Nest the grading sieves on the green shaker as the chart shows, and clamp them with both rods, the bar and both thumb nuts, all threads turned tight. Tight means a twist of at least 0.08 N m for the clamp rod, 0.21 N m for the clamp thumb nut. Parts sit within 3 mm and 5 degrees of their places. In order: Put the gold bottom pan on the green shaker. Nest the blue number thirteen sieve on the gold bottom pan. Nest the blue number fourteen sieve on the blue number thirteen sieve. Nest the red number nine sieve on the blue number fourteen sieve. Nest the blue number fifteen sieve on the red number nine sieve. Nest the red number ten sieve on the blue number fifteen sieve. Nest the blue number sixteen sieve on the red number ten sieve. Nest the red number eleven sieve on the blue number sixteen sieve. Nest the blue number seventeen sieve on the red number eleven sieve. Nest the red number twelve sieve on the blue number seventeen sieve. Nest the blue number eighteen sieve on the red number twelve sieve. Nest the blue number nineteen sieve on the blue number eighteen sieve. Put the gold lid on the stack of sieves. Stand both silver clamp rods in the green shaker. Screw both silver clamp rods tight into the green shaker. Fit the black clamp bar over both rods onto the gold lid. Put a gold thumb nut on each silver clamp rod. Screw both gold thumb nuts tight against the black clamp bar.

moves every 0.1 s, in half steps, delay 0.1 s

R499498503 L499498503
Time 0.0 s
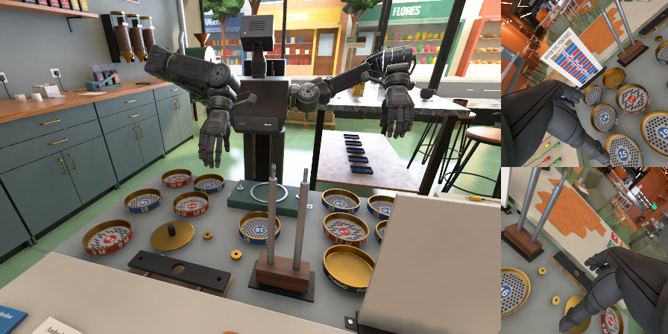C526 R480561390500600500479500402081t513490603i518589604m503590605r489590602l476588586e426508461 L597550411500600500522500598080t513510603i518411604m503410605r489410602l476412586e629513503

R499496503 L499494503
R499486503e502488499 L499486503e501488497
R499472503e502476499 L499472503e499474498
R499456503e502460499 L499456503e499460498
R499444503e500450500 L499442503e501452497
R499434503e500442500 L499432503e501444497
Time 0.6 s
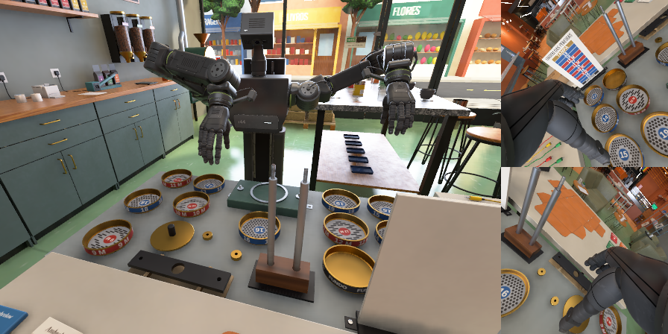C526 R480557390500600500479500402081t513490603i518589604m503590605r489590602l476588586e426505461 L597547411500600500522500598080t513510603i518411604m503410605r489410602l476412586e629510503

R499432503e500438500 L499430503e501440497
R497432503e500438500 L497432503e499438498
R497438503e500440500 L497438503e499440498
R497440503e502442499 L497440503e499442498
R499442503e502444499 L499442503e501444497
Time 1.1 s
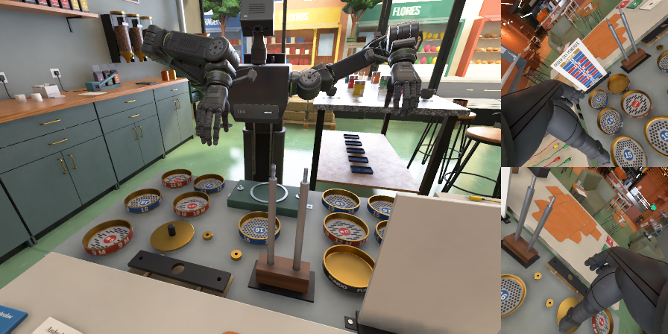C526 R480545390500600500479500402081t513490603i518589604m503590605r489590602l476588586e426493462 L597534411500600500522500598080t513510603i518411604m503410605r489410602l476412586e629499503

R499440503e502444499 L499440503e501444497
R499442503e501446497 L499444503e501444497
R499444503e501446497 L499444503e501444497
R499442503e501444497 L499442503e501444497
R499440503e502442499 L499440503e501442497
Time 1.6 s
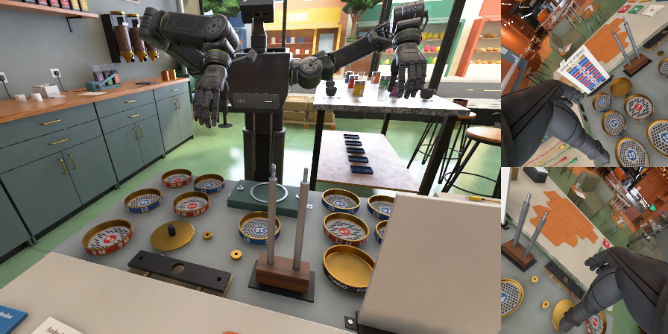C526 R480534390500600500479500402081t513490603i518589604m503590605r489590602l476588586e426482462 L597523411500600500522500598080t513510603i518411604m503410605r489410602l476412586e629487503

R499440503e502442499 L499440503e499442498
R497442503e502444499 L499442503e499444498
R497446503e500446500 L497444503e499446498
R497450503e499450498 L497448503e501448497
R499458503e501452496 L497458503e502448499
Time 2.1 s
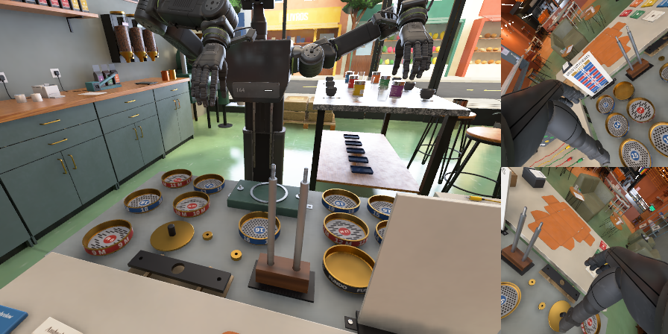C526 R480523390500600500479500402081t513490603i518589604m503590605r489590602l476588586e426471462 L597512411500600500522500598080t513510603i518411604m503410605r489410602l476412586e629476503

R499472503e501466496 L499472504e502462499
hold
hold
hold
L497496503
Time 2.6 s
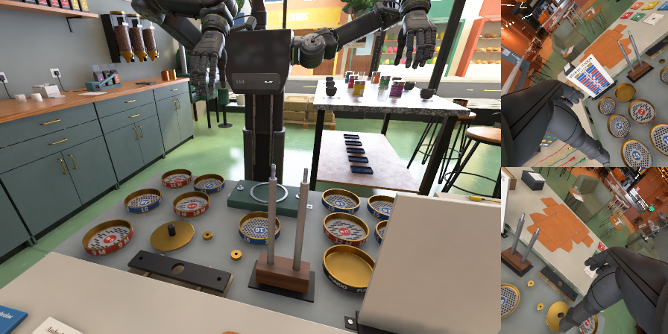C526 R480517390500600500479500402081t513490603i518589604m503590605r489590602l476588586e426464461 L597507411500600500521500598080t513510603i518411604m503410605r489410602l476412586e629469503

hold
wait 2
B501504499
B505515495
B510529491
B514541487
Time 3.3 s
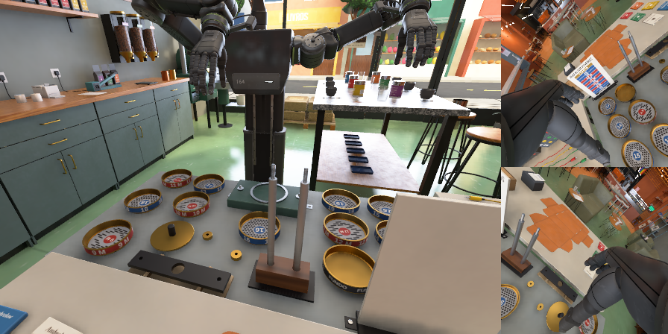C526 R480517390500600500478500402081t513490603i518589604m503590605r489590602l476588586e428464461 L597506410500600500522500598080t513510603i518411604m503410605r489410602l476412586e631469502

B516548485
B517550484
B516545486
B513536489
B508523493
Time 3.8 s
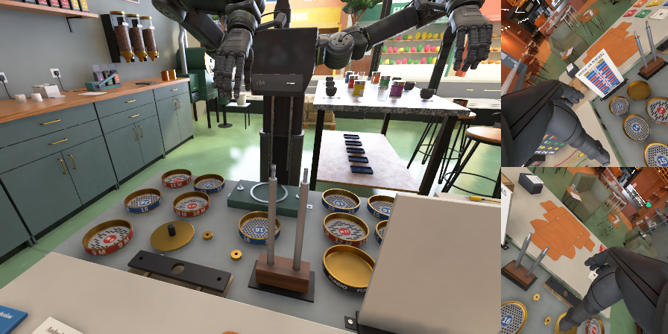C526 R496518377499600501473500404081t513490603i518589604m503590605r489590602l476588586e445464452 L614508391499600500527500596080t513510603i518411604m503410605r489410602l476412586e650470483

hold
hold
hold
hold
hold
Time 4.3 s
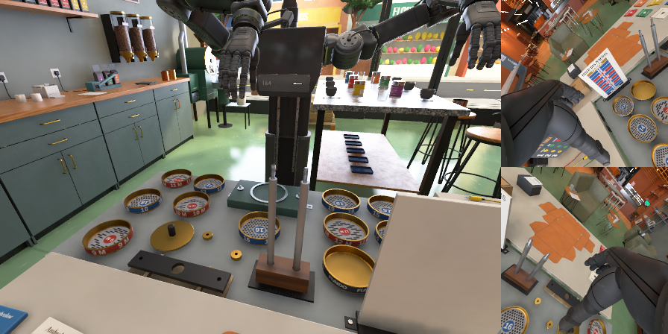C526 R497517375500600500472500404081t513490603i518589604m503590605r489590602l476588586e449464450 L615506389500600500528500596080t513510603i518411604m503410605r489410602l476412586e655469478

hold
hold
hold
hold
hold
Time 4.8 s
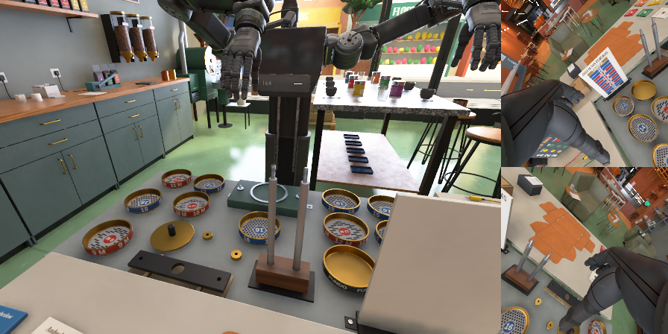C526 R499517374500600500472500404081t513490603i518589604m503590605r489590602l476588586e449464450 L616507388500600500528500596080t513510603i518411604m503410605r489410602l476412586e655469478

hold
hold
R501500502
R509506507503500490500
R531520517510502473500
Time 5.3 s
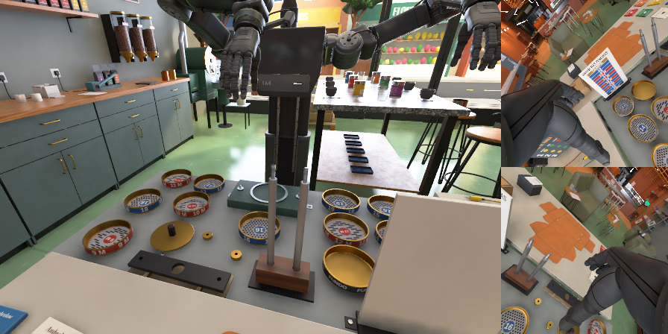C526 R499517374500600500472500404081t513490603i518589604m503590605r489590602l476588586e450464450 L616507388500600500528500596080t513510603i518411604m503410605r489410602l476412586e655469478

R567538528520506447500
R605550542533514417500e482562479
R640548555545524387500e477582476
R662528564563538359500e473602476
R668490564585552335500e466628480
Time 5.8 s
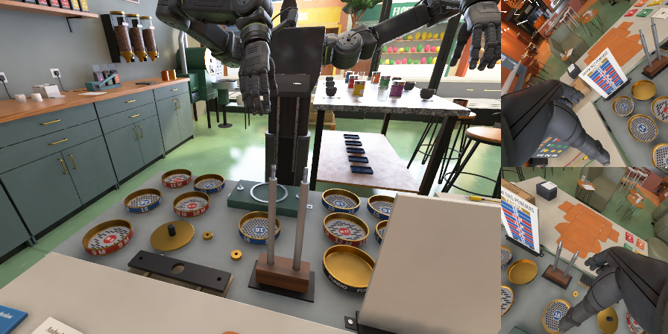C526 R514524380536592513471524407081t513490603i518589604m503590605r489590602l476588586e447472447 L616507388500600500528500596080t513510603i518411604m503410605r489410602l476412586e655469478

R649446550609568318500e464648487
R603406517632584308500
R534388471658594301500
R455402420680600300500
R374450381699598300500
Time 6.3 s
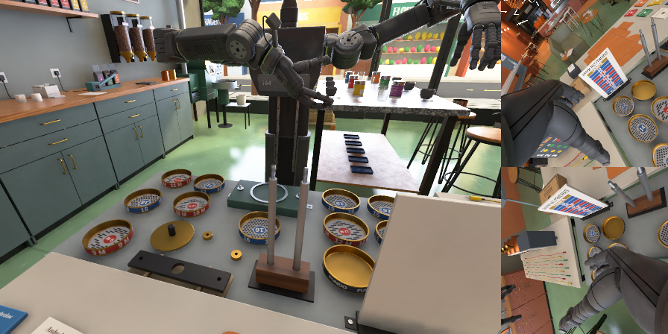C526 R543512387599488507514590460081t513490603i518589604m503590605r489590602l476588586e440499445 L616507388500600500528500596080t513510603i518411604m503410605r489410602l476412586e655469478

R309526365709594303500
R271612376712588306500
R262692411708584312500
R277748461698578321500e489640614
R309774516684572335500e494622618
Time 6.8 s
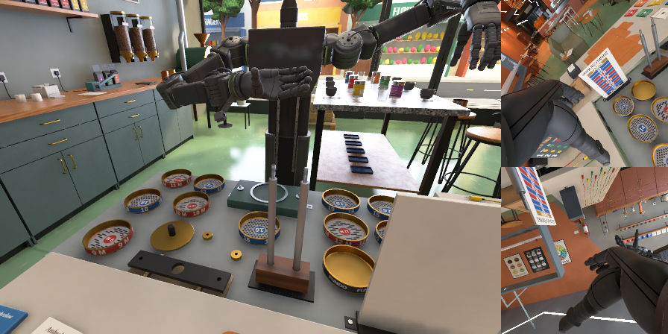C526 R509515361513469406599512510081t513490603i518589604m503590605r489590602l476588586e434532459 L616507388500600500528500596080t513510603i518411604m503410605r489410602l476412586e655469478

R348772563666566351500e498604617
R389744594647558369500e502582609
R420702606625552389500e502562597
R444654600598542409500e502546580
R463608583574534432500e502530561
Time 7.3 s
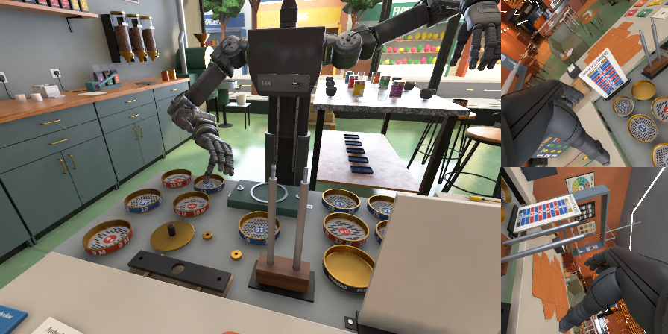C526 R478567370497574433560448439081t513490603i518589604m503590605r489590602l476588586e433551480 L616507388500600500528500596080t513510603i518411604m503410605r489410602l476412586e655470478

R477566557548522456500e501518540
R488532534526512476500
hold
hold
hold
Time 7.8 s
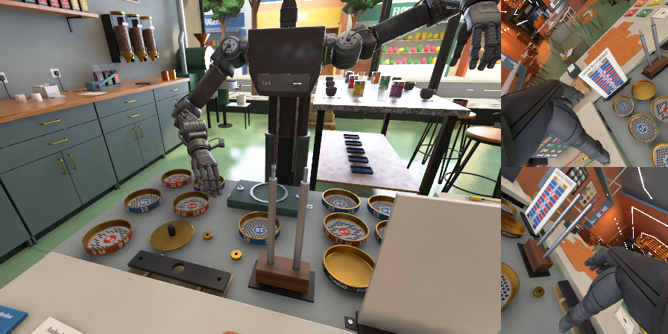C526 R474582382515590460533457416081t513490603i518589604m503590605r489590602l476588586e434555488 L616507388500600500528500596080t513510603i518411604m503410605r489410602l476412586e655469478

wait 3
R499498503
hold
R497498503
hold
hold
R499498503
hold
R498498507t500502501i500498501m500497500r500497500l500498501 L497502503t500498501i500502501m500503500r500503500l500502501
R491498529504498492500t500508501i500492501m500492500r500492500l500494503 L489520498496506501500t500492501i500508501m500508500r500508500l500506503
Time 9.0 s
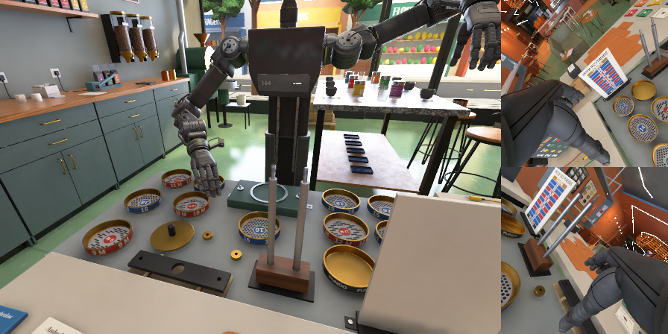C526 R474582382515591461533458416081t513490603i518589604m503590605r489590602l476588586e433555489 L616507388500600500528500596080t513510603i518411604m503410605r489410602l476412586e655469478

R482500557508494487500t500511501i500488501m500488500r500488500l500492504 L478546491495512504500t500489501i500512501m500512500r500512500l500508504
R471502593511488477500t500512500i500488500m500488500r500488500 L464578481492522507500t500488500i500512500m500512500r500512500
R463506619515484471500t500512500i500489500m500488500r500488500l501494503 L454602476491526510500t500488500i500511500m500512500r500512500l501506503
R456512636516480467500t500512500i500489500m500488500r500488500l501491502 L448616472489530510500t500488500i500511500m500512500r500512500l501509502
R452518644519480464500t500514500i500488500m500488500r500488500l500487502 L443624471487532511500t500486500i500512500m500512500r500512500l500513502
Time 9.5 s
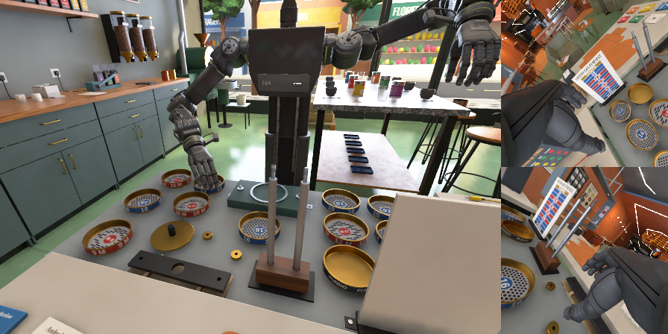C526 R471582393525590466533459415059t513503604i518575605m503575605r490575602l476580590e426550497 L612517385497600497537504593059t513497604i518425605m503425605r490425602l476420590e656474474

R451522646519480464500t500513500i500489500m500488500r500488500l500486501 L443626469487534511500t500487500i500511500m500512500r500512500l500514501
R453526645518482466500t500511500i500488500m500488500r500488500l500488500 L442628467487534511500t500489500i500512500m500512500r500512500l500512500
R457528644508482480500t500509500i500495500m500495500r500495500l500489500 L444630467487534511500t500491500i500505500m500505500r500505500l500511500
R459534645497480497500t500502500i500494500m500495500r500495500l500496500 L444630467485534512500t500497500i500506500m500505500r500505500l500504500
R461538645487480511500t500503500m500497500r500497500l500496500 L445630468485534512500t500497500m500503500r500503500l500504500
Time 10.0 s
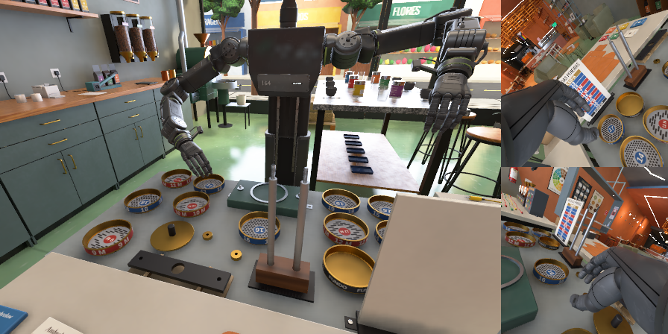C526 R463587422548586481535461415025t513520605i518558606m503558605r490558602l477561592e416537518 L600541378488599491556514582024t513479605i518442606m503442605r490442602l477440592e658487462

R464546646482480521500t500502499i500497499m500498499 L445630468485532512500t500497499i500504499m500502499
R465552643479482526500t501513497i500493498m500496499 L445630468487532511500t501488497i500507498m500504499
R464556641478482529500t500502500i500498500m500499500 L446630466487532511500t500499500i500502500m500501500
R465560637479482526500t501508498i500495499m500497499 L446630466487534511500t501494498i500504499m500502499
R467560630481482526500t499495502i500503501m500501501 L445630464487534511500t499505502i500497501m500499501
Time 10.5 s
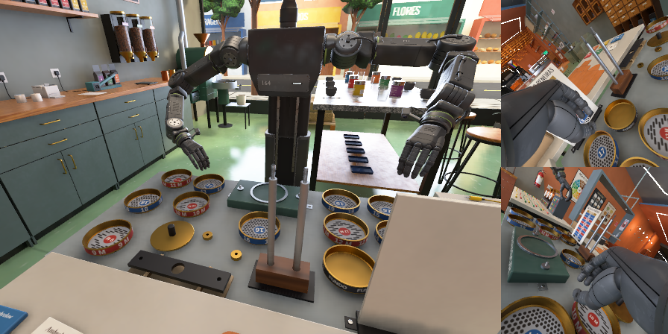C526 R456596448540589476550457425011t513529603i518551604m503554605r490555602l477557592e420532539 L589567371477596486571526566011t513471603i518449604m503446605r490445602l477443592e655506450

R472552609484486522500 L446630466485532512500
R478542584487490517500m500501501 L446628466485532512500t499505501m500499501
R487526553 L446624468487530511500t500502500
Rt500499500 L452614470489530510500i500499500
L458596476491524510500
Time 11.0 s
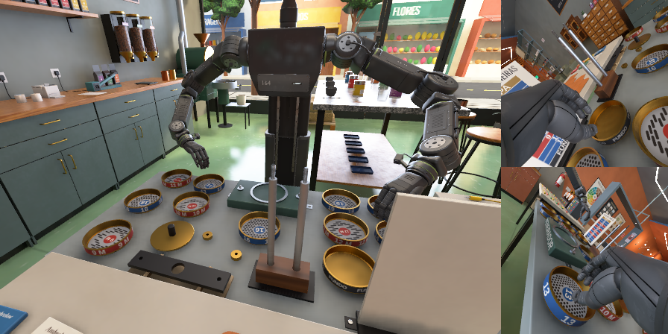C526 R450605468530590469562457434017t512525605i518554605m503555605r490555602l477557592e430533554 L578592364467593484581537546017t512476604i518446605m503445605r490445602l477443592e642533441

R499502504 L468572481492518507500
L480544490
L490520497496506501500
L496508501
hold
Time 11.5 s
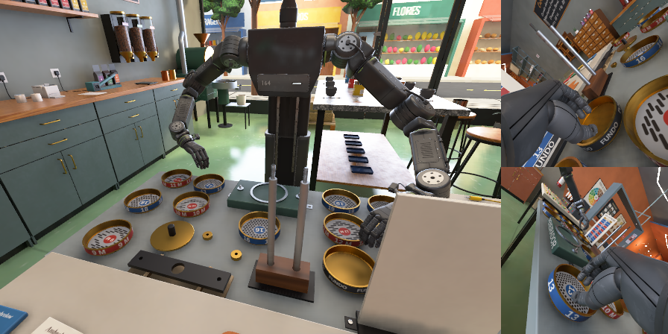C526 R450606469530591469563457435018t512524605i518554605m503555605r490555602l477557592e431533555 L572606360461591485584542534018t513476604i518445605m503445605r490445602l477443592e629546437

hold
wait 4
R503500501 L501496504
hold
hold
hold
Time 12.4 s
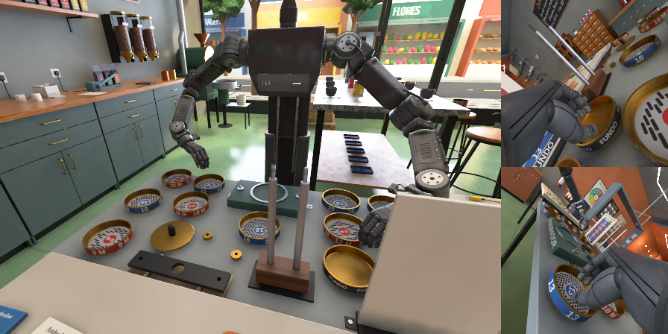C526 R450606469530591469563458435018t512524605i518554605m503555605r490555602l477557592e431533554 L572606360461591485584542533018t513476604i518445605m503445605r490445602l477443592e629546437

hold
L500518500
L497536499e476514491
L497552499
L499556498
L500548500
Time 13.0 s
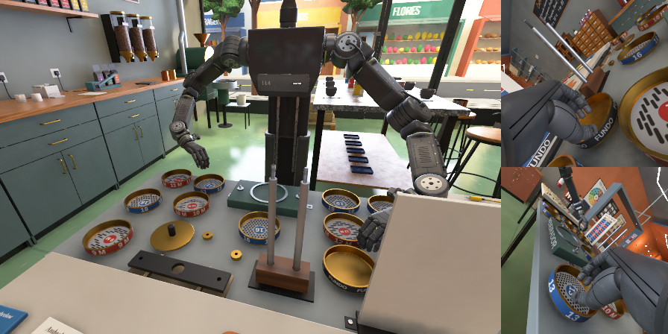C526 R450606469530591469563458435018t512524605i518554605m503555605r490555602l477557592e431534554 L571610360460591485584542533018t513476604i518445605m503445605r490445602l477443592e626548436

L500536500t500498500i500502500m500503500r500503500l500503500
L501522502t500496500i500505500m500505500r500505500l500505500
L501512502t500496500m500505500r500505500l500506500
Lt500496500i500505500m500506500r500505500l500506500
Lt500496500i500505500m500506500r500505500l500506500
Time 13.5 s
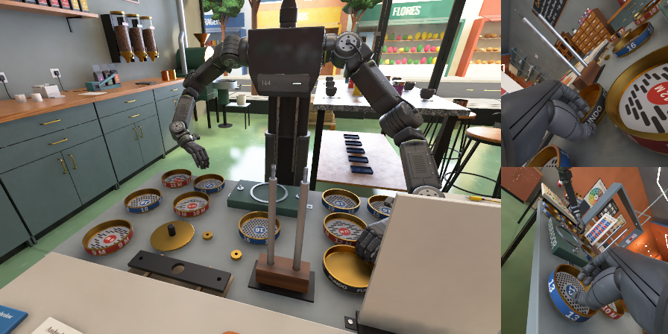C526 R450606469530591469563458435018t512524605i518554605m503555605r490555602l477557592e431534554 L571617360460591485584542533011t513473604i518449605m503449606r490449602l477448592e620551435

Lt500496500i500505500m500506500r500505500l500506500
Lt500496500i500501500m500506500r500506500l500505500
Lt500499499i500502499m500501499r500506500l501501500
Lt500493498i500505498m500501499l501502499
Lt501492497
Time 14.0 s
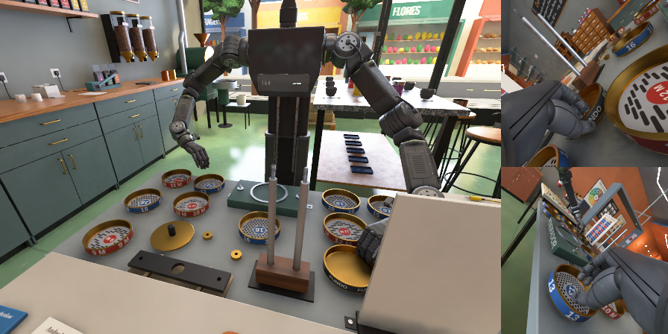C526 R450606469530591469563457435018t512524605i518554605m503555605r490555602l477557592e431534554 L571617360461591485584542533003t513470605i518452606m503457606r489456603l476454592e620551435

L503496501t501490497i499506498m500502499r500502499l500501500
L503478501t501489496i499506498r500503499
L501456502t501489496i499507498
L498434507t501488496m500502499l500502499
L491422518t501487496i500509497r501504498
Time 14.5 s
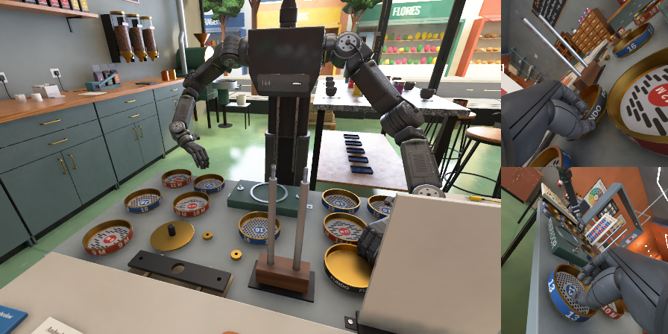C526 R450606469530591469563458435018t512524605i518554605m503555605r490555602l477557592e431534554 L571615360461591485585542533001t513469604i517453605m503457605r489458603l477455592e622551435

L477424544501508502500t500486495i500510496e562460521
L460434573499516503500e562460525
L444446600499522503500
L434456614501526502500
L431464624501528502500
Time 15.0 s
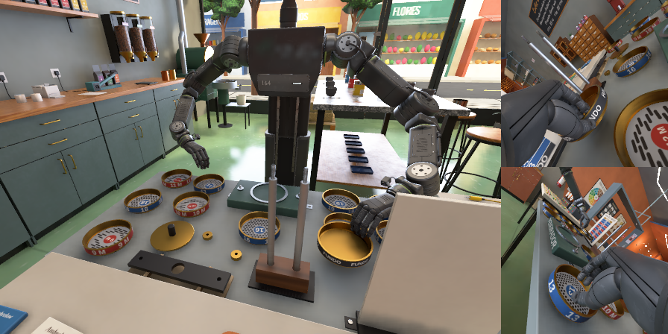C526 R450606469530591469563457435018t512524605i518554605m503555605r490555602l477557592e431534554 L566602369460591486586542528000t514468604i518453605m503457605r489459603l477456591e634543440

L429470626501528502500
L427476627501528504500
L427484627501528504500
L426494627499528504500e505498507
L428504629499528503500
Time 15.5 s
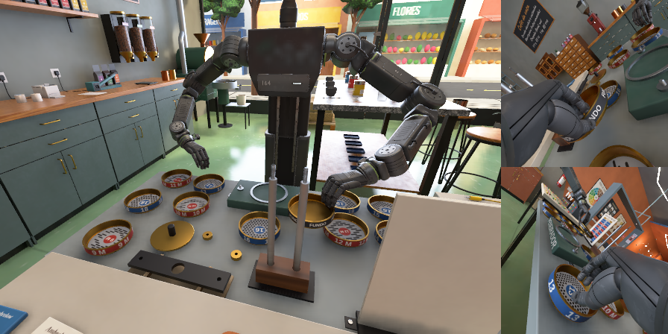C526 R450606469530591469563457435018t512524605i518554605m503555605r490555602l477557592e431534554 L553597393458591494590542513000t514468604i518453605m503457605r489459603l477456591e640539444

L427512627499528503500
L429520626501528502500
L430522622501528502500t499487495
L434524614501526502500
L445520593501520502500
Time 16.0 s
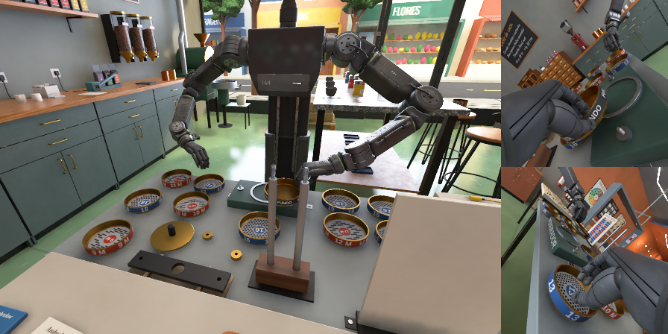C526 R450606469530591469563457435018t512524605i518554605m503555605r490555602l477557592e431533554 L539600417457590502590543496000t514468604i518453605m503457605r489459603l477456591e639542445

L459514571501516502500
L477506544
L489502523
hold
hold
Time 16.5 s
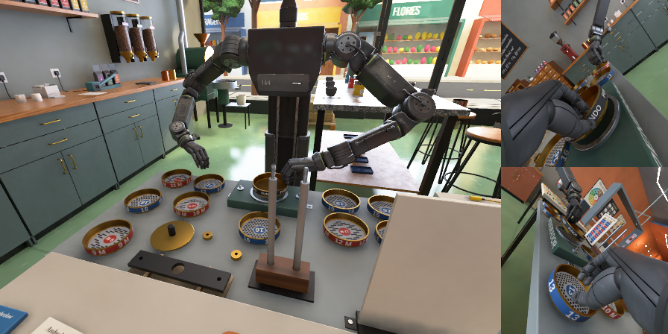C526 R450606469530591469563457435018t512524605i518554605m503555605r490555602l477557592e431533554 L531602431457590507589544487000t513468604i518453605m503457605r489459603l477456591e635546444

Lt498487495r501504498
hold
R501502502 L501500502499500503500
R498518501e497510491 L499508503496500506500
R497536499501498502500 L499518503491500511500
R497552497 L499524503
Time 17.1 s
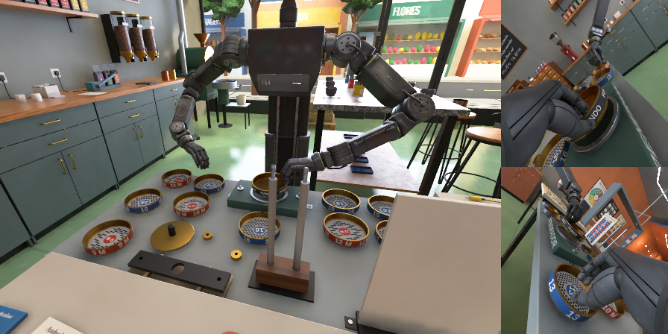C526 R450607469530591469563457435018t512524605i518554605m503555605r490555602l477557592e431534554 L530603431456590506589544486001t513468604i518453605m503457605r489459603l477456591e635547445

R497556499 L501524502
R500548500500500500500 L501520502
R501536502t500504500i500497500m500497500r500497500l500497500 L501518502
R501522502t500506500i500495500m500495500r500495500l500495500 L501514502
R501512502t500506500i500495500m500495500r500495500l500495500 L503510501t498490496i499507497r501503499
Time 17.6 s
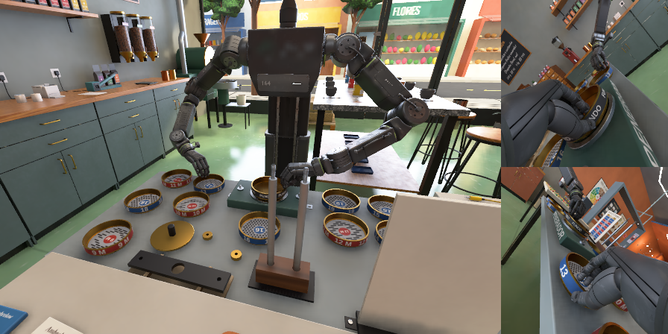C526 R449616469530591470563458435017t512524605i518554605m503554605r490555602l477556592e433541551 L530607431452588504587547485001t513468604i518453605m503457605r489459603l477456591e633551448

Rt500506500i500495500m500494500r500495500l500494500 L501506502t499497499i500502499m500501500r500501500
Rt500506500i500495500m500494500r500495500l500494500 L501504502t500501500i500499500m500499500r500499500l500499500
Rt500506500i500494500m500494500r500495500l500494500 Lt500501500i500499500m500498500r500498500l500498500
Rt500502499i500498499r500494500l500494500 L503498501t500502500i500498500m500497500r500497500l500497500
Rt501508497i500495498m500499499r500495500l501499500 L504478501t500502500i500498500m500497500l500497500e511480488
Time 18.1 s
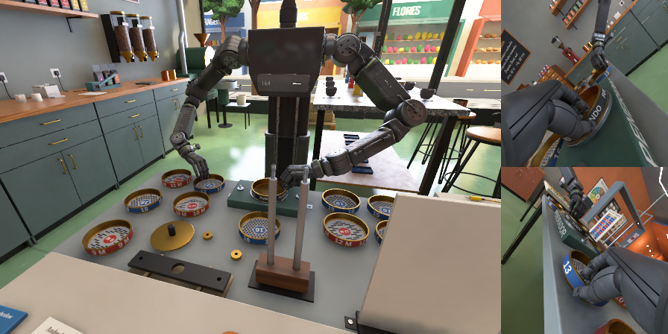C526 R449618469530591470563458435003t513531606i518548606m503545606r490547602l476548592e433542550 L530609431452588503587548485003t513470604i518452606m503456605r489458603l477455591e633552449

Rt501514494i499493496m500499498l501498499 L509456497500498500500t500506500i500494500m500493500r500493500l499493500
Rt502518493i499491497m500499498l501497499 L536450483500494500500i500494500m500491500r501492499l500491500
R500496500t501516494r500497499l500498499 L567458466499488498500t499504500i500496500
R500476500i500490497m500498499 L599478449501482497500r500493499l500495500
R502454499i500489496r501496498l500498499 L619492440501478497500
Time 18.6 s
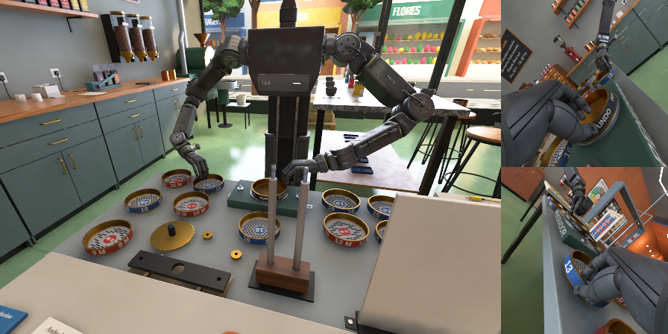C526 R449618469529591470563458435000t514534604i517548606m503544604r489542603l477546592e434542550 L534603429453588502587547487017t513476604i518445606m503447605r490449602l477446591e637546448

R505432496t499514495l500499500e473450514 L630502434504478499500
R512420487504500499500 L635506430502476499500
R529418460513498495500 L636508429501476497500e538456531
R548422430523496492500 L636510429501476497500
R565430406532494489500 L636510428501476497500e524472528
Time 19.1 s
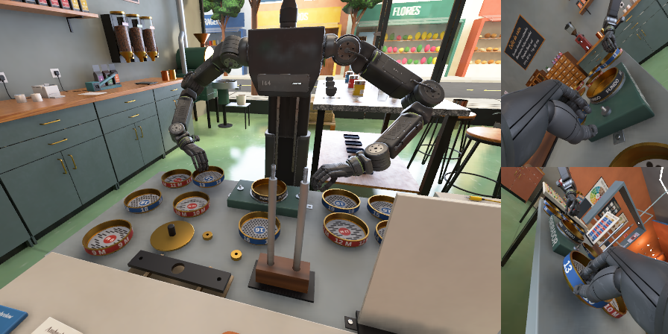C526 R451606467529591472563459434000t514534605i518548606m503544604r490542603l477545592e428533551 L558602416454589497589546501018t512476604i518445606m503446605r489445602l477444591e647537456

R576436395538494489500 L637510425501476497500e514494535
R585442397542494487500 L638510427501476497500e507508538
R594448404541494490500 L638510429503476497500e499518534
R608462420521494495500t498514494 L640510433503476497500e494522525
R621478439498492501500 L638510433503476497500e492518507
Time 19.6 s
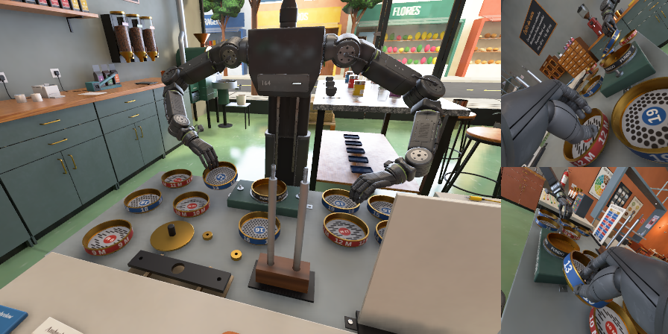C526 R465595448538593497564472428000t514534605i518548606m503544604r490542603l477545592e414529529 L584604401456589491588545516018t512476604i518445606m503446605r489445602l477444591e650535462

R633496462476492504500 L632510435503476497500
R640510483461492505500 L624508438501478497500
R641518498455492505500e562590502 L602506448501480497500
R635522506455494505500 L577504461501484497500
R613520509461494503500t497514494l501499500 L547504477
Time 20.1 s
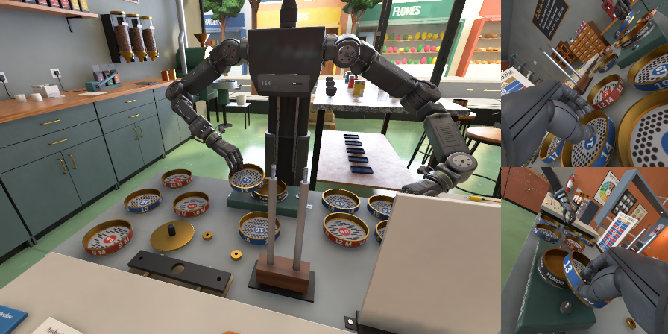C526 R490594440536593489568466435000t514534604i518548606m503544604r490542602l477545592e421544520 L610606388459590486585543529018t512476604i518445606m503446605r489445602l477444591e648538461

R585516508471496502500 L524502490
R551508508
R525504506
R508500504496500501500
hold
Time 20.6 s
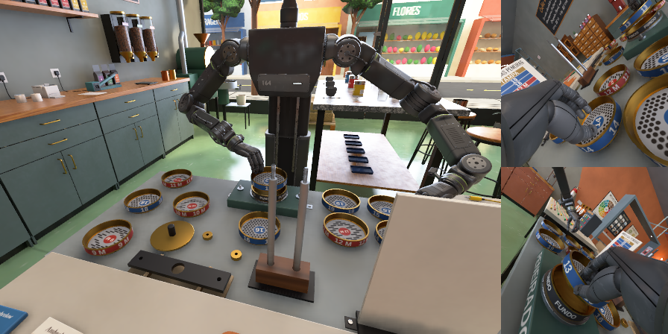C526 R506597441534590474570457444000t514533604i518548606m503544604r490542603l477545592e431555523 L616606384460590485584543533018t512476604i518445606m503446605r489445602l477444591e647539459

hold
hold
R500510506492500501500t496514495l500499500 L497516503
R499520509489500504500 L495534504499500498500
R499526509489500504500 L495550504
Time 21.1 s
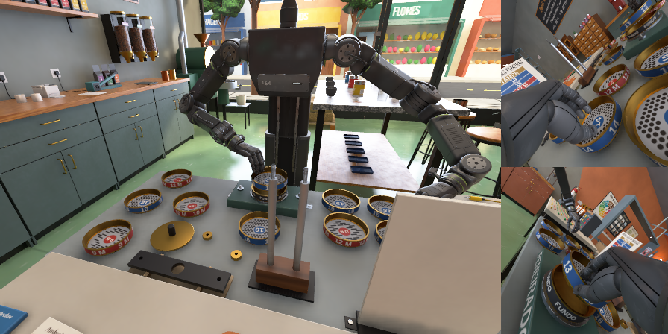C526 R507597441534590472571456444000t514533604i518548606m503544604r490542603l477545592e431555523 L616607384460591485584542533018t512476604i518445606m503446605r489445602l477444591e647539459

R498524505 L497556503
R499522503 L498548501
R499518503 L499536503t500497500i500504499m500502500r500502500l500502500
R499514503 L499522503t500495500i500506499m500504500r500504500l500505500
R499510503t497511496i499492497m500499500r500497499 Li500505500
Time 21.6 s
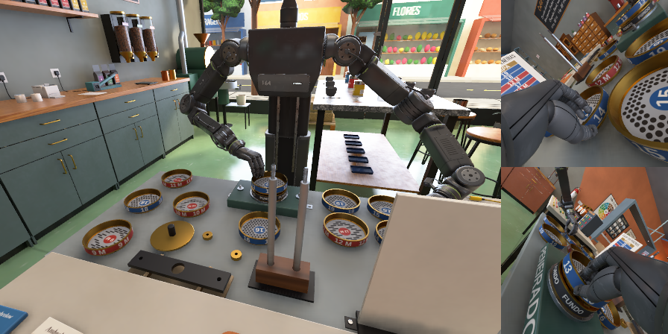C526 R506602441532589468571455446000t513533605i518547606m503544604r490542603l477545592e432555524 L615616385461591485584542533017t512476604i518446605m503446605r489445602l477444591e641546457

R499506503t499504499i500497499r500499500 L499504503t500496500i500504500m500504500r500504500l500504500
R499504503t500499500i500501500m500501500r500501500l500501500 Lt500496500i500504500m500504500r500504500l500504500
Rt500499500i500501500l500502500 Lt500496500i500505500m500504500r500504500l500504500
R499498503t500498500i500502500m500502500r500502500 Lt500496500m500504500r500504500l500504500
R498478501t499497500i500502500m500503500r500503500l500502500 Lt500501500i500499500m500504500r500504500l500504500
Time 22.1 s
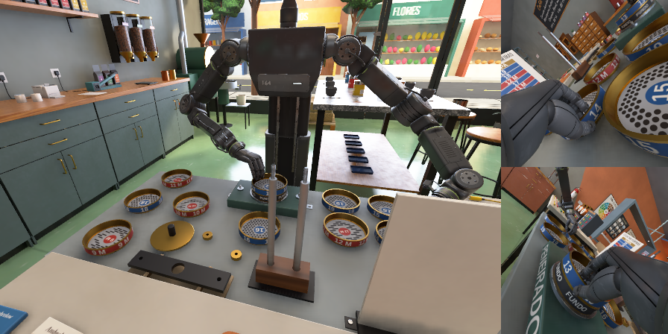C526 R506604441532589468571455446003t514532605i518549606m503545605r489544603l477546592e432555523 L615618385461591484585542533005t512470605i518453605m503452605r489451602l477451591e640547456

R491458499t499494500i500505500m500506500r501507499l500508500 Lm500504501r500504500l500499500
R466452486500508500500t499492499i500506499m500508500r501508499 Lt500496499i500503499m500499500r500506500l501500500
R436460474502516499500t499494499i500504499r500507499l500505499 L501496502t501490497i500507498m500500499l501501500
R404480461501524497500t500497500m500504501r500506500l500505499 L501476502t501485495i499510497m500501498l500501500
R384496451501530497500m500502501 L499450503t501484494r501502499e532464514
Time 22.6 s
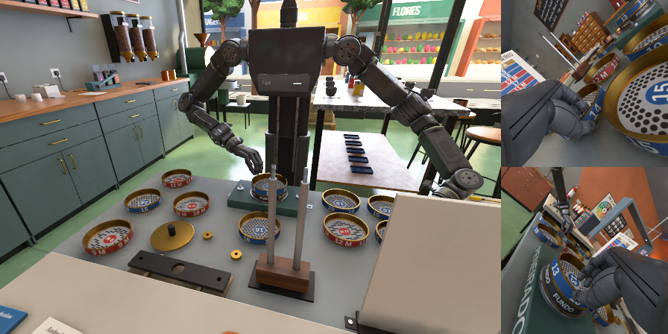C526 R502598439531589467570455444017t513525604i518555605m503552605r490552602l477553592e429553524 L615618385461591484585542533002t513469604i518453606m503455605r489457602l477452592e640547456

R369506446499532498500i500499500r500502500l500503500 L493428505i499509497r501503499l500501500e546448522
R366510443500534500500 L481416513500504500500e548444530
R361512442502534499500e467460484 L452418527499508503500t501486495i500510496r501504498e542450536
R363514442502534499500e473466482 L421420542499516503500r501504498
R361514442502534499500e479474482 L396426555499520503500
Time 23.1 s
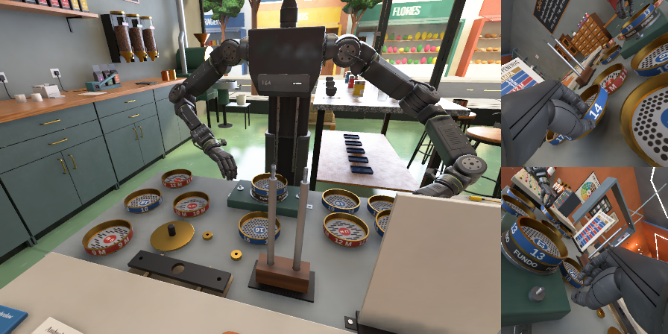C526 R479598429525589463556455431018t513524605i518554605m503554605r490555602l477557592e421544522 L613606386461591485585541532000t513468604i518453606m503456604r489457603l477453592e648539461

R361514442500536500500 L382430564499522503500
R360514443502536499500 L376434569499522504500
R361514442502536499500 L374438571499524504500
R362514444502534499500 L372446572499524504500e510472492
R363514442500534500500 L371454572499524504500e503482484
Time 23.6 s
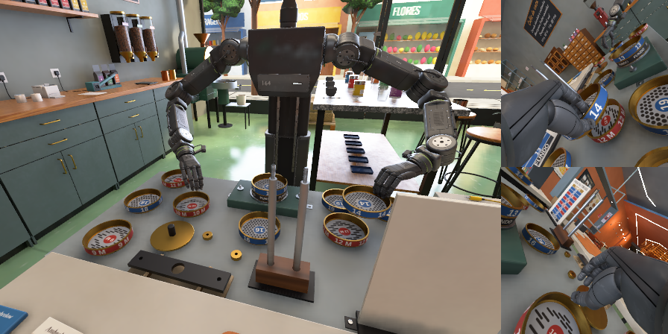C526 R452601417517590459538456419018t513524605i518554605m503554605r490555602l477557592e420542519 L592593397459591490588542520000t514468604i518454605m503456604r490457603l477453592e654529465

R363514442500534500500 L369464573499524504500e497496478
R365514441502534499500 L367474574498524505500e486516473
R366516443502534499500 L365486574497524503500t499486495
R366514443502534499500 L364496572497524503500
R371514445502534499500 L364508572499524503500
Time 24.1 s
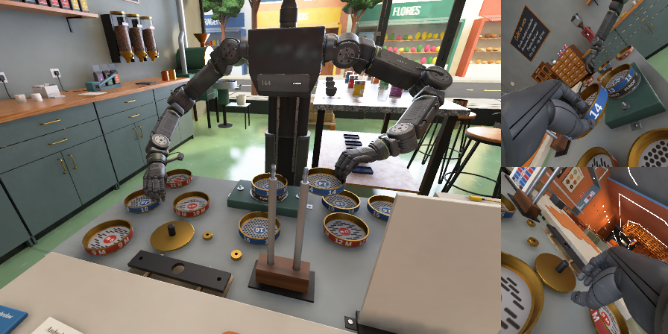C526 R425604405509590457519456412018t513524605i518554605m503554605r490555602l477557592e423548512 L566587412457590496590544506000t514468604i518454605m503456604r490457603l477453592e653528460

R380512448503532501500 L364514572499524504500
R403512458503526501500 L367520569499524504500
R428508468503520501500 L375520567497522503500
R457506481 L396518555497518503500
R480502490 L421514542498514501500
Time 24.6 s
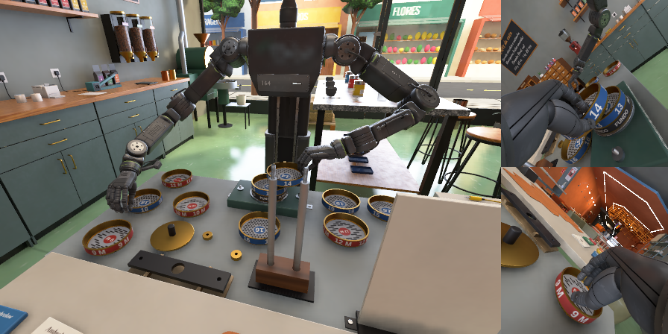C526 R402606396501591458501458409018t513524605i518554605m503554605r490555602l477557592e426551499 L540590425455589503589545492000t513468604i518454605m503456604r490457603l477453592e643543455

L452508527
hold
Lr501505497l501501500
hold
L501498502499500503500
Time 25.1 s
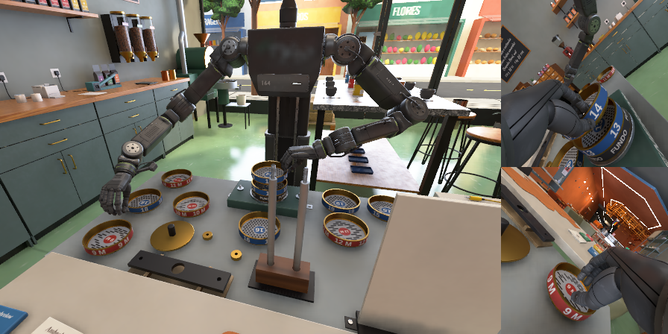C526 R399607394499591458499458409018t513524605i518554605m503554605r490555602l477557592e427551497 L530592431455589505588545486000t513468604i518454605m503456604r490457603l477453592e636550453

hold
Lr500503498
hold
R501500502 L500500500
R501514504498502501500 L502510499497500503500
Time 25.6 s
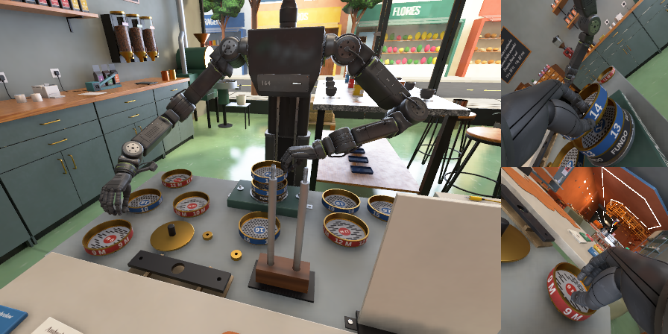C526 R399607394499591458499458409018t513524605i518554605m503554605r490555602l477557592e427551497 L530592431455589505588545486000t513468604i518454605m503456604r489457602l478454592e636550453

R501532504 L501520497495500504500
R501548504 L502526499495500504500
R501554504 L502524499
R503548503 L502520499
R503536503t500505500i500498501m500497500r500498500l500497500 L503518501
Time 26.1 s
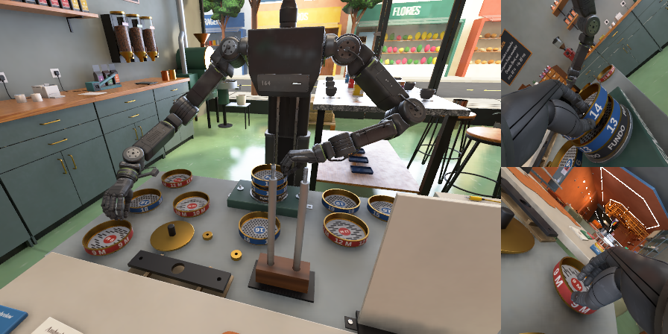C526 R399613394499590457498457410018t513524605i518554605m503554605r490555602l477557592e431555494 L530595430453588503587547485000t513468604i518454605m503456604r489457602l478454592e635552455

R503522501t500507500i500496501m500495500r500495500l500495500 L501514502
R503512501i500495500m500494500 L501510502t499490497i499507498
Rt500506500i500493500m500494500r500495500l500495500 L501506502t499497499i500502499r500501500
Rt500506500i500493500m500494500r500495500l500495500 L501504502t500501500i500499500m500499500r500499500l500499500
Rt500506500i500493500m500494500r500495500l500495500 Lt500501500m500498500r500498500l500498500
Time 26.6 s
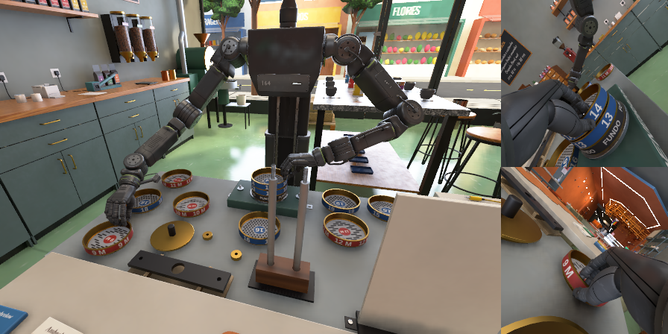C526 R399618394499590457498457410006t513530605i518549606m503548606r490550602l477552592e434557490 L530598430453588503587547485001t513468605i518453606m503456604r489457602l478454592e635553455

Rt500504498i499496498m500499499r500494500l500494500 L503496501t500502500i500498500m500497500r500498500
Rt500509496i499493497m500499499r500493500l500497500 L504478501t500502500i500498500m500497500r500497500l500497500
Rt501515493i499490495m500499498l501499500 L511458501t500506500i500494500m500494501r500493500l500494500
Rt501517493l501498500 L541456496499494498500i500493500m500493501r500490500l500494500
R501494502m500498499r500497499 L575466495499488498500t499504500i500495500m500493501l500494500
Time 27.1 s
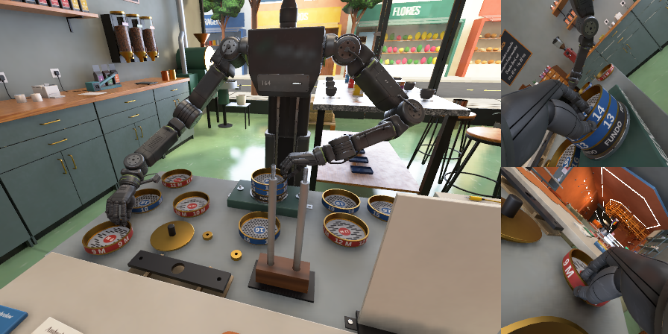C526 R399618394499590457498457410000t513532605i518546606m503544605r490543603l476547592e434557490 L530596430453588502587547485008t513472605i518450606m503453604r489453602l478450592e636552455

R501476502l500498499 L611490491502482499500l499495500
R501454502r500496498l500497499e466478531 L631506488502480499500i499500500l499497500
R506432504i499491497e450464545 L645518486504478499500
R516422509499498498500r501496498l499500500e442454554 L650524486501478497500
R543424521499488498500 L652526486501476497500
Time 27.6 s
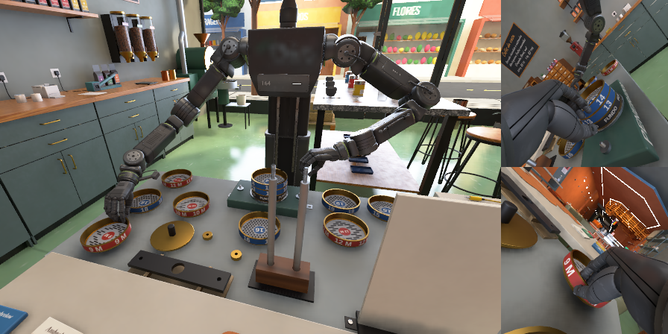C526 R399613394498591458498458409000t514533604i518547605m503543604r489542603l477545592e430554494 L550593428454589499589546495017t512476605i518445606m503446605r489445602l477443592e649538461

R573432534497476499500 L652526486501476497500
R600440544498464501500 L654526485501476497500
R615448551498458501500 L654526485501476497500e514482582
R625450554498456501500t499515494l500499500 L655526484501476497500e499508594
R627452555497456499500 L656526486503474497500e485530596
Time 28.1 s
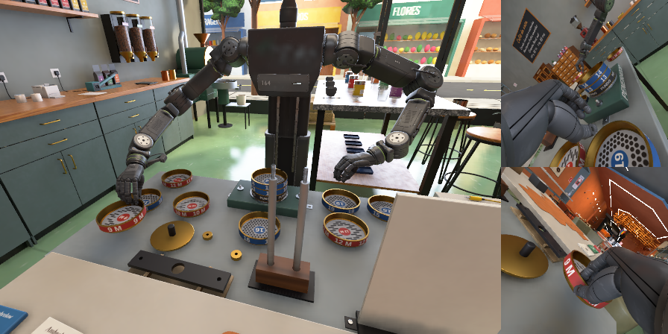C526 R412600400505590458512457410000t514533604i517547606m503543604r489542603l476546592e421546507 L579598424455589493589545509017t512476605i517445606m503446605r489445602l477443592e656528475

R627454555497456499500 L656528486503474497500e477540586
R627456555497456499500 L657528488503474497500e474540566
R629460555497456499500 L651528490503476497500e480530541
R629464555496456501500t498514494 L640526489503478497500e487520517
R632470556496454501500 L616522494503480497500e493512505
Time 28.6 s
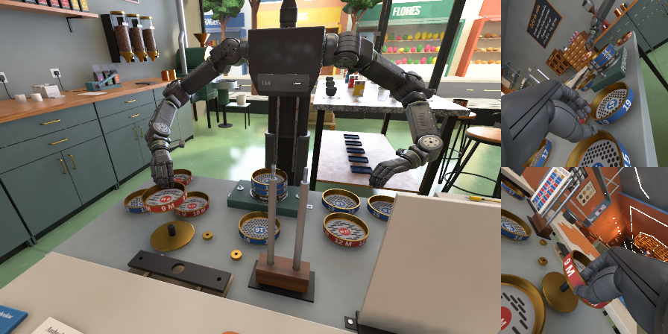C526 R437592411516590460536457418000t514533604i517547606m503543604r489542603l476545592e418540517 L608603421458590487587544524017t512476605i517445606m503446605r489445602l477443592e653534490

R632474556498454501500 L589516495e497508497
R632478556497454499500 L556510497501490497500e499504496
R630482557497456499500
R632486556497456499500
R632490556497456499500
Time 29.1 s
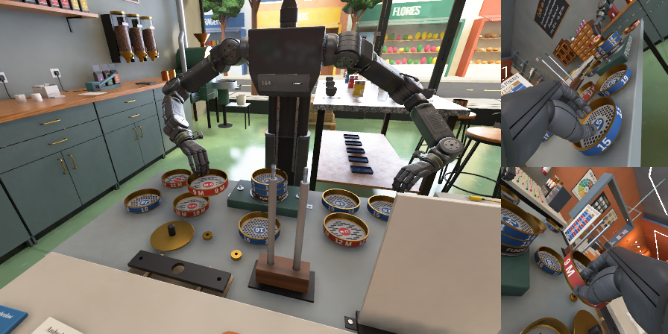C526 R463587421527590465559456432000t514533604i517547606m503543604r489542603l476545592e417538519 L625606419460591485584542533017t512476605i517445606m503446605r489445602l477443592e652535490

R632492556497456499500 L501500502500500500500
R632496556496456499500
R627496554496458501500
R619498550496460501500t497514495r501496498l500499500
R599496540498468501500
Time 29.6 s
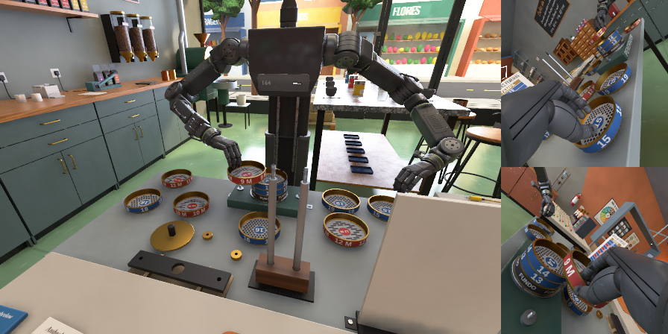C526 R489587433535590473576456452000t514533604i517547606m503543604r489542603l476545592e420543517 L626606419461591485584542533017t512476605i517445606m503446605r489445602l477443592e652535490

R574496531497474499500
R545498520
hold
hold
hold
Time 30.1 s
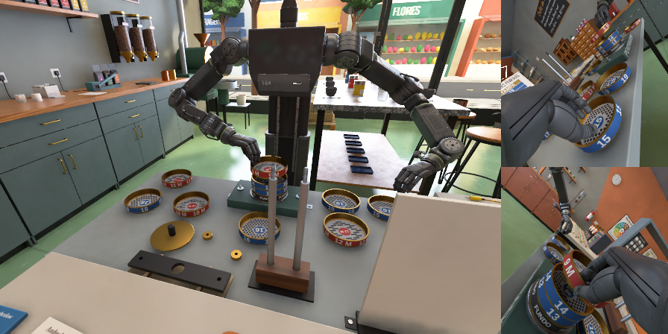C526 R503586438539589478583455466000t513533604i517546606m503543604r490542603l476545592e423548513 L626607419461591485584542533017t512476605i517445606m503446605r489445602l477443592e652535490

hold
hold
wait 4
R499508503499500503500 L496518501
R499518503497500503500 L494536502
R499524503 L494552502
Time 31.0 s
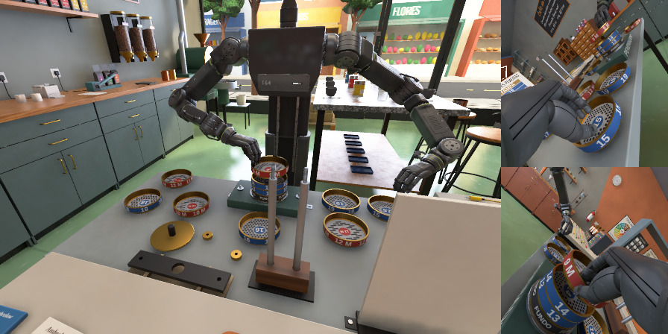C526 R503587439539590478583456466000t513533604i517546606m503543604r490542603l476545592e424549513 L625608419461591485584542533017t512476605i517445606m503446605r489445602l477443592e652536490

R501524502t497514495i500492497r501495497l500499500 L499556503
R499522503 L499548503
R499518503 L499536503t500496500i500505500m500502501r500504500l500503500
R499514503 L499522503t500494500i500507500m500504501r500506500l500505500
R501510502501500502500t497510496i500494498r500497498 Lt500494500m500505500l500505500
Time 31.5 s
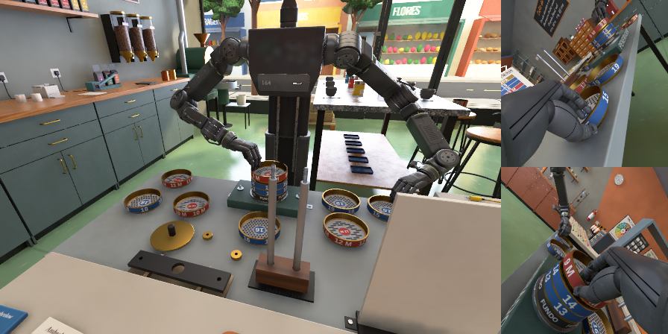C526 R503592438538590477583456466000t513532605i518546606m503543604r490541602l476545592e425550514 L625617419460591485584543533015t512474605i517447606m503446606r489446602l477445592e648542487

R501508502t499504499i500498499m500499500r500499499 Lt500494499i500507499m500506499r501506500l500506500
Rt500499500i500501500m500501500r500501500l500501500 L501502502t500499499i500507499m500506499r501506500l500506500
R499502503t500499500i500501500m500502500r500501500l500502500 Li500504500m500505500r500506500l500506500
R499496503t500498500i500502500m500503500r500502500 Lt500501500i500501499m500505500r500505500l500505500
R497480503t499498500i500502500m500503500r500502500l500502500 Li500503499m500501500r500504500l500501500
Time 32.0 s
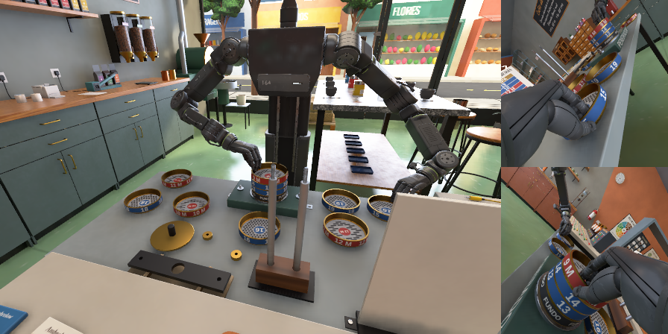C526 R503593439537590478584457466003t514531605i518548606m503544604r489543602l477546592e425551514 L625618419460591485584542533004t513471604i517453606m503455605r490456603l476453592e647544486

R492462501t499495499i500506499m500506500r501507500l500507500 Lt501493498i500506498r500504500l501502499
R468462498499506498500t499494499i500507499m500508500r501509500l500510500 Lt501487496i500508498m500500499
R438474498501514497500i500505500m500507501 L499496503t501484494i499510496m501502498
R406502497501524497500m500505501r500506500 L499476503r501503498l500501500e513480508
R384524496504528499500 L498452501i499511496m500502499r501504498e520464516
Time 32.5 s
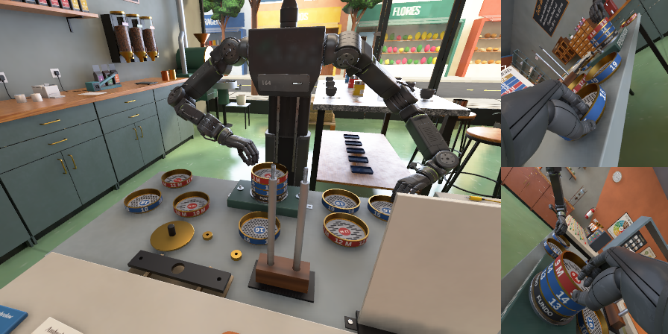C526 R498588438537590477582457463017t513524604i518555605m503553605r490552602l477556592e422547515 L625618419461591485584542533001t513469604i517455606m504457604r489459603l477454592e647543487

R373538493504532499500 L494428502i500510497e527450524
R368544493504532499500 L488412502i500510496r500502499l499501500e522454533
R366546493502532499500 L473398503499508503500t500486495r500502499e516460539
R366548493502532499500 L457384504499514503500e507470540
R365548494502534499500 L441376506497520503500e502480537
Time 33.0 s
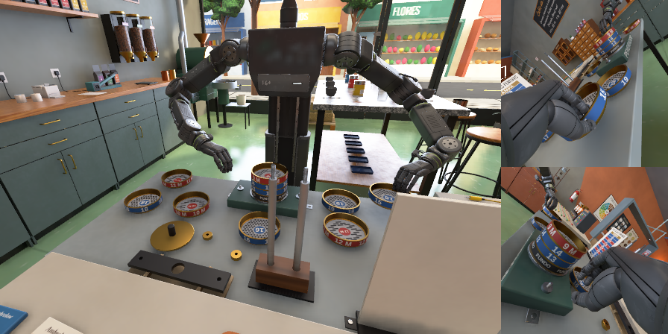C526 R474595437533590472572457446019t513524604i518555606m503555605r490555602l477557592e419539524 L623603419461591485585542532000t513469604i518455606m503458603r489460603l477454592e651536491

R366548493504534499500 L429372508497524503500e500486530
R371546494504532499500 L414378509497526503500
R382542494504530499500 L400390511499528503500e502494506
R403536495502524499500 L382414513499528503500i499509497r501503498l500502500e499506490
R427528498503518501500 L367438514497530503500e501512472
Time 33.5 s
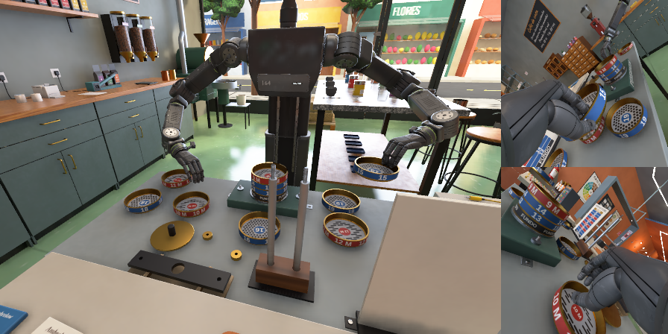C526 R449604435528590467558457431019t513524604i518555606m503555605r490555602l477557592e421541529 L608580421458590491589543517000t513469604i518455605m503458603r489460603l477454592e652532497

R455516499 L357466514497528503500e504510452
R477508500501506502500 L352488513497528503500
L350504514497526503500
L348512514498526505500
L349514516498526505500
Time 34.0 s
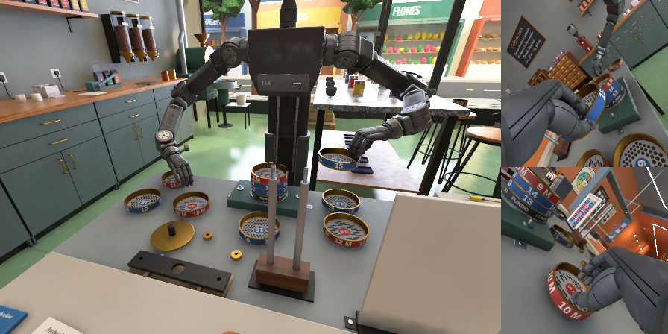C526 R441607435525591466554458427019t513524604i518555606m503555605r490555602l477557592e422543529 L579575424457590498590543500001t514470604i518455606m503458603r490460602l477455592e653533488

L349516516497526503500
L351516516497524503500t499485494r500501499l500502499
L351516516497524503500
L355514514497524503500
L361514514497524503500
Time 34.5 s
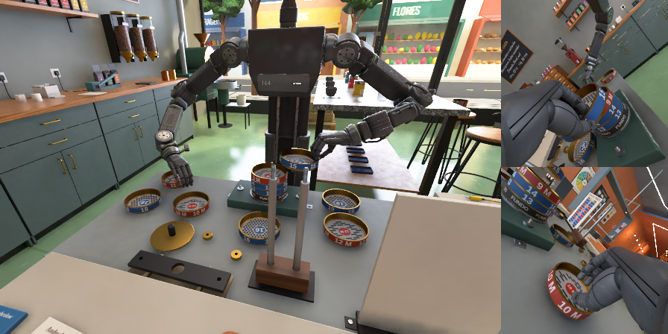C526 R441607434525591466554458427019t513524604i518555606m503555605r490555602l477557592e422543530 L550579427455589504588545484000t514469604i518455606m503458603r489460602l477456592e647542468

L383512511498520501500
L410508510498516501500
L445504506
hold
hold
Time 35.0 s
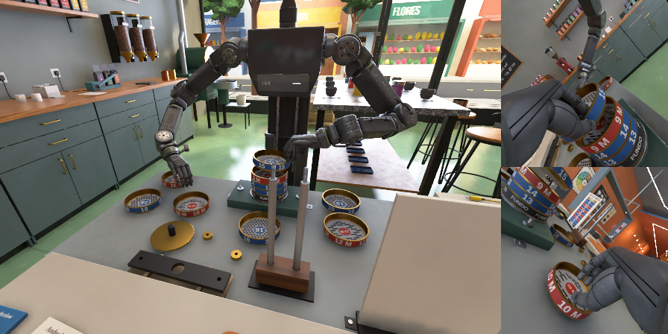C526 R441607434525591466554458427019t513524604i518555606m503555605r490555602l477557592e422543530 L531581429456589509585545474000t514469604i518455606m503458603r489460602l477456592e632556457

hold
L501500502
hold
R503502501 L501502502
R503516501 L499510504501500496500
R504534501 L498518505501498489500t498485495i499510496r501501500l499500500
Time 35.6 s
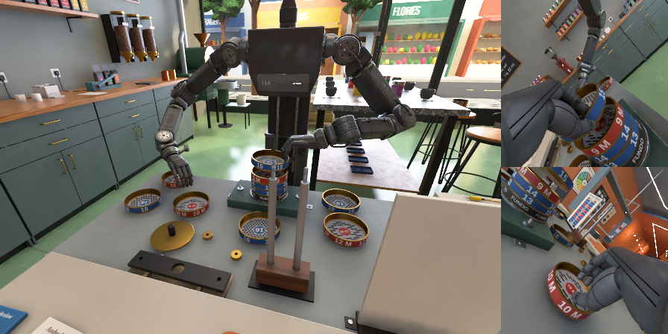C526 R441607435525591466554458427019t513524604i518555606m503555605r490555602l477557592e422543530 L530581429456589509585545473000t514469604i518455606m503458603r489460602l477456592e630557456

R504548501 L498522505
R504554501 L499522503499498492500
R503548501 L501520502
R503536501t500502500i500496499m500497500r500497500l500496500 L501518504
R501522502t500504500i500494499m500495500r500495500l500494500 L501514504
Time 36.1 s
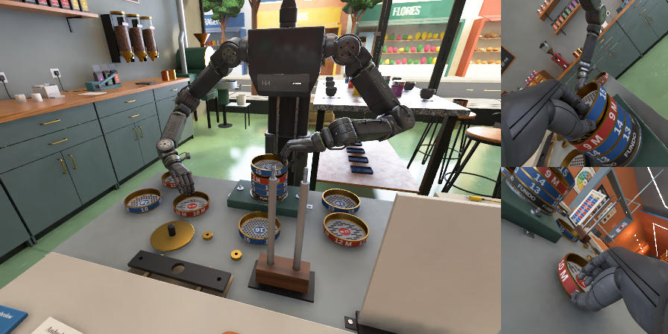C526 R441616434525590466554457427019t513524604i518555606m503555605r490555602l477557592e427549528 L530585429461592508588540474000t513470605i518455606m503458604r490459603l476455592e629558456

R501512502i500494500r500494500l500494500e500502494 L501512502t498489496i500507498l500501500
Rt500503500m500495500r500494500l500494500e497498497 Lt499496499i500502499r500501500
Rt500503500i500496500m500495500r500494500l500494500 L501506502t500501500i500499500m500499500r500499500l500499500
Rt500503500i500495500m500495500r500494500l500494499 Lt500502500i499499500m500498500r500498500l500498500
Rt500503500i500495500m500495500r500495500l500499499 L503498501t500502500i500498500m500497500r500498500l499496500
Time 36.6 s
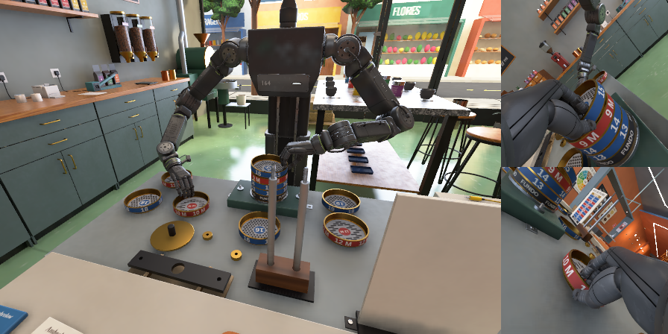C526 R441618434525591466554458427007t513528604i518548605m503547605r490546603l476548592e428550526 L530587429461592508588540474002t513470605i518454606m503457604r490458603l476455592e629558456

Rt500499500i500495500m500495500 L502478499t500503500i500498500m500497500r500497500l500498500
Rt500503499i499498499m500500499r500497499l500499500 L500454494t500506500i500492500m500493501r500493500l500493500
Rt500509497i499495497m501500499l501500500 L493436473500498500500i500491499m500492501r500492500l501491500
R503496501t501511497m501500499 L486430448501494502500t500503500i500494499m500493501r500493499
R503476501t501508498l500499500 L477440415503488501500m500495501r500493499
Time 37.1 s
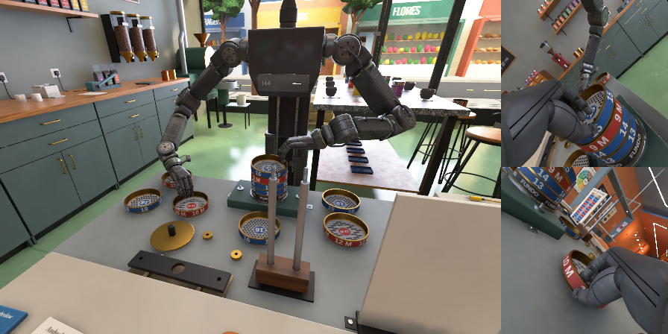C526 R441618434525591466554458427002t513530604i517545605m503544604r490541602l477547592e427550526 L529581427461592508588540474016t513476605i518446606m503449604r490450603l476446592e629557454

R503452501t500508497 L473462391503482501500
R504430501t500507498i500495498l499499500 L471508387503480501500
R511414502500498500500t500508498i500493498m500499500l500498499 L474554395501478502500
R530400502497488499500t500510497r500497499 L477594410501480502500
R554392503497476499500t500511496i499492497m500498499e455430499 L481616422501480502500
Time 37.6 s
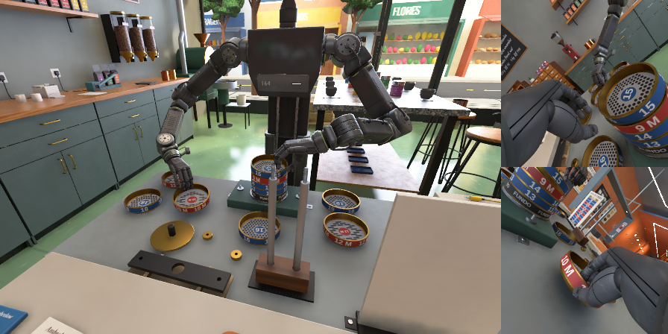C526 R442608434525591466554458427002t514530604i518546605m504543604r490543603l476546592e423545529 L523580407459591505590541485018t513477605i518445605m503446605r490445602l477444592e620558445

R573384502497464499500t500513496i499491497r501496498e457432485 L483626434501480502500
R585382502497458499500e460436476 L485624439501482502500
R596382501496456499500t499513495r501496498l500501501e467448471 L489604451500484500500
R602388503496454499500e475464464 L494580464
R613400503495452498500e487492456 L497550480499492498500
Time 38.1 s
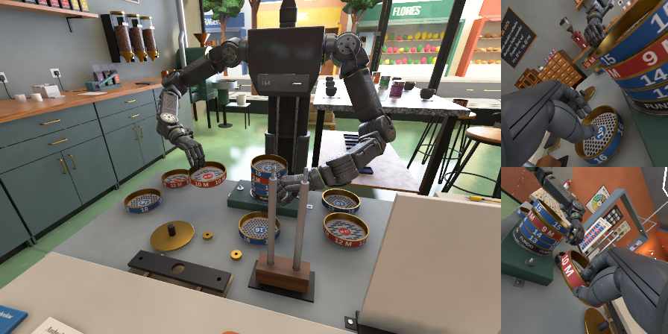C526 R456586434532590472570457443000t514531604i518545606m504542604r490542602l476546592e415531527 L520602394457590502590543496018t513477605i518445605m503446605r490445602l477444592e609564445

R624416504495450498500l501499500
R637440503496448499500
R645462503496448499500
R644488501496450499500
R638506501496456499500
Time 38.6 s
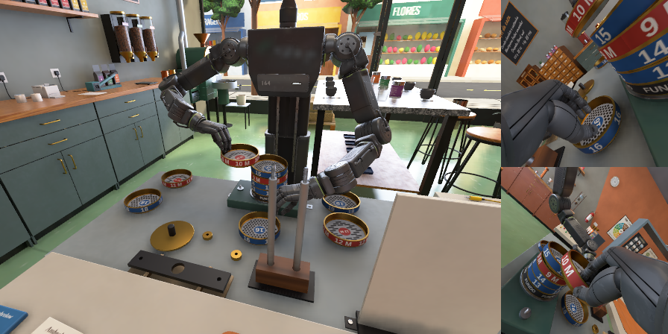C526 R481573435540590482584456469000t513531604i518545606m504542604r490542602l477546592e415534517 L519607392458591501591542498018t513477605i518445605m503446605r490445602l477444592e606565445

R616514500496464499500
R587514501496474499500
R553510501497484499500
R528504501
Rt499512496r501496498l499499500
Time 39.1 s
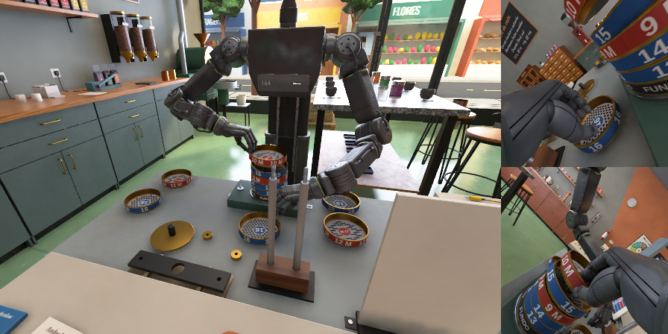C526 R500575435543589488589455488000t513531604i518545605m504542604r490542602l477546592e423547504 L520607392458591501591542499018t513477605i518445605m503446605r490445602l477444592e606565445

hold
hold
R501498502
R499496503 L501494502
R487484505i499493497m499500500l500498500 L503474508500506500500
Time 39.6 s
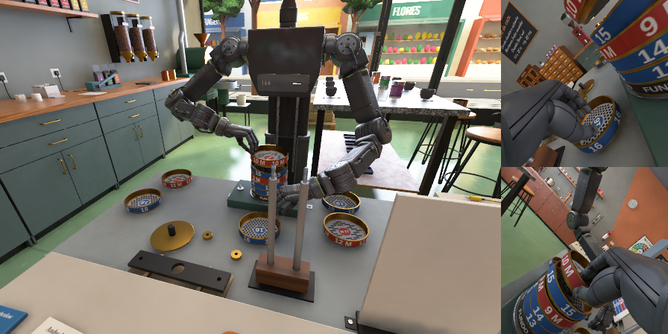C526 R501576435544589489589455489001t513530604i518545605m504542604r490541602l476545592e423548503 L520607392458591501591542499018t513477605i518445605m503446605r490445602l477444592e606565445

R473470507 L505448513500510500500
R450448509 L509416526500518500500
R436434512 L512392540501524502500
R428426512 L518384559501528502500
R432428513 L522388577501530502500
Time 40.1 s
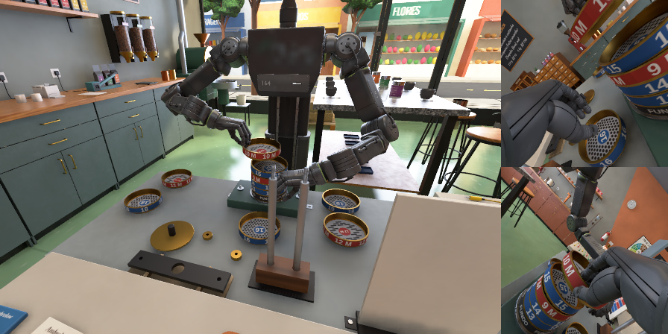C526 R493568436544589488589455489001t513530604i517545605m503542604r490541602l476544592e420544506 L521594396458591505590542490018t513477605i518445605m503446605r490445602l477444592e610563443

R444440511 L529402596500532500500
R460454507t498513495m501499499l501498499 L532420610500534500500
R477472506 L534442617502532499500
Re494486500 L534462617502530499500
L528478600503524501500
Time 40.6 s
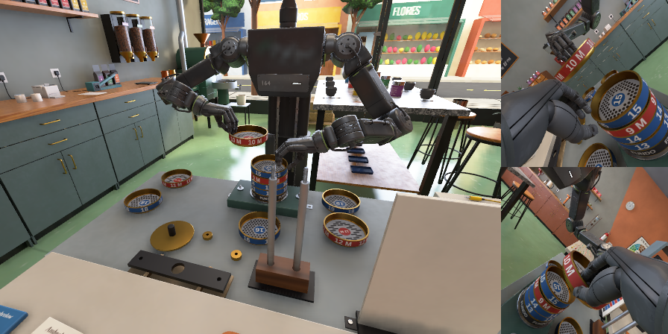C526 R484558438544589488589455489000t513531604i517545605m504542603r490540602l476543592e414535510 L526577415460591512586542472018t513477605i518445605m503446605r490445602l477444592e620558444

L523488579503518501500
L515496550
hold
L504500511
hold
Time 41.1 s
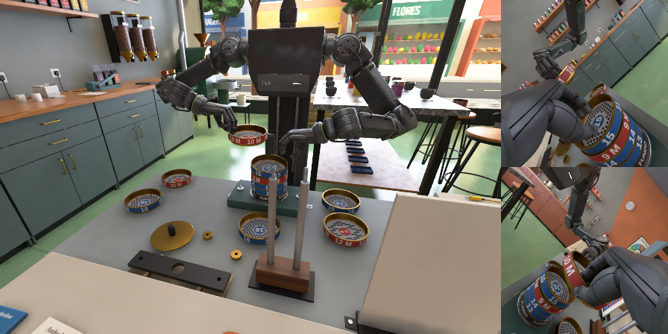C526 R484558438544589489589455489000t513531604i517546605m504542603r490540602l476543592e414534510 L530575427461591517583542464018t513477605i518445605m503446605r490445602l477444592e626556448

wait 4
Rt497512495 L503500501
hold
hold
hold
L504518499508500504500
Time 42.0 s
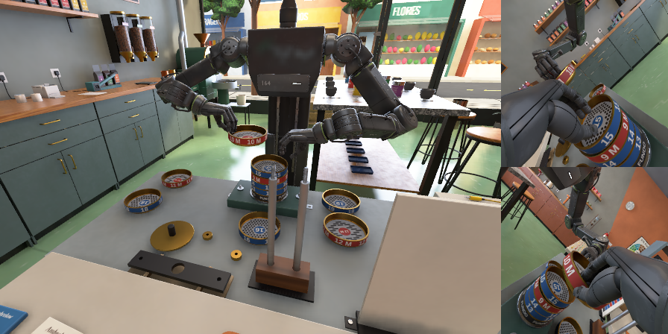C526 R484558438544589489589455489000t513530604i517545605m504542603r490540602l476543592e414534510 L530575427461591517583543464018t513477605i518445605m503446605r490445602l477444592e627556448

L503540497517500507500
L504556499518500509500
L503560501
L501550504
L499538504t500496500i500502500m500503500r500502500l500504500
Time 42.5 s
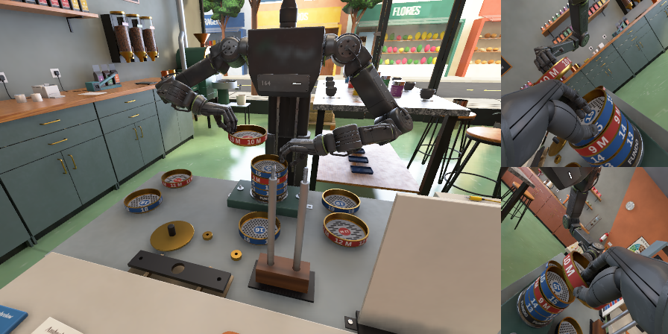C526 R484558438544589489589455489001t513530604i517545605m504542603r490540602l476543592e414534510 L530583427458587525581549468018t513477605i518445605m503446605r490445602l477444592e625559451

L499522504t500494500i500504500m500505500r500504500l500506500
L499512504
Lt499495500i500504500m500505500r500504500l500506500
L501502502t499495500i500504500m500505500r500504500l500506500
Rt497512496m500500501 Lt500495500i500504500m500505500r500504500l500506500
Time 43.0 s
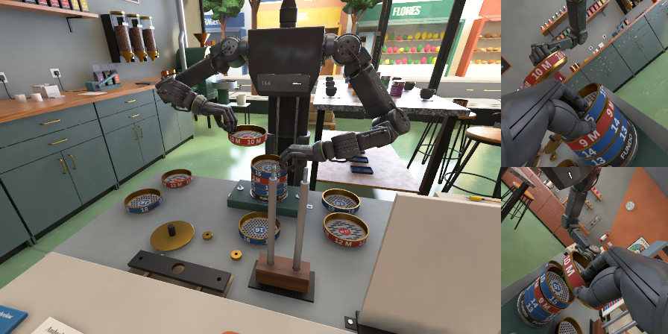C526 R484558438544589489589455489001t513530604i517545605m504542603r490540602l476543592e414534510 L530587428458587525581549468007t513470605i518450605m503451605r490449602l477451592e624560452

Lt500498500i500505500m500505500r500504500l500501499
Lt500500499i500505500m500505500r500504500
Rm500499499 Lt500494498i500501499m500500499r500507500l500503499
Lt501488496i500503498m500500499l500501500
L503498501t501486496i500504498m500500499
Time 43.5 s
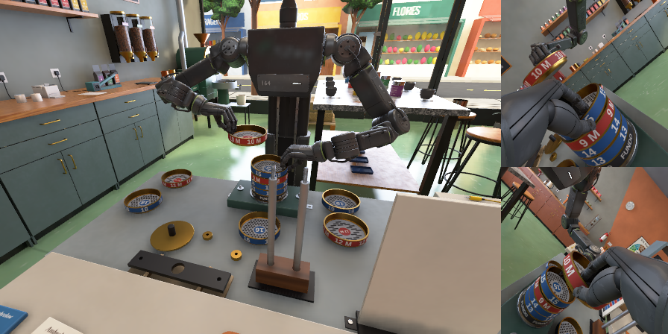C526 R483558438544589489589455489001t513530604i517545605m504542604r490540602l476543592e414534510 L530587428458587525581549468001t513469605i518453606m503457605r490456602l477453592e624560452

L503494501i499505498l501502499
L501488502t500486495i499507497m500502499r500503499l500502499
L501482502494500500500t500490496i499506497
L501476502485500501500t500489496i500507498
L503472501479500501500t499490496i500506498r501503498
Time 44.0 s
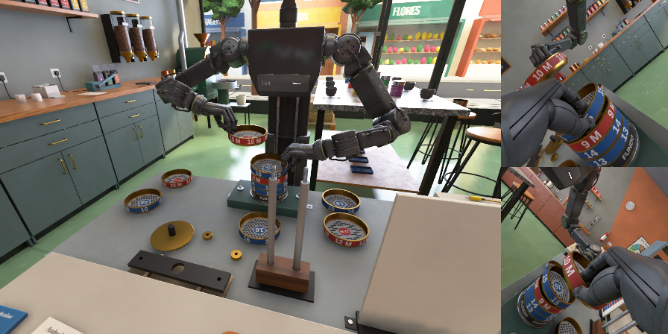C526 R483558438544589489589455489001t513530604i517545605m504542604r490540602l476543592e414534510 L530586428458588524581548467000t513466604i517452605m503457604r489458603l477453591e624560452

L503472501479498501500i500507498
L503478501484500501500t499489496i500508497l500500501
Lt499487495i500509497m501502499
L501492502496500501500t499486495
Ll500502499
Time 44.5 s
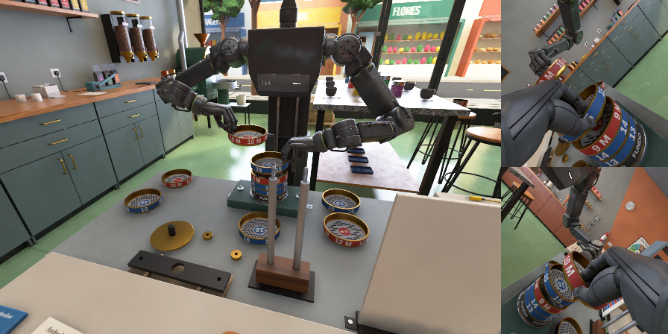C526 R484558438544589489589455489001t513530604i517545605m504542604r490540602l476543592e414534510 L530582427458590514581544462000t514467604i518452605m503457604r490458602l477453592e627558452

hold
hold
L504506501498500505500
L506514500496500508500i499509496l499500500
Rt496512495 L506520500496500508500
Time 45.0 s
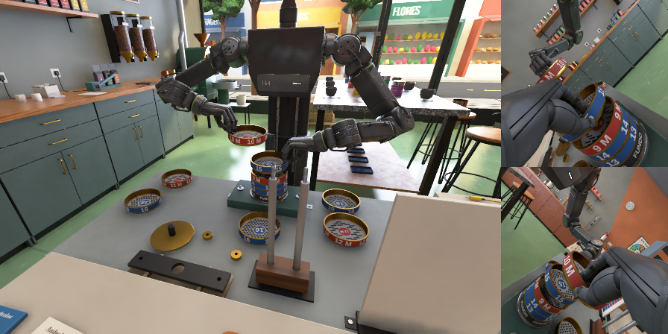C526 R484558438544589489589455489001t513530604i517545605m504542604r490540602l476543592e414534510 L530582427457589513581545462000t514466604i518452605m504457604r490458602l477455591e627558452

L505522502
L501520504
L501518502
L501514502t498486495m500503499r501504498l501500500
L501510502t498490496i500507498m500502499r500503499
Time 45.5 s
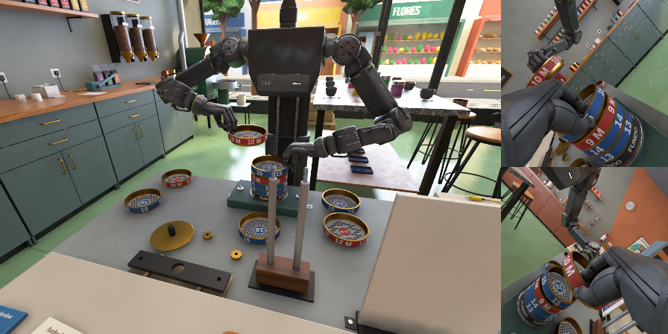C526 R484558438544589489589455489001t513530604i517545605m504542604r490540602l476543592e414534510 L531586427455588512580546461000t514466604i517452605m504457604r490458602l476454591e627559454

L501506502t499497499i500502500m500501500r500501500
L501504502t500501500i500499500m500499500r500499500l499500500
Lt500501500m500498500r500498500l499499500
L503498501t500502500i500498500m500497500r500498500l499498500
L502478499t500502500i500498500m500497500r500497500
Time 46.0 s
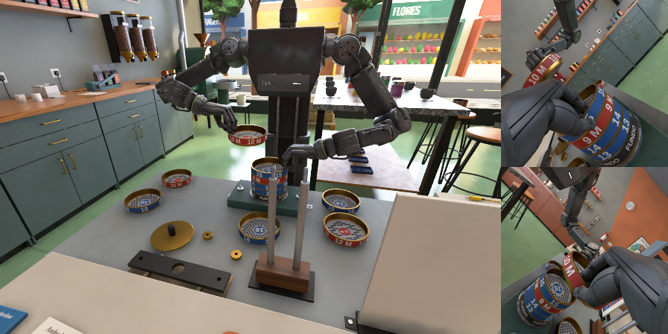C526 R484558438544589489589455489001t513530604i517545605m504542604r490540602l476543592e414534510 L530588427454588512580546461002t514468605i517450605m504455605r489456603l476453592e626560455

L501456496500498500500t500507500i500494500m500493500r500493500l500493500
L493436475502494499500t499507499i500493499m500492500r500490500l500493500
R503500501 L486430452502488499500t499506500i500495500r500493499l501493500
R515512499 L474438420503482497500t499503500i501500500r500495500l501495500
R528528497 L467460397505476496500
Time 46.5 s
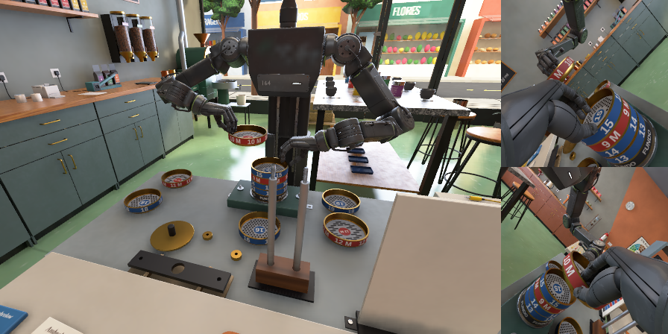C526 R484558438544589489589455489001t513530604i517545605m504542604r490540602l476543592e414534510 L529579422455588511581546465018t513475604i517443605m504446605r489447602l476445592e626558451

R551548493 L467506393505470496500
R565564492t496512496m500501500 L470554400505468496500r500499500
R573570492 L476596417504468494500
R572566494m500499500 L480618429504470494500
R558554497 L481626439502472495500
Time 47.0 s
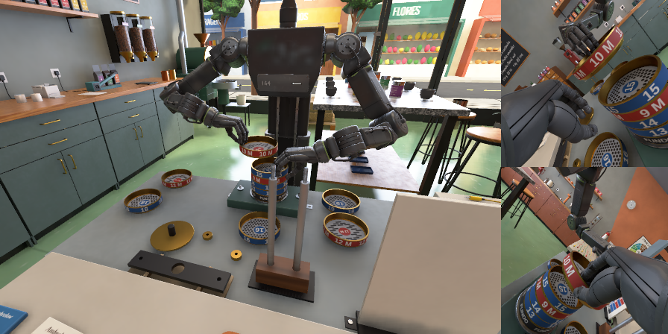C526 R494569436544589489589455489001t513530604i517545605m504542604r490540602l476543592e418542506 L523584403456589506588545483018t513476605i518446605m504446605r489445602l477443592e617560444

R544540498 L483622445502474495500
R525524500 L487602456501478496500
L491578467501484496500
L494548483
L497524492499494498500
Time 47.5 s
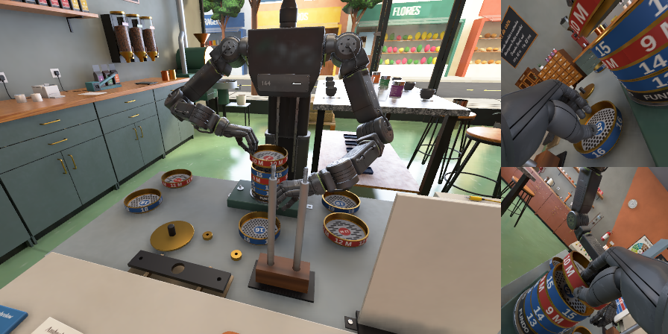C526 R501576435544589489589455489001t512530604i517545605m504541604r490540602l476543592e423548504 L520604393457590502590543497018t513476605i518446605m504446605r489445602l477443592e607565445

R503498501
hold
hold
hold
R503508503495500498500 L501518502
R504518505490500495500 L503536501
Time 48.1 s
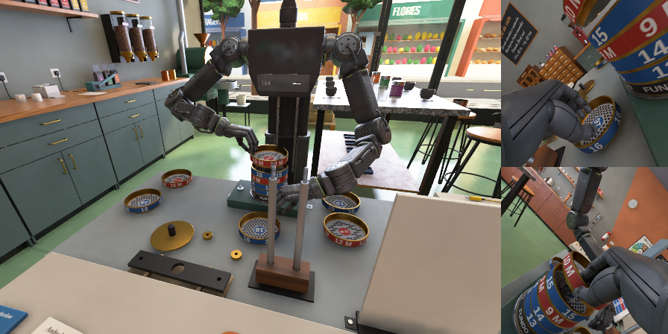C526 R501576435544589489589455489001t512530604i517545605m504541604r490540602l476543592e423548503 L520607392458591501591542498018t513476605i518446605m504446605r489445602l477443592e606566445

R504524505 L501552502
R503524503 L501556502
R503520501 L501548502
R501518502 L501536502t500497500i500502500m500502500r500503500l500503500
R501514502 L501522502t500494500i500504500m500504500r500505500l500505500
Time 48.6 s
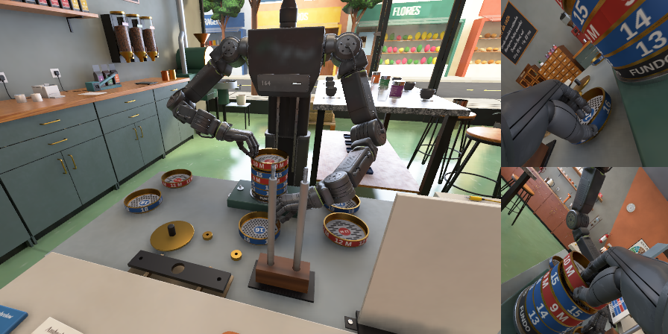C526 R501580435545588485588453491001t512530604i517545605m504541604r490540602l476543592e425550506 L520615392458591501591542498018t513476605i518446605m504446605r489445602l477443592e602567446

R501510502t498509497i500495498r500498499 L503512501i500505500r500505500
R501506502t499503499i500498499r500499500l500499500 Lt500495500i500505500m500504500r500506500l500505500
R501504502t500499500i500501500m500501500r500501500l500501500 Lt500495500i500505500m500504500r500506500l500505500
Rt500499500i500501500m500502500r500502500 Lt500495500i500505500m500504500r500506500l500505500
R501496502t500498500i500502500m500503500r500502500l499502500 Lm500504500r500506500l500505500
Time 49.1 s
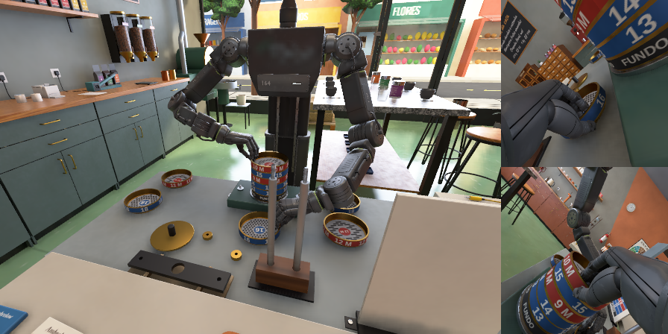C526 R501582435545588485588453491002t513529604i517546605m504542604r490541602l476543592e425551506 L520618392458591501591542498006t513470605i518451605m504451605r489452602l477450592e601568446

R501478502500498500500t499498500i500502500m500503500r500503500l500502500 Lt500500499i500500499m500504500l500499500
R494460506500500500500t499494500i500507500m500508501r500507500l500507500 Lm500504500l500499500
R470462519500506500500i500507500m500510501r500509500l500510500 Lt500494498i499504499m500499500r500503500l500501500
R442476533503516501500t500497500l500509500 L501496502t500488497i499507499m500500499l500501500
R414504551504524501500r500507500l500507500e452426587 L501476502t501483495i499510498m500501499l500502499
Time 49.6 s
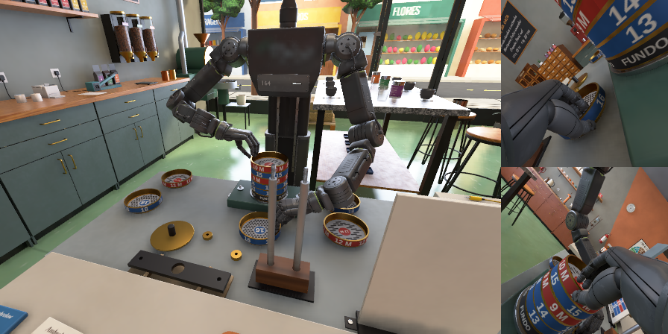C526 R500578436545588485588453490014t512524604i517552605m504549605r490548602l476549592e423549507 L520618392458591501591542498002t513469605i518452605m504456605r489458603l477451592e601568446

R394524562504528501500t500501500l501504500e452410599 L501456502t501482494i499510497m500502499r501503498l500503499
R386538567504530501500t500501500m500501500 L501434502i499511496l500502499
R381544567504532501500 L501420504t500484494l500501500
R379546567504532501500 L503406508498504501500r501504498
R379546567504532501500 L506394511499510503500m500501499
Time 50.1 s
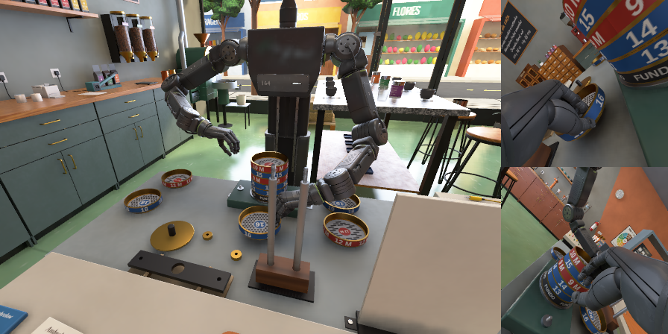C526 R481581447542588479584453473018t512524604i517555605m504554605r490555602l477557592e415532525 L520610392458591501591542498000t513467605i517453606m504456604r489458603l477453591e604566445

R379548567504532501500e500436568 L505380515499514503500
R379546567504532501500e524476583 L507370519499518503500
R380546569505532502500e549514599 L509366525497522503500
R377546572505532502500e570544603 L511364532497524503500
R375548573505532502500e580558595 L517372549497526503500
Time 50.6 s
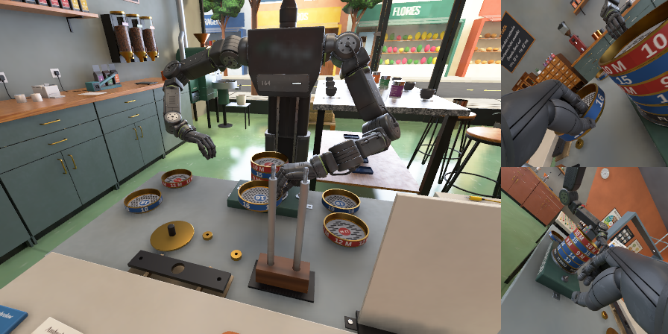C526 R457590458538588473576453455018t512524604i517555605m504554605r490555602l477557592e416522540 L520588395458591503590542490000t513467605i517453606m504457604r490459603l477453592e611561441

R375548573505534502500e579562576 L524386568497528503500
R379550574507534502500e570556554 L530418593499530503500
R381548573506532500500 L534450611499530504500
R386546569506532500500 L537484618499528504500
R393544565506530500500 L536508615499524504500
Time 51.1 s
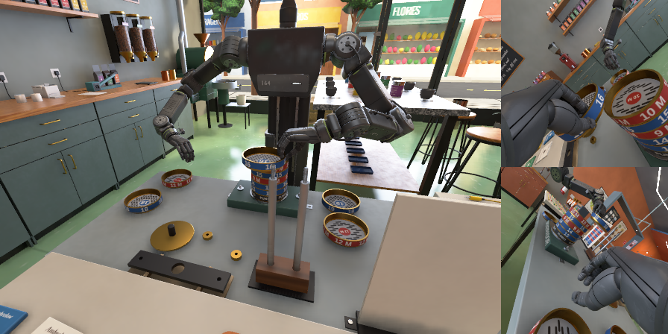C526 R433599472531590468565456438018t512524604i517555605m504554605r490555602l477557592e430532554 L525568408458590509586543473000t513467605i517453606m504457604r490459602l477453592e619556439

R413536554504524501500 L531518595499518503500
R435528539504518501500e502512495 L523518572501514502500
R462518526503512501500e499504496 L516512545t499485494r500503498e524494519
Re500500500
hold
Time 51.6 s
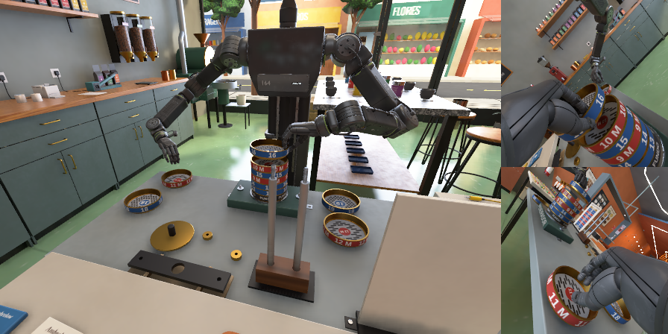C526 R416606481526590466554457428018t512524604i517555605m504554605r490555602l477557592e433536554 L530570426458590513582544463000t513467605i517453606m504457604r489459602l477453592e627556448

hold
hold
R501516502 L501510502501500497500
R500534500 L499520504502500495500
R500552500 L499526504
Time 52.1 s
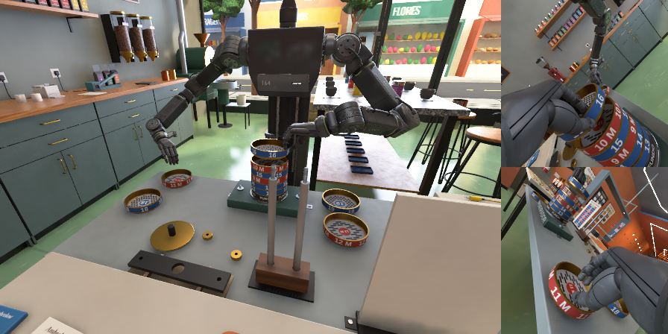C526 R415608482525591466554458427018t512524604i517555605m504555605r490555602l477557592e433536554 L530571427459590514582544462000t513467605i517453606m504457604r489459602l477453592e628555448

R502556499 L501524504
R503548501 L503520501
R503536501t500503500i500497500m500498500r500498500l500497500 L503518501500498500500t498485494i500511495r501503499l499501500
R503522501t500505500i500495500m500496500r500496500l500495500 L503514501
Ri500495500m500496500r500496500l500495500 L501510502t498488496i500508497r501502499
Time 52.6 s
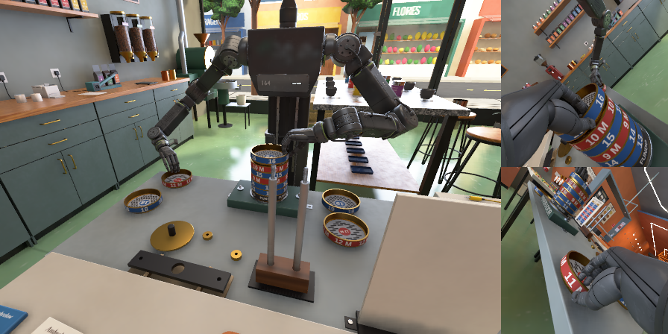C526 R415617482525591466554458427016t512525604i517554605m504554605r490554602l477555592e434543550 L530575427460591515583542463000t513467605i517453606m504457604r489459602l476453592e627556449

Rt500505500i500495500m500496500r500496500l500495500 L501506502500500500500t499496499i500503500r500501499l501500500
R501500502t500504500i500495500m500496500r500496500l500495500 L503504501t500501500i500499500m500499500r500500499l500499500
Rt500504500i500494500m500496500r500496500l500495500 Lt500501500i499499500m500498500r500499500
Ri500494500m500495500r500495500 L503498501t500501499i499498499m500497500r500498500l500497500
Rt500499500i500499499m500495500r500495500l501500500 L503480501t500502500i500498500m500497500r500497500l500497500
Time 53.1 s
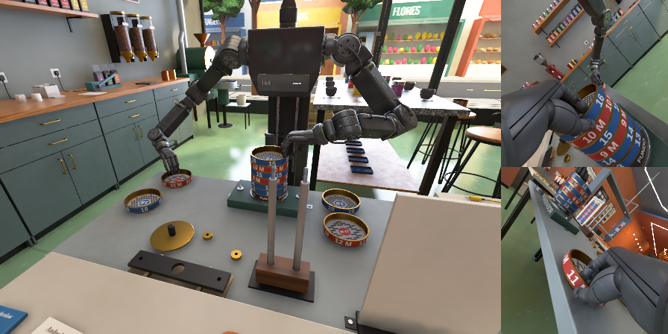C526 R415618482525591466554458427005t512530605i517547606m504547605r490548602l476548592e434544549 L530577427461591515583542463003t513469605i517451606m504455604r489457602l476452592e627556449

Rm500495500r500495500 L508460499500498500500t500506500i500494500m500494501r500493500l500494500
Rt500506498i500493498m500501500r500494500l500499500 L530460488500490500500t500508500i501494500m500492501r500491500l500493500
R503496501t501512496i500492498m500500499l500499500 L557476474500480500500t499506499
R503476501t501517494i499489497m500499498r500497499e494480513 L588504461500470500500i501498500m500496501r500493500
R503454501t501518494i499489496r500497499l500498499e489466523 L608524452501464502500
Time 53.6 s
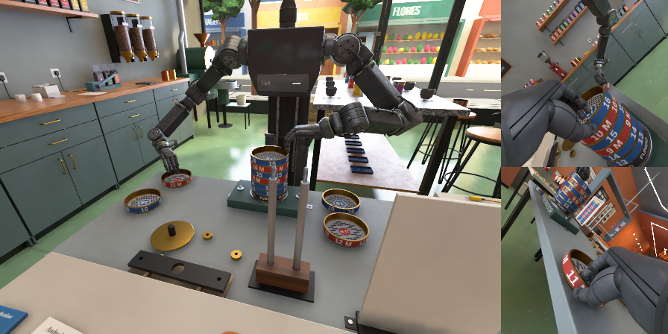C526 R415618482525591466554458427003t513530605i518546606m504544605r489541603l477548592e434544549 L535572425460591512585542468017t513476604i517445606m504447605r489448602l476444592e631554449

R506430498 L619538446500460500500i500501499
R510418492500498500500t501517494r501497498 L622546443500458500500
R523408475502492493500r501496498 L621548439500458500500t500500501
R538404457504486486500e486466509 L619550433500456500500r501500500
R552400437504482482500 L616550426502456499500
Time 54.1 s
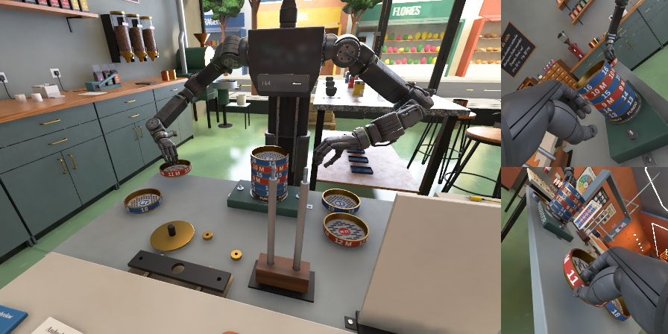C526 R416604480526591467555458427001t513531605i518545606m504543604r489541602l477547591e432536554 L557579413457590502590543492018t512477604i517446605m504446605r489445602l476443592e645544461

R562398428505480479500 L612552419501456497500t500499500
R566398422505478477500 L605552413501456497500
R570398421505476477500 L598552409499454498500
R572400420505476477500e451472449 L591552401499454498500
R576400421506476475500e448468442 L582552395500454500500
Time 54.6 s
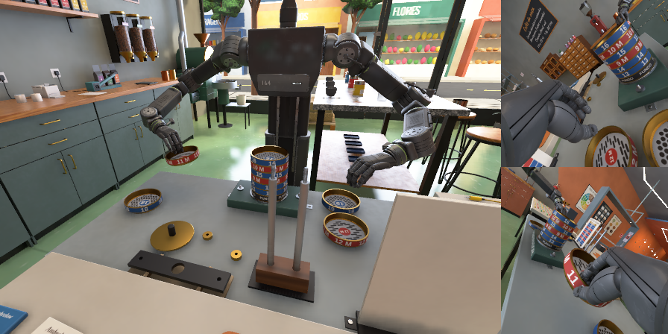C526 R429585466543587476558453434001t513531605i518545606m504543604r489541602l477546591e426530551 L577589397458590490588543519017t512476605i517446605m504446605r490445602l476443592e647543468

R583406421506476475500e447468434 L576552389500454500500
R590412422506476475500 L568550385500456500500
R600424427506476475500e466500425 L563550383499456498500
R607432431503474478500e476518424 L559548382499456498500
R618446438495472491500e485528425 L554548386501458497500
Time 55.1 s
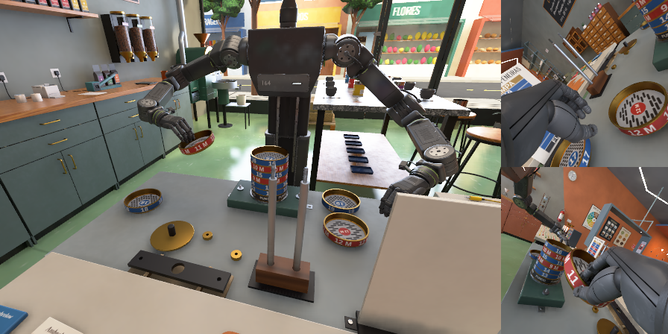C526 R446568451559580489561447441000t513531605i518545606m504543604r489540602l477546591e416525538 L592598374463590479579543544017t512476605i517446605m504446605r490445602l476443592e640550463

R625456444485470505500e491534425 L549544392500460500500
R634470454476468517500e500544426 L541536410500468500500
R638480459472466522500e507556423 L530528433500474500500
R645492467470466523500e517566416 L516516461
R645502471470468523500t499516494
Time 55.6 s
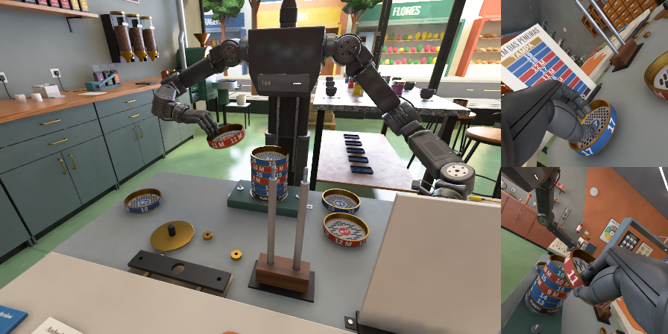C526 R471562441556583494575446461000t513531605i518545606m504543603r489540602l477546591e415532524 L600606355468590472567543561017t512476605i517446605m504446605r490445602l476443592e631554451

R644510476472470522500
R634512479473472520500
R613512484478476516500 L500498500
R585508490483482512500
R553506494
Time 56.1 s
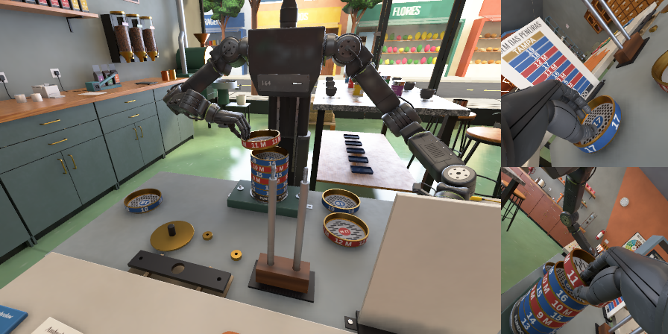C526 R496564436546588490587453485001t513531605i518545606m504543604r489540602l477546591e421545507 L601607354469591471565542563017t512476605i517446605m504446605r490445602l476443592e630555450

L499498503
R509500501496498501500
hold
hold
hold
hold
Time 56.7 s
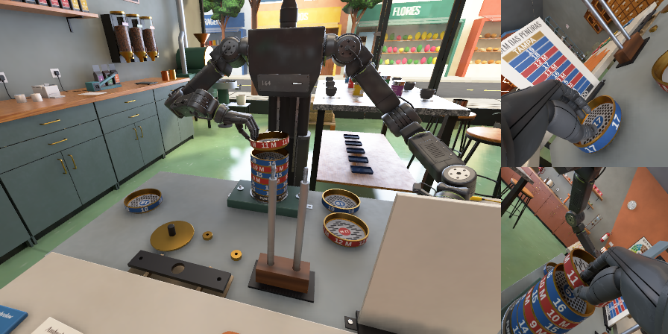C526 R501565435543589488589455489000t513531605i518545606m504543604r489540602l477546591e423548502 L601607354469591471565542563017t512476605i517446605m504446605r490445602l476443592e630555450

hold
hold
L499496503
Ri499491497r501496498
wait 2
R501502502503500503500 L499516503
R503508501510500509500 L496534501499498498500
R504512501513500514500 L496552501
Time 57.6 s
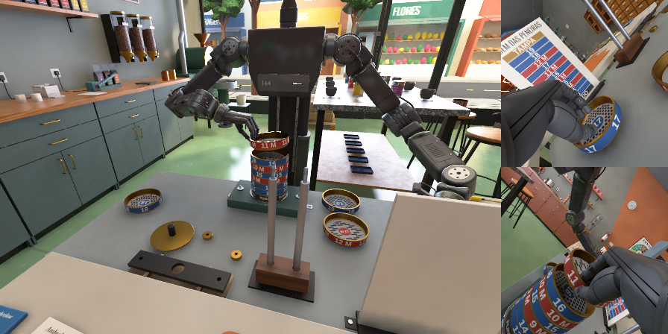C526 R501565435543589489589456489001t512531605i517546606m504543604r489540602l477546591e423548502 L601607354469591471565542563017t512476605i517446605m504446605r490445602l476443592e630555450

R504512499513502514500 L499558503
R503514501510502511500 L499550503
R503516501 L499534503t500496500i500501501m500503500r500503500l501503500
R501518504 L499520503t500494500i500503501m500505500r500505500l500506500
R501518502 L499510503i500504500m500505500r500505500
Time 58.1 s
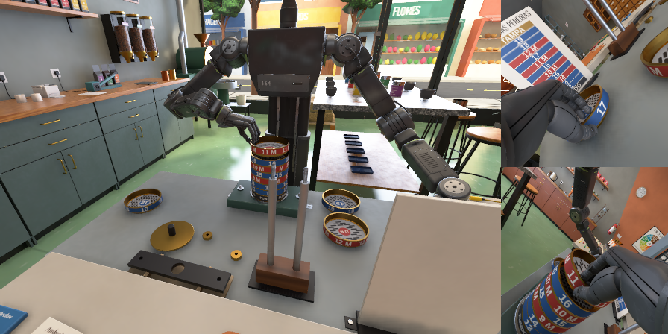C526 R501568435536593496592464485001t512531605i517546606m504543604r489540602l477546591e424548499 L601617354470591471565542563017t512475605i517446605m504446605r490445602l477444592e623558447

R499514503 Lt500494500i500506500m500505500r500505500l500505500
R499510503t499512496i500493498r501497498 Lt500494500i500506500m500505500r500505500l500506500
R499506503t500504499i500497499r500499499 Lt500496500i500506500m500505500r500505500l500506500
R499504503t500499500i500501500m500501500r500501500l500501500 L501498502t500501500m500505500r500505500l500503500
R501502502t500499500m500502500r500502500l500502500 Lt500494498i500504498m500501499r500506500
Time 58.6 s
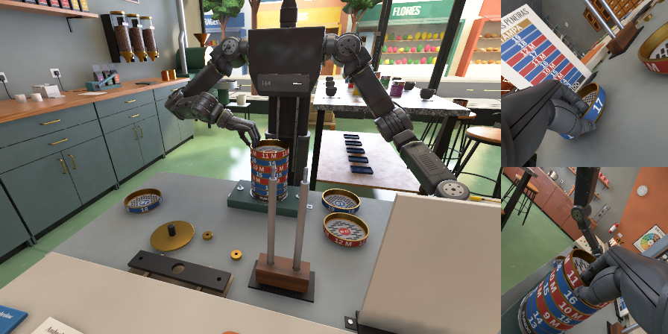C526 R501571435535593496592464485002t512530605i517546607m504543603r490540602l477546591e424549499 L601618354470591470565542563003t512469605i518451606m504454606r490453602l476452592e622558446

R501496502t500499500i500502500m500503500r500502500l500503500 Lt501487495i500506497m500501498l501502499
R498478501t500498499i500503499m500503500r500503500l500503500 Lt502482493i500508496m500501498
R491456499t500495499i500507499m500506500r500507500l500506500 L501496502t501483493i499509497
R466448493500508500500t500494499i500508499m500508501r500509500l500507500 L501476502l500501500
R435454484499518498500t500496500m500507502 L501452502t500485494r500503498
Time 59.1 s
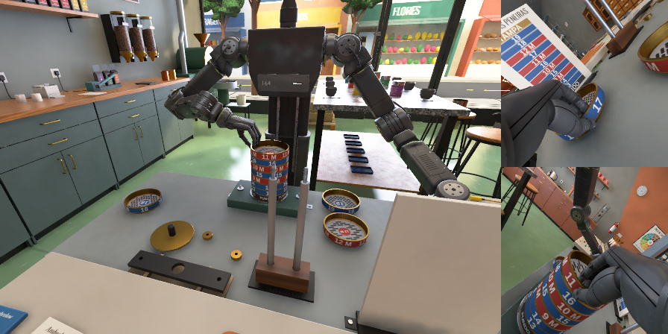C526 R501569435536593496592464485008t512527604i517549606m504547603r489544602l477550591e424548499 L601618354470591470565542563000t514467604i518452605m504456604r490458603l477453592e622558446

R401470477499530498500t500499500i501503500m500505501r500508500l500504500 L498428505t500486495i500511496m500502499
R376484471497536499500i501500500r500505500 L489414510498504501500l500502499e556470527
R362494467497540499500m500501500 L474402528498512501500e561464530
R357502465497542499500 L458396544498524501500e562458527
R354510468497544499500 L444392559499534503500e559456528
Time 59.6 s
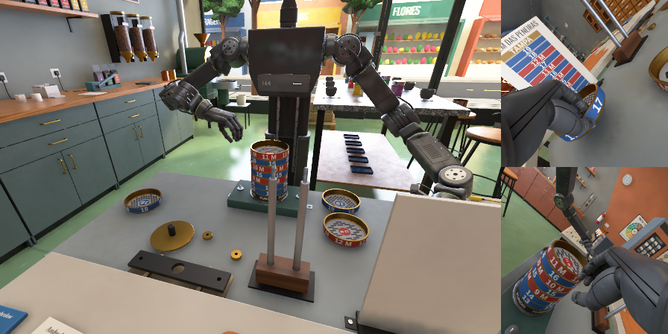C526 R483563430535593489588463469018t512524604i518555605m504554605r489555602l477557591e417540507 L600606355470591471566542562000t514467604i518452606m503457604r489459602l477454592e631554451

R354518475497544499500 L436390567499538503500t498485494i499510496l501500500e554454521
R353530485497546499500 L432388572499540503500e550452516
R357540497497546499500 L429388575499542503500e544452510
R361554508496548501500 L428388578499544503500e537452504
R367566519496546501500 L426390579499544503500e531454498
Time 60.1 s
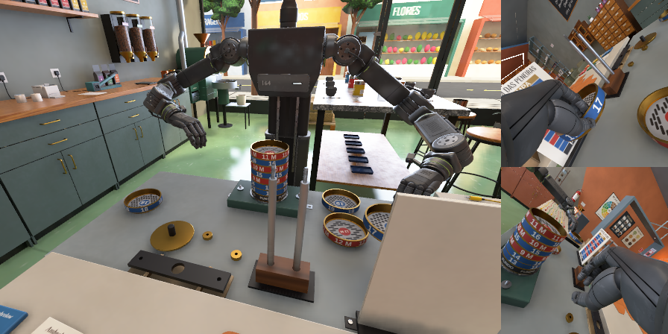C526 R455566425532592478574461445018t512524604i518555605m504554605r489555602l477557591e413531518 L588585367464591478579542545000t514467604i518452606m503457604r489458602l477453592e642545456

R374578529498546501500 L424396581499544503500
R382588537498544501500 L419404585498544501500
R388594543498544501500e526526550 L414414589498546501500
R392598548498544501500e533538546 L409422593499546503500
R393600552500544500500e537546540 L407436598499548503500t497486494l499500500
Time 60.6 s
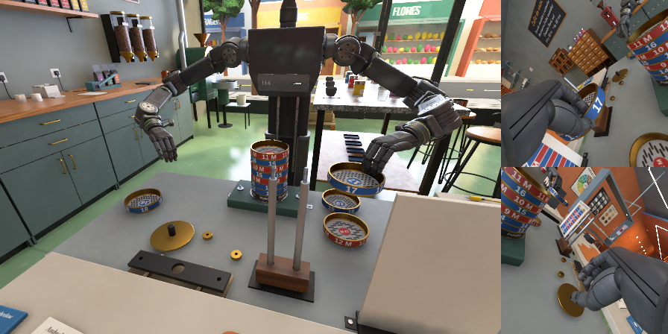C526 R431581429524591467555459427018t512524604i518555605m504554605r489555602l477557591e416531529 L573566383459591488588542520000t514467604i518452606m503457604r489458602l477453592e647536455

R395600551500544500500e543554532 L404448601499548503500
R399598550500542500500e543558521 L401462604499546503500
R406592547498540501500e542556511 L399474605499546503500
R423576539500532500500 L397490606497544503500
R443558530500524500500 L397500606497544503500
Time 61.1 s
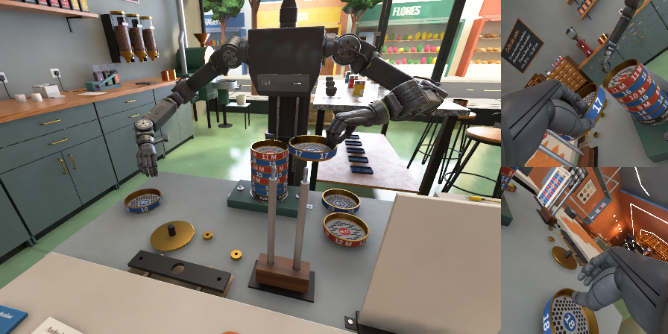C526 R410599437515591461532458415018t512524604i518555605m504554605r489555602l477557591e423541535 L554556403457590501590543492000t513467604i518452606m503457604r489458602l476452592e645537450

R467536520500516500500 L400510602497542503500
L406514596499540503500
L422512580499532503500
R501502502 L441510563499524503500
L464506538499516503500t497486495l501502500
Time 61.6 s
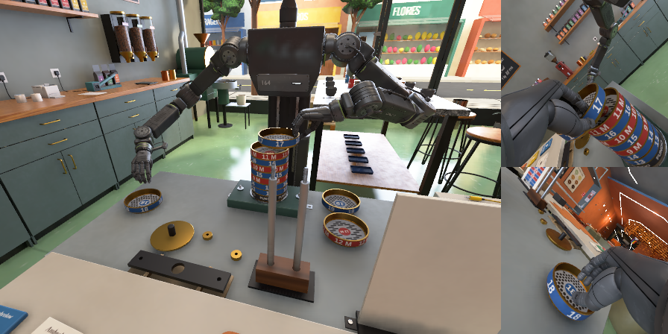C526 R402606441510591459522458412018t512524604i518555605m504554605r489555602l477557591e427546535 L535558422458590511584543468000t513467604i518453606m503456604r489458602l476452592e634547444

L482502521
hold
hold
hold
hold
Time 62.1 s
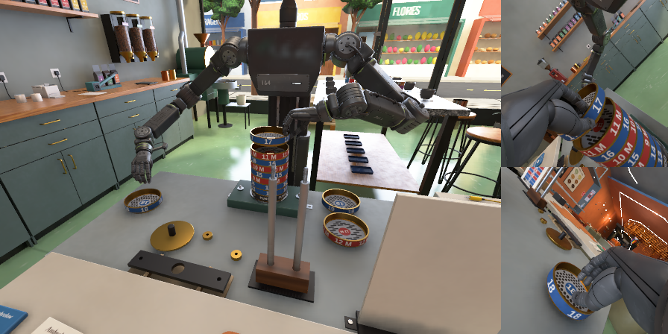C526 R402607441510591459522458412018t512524604i518555605m504554605r489555602l477557591e427546535 L530559427459590514582543462000t513467605i518452606m503456604r489458602l477453592e630550442

hold
hold
L504500501
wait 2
Lt496486494r501504498l500502499
hold
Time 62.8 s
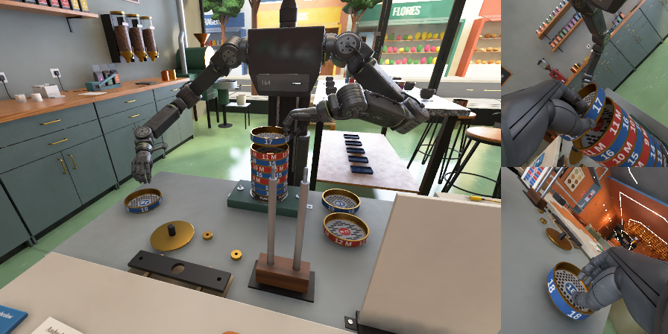C526 R402607441510591459522458412018t512524604i518555605m504554605r489555602l477557591e427546535 L530559427458590514582544462000t513467605i518452606m503456604r489458602l477453592e630550442

hold
L503508501
L503518501499498498500
L503524501
L500522500
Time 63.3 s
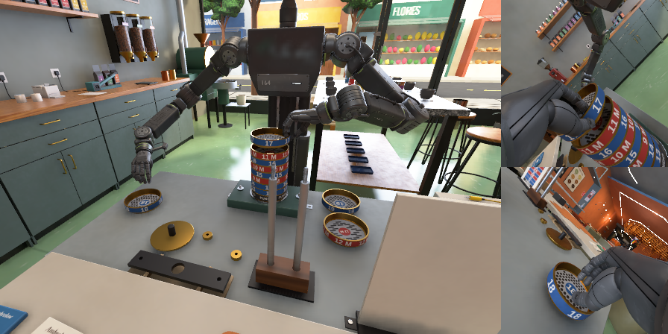C526 R402607441510591459522458412018t512524604i518555605m504554605r489555602l477557591e427546535 L530561427459590514582543462000t513467604i518452606m503457604r489459602l476454592e630550443

L500520500
L501516502
L503514501
L503510501t496489496i500507498r501502499l500501500
L503508501t499496499i500502499m500501500r500501500l500501500
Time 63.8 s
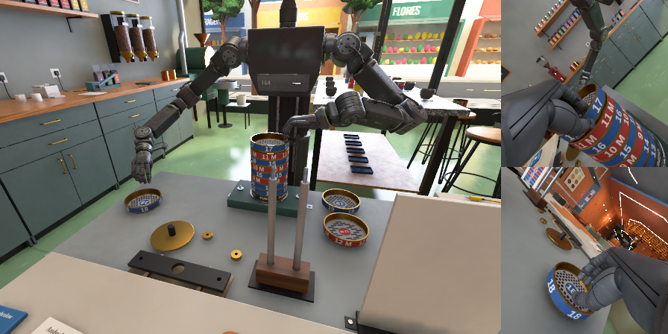C526 R402607441510591459522458412018t512524604i518555605m504554605r489555602l477557591e427546535 L530565427459590513582543463000t513467604i518452606m503457604r489459602l476454592e630551444

Lt500501500i500499500m500499500r500499500l500499500
Lt500501500i500499500m500498500r500499500
L503496501t500502500i500498500m500497500r500498500l500498500
L504476501t499502500i500498500m500497500r500497500l500497500
L509456497t499506499i500495499m500494500r500493500l499493500
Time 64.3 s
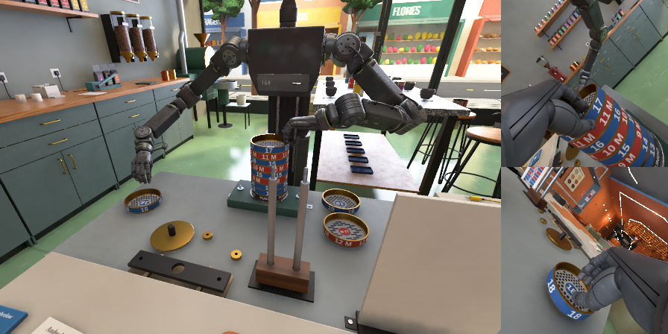C526 R402607441510591459522458412018t512524604i518555605m504554605r489555602l477557591e427546535 L530565427459590513582543463004t514469605i518450606m503454604r489457602l476452592e630551444

L534448482500492500500t499507500i500494500m500493501r500491500l500494500
L563456463502482499500t500505500i500496500m500493501l500493500
L595474444502470499500t500503500i500499500r500494500l501496500
L614494433503464501500r500496500
L623520428503460501500
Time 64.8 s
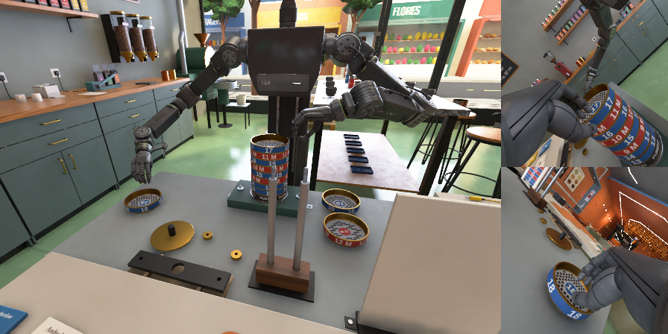C526 R402607441510591459522458412018t512524604i518555605m504554605r489555602l477557591e427546535 L540558421458590510586543471017t513476605i518445606m503446605r489447602l477444592e636545445

L620544431502458499500
L609574437502458499500
L595598444501458497500
L584618450501458497500
L578628456501458497500
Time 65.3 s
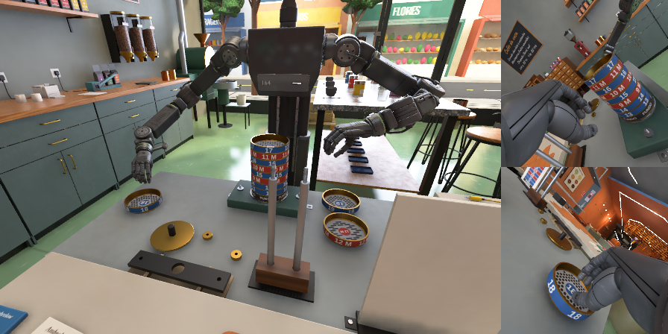C526 R402607441510591459522458412018t512524604i518555605m504554605r489555602l477557591e427546534 L561569407456590500590544496018t513476604i518445605m503446605r489445602l477443592e649536458

L573634460501458497500e489542553
L572634462501460497500e480548547
L568632464501460497500e473552539
L563624468501462497500e467554533
L552606473501468497500
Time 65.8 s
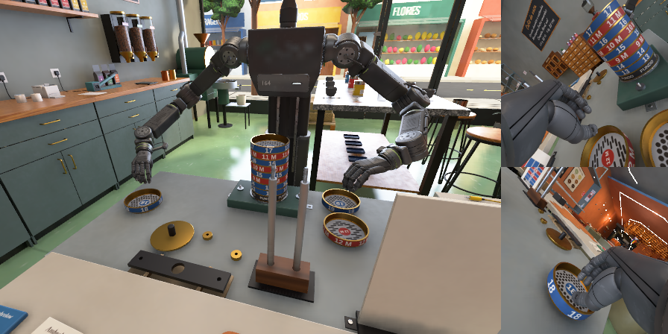C526 R402607441510591459522458412018t512524604i518555605m504554605r489555602l477557591e427546535 L574594398458590489588543521018t513476604i518445605m503446605r489445602l477443592e646544468

L540580480501476497500
L524550490
hold
hold
hold
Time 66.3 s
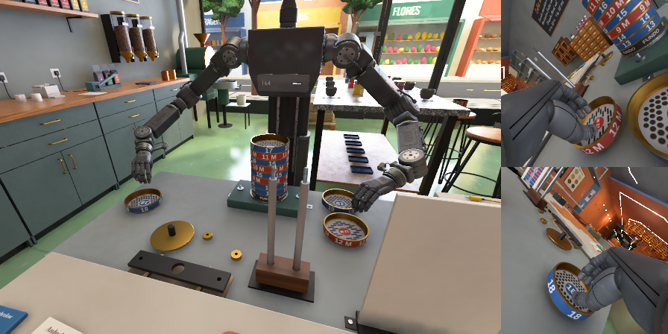C526 R402607441510591459522458412018t512524604i518555605m504554605r489555602l477557591e427546535 L581606395461591485585542533018t513476604i518445605m503446605r489445602l477443592e642551471

hold
hold
L501518502
L501538502500498500500
L501554502
L500558500
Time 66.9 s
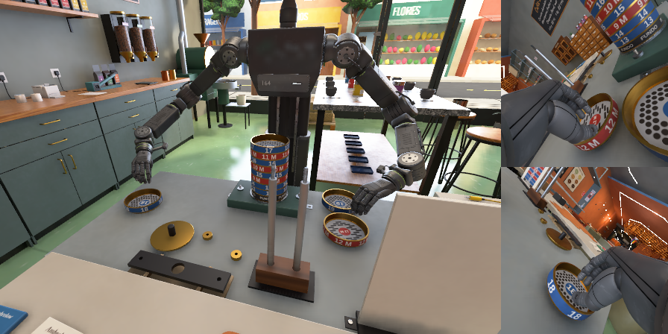C526 R402607441510591459522458412018t512524604i518555605m504554605r489555602l477557591e427546535 L581610395461591485584542533018t513476604i518445605m503446605r489445602l477443592e640552472

L500550500
L501538502t500497500i500503500m500502500r500503500l500503500
L501522502t500495500i500505500m500505500r500506500l500505500
Li500505500l500505500
L501504502t500496500i500505500m500505500r500506500l500505500
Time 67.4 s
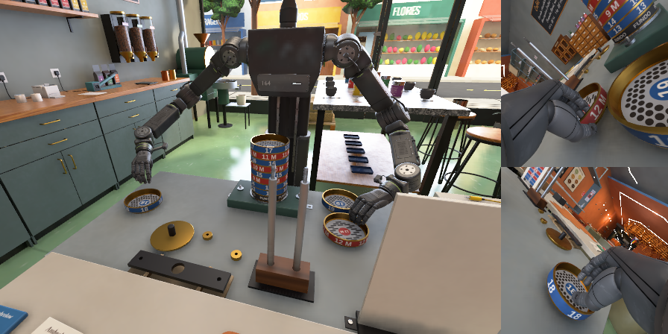C526 R402607441510591459522458412018t512524604i518555605m504554605r489555602l477557591e427546535 L581618395461591484584542534012t513473604i518449605m503448605r489448602l477447592e635557471

Lt500496500i500505500m500505500r500506500l500505500
Lt500496500i500505500m500505500r500506500l500505500
Lt500496500i500506500m500505500r500505500l500505500
Lt500499500i500502499r500504500l500501500
Lt500493498i499505498m500500499r500503500l500501500
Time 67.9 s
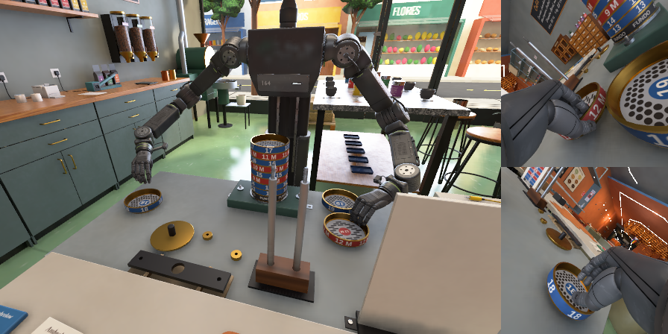C526 R402607441510591459522458412018t512524604i518555605m504554605r489555602l477557591e427546535 L581618395461591484584542534004t513470605i518452607m503456605r489457603l477453592e635558471

Lt501487495i499509495m500500498l500501500
L503498501t502482493i499509495m500501498
L503480501i500506496r501503498
L500456500t501484494i500508497m500503500r501504498l500502499
L498432501i500510497l500503499e537462502
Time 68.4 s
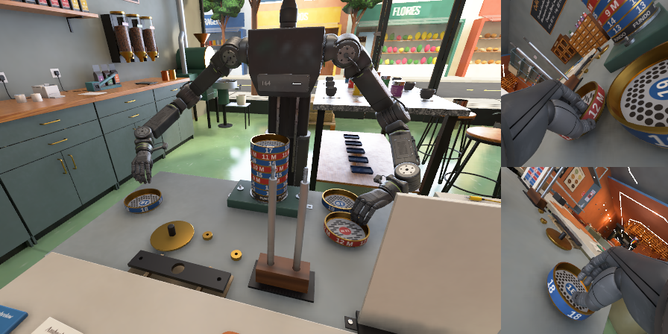C526 R402607441510591459522458412018t512524604i518555605m504554605r489555602l477557591e427546535 L581617394461591484584542534000t514468604i518453605m503457603r489458602l477453592e635557471

L492416503i499511496r500502499l500502499e544454498
L480402503499508503500t499485495r500502499l500501500e544450487
L465392504499518503500
L448382503499526503500
L437376503499530503500
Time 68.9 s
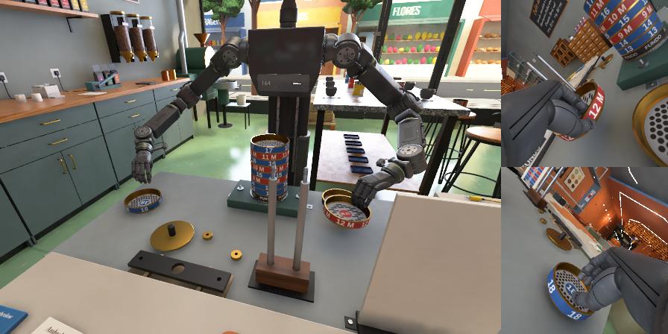C526 R402607441510591459522458412018t512524604i518555605m504554605r489555602l477557591e427546535 L577600395460591486586542529000t514468605i517454606m503458604r489459602l477454592e643549470

L431374503499530503500
L429372503499532503500
L428372506498532501500
L425372511499534503500e490474429
L422378519499536503500
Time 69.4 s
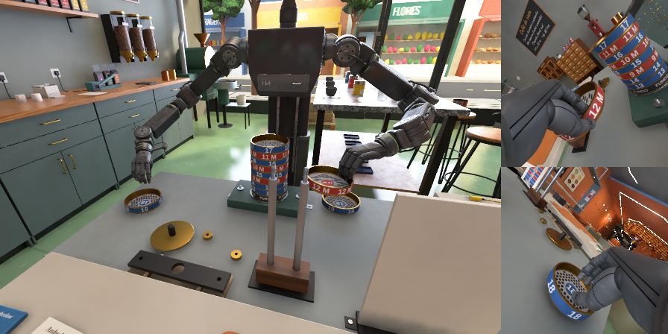C526 R402607441510591459522458412018t512524604i518555605m504554605r489555602l477557591e427546535 L564576395458591494590542511000t514468605i517454606m503458604r489459602l477454592e646541459

L418384531499538503500
L413398547499540503500
L410412565499542503500t498485494m500502498l499501500
L411436586499542503500
L412458600499542503500
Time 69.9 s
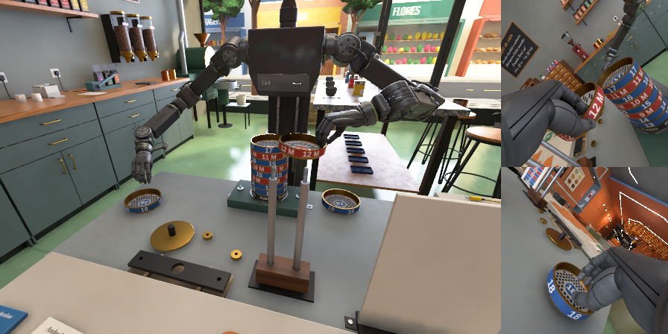C526 R402607441510591459522458412018t512524604i518555605m504554605r489555602l477557591e427546535 L547556403458590504590543487000t514468605i517454606m503458604r489459602l477454592e641540445

L421480608499538503500
L429498607499534503500
L445508591499528503500
L460510573499520503500
L478508546
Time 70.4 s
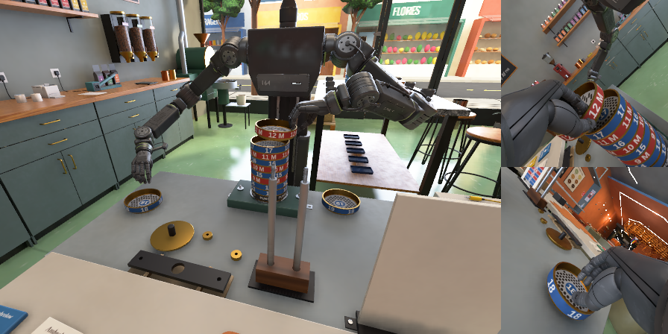C526 R402607441510591459522458412018t512524604i518555605m504554605r489555602l477557591e427546535 L533553422460591513584542466000t514468605i517454606m503458603r489459602l477455592e632545439

L490504525501506502500
Lt497485494i500510497l500502499
L501498504501502502500
hold
L503498501
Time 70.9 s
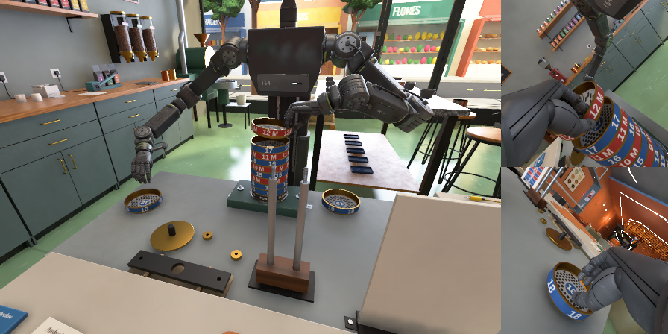C526 R402607441510591459522458412018t512524604i518555605m504554605r489555602l477557591e427546535 L530554427460590515582543463000t513468605i518454606m503458603r489459602l477455592e630547439

R501502502 L501500502500500500500
R503516503 L497508503497500491500
R503532503 L495516504496498482500
R503548503 L495522504496498482500
R501554502 L498522505
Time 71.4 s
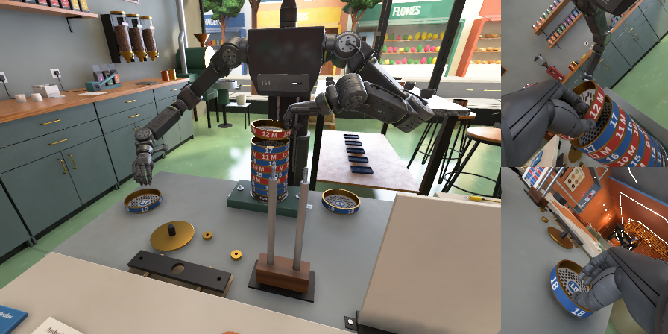C526 R402610441510591459522458412018t512524604i518555605m504554605r489555602l477557591e428547534 L530555427464592514584538462000t513469605i519454606m503458603r489459602l477455592e629547438

R503548501 L501520504498500494500
R503536501t500502500i500498500m500498500r500497500l500498501 L503518503
R503522501t500504500i500495500m500496500r500495500l500496501 L503514501
Rt500504500 L503510501r500501500l500500501
Rt500504500i500495500m500496500r500495500l500494500 L501506502
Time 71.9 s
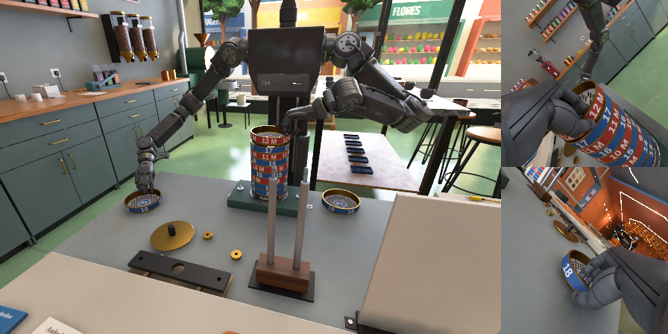C526 R402618441510591459522458412013t512526604i518552605m504552605r489552602l477555592e431553529 L530559427468594513586534462000t513469605i519454606m503458603r489459602l477455592e628547438

R501500502t500504500i500495500m500496500r500495500l500494500
Rt500504500i500495500m500496500r500495500l500494500 L501502504m501502499r501502499l500502499
Rt500504500i500495500m500496500r500495500l500494500
Rt500499500i500499500m500496500r500495500l500499499 L502500506
Rm500496500
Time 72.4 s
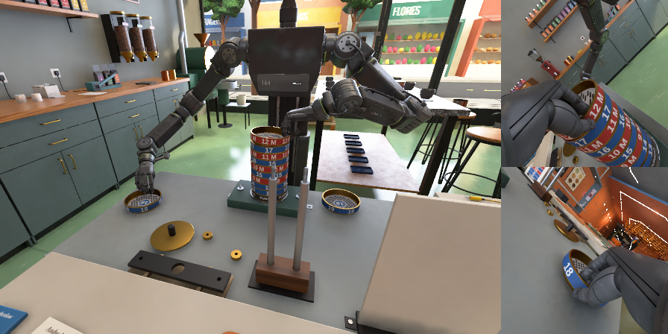C526 R402618441510591459522458412004t513530605i518547606m504546605r489545602l477547593e431553529 L530560427468594513586534462000t513468605i519455606m504458603r490459602l477456592e628548438

Rt500504499i500496499m500501500r500496500l500498499 L502498506
R501496502t501511497i499493498m500500499l499500500
R501476502t501516495i499490497m500499499 Li498510496r500501500l499500500
R503454501t501517494i499490496m500498499r501497499l500499500 L503500501t498488496i499507497m500501500r500501500
R506430500m500498499e472456535 Lt499496499i500503499r500501500l499500500
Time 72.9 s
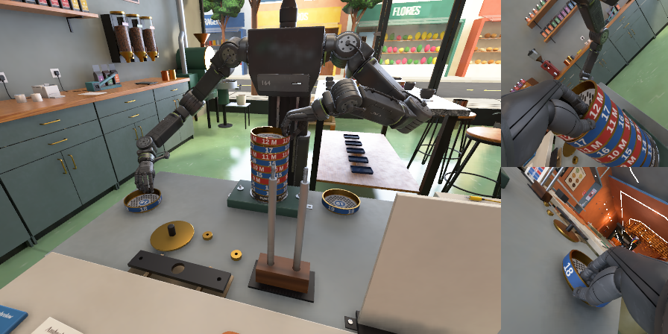C526 R402617442510591459522458412002t513531604i517546606m504544604r489542603l477548592e431553529 L530560428468594513586534462000t513468605i518455606m504458603r490460602l477456592e628548438

R512418498500496500500r501496498l501498499 Lt500501500i501499500m500499500r500499500l501500500
R526406491498488501500 Lt500501500i501499500r500498500l500499500
R545398482498480501500 L502496499t500502500i500498500m500498500r500497500l500498500
R563390474498472501500 L504476499t499502500i500498500m500497500r500497500l500497500
R576386469497466499500l500501500e456430502 L511456496t499505499i500493499m500493500r500493500l501495500
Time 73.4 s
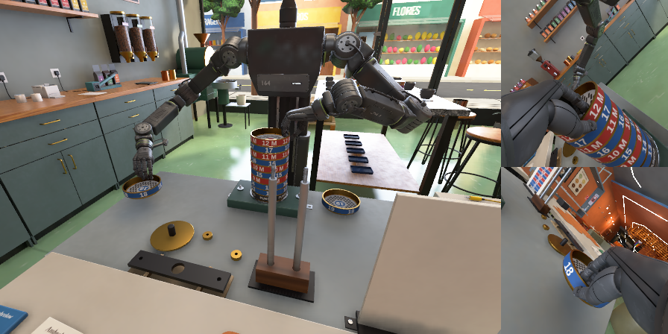C526 R406600440512591460527458413001t513531604i518546606m504543604r490541603l478546591e425543536 L530560428468594513586534462004t514471605i519452606m504457603r490457603l477454592e628548438

R584384467497464499500 L536448481500498500500t499506499i500492499m500491501r500492500l500494500
R586382466497462499500 L563454461501494502500t499504499i499494499m500492501r500493499l500495500
R588382465497464499500 L594472442501492504500t500502500r500492500l499494500
R588382465497464499500 L616488432501490504500i499500500m500497501l499495500
R591384469497462499500e465440461 L629508432501488504500
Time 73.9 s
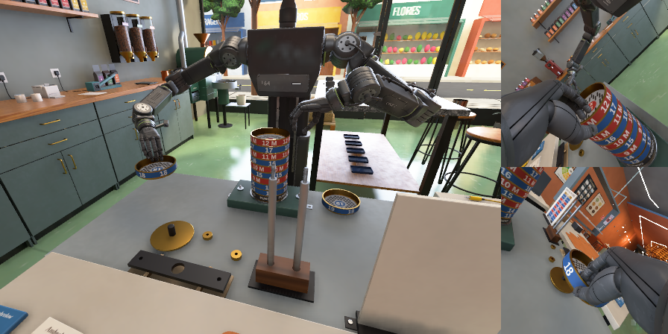C526 R422578433521591463547458422001t513531604i518546606m504543604r490541603l478547591e417529535 L539552421467594512587535465018t513476604i518445605m504447604r490447602l478446592e634542438

R593388470498462501500e466438457 L633528439501488504500r500499500
R599394474498460501500e470446451 L629556457501488504500
R607402478497458499500t499515495l499501500e476462449 L622580479501488504500
R614410486497458499500e486490448 L609602503501488502500
R620420492497456499500e494518445 L596616520501488502500
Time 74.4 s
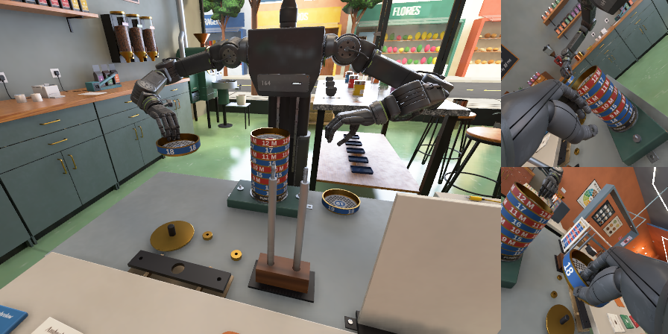C526 R441558427530590470565457437001t513531605i518546606m504543604r490541603l477548591e410518527 L563561411463592511588539473018t513477604i517445605m504446605r490445602l477443592e648532450

R628432498497456499500 L587626531501488502500
R635446504497456499500 L583630537501488502500
R639460511497456499500 L581630540501488502500e505522564
R643472516498458501500 L580628540503488501500
R643484522498458501500 L577624539502490499500
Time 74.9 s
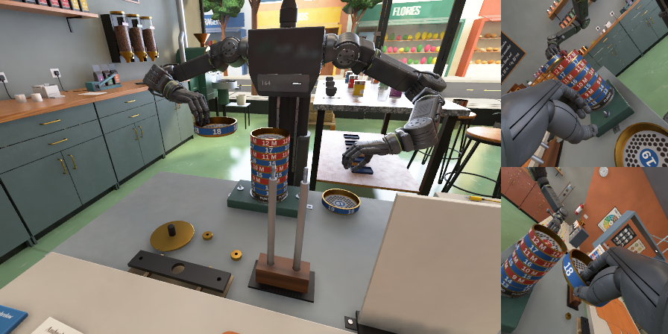C526 R466547428537590479580457459000t513531605i518546606m504543604r489541603l477548591e410524516 L580585417459591508589542480018t513477604i517445605m504446605r490445602l477443592e653531465

R643496529497460499500 L573616538502490499500
R638506533497462499500 L560598532500492500500
R628512534497466499500 L545574527500494500500
R605512529497472499500r501495497 L527544516
R580510523499478498500 L513522508
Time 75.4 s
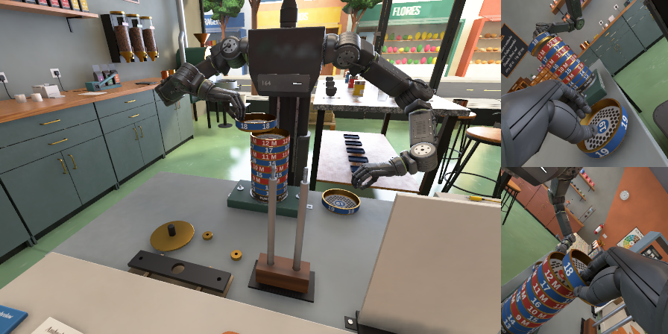C526 R493547433541590488588458481000t513531605i518546606m504543604r489542603l477548591e415536502 L592605422458590507589543486018t513476604i517445605m504446605r490445602l477443592e651538474

R550504515
hold
Rt499515494m500499499r501497498
hold
hold
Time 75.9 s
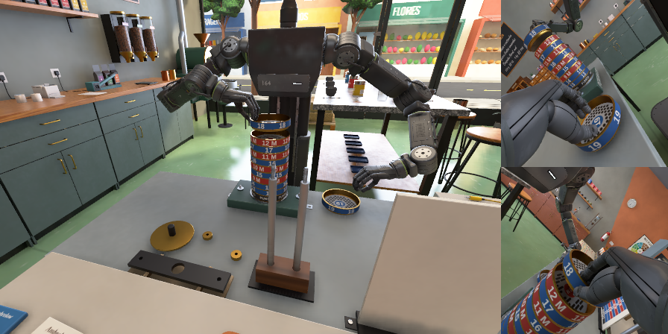C526 R501548435542590491589457487000t513531605i518546606m504543603r490541602l477548591e419541496 L593607423458591507590542486018t513476604i517445605m504446605r490445602l477443592e650540475

hold
hold
L499498503
hold
hold
L499498503
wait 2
R501510502501500502500 L496516501
R500520500503498503500 L495536504500498500500
R500526500 L495552504e478532493
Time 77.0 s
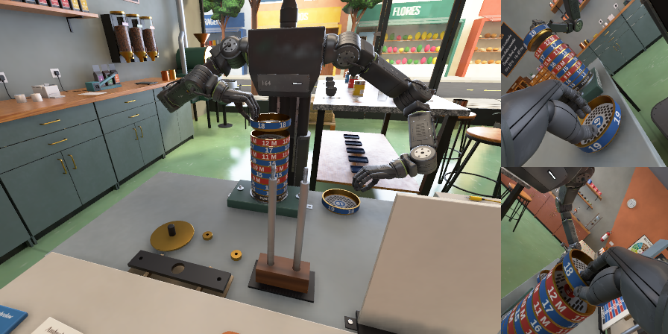C526 R501548435542590491589457487000t513531604i518546606m504543603r490542602l477548591e419541496 L593607423458591507590542486018t513476604i517445605m504446605r490445602l477443592e650540475

R500524500503500501500 L497558503
R501522502 L499548503
R501518502 L501536502t500497500i500502500m500502500r500503500l500503500
R499514503500500500500 L501520502t500495500i500504500m500505500r500505500l500505500
R499510503t499511496i500494498m500499500r500498499 L501512502i500504500r500505500l500506500
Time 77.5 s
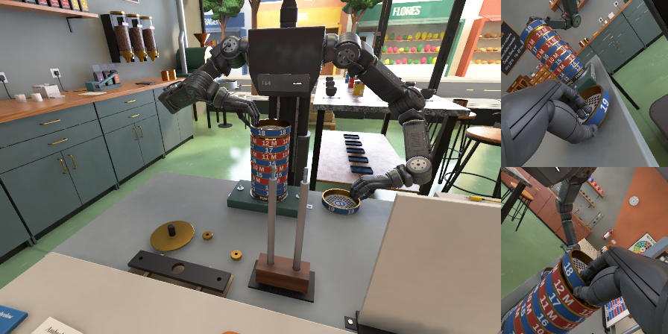C526 R501553435541591493590458487000t513531604i518546606m504543603r490542602l477548591e420542496 L592617423458591506590543487018t513476604i517446605m504446605r490445602l477444592e646546473

R499508503t500504499i500498499r500499500 Lt500496500i500505500m500505500r500505500l500506500
Rt500499500i500501500m500501500r500501500l500501500 Lt500496500i500505500m500505500r500505500l500506500
Rt500499500i500501500m500502500r500501500l500502500 Lt499496500i500505500m500505500r500505500l500506500
R499496503t500498500i500502500m500503500r500502500l500503500 Lt499496500i500505500m500505500r500506500l500502500
R498478501t500498500i500502500m500503500r500503500l500503500 Lt500501500i500505500m500505500l500500499
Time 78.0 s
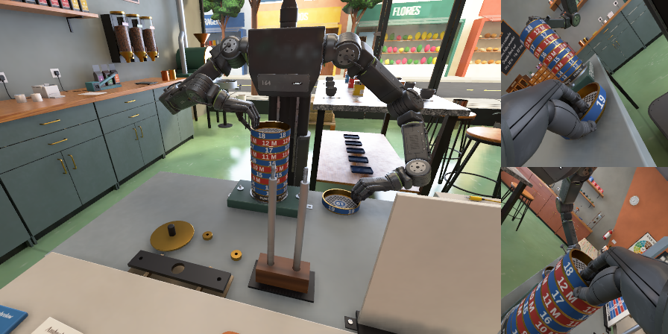C526 R501555435541591493590459487003t513530605i518547606m504544604r490543603l477549591e420543496 L593618423458591506590542487004t513470605i517452605m504454605r489453602l477452592e645547473

R492456496501502502500r500502500 Lt500497499i500502499m499500500r500505500l500502499
R471448478503510503500t500493500i500508500m500508501r500510500l500507500 Lt501491497i500504498m500500499l500502499
R447454457506520506500t500488499i500512499m500514501r500513500l499510501 L501496502t501487496i500505498m500500499l500501500
R420470433508528510500i500513499m500514501r500516500l500511501 L499478503i500505498m500501499
R401484416508536512500t500492500l500508500 L499454503i499506497
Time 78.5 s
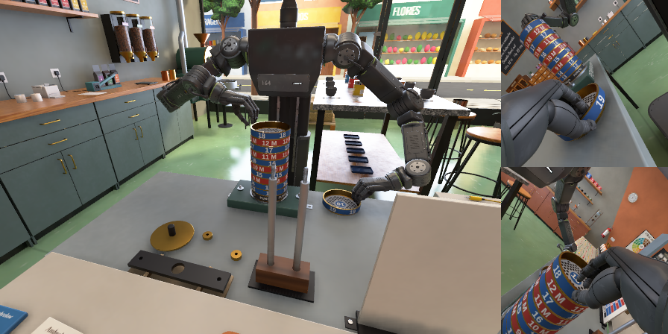C526 R498548432539592493590460483017t513524605i518554606m503553604r490552603l477557591e419540494 L593618423458591506590542487001t513469604i518454605m504456605r489459603l477453592e645547473

R392500408511540513500i500504500 L496432501t500490497i499508497m500501500r501503498
R387514406511542513500m500502500 L494418500501500502500t499490497
R389534407512544515500 L483406493501502508500r501504498e528454497
R393554412512546515500 L470396487503504514500t499489496m500501499e523460488
R404578419512546517500 L455388480502506518500t499487495i500509497r500503499e516470478
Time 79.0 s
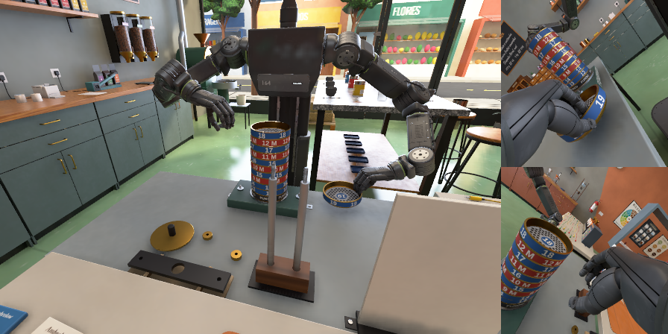C526 R478549415530595491585469458035t513516605i518563605m503562605r490563603l477565591e417535491 L592606423458591506590542487000t514468605i517453606m504457605r490459603l477453592e650540474

R413596426510546518500 L445380475503508522500t499485494i500510496m500502499e508480474
R422610434510544518500 L440376472502508525500r501504498e503486472
R428620440510544516500 L439376470502508525500e499492466
R432626445510542516500 L439376470502508525500l500501500e496496463
R435628446510542516500 L436376474502508525500e493502460
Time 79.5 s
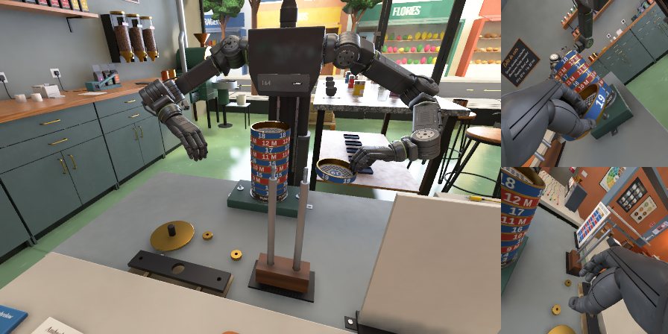C526 R460566400518598492571482432035t513516605i518563605m503563605r490563603l477565591e419537489 L581584418447584510583554484000t514468604i518454605m503458604r490459603l477453592e652535470

R435630446510542518500 L431378477503508527500e488508460
R437630446510542516500 L425382484503508527500e484514459
R439626447510540516500 L417388493503508528500e477524457
R443620452510538516500 L408396502503508527500e472528457
R453598461509532514500 L400408516499510511500
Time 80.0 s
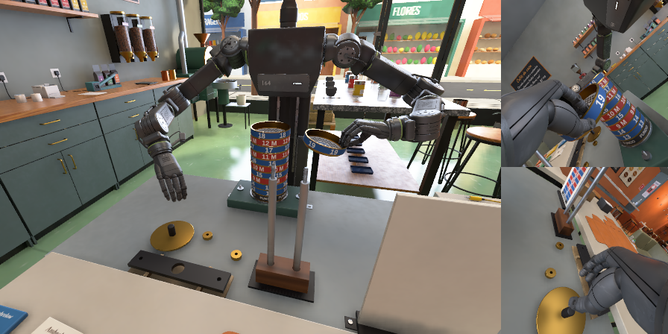C526 R447591389507600496551493414035t513516605i518563605m503563605r490563603l477565591e425544483 L567560413435575515572567481000t514468604i518454605m503458604r490459603l477454592e650535462

R464574470506524511500 L395422526495512491500
R479546482 L390436536491514474500
L389448545488514464500
L389462551487512462500
L394472556487512462500
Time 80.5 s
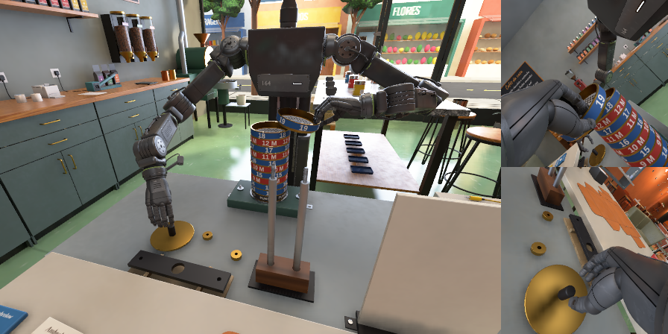C526 R440605383501600500537500407035t513516605i518563605m503563605r490563603l477565591e431547476 L547546418441578519574562473000t514468604i518454605m503458604r490459603l477454592e645536448

L410482550490510470500
L430488541491508475500t498486494l501501500
L457494528
L478498516
L492498507497500499500
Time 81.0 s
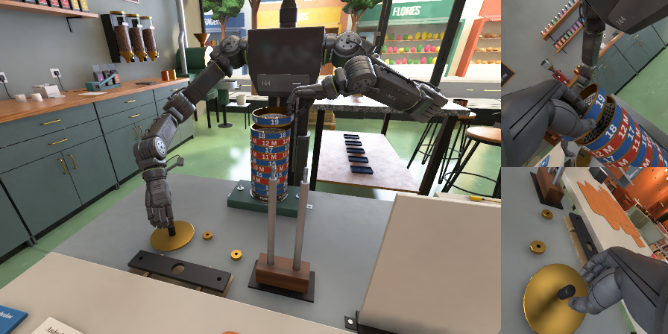C526 R440606382500600500537500407035t513516605i518563605m503563605r490563603l477565591e431547476 L531543426460590517582543464000t514468604i518454605m503458604r490459603l477454592e632538432

hold
hold
hold
R501514504 L501510502496500508500
R499530504501502502500 L501520504494500513500
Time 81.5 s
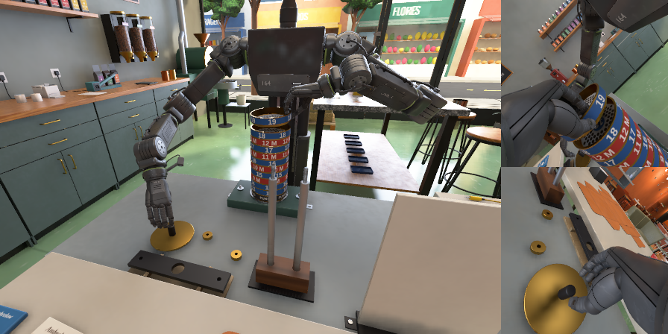C526 R440606383500600500537500407035t513516605i518563605m503563605r490563603l477565591e431547476 L530543427461591516583542463000t514468604i518454605m503458604r490459603l477454592e631538431

R499546504 L503526503494500513500
R501550504 L503526503
R501544504 L501522504
R501534502t500504500i500498500m500498500r500496500l500496500 L501518502
R499520503t500506500i500495500m500496500r500494500l500494500 L501514502t497486495l499501500
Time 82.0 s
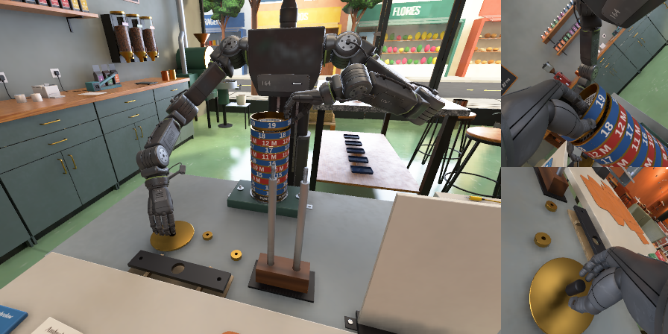C526 R440613383500600501536501407035t513516605i518563605m503563605r490563603l477565591e434549475 L530547427455589513580546462000t514468604i518454605m503458604r490459603l477454592e633540435

R501510502t500506500 L501510502t498489496i499507497
Rt500505500i500495500m500496500r500494500l500495500 Lt499496499i500502499m500501500r500501499l500501500
Rt500505500i500495500m500496500r500494500l500495500 L501504504t500501500i500499500m500499500r500499500l500499500
Rt500504500m500496500r500494500l500495500 Li500499500m500498500r500498500
Rt500504500i500495500m500496500r500494499l500495500 L501498502t500502500i500498500m500497500r500498500l500498500
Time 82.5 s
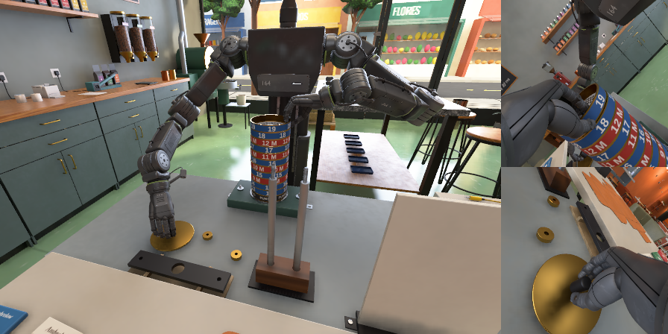C526 R440616383500600501536501407022t513523605i518557605m503557605r490554603l477557592e436550474 L530549427455588513580546462001t514469604i518453605m503458604r490458603l477454592e633541436

Rt500505500i500495500m500496500r500494499l500495500 L501478502t500502500i500498500m500497500r500497500l501497500
Rt499500500i499500500m500496501r500494500l500495500 L505458496501498502500t499506500i500494500m500492501r500493500l500493500
Rm500496500l500495500 L517450481506492504500t499507500i500493500m500491501r500491499l499491500
Rt500500499i500501499m500495500r500495500l500495500 L534454463511482507500t499504500i500495500m500492501l500493500
Rm500494500l500495500 L554470441518474511500r500493500
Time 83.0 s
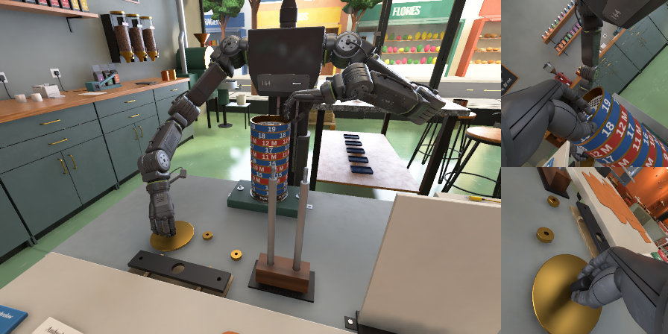C526 R440616383500600501536501407016t512524605i517555606m504552606r490546602l477550592e436550474 L531545426454588513580547463013t514475605i518448605m503450605r490452602l477447592e634539435

R501494502t501507498i500497499m500499499r500502500l501500500 L569484425522466514500i499500500m500498500
R501476502t501511498i500495499l500502500 L579494416524462515500e556464551
R501452504 L581498410526460514500l499500500
R504430505498498501500t500509498i500494499m500499499 L582500408526458514500
R508414510500496500500t500509497i500493498m500497499e460472520 L582500408526458514500
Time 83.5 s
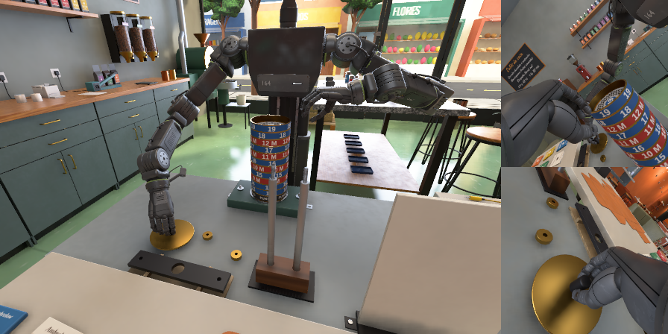C526 R439614383499600500536501407013t513527604i518555605m503551605r490546602l477548592e435549475 L543541412444582515581557488018t513476605i517446605m503446605r490445602l477443592e644533443

R516398522500488500500t500509497i499492498e454466526 L582500408526458514500
R525384536499482498500t501511497i499491498m500496499e448460533 L583500410526458514500
R534374550499474498500t501512496i499491497 L583502410526458514500
R539370556499472498500t502514496i500490497 L583502410526458514500
R542368560502470499500 L583502410526458514500
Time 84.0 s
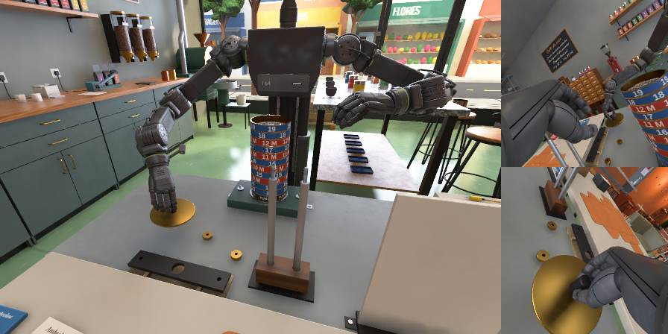C526 R443594387499600500543500410012t512527604i518555606m503550605r490547602l477549592e426543481 L558540393433573512574564521018t513476605i517446605m503446605r490445602l477444592e649530450

R544366559502470499500 L583502410527458516500e494520508
R544366559502470499500i499490497 L583502410527458516500e491522505
R544366559502468499500 L581502410527458516500
R544366559502468499500e469442509 L578502414524460515500
R546366560501468497500e468430505 L574502419524462513500
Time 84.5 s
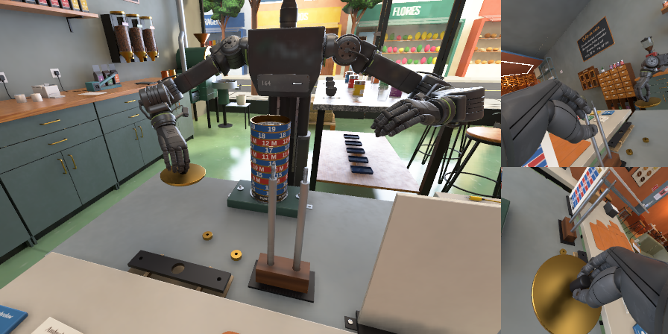C526 R451569398499600499560500420012t512528604i518555605m503550605r490547602l477549592e418534487 L574540375423564504557565551018t513476605i517446605m503446605r490445602l477444592e648532452

R553370560501468497500e468420500 L562502434518468511500e488516489
R560374562501466497500e471414495 L546500450515474507500e487516492
R571382564502462499500e477412489 L528502471e489514493
R584392564502460499500e485414482 L512500487
R598408563502458499500e493424473
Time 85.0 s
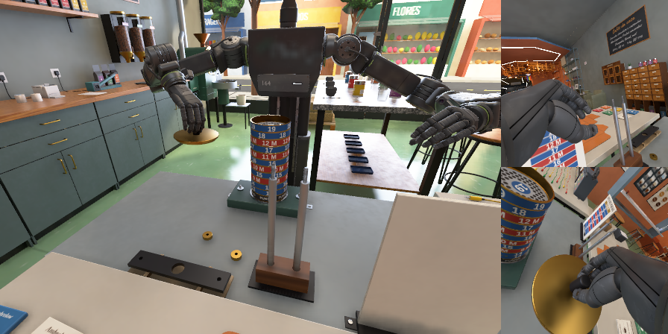C526 R462544409499600499576500435012t512528604i518555605m503550605r490547602l477549592e412519487 L585541362419559496540560569018t513476605i517446605m503446605r490445602l477444592e646535450

R610424561501458497500e503432461
R624444559501458497500e513448447
R633464555501458497500e526466429
R640486549501460497500e537486417
R640504545502462499500
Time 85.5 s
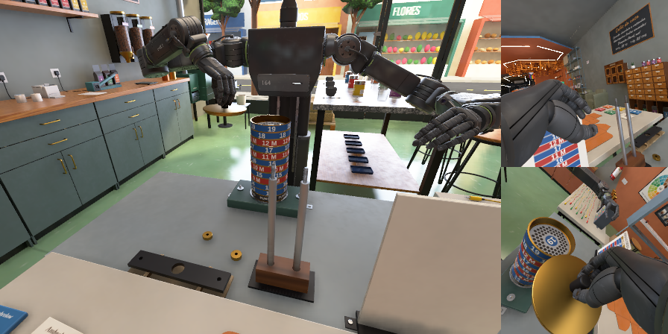C526 R483530420499600500591500458012t512528604i518555605m503550605r490547602l477549592e412507479 L585541361419558495539560570018t513476605i517446605m503446605r490445602l477444592e646535450

R636518538501464497500
R625528531499468498500i499489497
R603530523499474498500
R581526519499482498500
R550518515499488498500
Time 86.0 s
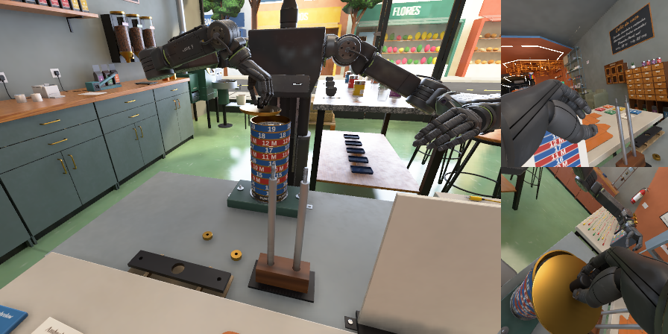C526 R508534426499600500598501480012t512528604i518555606m503550605r490547602l477549592e422508463 L586541361419558495539560570018t513476605i517446605m503446605r490445602l477444592e646535450

R524508509
hold
hold
Rt502513496i499488496
hold
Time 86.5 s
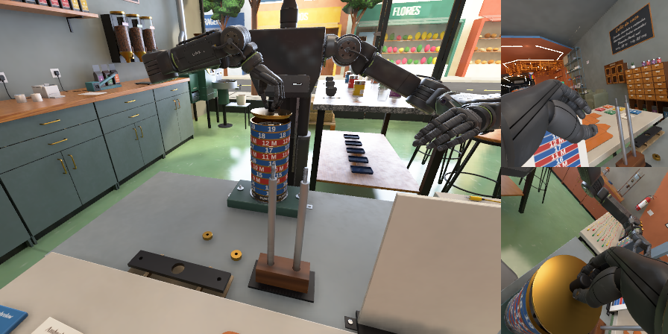C526 R515536428500600500599500485012t512528604i518555606m503550605r490547602l477549592e426510458 L586541361419558495539560570018t513476605i517446605m503446605r490445602l477444592e646535450

hold
hold
hold
R498498505 L498496505
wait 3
R494504502502500495500
R492510501503500490500
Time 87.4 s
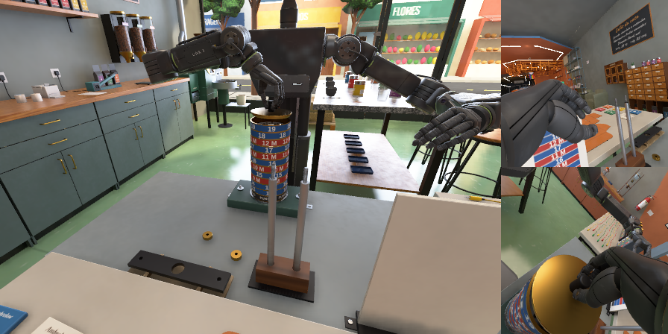C526 R515536428500600500599500485012t512528605i518554606m503550605r490547602l477549592e426510459 L585541361419558495539560570018t513476605i517446605m503446605r490445602l477444592e647535450

R492516501505500490500
R494518502
R497518503
R499518503
R499514503
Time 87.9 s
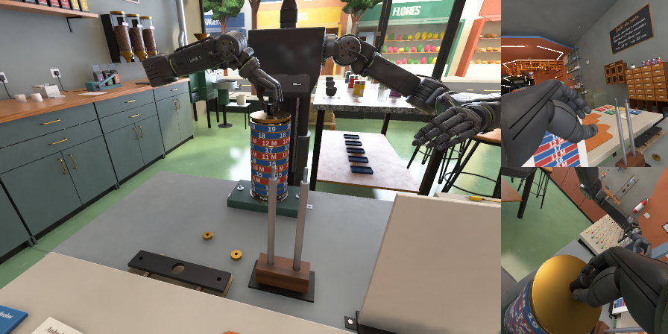C526 R514539428505600502599496485012t512528605i518554606m503549605r490547602l477549592e424513461 L585540361419558495539560570018t513476605i517446605m503446605r490445602l477444592e647535450

R499512503t502510497i499491497m501499499
Rt501503499i500497499m500499500
R499504503t500499500i500501500m500501500
Rt500499500i500501500m500501500r500502500l500502500
R499496503t500498500i500502500m500502500r500503500l500503500
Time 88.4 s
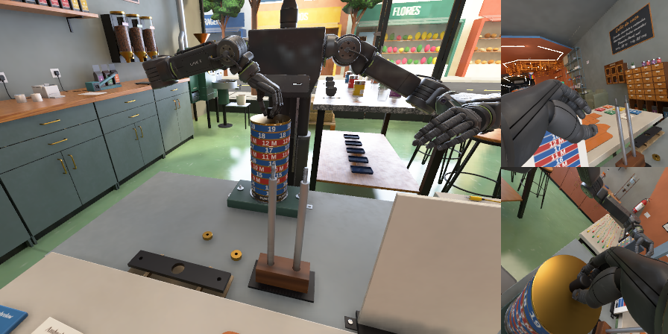C526 R514541428505600502599495485013t512527605i519555606m503550605r490547602l477549592e424514461 L585541361419558495539560570018t513476605i517446605m503446605r490445602l477444592e647535450

R497478503t500498500i500502500m500503500r500504500l500504500
R494458500499502498500t500494500i500505500m500507500r500507500l500507500
R482450489501508496500t500491500i500507500m500510500r500513500l500511500
R464454474503516490500t500493500i499504500
R443472456505526483500l500507500e469494540
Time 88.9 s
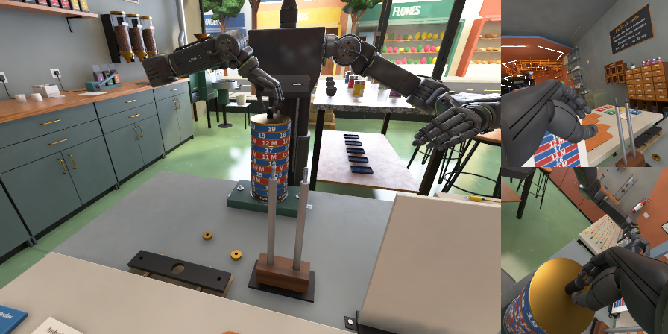C526 R513537427506600502599495484025t512521605i518560606m503557605r490555602l477557592e424512461 L586541361419558495539560570018t513476605i517446605m503446605r490445602l477444592e647535450

R425490441505536479500
R413504433506540475500
R408510430506542475500
R408512430506544475500
R410512430508544474500
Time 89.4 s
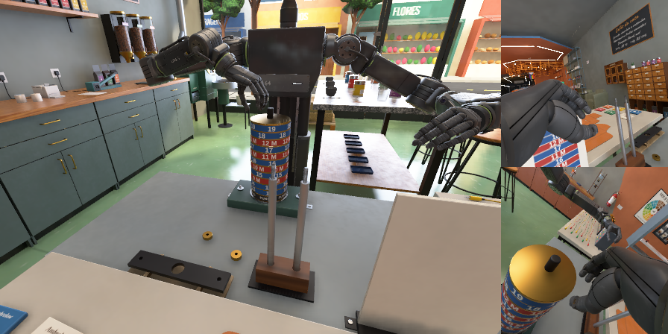C526 R500534416520598503591483463032t512517605i518562606m503562605r490562602l477563592e418513471 L585541361419558495539560570018t513476605i517446605m503446605r490445602l477444592e646535450

R409512428508544474500
R409512428508544474500
R407512428506544475500
R408512430506544475500e494510519
R408512430506544475500
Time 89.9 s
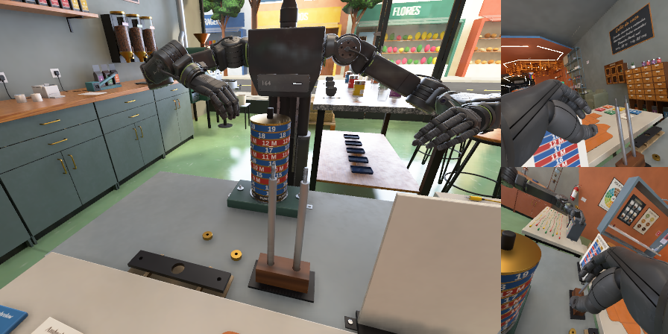C526 R484536402538593501572471437032t512517605i518562606m503562605r490562602l477563592e415517478 L585541361419558495539560570018t513476605i517446605m503446605r490445602l477444592e646535450

R410512430506544475500
R411514431506544475500
R413514431506542475500
R415512432507542477500
R421512438507538477500
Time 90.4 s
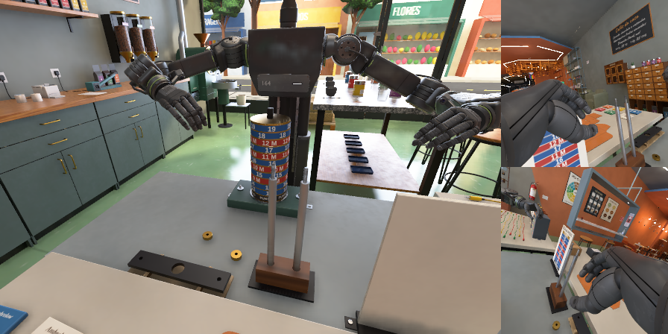C526 R466539387552585491545464418032t512517605i518562606m503562605r490562602l477563592e414520480 L585540361419558495539560570018t513476605i517446605m503446605r490445602l477444592e647535450

R436508448506532481500
R451506462504524486500
R471502478502516493500
hold
hold
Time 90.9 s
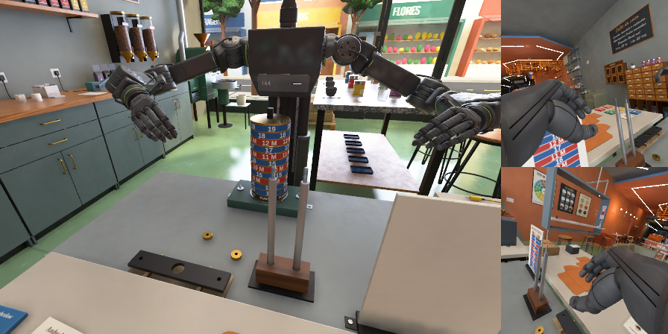C526 R454540377560578483523463410032t512517605i518562606m503562605r490562602l477563592e416522478 L585541361419559495539560570018t513476605i517446605m503446605r490445602l477444592e647535450

hold
hold
R501500502
hold
R503500501
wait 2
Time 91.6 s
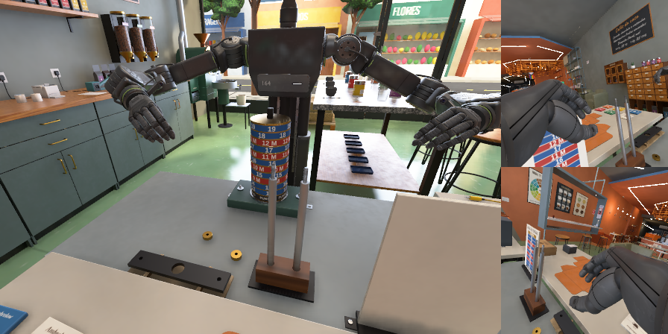C526 R454541376560578482522463410032t512517605i518562606m503562605r490562602l477563592e416522478 L585540361419558495539560570018t513476605i517446605m503446605r490445602l477444592e647535450

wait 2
Rt501499500i500501500
Rt500494501i501508501m500504501r500495498l500499500
Rt500484501i501517501m501514502r500483489l502488497
Rt500477499i502523499m502522501r501473472l505472483
Rt501478498m502523499r502476460l505471468
Ri501511497m501516498r501489466l502482466
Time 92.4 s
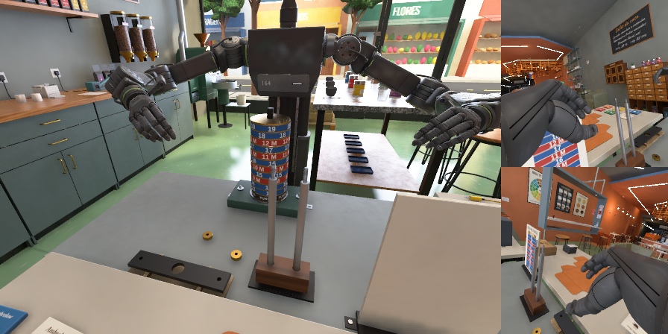C526 R454541376560578482522463410060t512504606i519578607m504574607r490545591l480551588e416522478 L585540361419558495539560570018t513476605i517446605m503446605r490445602l477444592e647535450

Rt500493498r501498480l501495475
hold
hold
Ri500501500r500500498l500501498
Rr500500499l500500499 Lt500503500i501495501m500498500
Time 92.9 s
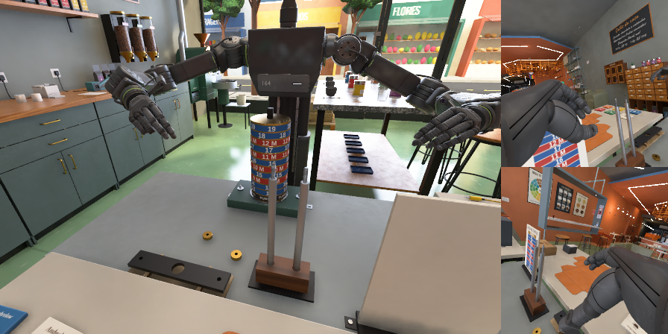C526 R454541376560578482522463410081t513489603i520589604m505590605r492534556l482532551e416522478 L585540361419558495539560570018t513476605i517446605m503446605r490445602l477444592e647535450

Rl500500499 Lt499513502i501485502m500490502r500507496l501503498
Lt499525501i502476501m501478502r501519481l504516490
Lt500530499i502471498m502472501r502522462l506523477
Lt501523497m502474498r501515461l505519464
Li501488497r500502474l502508470
Ll500502483
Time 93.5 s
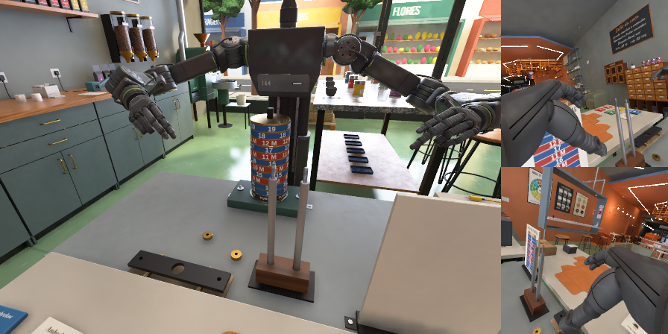C526 R454541376560578482522463410081t512489603i520589604m505590605r492534556l482532551e416522478 L585540361419558495539560570076t513505605i520415605m505418607r491468568l482466570e647535450

Lr500499497l500500495
Lr501500498l500500498
hold
Lr500500498l501500498
Ll500500498
hold
R511500496501504496500t500511501i500490501m500494500 L491506499503498501500t499491501i500510501m500506500
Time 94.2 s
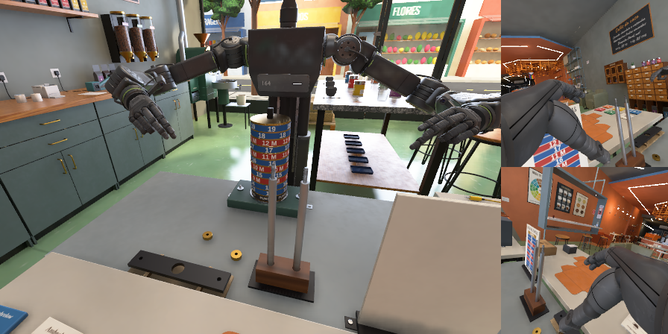C526 R454541376560578482522463410081t512489603i520589604m505590605r492534556l482532551e416522478 L585540361419558495539560570080t513510603i520411604m505411605r491466556l482468551e647535450

R531500487505510490500t500517501i500485501m500489500e506496485 L477518493510492503500t499485501i500515501m500512500
R557506474507518485500t500516501i500485501m500488500e510496475 L455536486519486506500t500485501i500515501m500512500
R580514462512524479500t500514500i500487500m500488500e516496467 L434554481526480508500t500488500i500513500m500512500
R594524455514530474500t500513500i500487500m500488500 L419568475533476510500t500488500i500513500m500512500
R600536453515534471500t500512500i500488500m500488500 L412574471535474509500t500487500i500512500m500512500
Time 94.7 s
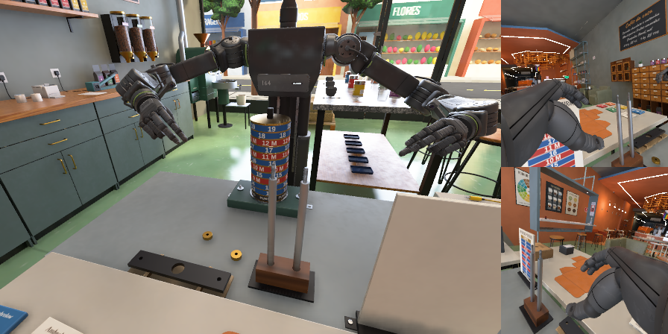C526 R463542372564574480510466406052t512508604i520571605m505575605r492534556l482532551e417522476 L578546359418556495532554578053t513493605i520429605m505425605r491466555l482467550e645536449

R599546455515536469500t500504500i500495500m500488500 L409576470537474510500t500494500i500505500m500512500
R593560457515536469500t500503500i500496500m500495500 L407576471537472510500t500496500i500504500m500505500
R586572462512536468500t500502500m500495500 L407576471537472510500t500497500m500505500
R583586465514534468500t500502500m500499500l501500499 L405576471537472508500i500503500m500501500
R578598469514534468500t501507499i500496499m500496499r500500498l501500498 L405576470537472508500t500499500i500501500m500502500
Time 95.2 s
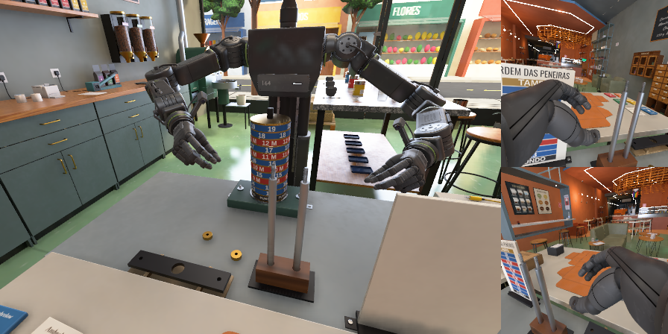C526 R481553362572563471481477404033t512517604i520561605m505563605r492534556l482532551e423522466 L560561353415552495514533593032t513483605i520439605m505438605r491466555l482467550e639540442

R572608469515536469500t501500500i500499500m500499500r500500499l500500499 L403576470537472510500t500497499i500502500m500502500
R564612471515536469500t500505499i500497499m500496499 L408572473536472511500t500500499i500499500m500501500e442428393
R559612473515536471500t500498501i500502501m500500501r500500501l500500501 L418568471535474509500t500500499
R550600479514532474500 L436560474529476505500t500501500i500499500
R539584484512528481500 L452550478524482502500
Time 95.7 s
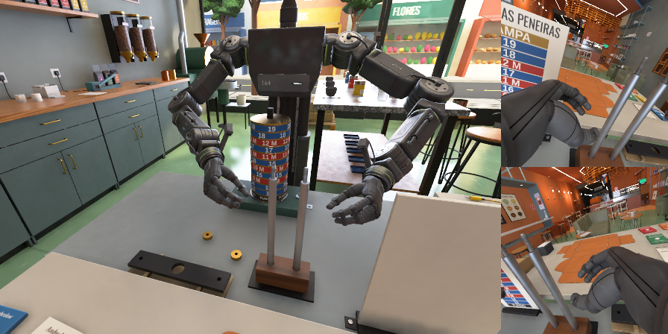C526 R495572355577551460458493410027t513520604i520559605m505560605r492534555l482532550e440545463 L541575347412546492496509600029t513482604i520439605m505439605r491466555l482467550e629532425

R526558491508520487500 L468534486515486499500
R514534497 L481518494508492499500
hold
hold
hold
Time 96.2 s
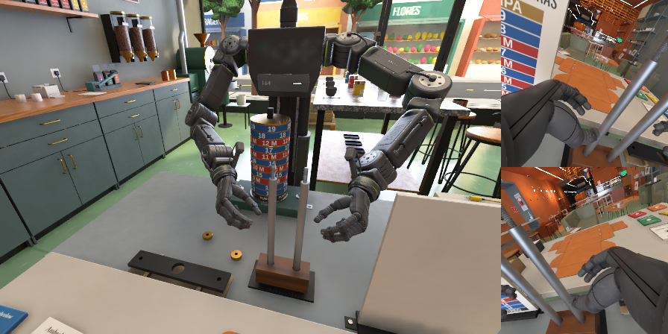C526 R499581353576547455449500414030t513518605i520561606m505561606r492534555l482533550e453555464 L536581344412547489488500599030t513482604i520439605m505439605r491466555l482467550e620527417

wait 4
R499496504
hold
R499496503
R499496503
hold
hold
R512498498 L486498503
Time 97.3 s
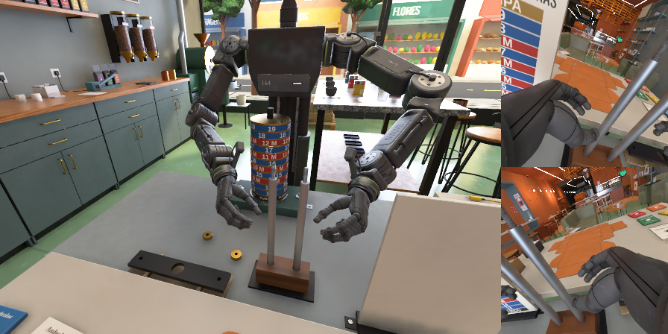C526 R499581353576547454448500414030t513518605i520561606m505561606r492534555l482533550e454555464 L536581344412547489488500599030t513482604i520439605m505439605r491466555l482467550e620527417

R525498491 L473498501502502499500
R537498485 L457498498
R541498479 L450498496
R540498480 L453500497
R532498483 L459498497
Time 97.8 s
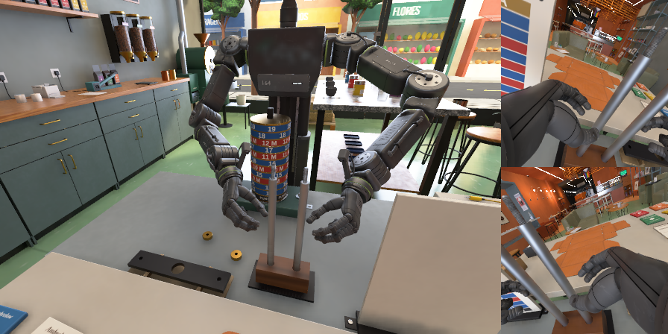C526 R504581351576547455448500414030t513518605i520561606m505561606r492534555l482533550e458555462 L531581344412547491489499599030t513482604i520439605m505439605r491466555l482467550e616526415

R522498490 L473498501
R513498495t500504500i500496500m500496500 L482496502t500498500i500503500m500503500
R508498499t500506500i500494500m500494500 L490496501t500496500i500505500m500505500
R504498501t500506500i500493500 Li500505500
Rt500505500i500493500m500494500 L496498501t500497500i500505500m500505500
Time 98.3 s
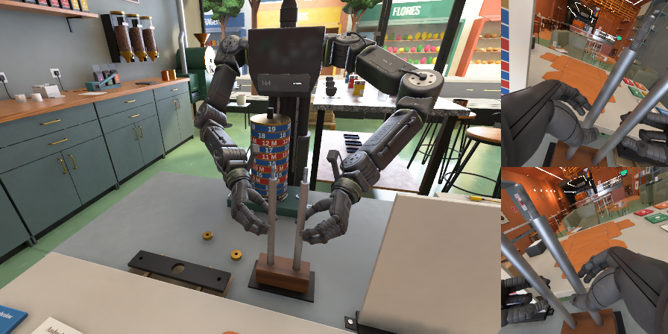C526 R508581348576547455448500414024t513521605i520558606m505558606r492534555l482533550e463555459 L526581343412547491489499599026t513480604i520442605m505442605r491466555l482467550e612526412

Rt500505500i500493500m500494500 Lt500497500i500505500m500505500
Rt500505500i500493500m501494500 Lt500497500i500505500m500505500
Rm501494499 Lt500497500i500505500m500505500
Rt500505499i500496499m500498499 Lt500497500i500505500m500505500
Rt501512496i499494497m499496497r500500499l500501499 Lt500496500i500505500m500505500
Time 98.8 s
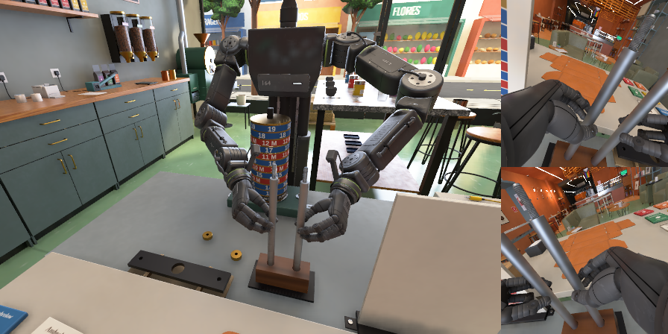C526 R509581348576547454448500414013t513525605i520550607m506550606r492534555l482533550e463555459 L525581343412547491489499599014t513476604i520449605m505449605r491466555l482467550e611526412

Rt501518493i498492496m499494496r500500497l501500498 Lt499500500i500503500m500501500
Rt502519493i498491496m500492496 Lt500493498i499503498m500503498l501500499
Ri498490497m500492497l501500498 Lt501487496i498505498m500505497r500500497l501500498
R501494502r500500498l500500498 L499496503t502482494i498507497m499507496
R501478502r500500498l500500498 L499480503t502484495l501500498
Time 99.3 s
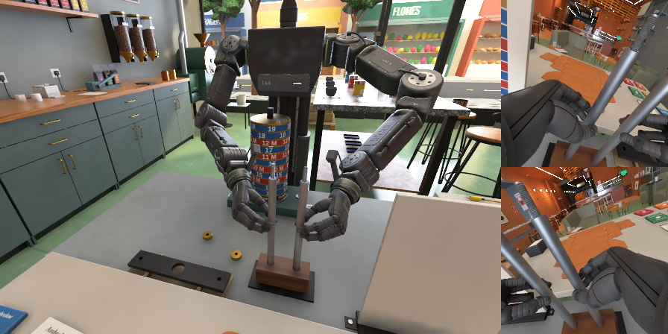C526 R509581348576547454448500414010t513527604i520550606m506550605r492534553l483533548e463555459 L525581343412547491489499599011t513475604i520452605m506451605r491466555l482467550e611526412

R499458503e485488493 L499462503t502484495i499509497m499508496r500500498l501500498
R499442503r500500498l500500498 L499444503r500500498
R499432504 L499434504r500500498l500500498
R499428504 L499430504
R499426504r500501498l500501498 L502430506i498508497m500508497r500500498l500500498e506432487
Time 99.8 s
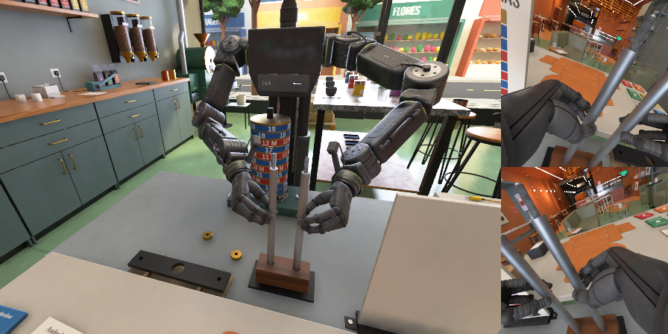C526 R509574347576547454448500414010t513527605i520550606m506550605r492533550l482533545e461553458 L525575343412547491489499599010t512475604i520452605m505451605r492466551l483467547e613519411

R499432504 L506432513499502498500
R499440504 L515440526499506498500
R499458503 L534460550499512496500r500499498l500499499
R499474503r499501499l500501499 L548480572501520496500
L551496575501520496500
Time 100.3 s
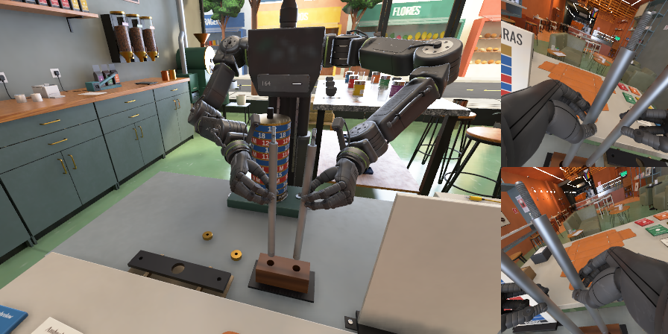C526 R509562348576547454448500414010t513527605i520550606m506550605r492534548l482534543e458551457 L527563346413548492491500600010t512475604i520452605m505451605r492466549l482467545e617507410

L544502565501518496500
L526502544499512496500r500499499l500499499
L512500523499508498500
hold
hold
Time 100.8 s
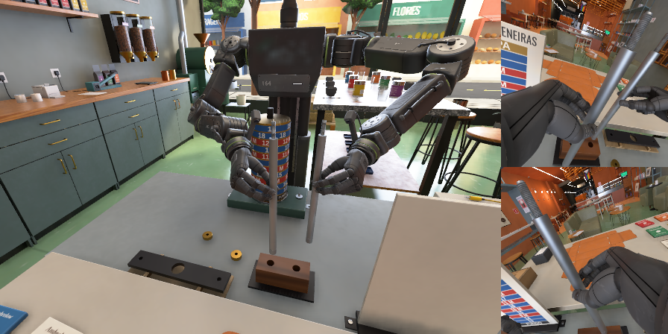C526 R509561347576547455448500414010t513527605i520550606m506550605r491535547l482535543e458551457 L535563357414550501501500600010t512475604i520452605m505451605r492465548l482466543e628506416

L499498504
hold
B499500500
B493496500
B481489500
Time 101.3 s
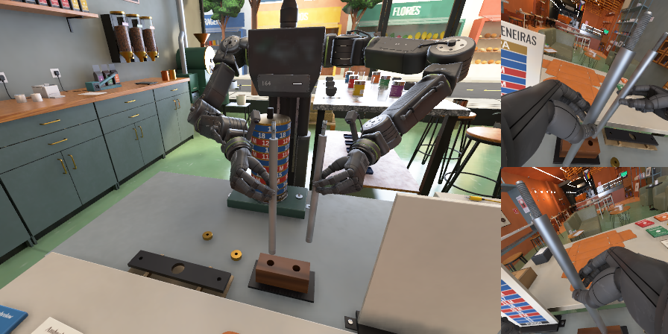C526 R509561348576547455448500414010t513527605i520550606m506550605r491535547l482535543e458551457 L535564357414550502502500600010t512475604i520452605m505451605r492465547l482465543e628507417

R497494510500500500500 B467482501
B456476501
B449472502
B447471502
B450473501
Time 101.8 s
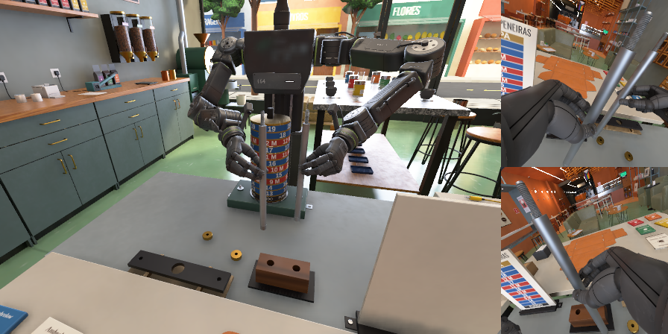C526 R504561371576547455449500414010t513527605i520550606m506550605r491535547l482535543e453551476 L531563380414550501502500600010t512475604i520452605m505451605r492465547l482465543e624506436

Rt503518494r500501499 B457476501
B467482501
B480489501
hold
Lt504484495r500499499
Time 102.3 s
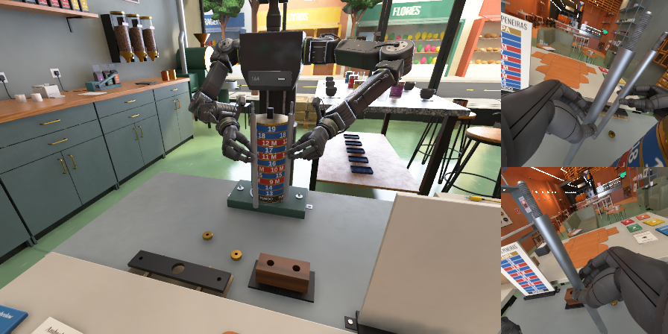C526 R500561390576547455449500414010t513527605i520550606m506550605r491536547l482535543e449551497 L527563400414551501501500600010t512475604i520452605m505451605r492465547l482465543e619507459

hold
hold
hold
hold
hold
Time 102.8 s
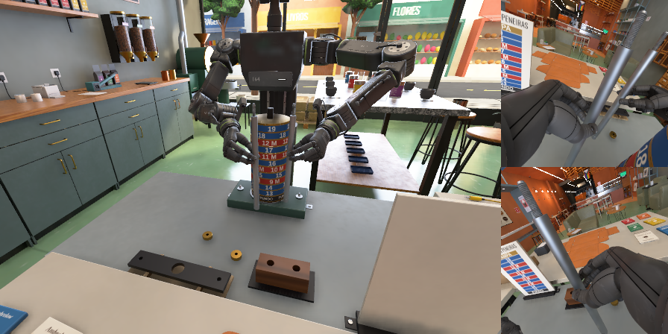C526 R501561389576547455449500414010t513527605i520550606m506550605r491536547l482535542e449551498 L527563398414550501501500600010t514475604i520452605m505452605r492464547l482465543e620507459

hold
R500500500
hold
hold
Lt501483495
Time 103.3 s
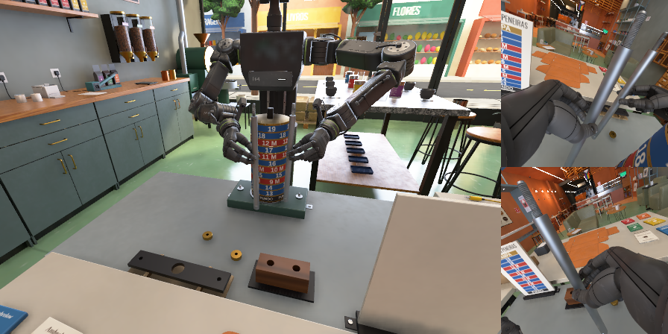C526 R501561389576547455449500414010t513527605i520550606m506550605r491536547l482535542e449551498 L527564398414550501501500600010t514475604i520452605m505452605r492464547l482465543e619507459

hold
R497498503 L499498504
R484500516 L508498516500508500500
R465502533500498500500 L518498534498516501500
R440506559500494500500 L532500557498530501500
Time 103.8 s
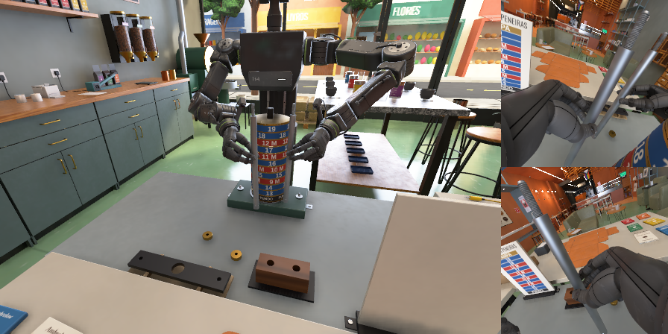C526 R500562390576547455449500414010t513527605i520550606m506550605r491536547l482535542e449551498 L528564399414550503503500600010t513475604i520452605m505452605r492464547l482465543e620507459

R425506583498492501500 L545504575496540499500
R424510605498490501500 L554508583495544498500
R431512619500490500500 L560512583495544498500
R448514630500488500500e411500603 L554510570496538499500
R467514636500488500500e421498608 L541510556496532501500
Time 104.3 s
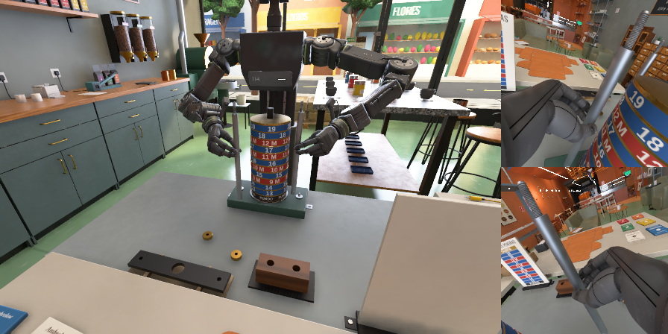C526 R486564409578548459454500411010t513527605i520550606m506550605r491536547l482535542e431554516 L538566415418551525531502595010t513475604i520452605m505452605r492464547l482465543e633521475

R488514636500488500500 L523504536496522501500
R504512628500490500500 L512502521
R515510609500490500500
R517506585
R515504556
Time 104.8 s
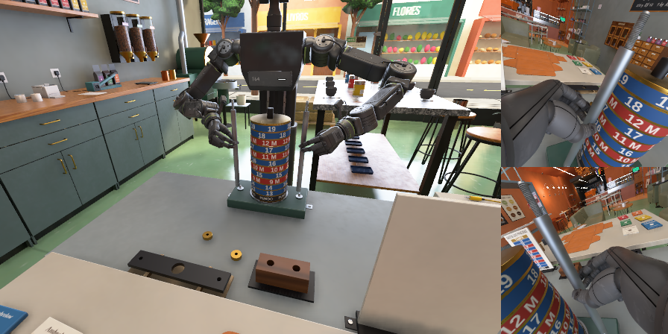C526 R485566431580548464459500409010t513527605i520550606m506550605r491536547l482535542e423555532 L541566420420551532539504592010t513475604i520452605m505452605r492464547l482465543e634523478

hold
R505500513500498500500
hold
hold
R499502504 L501502502502498499500
R498506505 L501506502503498497500
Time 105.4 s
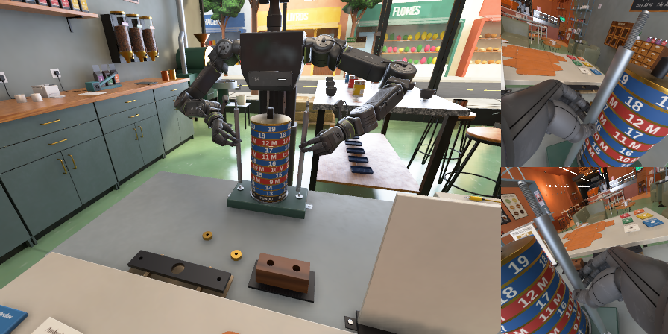C526 R487567436581548465460500408010t513527605i520550606m506550605r491536547l482535542e422555536 L541567420420551532540503592010t513475604i520452605m505452605r492464547l482465543e634523478

R498508505 L503510501505496496500
R498508505 L503510501507496495500
R499506504 L501506502505498496500
L501504502
hold
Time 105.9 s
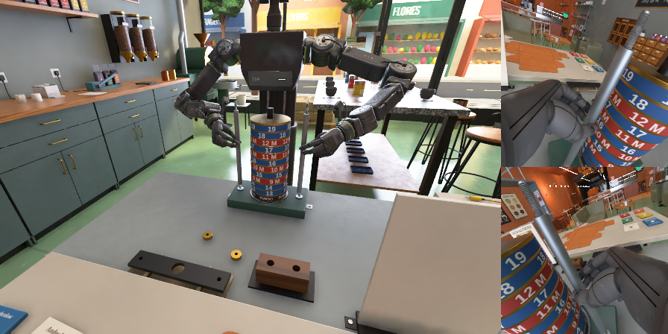C526 R487568436581548465460500408010t513527605i520550606m506550605r491536547l482535542e422556537 L541568419421552532538500593010t513475604i520452605m505451605r492464547l482465543e634522477

hold
hold
R499500503t504518494i498490496m499493498
R500500500 L501500502
R500502500
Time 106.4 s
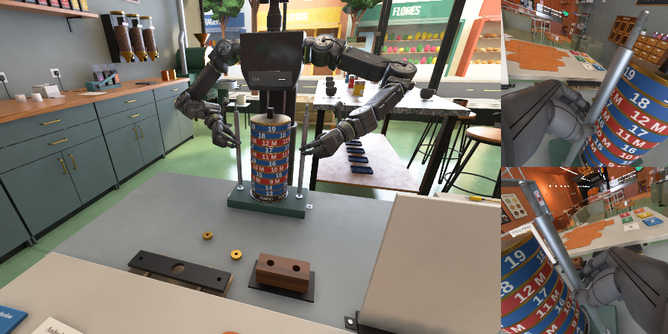C526 R487569436581548465460500408010t514527605i520550606m505550606r491536547l482535542e422556537 L541569419421552533538499593010t513475604i520452605m505451605r492464547l482465543e634522477

L501502502
R499504503 L499504503
R499506503 L499506503
R499508504 L499506503
R499508504t501518494m500494497 L501506502
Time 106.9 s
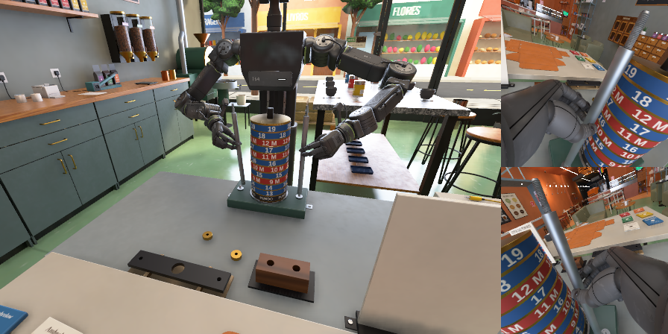C526 R487570436581548465460500408010t515527605i520550606m505549606r491536547l482535542e422556537 L541570419421552533538499593010t513475604i520452605m505452605r492464547l482465543e634523477

L501506504
R499502503
hold
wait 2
R499492503
R499486503
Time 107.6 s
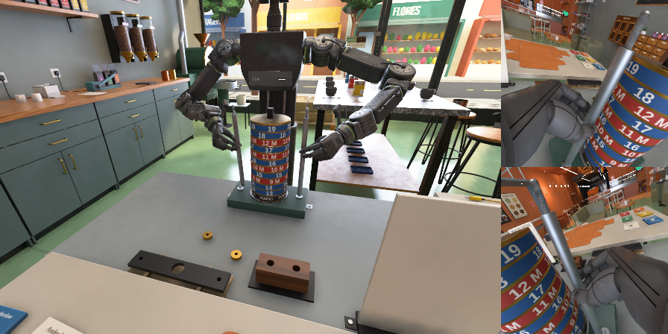C526 R487571436581548465460500408010t514527605i520550606m505549606r491536547l482535542e423556538 L541571419421552533538499593010t513475604i520452605m505451605r492464547l482465543e634524477

R499484503
R501486502
R501490502497500503500
R501494504496500506500
R501496504494500508500
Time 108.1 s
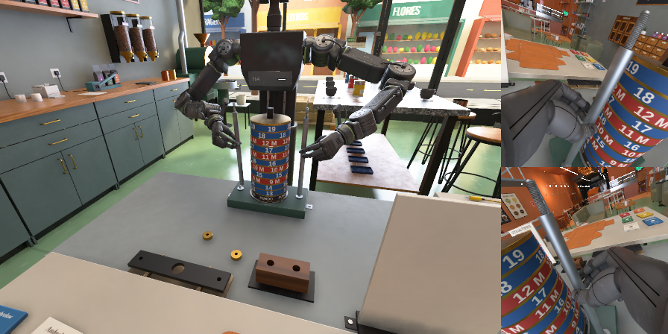C526 R487569436580548465460500408010t514527605i520550606m505549606r491536547l482535542e422556537 L541571419421552533538499593010t513475604i520452605m505451605r492464547l482465543e634524477

R501496504494500508500
R501496502494500508500t501518493i499490496
R503498501496500508500
hold
R501498504
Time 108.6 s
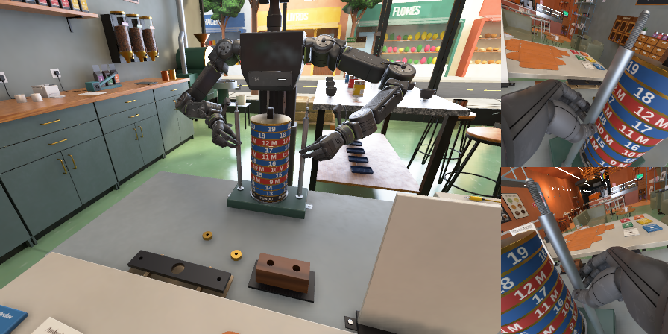C526 R487569436578551463461494408010t513527605i520550606m505550606r491536547l482535542e423557537 L541571419421552533538499593010t513475604i520452605m505451605r492464547l482465543e634524477

R499498504498500501500 Lt503483494m499507497
hold
R499498503
hold
hold
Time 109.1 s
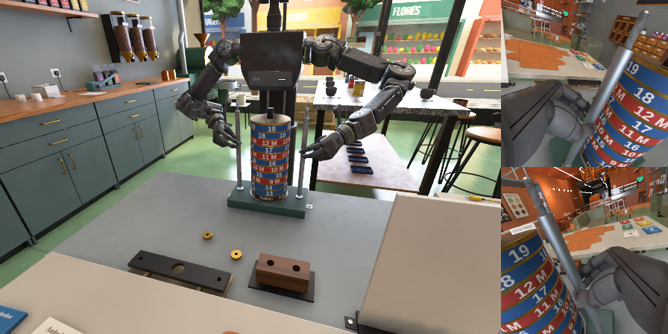C526 R487569436577552463461493408010t513527604i521549605m505550606r491536547l482535542e423557537 L541571419421552533538499593010t513474604i520452605m505451606r492464547l482465543e634524477

R501496502502502499500
R501496502506504498500
R501496504508506497500
R501496504508506499500
R499498504508506499500
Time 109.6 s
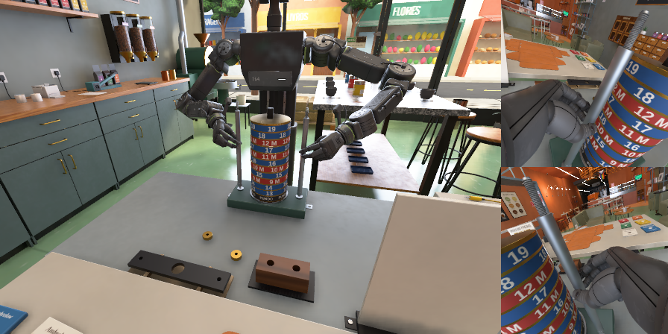C526 R488569436577552463459495409010t513527604i521549605m505550606r491536547l482535542e424557537 L541571419421552533538499593010t513474604i520452605m504451606r492464547l482465543e634524477

R499498503508504499500
hold
R499498503504502499500
hold
Rt503517494
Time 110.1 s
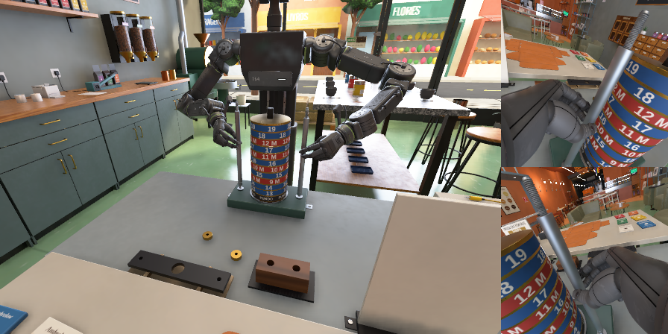C526 R488569436576554463457500410010t513527604i521549605m505550606r491536547l482535542e425558536 L541571419421552533538499593010t513474604i520452605m504451606r492464547l482465543e634524477

hold
hold
R499500504
hold
R500502506
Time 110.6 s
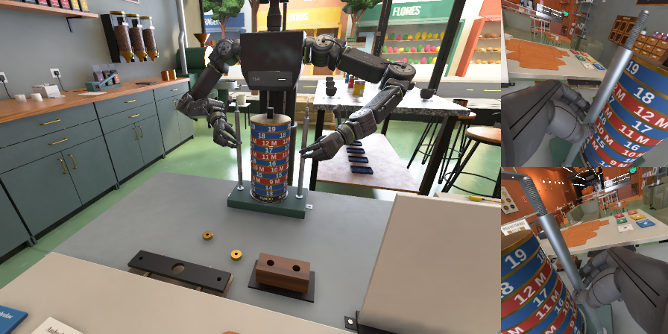C526 R488569436576554463456500410010t513527604i521549606m505550606r491536547l482535542e425558537 L541571419421552533538499593010t513474604i520452605m504451606r492464547l482465543e634524477

hold
R499504504e497496497
R499506503
R499508503
R499508503
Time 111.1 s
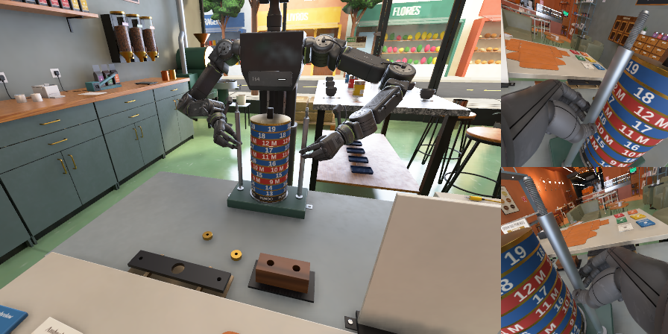C526 R488570436576553463456500410010t513527604i521549606m505550606r491536547l482535542e425558537 L541571419421552533538499593010t513474604i520452605m504451606r492464547l482465543e634524477

hold
R499506503
L498498501
hold
hold
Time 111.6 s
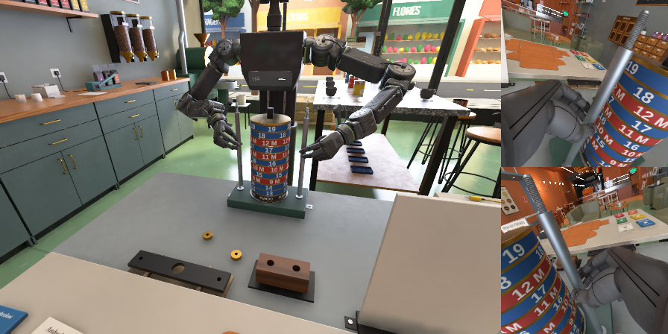C526 R488570436576553463456500410010t515527604i521550606m505550606r491536547l482535542e424558537 L541571420421552533538499593010t513474604i520452605m504451606r492464547l482465543e633524477

hold
R501500502
R501494502
R501490502
R499486503
Lt502484495
hold
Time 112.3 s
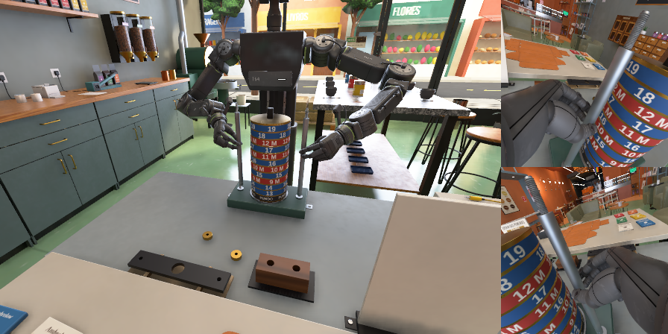C526 R488569436576554463456500410010t514527604i521550606m505550606r491536547l482535542e424558537 L541571419421552533538499593010t513475604i520453605m504452605r492464547l482465543e633524477

hold
hold
hold
R498500501
R495502498
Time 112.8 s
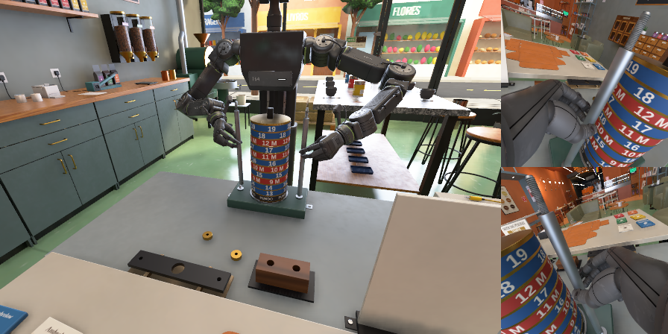C526 R488569436576554463456500410010t514527604i521550606m505550606r491536547l482535542e424557536 L541571419421552533538499593010t512475604i520453605m504452605r492464547l482465543e633524477

R495504498
R496504499
R496506501
R499506503
R499508503
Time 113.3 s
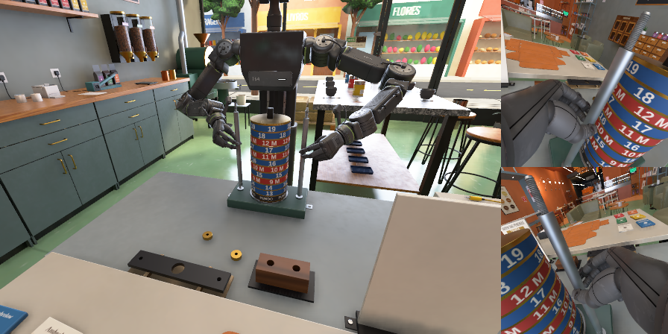C526 R487569436576553463456500410010t514527604i521550606m505550606r491536547l482535542e424557536 L541571419421552533538499593010t512475604i520453605m504452605r492464547l482465543e633524477

R499508504
hold
hold
R499500503
hold
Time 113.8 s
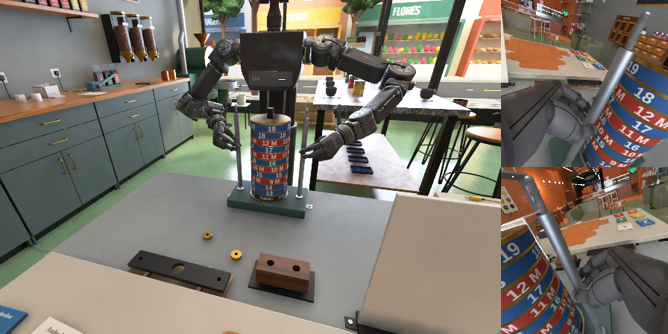C526 R487571436576554463456500410010t514527604i521550606m505550606r491536547l482535542e424558537 L541571419421552533538499593010t512475604i520453605m504452605r492464547l482465543e633524477

Lt503482494
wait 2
R501500504 L501498502
R503500503499500503500 L499500503
Rt501517494m500493496
R501500502t500513496i498492498m500495498 L499500503498500501500t502487496i499506498m500505498
Rt500505499i499498500m500499500 Lt500495499i500502499m500502499
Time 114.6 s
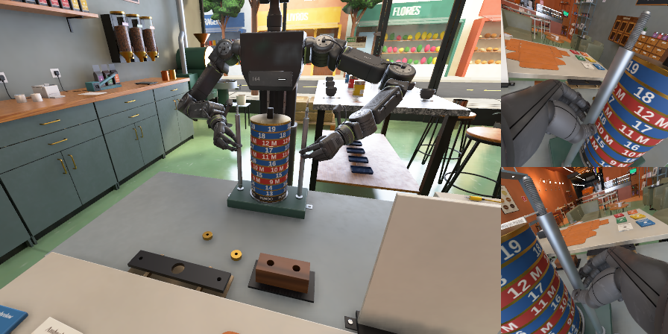C526 R487571436575554463456500410010t514527605i521549605m505549605r491536547l482535542e425558537 L541571420421552533538499593010t512475604i520452605m504452605r492464547l482465543e633524477

Rt501500500i500501500m500501501 Lt500501500i500499500m500499500
Rt500499499i500502499m500502500 Lt500501500i500499500
Rt500499500m500502500 Lt500502500i500498500m500498500
Rt500498500i500503500m500503500 Lt500502500i500497500m500497500
Rt500497500i500503500m500504500 Lt500503500i500497500m500496500
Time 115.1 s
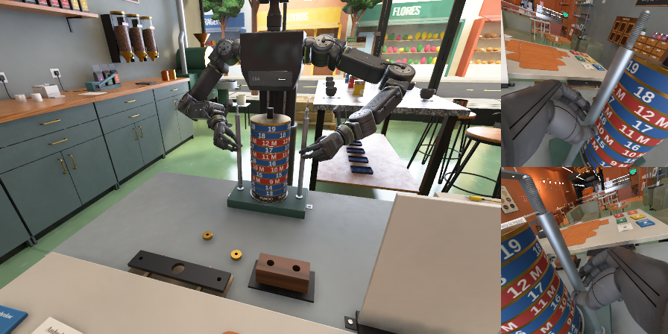C526 R488572436575554463456499410015t514524605i521552605m505552606r491536547l482535542e425558537 L541571419421552532538500593015t512478605i520451605m504450606r492464547l482465543e633524477

hold
Rt500499500i500502500r500499502l500499502 Lt500501500i500496500m500497500r500501501l500501502
Rt499501500r500499503 Lt500497500r500502505l500501503
R498500501r500498506l501498505 L502500506m501498500r500501504
R487506494497500491500i499500500r500500504l500500503 L514506516502502506500r500502504l501501504
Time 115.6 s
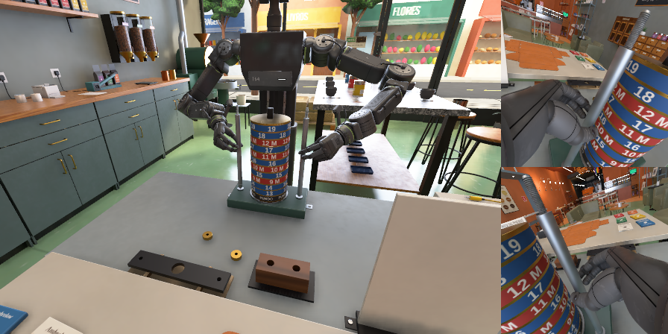C526 R488572436575554463456499410020t513523605i521555605m505555606r491535549l481534544e425558537 L541572420421552532538500593020t512479605i520446605m504445606r492466549l482466545e633524477

R478510484494500483500r500500503l500500502 L521510529504502511500r500500504
R490510472494500483500r500500502l500500501 L508510542504502511500l501500503e511524532
R512506462l500500501 L482506546r500499503e506522523
R536502464t498508499r500500502 L459504542i498506499m500506499r500500502
R550502479t498514498l501500501 L444504528503502501500i498510498m499511497l500500501
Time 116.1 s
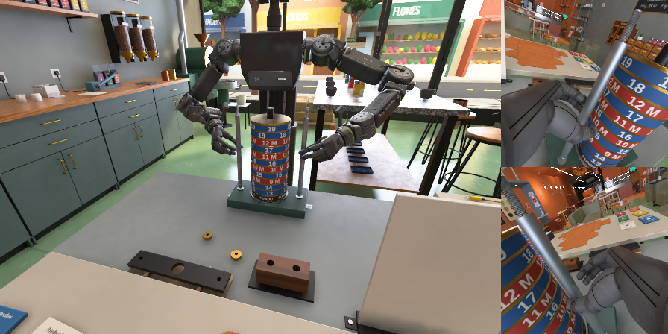C526 R487573432580547462457501410031t513512606i520555605m505555606r492534553l481533548e425558536 L542573424419548533538500592028t512477605i521437606m506434607r492466554l482467549e635527481

R554500515t499517498l501500501 L447502487i498511498m499512497
R549500549t500517497 L454500452i499510498
R524498564t501512498r500499501l500500501 L478498438m500500501
R494498563t501500500r500499501 L503498446i500499501m500498501
R467498545t500495501e465482540 L535496467i500496501m500497501
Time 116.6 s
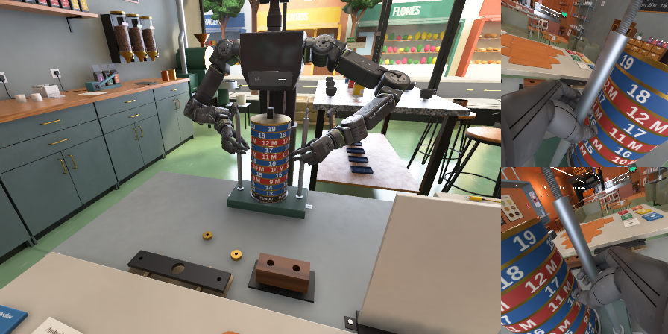C526 R495573436580547462456500410012t512530603i520555605m505555606r492534555l482533549e432563537 L534573420419547535539499592016t512477605i519449604m505447605r492466555l482467550e630531477

R445498525l500500501e448468528 L559496480
R439498506t500496501i499492499m500497499e448462514 L564496495t499491499m500499500
R439498494i499491499m499491497e456466502 L555496513t499488498
R455498480i499490498m499488495e475476483 L535494532t498485498
R479498465i499491498m500494497e495490466 L510496547
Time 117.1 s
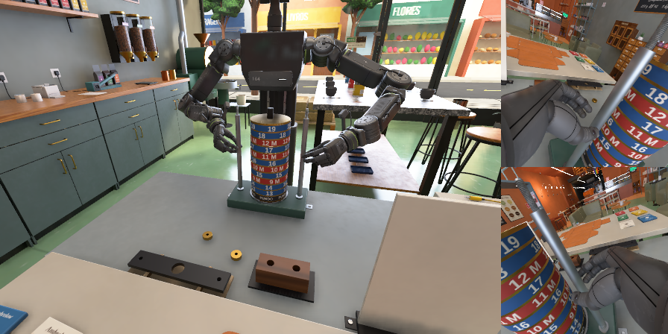C526 R486573438580547462457501410020t512524604i520557606m505556606r491534555l482533550e424559542 L544573418419547534538500592020t513478605i519445605m505445605r492466555l482467550e632530479

R509498452i500498499m500499500e517504452 L485498554t500499500
R533500448i500502500m500502501e532516446 L467500552t500503501
R548498460i500503501 L449500547i500505499
R561502475 L441502531i500510498m500508498
R563500510498502501500t504516499 L449500486i500510499m500510497
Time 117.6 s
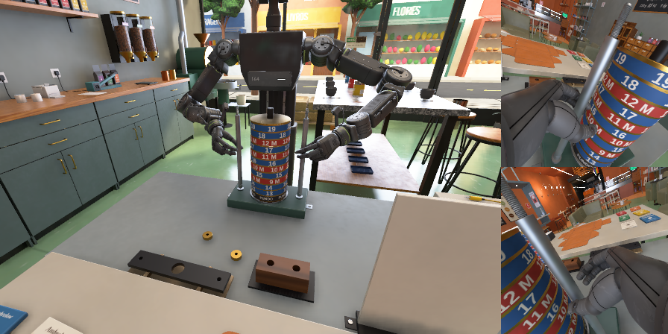C526 R488573431580547462457501410030t510512605i520554605m505555605r491534555l482533550e425558535 L539573426419548534538500592023t512475605i520439606m505441606r492466555l482467550e635528482

R551498548t504516498 L455500450i500509499m500504499
R523498566 L478498438m500501500
R495498565t500501500 L503496448i500499500m500499501
R466498543t499497501r500499501 L538496468i500497501
R447500523t498496501 L559496480m500499500
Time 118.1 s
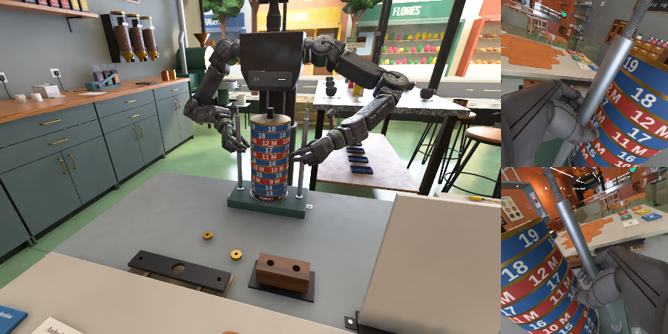C526 R494573438580547462457500410018t514527604i520560606m505556605r491534555l482533550e431564539 L535573419419547535539499592023t513482606i520448605m505446605r492466555l482467550e629532476

R439498506t499497500 L563496493t500491498i500498500m500499500
R437498494i499491499m499492498 L555496513t499488498
R455498480i499490498m499488497 L535494532t499485497
R479498465i499490498 L510498547
R509498452i500498499m500499499e514500449 L487498553t500499500
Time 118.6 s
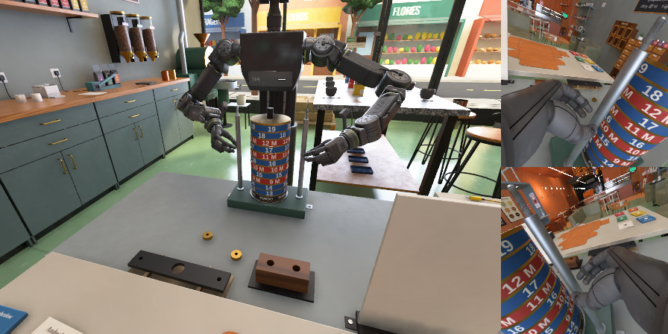C526 R484573437580547462457500410017t513524604i520553605m505554605r491534556l482533550e424558542 L544573419419547534539500592016t513474604i520445605m505445605r492466555l482467550e633530480

R531500449i500502500m500502500 L467500552t500503501
R548498460i500504501 L449500547t500504501
R561502475t504509500 L439502532i499510499m500508499
R563502510t504517499 L449500486i499510499m500511497
R551498548t504516498 L455500450i499509499m500504499
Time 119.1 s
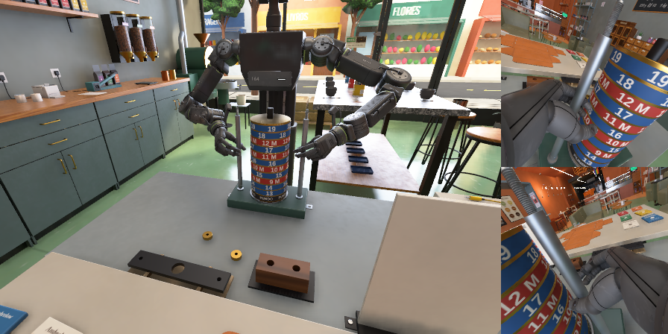C526 R491573430580547462457500410027t511515605i520555605m505555605r491534556l482533550e428560533 L538573427419547534538499592020t513476604i520442606m505444606r492466555l482467550e634529482

R523498566 L478498438m500500499
R497498565t500501500 L503496448i500499500m500498500
R467498545t499496501 L538496468i500497500
R447498525 L559496480m500499501
R437498507i499492499 L564498495t499492499
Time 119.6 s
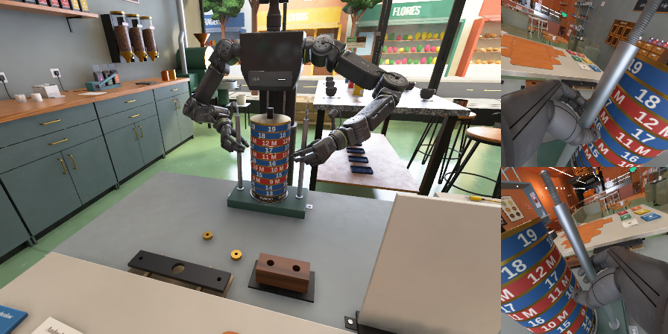C526 R493573439580547462457500410024t513526604i521563606m506560607r491534556l482533550e430563540 L537573418419547534539499592026t514484605i520447605m505445605r492466555l482467550e629532477

R437498496i499490498m499491497 L556496508t498489498
R452498496i499489498m498488496 L539496514t497486498
R472498497i499490498 Lt499491499
Ri500498500m500499500 Lt500499500
Ri500503501m500502501 Lt501503501
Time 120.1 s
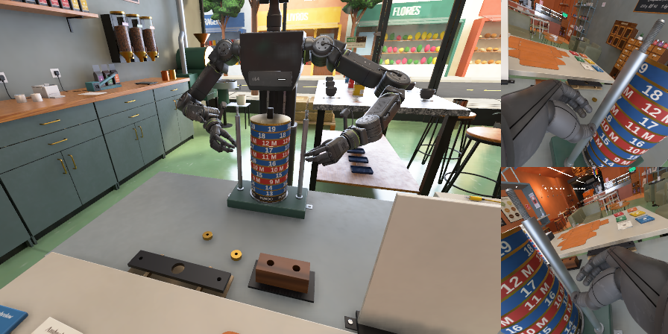C526 R484573438580547462457500410016t513524605i520551605m505553604r491534556l482533550e423558542 L545573419419547534539500592015t512473604i520446605m505445606r492466555l482467550e633531481

hold
hold
R503498484e502498480 L496496520t500501500
R508498468e507500464 L492498537
R522498454e520506449 L477498550
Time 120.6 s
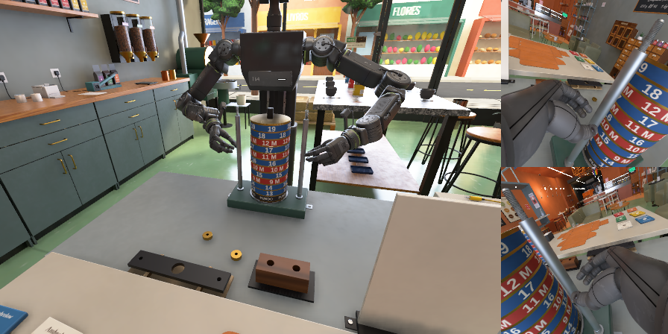C526 R484573437580547462457500410019t513524605i520555606m505555605r491534556l482533550e423557542 L545573419419547534539500592018t513476605i520446605m505445606r492466555l482467550e633531481

R534500452 L465500552
R548500462 L446500546
R561502475t504511499 L439502532i500510499m500508498e484504478
R559500511t503517498 L447500487i500509499m500511497e468510462
R549498549t503516498 L455498450i500508499m500504499e456516452
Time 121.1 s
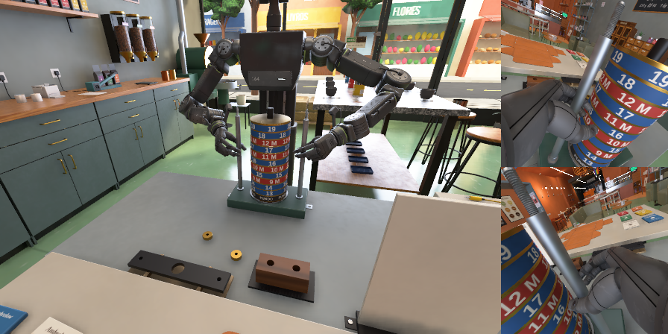C526 R491573430580547462457500410027t511516605i520555606m505555605r491534556l482533550e428560533 L538573426419547534539500592020t513476605i520443606m505444605r492466555l482467550e634530482

R523500566t502510498 L478498438m501500500e461516461
R497500565t500501500 L505498447i500499500m500499500
R469498545t499496501 L538498468i500497500
R447498525 L560496479
R437498507i499492499 L564496495t499491499
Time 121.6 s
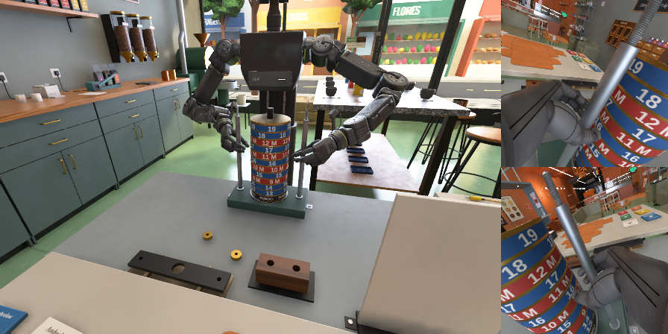C526 R493573439580547462457500410022t513526604i521563607m505558606r491534556l482533550e430563540 L537573418419547534539499592026t514485605i520446605m505445605r492466555l482467550e629532476

R432498494i499490498m500495498 L555496513t498487498
R447498480i499491498m499490496 L533494533t497485498
R476498466i499491497m500492497 L508496548t499493499
R510498454i500498500m500499500 L487498553t500501500
R535500448i500502501 L469500551
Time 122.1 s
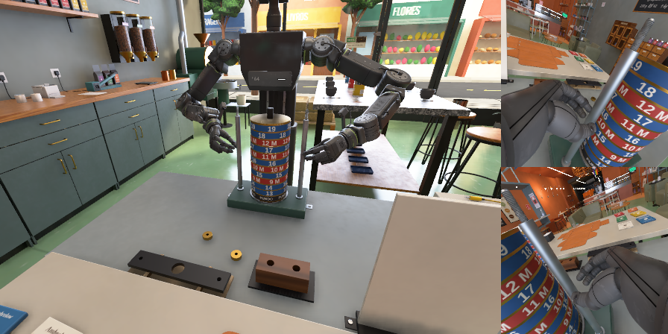C526 R484573436580546462457500410016t513524605i520552604m505553604r491534556l482533550e423557540 L544573421419548534538500592016t512473604i520443605m505445605r492466555l482467550e634530481

R548498460i500503501m500502501 L451500547m500502500
R563504474t506507500e551530463 L437502532i499509499
R574508506t511512500i500501500e553540494 L445504487i499509499m500511498
R568504538t511517499 L460504446m500503499
R528500562t505511499 L478502438m500501500r499500501
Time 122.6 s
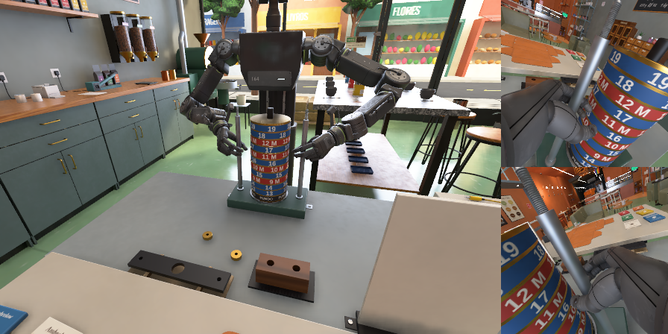C526 R493573431580547462457500410021t513521605i520554605m505555605r491534556l482533550e429560533 L536573425419547534538499592017t512476604i520446605m505446605r492466555l482467550e633530481

R496498569t500502500 L503494448i500499500m500499500e477508476
R472496552t498497500 L539492472i500497500e499498496
R448496527 L561494481i500497501e512492511
R436498505t498497500 L565498492t500492499e522488520
R431498496i499490499m499495498 L556496508t498488498
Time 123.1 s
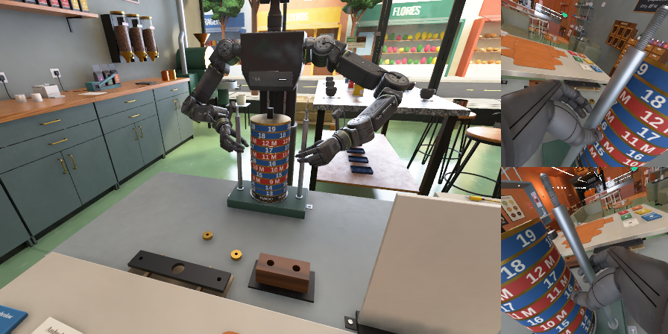C526 R492573439580547463458500409025t514524604i521562606m507561608r491534556l482533550e428561540 L539573417418547534539499592028t515487606i520445605m505445605r491466555l482467550e630532477

R442498497i499491498m498491496 L537494515t497485498
Ri498490498m499491496 Lt499492499
R487498498i499497499m500498499 Lt499500500
Ri500502501m500501501 Lt500503501
hold
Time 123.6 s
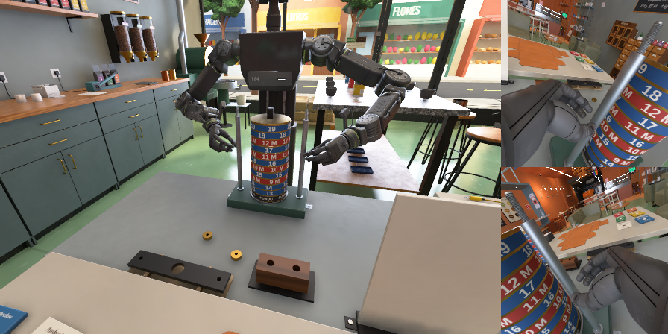C526 R483573438580547462457500410016t513523604i519551604m505553604r491534556l482533550e422557542 L545573418419547534539500592016t512473604i520445606m505445605r491466555l482467550e633530480

Ri501503501
Lt500501500
Ri500501500
R501500496 L498498511
R505500477 L495500529
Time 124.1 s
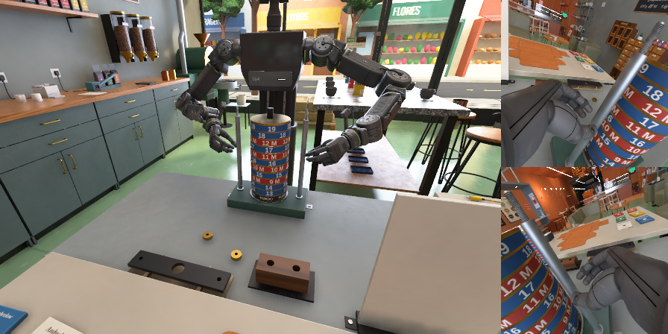C526 R483573438580547462456500410019t513523604i520555606m505555605r491534556l482533550e422557542 L545573418419547534539500592018t512476605i520445606m505445605r491466555l482467550e633530480

R515500463 L485500543
R528498452 L472498552
R541498458 L456498549i500502499
R556500466t504505500 L437500545i500506499
R567504492t509512501 L425502522i500510498m502506501
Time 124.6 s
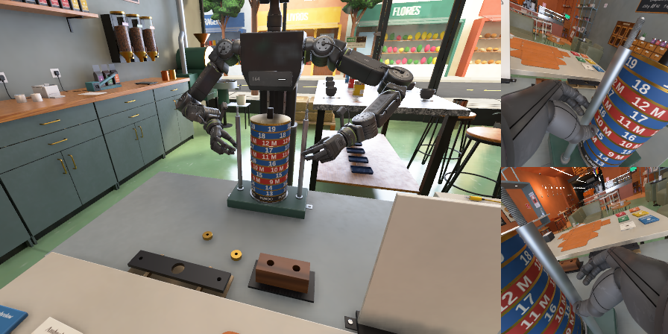C526 R487573432580547463457501410031t505511604i520555605m505555605r491534556l482533550e424557536 L543573424418548532537500593027t512476604i520436607m504436606r491466555l482467550e635528482

R557500531t508516500 L438500473i500510498m501512499
R536498562t505514499e519524544 L463496443i500507498m500503500
R508498565t501505499e495506553 L490496440i500501500
R480498553t498499500e476492546 L519498457i500497501m500499500
R453498535t498496500e459474535 L550498474m500499500
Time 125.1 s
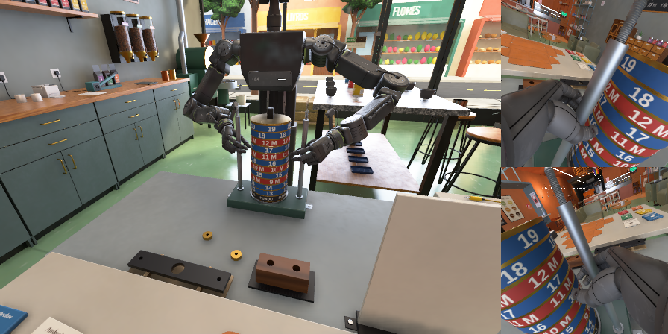C526 R495573437580547462456500410015t515528604i520556606m505555605r491534556l482533550e431563538 L534573419419547535539499592021t513480605i520448604m505446605r491467555l482467550e629532476

R439500515t498496500i499495499e451466523 L565498486t499493499
R433500502i499491499e453464512 L564496501t497489499
R442500492500494500500t499498500i499491498e452456489 L541494515500492500500t497487498i500499500m500499500
R468498486500480500500i499492498m499491495e448442459 L511496526500478500500t498488498
R499498484500464500500t500499500i498493498m500497498e443422429 L490498527500464500500t500499499i500499500m500499500
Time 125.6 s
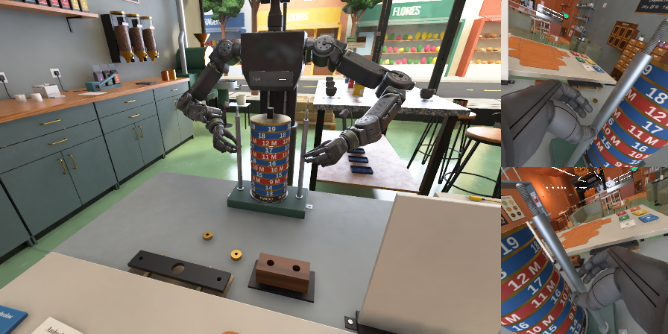C526 R486573438581547464459500409020t513523604i520556605m505556606r491534556l482533550e423557541 L544573418418547533537500593018t512476604i520445605m505445605r491467555l482467550e632531480

R517498481498456501500i499500500m500501500e438396407 L484500520500456500500t501503500
R511498483500462500500i500502501e445396415 L488500513500460500500
R503498490500476500500i501502501e463422441 Lt501503501
R495498498 L498496507498486501500
Lt500500501
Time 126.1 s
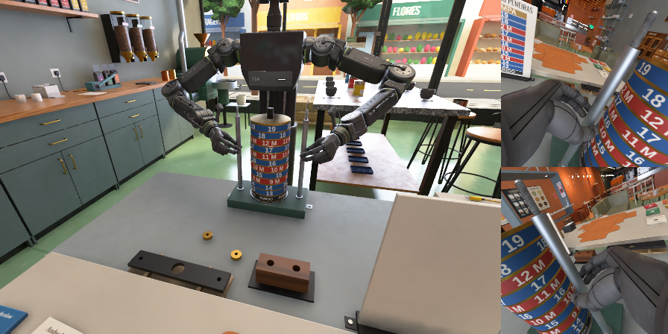C526 R488573436587546483481500402021t513523604i520556605m505556605r491534556l482533550e413541527 L541573420413547513514499599021t513478604i520444605m505444605r491467555l482467550e636525481

Rt500505500i500494500m500495500 Lt500494500i500505500m500506500
Ri500494500
Ri500494500m500495500 Lt500493500i500505500
Rt500504500i500495500m500495500 Lt500499500i500505500m500501500
Rt500499500i500499499m500495500 Li500505500
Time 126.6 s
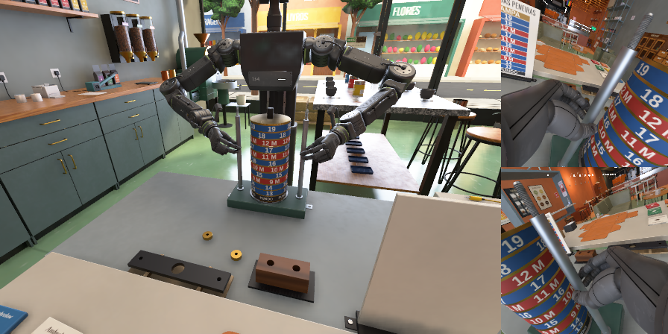C526 R487573436587546484482500402013t513526605i520552606m505552605r491534556l482533550e412539526 L541573420412547511512500599013t513474605i520449605m506448606r491467555l482467550e636524481

Rt501509497i499494498m500496498r500500499l501500499 Li500506500
Rt502518493i498490496m499493496r500500497l501500498 Lt501487496i499504498m499506497r500500499l500500499
Rt503526489i497486495m499490494 Lt502477492i498508496m499510495r500500498l500500498
Rt503524490l501500498 Lt503470488i497511495m499513494
Rm500489495r500500498l500500498 Lt503473489i497512495r500500497l501500498
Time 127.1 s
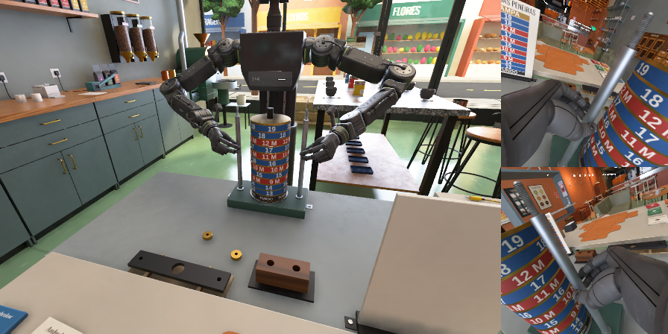C526 R487573436587546484482500402010t513528604i520550606m505550605r491534553l482533548e412539526 L541573420413547511513500599010t513473605i520451605m505450605r491467554l482467549e636524481

Rr500500498 Ll501499498
Rr500500498l500500498 Lr500500498
R504498505500506500500 L500498500500508500500r500500498l500500498
R505498507500520500500r500500498l500501498 L499500498500522500500
R505498509500536500500 L499500496500536500500t502474489r500500498l500500498
R503498509500546500500 L501500496500546500500
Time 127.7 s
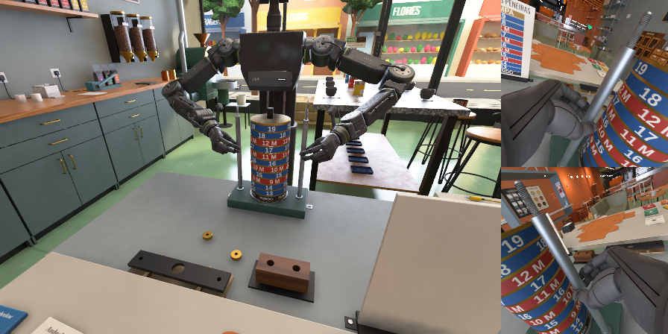C526 R488573436586547480478500403010t512528604i520550606m506551605r492533550l482534545e413542528 L541573420413547516518500598009t513472605i519452605m505450605r491467551l482466546e636526482

R503500508500552500500m499488494r500501498l500501498 L501498496501548502500t502473488m500511495r500499498l500499498
R503500508500554500500 L500498494501550502500
R503500508499554498500 L498498494501550502500e457524462
R503500508499554498500 L498498494500550500500
R502500506499546498500t506520492i498485494m498486493r500501499 L499498496500542500500t500473488i499510496m499509497r500499499l500499499
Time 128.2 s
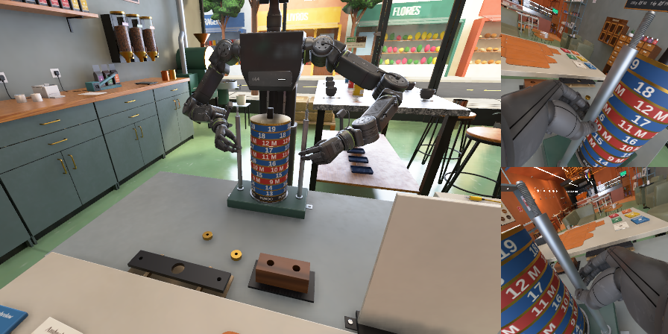C526 R488573436575547454448500415009t511530603i520551606m506552606r492534548l482535543e429563541 L541573420423547543549500587009t515473605i519452605m506452604r492466548l482465544e630533479

L501496497500528500500
R499500503
R498500501498508501500
Lt498473488r500499499
hold
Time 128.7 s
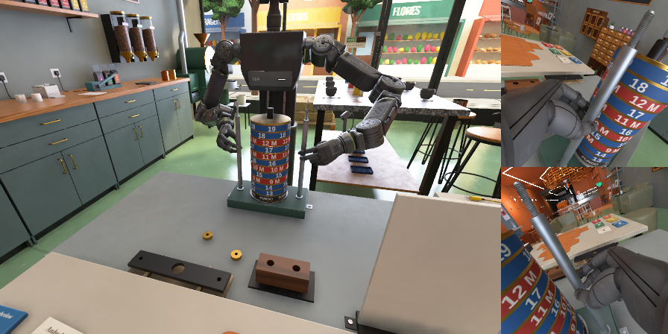C526 R488573437567547442435500424008t511529603i522551606m503550605r492535547l482535543e442570546 L541573420430547554562500579008t515473605i520453605m505451604r492465547l481465543e625535474

Ri496485494m501489495r500501499
hold
R502498499 L501500502
hold
Ri496484493
hold
L501500502
hold
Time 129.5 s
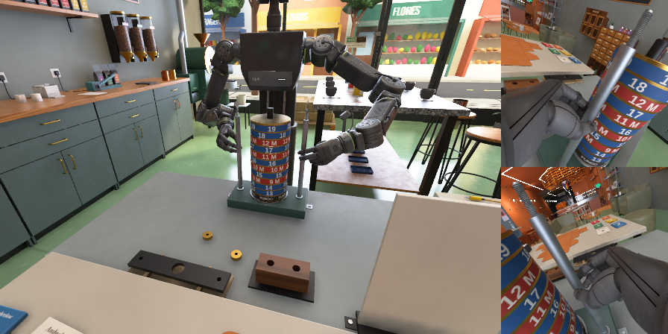C526 R487573437566547442434500425008t512529603i522550606m504549605r492536547l482535543e443571546 L540573420430547554562500579007t514472605i520454604m505450605r492464547l481465543e625535474

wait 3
Rt503511496i497492497m500495497 Lt499486495i499504498m500505498
Rt499500500i500499500m500499500 Lt500501500i500501500m500501500
Rt500499500i500501500m500501500 Li500499500m500499500
Rt500499500i500502500m500502500 Lt500501500i500498500m500498500
Rt501499500i500502500m500503500 Lt499501500i500498500m500498500
Rt501498500i500503500m500503500 Lt499502500i500497500m500497500
Rt501493500i500508499m500507500r500499503l500499503 Lt499507499i500491500m500493500r500500502l501502502
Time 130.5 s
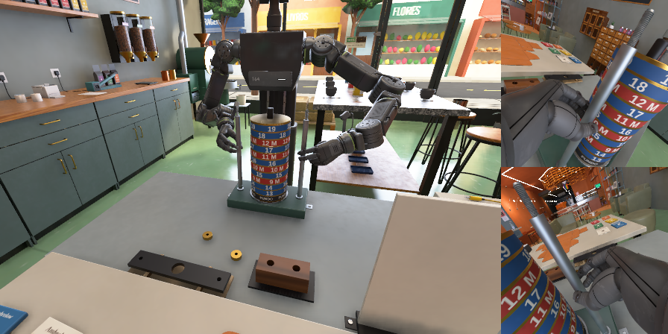C526 R488573436566547441434500425014t511526604i522553606m504552605r492536547l482535543e443571546 L540573420430547555562500579013t514475605i520451605m505448605r492464547l481465543e625535474

Rt501492500i499506499m501506500 Lt499507499m500494500r500501503l500501502
Rt501495500i498504499r500498506l501498505 Lt499505499r500502506l500501504
Rt500499500i498501500r500499503l500500503 Lt500501500r500501503l500501502
R489500512 L511496494t500499500l501502503
R472500524r500500502l500500501 L528496478r500500502l501501503
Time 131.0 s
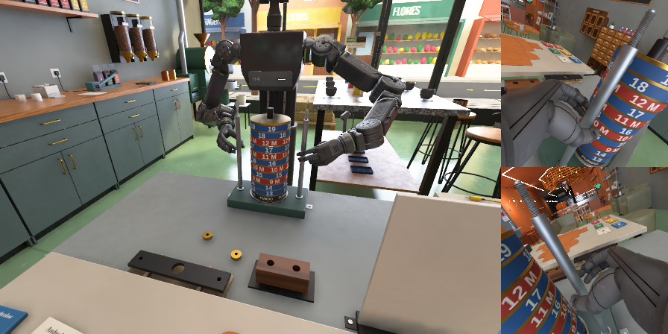C526 R488573436566546441434500425027t513519604i520559605m505558605r492534552l482534547e443571546 L541573420430547554562500579026t513481604i520442605m506442605r492466552l482466546e625535474

R450504528503500503500t500494501i500506500m500507500l500500501 L535492460497502497500t500505500i499493501m500494500l501500503
R430512518508498510500t500488501i500512500m500513500 L527488448490504491500t500508500i499491501m500492500
R415524492515498520500t500483500i500517500m500517500r500500502l500500501 L499482443481506481500r500500502
R401536458522496528500t500484500i500516500m500516500r500500502l501499502 L470476438474506473500l500500501
R393544435527496535500 L447472438467506467500
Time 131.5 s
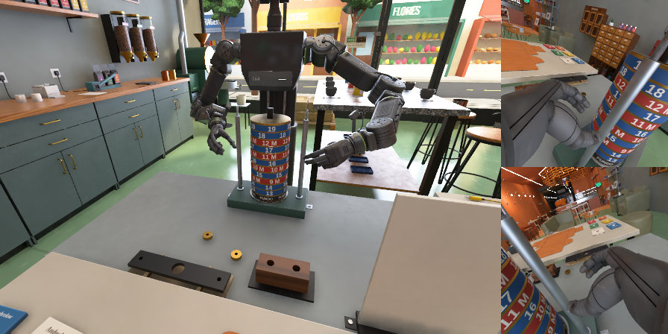C526 R477576439564553444435499424053t512507605i520572606m505572605r492534554l481534549e435567550 L545572412434553553563501577040t513487604i520434606m506434605r492466554l482467549e622534471

R388548422531496540500e436440408 L434470438464508464500r500500501
R388548420531496542500 L433468441463508462500
R392546421531496540500 L434468443464508464500
R404540430527498535500 L441472451468508469500
R423532444522498528500 L453476461474506475500
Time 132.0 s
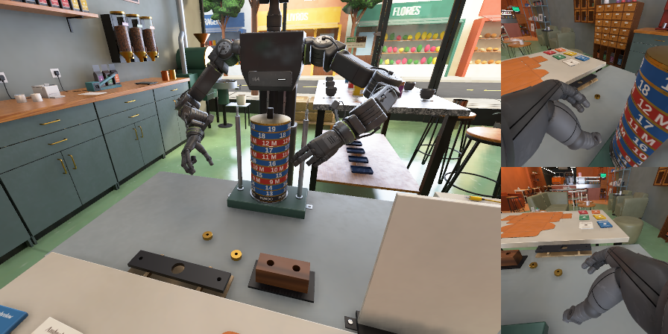C526 R455586424549577459437499422068t512499605i520580605m505580605r492534555l482533550e424557534 L533568399453578541568502573042t513488604i519433606m506434605r492466555l482467550e613528460

R449522463515498520500 L468484475483504482500e465474472
R472510480
L494494496494500496500
hold
R499498503
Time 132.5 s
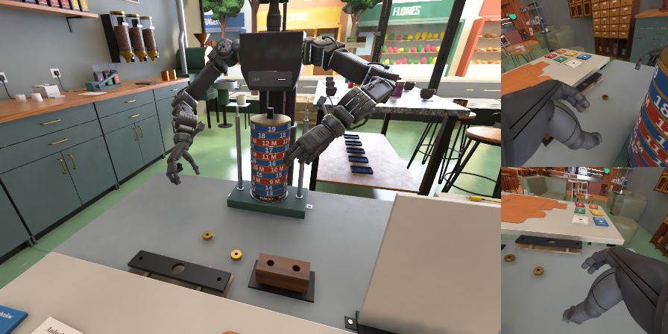C526 R447590418540585467438499421068t512499605i520580605m505580605r492534555l482533550e423552524 L528565394461586535570503572042t513488604i519433606m506434605r492466555l482467550e606524455

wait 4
L501500504
hold
hold
hold
B501500501
B506499508
B517497521
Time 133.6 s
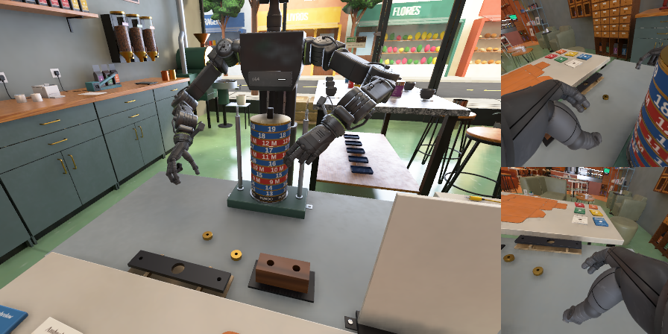C526 R447590418540585467438499421068t512499605i520580605m505580605r492534555l482533550e423552524 L529566394461586534570503572042t513488604i519433606m506434605r492466555l482467550e607524455

B530495536
B540494548
B547494556
B550493560
B549493559
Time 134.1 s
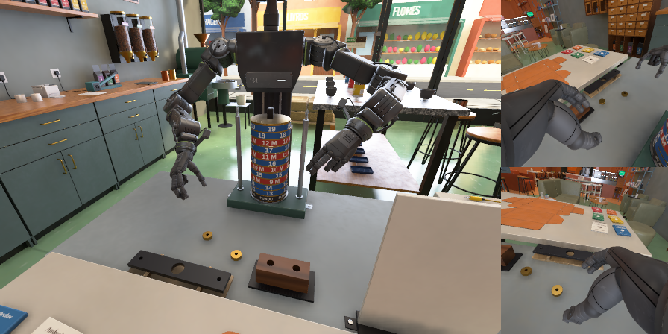C526 R459591393544585473449499414068t512499605i520580605m505580605r492534555l482533550e422552495 L543566381457586529560503580042t513488604i519433606m506434605r492466555l482467550e612524451

B543494553
B535496543
B525497530
B512498515
hold
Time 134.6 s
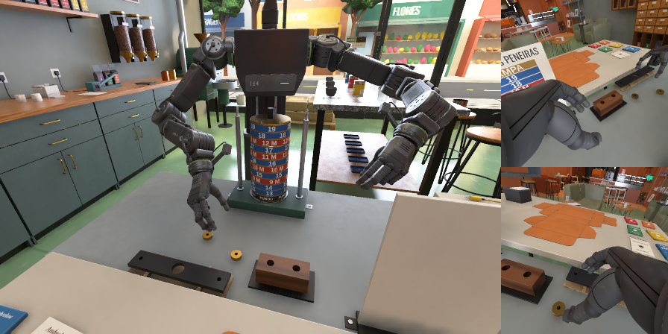C526 R480591364548585481465499406068t512499605i520580605m505580605r492534555l482533550e425552459 L565566366453586521545503589042t513488604i519433606m506434605r492466555l482467550e622524448

hold
hold
hold
hold
hold
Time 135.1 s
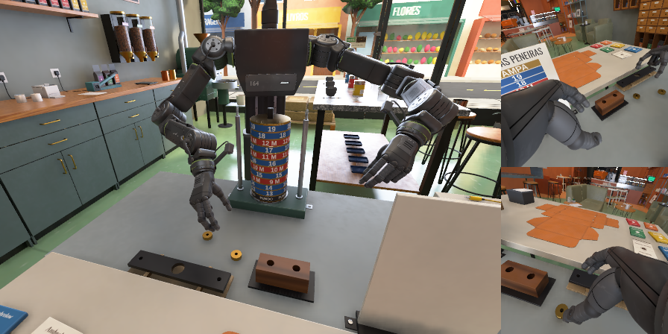C526 R481590364548585481466498406068t512499605i520580605m505580605r492534555l482533550e426552458 L566565367453586520544503590042t513488604i519433606m506434605r492466555l482467550e622524448

hold
hold
R485506493503500509500
R467516480507498519500
R448528465510496530500
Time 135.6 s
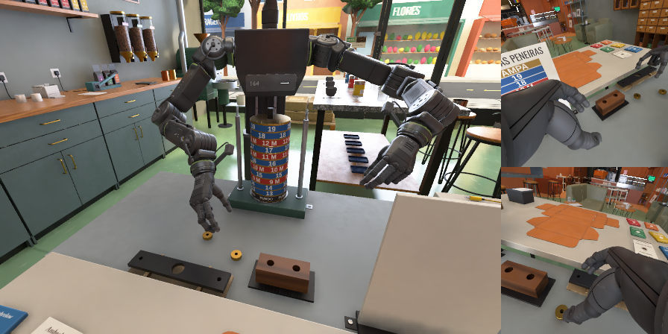C526 R481590363548586481466498406068t512499605i520580605m505580605r492534555l482533550e426552457 L566565366453586521544503590042t513488604i519433606m506434605r492466555l482467550e622524448

R434534455514496540500
R424538450516494545500
R421540449516494547500
R421540449516496547500
R427538453516496545500
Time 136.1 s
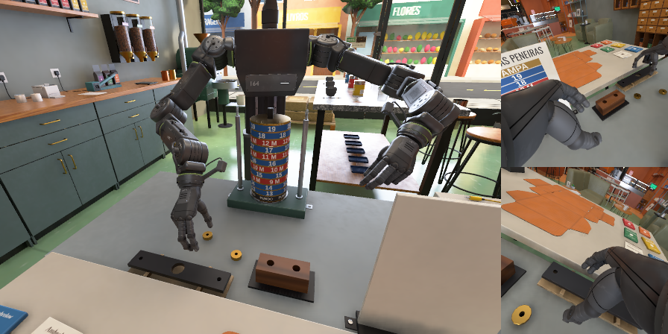C526 R468598355526596491469499405068t512499605i520580605m505580605r492534555l482533550e429548449 L566566366453586521544503590042t513488604i519433606m506434605r492466555l482467550e622524448

R439532460513496538500
R454524471509498531500
R473514484505498520500
R485504493
hold
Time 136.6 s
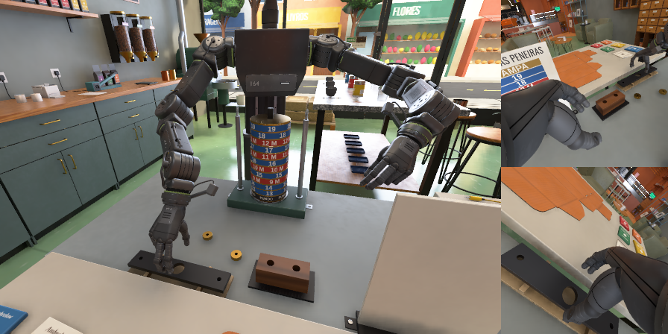C526 R456604347502600499471500404068t512499605i520580605m505580605r492534555l482533550e437544441 L566566366453586521544503590042t513488604i519433606m506434605r492466555l482467550e622524448

hold
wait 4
R501500504
hold
hold
hold
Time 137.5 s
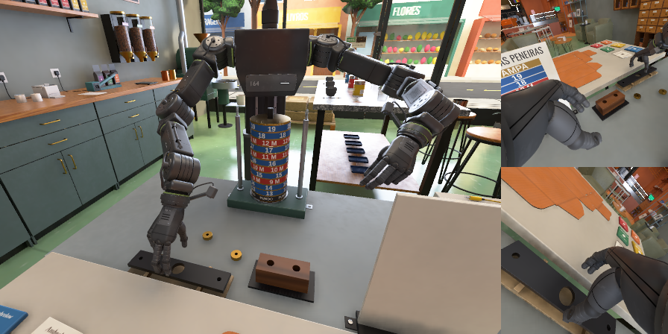C526 R455605347500600500472500404068t512499605i520580605m505580605r492534555l482533550e438543440 L566566366453586521544503590042t513488604i519433606m506434605r492466555l482467550e622524448

R501508508
R499516515502502499500
R498524520
R496528520
R499536515
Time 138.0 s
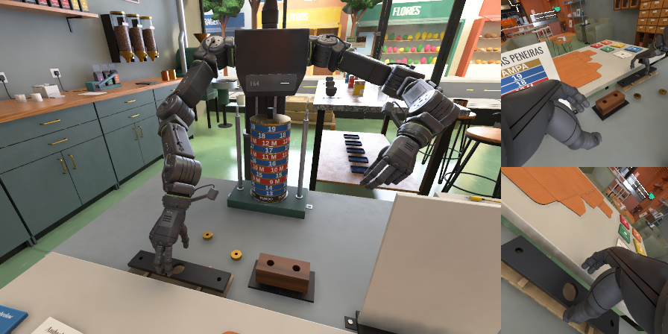C526 R455607349500600500471500404068t512499605i520580605m505580605r492534555l482533550e438544441 L566566366453586521544503590042t513488604i519433606m506434605r492466555l482467550e622524448

R499544511
R500544506
R501536504t500503500i500497500m500497500
R499522503t500505500i500495500m500495500
Rm500495500
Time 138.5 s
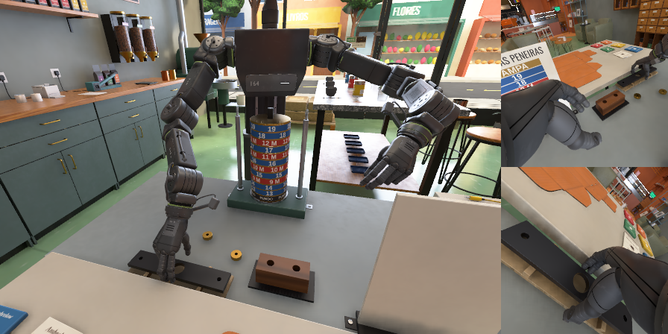C526 R455615350500600501471501404065t512500605i520578605m505578605r492534555l482533550e441547442 L566566366453586521544503590042t513488604i519433606m506434605r492466555l482467550e622524448

Rt500505500i500495500m500495500
Rt500505500i500495500m500495500
Ri500495500m500495500
Rt500504500i500495500m500495500
Rt500504500i500495500m500495500
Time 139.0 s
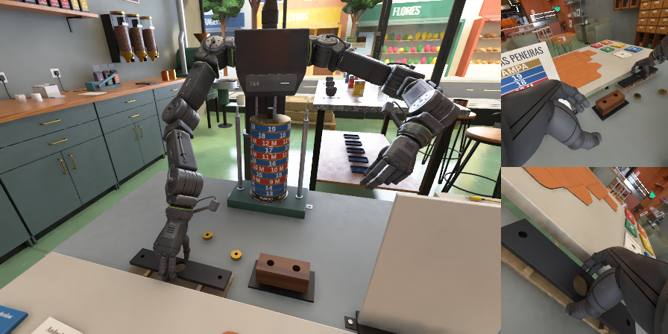C526 R455616350500600500471501404051t512507605i520571605m505571605r492534555l482533550e442547442 L566566366453586521544503590042t513488604i519433606m506434605r492466555l482467550e622524448

Rt500504500i500495500m500495500
Rt500504500i500495500m500495500
Rt500501500i500499500m501500500
Rt501509499i499497499m500497499r500500499l500500499
R501496502t501518497i499493499m500494498r500500497l500500498
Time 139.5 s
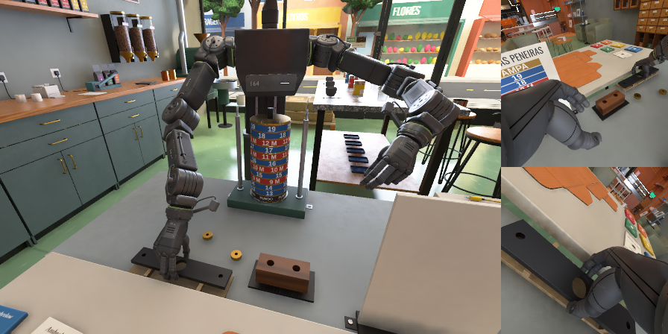C526 R455616350500600501471501404046t512508605i520567605m505567605r492534555l482533550e442547442 L566566366453586521544503590042t513488604i519433606m506434605r492466555l482467550e622524448

R501482502t502523496i499490498m500490497
R501464502t501521497i499490499m500490498l501500498
R499444504t501522496i499488498m500488497r500500498l501500498e470484500
R499436504r500500498
R499438504r500500498l500500498
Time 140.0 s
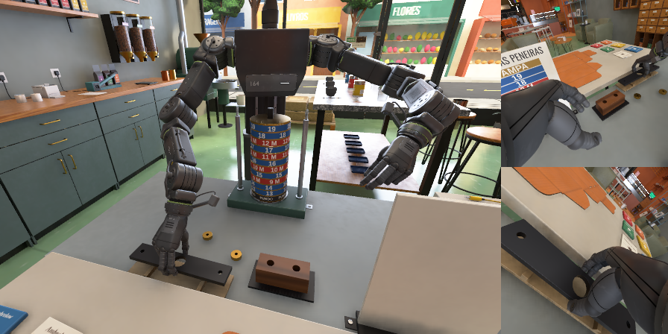C526 R455611350500600500471500404043t513511604i520567605m505567605r492534552l483533547e439546442 L566566366453586521544503590042t513488604i519433606m506434605r492466555l482467550e622524448

R499448503r500500498l500500498
R501464502
Rr500500498l500500498
hold
hold
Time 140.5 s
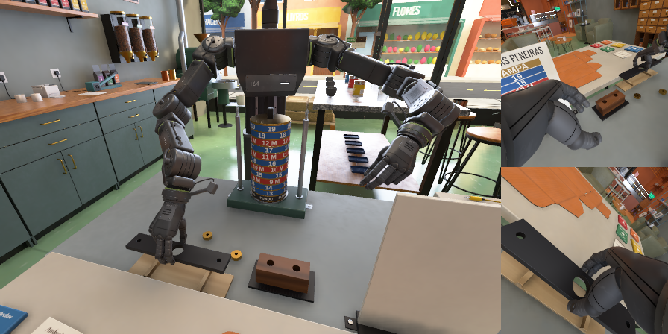C526 R455603350500600500471501404043t512511604i520566605m506566605r492534549l482533545e435544442 L566566366453586521544503590042t513488604i519433606m506434605r492466555l482467550e622524448

Rt502522496r499501499l500501499
hold
B500500499
B500503493
Rr500501499l500501499 B500509482
B500516467
B501522454
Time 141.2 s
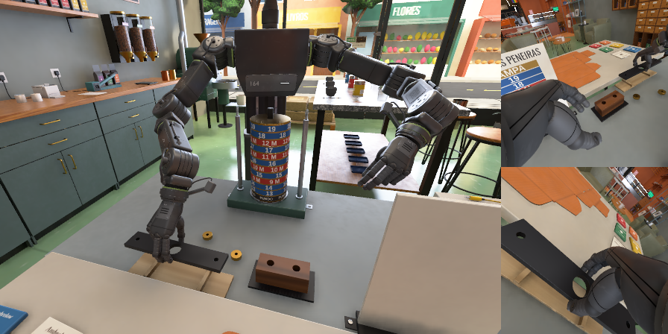C526 R452603352500600501469501405043t513511604i520566605m506566605r491535548l482534543e434544444 L564566365453586522546503589042t513488604i519433606m506434605r492466555l482467550e622524446

B502528443
B502532434
B503535427
B503537422
B503538420
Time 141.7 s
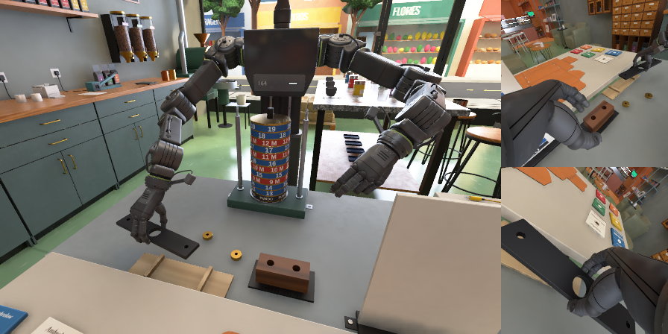C526 R434603368500600500450501414043t513511604i520566605m506566605r491535547l482535543e436544462 L546566358459586531564503577042t513488604i519433606m506434605r492466555l482467550e619524425

B503537421
B503535425
B502533431
B502529440
B502524450
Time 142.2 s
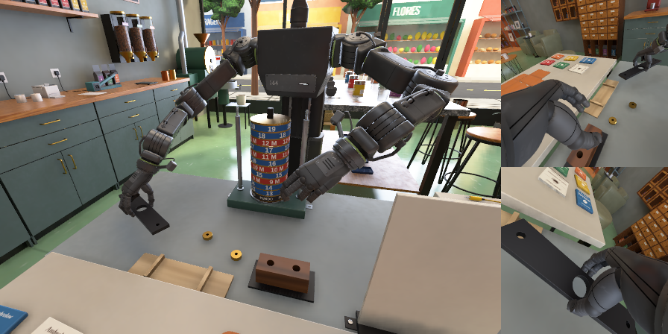C526 R415603394501600500428501431043t513511604i520566605m506566605r491535547l482535543e442544485 L520566354469586541582503557042t513488604i519433606m506434605r492466555l482467550e609524399

B501518463
B500511476
R499498504 B500505490
hold
hold
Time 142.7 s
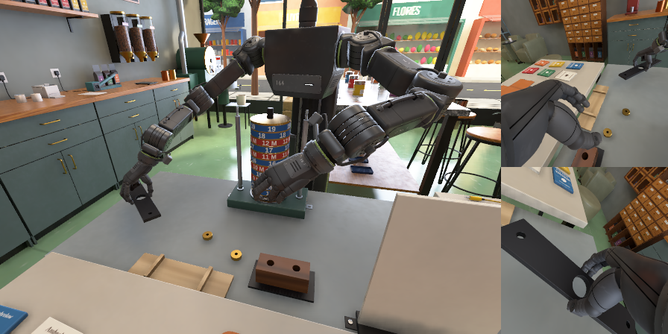C526 R410603407500600500420501440043t513511604i520566605m506566605r491535547l482535543e447544494 L509566355474586544588503547042t513488604i519433606m506434605r492466555l482467550e602524389

hold
hold
R517472505500496500500 L492518507494500496500
R532444508500492500500 L481540511487500492500
R551410514500488500500 L464568519478498486500
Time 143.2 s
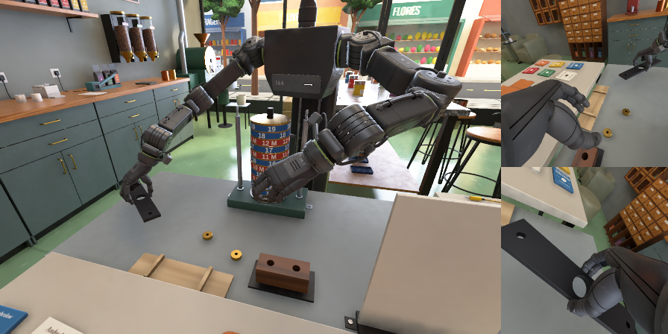C526 R410603407501600500421501439043t513511604i520566605m506566605r491535547l482535543e447544494 L509566355474586544588503547042t513488604i519433606m506434605r492466555l482467550e602524389

R565388518500486500500 L453590523471498483500
R574372519500484500500 L445604525466498480500
R578364517500482500500e467462528 L443612526463498479500
R580362517500482500500e460442520 L441614527463498479500
R581360519500480500500e454420514 L441614527463498479500
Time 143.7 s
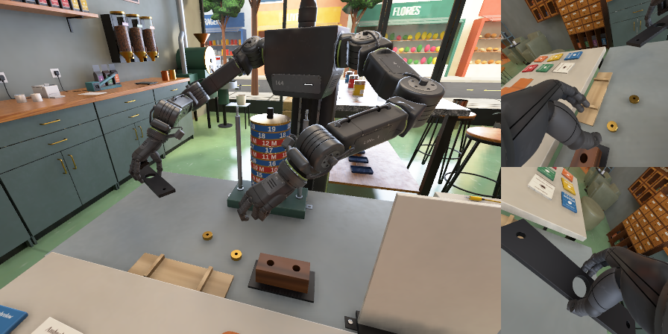C526 R422583409500600500426500432043t513511604i520566605m506566605r491535547l482535543e442540502 L501583358484595528588501547042t513488604i519433606m506434605r492466555l482467550e594528390

R583362520501480497500e454402508 L444608528466498480500
R583364520501480497500e458394502 L450600526466498482500
R588366520501480497500e463380496 L459582521471498485500
R593370523502480499500e470370492 L470562517479500488500
R601376524502480499500e477362489 L482536510487500492500
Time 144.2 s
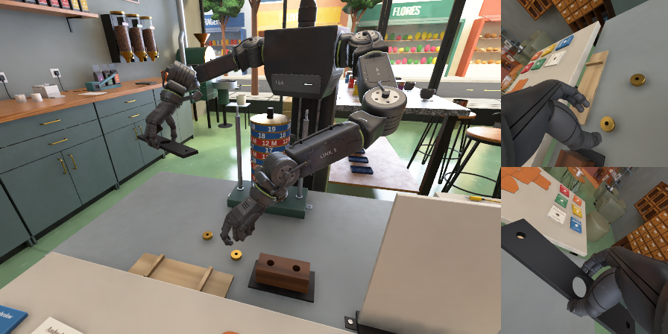C526 R437556412500600499436499423043t513511604i520566605m506566605r491535547l482535543e433522504 L490604362497600506588500548042t513488604i519433606m506434605r492466555l482467550e579534394

R608386526502480499500e487364486 L494518506
R619396526501478497500e500370481
R629408529501478497500e507380477 Le494498500
R638424531502476499500i500489499m499489498r500501500e515394469
R643438533502476499500e525394462
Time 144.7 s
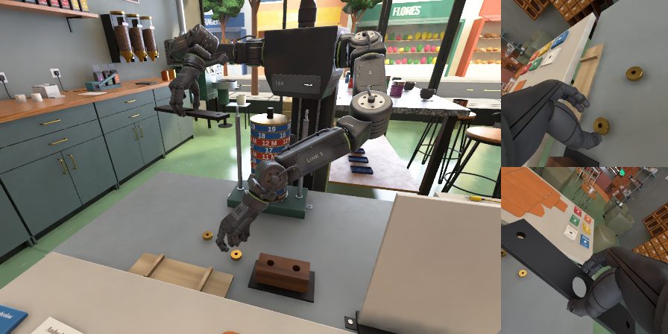C526 R458535416500600499447499415043t513511604i520566605m506566605r491535547l482535543e430497502 L488609362500600500588499548042t513488604i519433606m506434605r492466555l482467550e575537396

R649458533502476499500e535392454
R653474534502476499500e547388448
R655494533502478499500e561386439 L503498501
R655506533502478499500e576386433
R647520534500480500500e590390431
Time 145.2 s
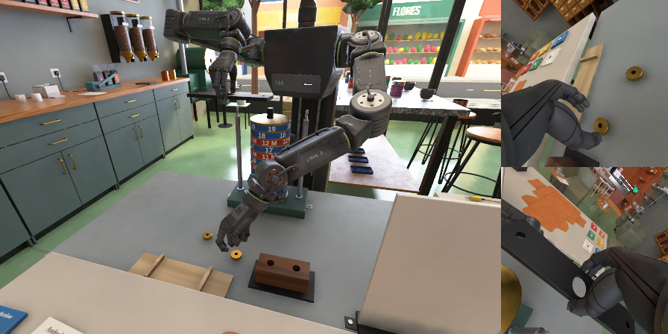C526 R486527422500600499462499408043t513511604i521566605m505566605r492536547l482535543e437476493 L488609362500600500588500548042t513488604i519433606m506434605r492466555l482467550e574536396

R636528531499482498500e599400432
R613530526501486497500e589428439
R586526523501488497500
R554518515
hold
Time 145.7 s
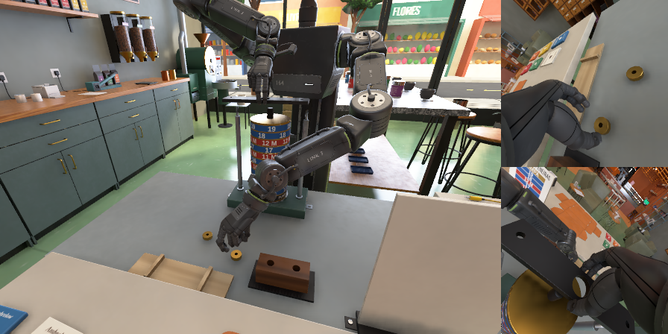C526 R511532427500600500472500404043t513511604i521566605m505566605r492536547l482535543e454459480 L488609362500600500588500548042t513488604i519433606m506434605r492466555l482467550e574536396

R510502505
hold
hold
hold
R501502504501500502500
R499506504501502502500
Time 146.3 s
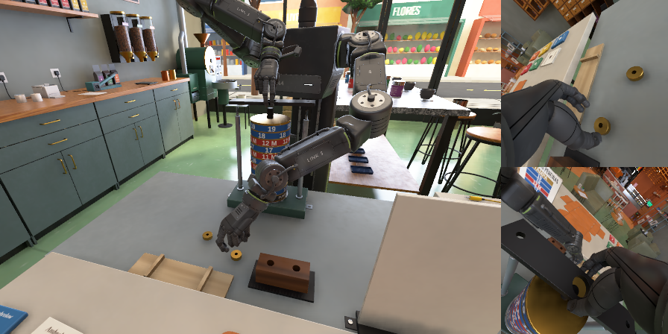C526 R515533428501600500474500403043t513511604i521566605m505566605r492536547l482535543e456458478 L488609362500600500588500548042t513488604i519433606m506434605r492466555l482467550e574536396

R499510504
R501512502501502502500
R501514502
R501516502
R501516502
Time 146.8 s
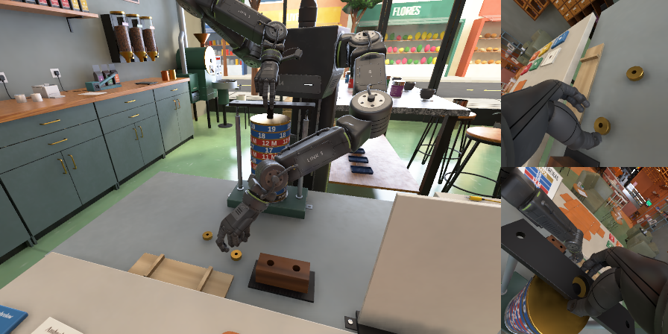C526 R515535428500600500473500404043t513511604i521566605m505566605r492536547l482535543e457459476 L488609362500600500588500548042t513488604i519433606m506434605r492466555l482467550e574536396

R501516504
hold
hold
R501500502
hold
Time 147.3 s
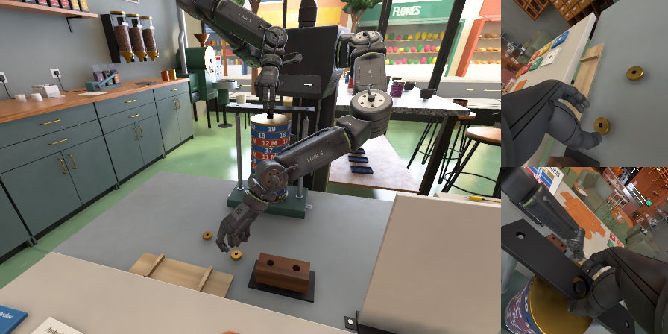C526 R515538428500600501473500404043t513511604i521566605m505566605r492536547l482535543e457461475 L488609362500600500588500548042t513488604i519433606m506434605r492466555l482467550e574536396

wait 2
R499510503
R499520503498498501500
R499528503
R499526503
R501518502
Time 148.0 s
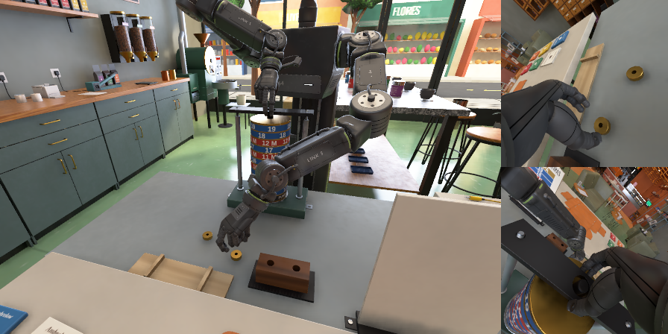C526 R514540428499600500474500404043t513511604i521566605m505566605r492536547l482535543e457462473 L488609362500600500588500548042t513488604i519433606m506434605r492466555l482467550e574536396

R501512502t501517497i499492499m500491498
Rt500506500i500497500m500497500
R501504504t500499500i500501500m500501500
Rt500499500
R501498504t500499500i500502500m500502500
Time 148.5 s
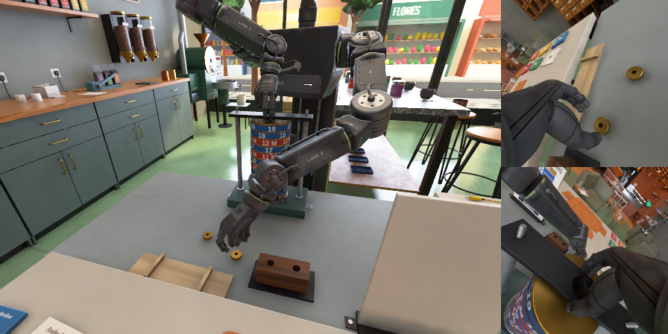C526 R514543428499600500474500403045t512509605i521567605m505567606r492536547l482535543e457464472 L488609362500600500588500548042t513488604i519433606m506434605r492466555l482467550e574536396

R501478502t500498500i500503500m500503500e500482513
R496456501t500502500i499499500m500499500r500498508l501498507e495472527
R477440495t500510499i499495499m500495499e480470547
R451440487t501518498i499490499m500491498r500499504l500499504e461478564
R414456477499498498500t502522496i499489499m500489498r500500498l500501498e441498580
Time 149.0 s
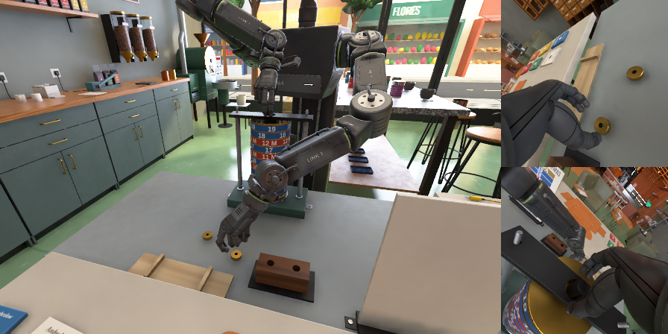C526 R514538428499600500474500403044t513510605i520567605m505567605r492534553l482533548e456461475 L488609362500600500588500548042t513488604i519433606m506434605r492466555l482467550e574536396

R383476467t500496501i500502501m500503501r500500501l500500501
R365496458500496500500i500506501r500500502
R359514454500496500500t499486502r500500502
R370540448501494502500r500500502
R387566442e462560513
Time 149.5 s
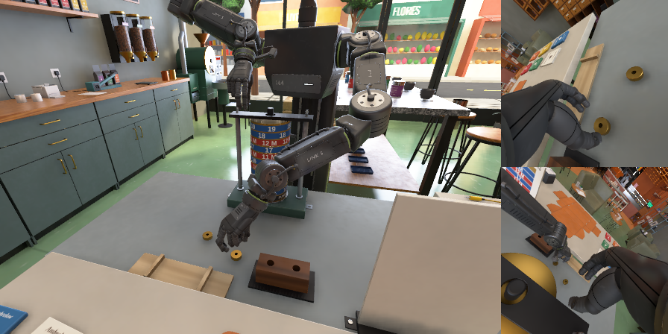C526 R493534421500600500476500403039t513514605i520566606m505566605r492534555l482533549e444464490 L488609362500600500588500548042t513488604i519433606m506434605r492466555l482467550e574536396

R413592437498496501500e480566479
R437614433498496501500e489572457
R458628434498496501500e499582441
R471636436498496501500e505588435
R478638438498494501500e512592432
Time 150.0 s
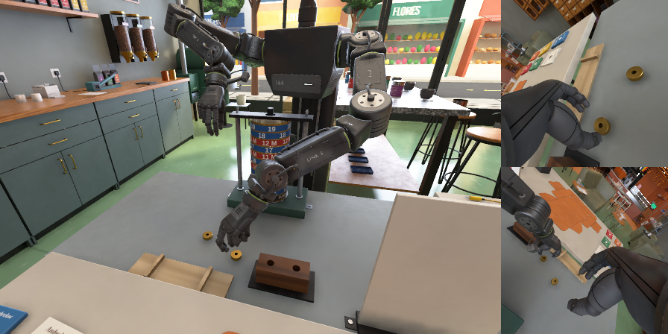C526 R475551409500600501479501402042t513512605i520566606m505567605r492534556l482533550e439477488 L488609362500600500588500548042t513488604i519433606m506434605r492466555l482467550e574536396

R482638436e519598432
R484640436498496501500e526602434
R484640436498496501500e534604433
R485640438498496501500
R485638438498496501500e547618446
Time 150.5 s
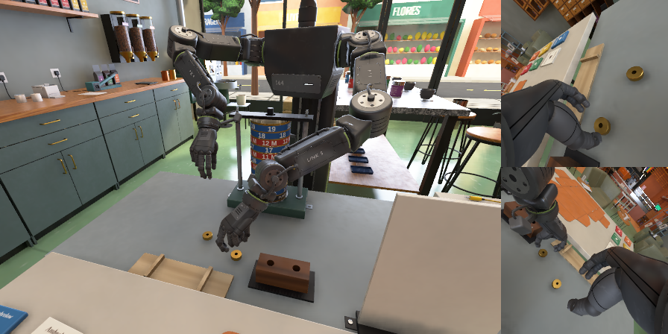C526 R470578396500600501482501402042t513512605i520566606m505567605r492534556l482533550e442495476 L488609362500600500588500548042t513488604i519433606m506434605r492466555l482467550e574536396

R485634439498496501500e554620449
R486626441498496501500
R489604451
R495578461e554580473
R500546477
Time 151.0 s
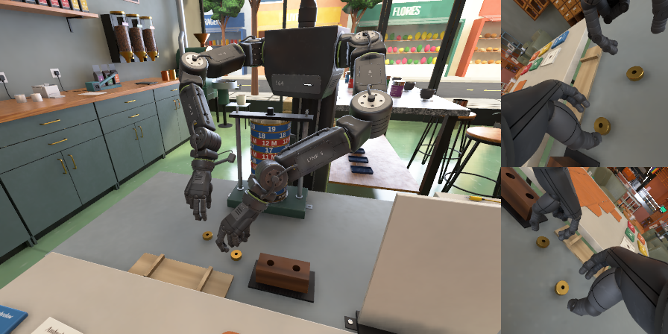C526 R466603384500600501485501401042t513512605i520566606m505567605r492534556l482533550e452515466 L488609362500600500588500548042t513488604i519433606m506434605r492466555l482467550e574536395

hold
hold
hold
R503500503
hold
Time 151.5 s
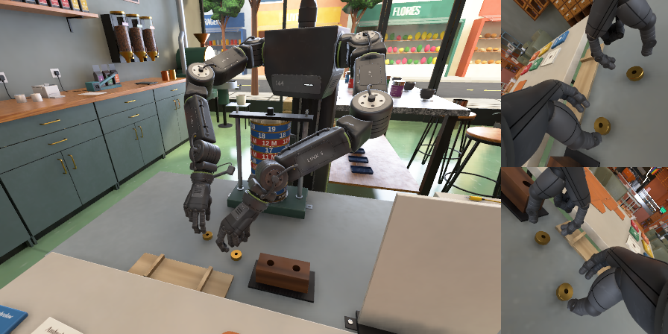C526 R465609381500600500485500401042t513512605i520566606m505567605r492534556l482533550e456522464 L488609362500600500588500548042t513488604i519433606m506434605r492466555l482467550e574536395

hold
R503514503500498500500e509522501 L501514502
R505530502e518538502 L501530502
R506546504 L501546502
R504550505 L503550501
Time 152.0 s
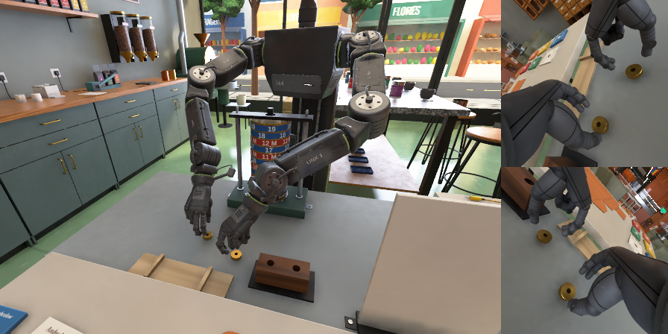C526 R466612381500600500486500401042t513512605i520566606m505567605r492534556l482533550e457524464 L488612362500600500588499548042t513488604i519433606m506434605r492466555l482467550e573537396

R503544503 L501544504
R503534503t500504500i500497500m500497500 L503534503498498501500t500497500i500503500m500503500
R501520504t500506500i500495500m500495500 L501520504t500495500i500505500m500505500
Rt500506500i500495500m500495500 Li500505500m500505500
R501504504t500505500i500494500m500495500 Lt500496500i500506500m500505500
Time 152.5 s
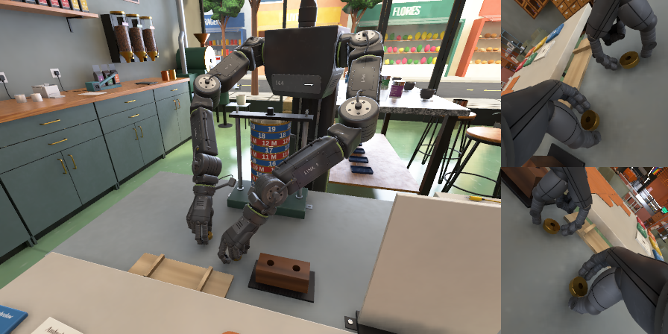C526 R466620381500600500486500401035t513516605i520563606m505564606r492534556l482533550e462531464 L488620362500600500587500549036t513485604i519437606m506437605r492466555l482467550e570540400

Rt500504500i500494500m500495500 Lt500496500i500506500m500505500
Rt500504500i500494500m500495500 Lt500496500i500506500m500505500
Rt500504500i500494500m500494500 Li500506500m500505500
Rt500499500i500499500m500494500 Lt500496500i500507500m500505500
Rm500494500 Lt500501500i500501499m500505500
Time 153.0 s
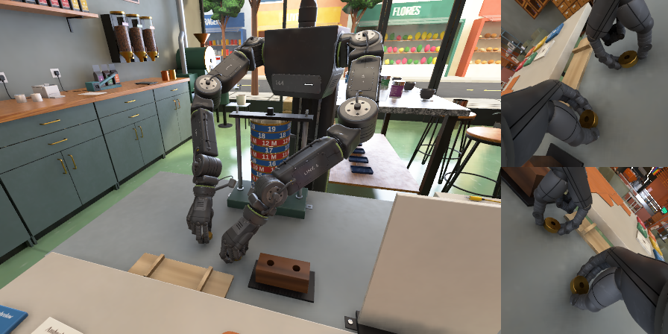C526 R466620381500600500486500401024t513520605i520557606m505556606r492534556l482533550e462531464 L488620362500600500587500549025t513482604i520444606m506444605r492466555l482467550e569541400

Rt500504499i500496499m500499499 Lt500496499i500503499m500501499
Rt501511498i499493499m500498499r500500498l500500499 Lt501489498i500505498m500503498r500500498l500500498
Rt501513497i499493498m500498498l500500498 Lt501482496i499507498m499505497
R503494503t501513497m500496498r500500497l501500498 L501494502i499507498r500500497l501500498
R503474503i499493498l501500498 L501476502i499509498m499507498l501500498
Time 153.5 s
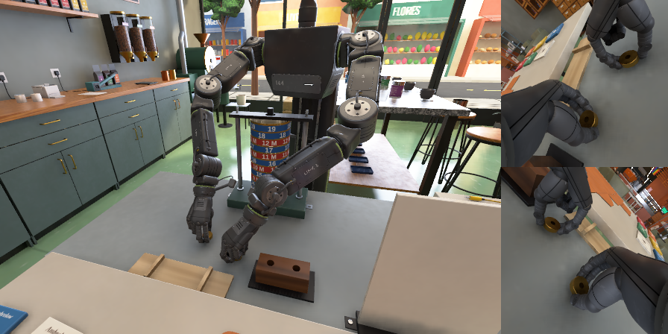C526 R466620381500600500486500401022t513520604i520555606m505554605r492534554l482533549e462531464 L488620362500600500587500549022t513480604i520446605m505445605r492466554l482467549e569541400

R501450504r500500498l501501498 L503452501r500500498
R498428507t501512497i499492498r500500498 L503430503r500500498l500500498
R491414511500498500500t501513497r500500498l500500498 L507416502r500500498l500500498
R471406525500492500500t501514497i499491498m500495498r500500498l500500498 L515400499
R448404539500486500500t502515496i499490497m500494498r500500498 L524388496500502500500i498508497m500507497r500500498l500500498e552444461
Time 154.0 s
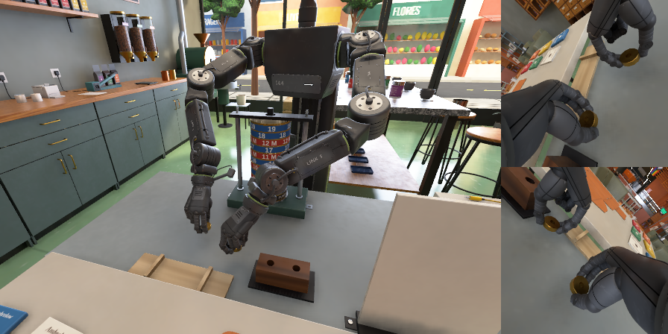C526 R465610381500600500486500401022t512521604i520556606m505554605r492534551l483533546e456526466 L488610362500600500587500549021t512480604i521447606m505445605r492466551l482467546e574537397

R431404551499480498500t502516496r500500498l500500498 L533374493
R424408556499478498500r500500498l500501498 L539364491502504499500
R433422551499480498500r500501498 L543360489t502484496r500499498l500499499
R449440541500486500500 L544358487502504499500
R471462525 L546358486
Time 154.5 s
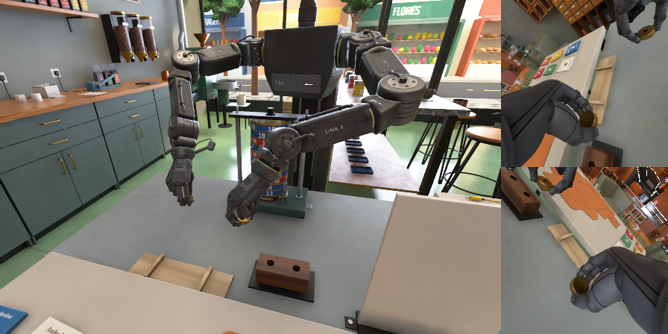C526 R452593390500600500498500400021t512521604i521555606m505554605r492534548l482534543e443511476 L495585360500600500588500548021t513480604i520447605m505445605r492466548l482466544e586526389

R486480513500496500500 L545358484e551432482
Rt503516496r499501499l500501500 L546358486500504500500e548430486
L544358487r499499499l500499499
R501498504 L542362487
L540370488502502499500
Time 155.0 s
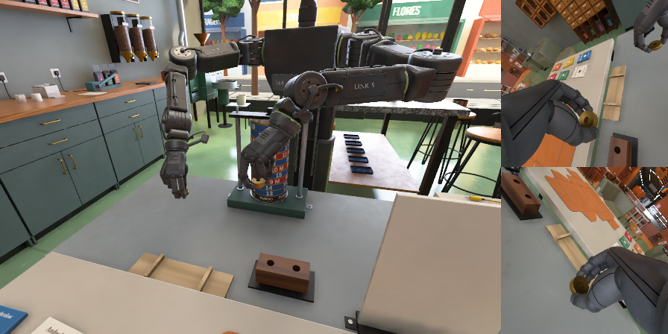C526 R449589392500600500501500400021t513521604i521555606m505554605r491536547l482535543e440508480 L503558356500600499589501546021t513480604i520447605m505445605r492465547l482465543e597513386

L535394490502502499500
L525418493
L516450497
L508472499500502500500
hold
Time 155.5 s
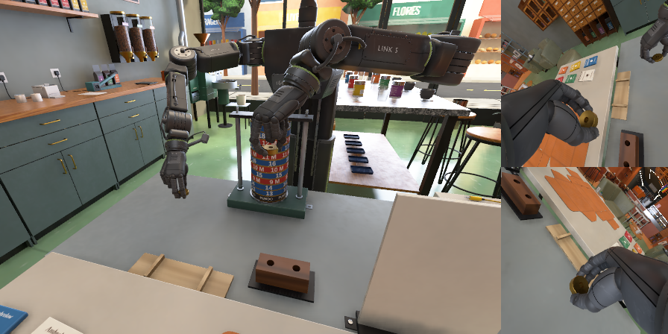C526 R450589392500600500501500400021t513521604i521555606m505554605r491536547l482535543e440508480 L509541355500600500589500545021t513480604i520447605m505445605r491464547l482465543e602505385

hold
hold
hold
B497499500
B487496500
B473491500
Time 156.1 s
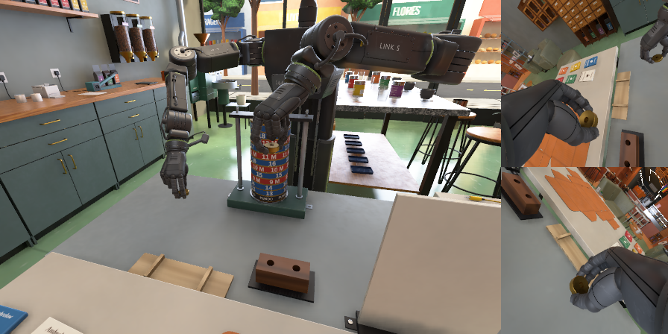C526 R450590392500600500501500400021t513521604i521555606m505554605r491536547l482535543e440508480 L509541355500600500590500545021t513480604i520447605m505445605r491464547l482465543e602504385

B459487500
B449483500
B443481500
B441481500
B443482499
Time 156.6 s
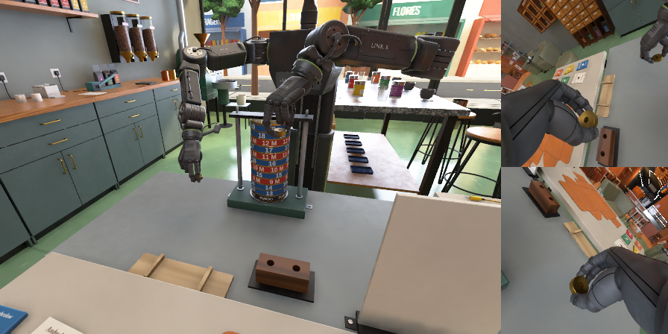C526 R457589417500600499501499400021t513521604i521555606m505554605r491536547l482535543e445508502 L516540380500600500590500545021t513480604i520447605m505445605r491464547l482465543e609504407

B449484499
B459487500
B472491500
B487495500
hold
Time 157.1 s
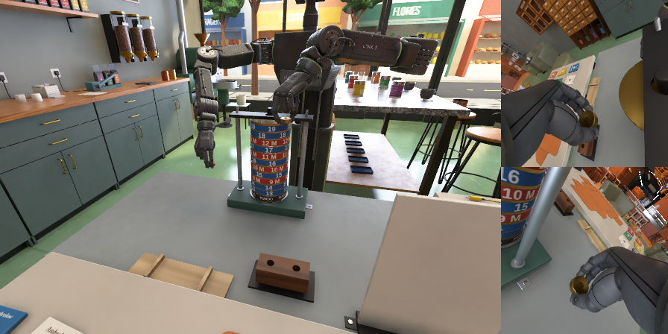C526 R463589440500600499501499400021t513521604i521555606m505554605r491536547l482535543e453508525 L522540402500600500590500544021t513480604i520447605m505445605r491464547l482465543e614505431

L498504494
hold
hold
Rt504516496i498490497
R503494508500500500500
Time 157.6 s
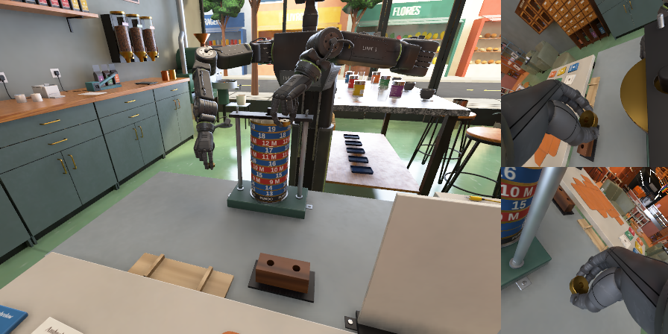C526 R462590438500600500501500400021t513521604i521555606m505554605r491536547l482535543e453508526 L522541401500600500590500544021t513480604i520447605m505445605r491464547l482465543e615505431

hold
hold
hold
Rt501517496m500496499
hold
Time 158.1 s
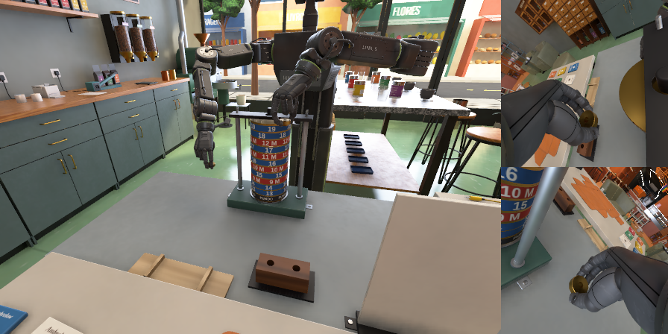C526 R462590438500600500501500400021t515521605i520555606m505553605r491536547l482535543e453508526 L521541401500600500590500544021t513480604i520447605m505445605r491464547l482465543e615505432

hold
hold
R507474502500496500500 L512478515500504500500
R511448502500492500500 L525456529500510500500
R519410500500488500500 L547432551498516501500t503484496m501507498r500499500
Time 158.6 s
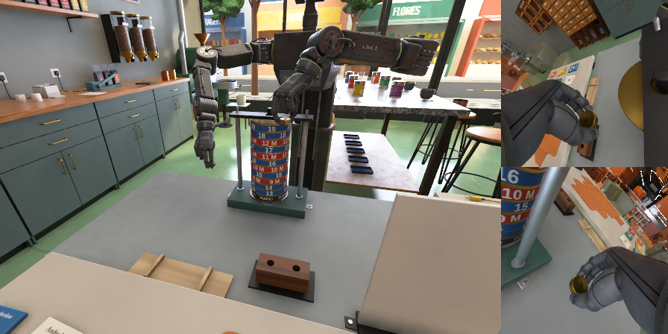C526 R463588439500600500502500400021t514521605i520556606m506554605r491536547l482535543e453508526 L522539402500600500590500544021t513480604i520447605m505445605r491464547l482465543e615504432

R524386502500484500500t501516495i498489497 L565424573498522501500
R528368501500482500500e491438516 L579444587498526501500
R528362501499480498500e493438515 L583474592499526498500
R529360498499480498500e496440514 L572504579501522497500
R529360498499480498500e499444511 L554516559501516497500
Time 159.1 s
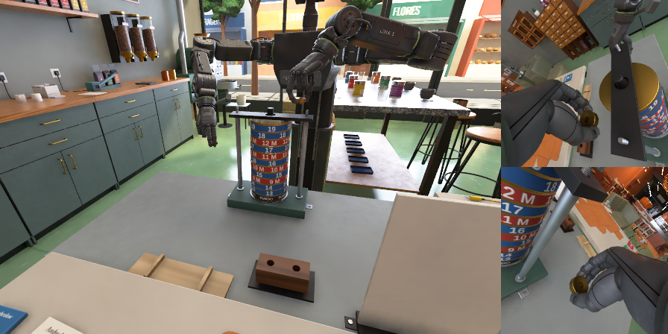C526 R467566438500600500512500401021t514521604i520556606m506554606r491536547l482535543e450497530 L535529415499600498595501530022t514480605i520446605m506446605r491464547l482465543e628501434

R529360498500480500500e503448508 L532516538502510499500
R529360498500480500500e505452507 L516510522
R535362498500478500500e509454501
R544372498499476498500e514458491
R566406496499474498500
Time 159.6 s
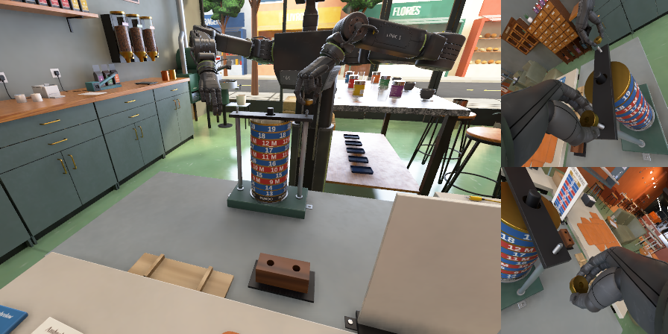C526 R473539437500600500526499403021t514521604i520556606m506554606r491536547l482535543e450486532 L540532421500600499597501525022t514480605i520446605m506446605r491464547l482465543e636502437

R585446494499474498500
R582486493500478500500
R568508494502484499500 L501498502
R542512498
Rt500515496
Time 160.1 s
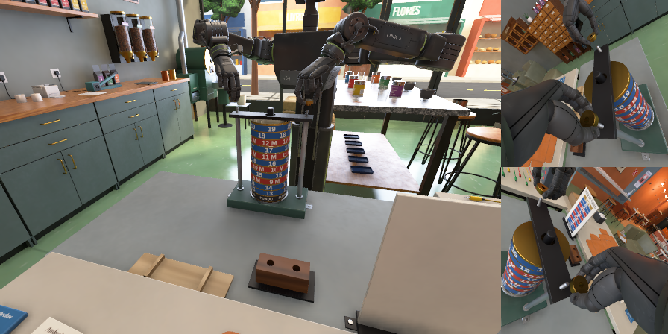C526 R487531435501600500540500408021t514521604i520556606m506554606r491536547l482535543e454483528 L541532421500600499597501525022t514480605i520446605m506446605r491464547l482465543e636502437

hold
R501500504
hold
hold
hold
hold
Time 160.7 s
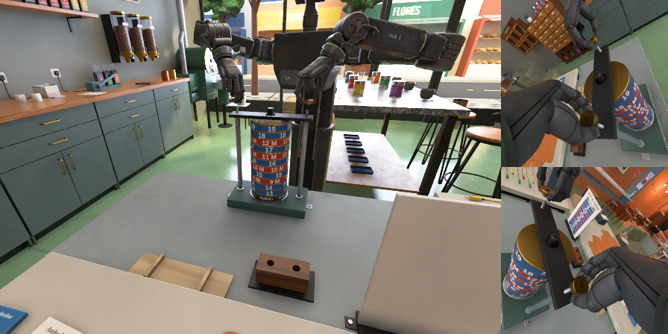C526 R488532435501600500541500409021t512521604i520556606m506555606r491536547l482535543e454483527 L541532421500600499597501525022t514480605i520446605m506446605r491464547l482465543e636502437

Lt501483495i498508498m499506497
R498498505
hold
Rt503515496m499494498
hold
Lt500485496m500508497
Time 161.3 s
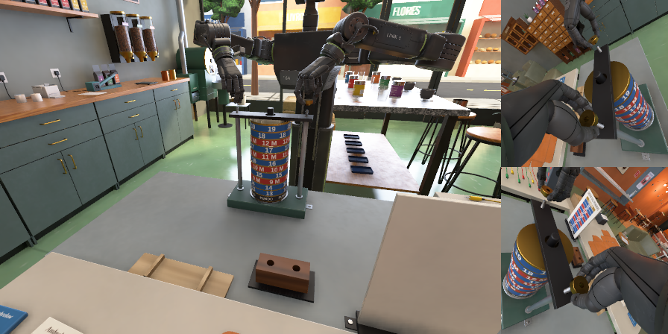C526 R488532436501600500541500409021t512521604i520556606m505554606r491536547l482535543e454483527 L541532421500600499597501525021t514479604i520445606m505445605r491464547l482465543e636502437

R501498502
hold
R503502501 L501502502
R504506501 L499508498
R504510501 L499514498
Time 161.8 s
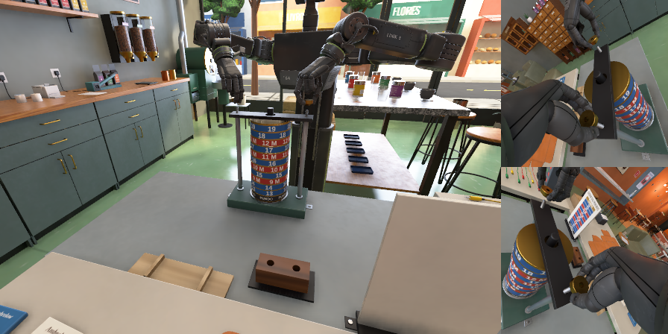C526 R488532435501600500541500409021t513521604i520556606m505554606r491536547l482535543e454483527 L541532421500600499597501525021t513480604i520446606m506445605r491464547l482465543e636502437

R503512501 L499514498
R501512504 L501512502
R501512504 L501512502
R501510504 L501510504
R501510504 L501510502
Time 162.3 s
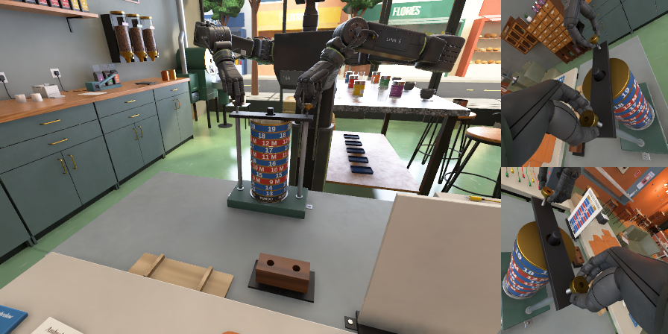C526 R488534435501600500541500409021t513521604i520556606m505554606r491536547l482535543e454484527 L540535420500600499597501525021t513480604i520446606m506445605r491464547l482465543e636503437

hold
R501504502 L499504503
hold
Rt501515496m500495498
hold
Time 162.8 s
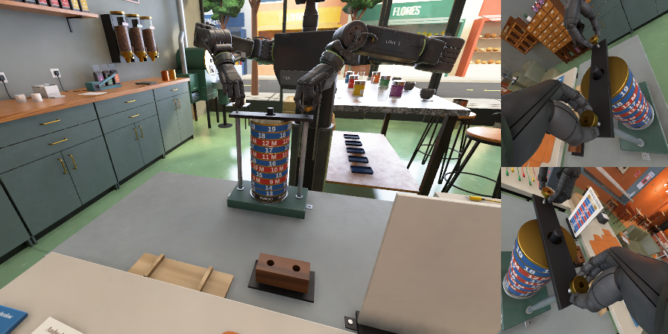C526 R488536435501600500541500409021t513521604i520556606m505554606r491536547l482535543e454485526 L540536421500600499597501525022t513480604i520446606m506445605r491464547l482465543e636504437

hold
R499506504 L501506504
R499512504e500500500 L501512504
R499514504 L501514504
R499512504 L501512502
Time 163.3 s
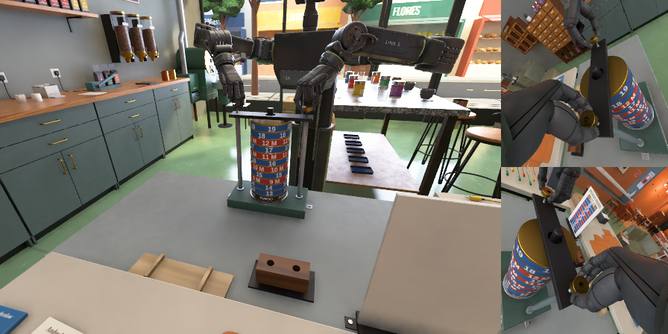C526 R488537435501600500541500409021t513521604i520556606m505554606r491536547l482535543e454485526 L540537421500600499597501525021t513480604i520446606m506445605r491464547l482465543e636504437

R501508504 L501508502
Rt501511497i499492497m500496498 Lt500488497i499507498m500506498
Rt500504499i500497499m500499499 L501502502t500496499i500502499m500502499
Rt500499500i500501500m500501500 Lt500501500i500499500m500499500
Rt500499500i500501500m500501500 Lt500501500i500499500
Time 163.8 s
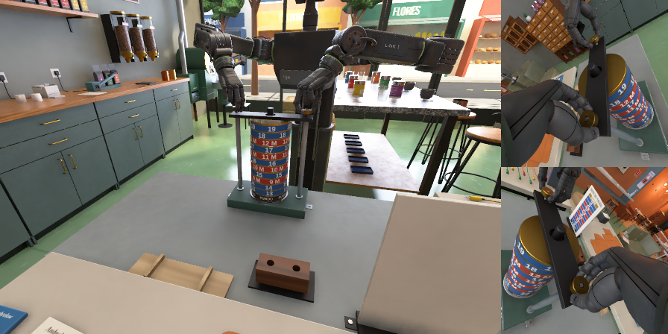C526 R488539435501600500541500409023t513520604i520557606m505555605r491536547l482535543e454485526 L540539421500600499597501525023t513481604i520445606m506444605r491464547l482465543e637504438

Rt500498500i500502500m500502500 Lt500502500i499498500m500498500
Rt500498500i500502500m500502500 Lt500502500i499498500m500498500
Rt500495500i500506500m500507500r500500501l500499501 Lt500505500i499493500m500493500r500501501l500501501
Rt500490500i500510500m500512500r500499504l500500502 Lt500510500i500486499m500489500r500500503
Rt500492500i500509500r500499503l500499503 Lt500507500i501489499r500502505l500502504
Rr500499505l501498504 L499498504m499494500r500501503
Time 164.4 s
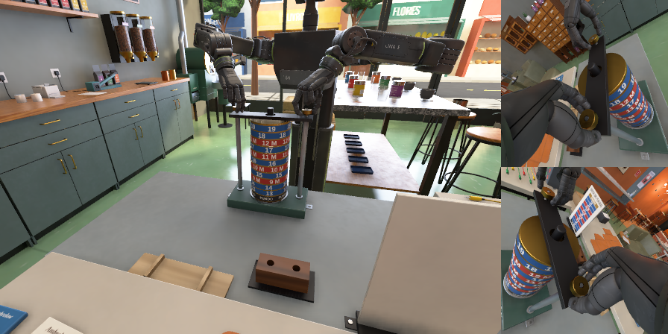C526 R489539435501600500541500409039t512513605i520565606m505564606r491535549l482535544e454485526 L541539420500600499597501525040t513488604i519434606m506435605r491464549l481466544e637505438

Rr500499504l501498504 Lt499501500i501499500r500502504
Rr500499504 Ll501501502
Rr500500502 Lr500501503l501501502
Rr500500502l500500502
Lr500500502l500500501
R504500499498500501500 L496500499l500500501
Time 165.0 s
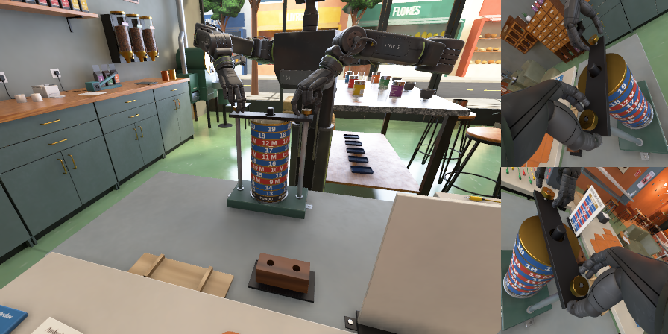C526 R488539435501600500541500409046t512510604i520568606m505569605r491534555l482533549e454485526 L540539421500600499597501525046t512490604i520431605m505431605r492467554l482468548e637505438

R506502492499498503500 L489502498502502499500
R509502484 L482502496l500499501
R514502478 L478502493
R522500484 L480500484
R531500491 L482500472
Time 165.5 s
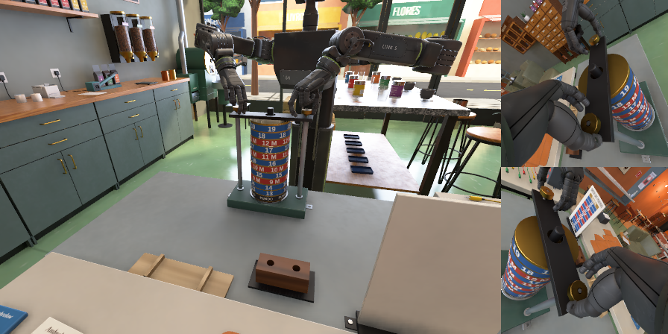C526 R490539432500600500542500409048t512508604i520568606m505569605r491534556l482533550e456486524 L538539419500600500597500524048t512492604i520431605m505431605r492467555l482467550e634505437

R534500488t501504500 L477498470t500496500
R533500480t503507501 L469500473t500494500
R521500469t503510501 L462498488t500492500
R505500465t502514500 L459500504t502490500e462496488
R484500467t498515500 L464500523t503490500
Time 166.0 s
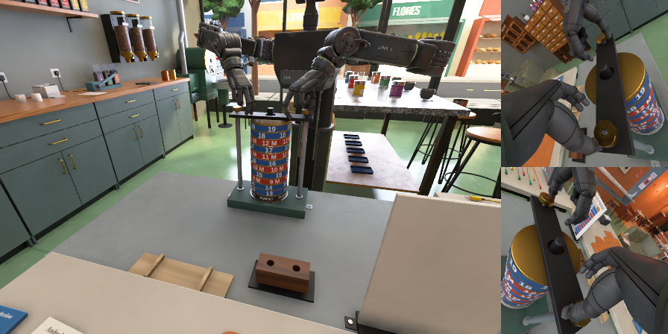C526 R496539429500600500541500409054t517502605i520568606m505569605r491534556l482533550e459486520 L533539415500600500597500524051t509495604i520431605m505431605r492467555l482467550e629506435

R468500475t494513499 L473498537t505491500
R459498491t492507499 L489498546t507494500
R456498509t492502499e491506510 L506498549t508498501
R469498526t495497500 L526498540t508502501
R483498536t499493501 L542498524t506506501
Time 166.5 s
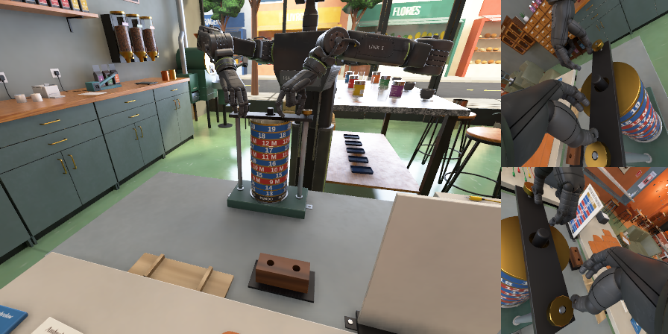C526 R489539425500600500541500409037t511519604i520568606m505569605r491534556l482533550e460488517 L529539420500600500597500524037t513481604i520431605m505431605r492467555l482467550e626505434

R503498539t501493501 L544500499t503508501
R516498535t503492501 L538500481t499508501
R530500526t505492501 L524500466t496509500
R539498514 L509500459t494507500
R542498498t509498500 L493498460t493504500
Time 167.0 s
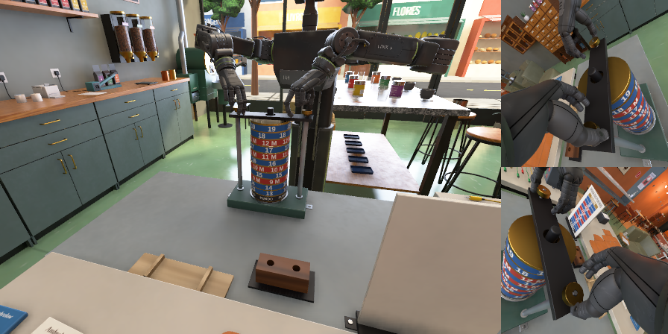C526 R490539431500600500542500409049t507507604i520568606m505569605r491534556l482533550e457486522 L536539420500600500597500524048t524492605i520431605m505431605r492467555l482467550e632505436

R538500481t509502500 L477498464t491499500
R523500469t508506500 L464498481t490492500
R506500462t505510500 L457498498t489487500
R484500467t500511500 L459498521t493486500
R469500477t497510500 L469498538t498487500
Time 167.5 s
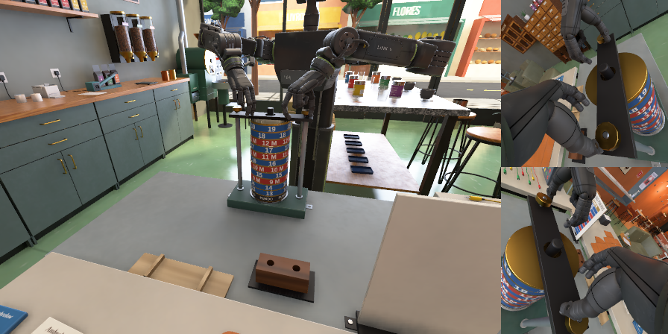C526 R496539427500600500541500409051t521505604i520568606m505569605r491534556l482533550e460486518 L532540415500600500597500524052t508496604i520431605m505431605r492467555l482467550e628505434

R461498492t495507500e501508497 L489496548t502490500
R458500508t494503500 L508496548t506493500
R466500524t492498501 L526498538t509498501
R476500536t490493501 L536498524t509504501
R497500541t491489501 L541498503t509511502
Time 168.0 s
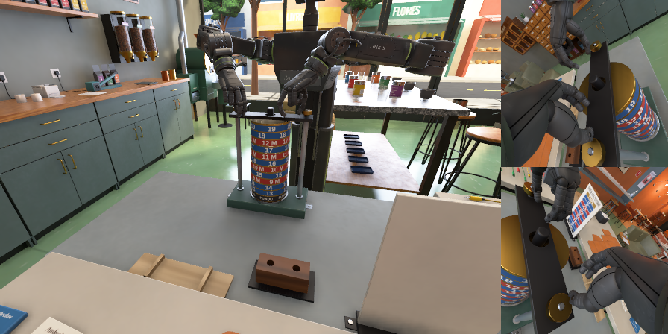C526 R489539426500600500541500409034t516522603i520568606m505569605r491534556l482533550e459487518 L531539421500600500597500524031t508475602i520431605m505431605r492467555l482467550e627505434

R513500542t494486501 L542500487t506516502
R516498539t498487500 L541500484t501520502
R511498532t502490500 L538502487t495521501
R503500520t504497500 L529502492t493518500
Rt504502501 L516502497500500500500t492510500
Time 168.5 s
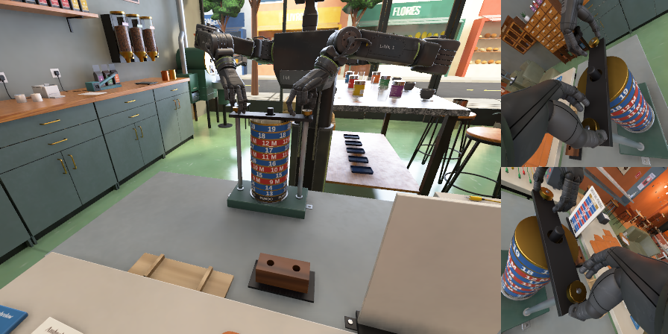C526 R490539433500600499541500409050t508506604i520568606m505569605r491534556l482533550e456486524 L538539420500600500597500524049t518493604i520431605m505431605r492467555l482467550e634505436

Lt496498500
Rt502503500 Lt497493501
Lt499492500
hold
R503498501 L499498503
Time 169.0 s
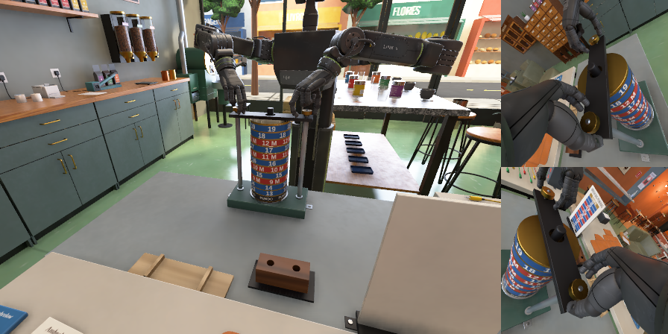C526 R489539434500600500541500409046t512510604i520568606m505569605r491534556l482533550e455486525 L539540420500600500597500524048t513492605i520431605m505431605r492467555l482467550e635505437

R504498492 L490498501
R510498486500502500500 L482496498
R519498487 L480496486e478496491
R531498491 L482498472e478494491
R534498488t501504501 L478498467t499496500
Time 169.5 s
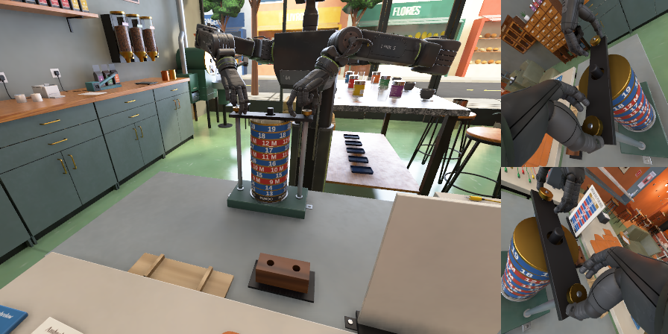C526 R491539432500600500541500409050t511506604i520568606m505569605r491534556l482533550e456486523 L537539419500600500597500524051t514495604i520431605m505431605r492467555l482467550e633505436

R531498481t502507501e522498471 L469498471t498492500
R519498470t503510501e525500468 L461498486t498490501
R503500465t501513500e523506469 L457500504t500488501
R484500467t498514500e517514475 L464500523t503488500
R468500475t494512499e509516484 L473500539t505491500
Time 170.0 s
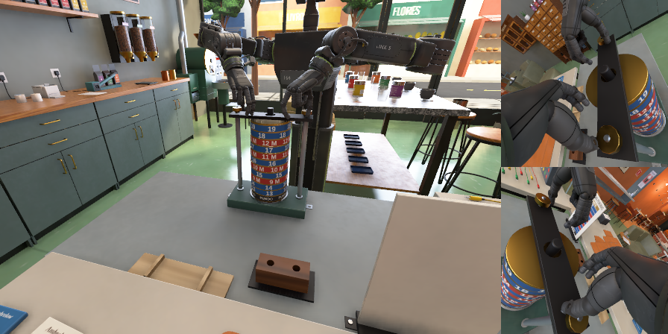C526 R496539427500600500540500409048t519508605i520568606m505569605r491534556l482533550e460486519 L531539415500600500597500524047t508491605i520431605m505431605r492467555l482467550e627504434

R459500491t492506499 L490498546t506494500
R458498508t492501499 L508498548t506499500
R468498524t494497500 L526498538t506503500
R483496536t497495500 L538498523t503505500
R502498537t499494501 L542498498t500507500
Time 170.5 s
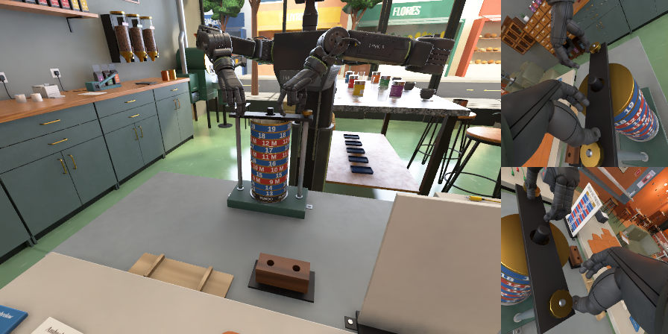C526 R488539426500600500541500409039t510517604i520568606m505569605r491534556l482533550e459487518 L531539422500600500597500524038t515482604i520431605m505431605r492467555l482467550e627504434

R516498535t501493501 L538500481t498508501
R530500526t504492501 L524500466t496509501
R539498516t507492501 L511500458t492508501
R542500498t510496500 L494500458t491506500
R538500481t510500500 L478500461t489500500
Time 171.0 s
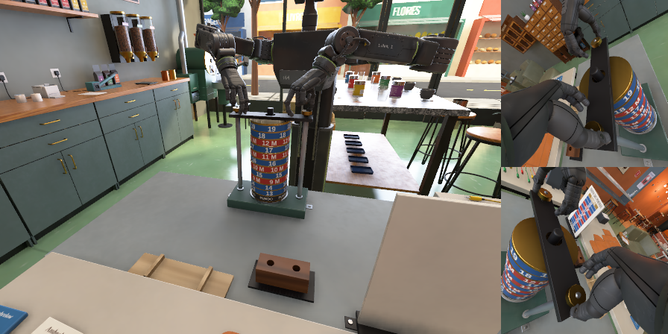C526 R491539432500600500541500409051t506505604i520568606m505569605r491534556l482533550e457486522 L536539419500600500597500524053t523497605i520431605m505431605r492467555l482467550e632504436

R522500467t509505500 L465500478t488493500
R504500463t506508500 L457500498t489488500
R484500467t501509500e519510474 L459500523t494486499
R469498477t497510500e511512483 L471498540t499487499
R461498492t493508500e501512496 L491496548t502492500
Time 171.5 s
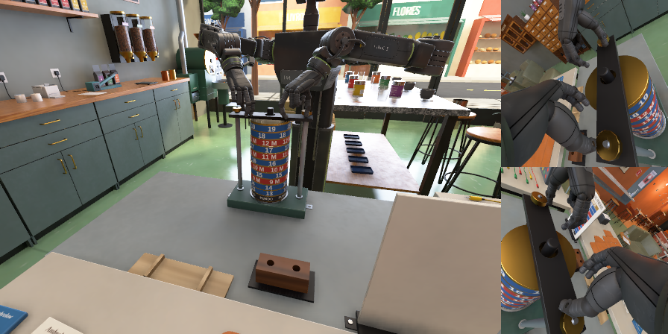C526 R495539426500600501541500409048t523508604i520568606m505569605r491534556l482533550e460487518 L530539416500600500597500524047t504491603i520431605m505431605r492467555l482467550e626505434

R460498506t490504501e492510507 L509498545t506496501
R465500523t489498501e483506519 L524500534t507501501
R478500535t490494501e479500526 L535500522t508506502
R495500542t492490501e481494526 L541500503t508511502
R514500542t496488501 L542500486t506515502
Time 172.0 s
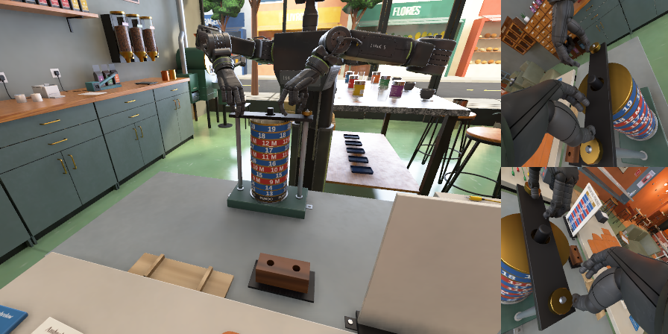C526 R488539427500600500540500409036t510520604i520568606m505569605r491534556l482533550e458487519 L532539422500600500597500524032t512476603i520431605m505431605r492467555l482467550e628505434

R532498531t500488500 L533502467t502518502
R543498515t503490500 L518502456t496519501
R544500493t505495500 L496502453t493517500
R538500476t506499500 L477502459t488509499
R521502463t505503500 L461500478t488500500
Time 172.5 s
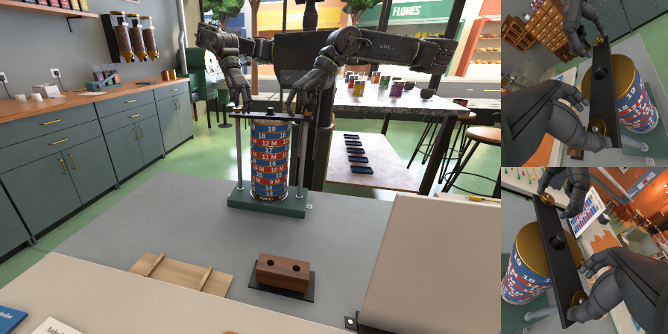C526 R494539432500600500541500409055t509501604i520568606m505569605r491534556l482533550e457485522 L536539417500600500597500524057t521501604i520431605m505431605r492467555l482467550e632505436

R503500461t504508500 L456500501t490494500
R481500464t500509500 L459498523t494491500
R466500476t497510500 L471498540t499489500e483494495
R455498492t494508500 L489498548t504489500
R455498509t492504500 L506498549t509491501
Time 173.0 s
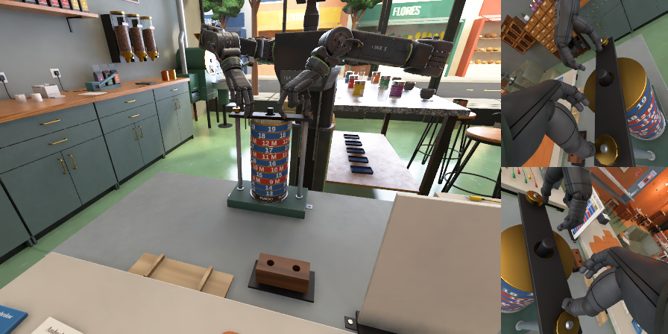C526 R494539424500600500540500409045t519511604i520568606m505569605r491534556l482533550e461487516 L530539417500600500597500524050t500494602i520431605m505431605r492467555l482467550e625505434

R463498528t492500500 L525498540500498500500t513495502
R476498540t493497500 L539498527t513502502
R497498546t496494501 L546500503t513507502
R514498542t499495501e485488524 L545502484t508511502
R514500535t501495501e488488521 L540502480t504512501
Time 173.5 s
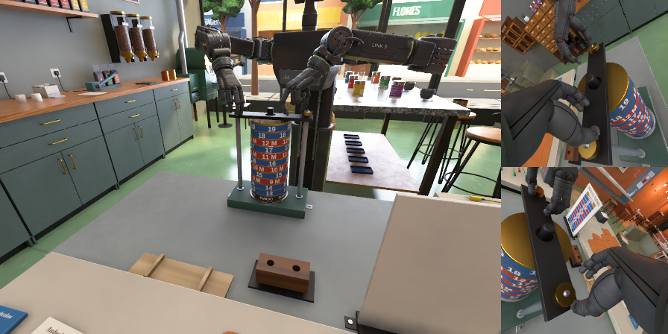C526 R488539430500600500541500409043t508513604i520568606m505569605r491534556l482533550e457488521 L534539423500600500597500524037t518481604i520431605m505431605r492467555l482467550e630504435

R508500529t503497500 L533502486t498512501
R501500521t506498500 Lt496510500
Rt505500500 L513498500t493505500
Rt503501500 Lt494499500
Lt495496500
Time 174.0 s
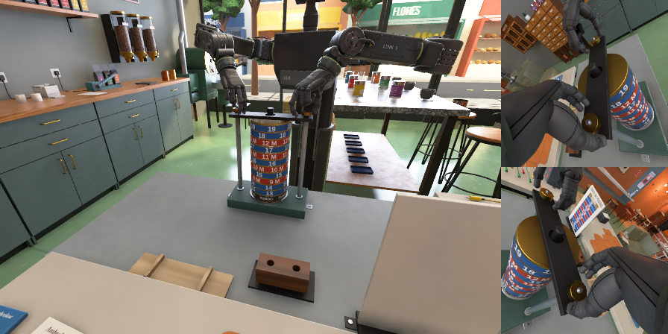C526 R490539434500600500541500409048t512508605i520568606m505569605r491534556l482533550e455486525 L539539420500600500597500525051t516495605i520431605m505431605r492467555l482467550e635505437

hold
Rt500501500
L499500503
R502500495500498500500 L492500501t500499500
R507502489 L483502495
R519502487 L481502483
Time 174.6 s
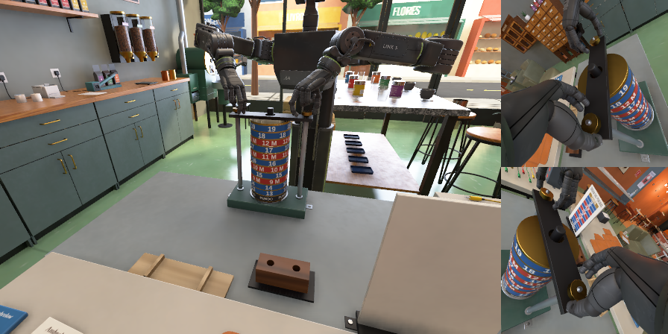C526 R489539434500600500541500409046t513510605i520568606m505569605r491534556l482533550e455486525 L539539420500600500597500525047t513491605i520431605m505431605r492467555l482467550e635505437

R531502491 L483500470
R535500486 L477500465
R535500477t502505500 L469500471t500494500
R522500467t503509501 L459500487t500491500e459496487
R505500460t501512501 L454500503t500488500
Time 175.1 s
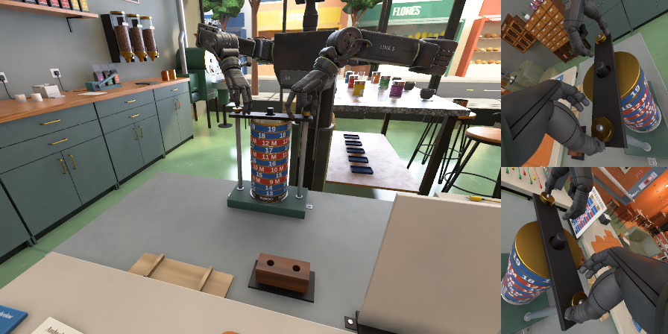C526 R494539431500600500541500409055t512501604i520568606m505569605r491534556l482533550e458486521 L535540416500600500597500525054t512498604i520431605m505431605r492467555l482467550e630505435

R485500463t498514500 L459498523t502486500
R466500474t495512499 L471500540500500500500t504491500
R457500492t492507499 L491498548t505495500
R457500511t494501499 L510498547t504499500
R469498526t497496500 L530496536t501503500
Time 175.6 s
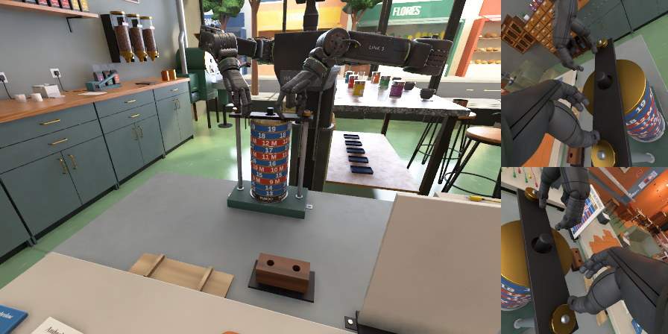C526 R492540424500600501541500409039t514517604i520568606m505569605r491534556l482533550e461488517 L529540418500600500597500524041t513485604i520431605m505431605r492467555l482467550e625505433

R481496536t500494501e479494526 L541498520t499505500
R499498540t501493501 L544498498t499505500
R512498540t502494501 L540500482t497508501
R515500537t503495500 L540500480t495513501
R511498532t504496500 L538502487t491518501
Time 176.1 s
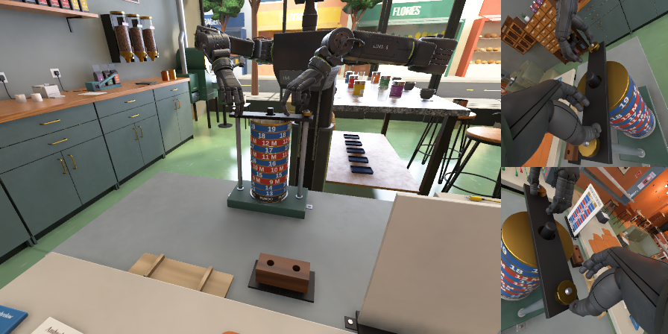C526 R487540430500600500541500409045t510511605i520568606m505569605r491534556l482533550e457487522 L534539422500600500597500524033t520477603i520431605m505431605r492467555l482467550e631504435

Rt501499500 L533502491t488523501
R505498509t500501500 Lt484526501
Rt499502500 L520504491t482530500
Lt483518497
Lt499497500
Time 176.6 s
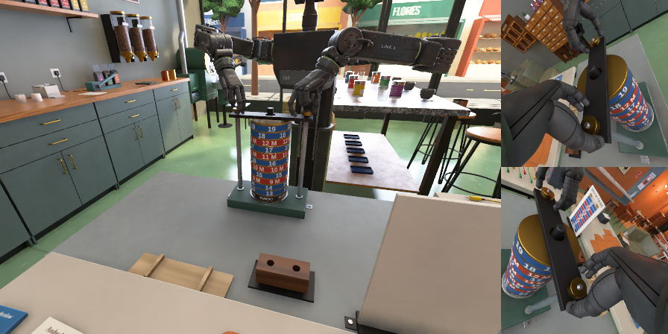C526 R489539434500600500542500409047t513509605i520568606m505569605r491534556l482533550e455486525 L539540420500600500597500525053t511497604i520431605m505431605r492467555l482467550e635505437

Lt505489501
Lt507487502
hold
R501500504 L501498502t502497500
R499500504 L499498503
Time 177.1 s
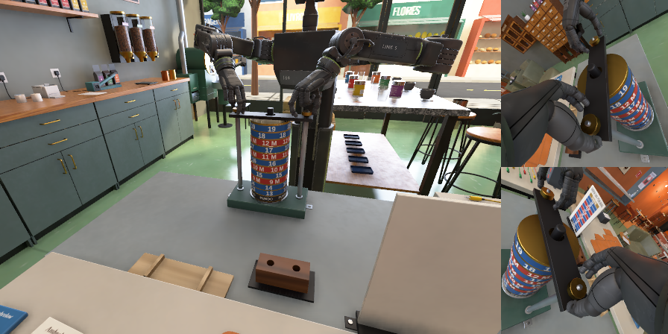C526 R489539434500600500541500409046t513510605i520568606m505569605r491534556l482533550e455486525 L539540420500600500597500524047t511491604i520431605m505431605r492467555l482467550e635504437

hold
hold
hold
hold
hold
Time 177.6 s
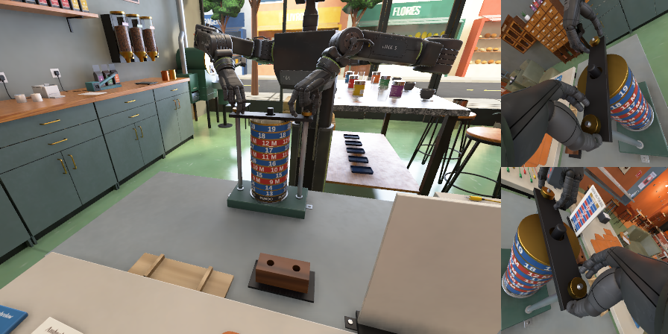C526 R489540434500600500541500409046t513510605i520568606m505569605r491534556l482533550e454486525 L538540420500600500597500524046t512491604i520431605m505431605r492467555l482467550e635504437

R503498508t500503500i500497500m500497500 L509498501t500497500i500503500m500503500
R503498514500496500500t500504500i500498500m500498500 L518498502500496500500t500495500i500502500m500502500
R503498514500478500500t501512499i499494499m500494499r500500498l500500498 L518498502500476500500t501487499i499506500m500506499r500499498l501500499
R501498510500456500500t500501500i500498500m500499500r501500500l501500500 L512498504500452500500t500497500i500501500m500501500r500499500l501500500
R500498506500438500500t500499500i500500499 L505500502500432500500t500501500i500501500
R499498504500430500500i500502500r500500501l500500501e513544470 L501500502500422500500r500500501l500500501
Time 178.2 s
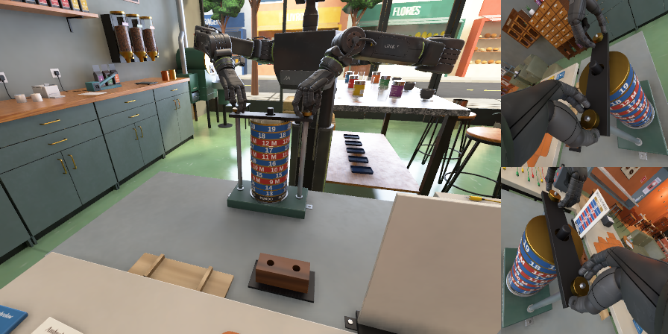C526 R489539436500600500549500413034t513517604i520564605m505564605r492534555l482533549e454488526 L541539420500600500594500534033t513482604i520435605m505436605r492466554l482467549e637504438

R501498502499426498500 L498498501500420500500e475488488
R501498502499426498500 L499498503500418500500e461476484
R501498504499426498500 L499498504498418501500
R501498504500430500500t500504500i500497500m500497500 L501498504498422501500t500497500i500503500m500503500
R501500504500448500500t500506500i500495500m500495500 L501498502498442501500t500495500i500505500m500505500e460444488
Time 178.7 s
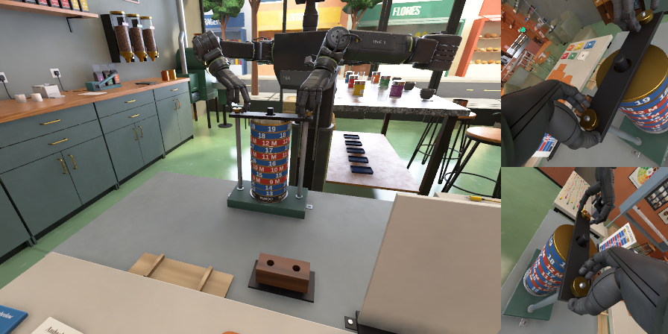C526 R489539436500600501584500446040t513513605i520566605m505566605r492534556l482533550e457496519 L541540420500600501564499577039t512486604i520435605m505434605r492466555l482467550e632502436

Rm500495500 L501498502i500505500m500505500
R501502504t500505500i500495500m500495500 Lt500496500i500505500m500505500
Rt500505500i500495500m500495500 Lt500497500i500505500m500505500
Ri500495500m500495500 Lt500502500i500505500m500505500
R499500503500502500500t500505500i500495500m500494500 L501500502500502500500i500505500m500505500e498490501
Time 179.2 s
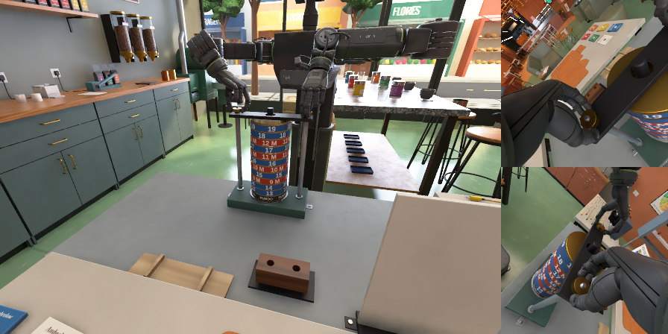C526 R489540436500600501594500466027t513520605i520559605m505559606r492534556l482533550e461498515 L541540420500600500543500590028t513482604i520441605m505441605r492466555l482467550e628495434

R499500503500516500500t500500499i500495500m500500499 L498500501500516500500i500501500m500505500e508484504
R499500503498532501500t500507498i500498499m500497498 L499500503500532500500i500499500m500505500e518474509
R501500504498546501500t501517495i499494498m500492497r500500498l500500498 L499498503500546500500t500495500i499503499m500502499
R499498504498552501500t503526491i498490496m500487495l501500498e474482530 L499498504500552500500t501485497i499508498m500505497r500500498l500500498
R501498504500554500500t504526491i498488496r500500497 L499498504500554500500t502480495i499511497m500508496
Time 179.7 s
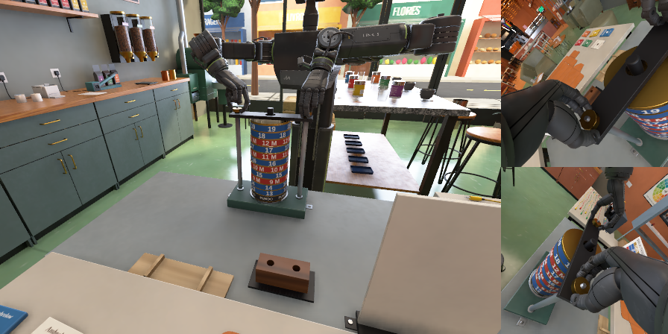C526 R489540436500600500589501454023t512521604i520557605m505558605r492534555l482533550e459497517 L541540420500600500554500584026t512484604i520443605m505446606r492466555l482467550e630492435

R501498502500554500500t504518495i499492498m500491497l501501498 L501498502500554500500t501485497i499509498m500507497r500500497l501500498
R501498502499554498500r500500498 L501498502500554500500t501484496i499510497m500508497l501500498
R501498502497554499500r500500498l500500498 L499496503500554500500t499483496i498511497r500500498
R501498504497554499500t505519494i498493498r500500498l500500498e491468518 L498498505501554502500t498480494i498513496m500508497r500500498l500500498
R501498504498554501500t506521494i498492498m499491497r500500498 L498498505501554502500t497478493i498514495m500508496r500500498l500500498
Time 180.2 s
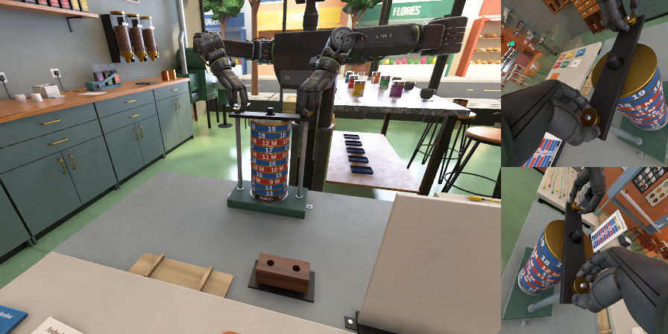C526 R489540436500600501567501426022t510522604i521555605m505556605r492534552l482534547e455493523 L541540420501600500580499560020t516480604i520445605m505449604r492466552l483467547e635493437

R501496504500554500500t507524492i498491497m499490496r500500498l500500498 L498498505501556502500r500500498
R503498501500554500500t509526491i498489497m499489496r500500498e508454504 L498496505498556501500t495479493m500506497r500500498l500499498
R503498501499554498500r500501498l500501498 L498496507498556501500t493479492i499515495r500500498
R501498502499554498500m500490496 L498496507500556500500
R501496502500554500500t511526491r500501499 L496496508500556500500t491479493m500504498r500499498l500499499
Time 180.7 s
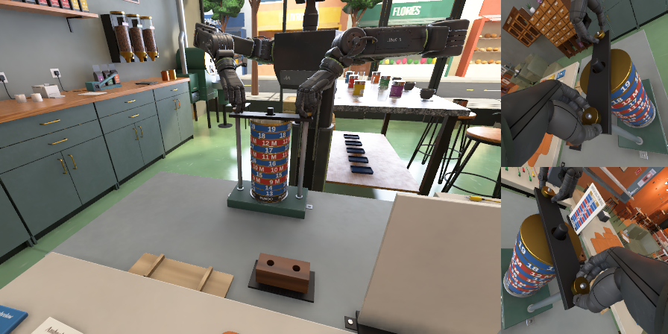C526 R489540435500600501537501407020t508522604i520554605m504555605r492534549l482534544e454484526 L541540419500600500596500527019t519479604i519444605m504451604r492466549l482466544e637494438

R501496502498554501500 L496496508500556500500
R501496502498554501500t513526490r500501499l500501499e524460485 L497498510500558500500t489479493l500499499
R501496502498556501500 L497498510500558500500
R501498502500556500500 L498498511502558499500
R501498502500556500500t515527490r499501499 L500496513502558499500t501484494i500517494m501501499r499499499
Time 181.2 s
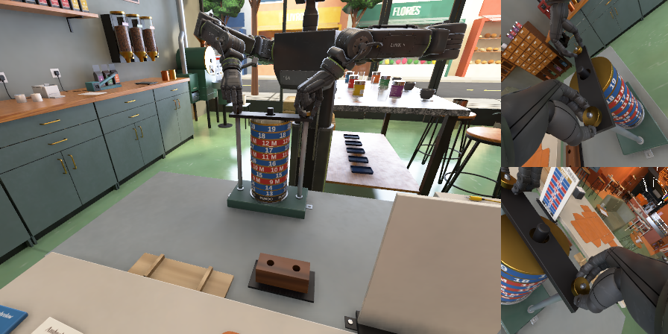C526 R489540435501600500502500400020t507522604i520554605m505555605r492535548l482535543e458476525 L540540419500600500600500492014t508475603i518444605m504453603r492465548l482465543e635496437

R503496503499556503500 L503498514502556499500t510486495i500517495m500506498
R503496503499554503500t513521494i498493498m500493498r500501500 L505496515500558500500t510487496e464502487
R503494503499540503500t505507499i499498499m500498499r501500500 L508498516502558499500r500499500e457494487
Rt501499500i500501500m500501500e516494484 L507498514502554499500t510487496i497517495m500505499e457496487
Rt502498500i500501500r500499500 L508498512501540497500t509495499i498510497m500498501r500500501l500500501
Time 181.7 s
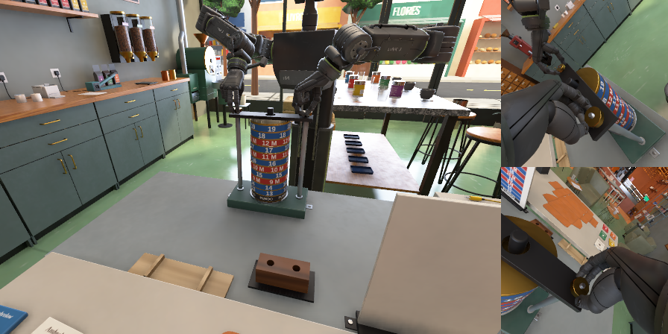C526 R489540435501600500468500405021t505522604i521554605m505555605r492536547l482535542e462472522 L539540419499600500590500456003t504467600i521446606m505457602r491464547l482465543e629497434

R506492504t502498500i500501500m500503500 L510496511t507511503i499496499m501485503r500502505l500501502
Rt502498500i500502500m500503500 Lt504524504i501486499m500480503l501502506
R508494504t503495500i500506500m500506500r500500501l500500501 L513496508t505526504i501485499m501479502r500501507l500501504
Rt505490500i500512500m500511500r500500503l501498502 Lt507529504i500487500m500486501l500501502
Rt505493501i499510500m500509501r500499503l500499503 Lt512532503i499495500r500500503l500500501
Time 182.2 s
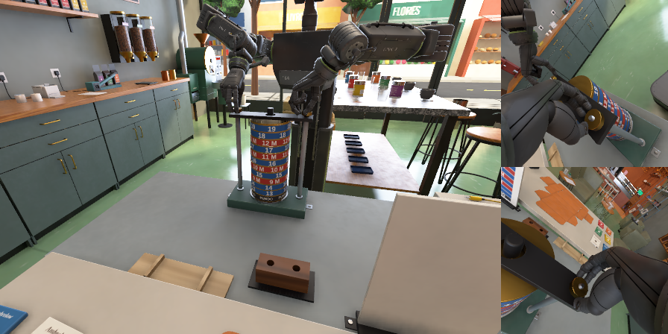C526 R489539435500600500464500407028t506517604i521558605m505559605r492535547l482535543e463471521 L539539420500600500581500441017t504468600i521437605m505440605r491466552l482467547e625497433

Rr500499506l501498505 Lt515533503l500500501
Rt503500500i499502500l500499504 Lt518532501
Rl500500503 Lt503502500l500500501
Rr500500502l500500501 Lt497490501
Rl500500501 Lt495487501
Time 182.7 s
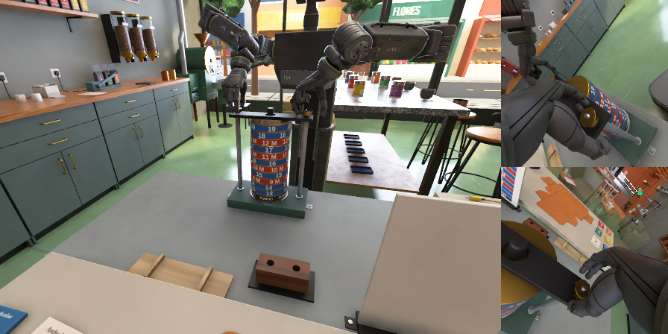C526 R490539435500600500464500407044t512511604i520568605m505567606r492534554l482533548e463471521 L541539420500600500581500441058t519503603i520432605m505432605r491466555l481466549e626497434

Rr500500501l500500501 Lt497491501l501500501
R499500503l500500501 L499498503t498496500
R499500503 L499498503t499498500
Ll500501500
hold
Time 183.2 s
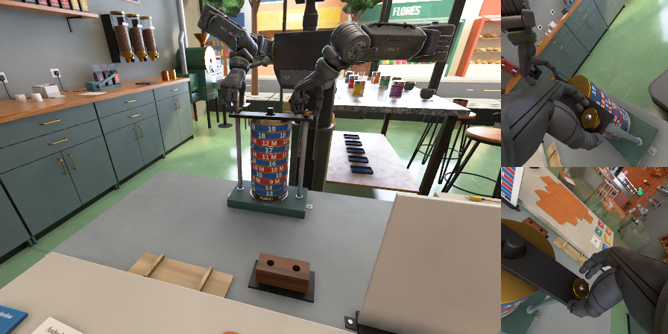C526 R489539435500600500464500407044t512511604i520568605m505567606r492534555l482533549e463472521 L540539420501600500581500441045t513489605i520432605m505432605r491466555l482467550e625497433

hold
R498498507500502500500t500502500i500499500m500498499 L501500504t500498500i500501501m500501500
R499500509500498500500t501508500i500496500m500495499r500500499 L504500505498498501500t500490499i500505500m500505499r500500499
R501498508500478500500t500503500i500499500m500498499r500500501 L504500505499478503500t500497500i500502500m500502500r501500500
R500500506500454500500t500509499i500495499m500496499r500500499l501500499 L504498505498456501500t500489498i500506499m500506499r500500499l501499499
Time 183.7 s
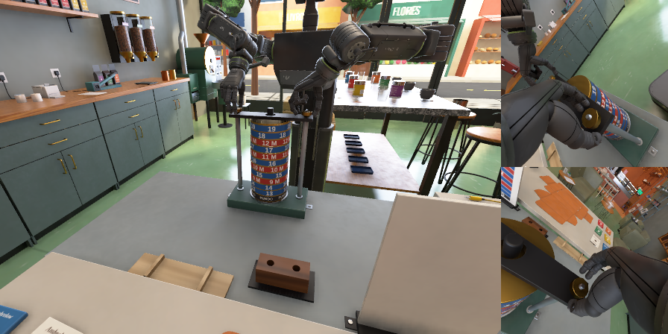C526 R489539435500600500464500407041t513513604i520567605m505566605r492534555l482533549e463472521 L540540420501600500581500441041t513487604i520433605m505433605r491466555l482468550e625497433

R499498504500436500500t500497500i500500501m500502500r500500501l500500501 L501498504500436500500t500504500i500499500m500499500r500500501l501500500
R499498504500428500500i500500501m500502501 L499498504500426500500
R499498503499426498500i500502501 L499498503501424502500l500500501e537482515
R499500503499424498500 L499498504501424502500
R499498503497422499500i500500499 L499498503501424502500
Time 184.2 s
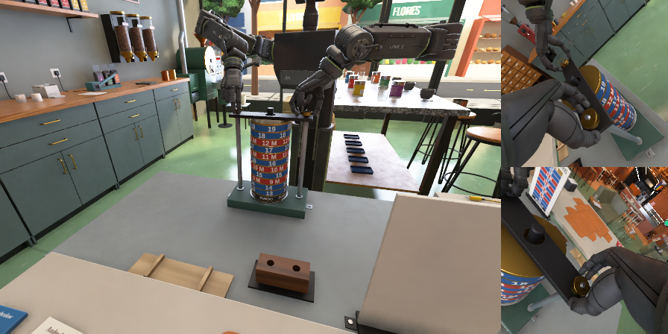C526 R489540436500600501501501400039t513514604i520565606m505566605r492534555l482533550e458476525 L540540420501600500597499476039t513486604i520434605m505435605r492466556l482467550e632496436

R499498503497422499500 L499498504500422500500
R499498503498422501500e489560493 L499498504500422500500
R499498503498426501500 L499496504498426501500
R501498504497444499500 L499496503499446503500
R501500504
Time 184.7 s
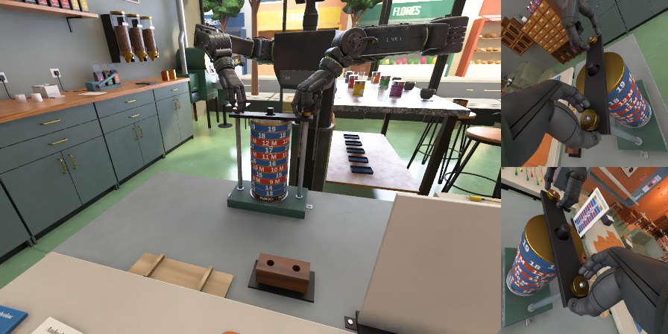C526 R489539436500600501549501413040t513513604i520565605m505566605r492534556l482533550e454487526 L540540420501600500596499527040t513487604i520434605m505434605r492466556l482467550e637492438

hold
hold
L501498504500498500500
hold
hold
hold
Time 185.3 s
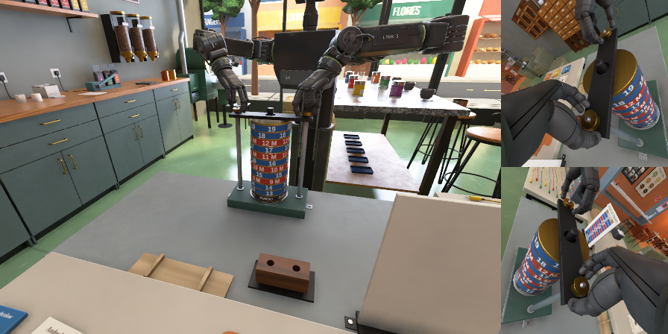C526 R489540436501600500562500421040t513513604i520565605m505566605r492534556l482533550e454490525 L540540420500600500592500540040t513487604i520434605m505434605r492466556l482467550e637492438

hold
hold
R503498501 L503498501
R504498501501500502500 L505500502
hold
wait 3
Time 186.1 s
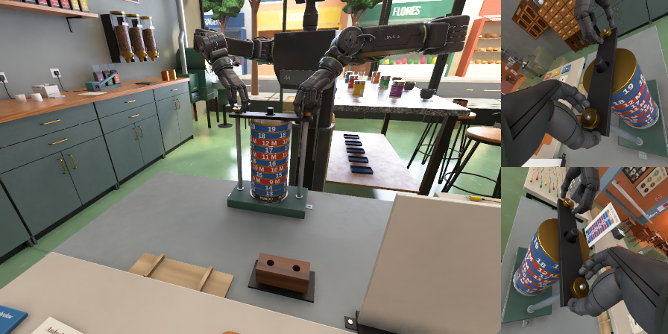C526 R489540435500600500562500421040t513513604i520565605m505566605r492534556l482533550e455490524 L541540420500600500592500540040t513487604i520434605m505434605r492466556l482467550e637492438

Rt500503500i500498500m500497500 Lt500497500i500503500m500502500
R499500504t500505500i500495500m500495500 L498498505t500495500i500505500m500504500
Rm500495500 Lm500504500
Rt500504500i500496500m500495500 Lt500496500i500505500m500504500
Rt500503500i500496500m500495500 Lt500496500i500505500m500504500
R501500502500504500500t500503500i500496500m500495500 L499500503499504498500m500504500
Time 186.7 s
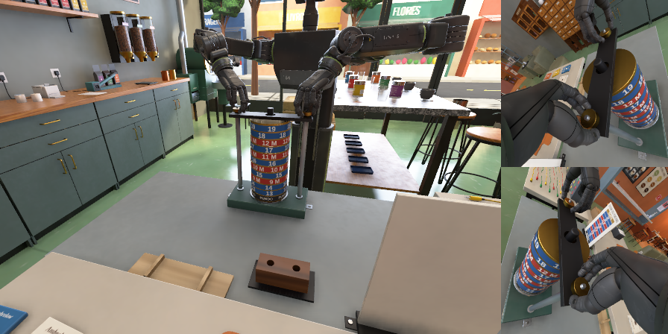C526 R489540436500600500561500421030t513518604i520560605m505560605r492534556l482533550e454490524 L541540420500600500592500540030t513482604i520440605m505439605r492466556l482467550e637492438

R501500502500516500500t499503500i500496500m500495500 L499500503499518498500t500497500i500505500m500504500
R501498502500532500500t499503500i500496500m500495500e502472506 L499500503500532500500t500499500i500501500m500504500
R501498504500546500500t500499500i500496500m500500499 L501498502500546500500t500501500i500499500m500504500
R501498502500552500500i500496500m500500499 L501498502500552500500i500499500m500502500
R501498502500554500500t501506499i499499499m500496498 L501498502500554500500t500490498i499506499m500502499r500500499l500500499
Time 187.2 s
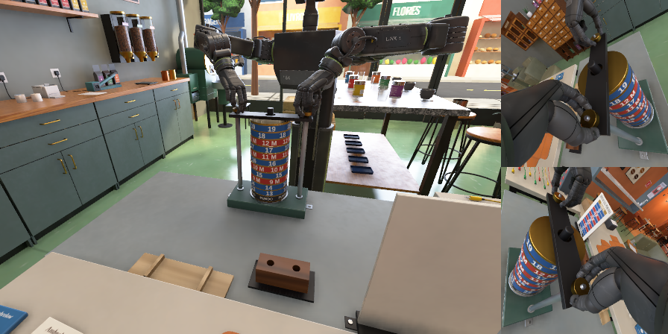C526 R489540435500600501547501412025t512519604i520555605m505557606r492534556l482533550e455487525 L541540420500600500597500524026t513481604i520442605m505444605r492466556l482467550e637492438

R501498502497554499500t501516496i499495498m500491497r500500498l501500498 L499498504500554500500t501482495i499511497m500507497r500500497l500500498
R499498503498556501500t502520495i499493498m500489497 L499498504500554500500t501484496m500506497l501500498
R499498503498556501500r500500497e523452492 L499498504500556500500t500483495m500507497l501500498
R501498502500556500500l500500498 L497498503501556502500r500500498l501500498
R501498502499556498500t505519495i498493498m499490496r500500498 L498498505501556502500i499510497m500506498r500500498
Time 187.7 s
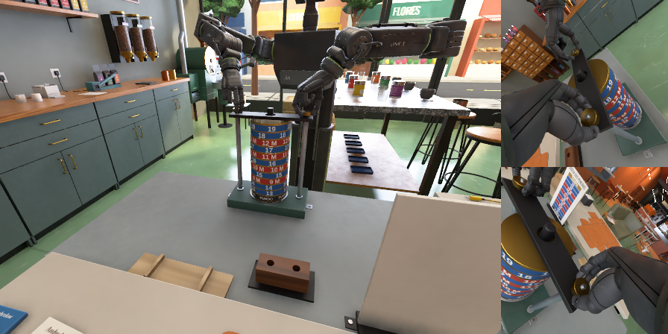C526 R489540435500600500513500401022t510520604i521554605m506555605r492534553l482533548e457478525 L541540420501600500599499488021t514479604i520443605m505446604r492466553l483467548e635494437

R501498502500556500500t507522493i498492497m499489495r500500498l500500498 L498498505501556502500t499481494i499511497m500506498r500500498l500500498e466506486
R501498502500556500500t509524492i498491497m499488495r500500498l501500498 L498498507500556500500t499479493i498513496m500506497r500500498l500500498
R501496502498556501500t512526492m499487495r500500498 L498498507500556500500t498477492i498514496m500507497r500500498
R501496502498554501500t510519495i498493498m499490496l500500499 L500498506500554500500t498483495i499510497m500504498
R501496502498540501500t505506499i499498499m499497499r500500501l500500501 L500496506500540500500t498494499i500504499m500501500r500500501
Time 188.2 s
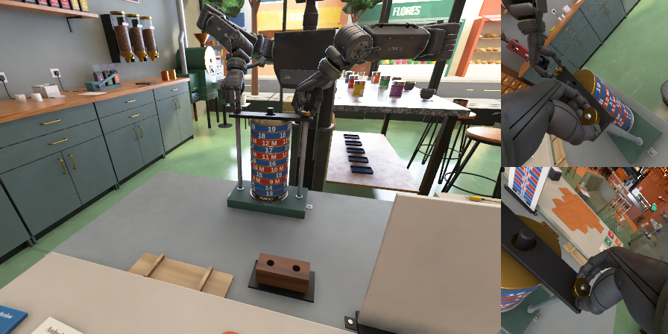C526 R489540435500600500476500403020t504521604i521552604m506555605r492534550l483533546e462471522 L540540420500600500588500453019t517478604i519443605m504448603r492466550l482467545e629496435

Rt502500500i500501500m500501500 L501496508t498501500i501500500m500498501l500500501
Rt500499500i500503500m500501500l500500501 Lt497502500i501499500m500497501
Rt500499500i500504501m500502500 Lt497502500i501499500m500497500
Rt500499500m500502500 Lt498502500i500498500m501497500
R501498504t501495500i500507501m500507500l500500501 Lt498505500i500495500m501492500r500500501l500500501
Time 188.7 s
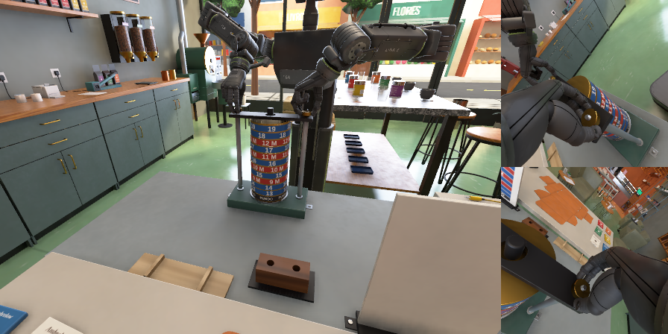C526 R489540435500600500463500407026t506518604i520555605m506557606r492534552l482533547e464470520 L540540420500600500581501441025t516481604i520441605m504445604r492466551l482467546e626497434

R501496504t504492500i500511500m500510500r500500502 L501496502t497510500i500492500m501487501r500500502
Rt505494500i500511500 Lt497508500m501488501r500500503l500500502
Rt505497501r499500503l500500501 Lt498504500m500493501l500500502
Rl500500501 Lm500499500l500500502
Rt502500500l500500501 Lr500500501
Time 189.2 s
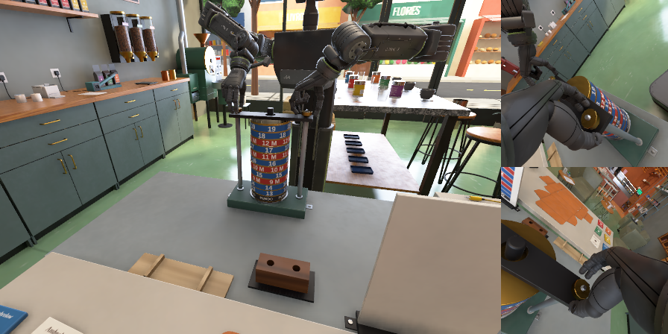C526 R490539435500600500463500407044t511511605i520567605m506567606r492534554l482533548e464470520 L540539420500600500581500441044t513489604i520433605m505432605r492466554l482467548e625497434

Rr500500501l500500501 Lr500500501l500500501
Rl500500501
Ll501500501
Rt501501500m500499500l501500501 Lt499498500i500502500m500502500
R496500508t501506500i500497500m499497499 L501498504t500495500i500503500
R493500511502498499500t500502500i500498500m500498500 L502500506498498501500t500498500i500502500
R494500513500478500500t500505500i500497500m500497499e488504515 L504500505497478499500t500494500i500503500m500502500
R495500510500456500500t500499500i499500500m500501500e480512522 L502500506499452498500t500501500i500499500m500500501e531490510
R498500507500438500500m500501500e472522524 L501498504500432500500i500499500
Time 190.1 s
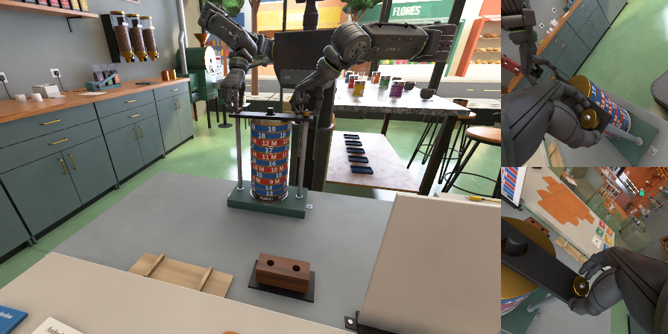C526 R489540436500600501468500405037t513515604i520565605m506565605r492534555l482533550e463470521 L541540420500600499584500445036t513484604i520436605m505435605r492466555l483467550e626497434

R499498504499430498500i500501500 L501498504500422500500m500499500
R499498503499428498500 L499498504501420502500
R499498503499426498500 L499498504501420502500
R499500503498426501500 L499498503501420502500
R499500503498426501500 L499498503500418500500
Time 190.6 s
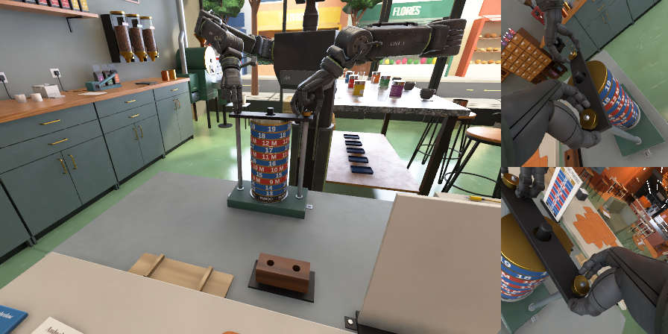C526 R489540436500600501514501401040t513513604i520566605m505566605r492534555l482533550e458475526 L541540420501600500600499494040t513487604i520434605m505434605r492466555l483467550e634494437

R499500503498426501500 L499496504500418500500
R499498503499426498500e492564488 L499496504500418500500
R499498504499424498500 L499496503499418503500
R501498504499424498500 L499498503499418503500e481484494
R501500504498424501500 L499498503498418501500
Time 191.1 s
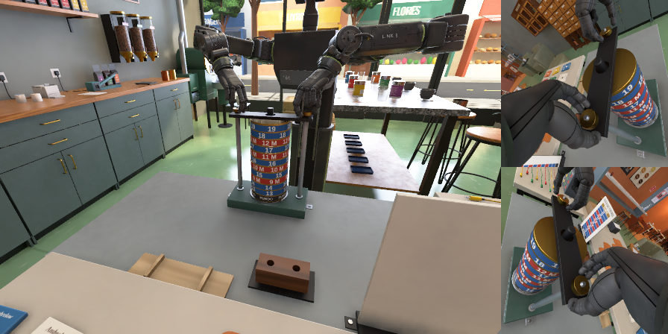C526 R489539436500600501559501419040t513513604i520566605m505566605r492534555l482533550e454487525 L541539421501600500589499547040t513487604i520434605m505434605r492466555l483467550e637491438

R501500502498424501500 L499498503500418500500
R501500502498424501500 L499498503500418500500e452478485
R501500504500428500500 L501498502498422501500e447468487
R501500504499448498500 L501498502498442501500
R501498504
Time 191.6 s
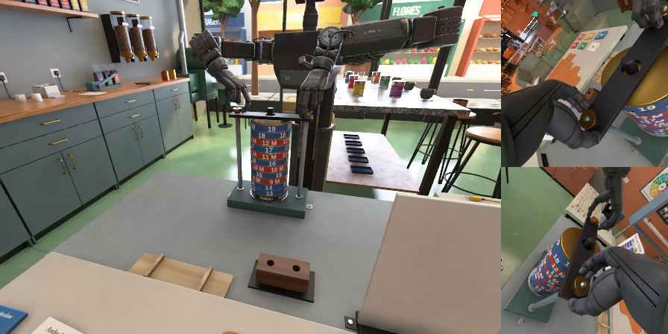C526 R489540436499600501591501458040t513513604i520566605m505566605r492534555l482533550e458495518 L541540420501600501552499585040t513487604i520434605m505434605r492466555l483467550e630488436

R501498504500488500500
hold
hold
hold
R501500502t500503500i500497500m500497500 Lt500497500i500503500m500503500e498492501
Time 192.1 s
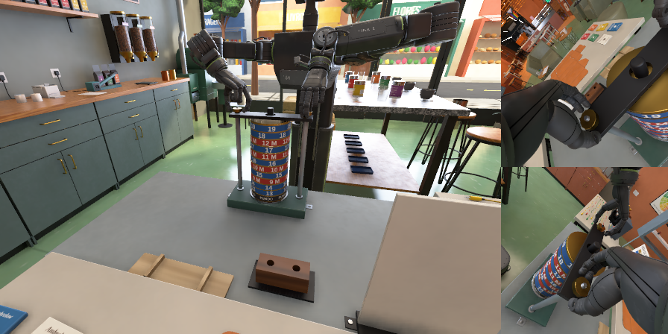C526 R489539436500600501594500466040t513513604i520566605m505566605r492534555l482533550e461496515 L541539420500600500543500590040t513487604i520434605m505434605r492466555l483467550e627485435

R499502503t500505500i500495500m500495500 L499500503t500495500i500505500m500505500
Li500505500
Rt500504500i500495500m500495500 Lt500496500i500505500m500505500
Rt500504500i500495500m500495500 Lt500496500i500505500m500505500
R501498504500502500500i500495500m500495500 L501500504500502500500i500505500m500505500
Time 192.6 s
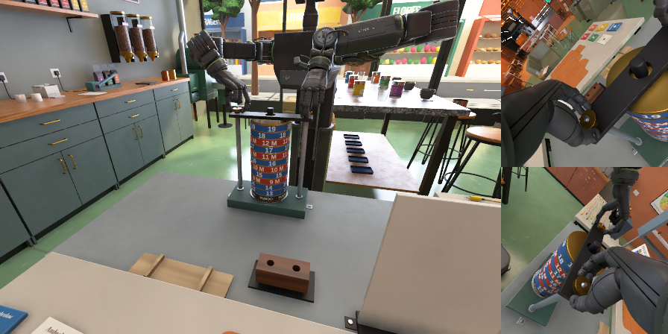C526 R489540436500600501594500466030t513518604i520560605m505561605r492534555l482533550e461497515 L541540420500600500543500590029t513482604i520440605m505440605r492466555l483467550e626484435

R501498504500516500500t500503500i500497500m500501500 L501500502500516500500t500496500i500505500m500505500
R499498504500532500500t500504500i500501500m500501500e484488520 L501498502500532500500t500501500i500501500m500505500e519502506
R499498504498544501500 L499498503500544500500t500495499i499503499m500502499
R499498504498552501500t500505499i499495499m500495499 L499498504500550500500t500485496i499508498m500505498r500500498l500500498
R501498502500554500500t501510498i499490498m499491498r500500497l500500498 L501498504500554500500t501475492i498512496m500509495
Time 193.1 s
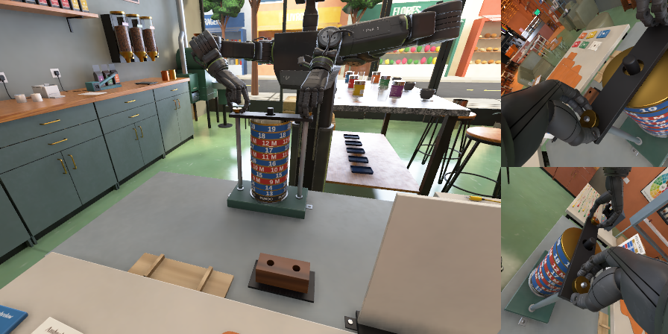C526 R489540436499600501587501451026t512522605i520559606m506561606r492534555l482533550e459495518 L541540420501600500557499582024t514481605i520443605m505444605r492466555l483467550e629485436

R503498501500554500500t502510497m499491497 L501498502500554500500t501478493i499510497m500509496r500500497
R501498502499554498500t503513496i499491498m500492497e487470524 L500498500499554503500t499483495i499509498m500508497l500500498
R501498502497554499500t505516495i498491497m500492497r500500498l500500498 L498498501499554503500t497481494i499510497m500508497r500500498
R501498502497554499500t507519494i498491497m500492497r500500498 L499498503501554502500t495479492i499512496m500509496r500500498l501500498
R501498502500552500500t508522493i498490497m499490497r500500498l501500498 L499498503500554500500t494477492r500500498l501500498e510502503
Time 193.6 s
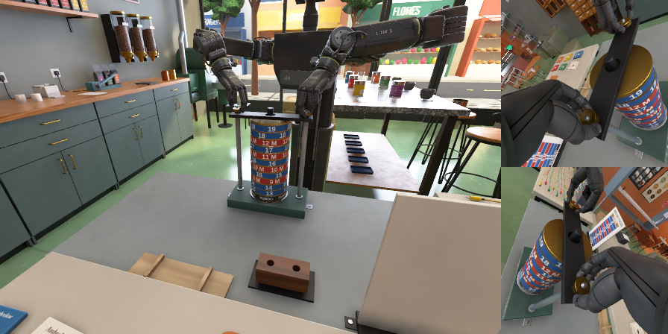C526 R489540436500600501564501423022t509522604i521555605m506558605r492534552l482533547e455490524 L541540420501600500582499557020t518478604i520444605m505446604r492467552l482467547e635487438

R499498503500542500500t507524492i498490497m499489496r500500498l501501498 L498498501500544500500t493478492r500500498
R496498501500532500500t506523492m499488496r500500498 L499498503498534501500t491478492r500500498l500500498
R499500503500498500500t507523492r500500498l500500498 L499498503500498500500t488478492i499513496r499500498
R499500503500490500500r500501498l500500498
Lt486479492m501507497r499499499l500499499
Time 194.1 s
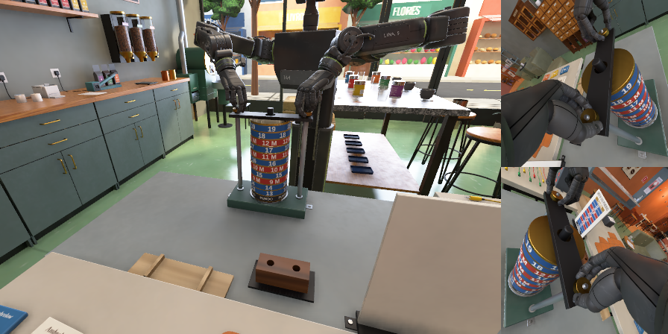C526 R490540436500600501548501412020t510523604i521553605m505558605r492534549l482534544e455484526 L541540420501600500592499540019t522477604i520444605m504447604r492467549l482467544e636488438

hold
Rt509523491r500501499l500501499 Lt485478491i498512496r500499499
Lt490480493i498511497m500507498l500499499
R496498501500510500500 Lt495491498i499505499m500503499
R494498500500526500500 Lt501500500i501500500m500500499l500501500
R493498498500540500500t508522492i497490497m500487495r499501499 L499496503t500501500i501499500m500499500r500500501l500501501
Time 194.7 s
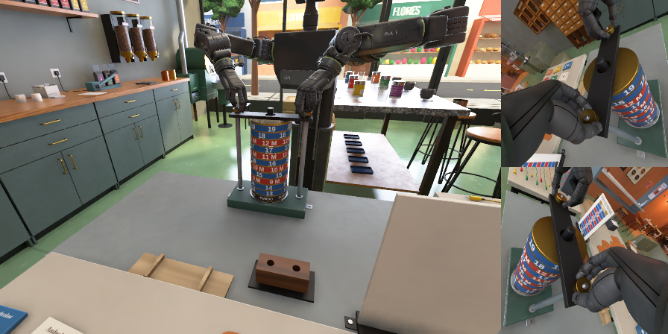C526 R489540436500600501551501414020t511524604i521554605m505558605r492535548l482535543e455486525 L541540420501600500590499544020t521477604i520444605m504446604r492466548l482465543e636487438

R493498498500548500500e513456500 Lt499502500i501498500m500498500
R493498498498550501500 L499496503t498502500i500498500m500498500
R497500503500496500500 L499500503500500500500t499504500i500497500m500496500
R497500503 L496500501t496509500i499490499m501489500r500500503l500500502
Rt511523491i498492497 Lt494509500m501489500l500500503
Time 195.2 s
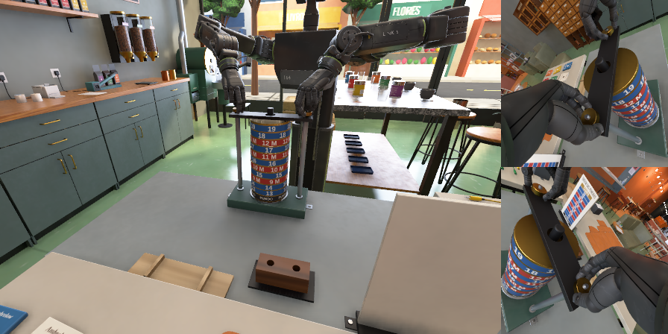C526 R490540436500600501530501404020t510523604i520552605m506558605r491536547l482535543e456479526 L541539420501600500590499543026t521480604i521440606m504443604r492466549l482466544e636487438

Lt494506501i499494500
Lt495503500m500497500r500500502l501502503
Rt507518494i498493498m499489496 L501496504t497502500l501501503
Rt502507498i499497499m499496499 L501482504m500499501r500500502
R496498501t500499500i500501500m500501500 L499462503t499502500i500499500m500498501r500500502
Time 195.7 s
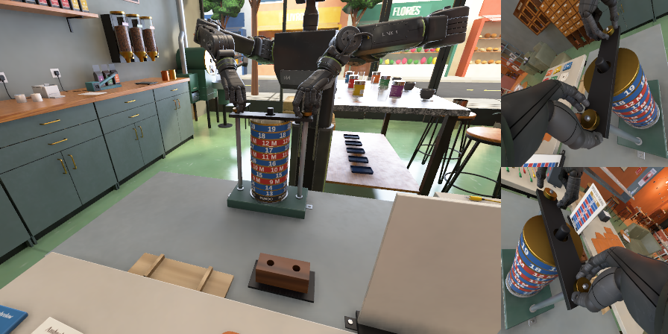C526 R490540436500600501540501408020t513523604i520553605m506558605r491536547l482535543e455482526 L541540420501600500590499543044t514489604i520432605m505432605r492466552l482468548e636487438

R496496501t500499500i500501500 L494442502t499507500i500493500m500493500l500500501
R496494501t501498500i500502500m500502500 L490428501t499512500i500487500m500488500r500500502
R497476503t500498500i500502500m500502500 L480418503t500517500i500483500m500484500
R499456503t500498500i500502500m500502500 L473410503t500515499i500485499m500485500
R499432504t500492500i499509500m500507500r500499502l500499501 L473420503e470462498
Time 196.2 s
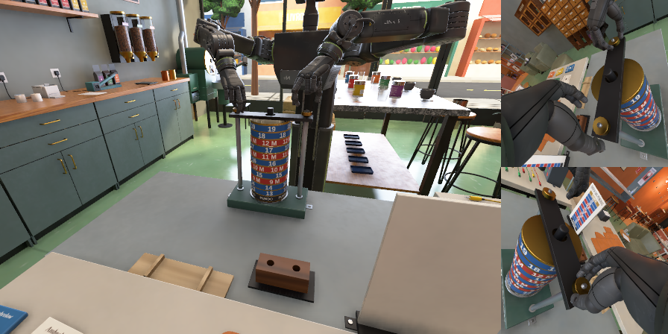C526 R489539436500600501539501408026t512520604i520557605m506561605r491536547l482535543e455482526 L539530420501600500590499543068t512501605i520419606m505420606r492466555l482468550e635484439

R501416504t500488501i499515500m500512500r500498505l500498504 L476436504t500504499
R501400504t500483500i500518500m500516500r500500504l500499503 L484460503
R501392504t500482500i500518500m500518500r500499503l501498503 L492478503
R501400504t501481499i500515500m499518500r500500502l501500504
R501420504t501486499i500511500
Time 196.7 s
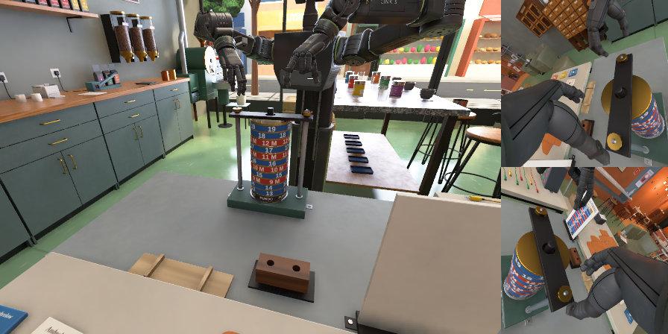C526 R489523436500600501539501408060t512504605i520576606m506577606r491535551l482533546e456476527 L535518420501600500590499543080t513510603i520411604m505411605r492466555l482468550e631479438

R501450504i500507499r500500502
Rt500497499i500504499r500500502
Rl500500501
R501496502r500500502
hold
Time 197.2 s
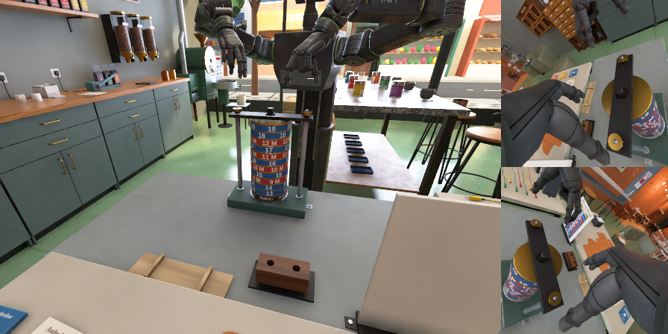C526 R489513436500600501539501408081t513490603i520589604m505590606r491534554l482533550e457473528 L535518420501600500590499543080t513510603i520411604m505411605r492466555l482468550e631479438

hold
hold
hold
hold
hold
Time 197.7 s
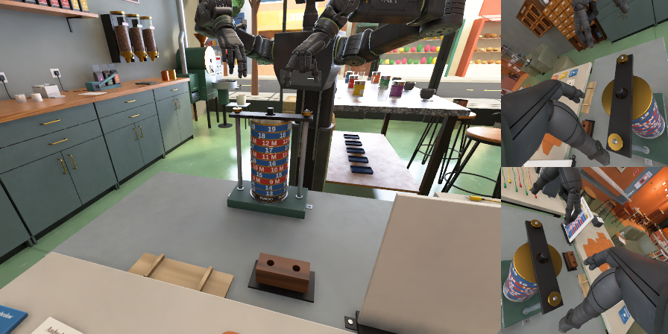C526 R489513436500600501539501408081t513489603i520589604m505590606r491534555l482533550e457473528 L535518420501600500590499543080t513510603i520411604m505411605r492466555l482468550e631479438

hold
hold
hold
hold
hold
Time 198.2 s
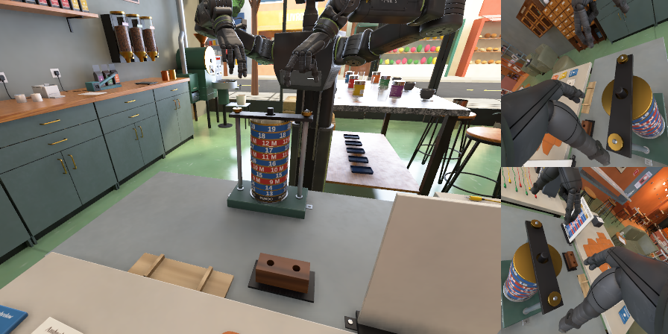C526 R489513436500600501539501408081t513489603i520589604m505590606r491534555l482533550e457473528 L535518420501600500590499543080t513510603i520411604m505411605r492466555l482468550e631479438

done
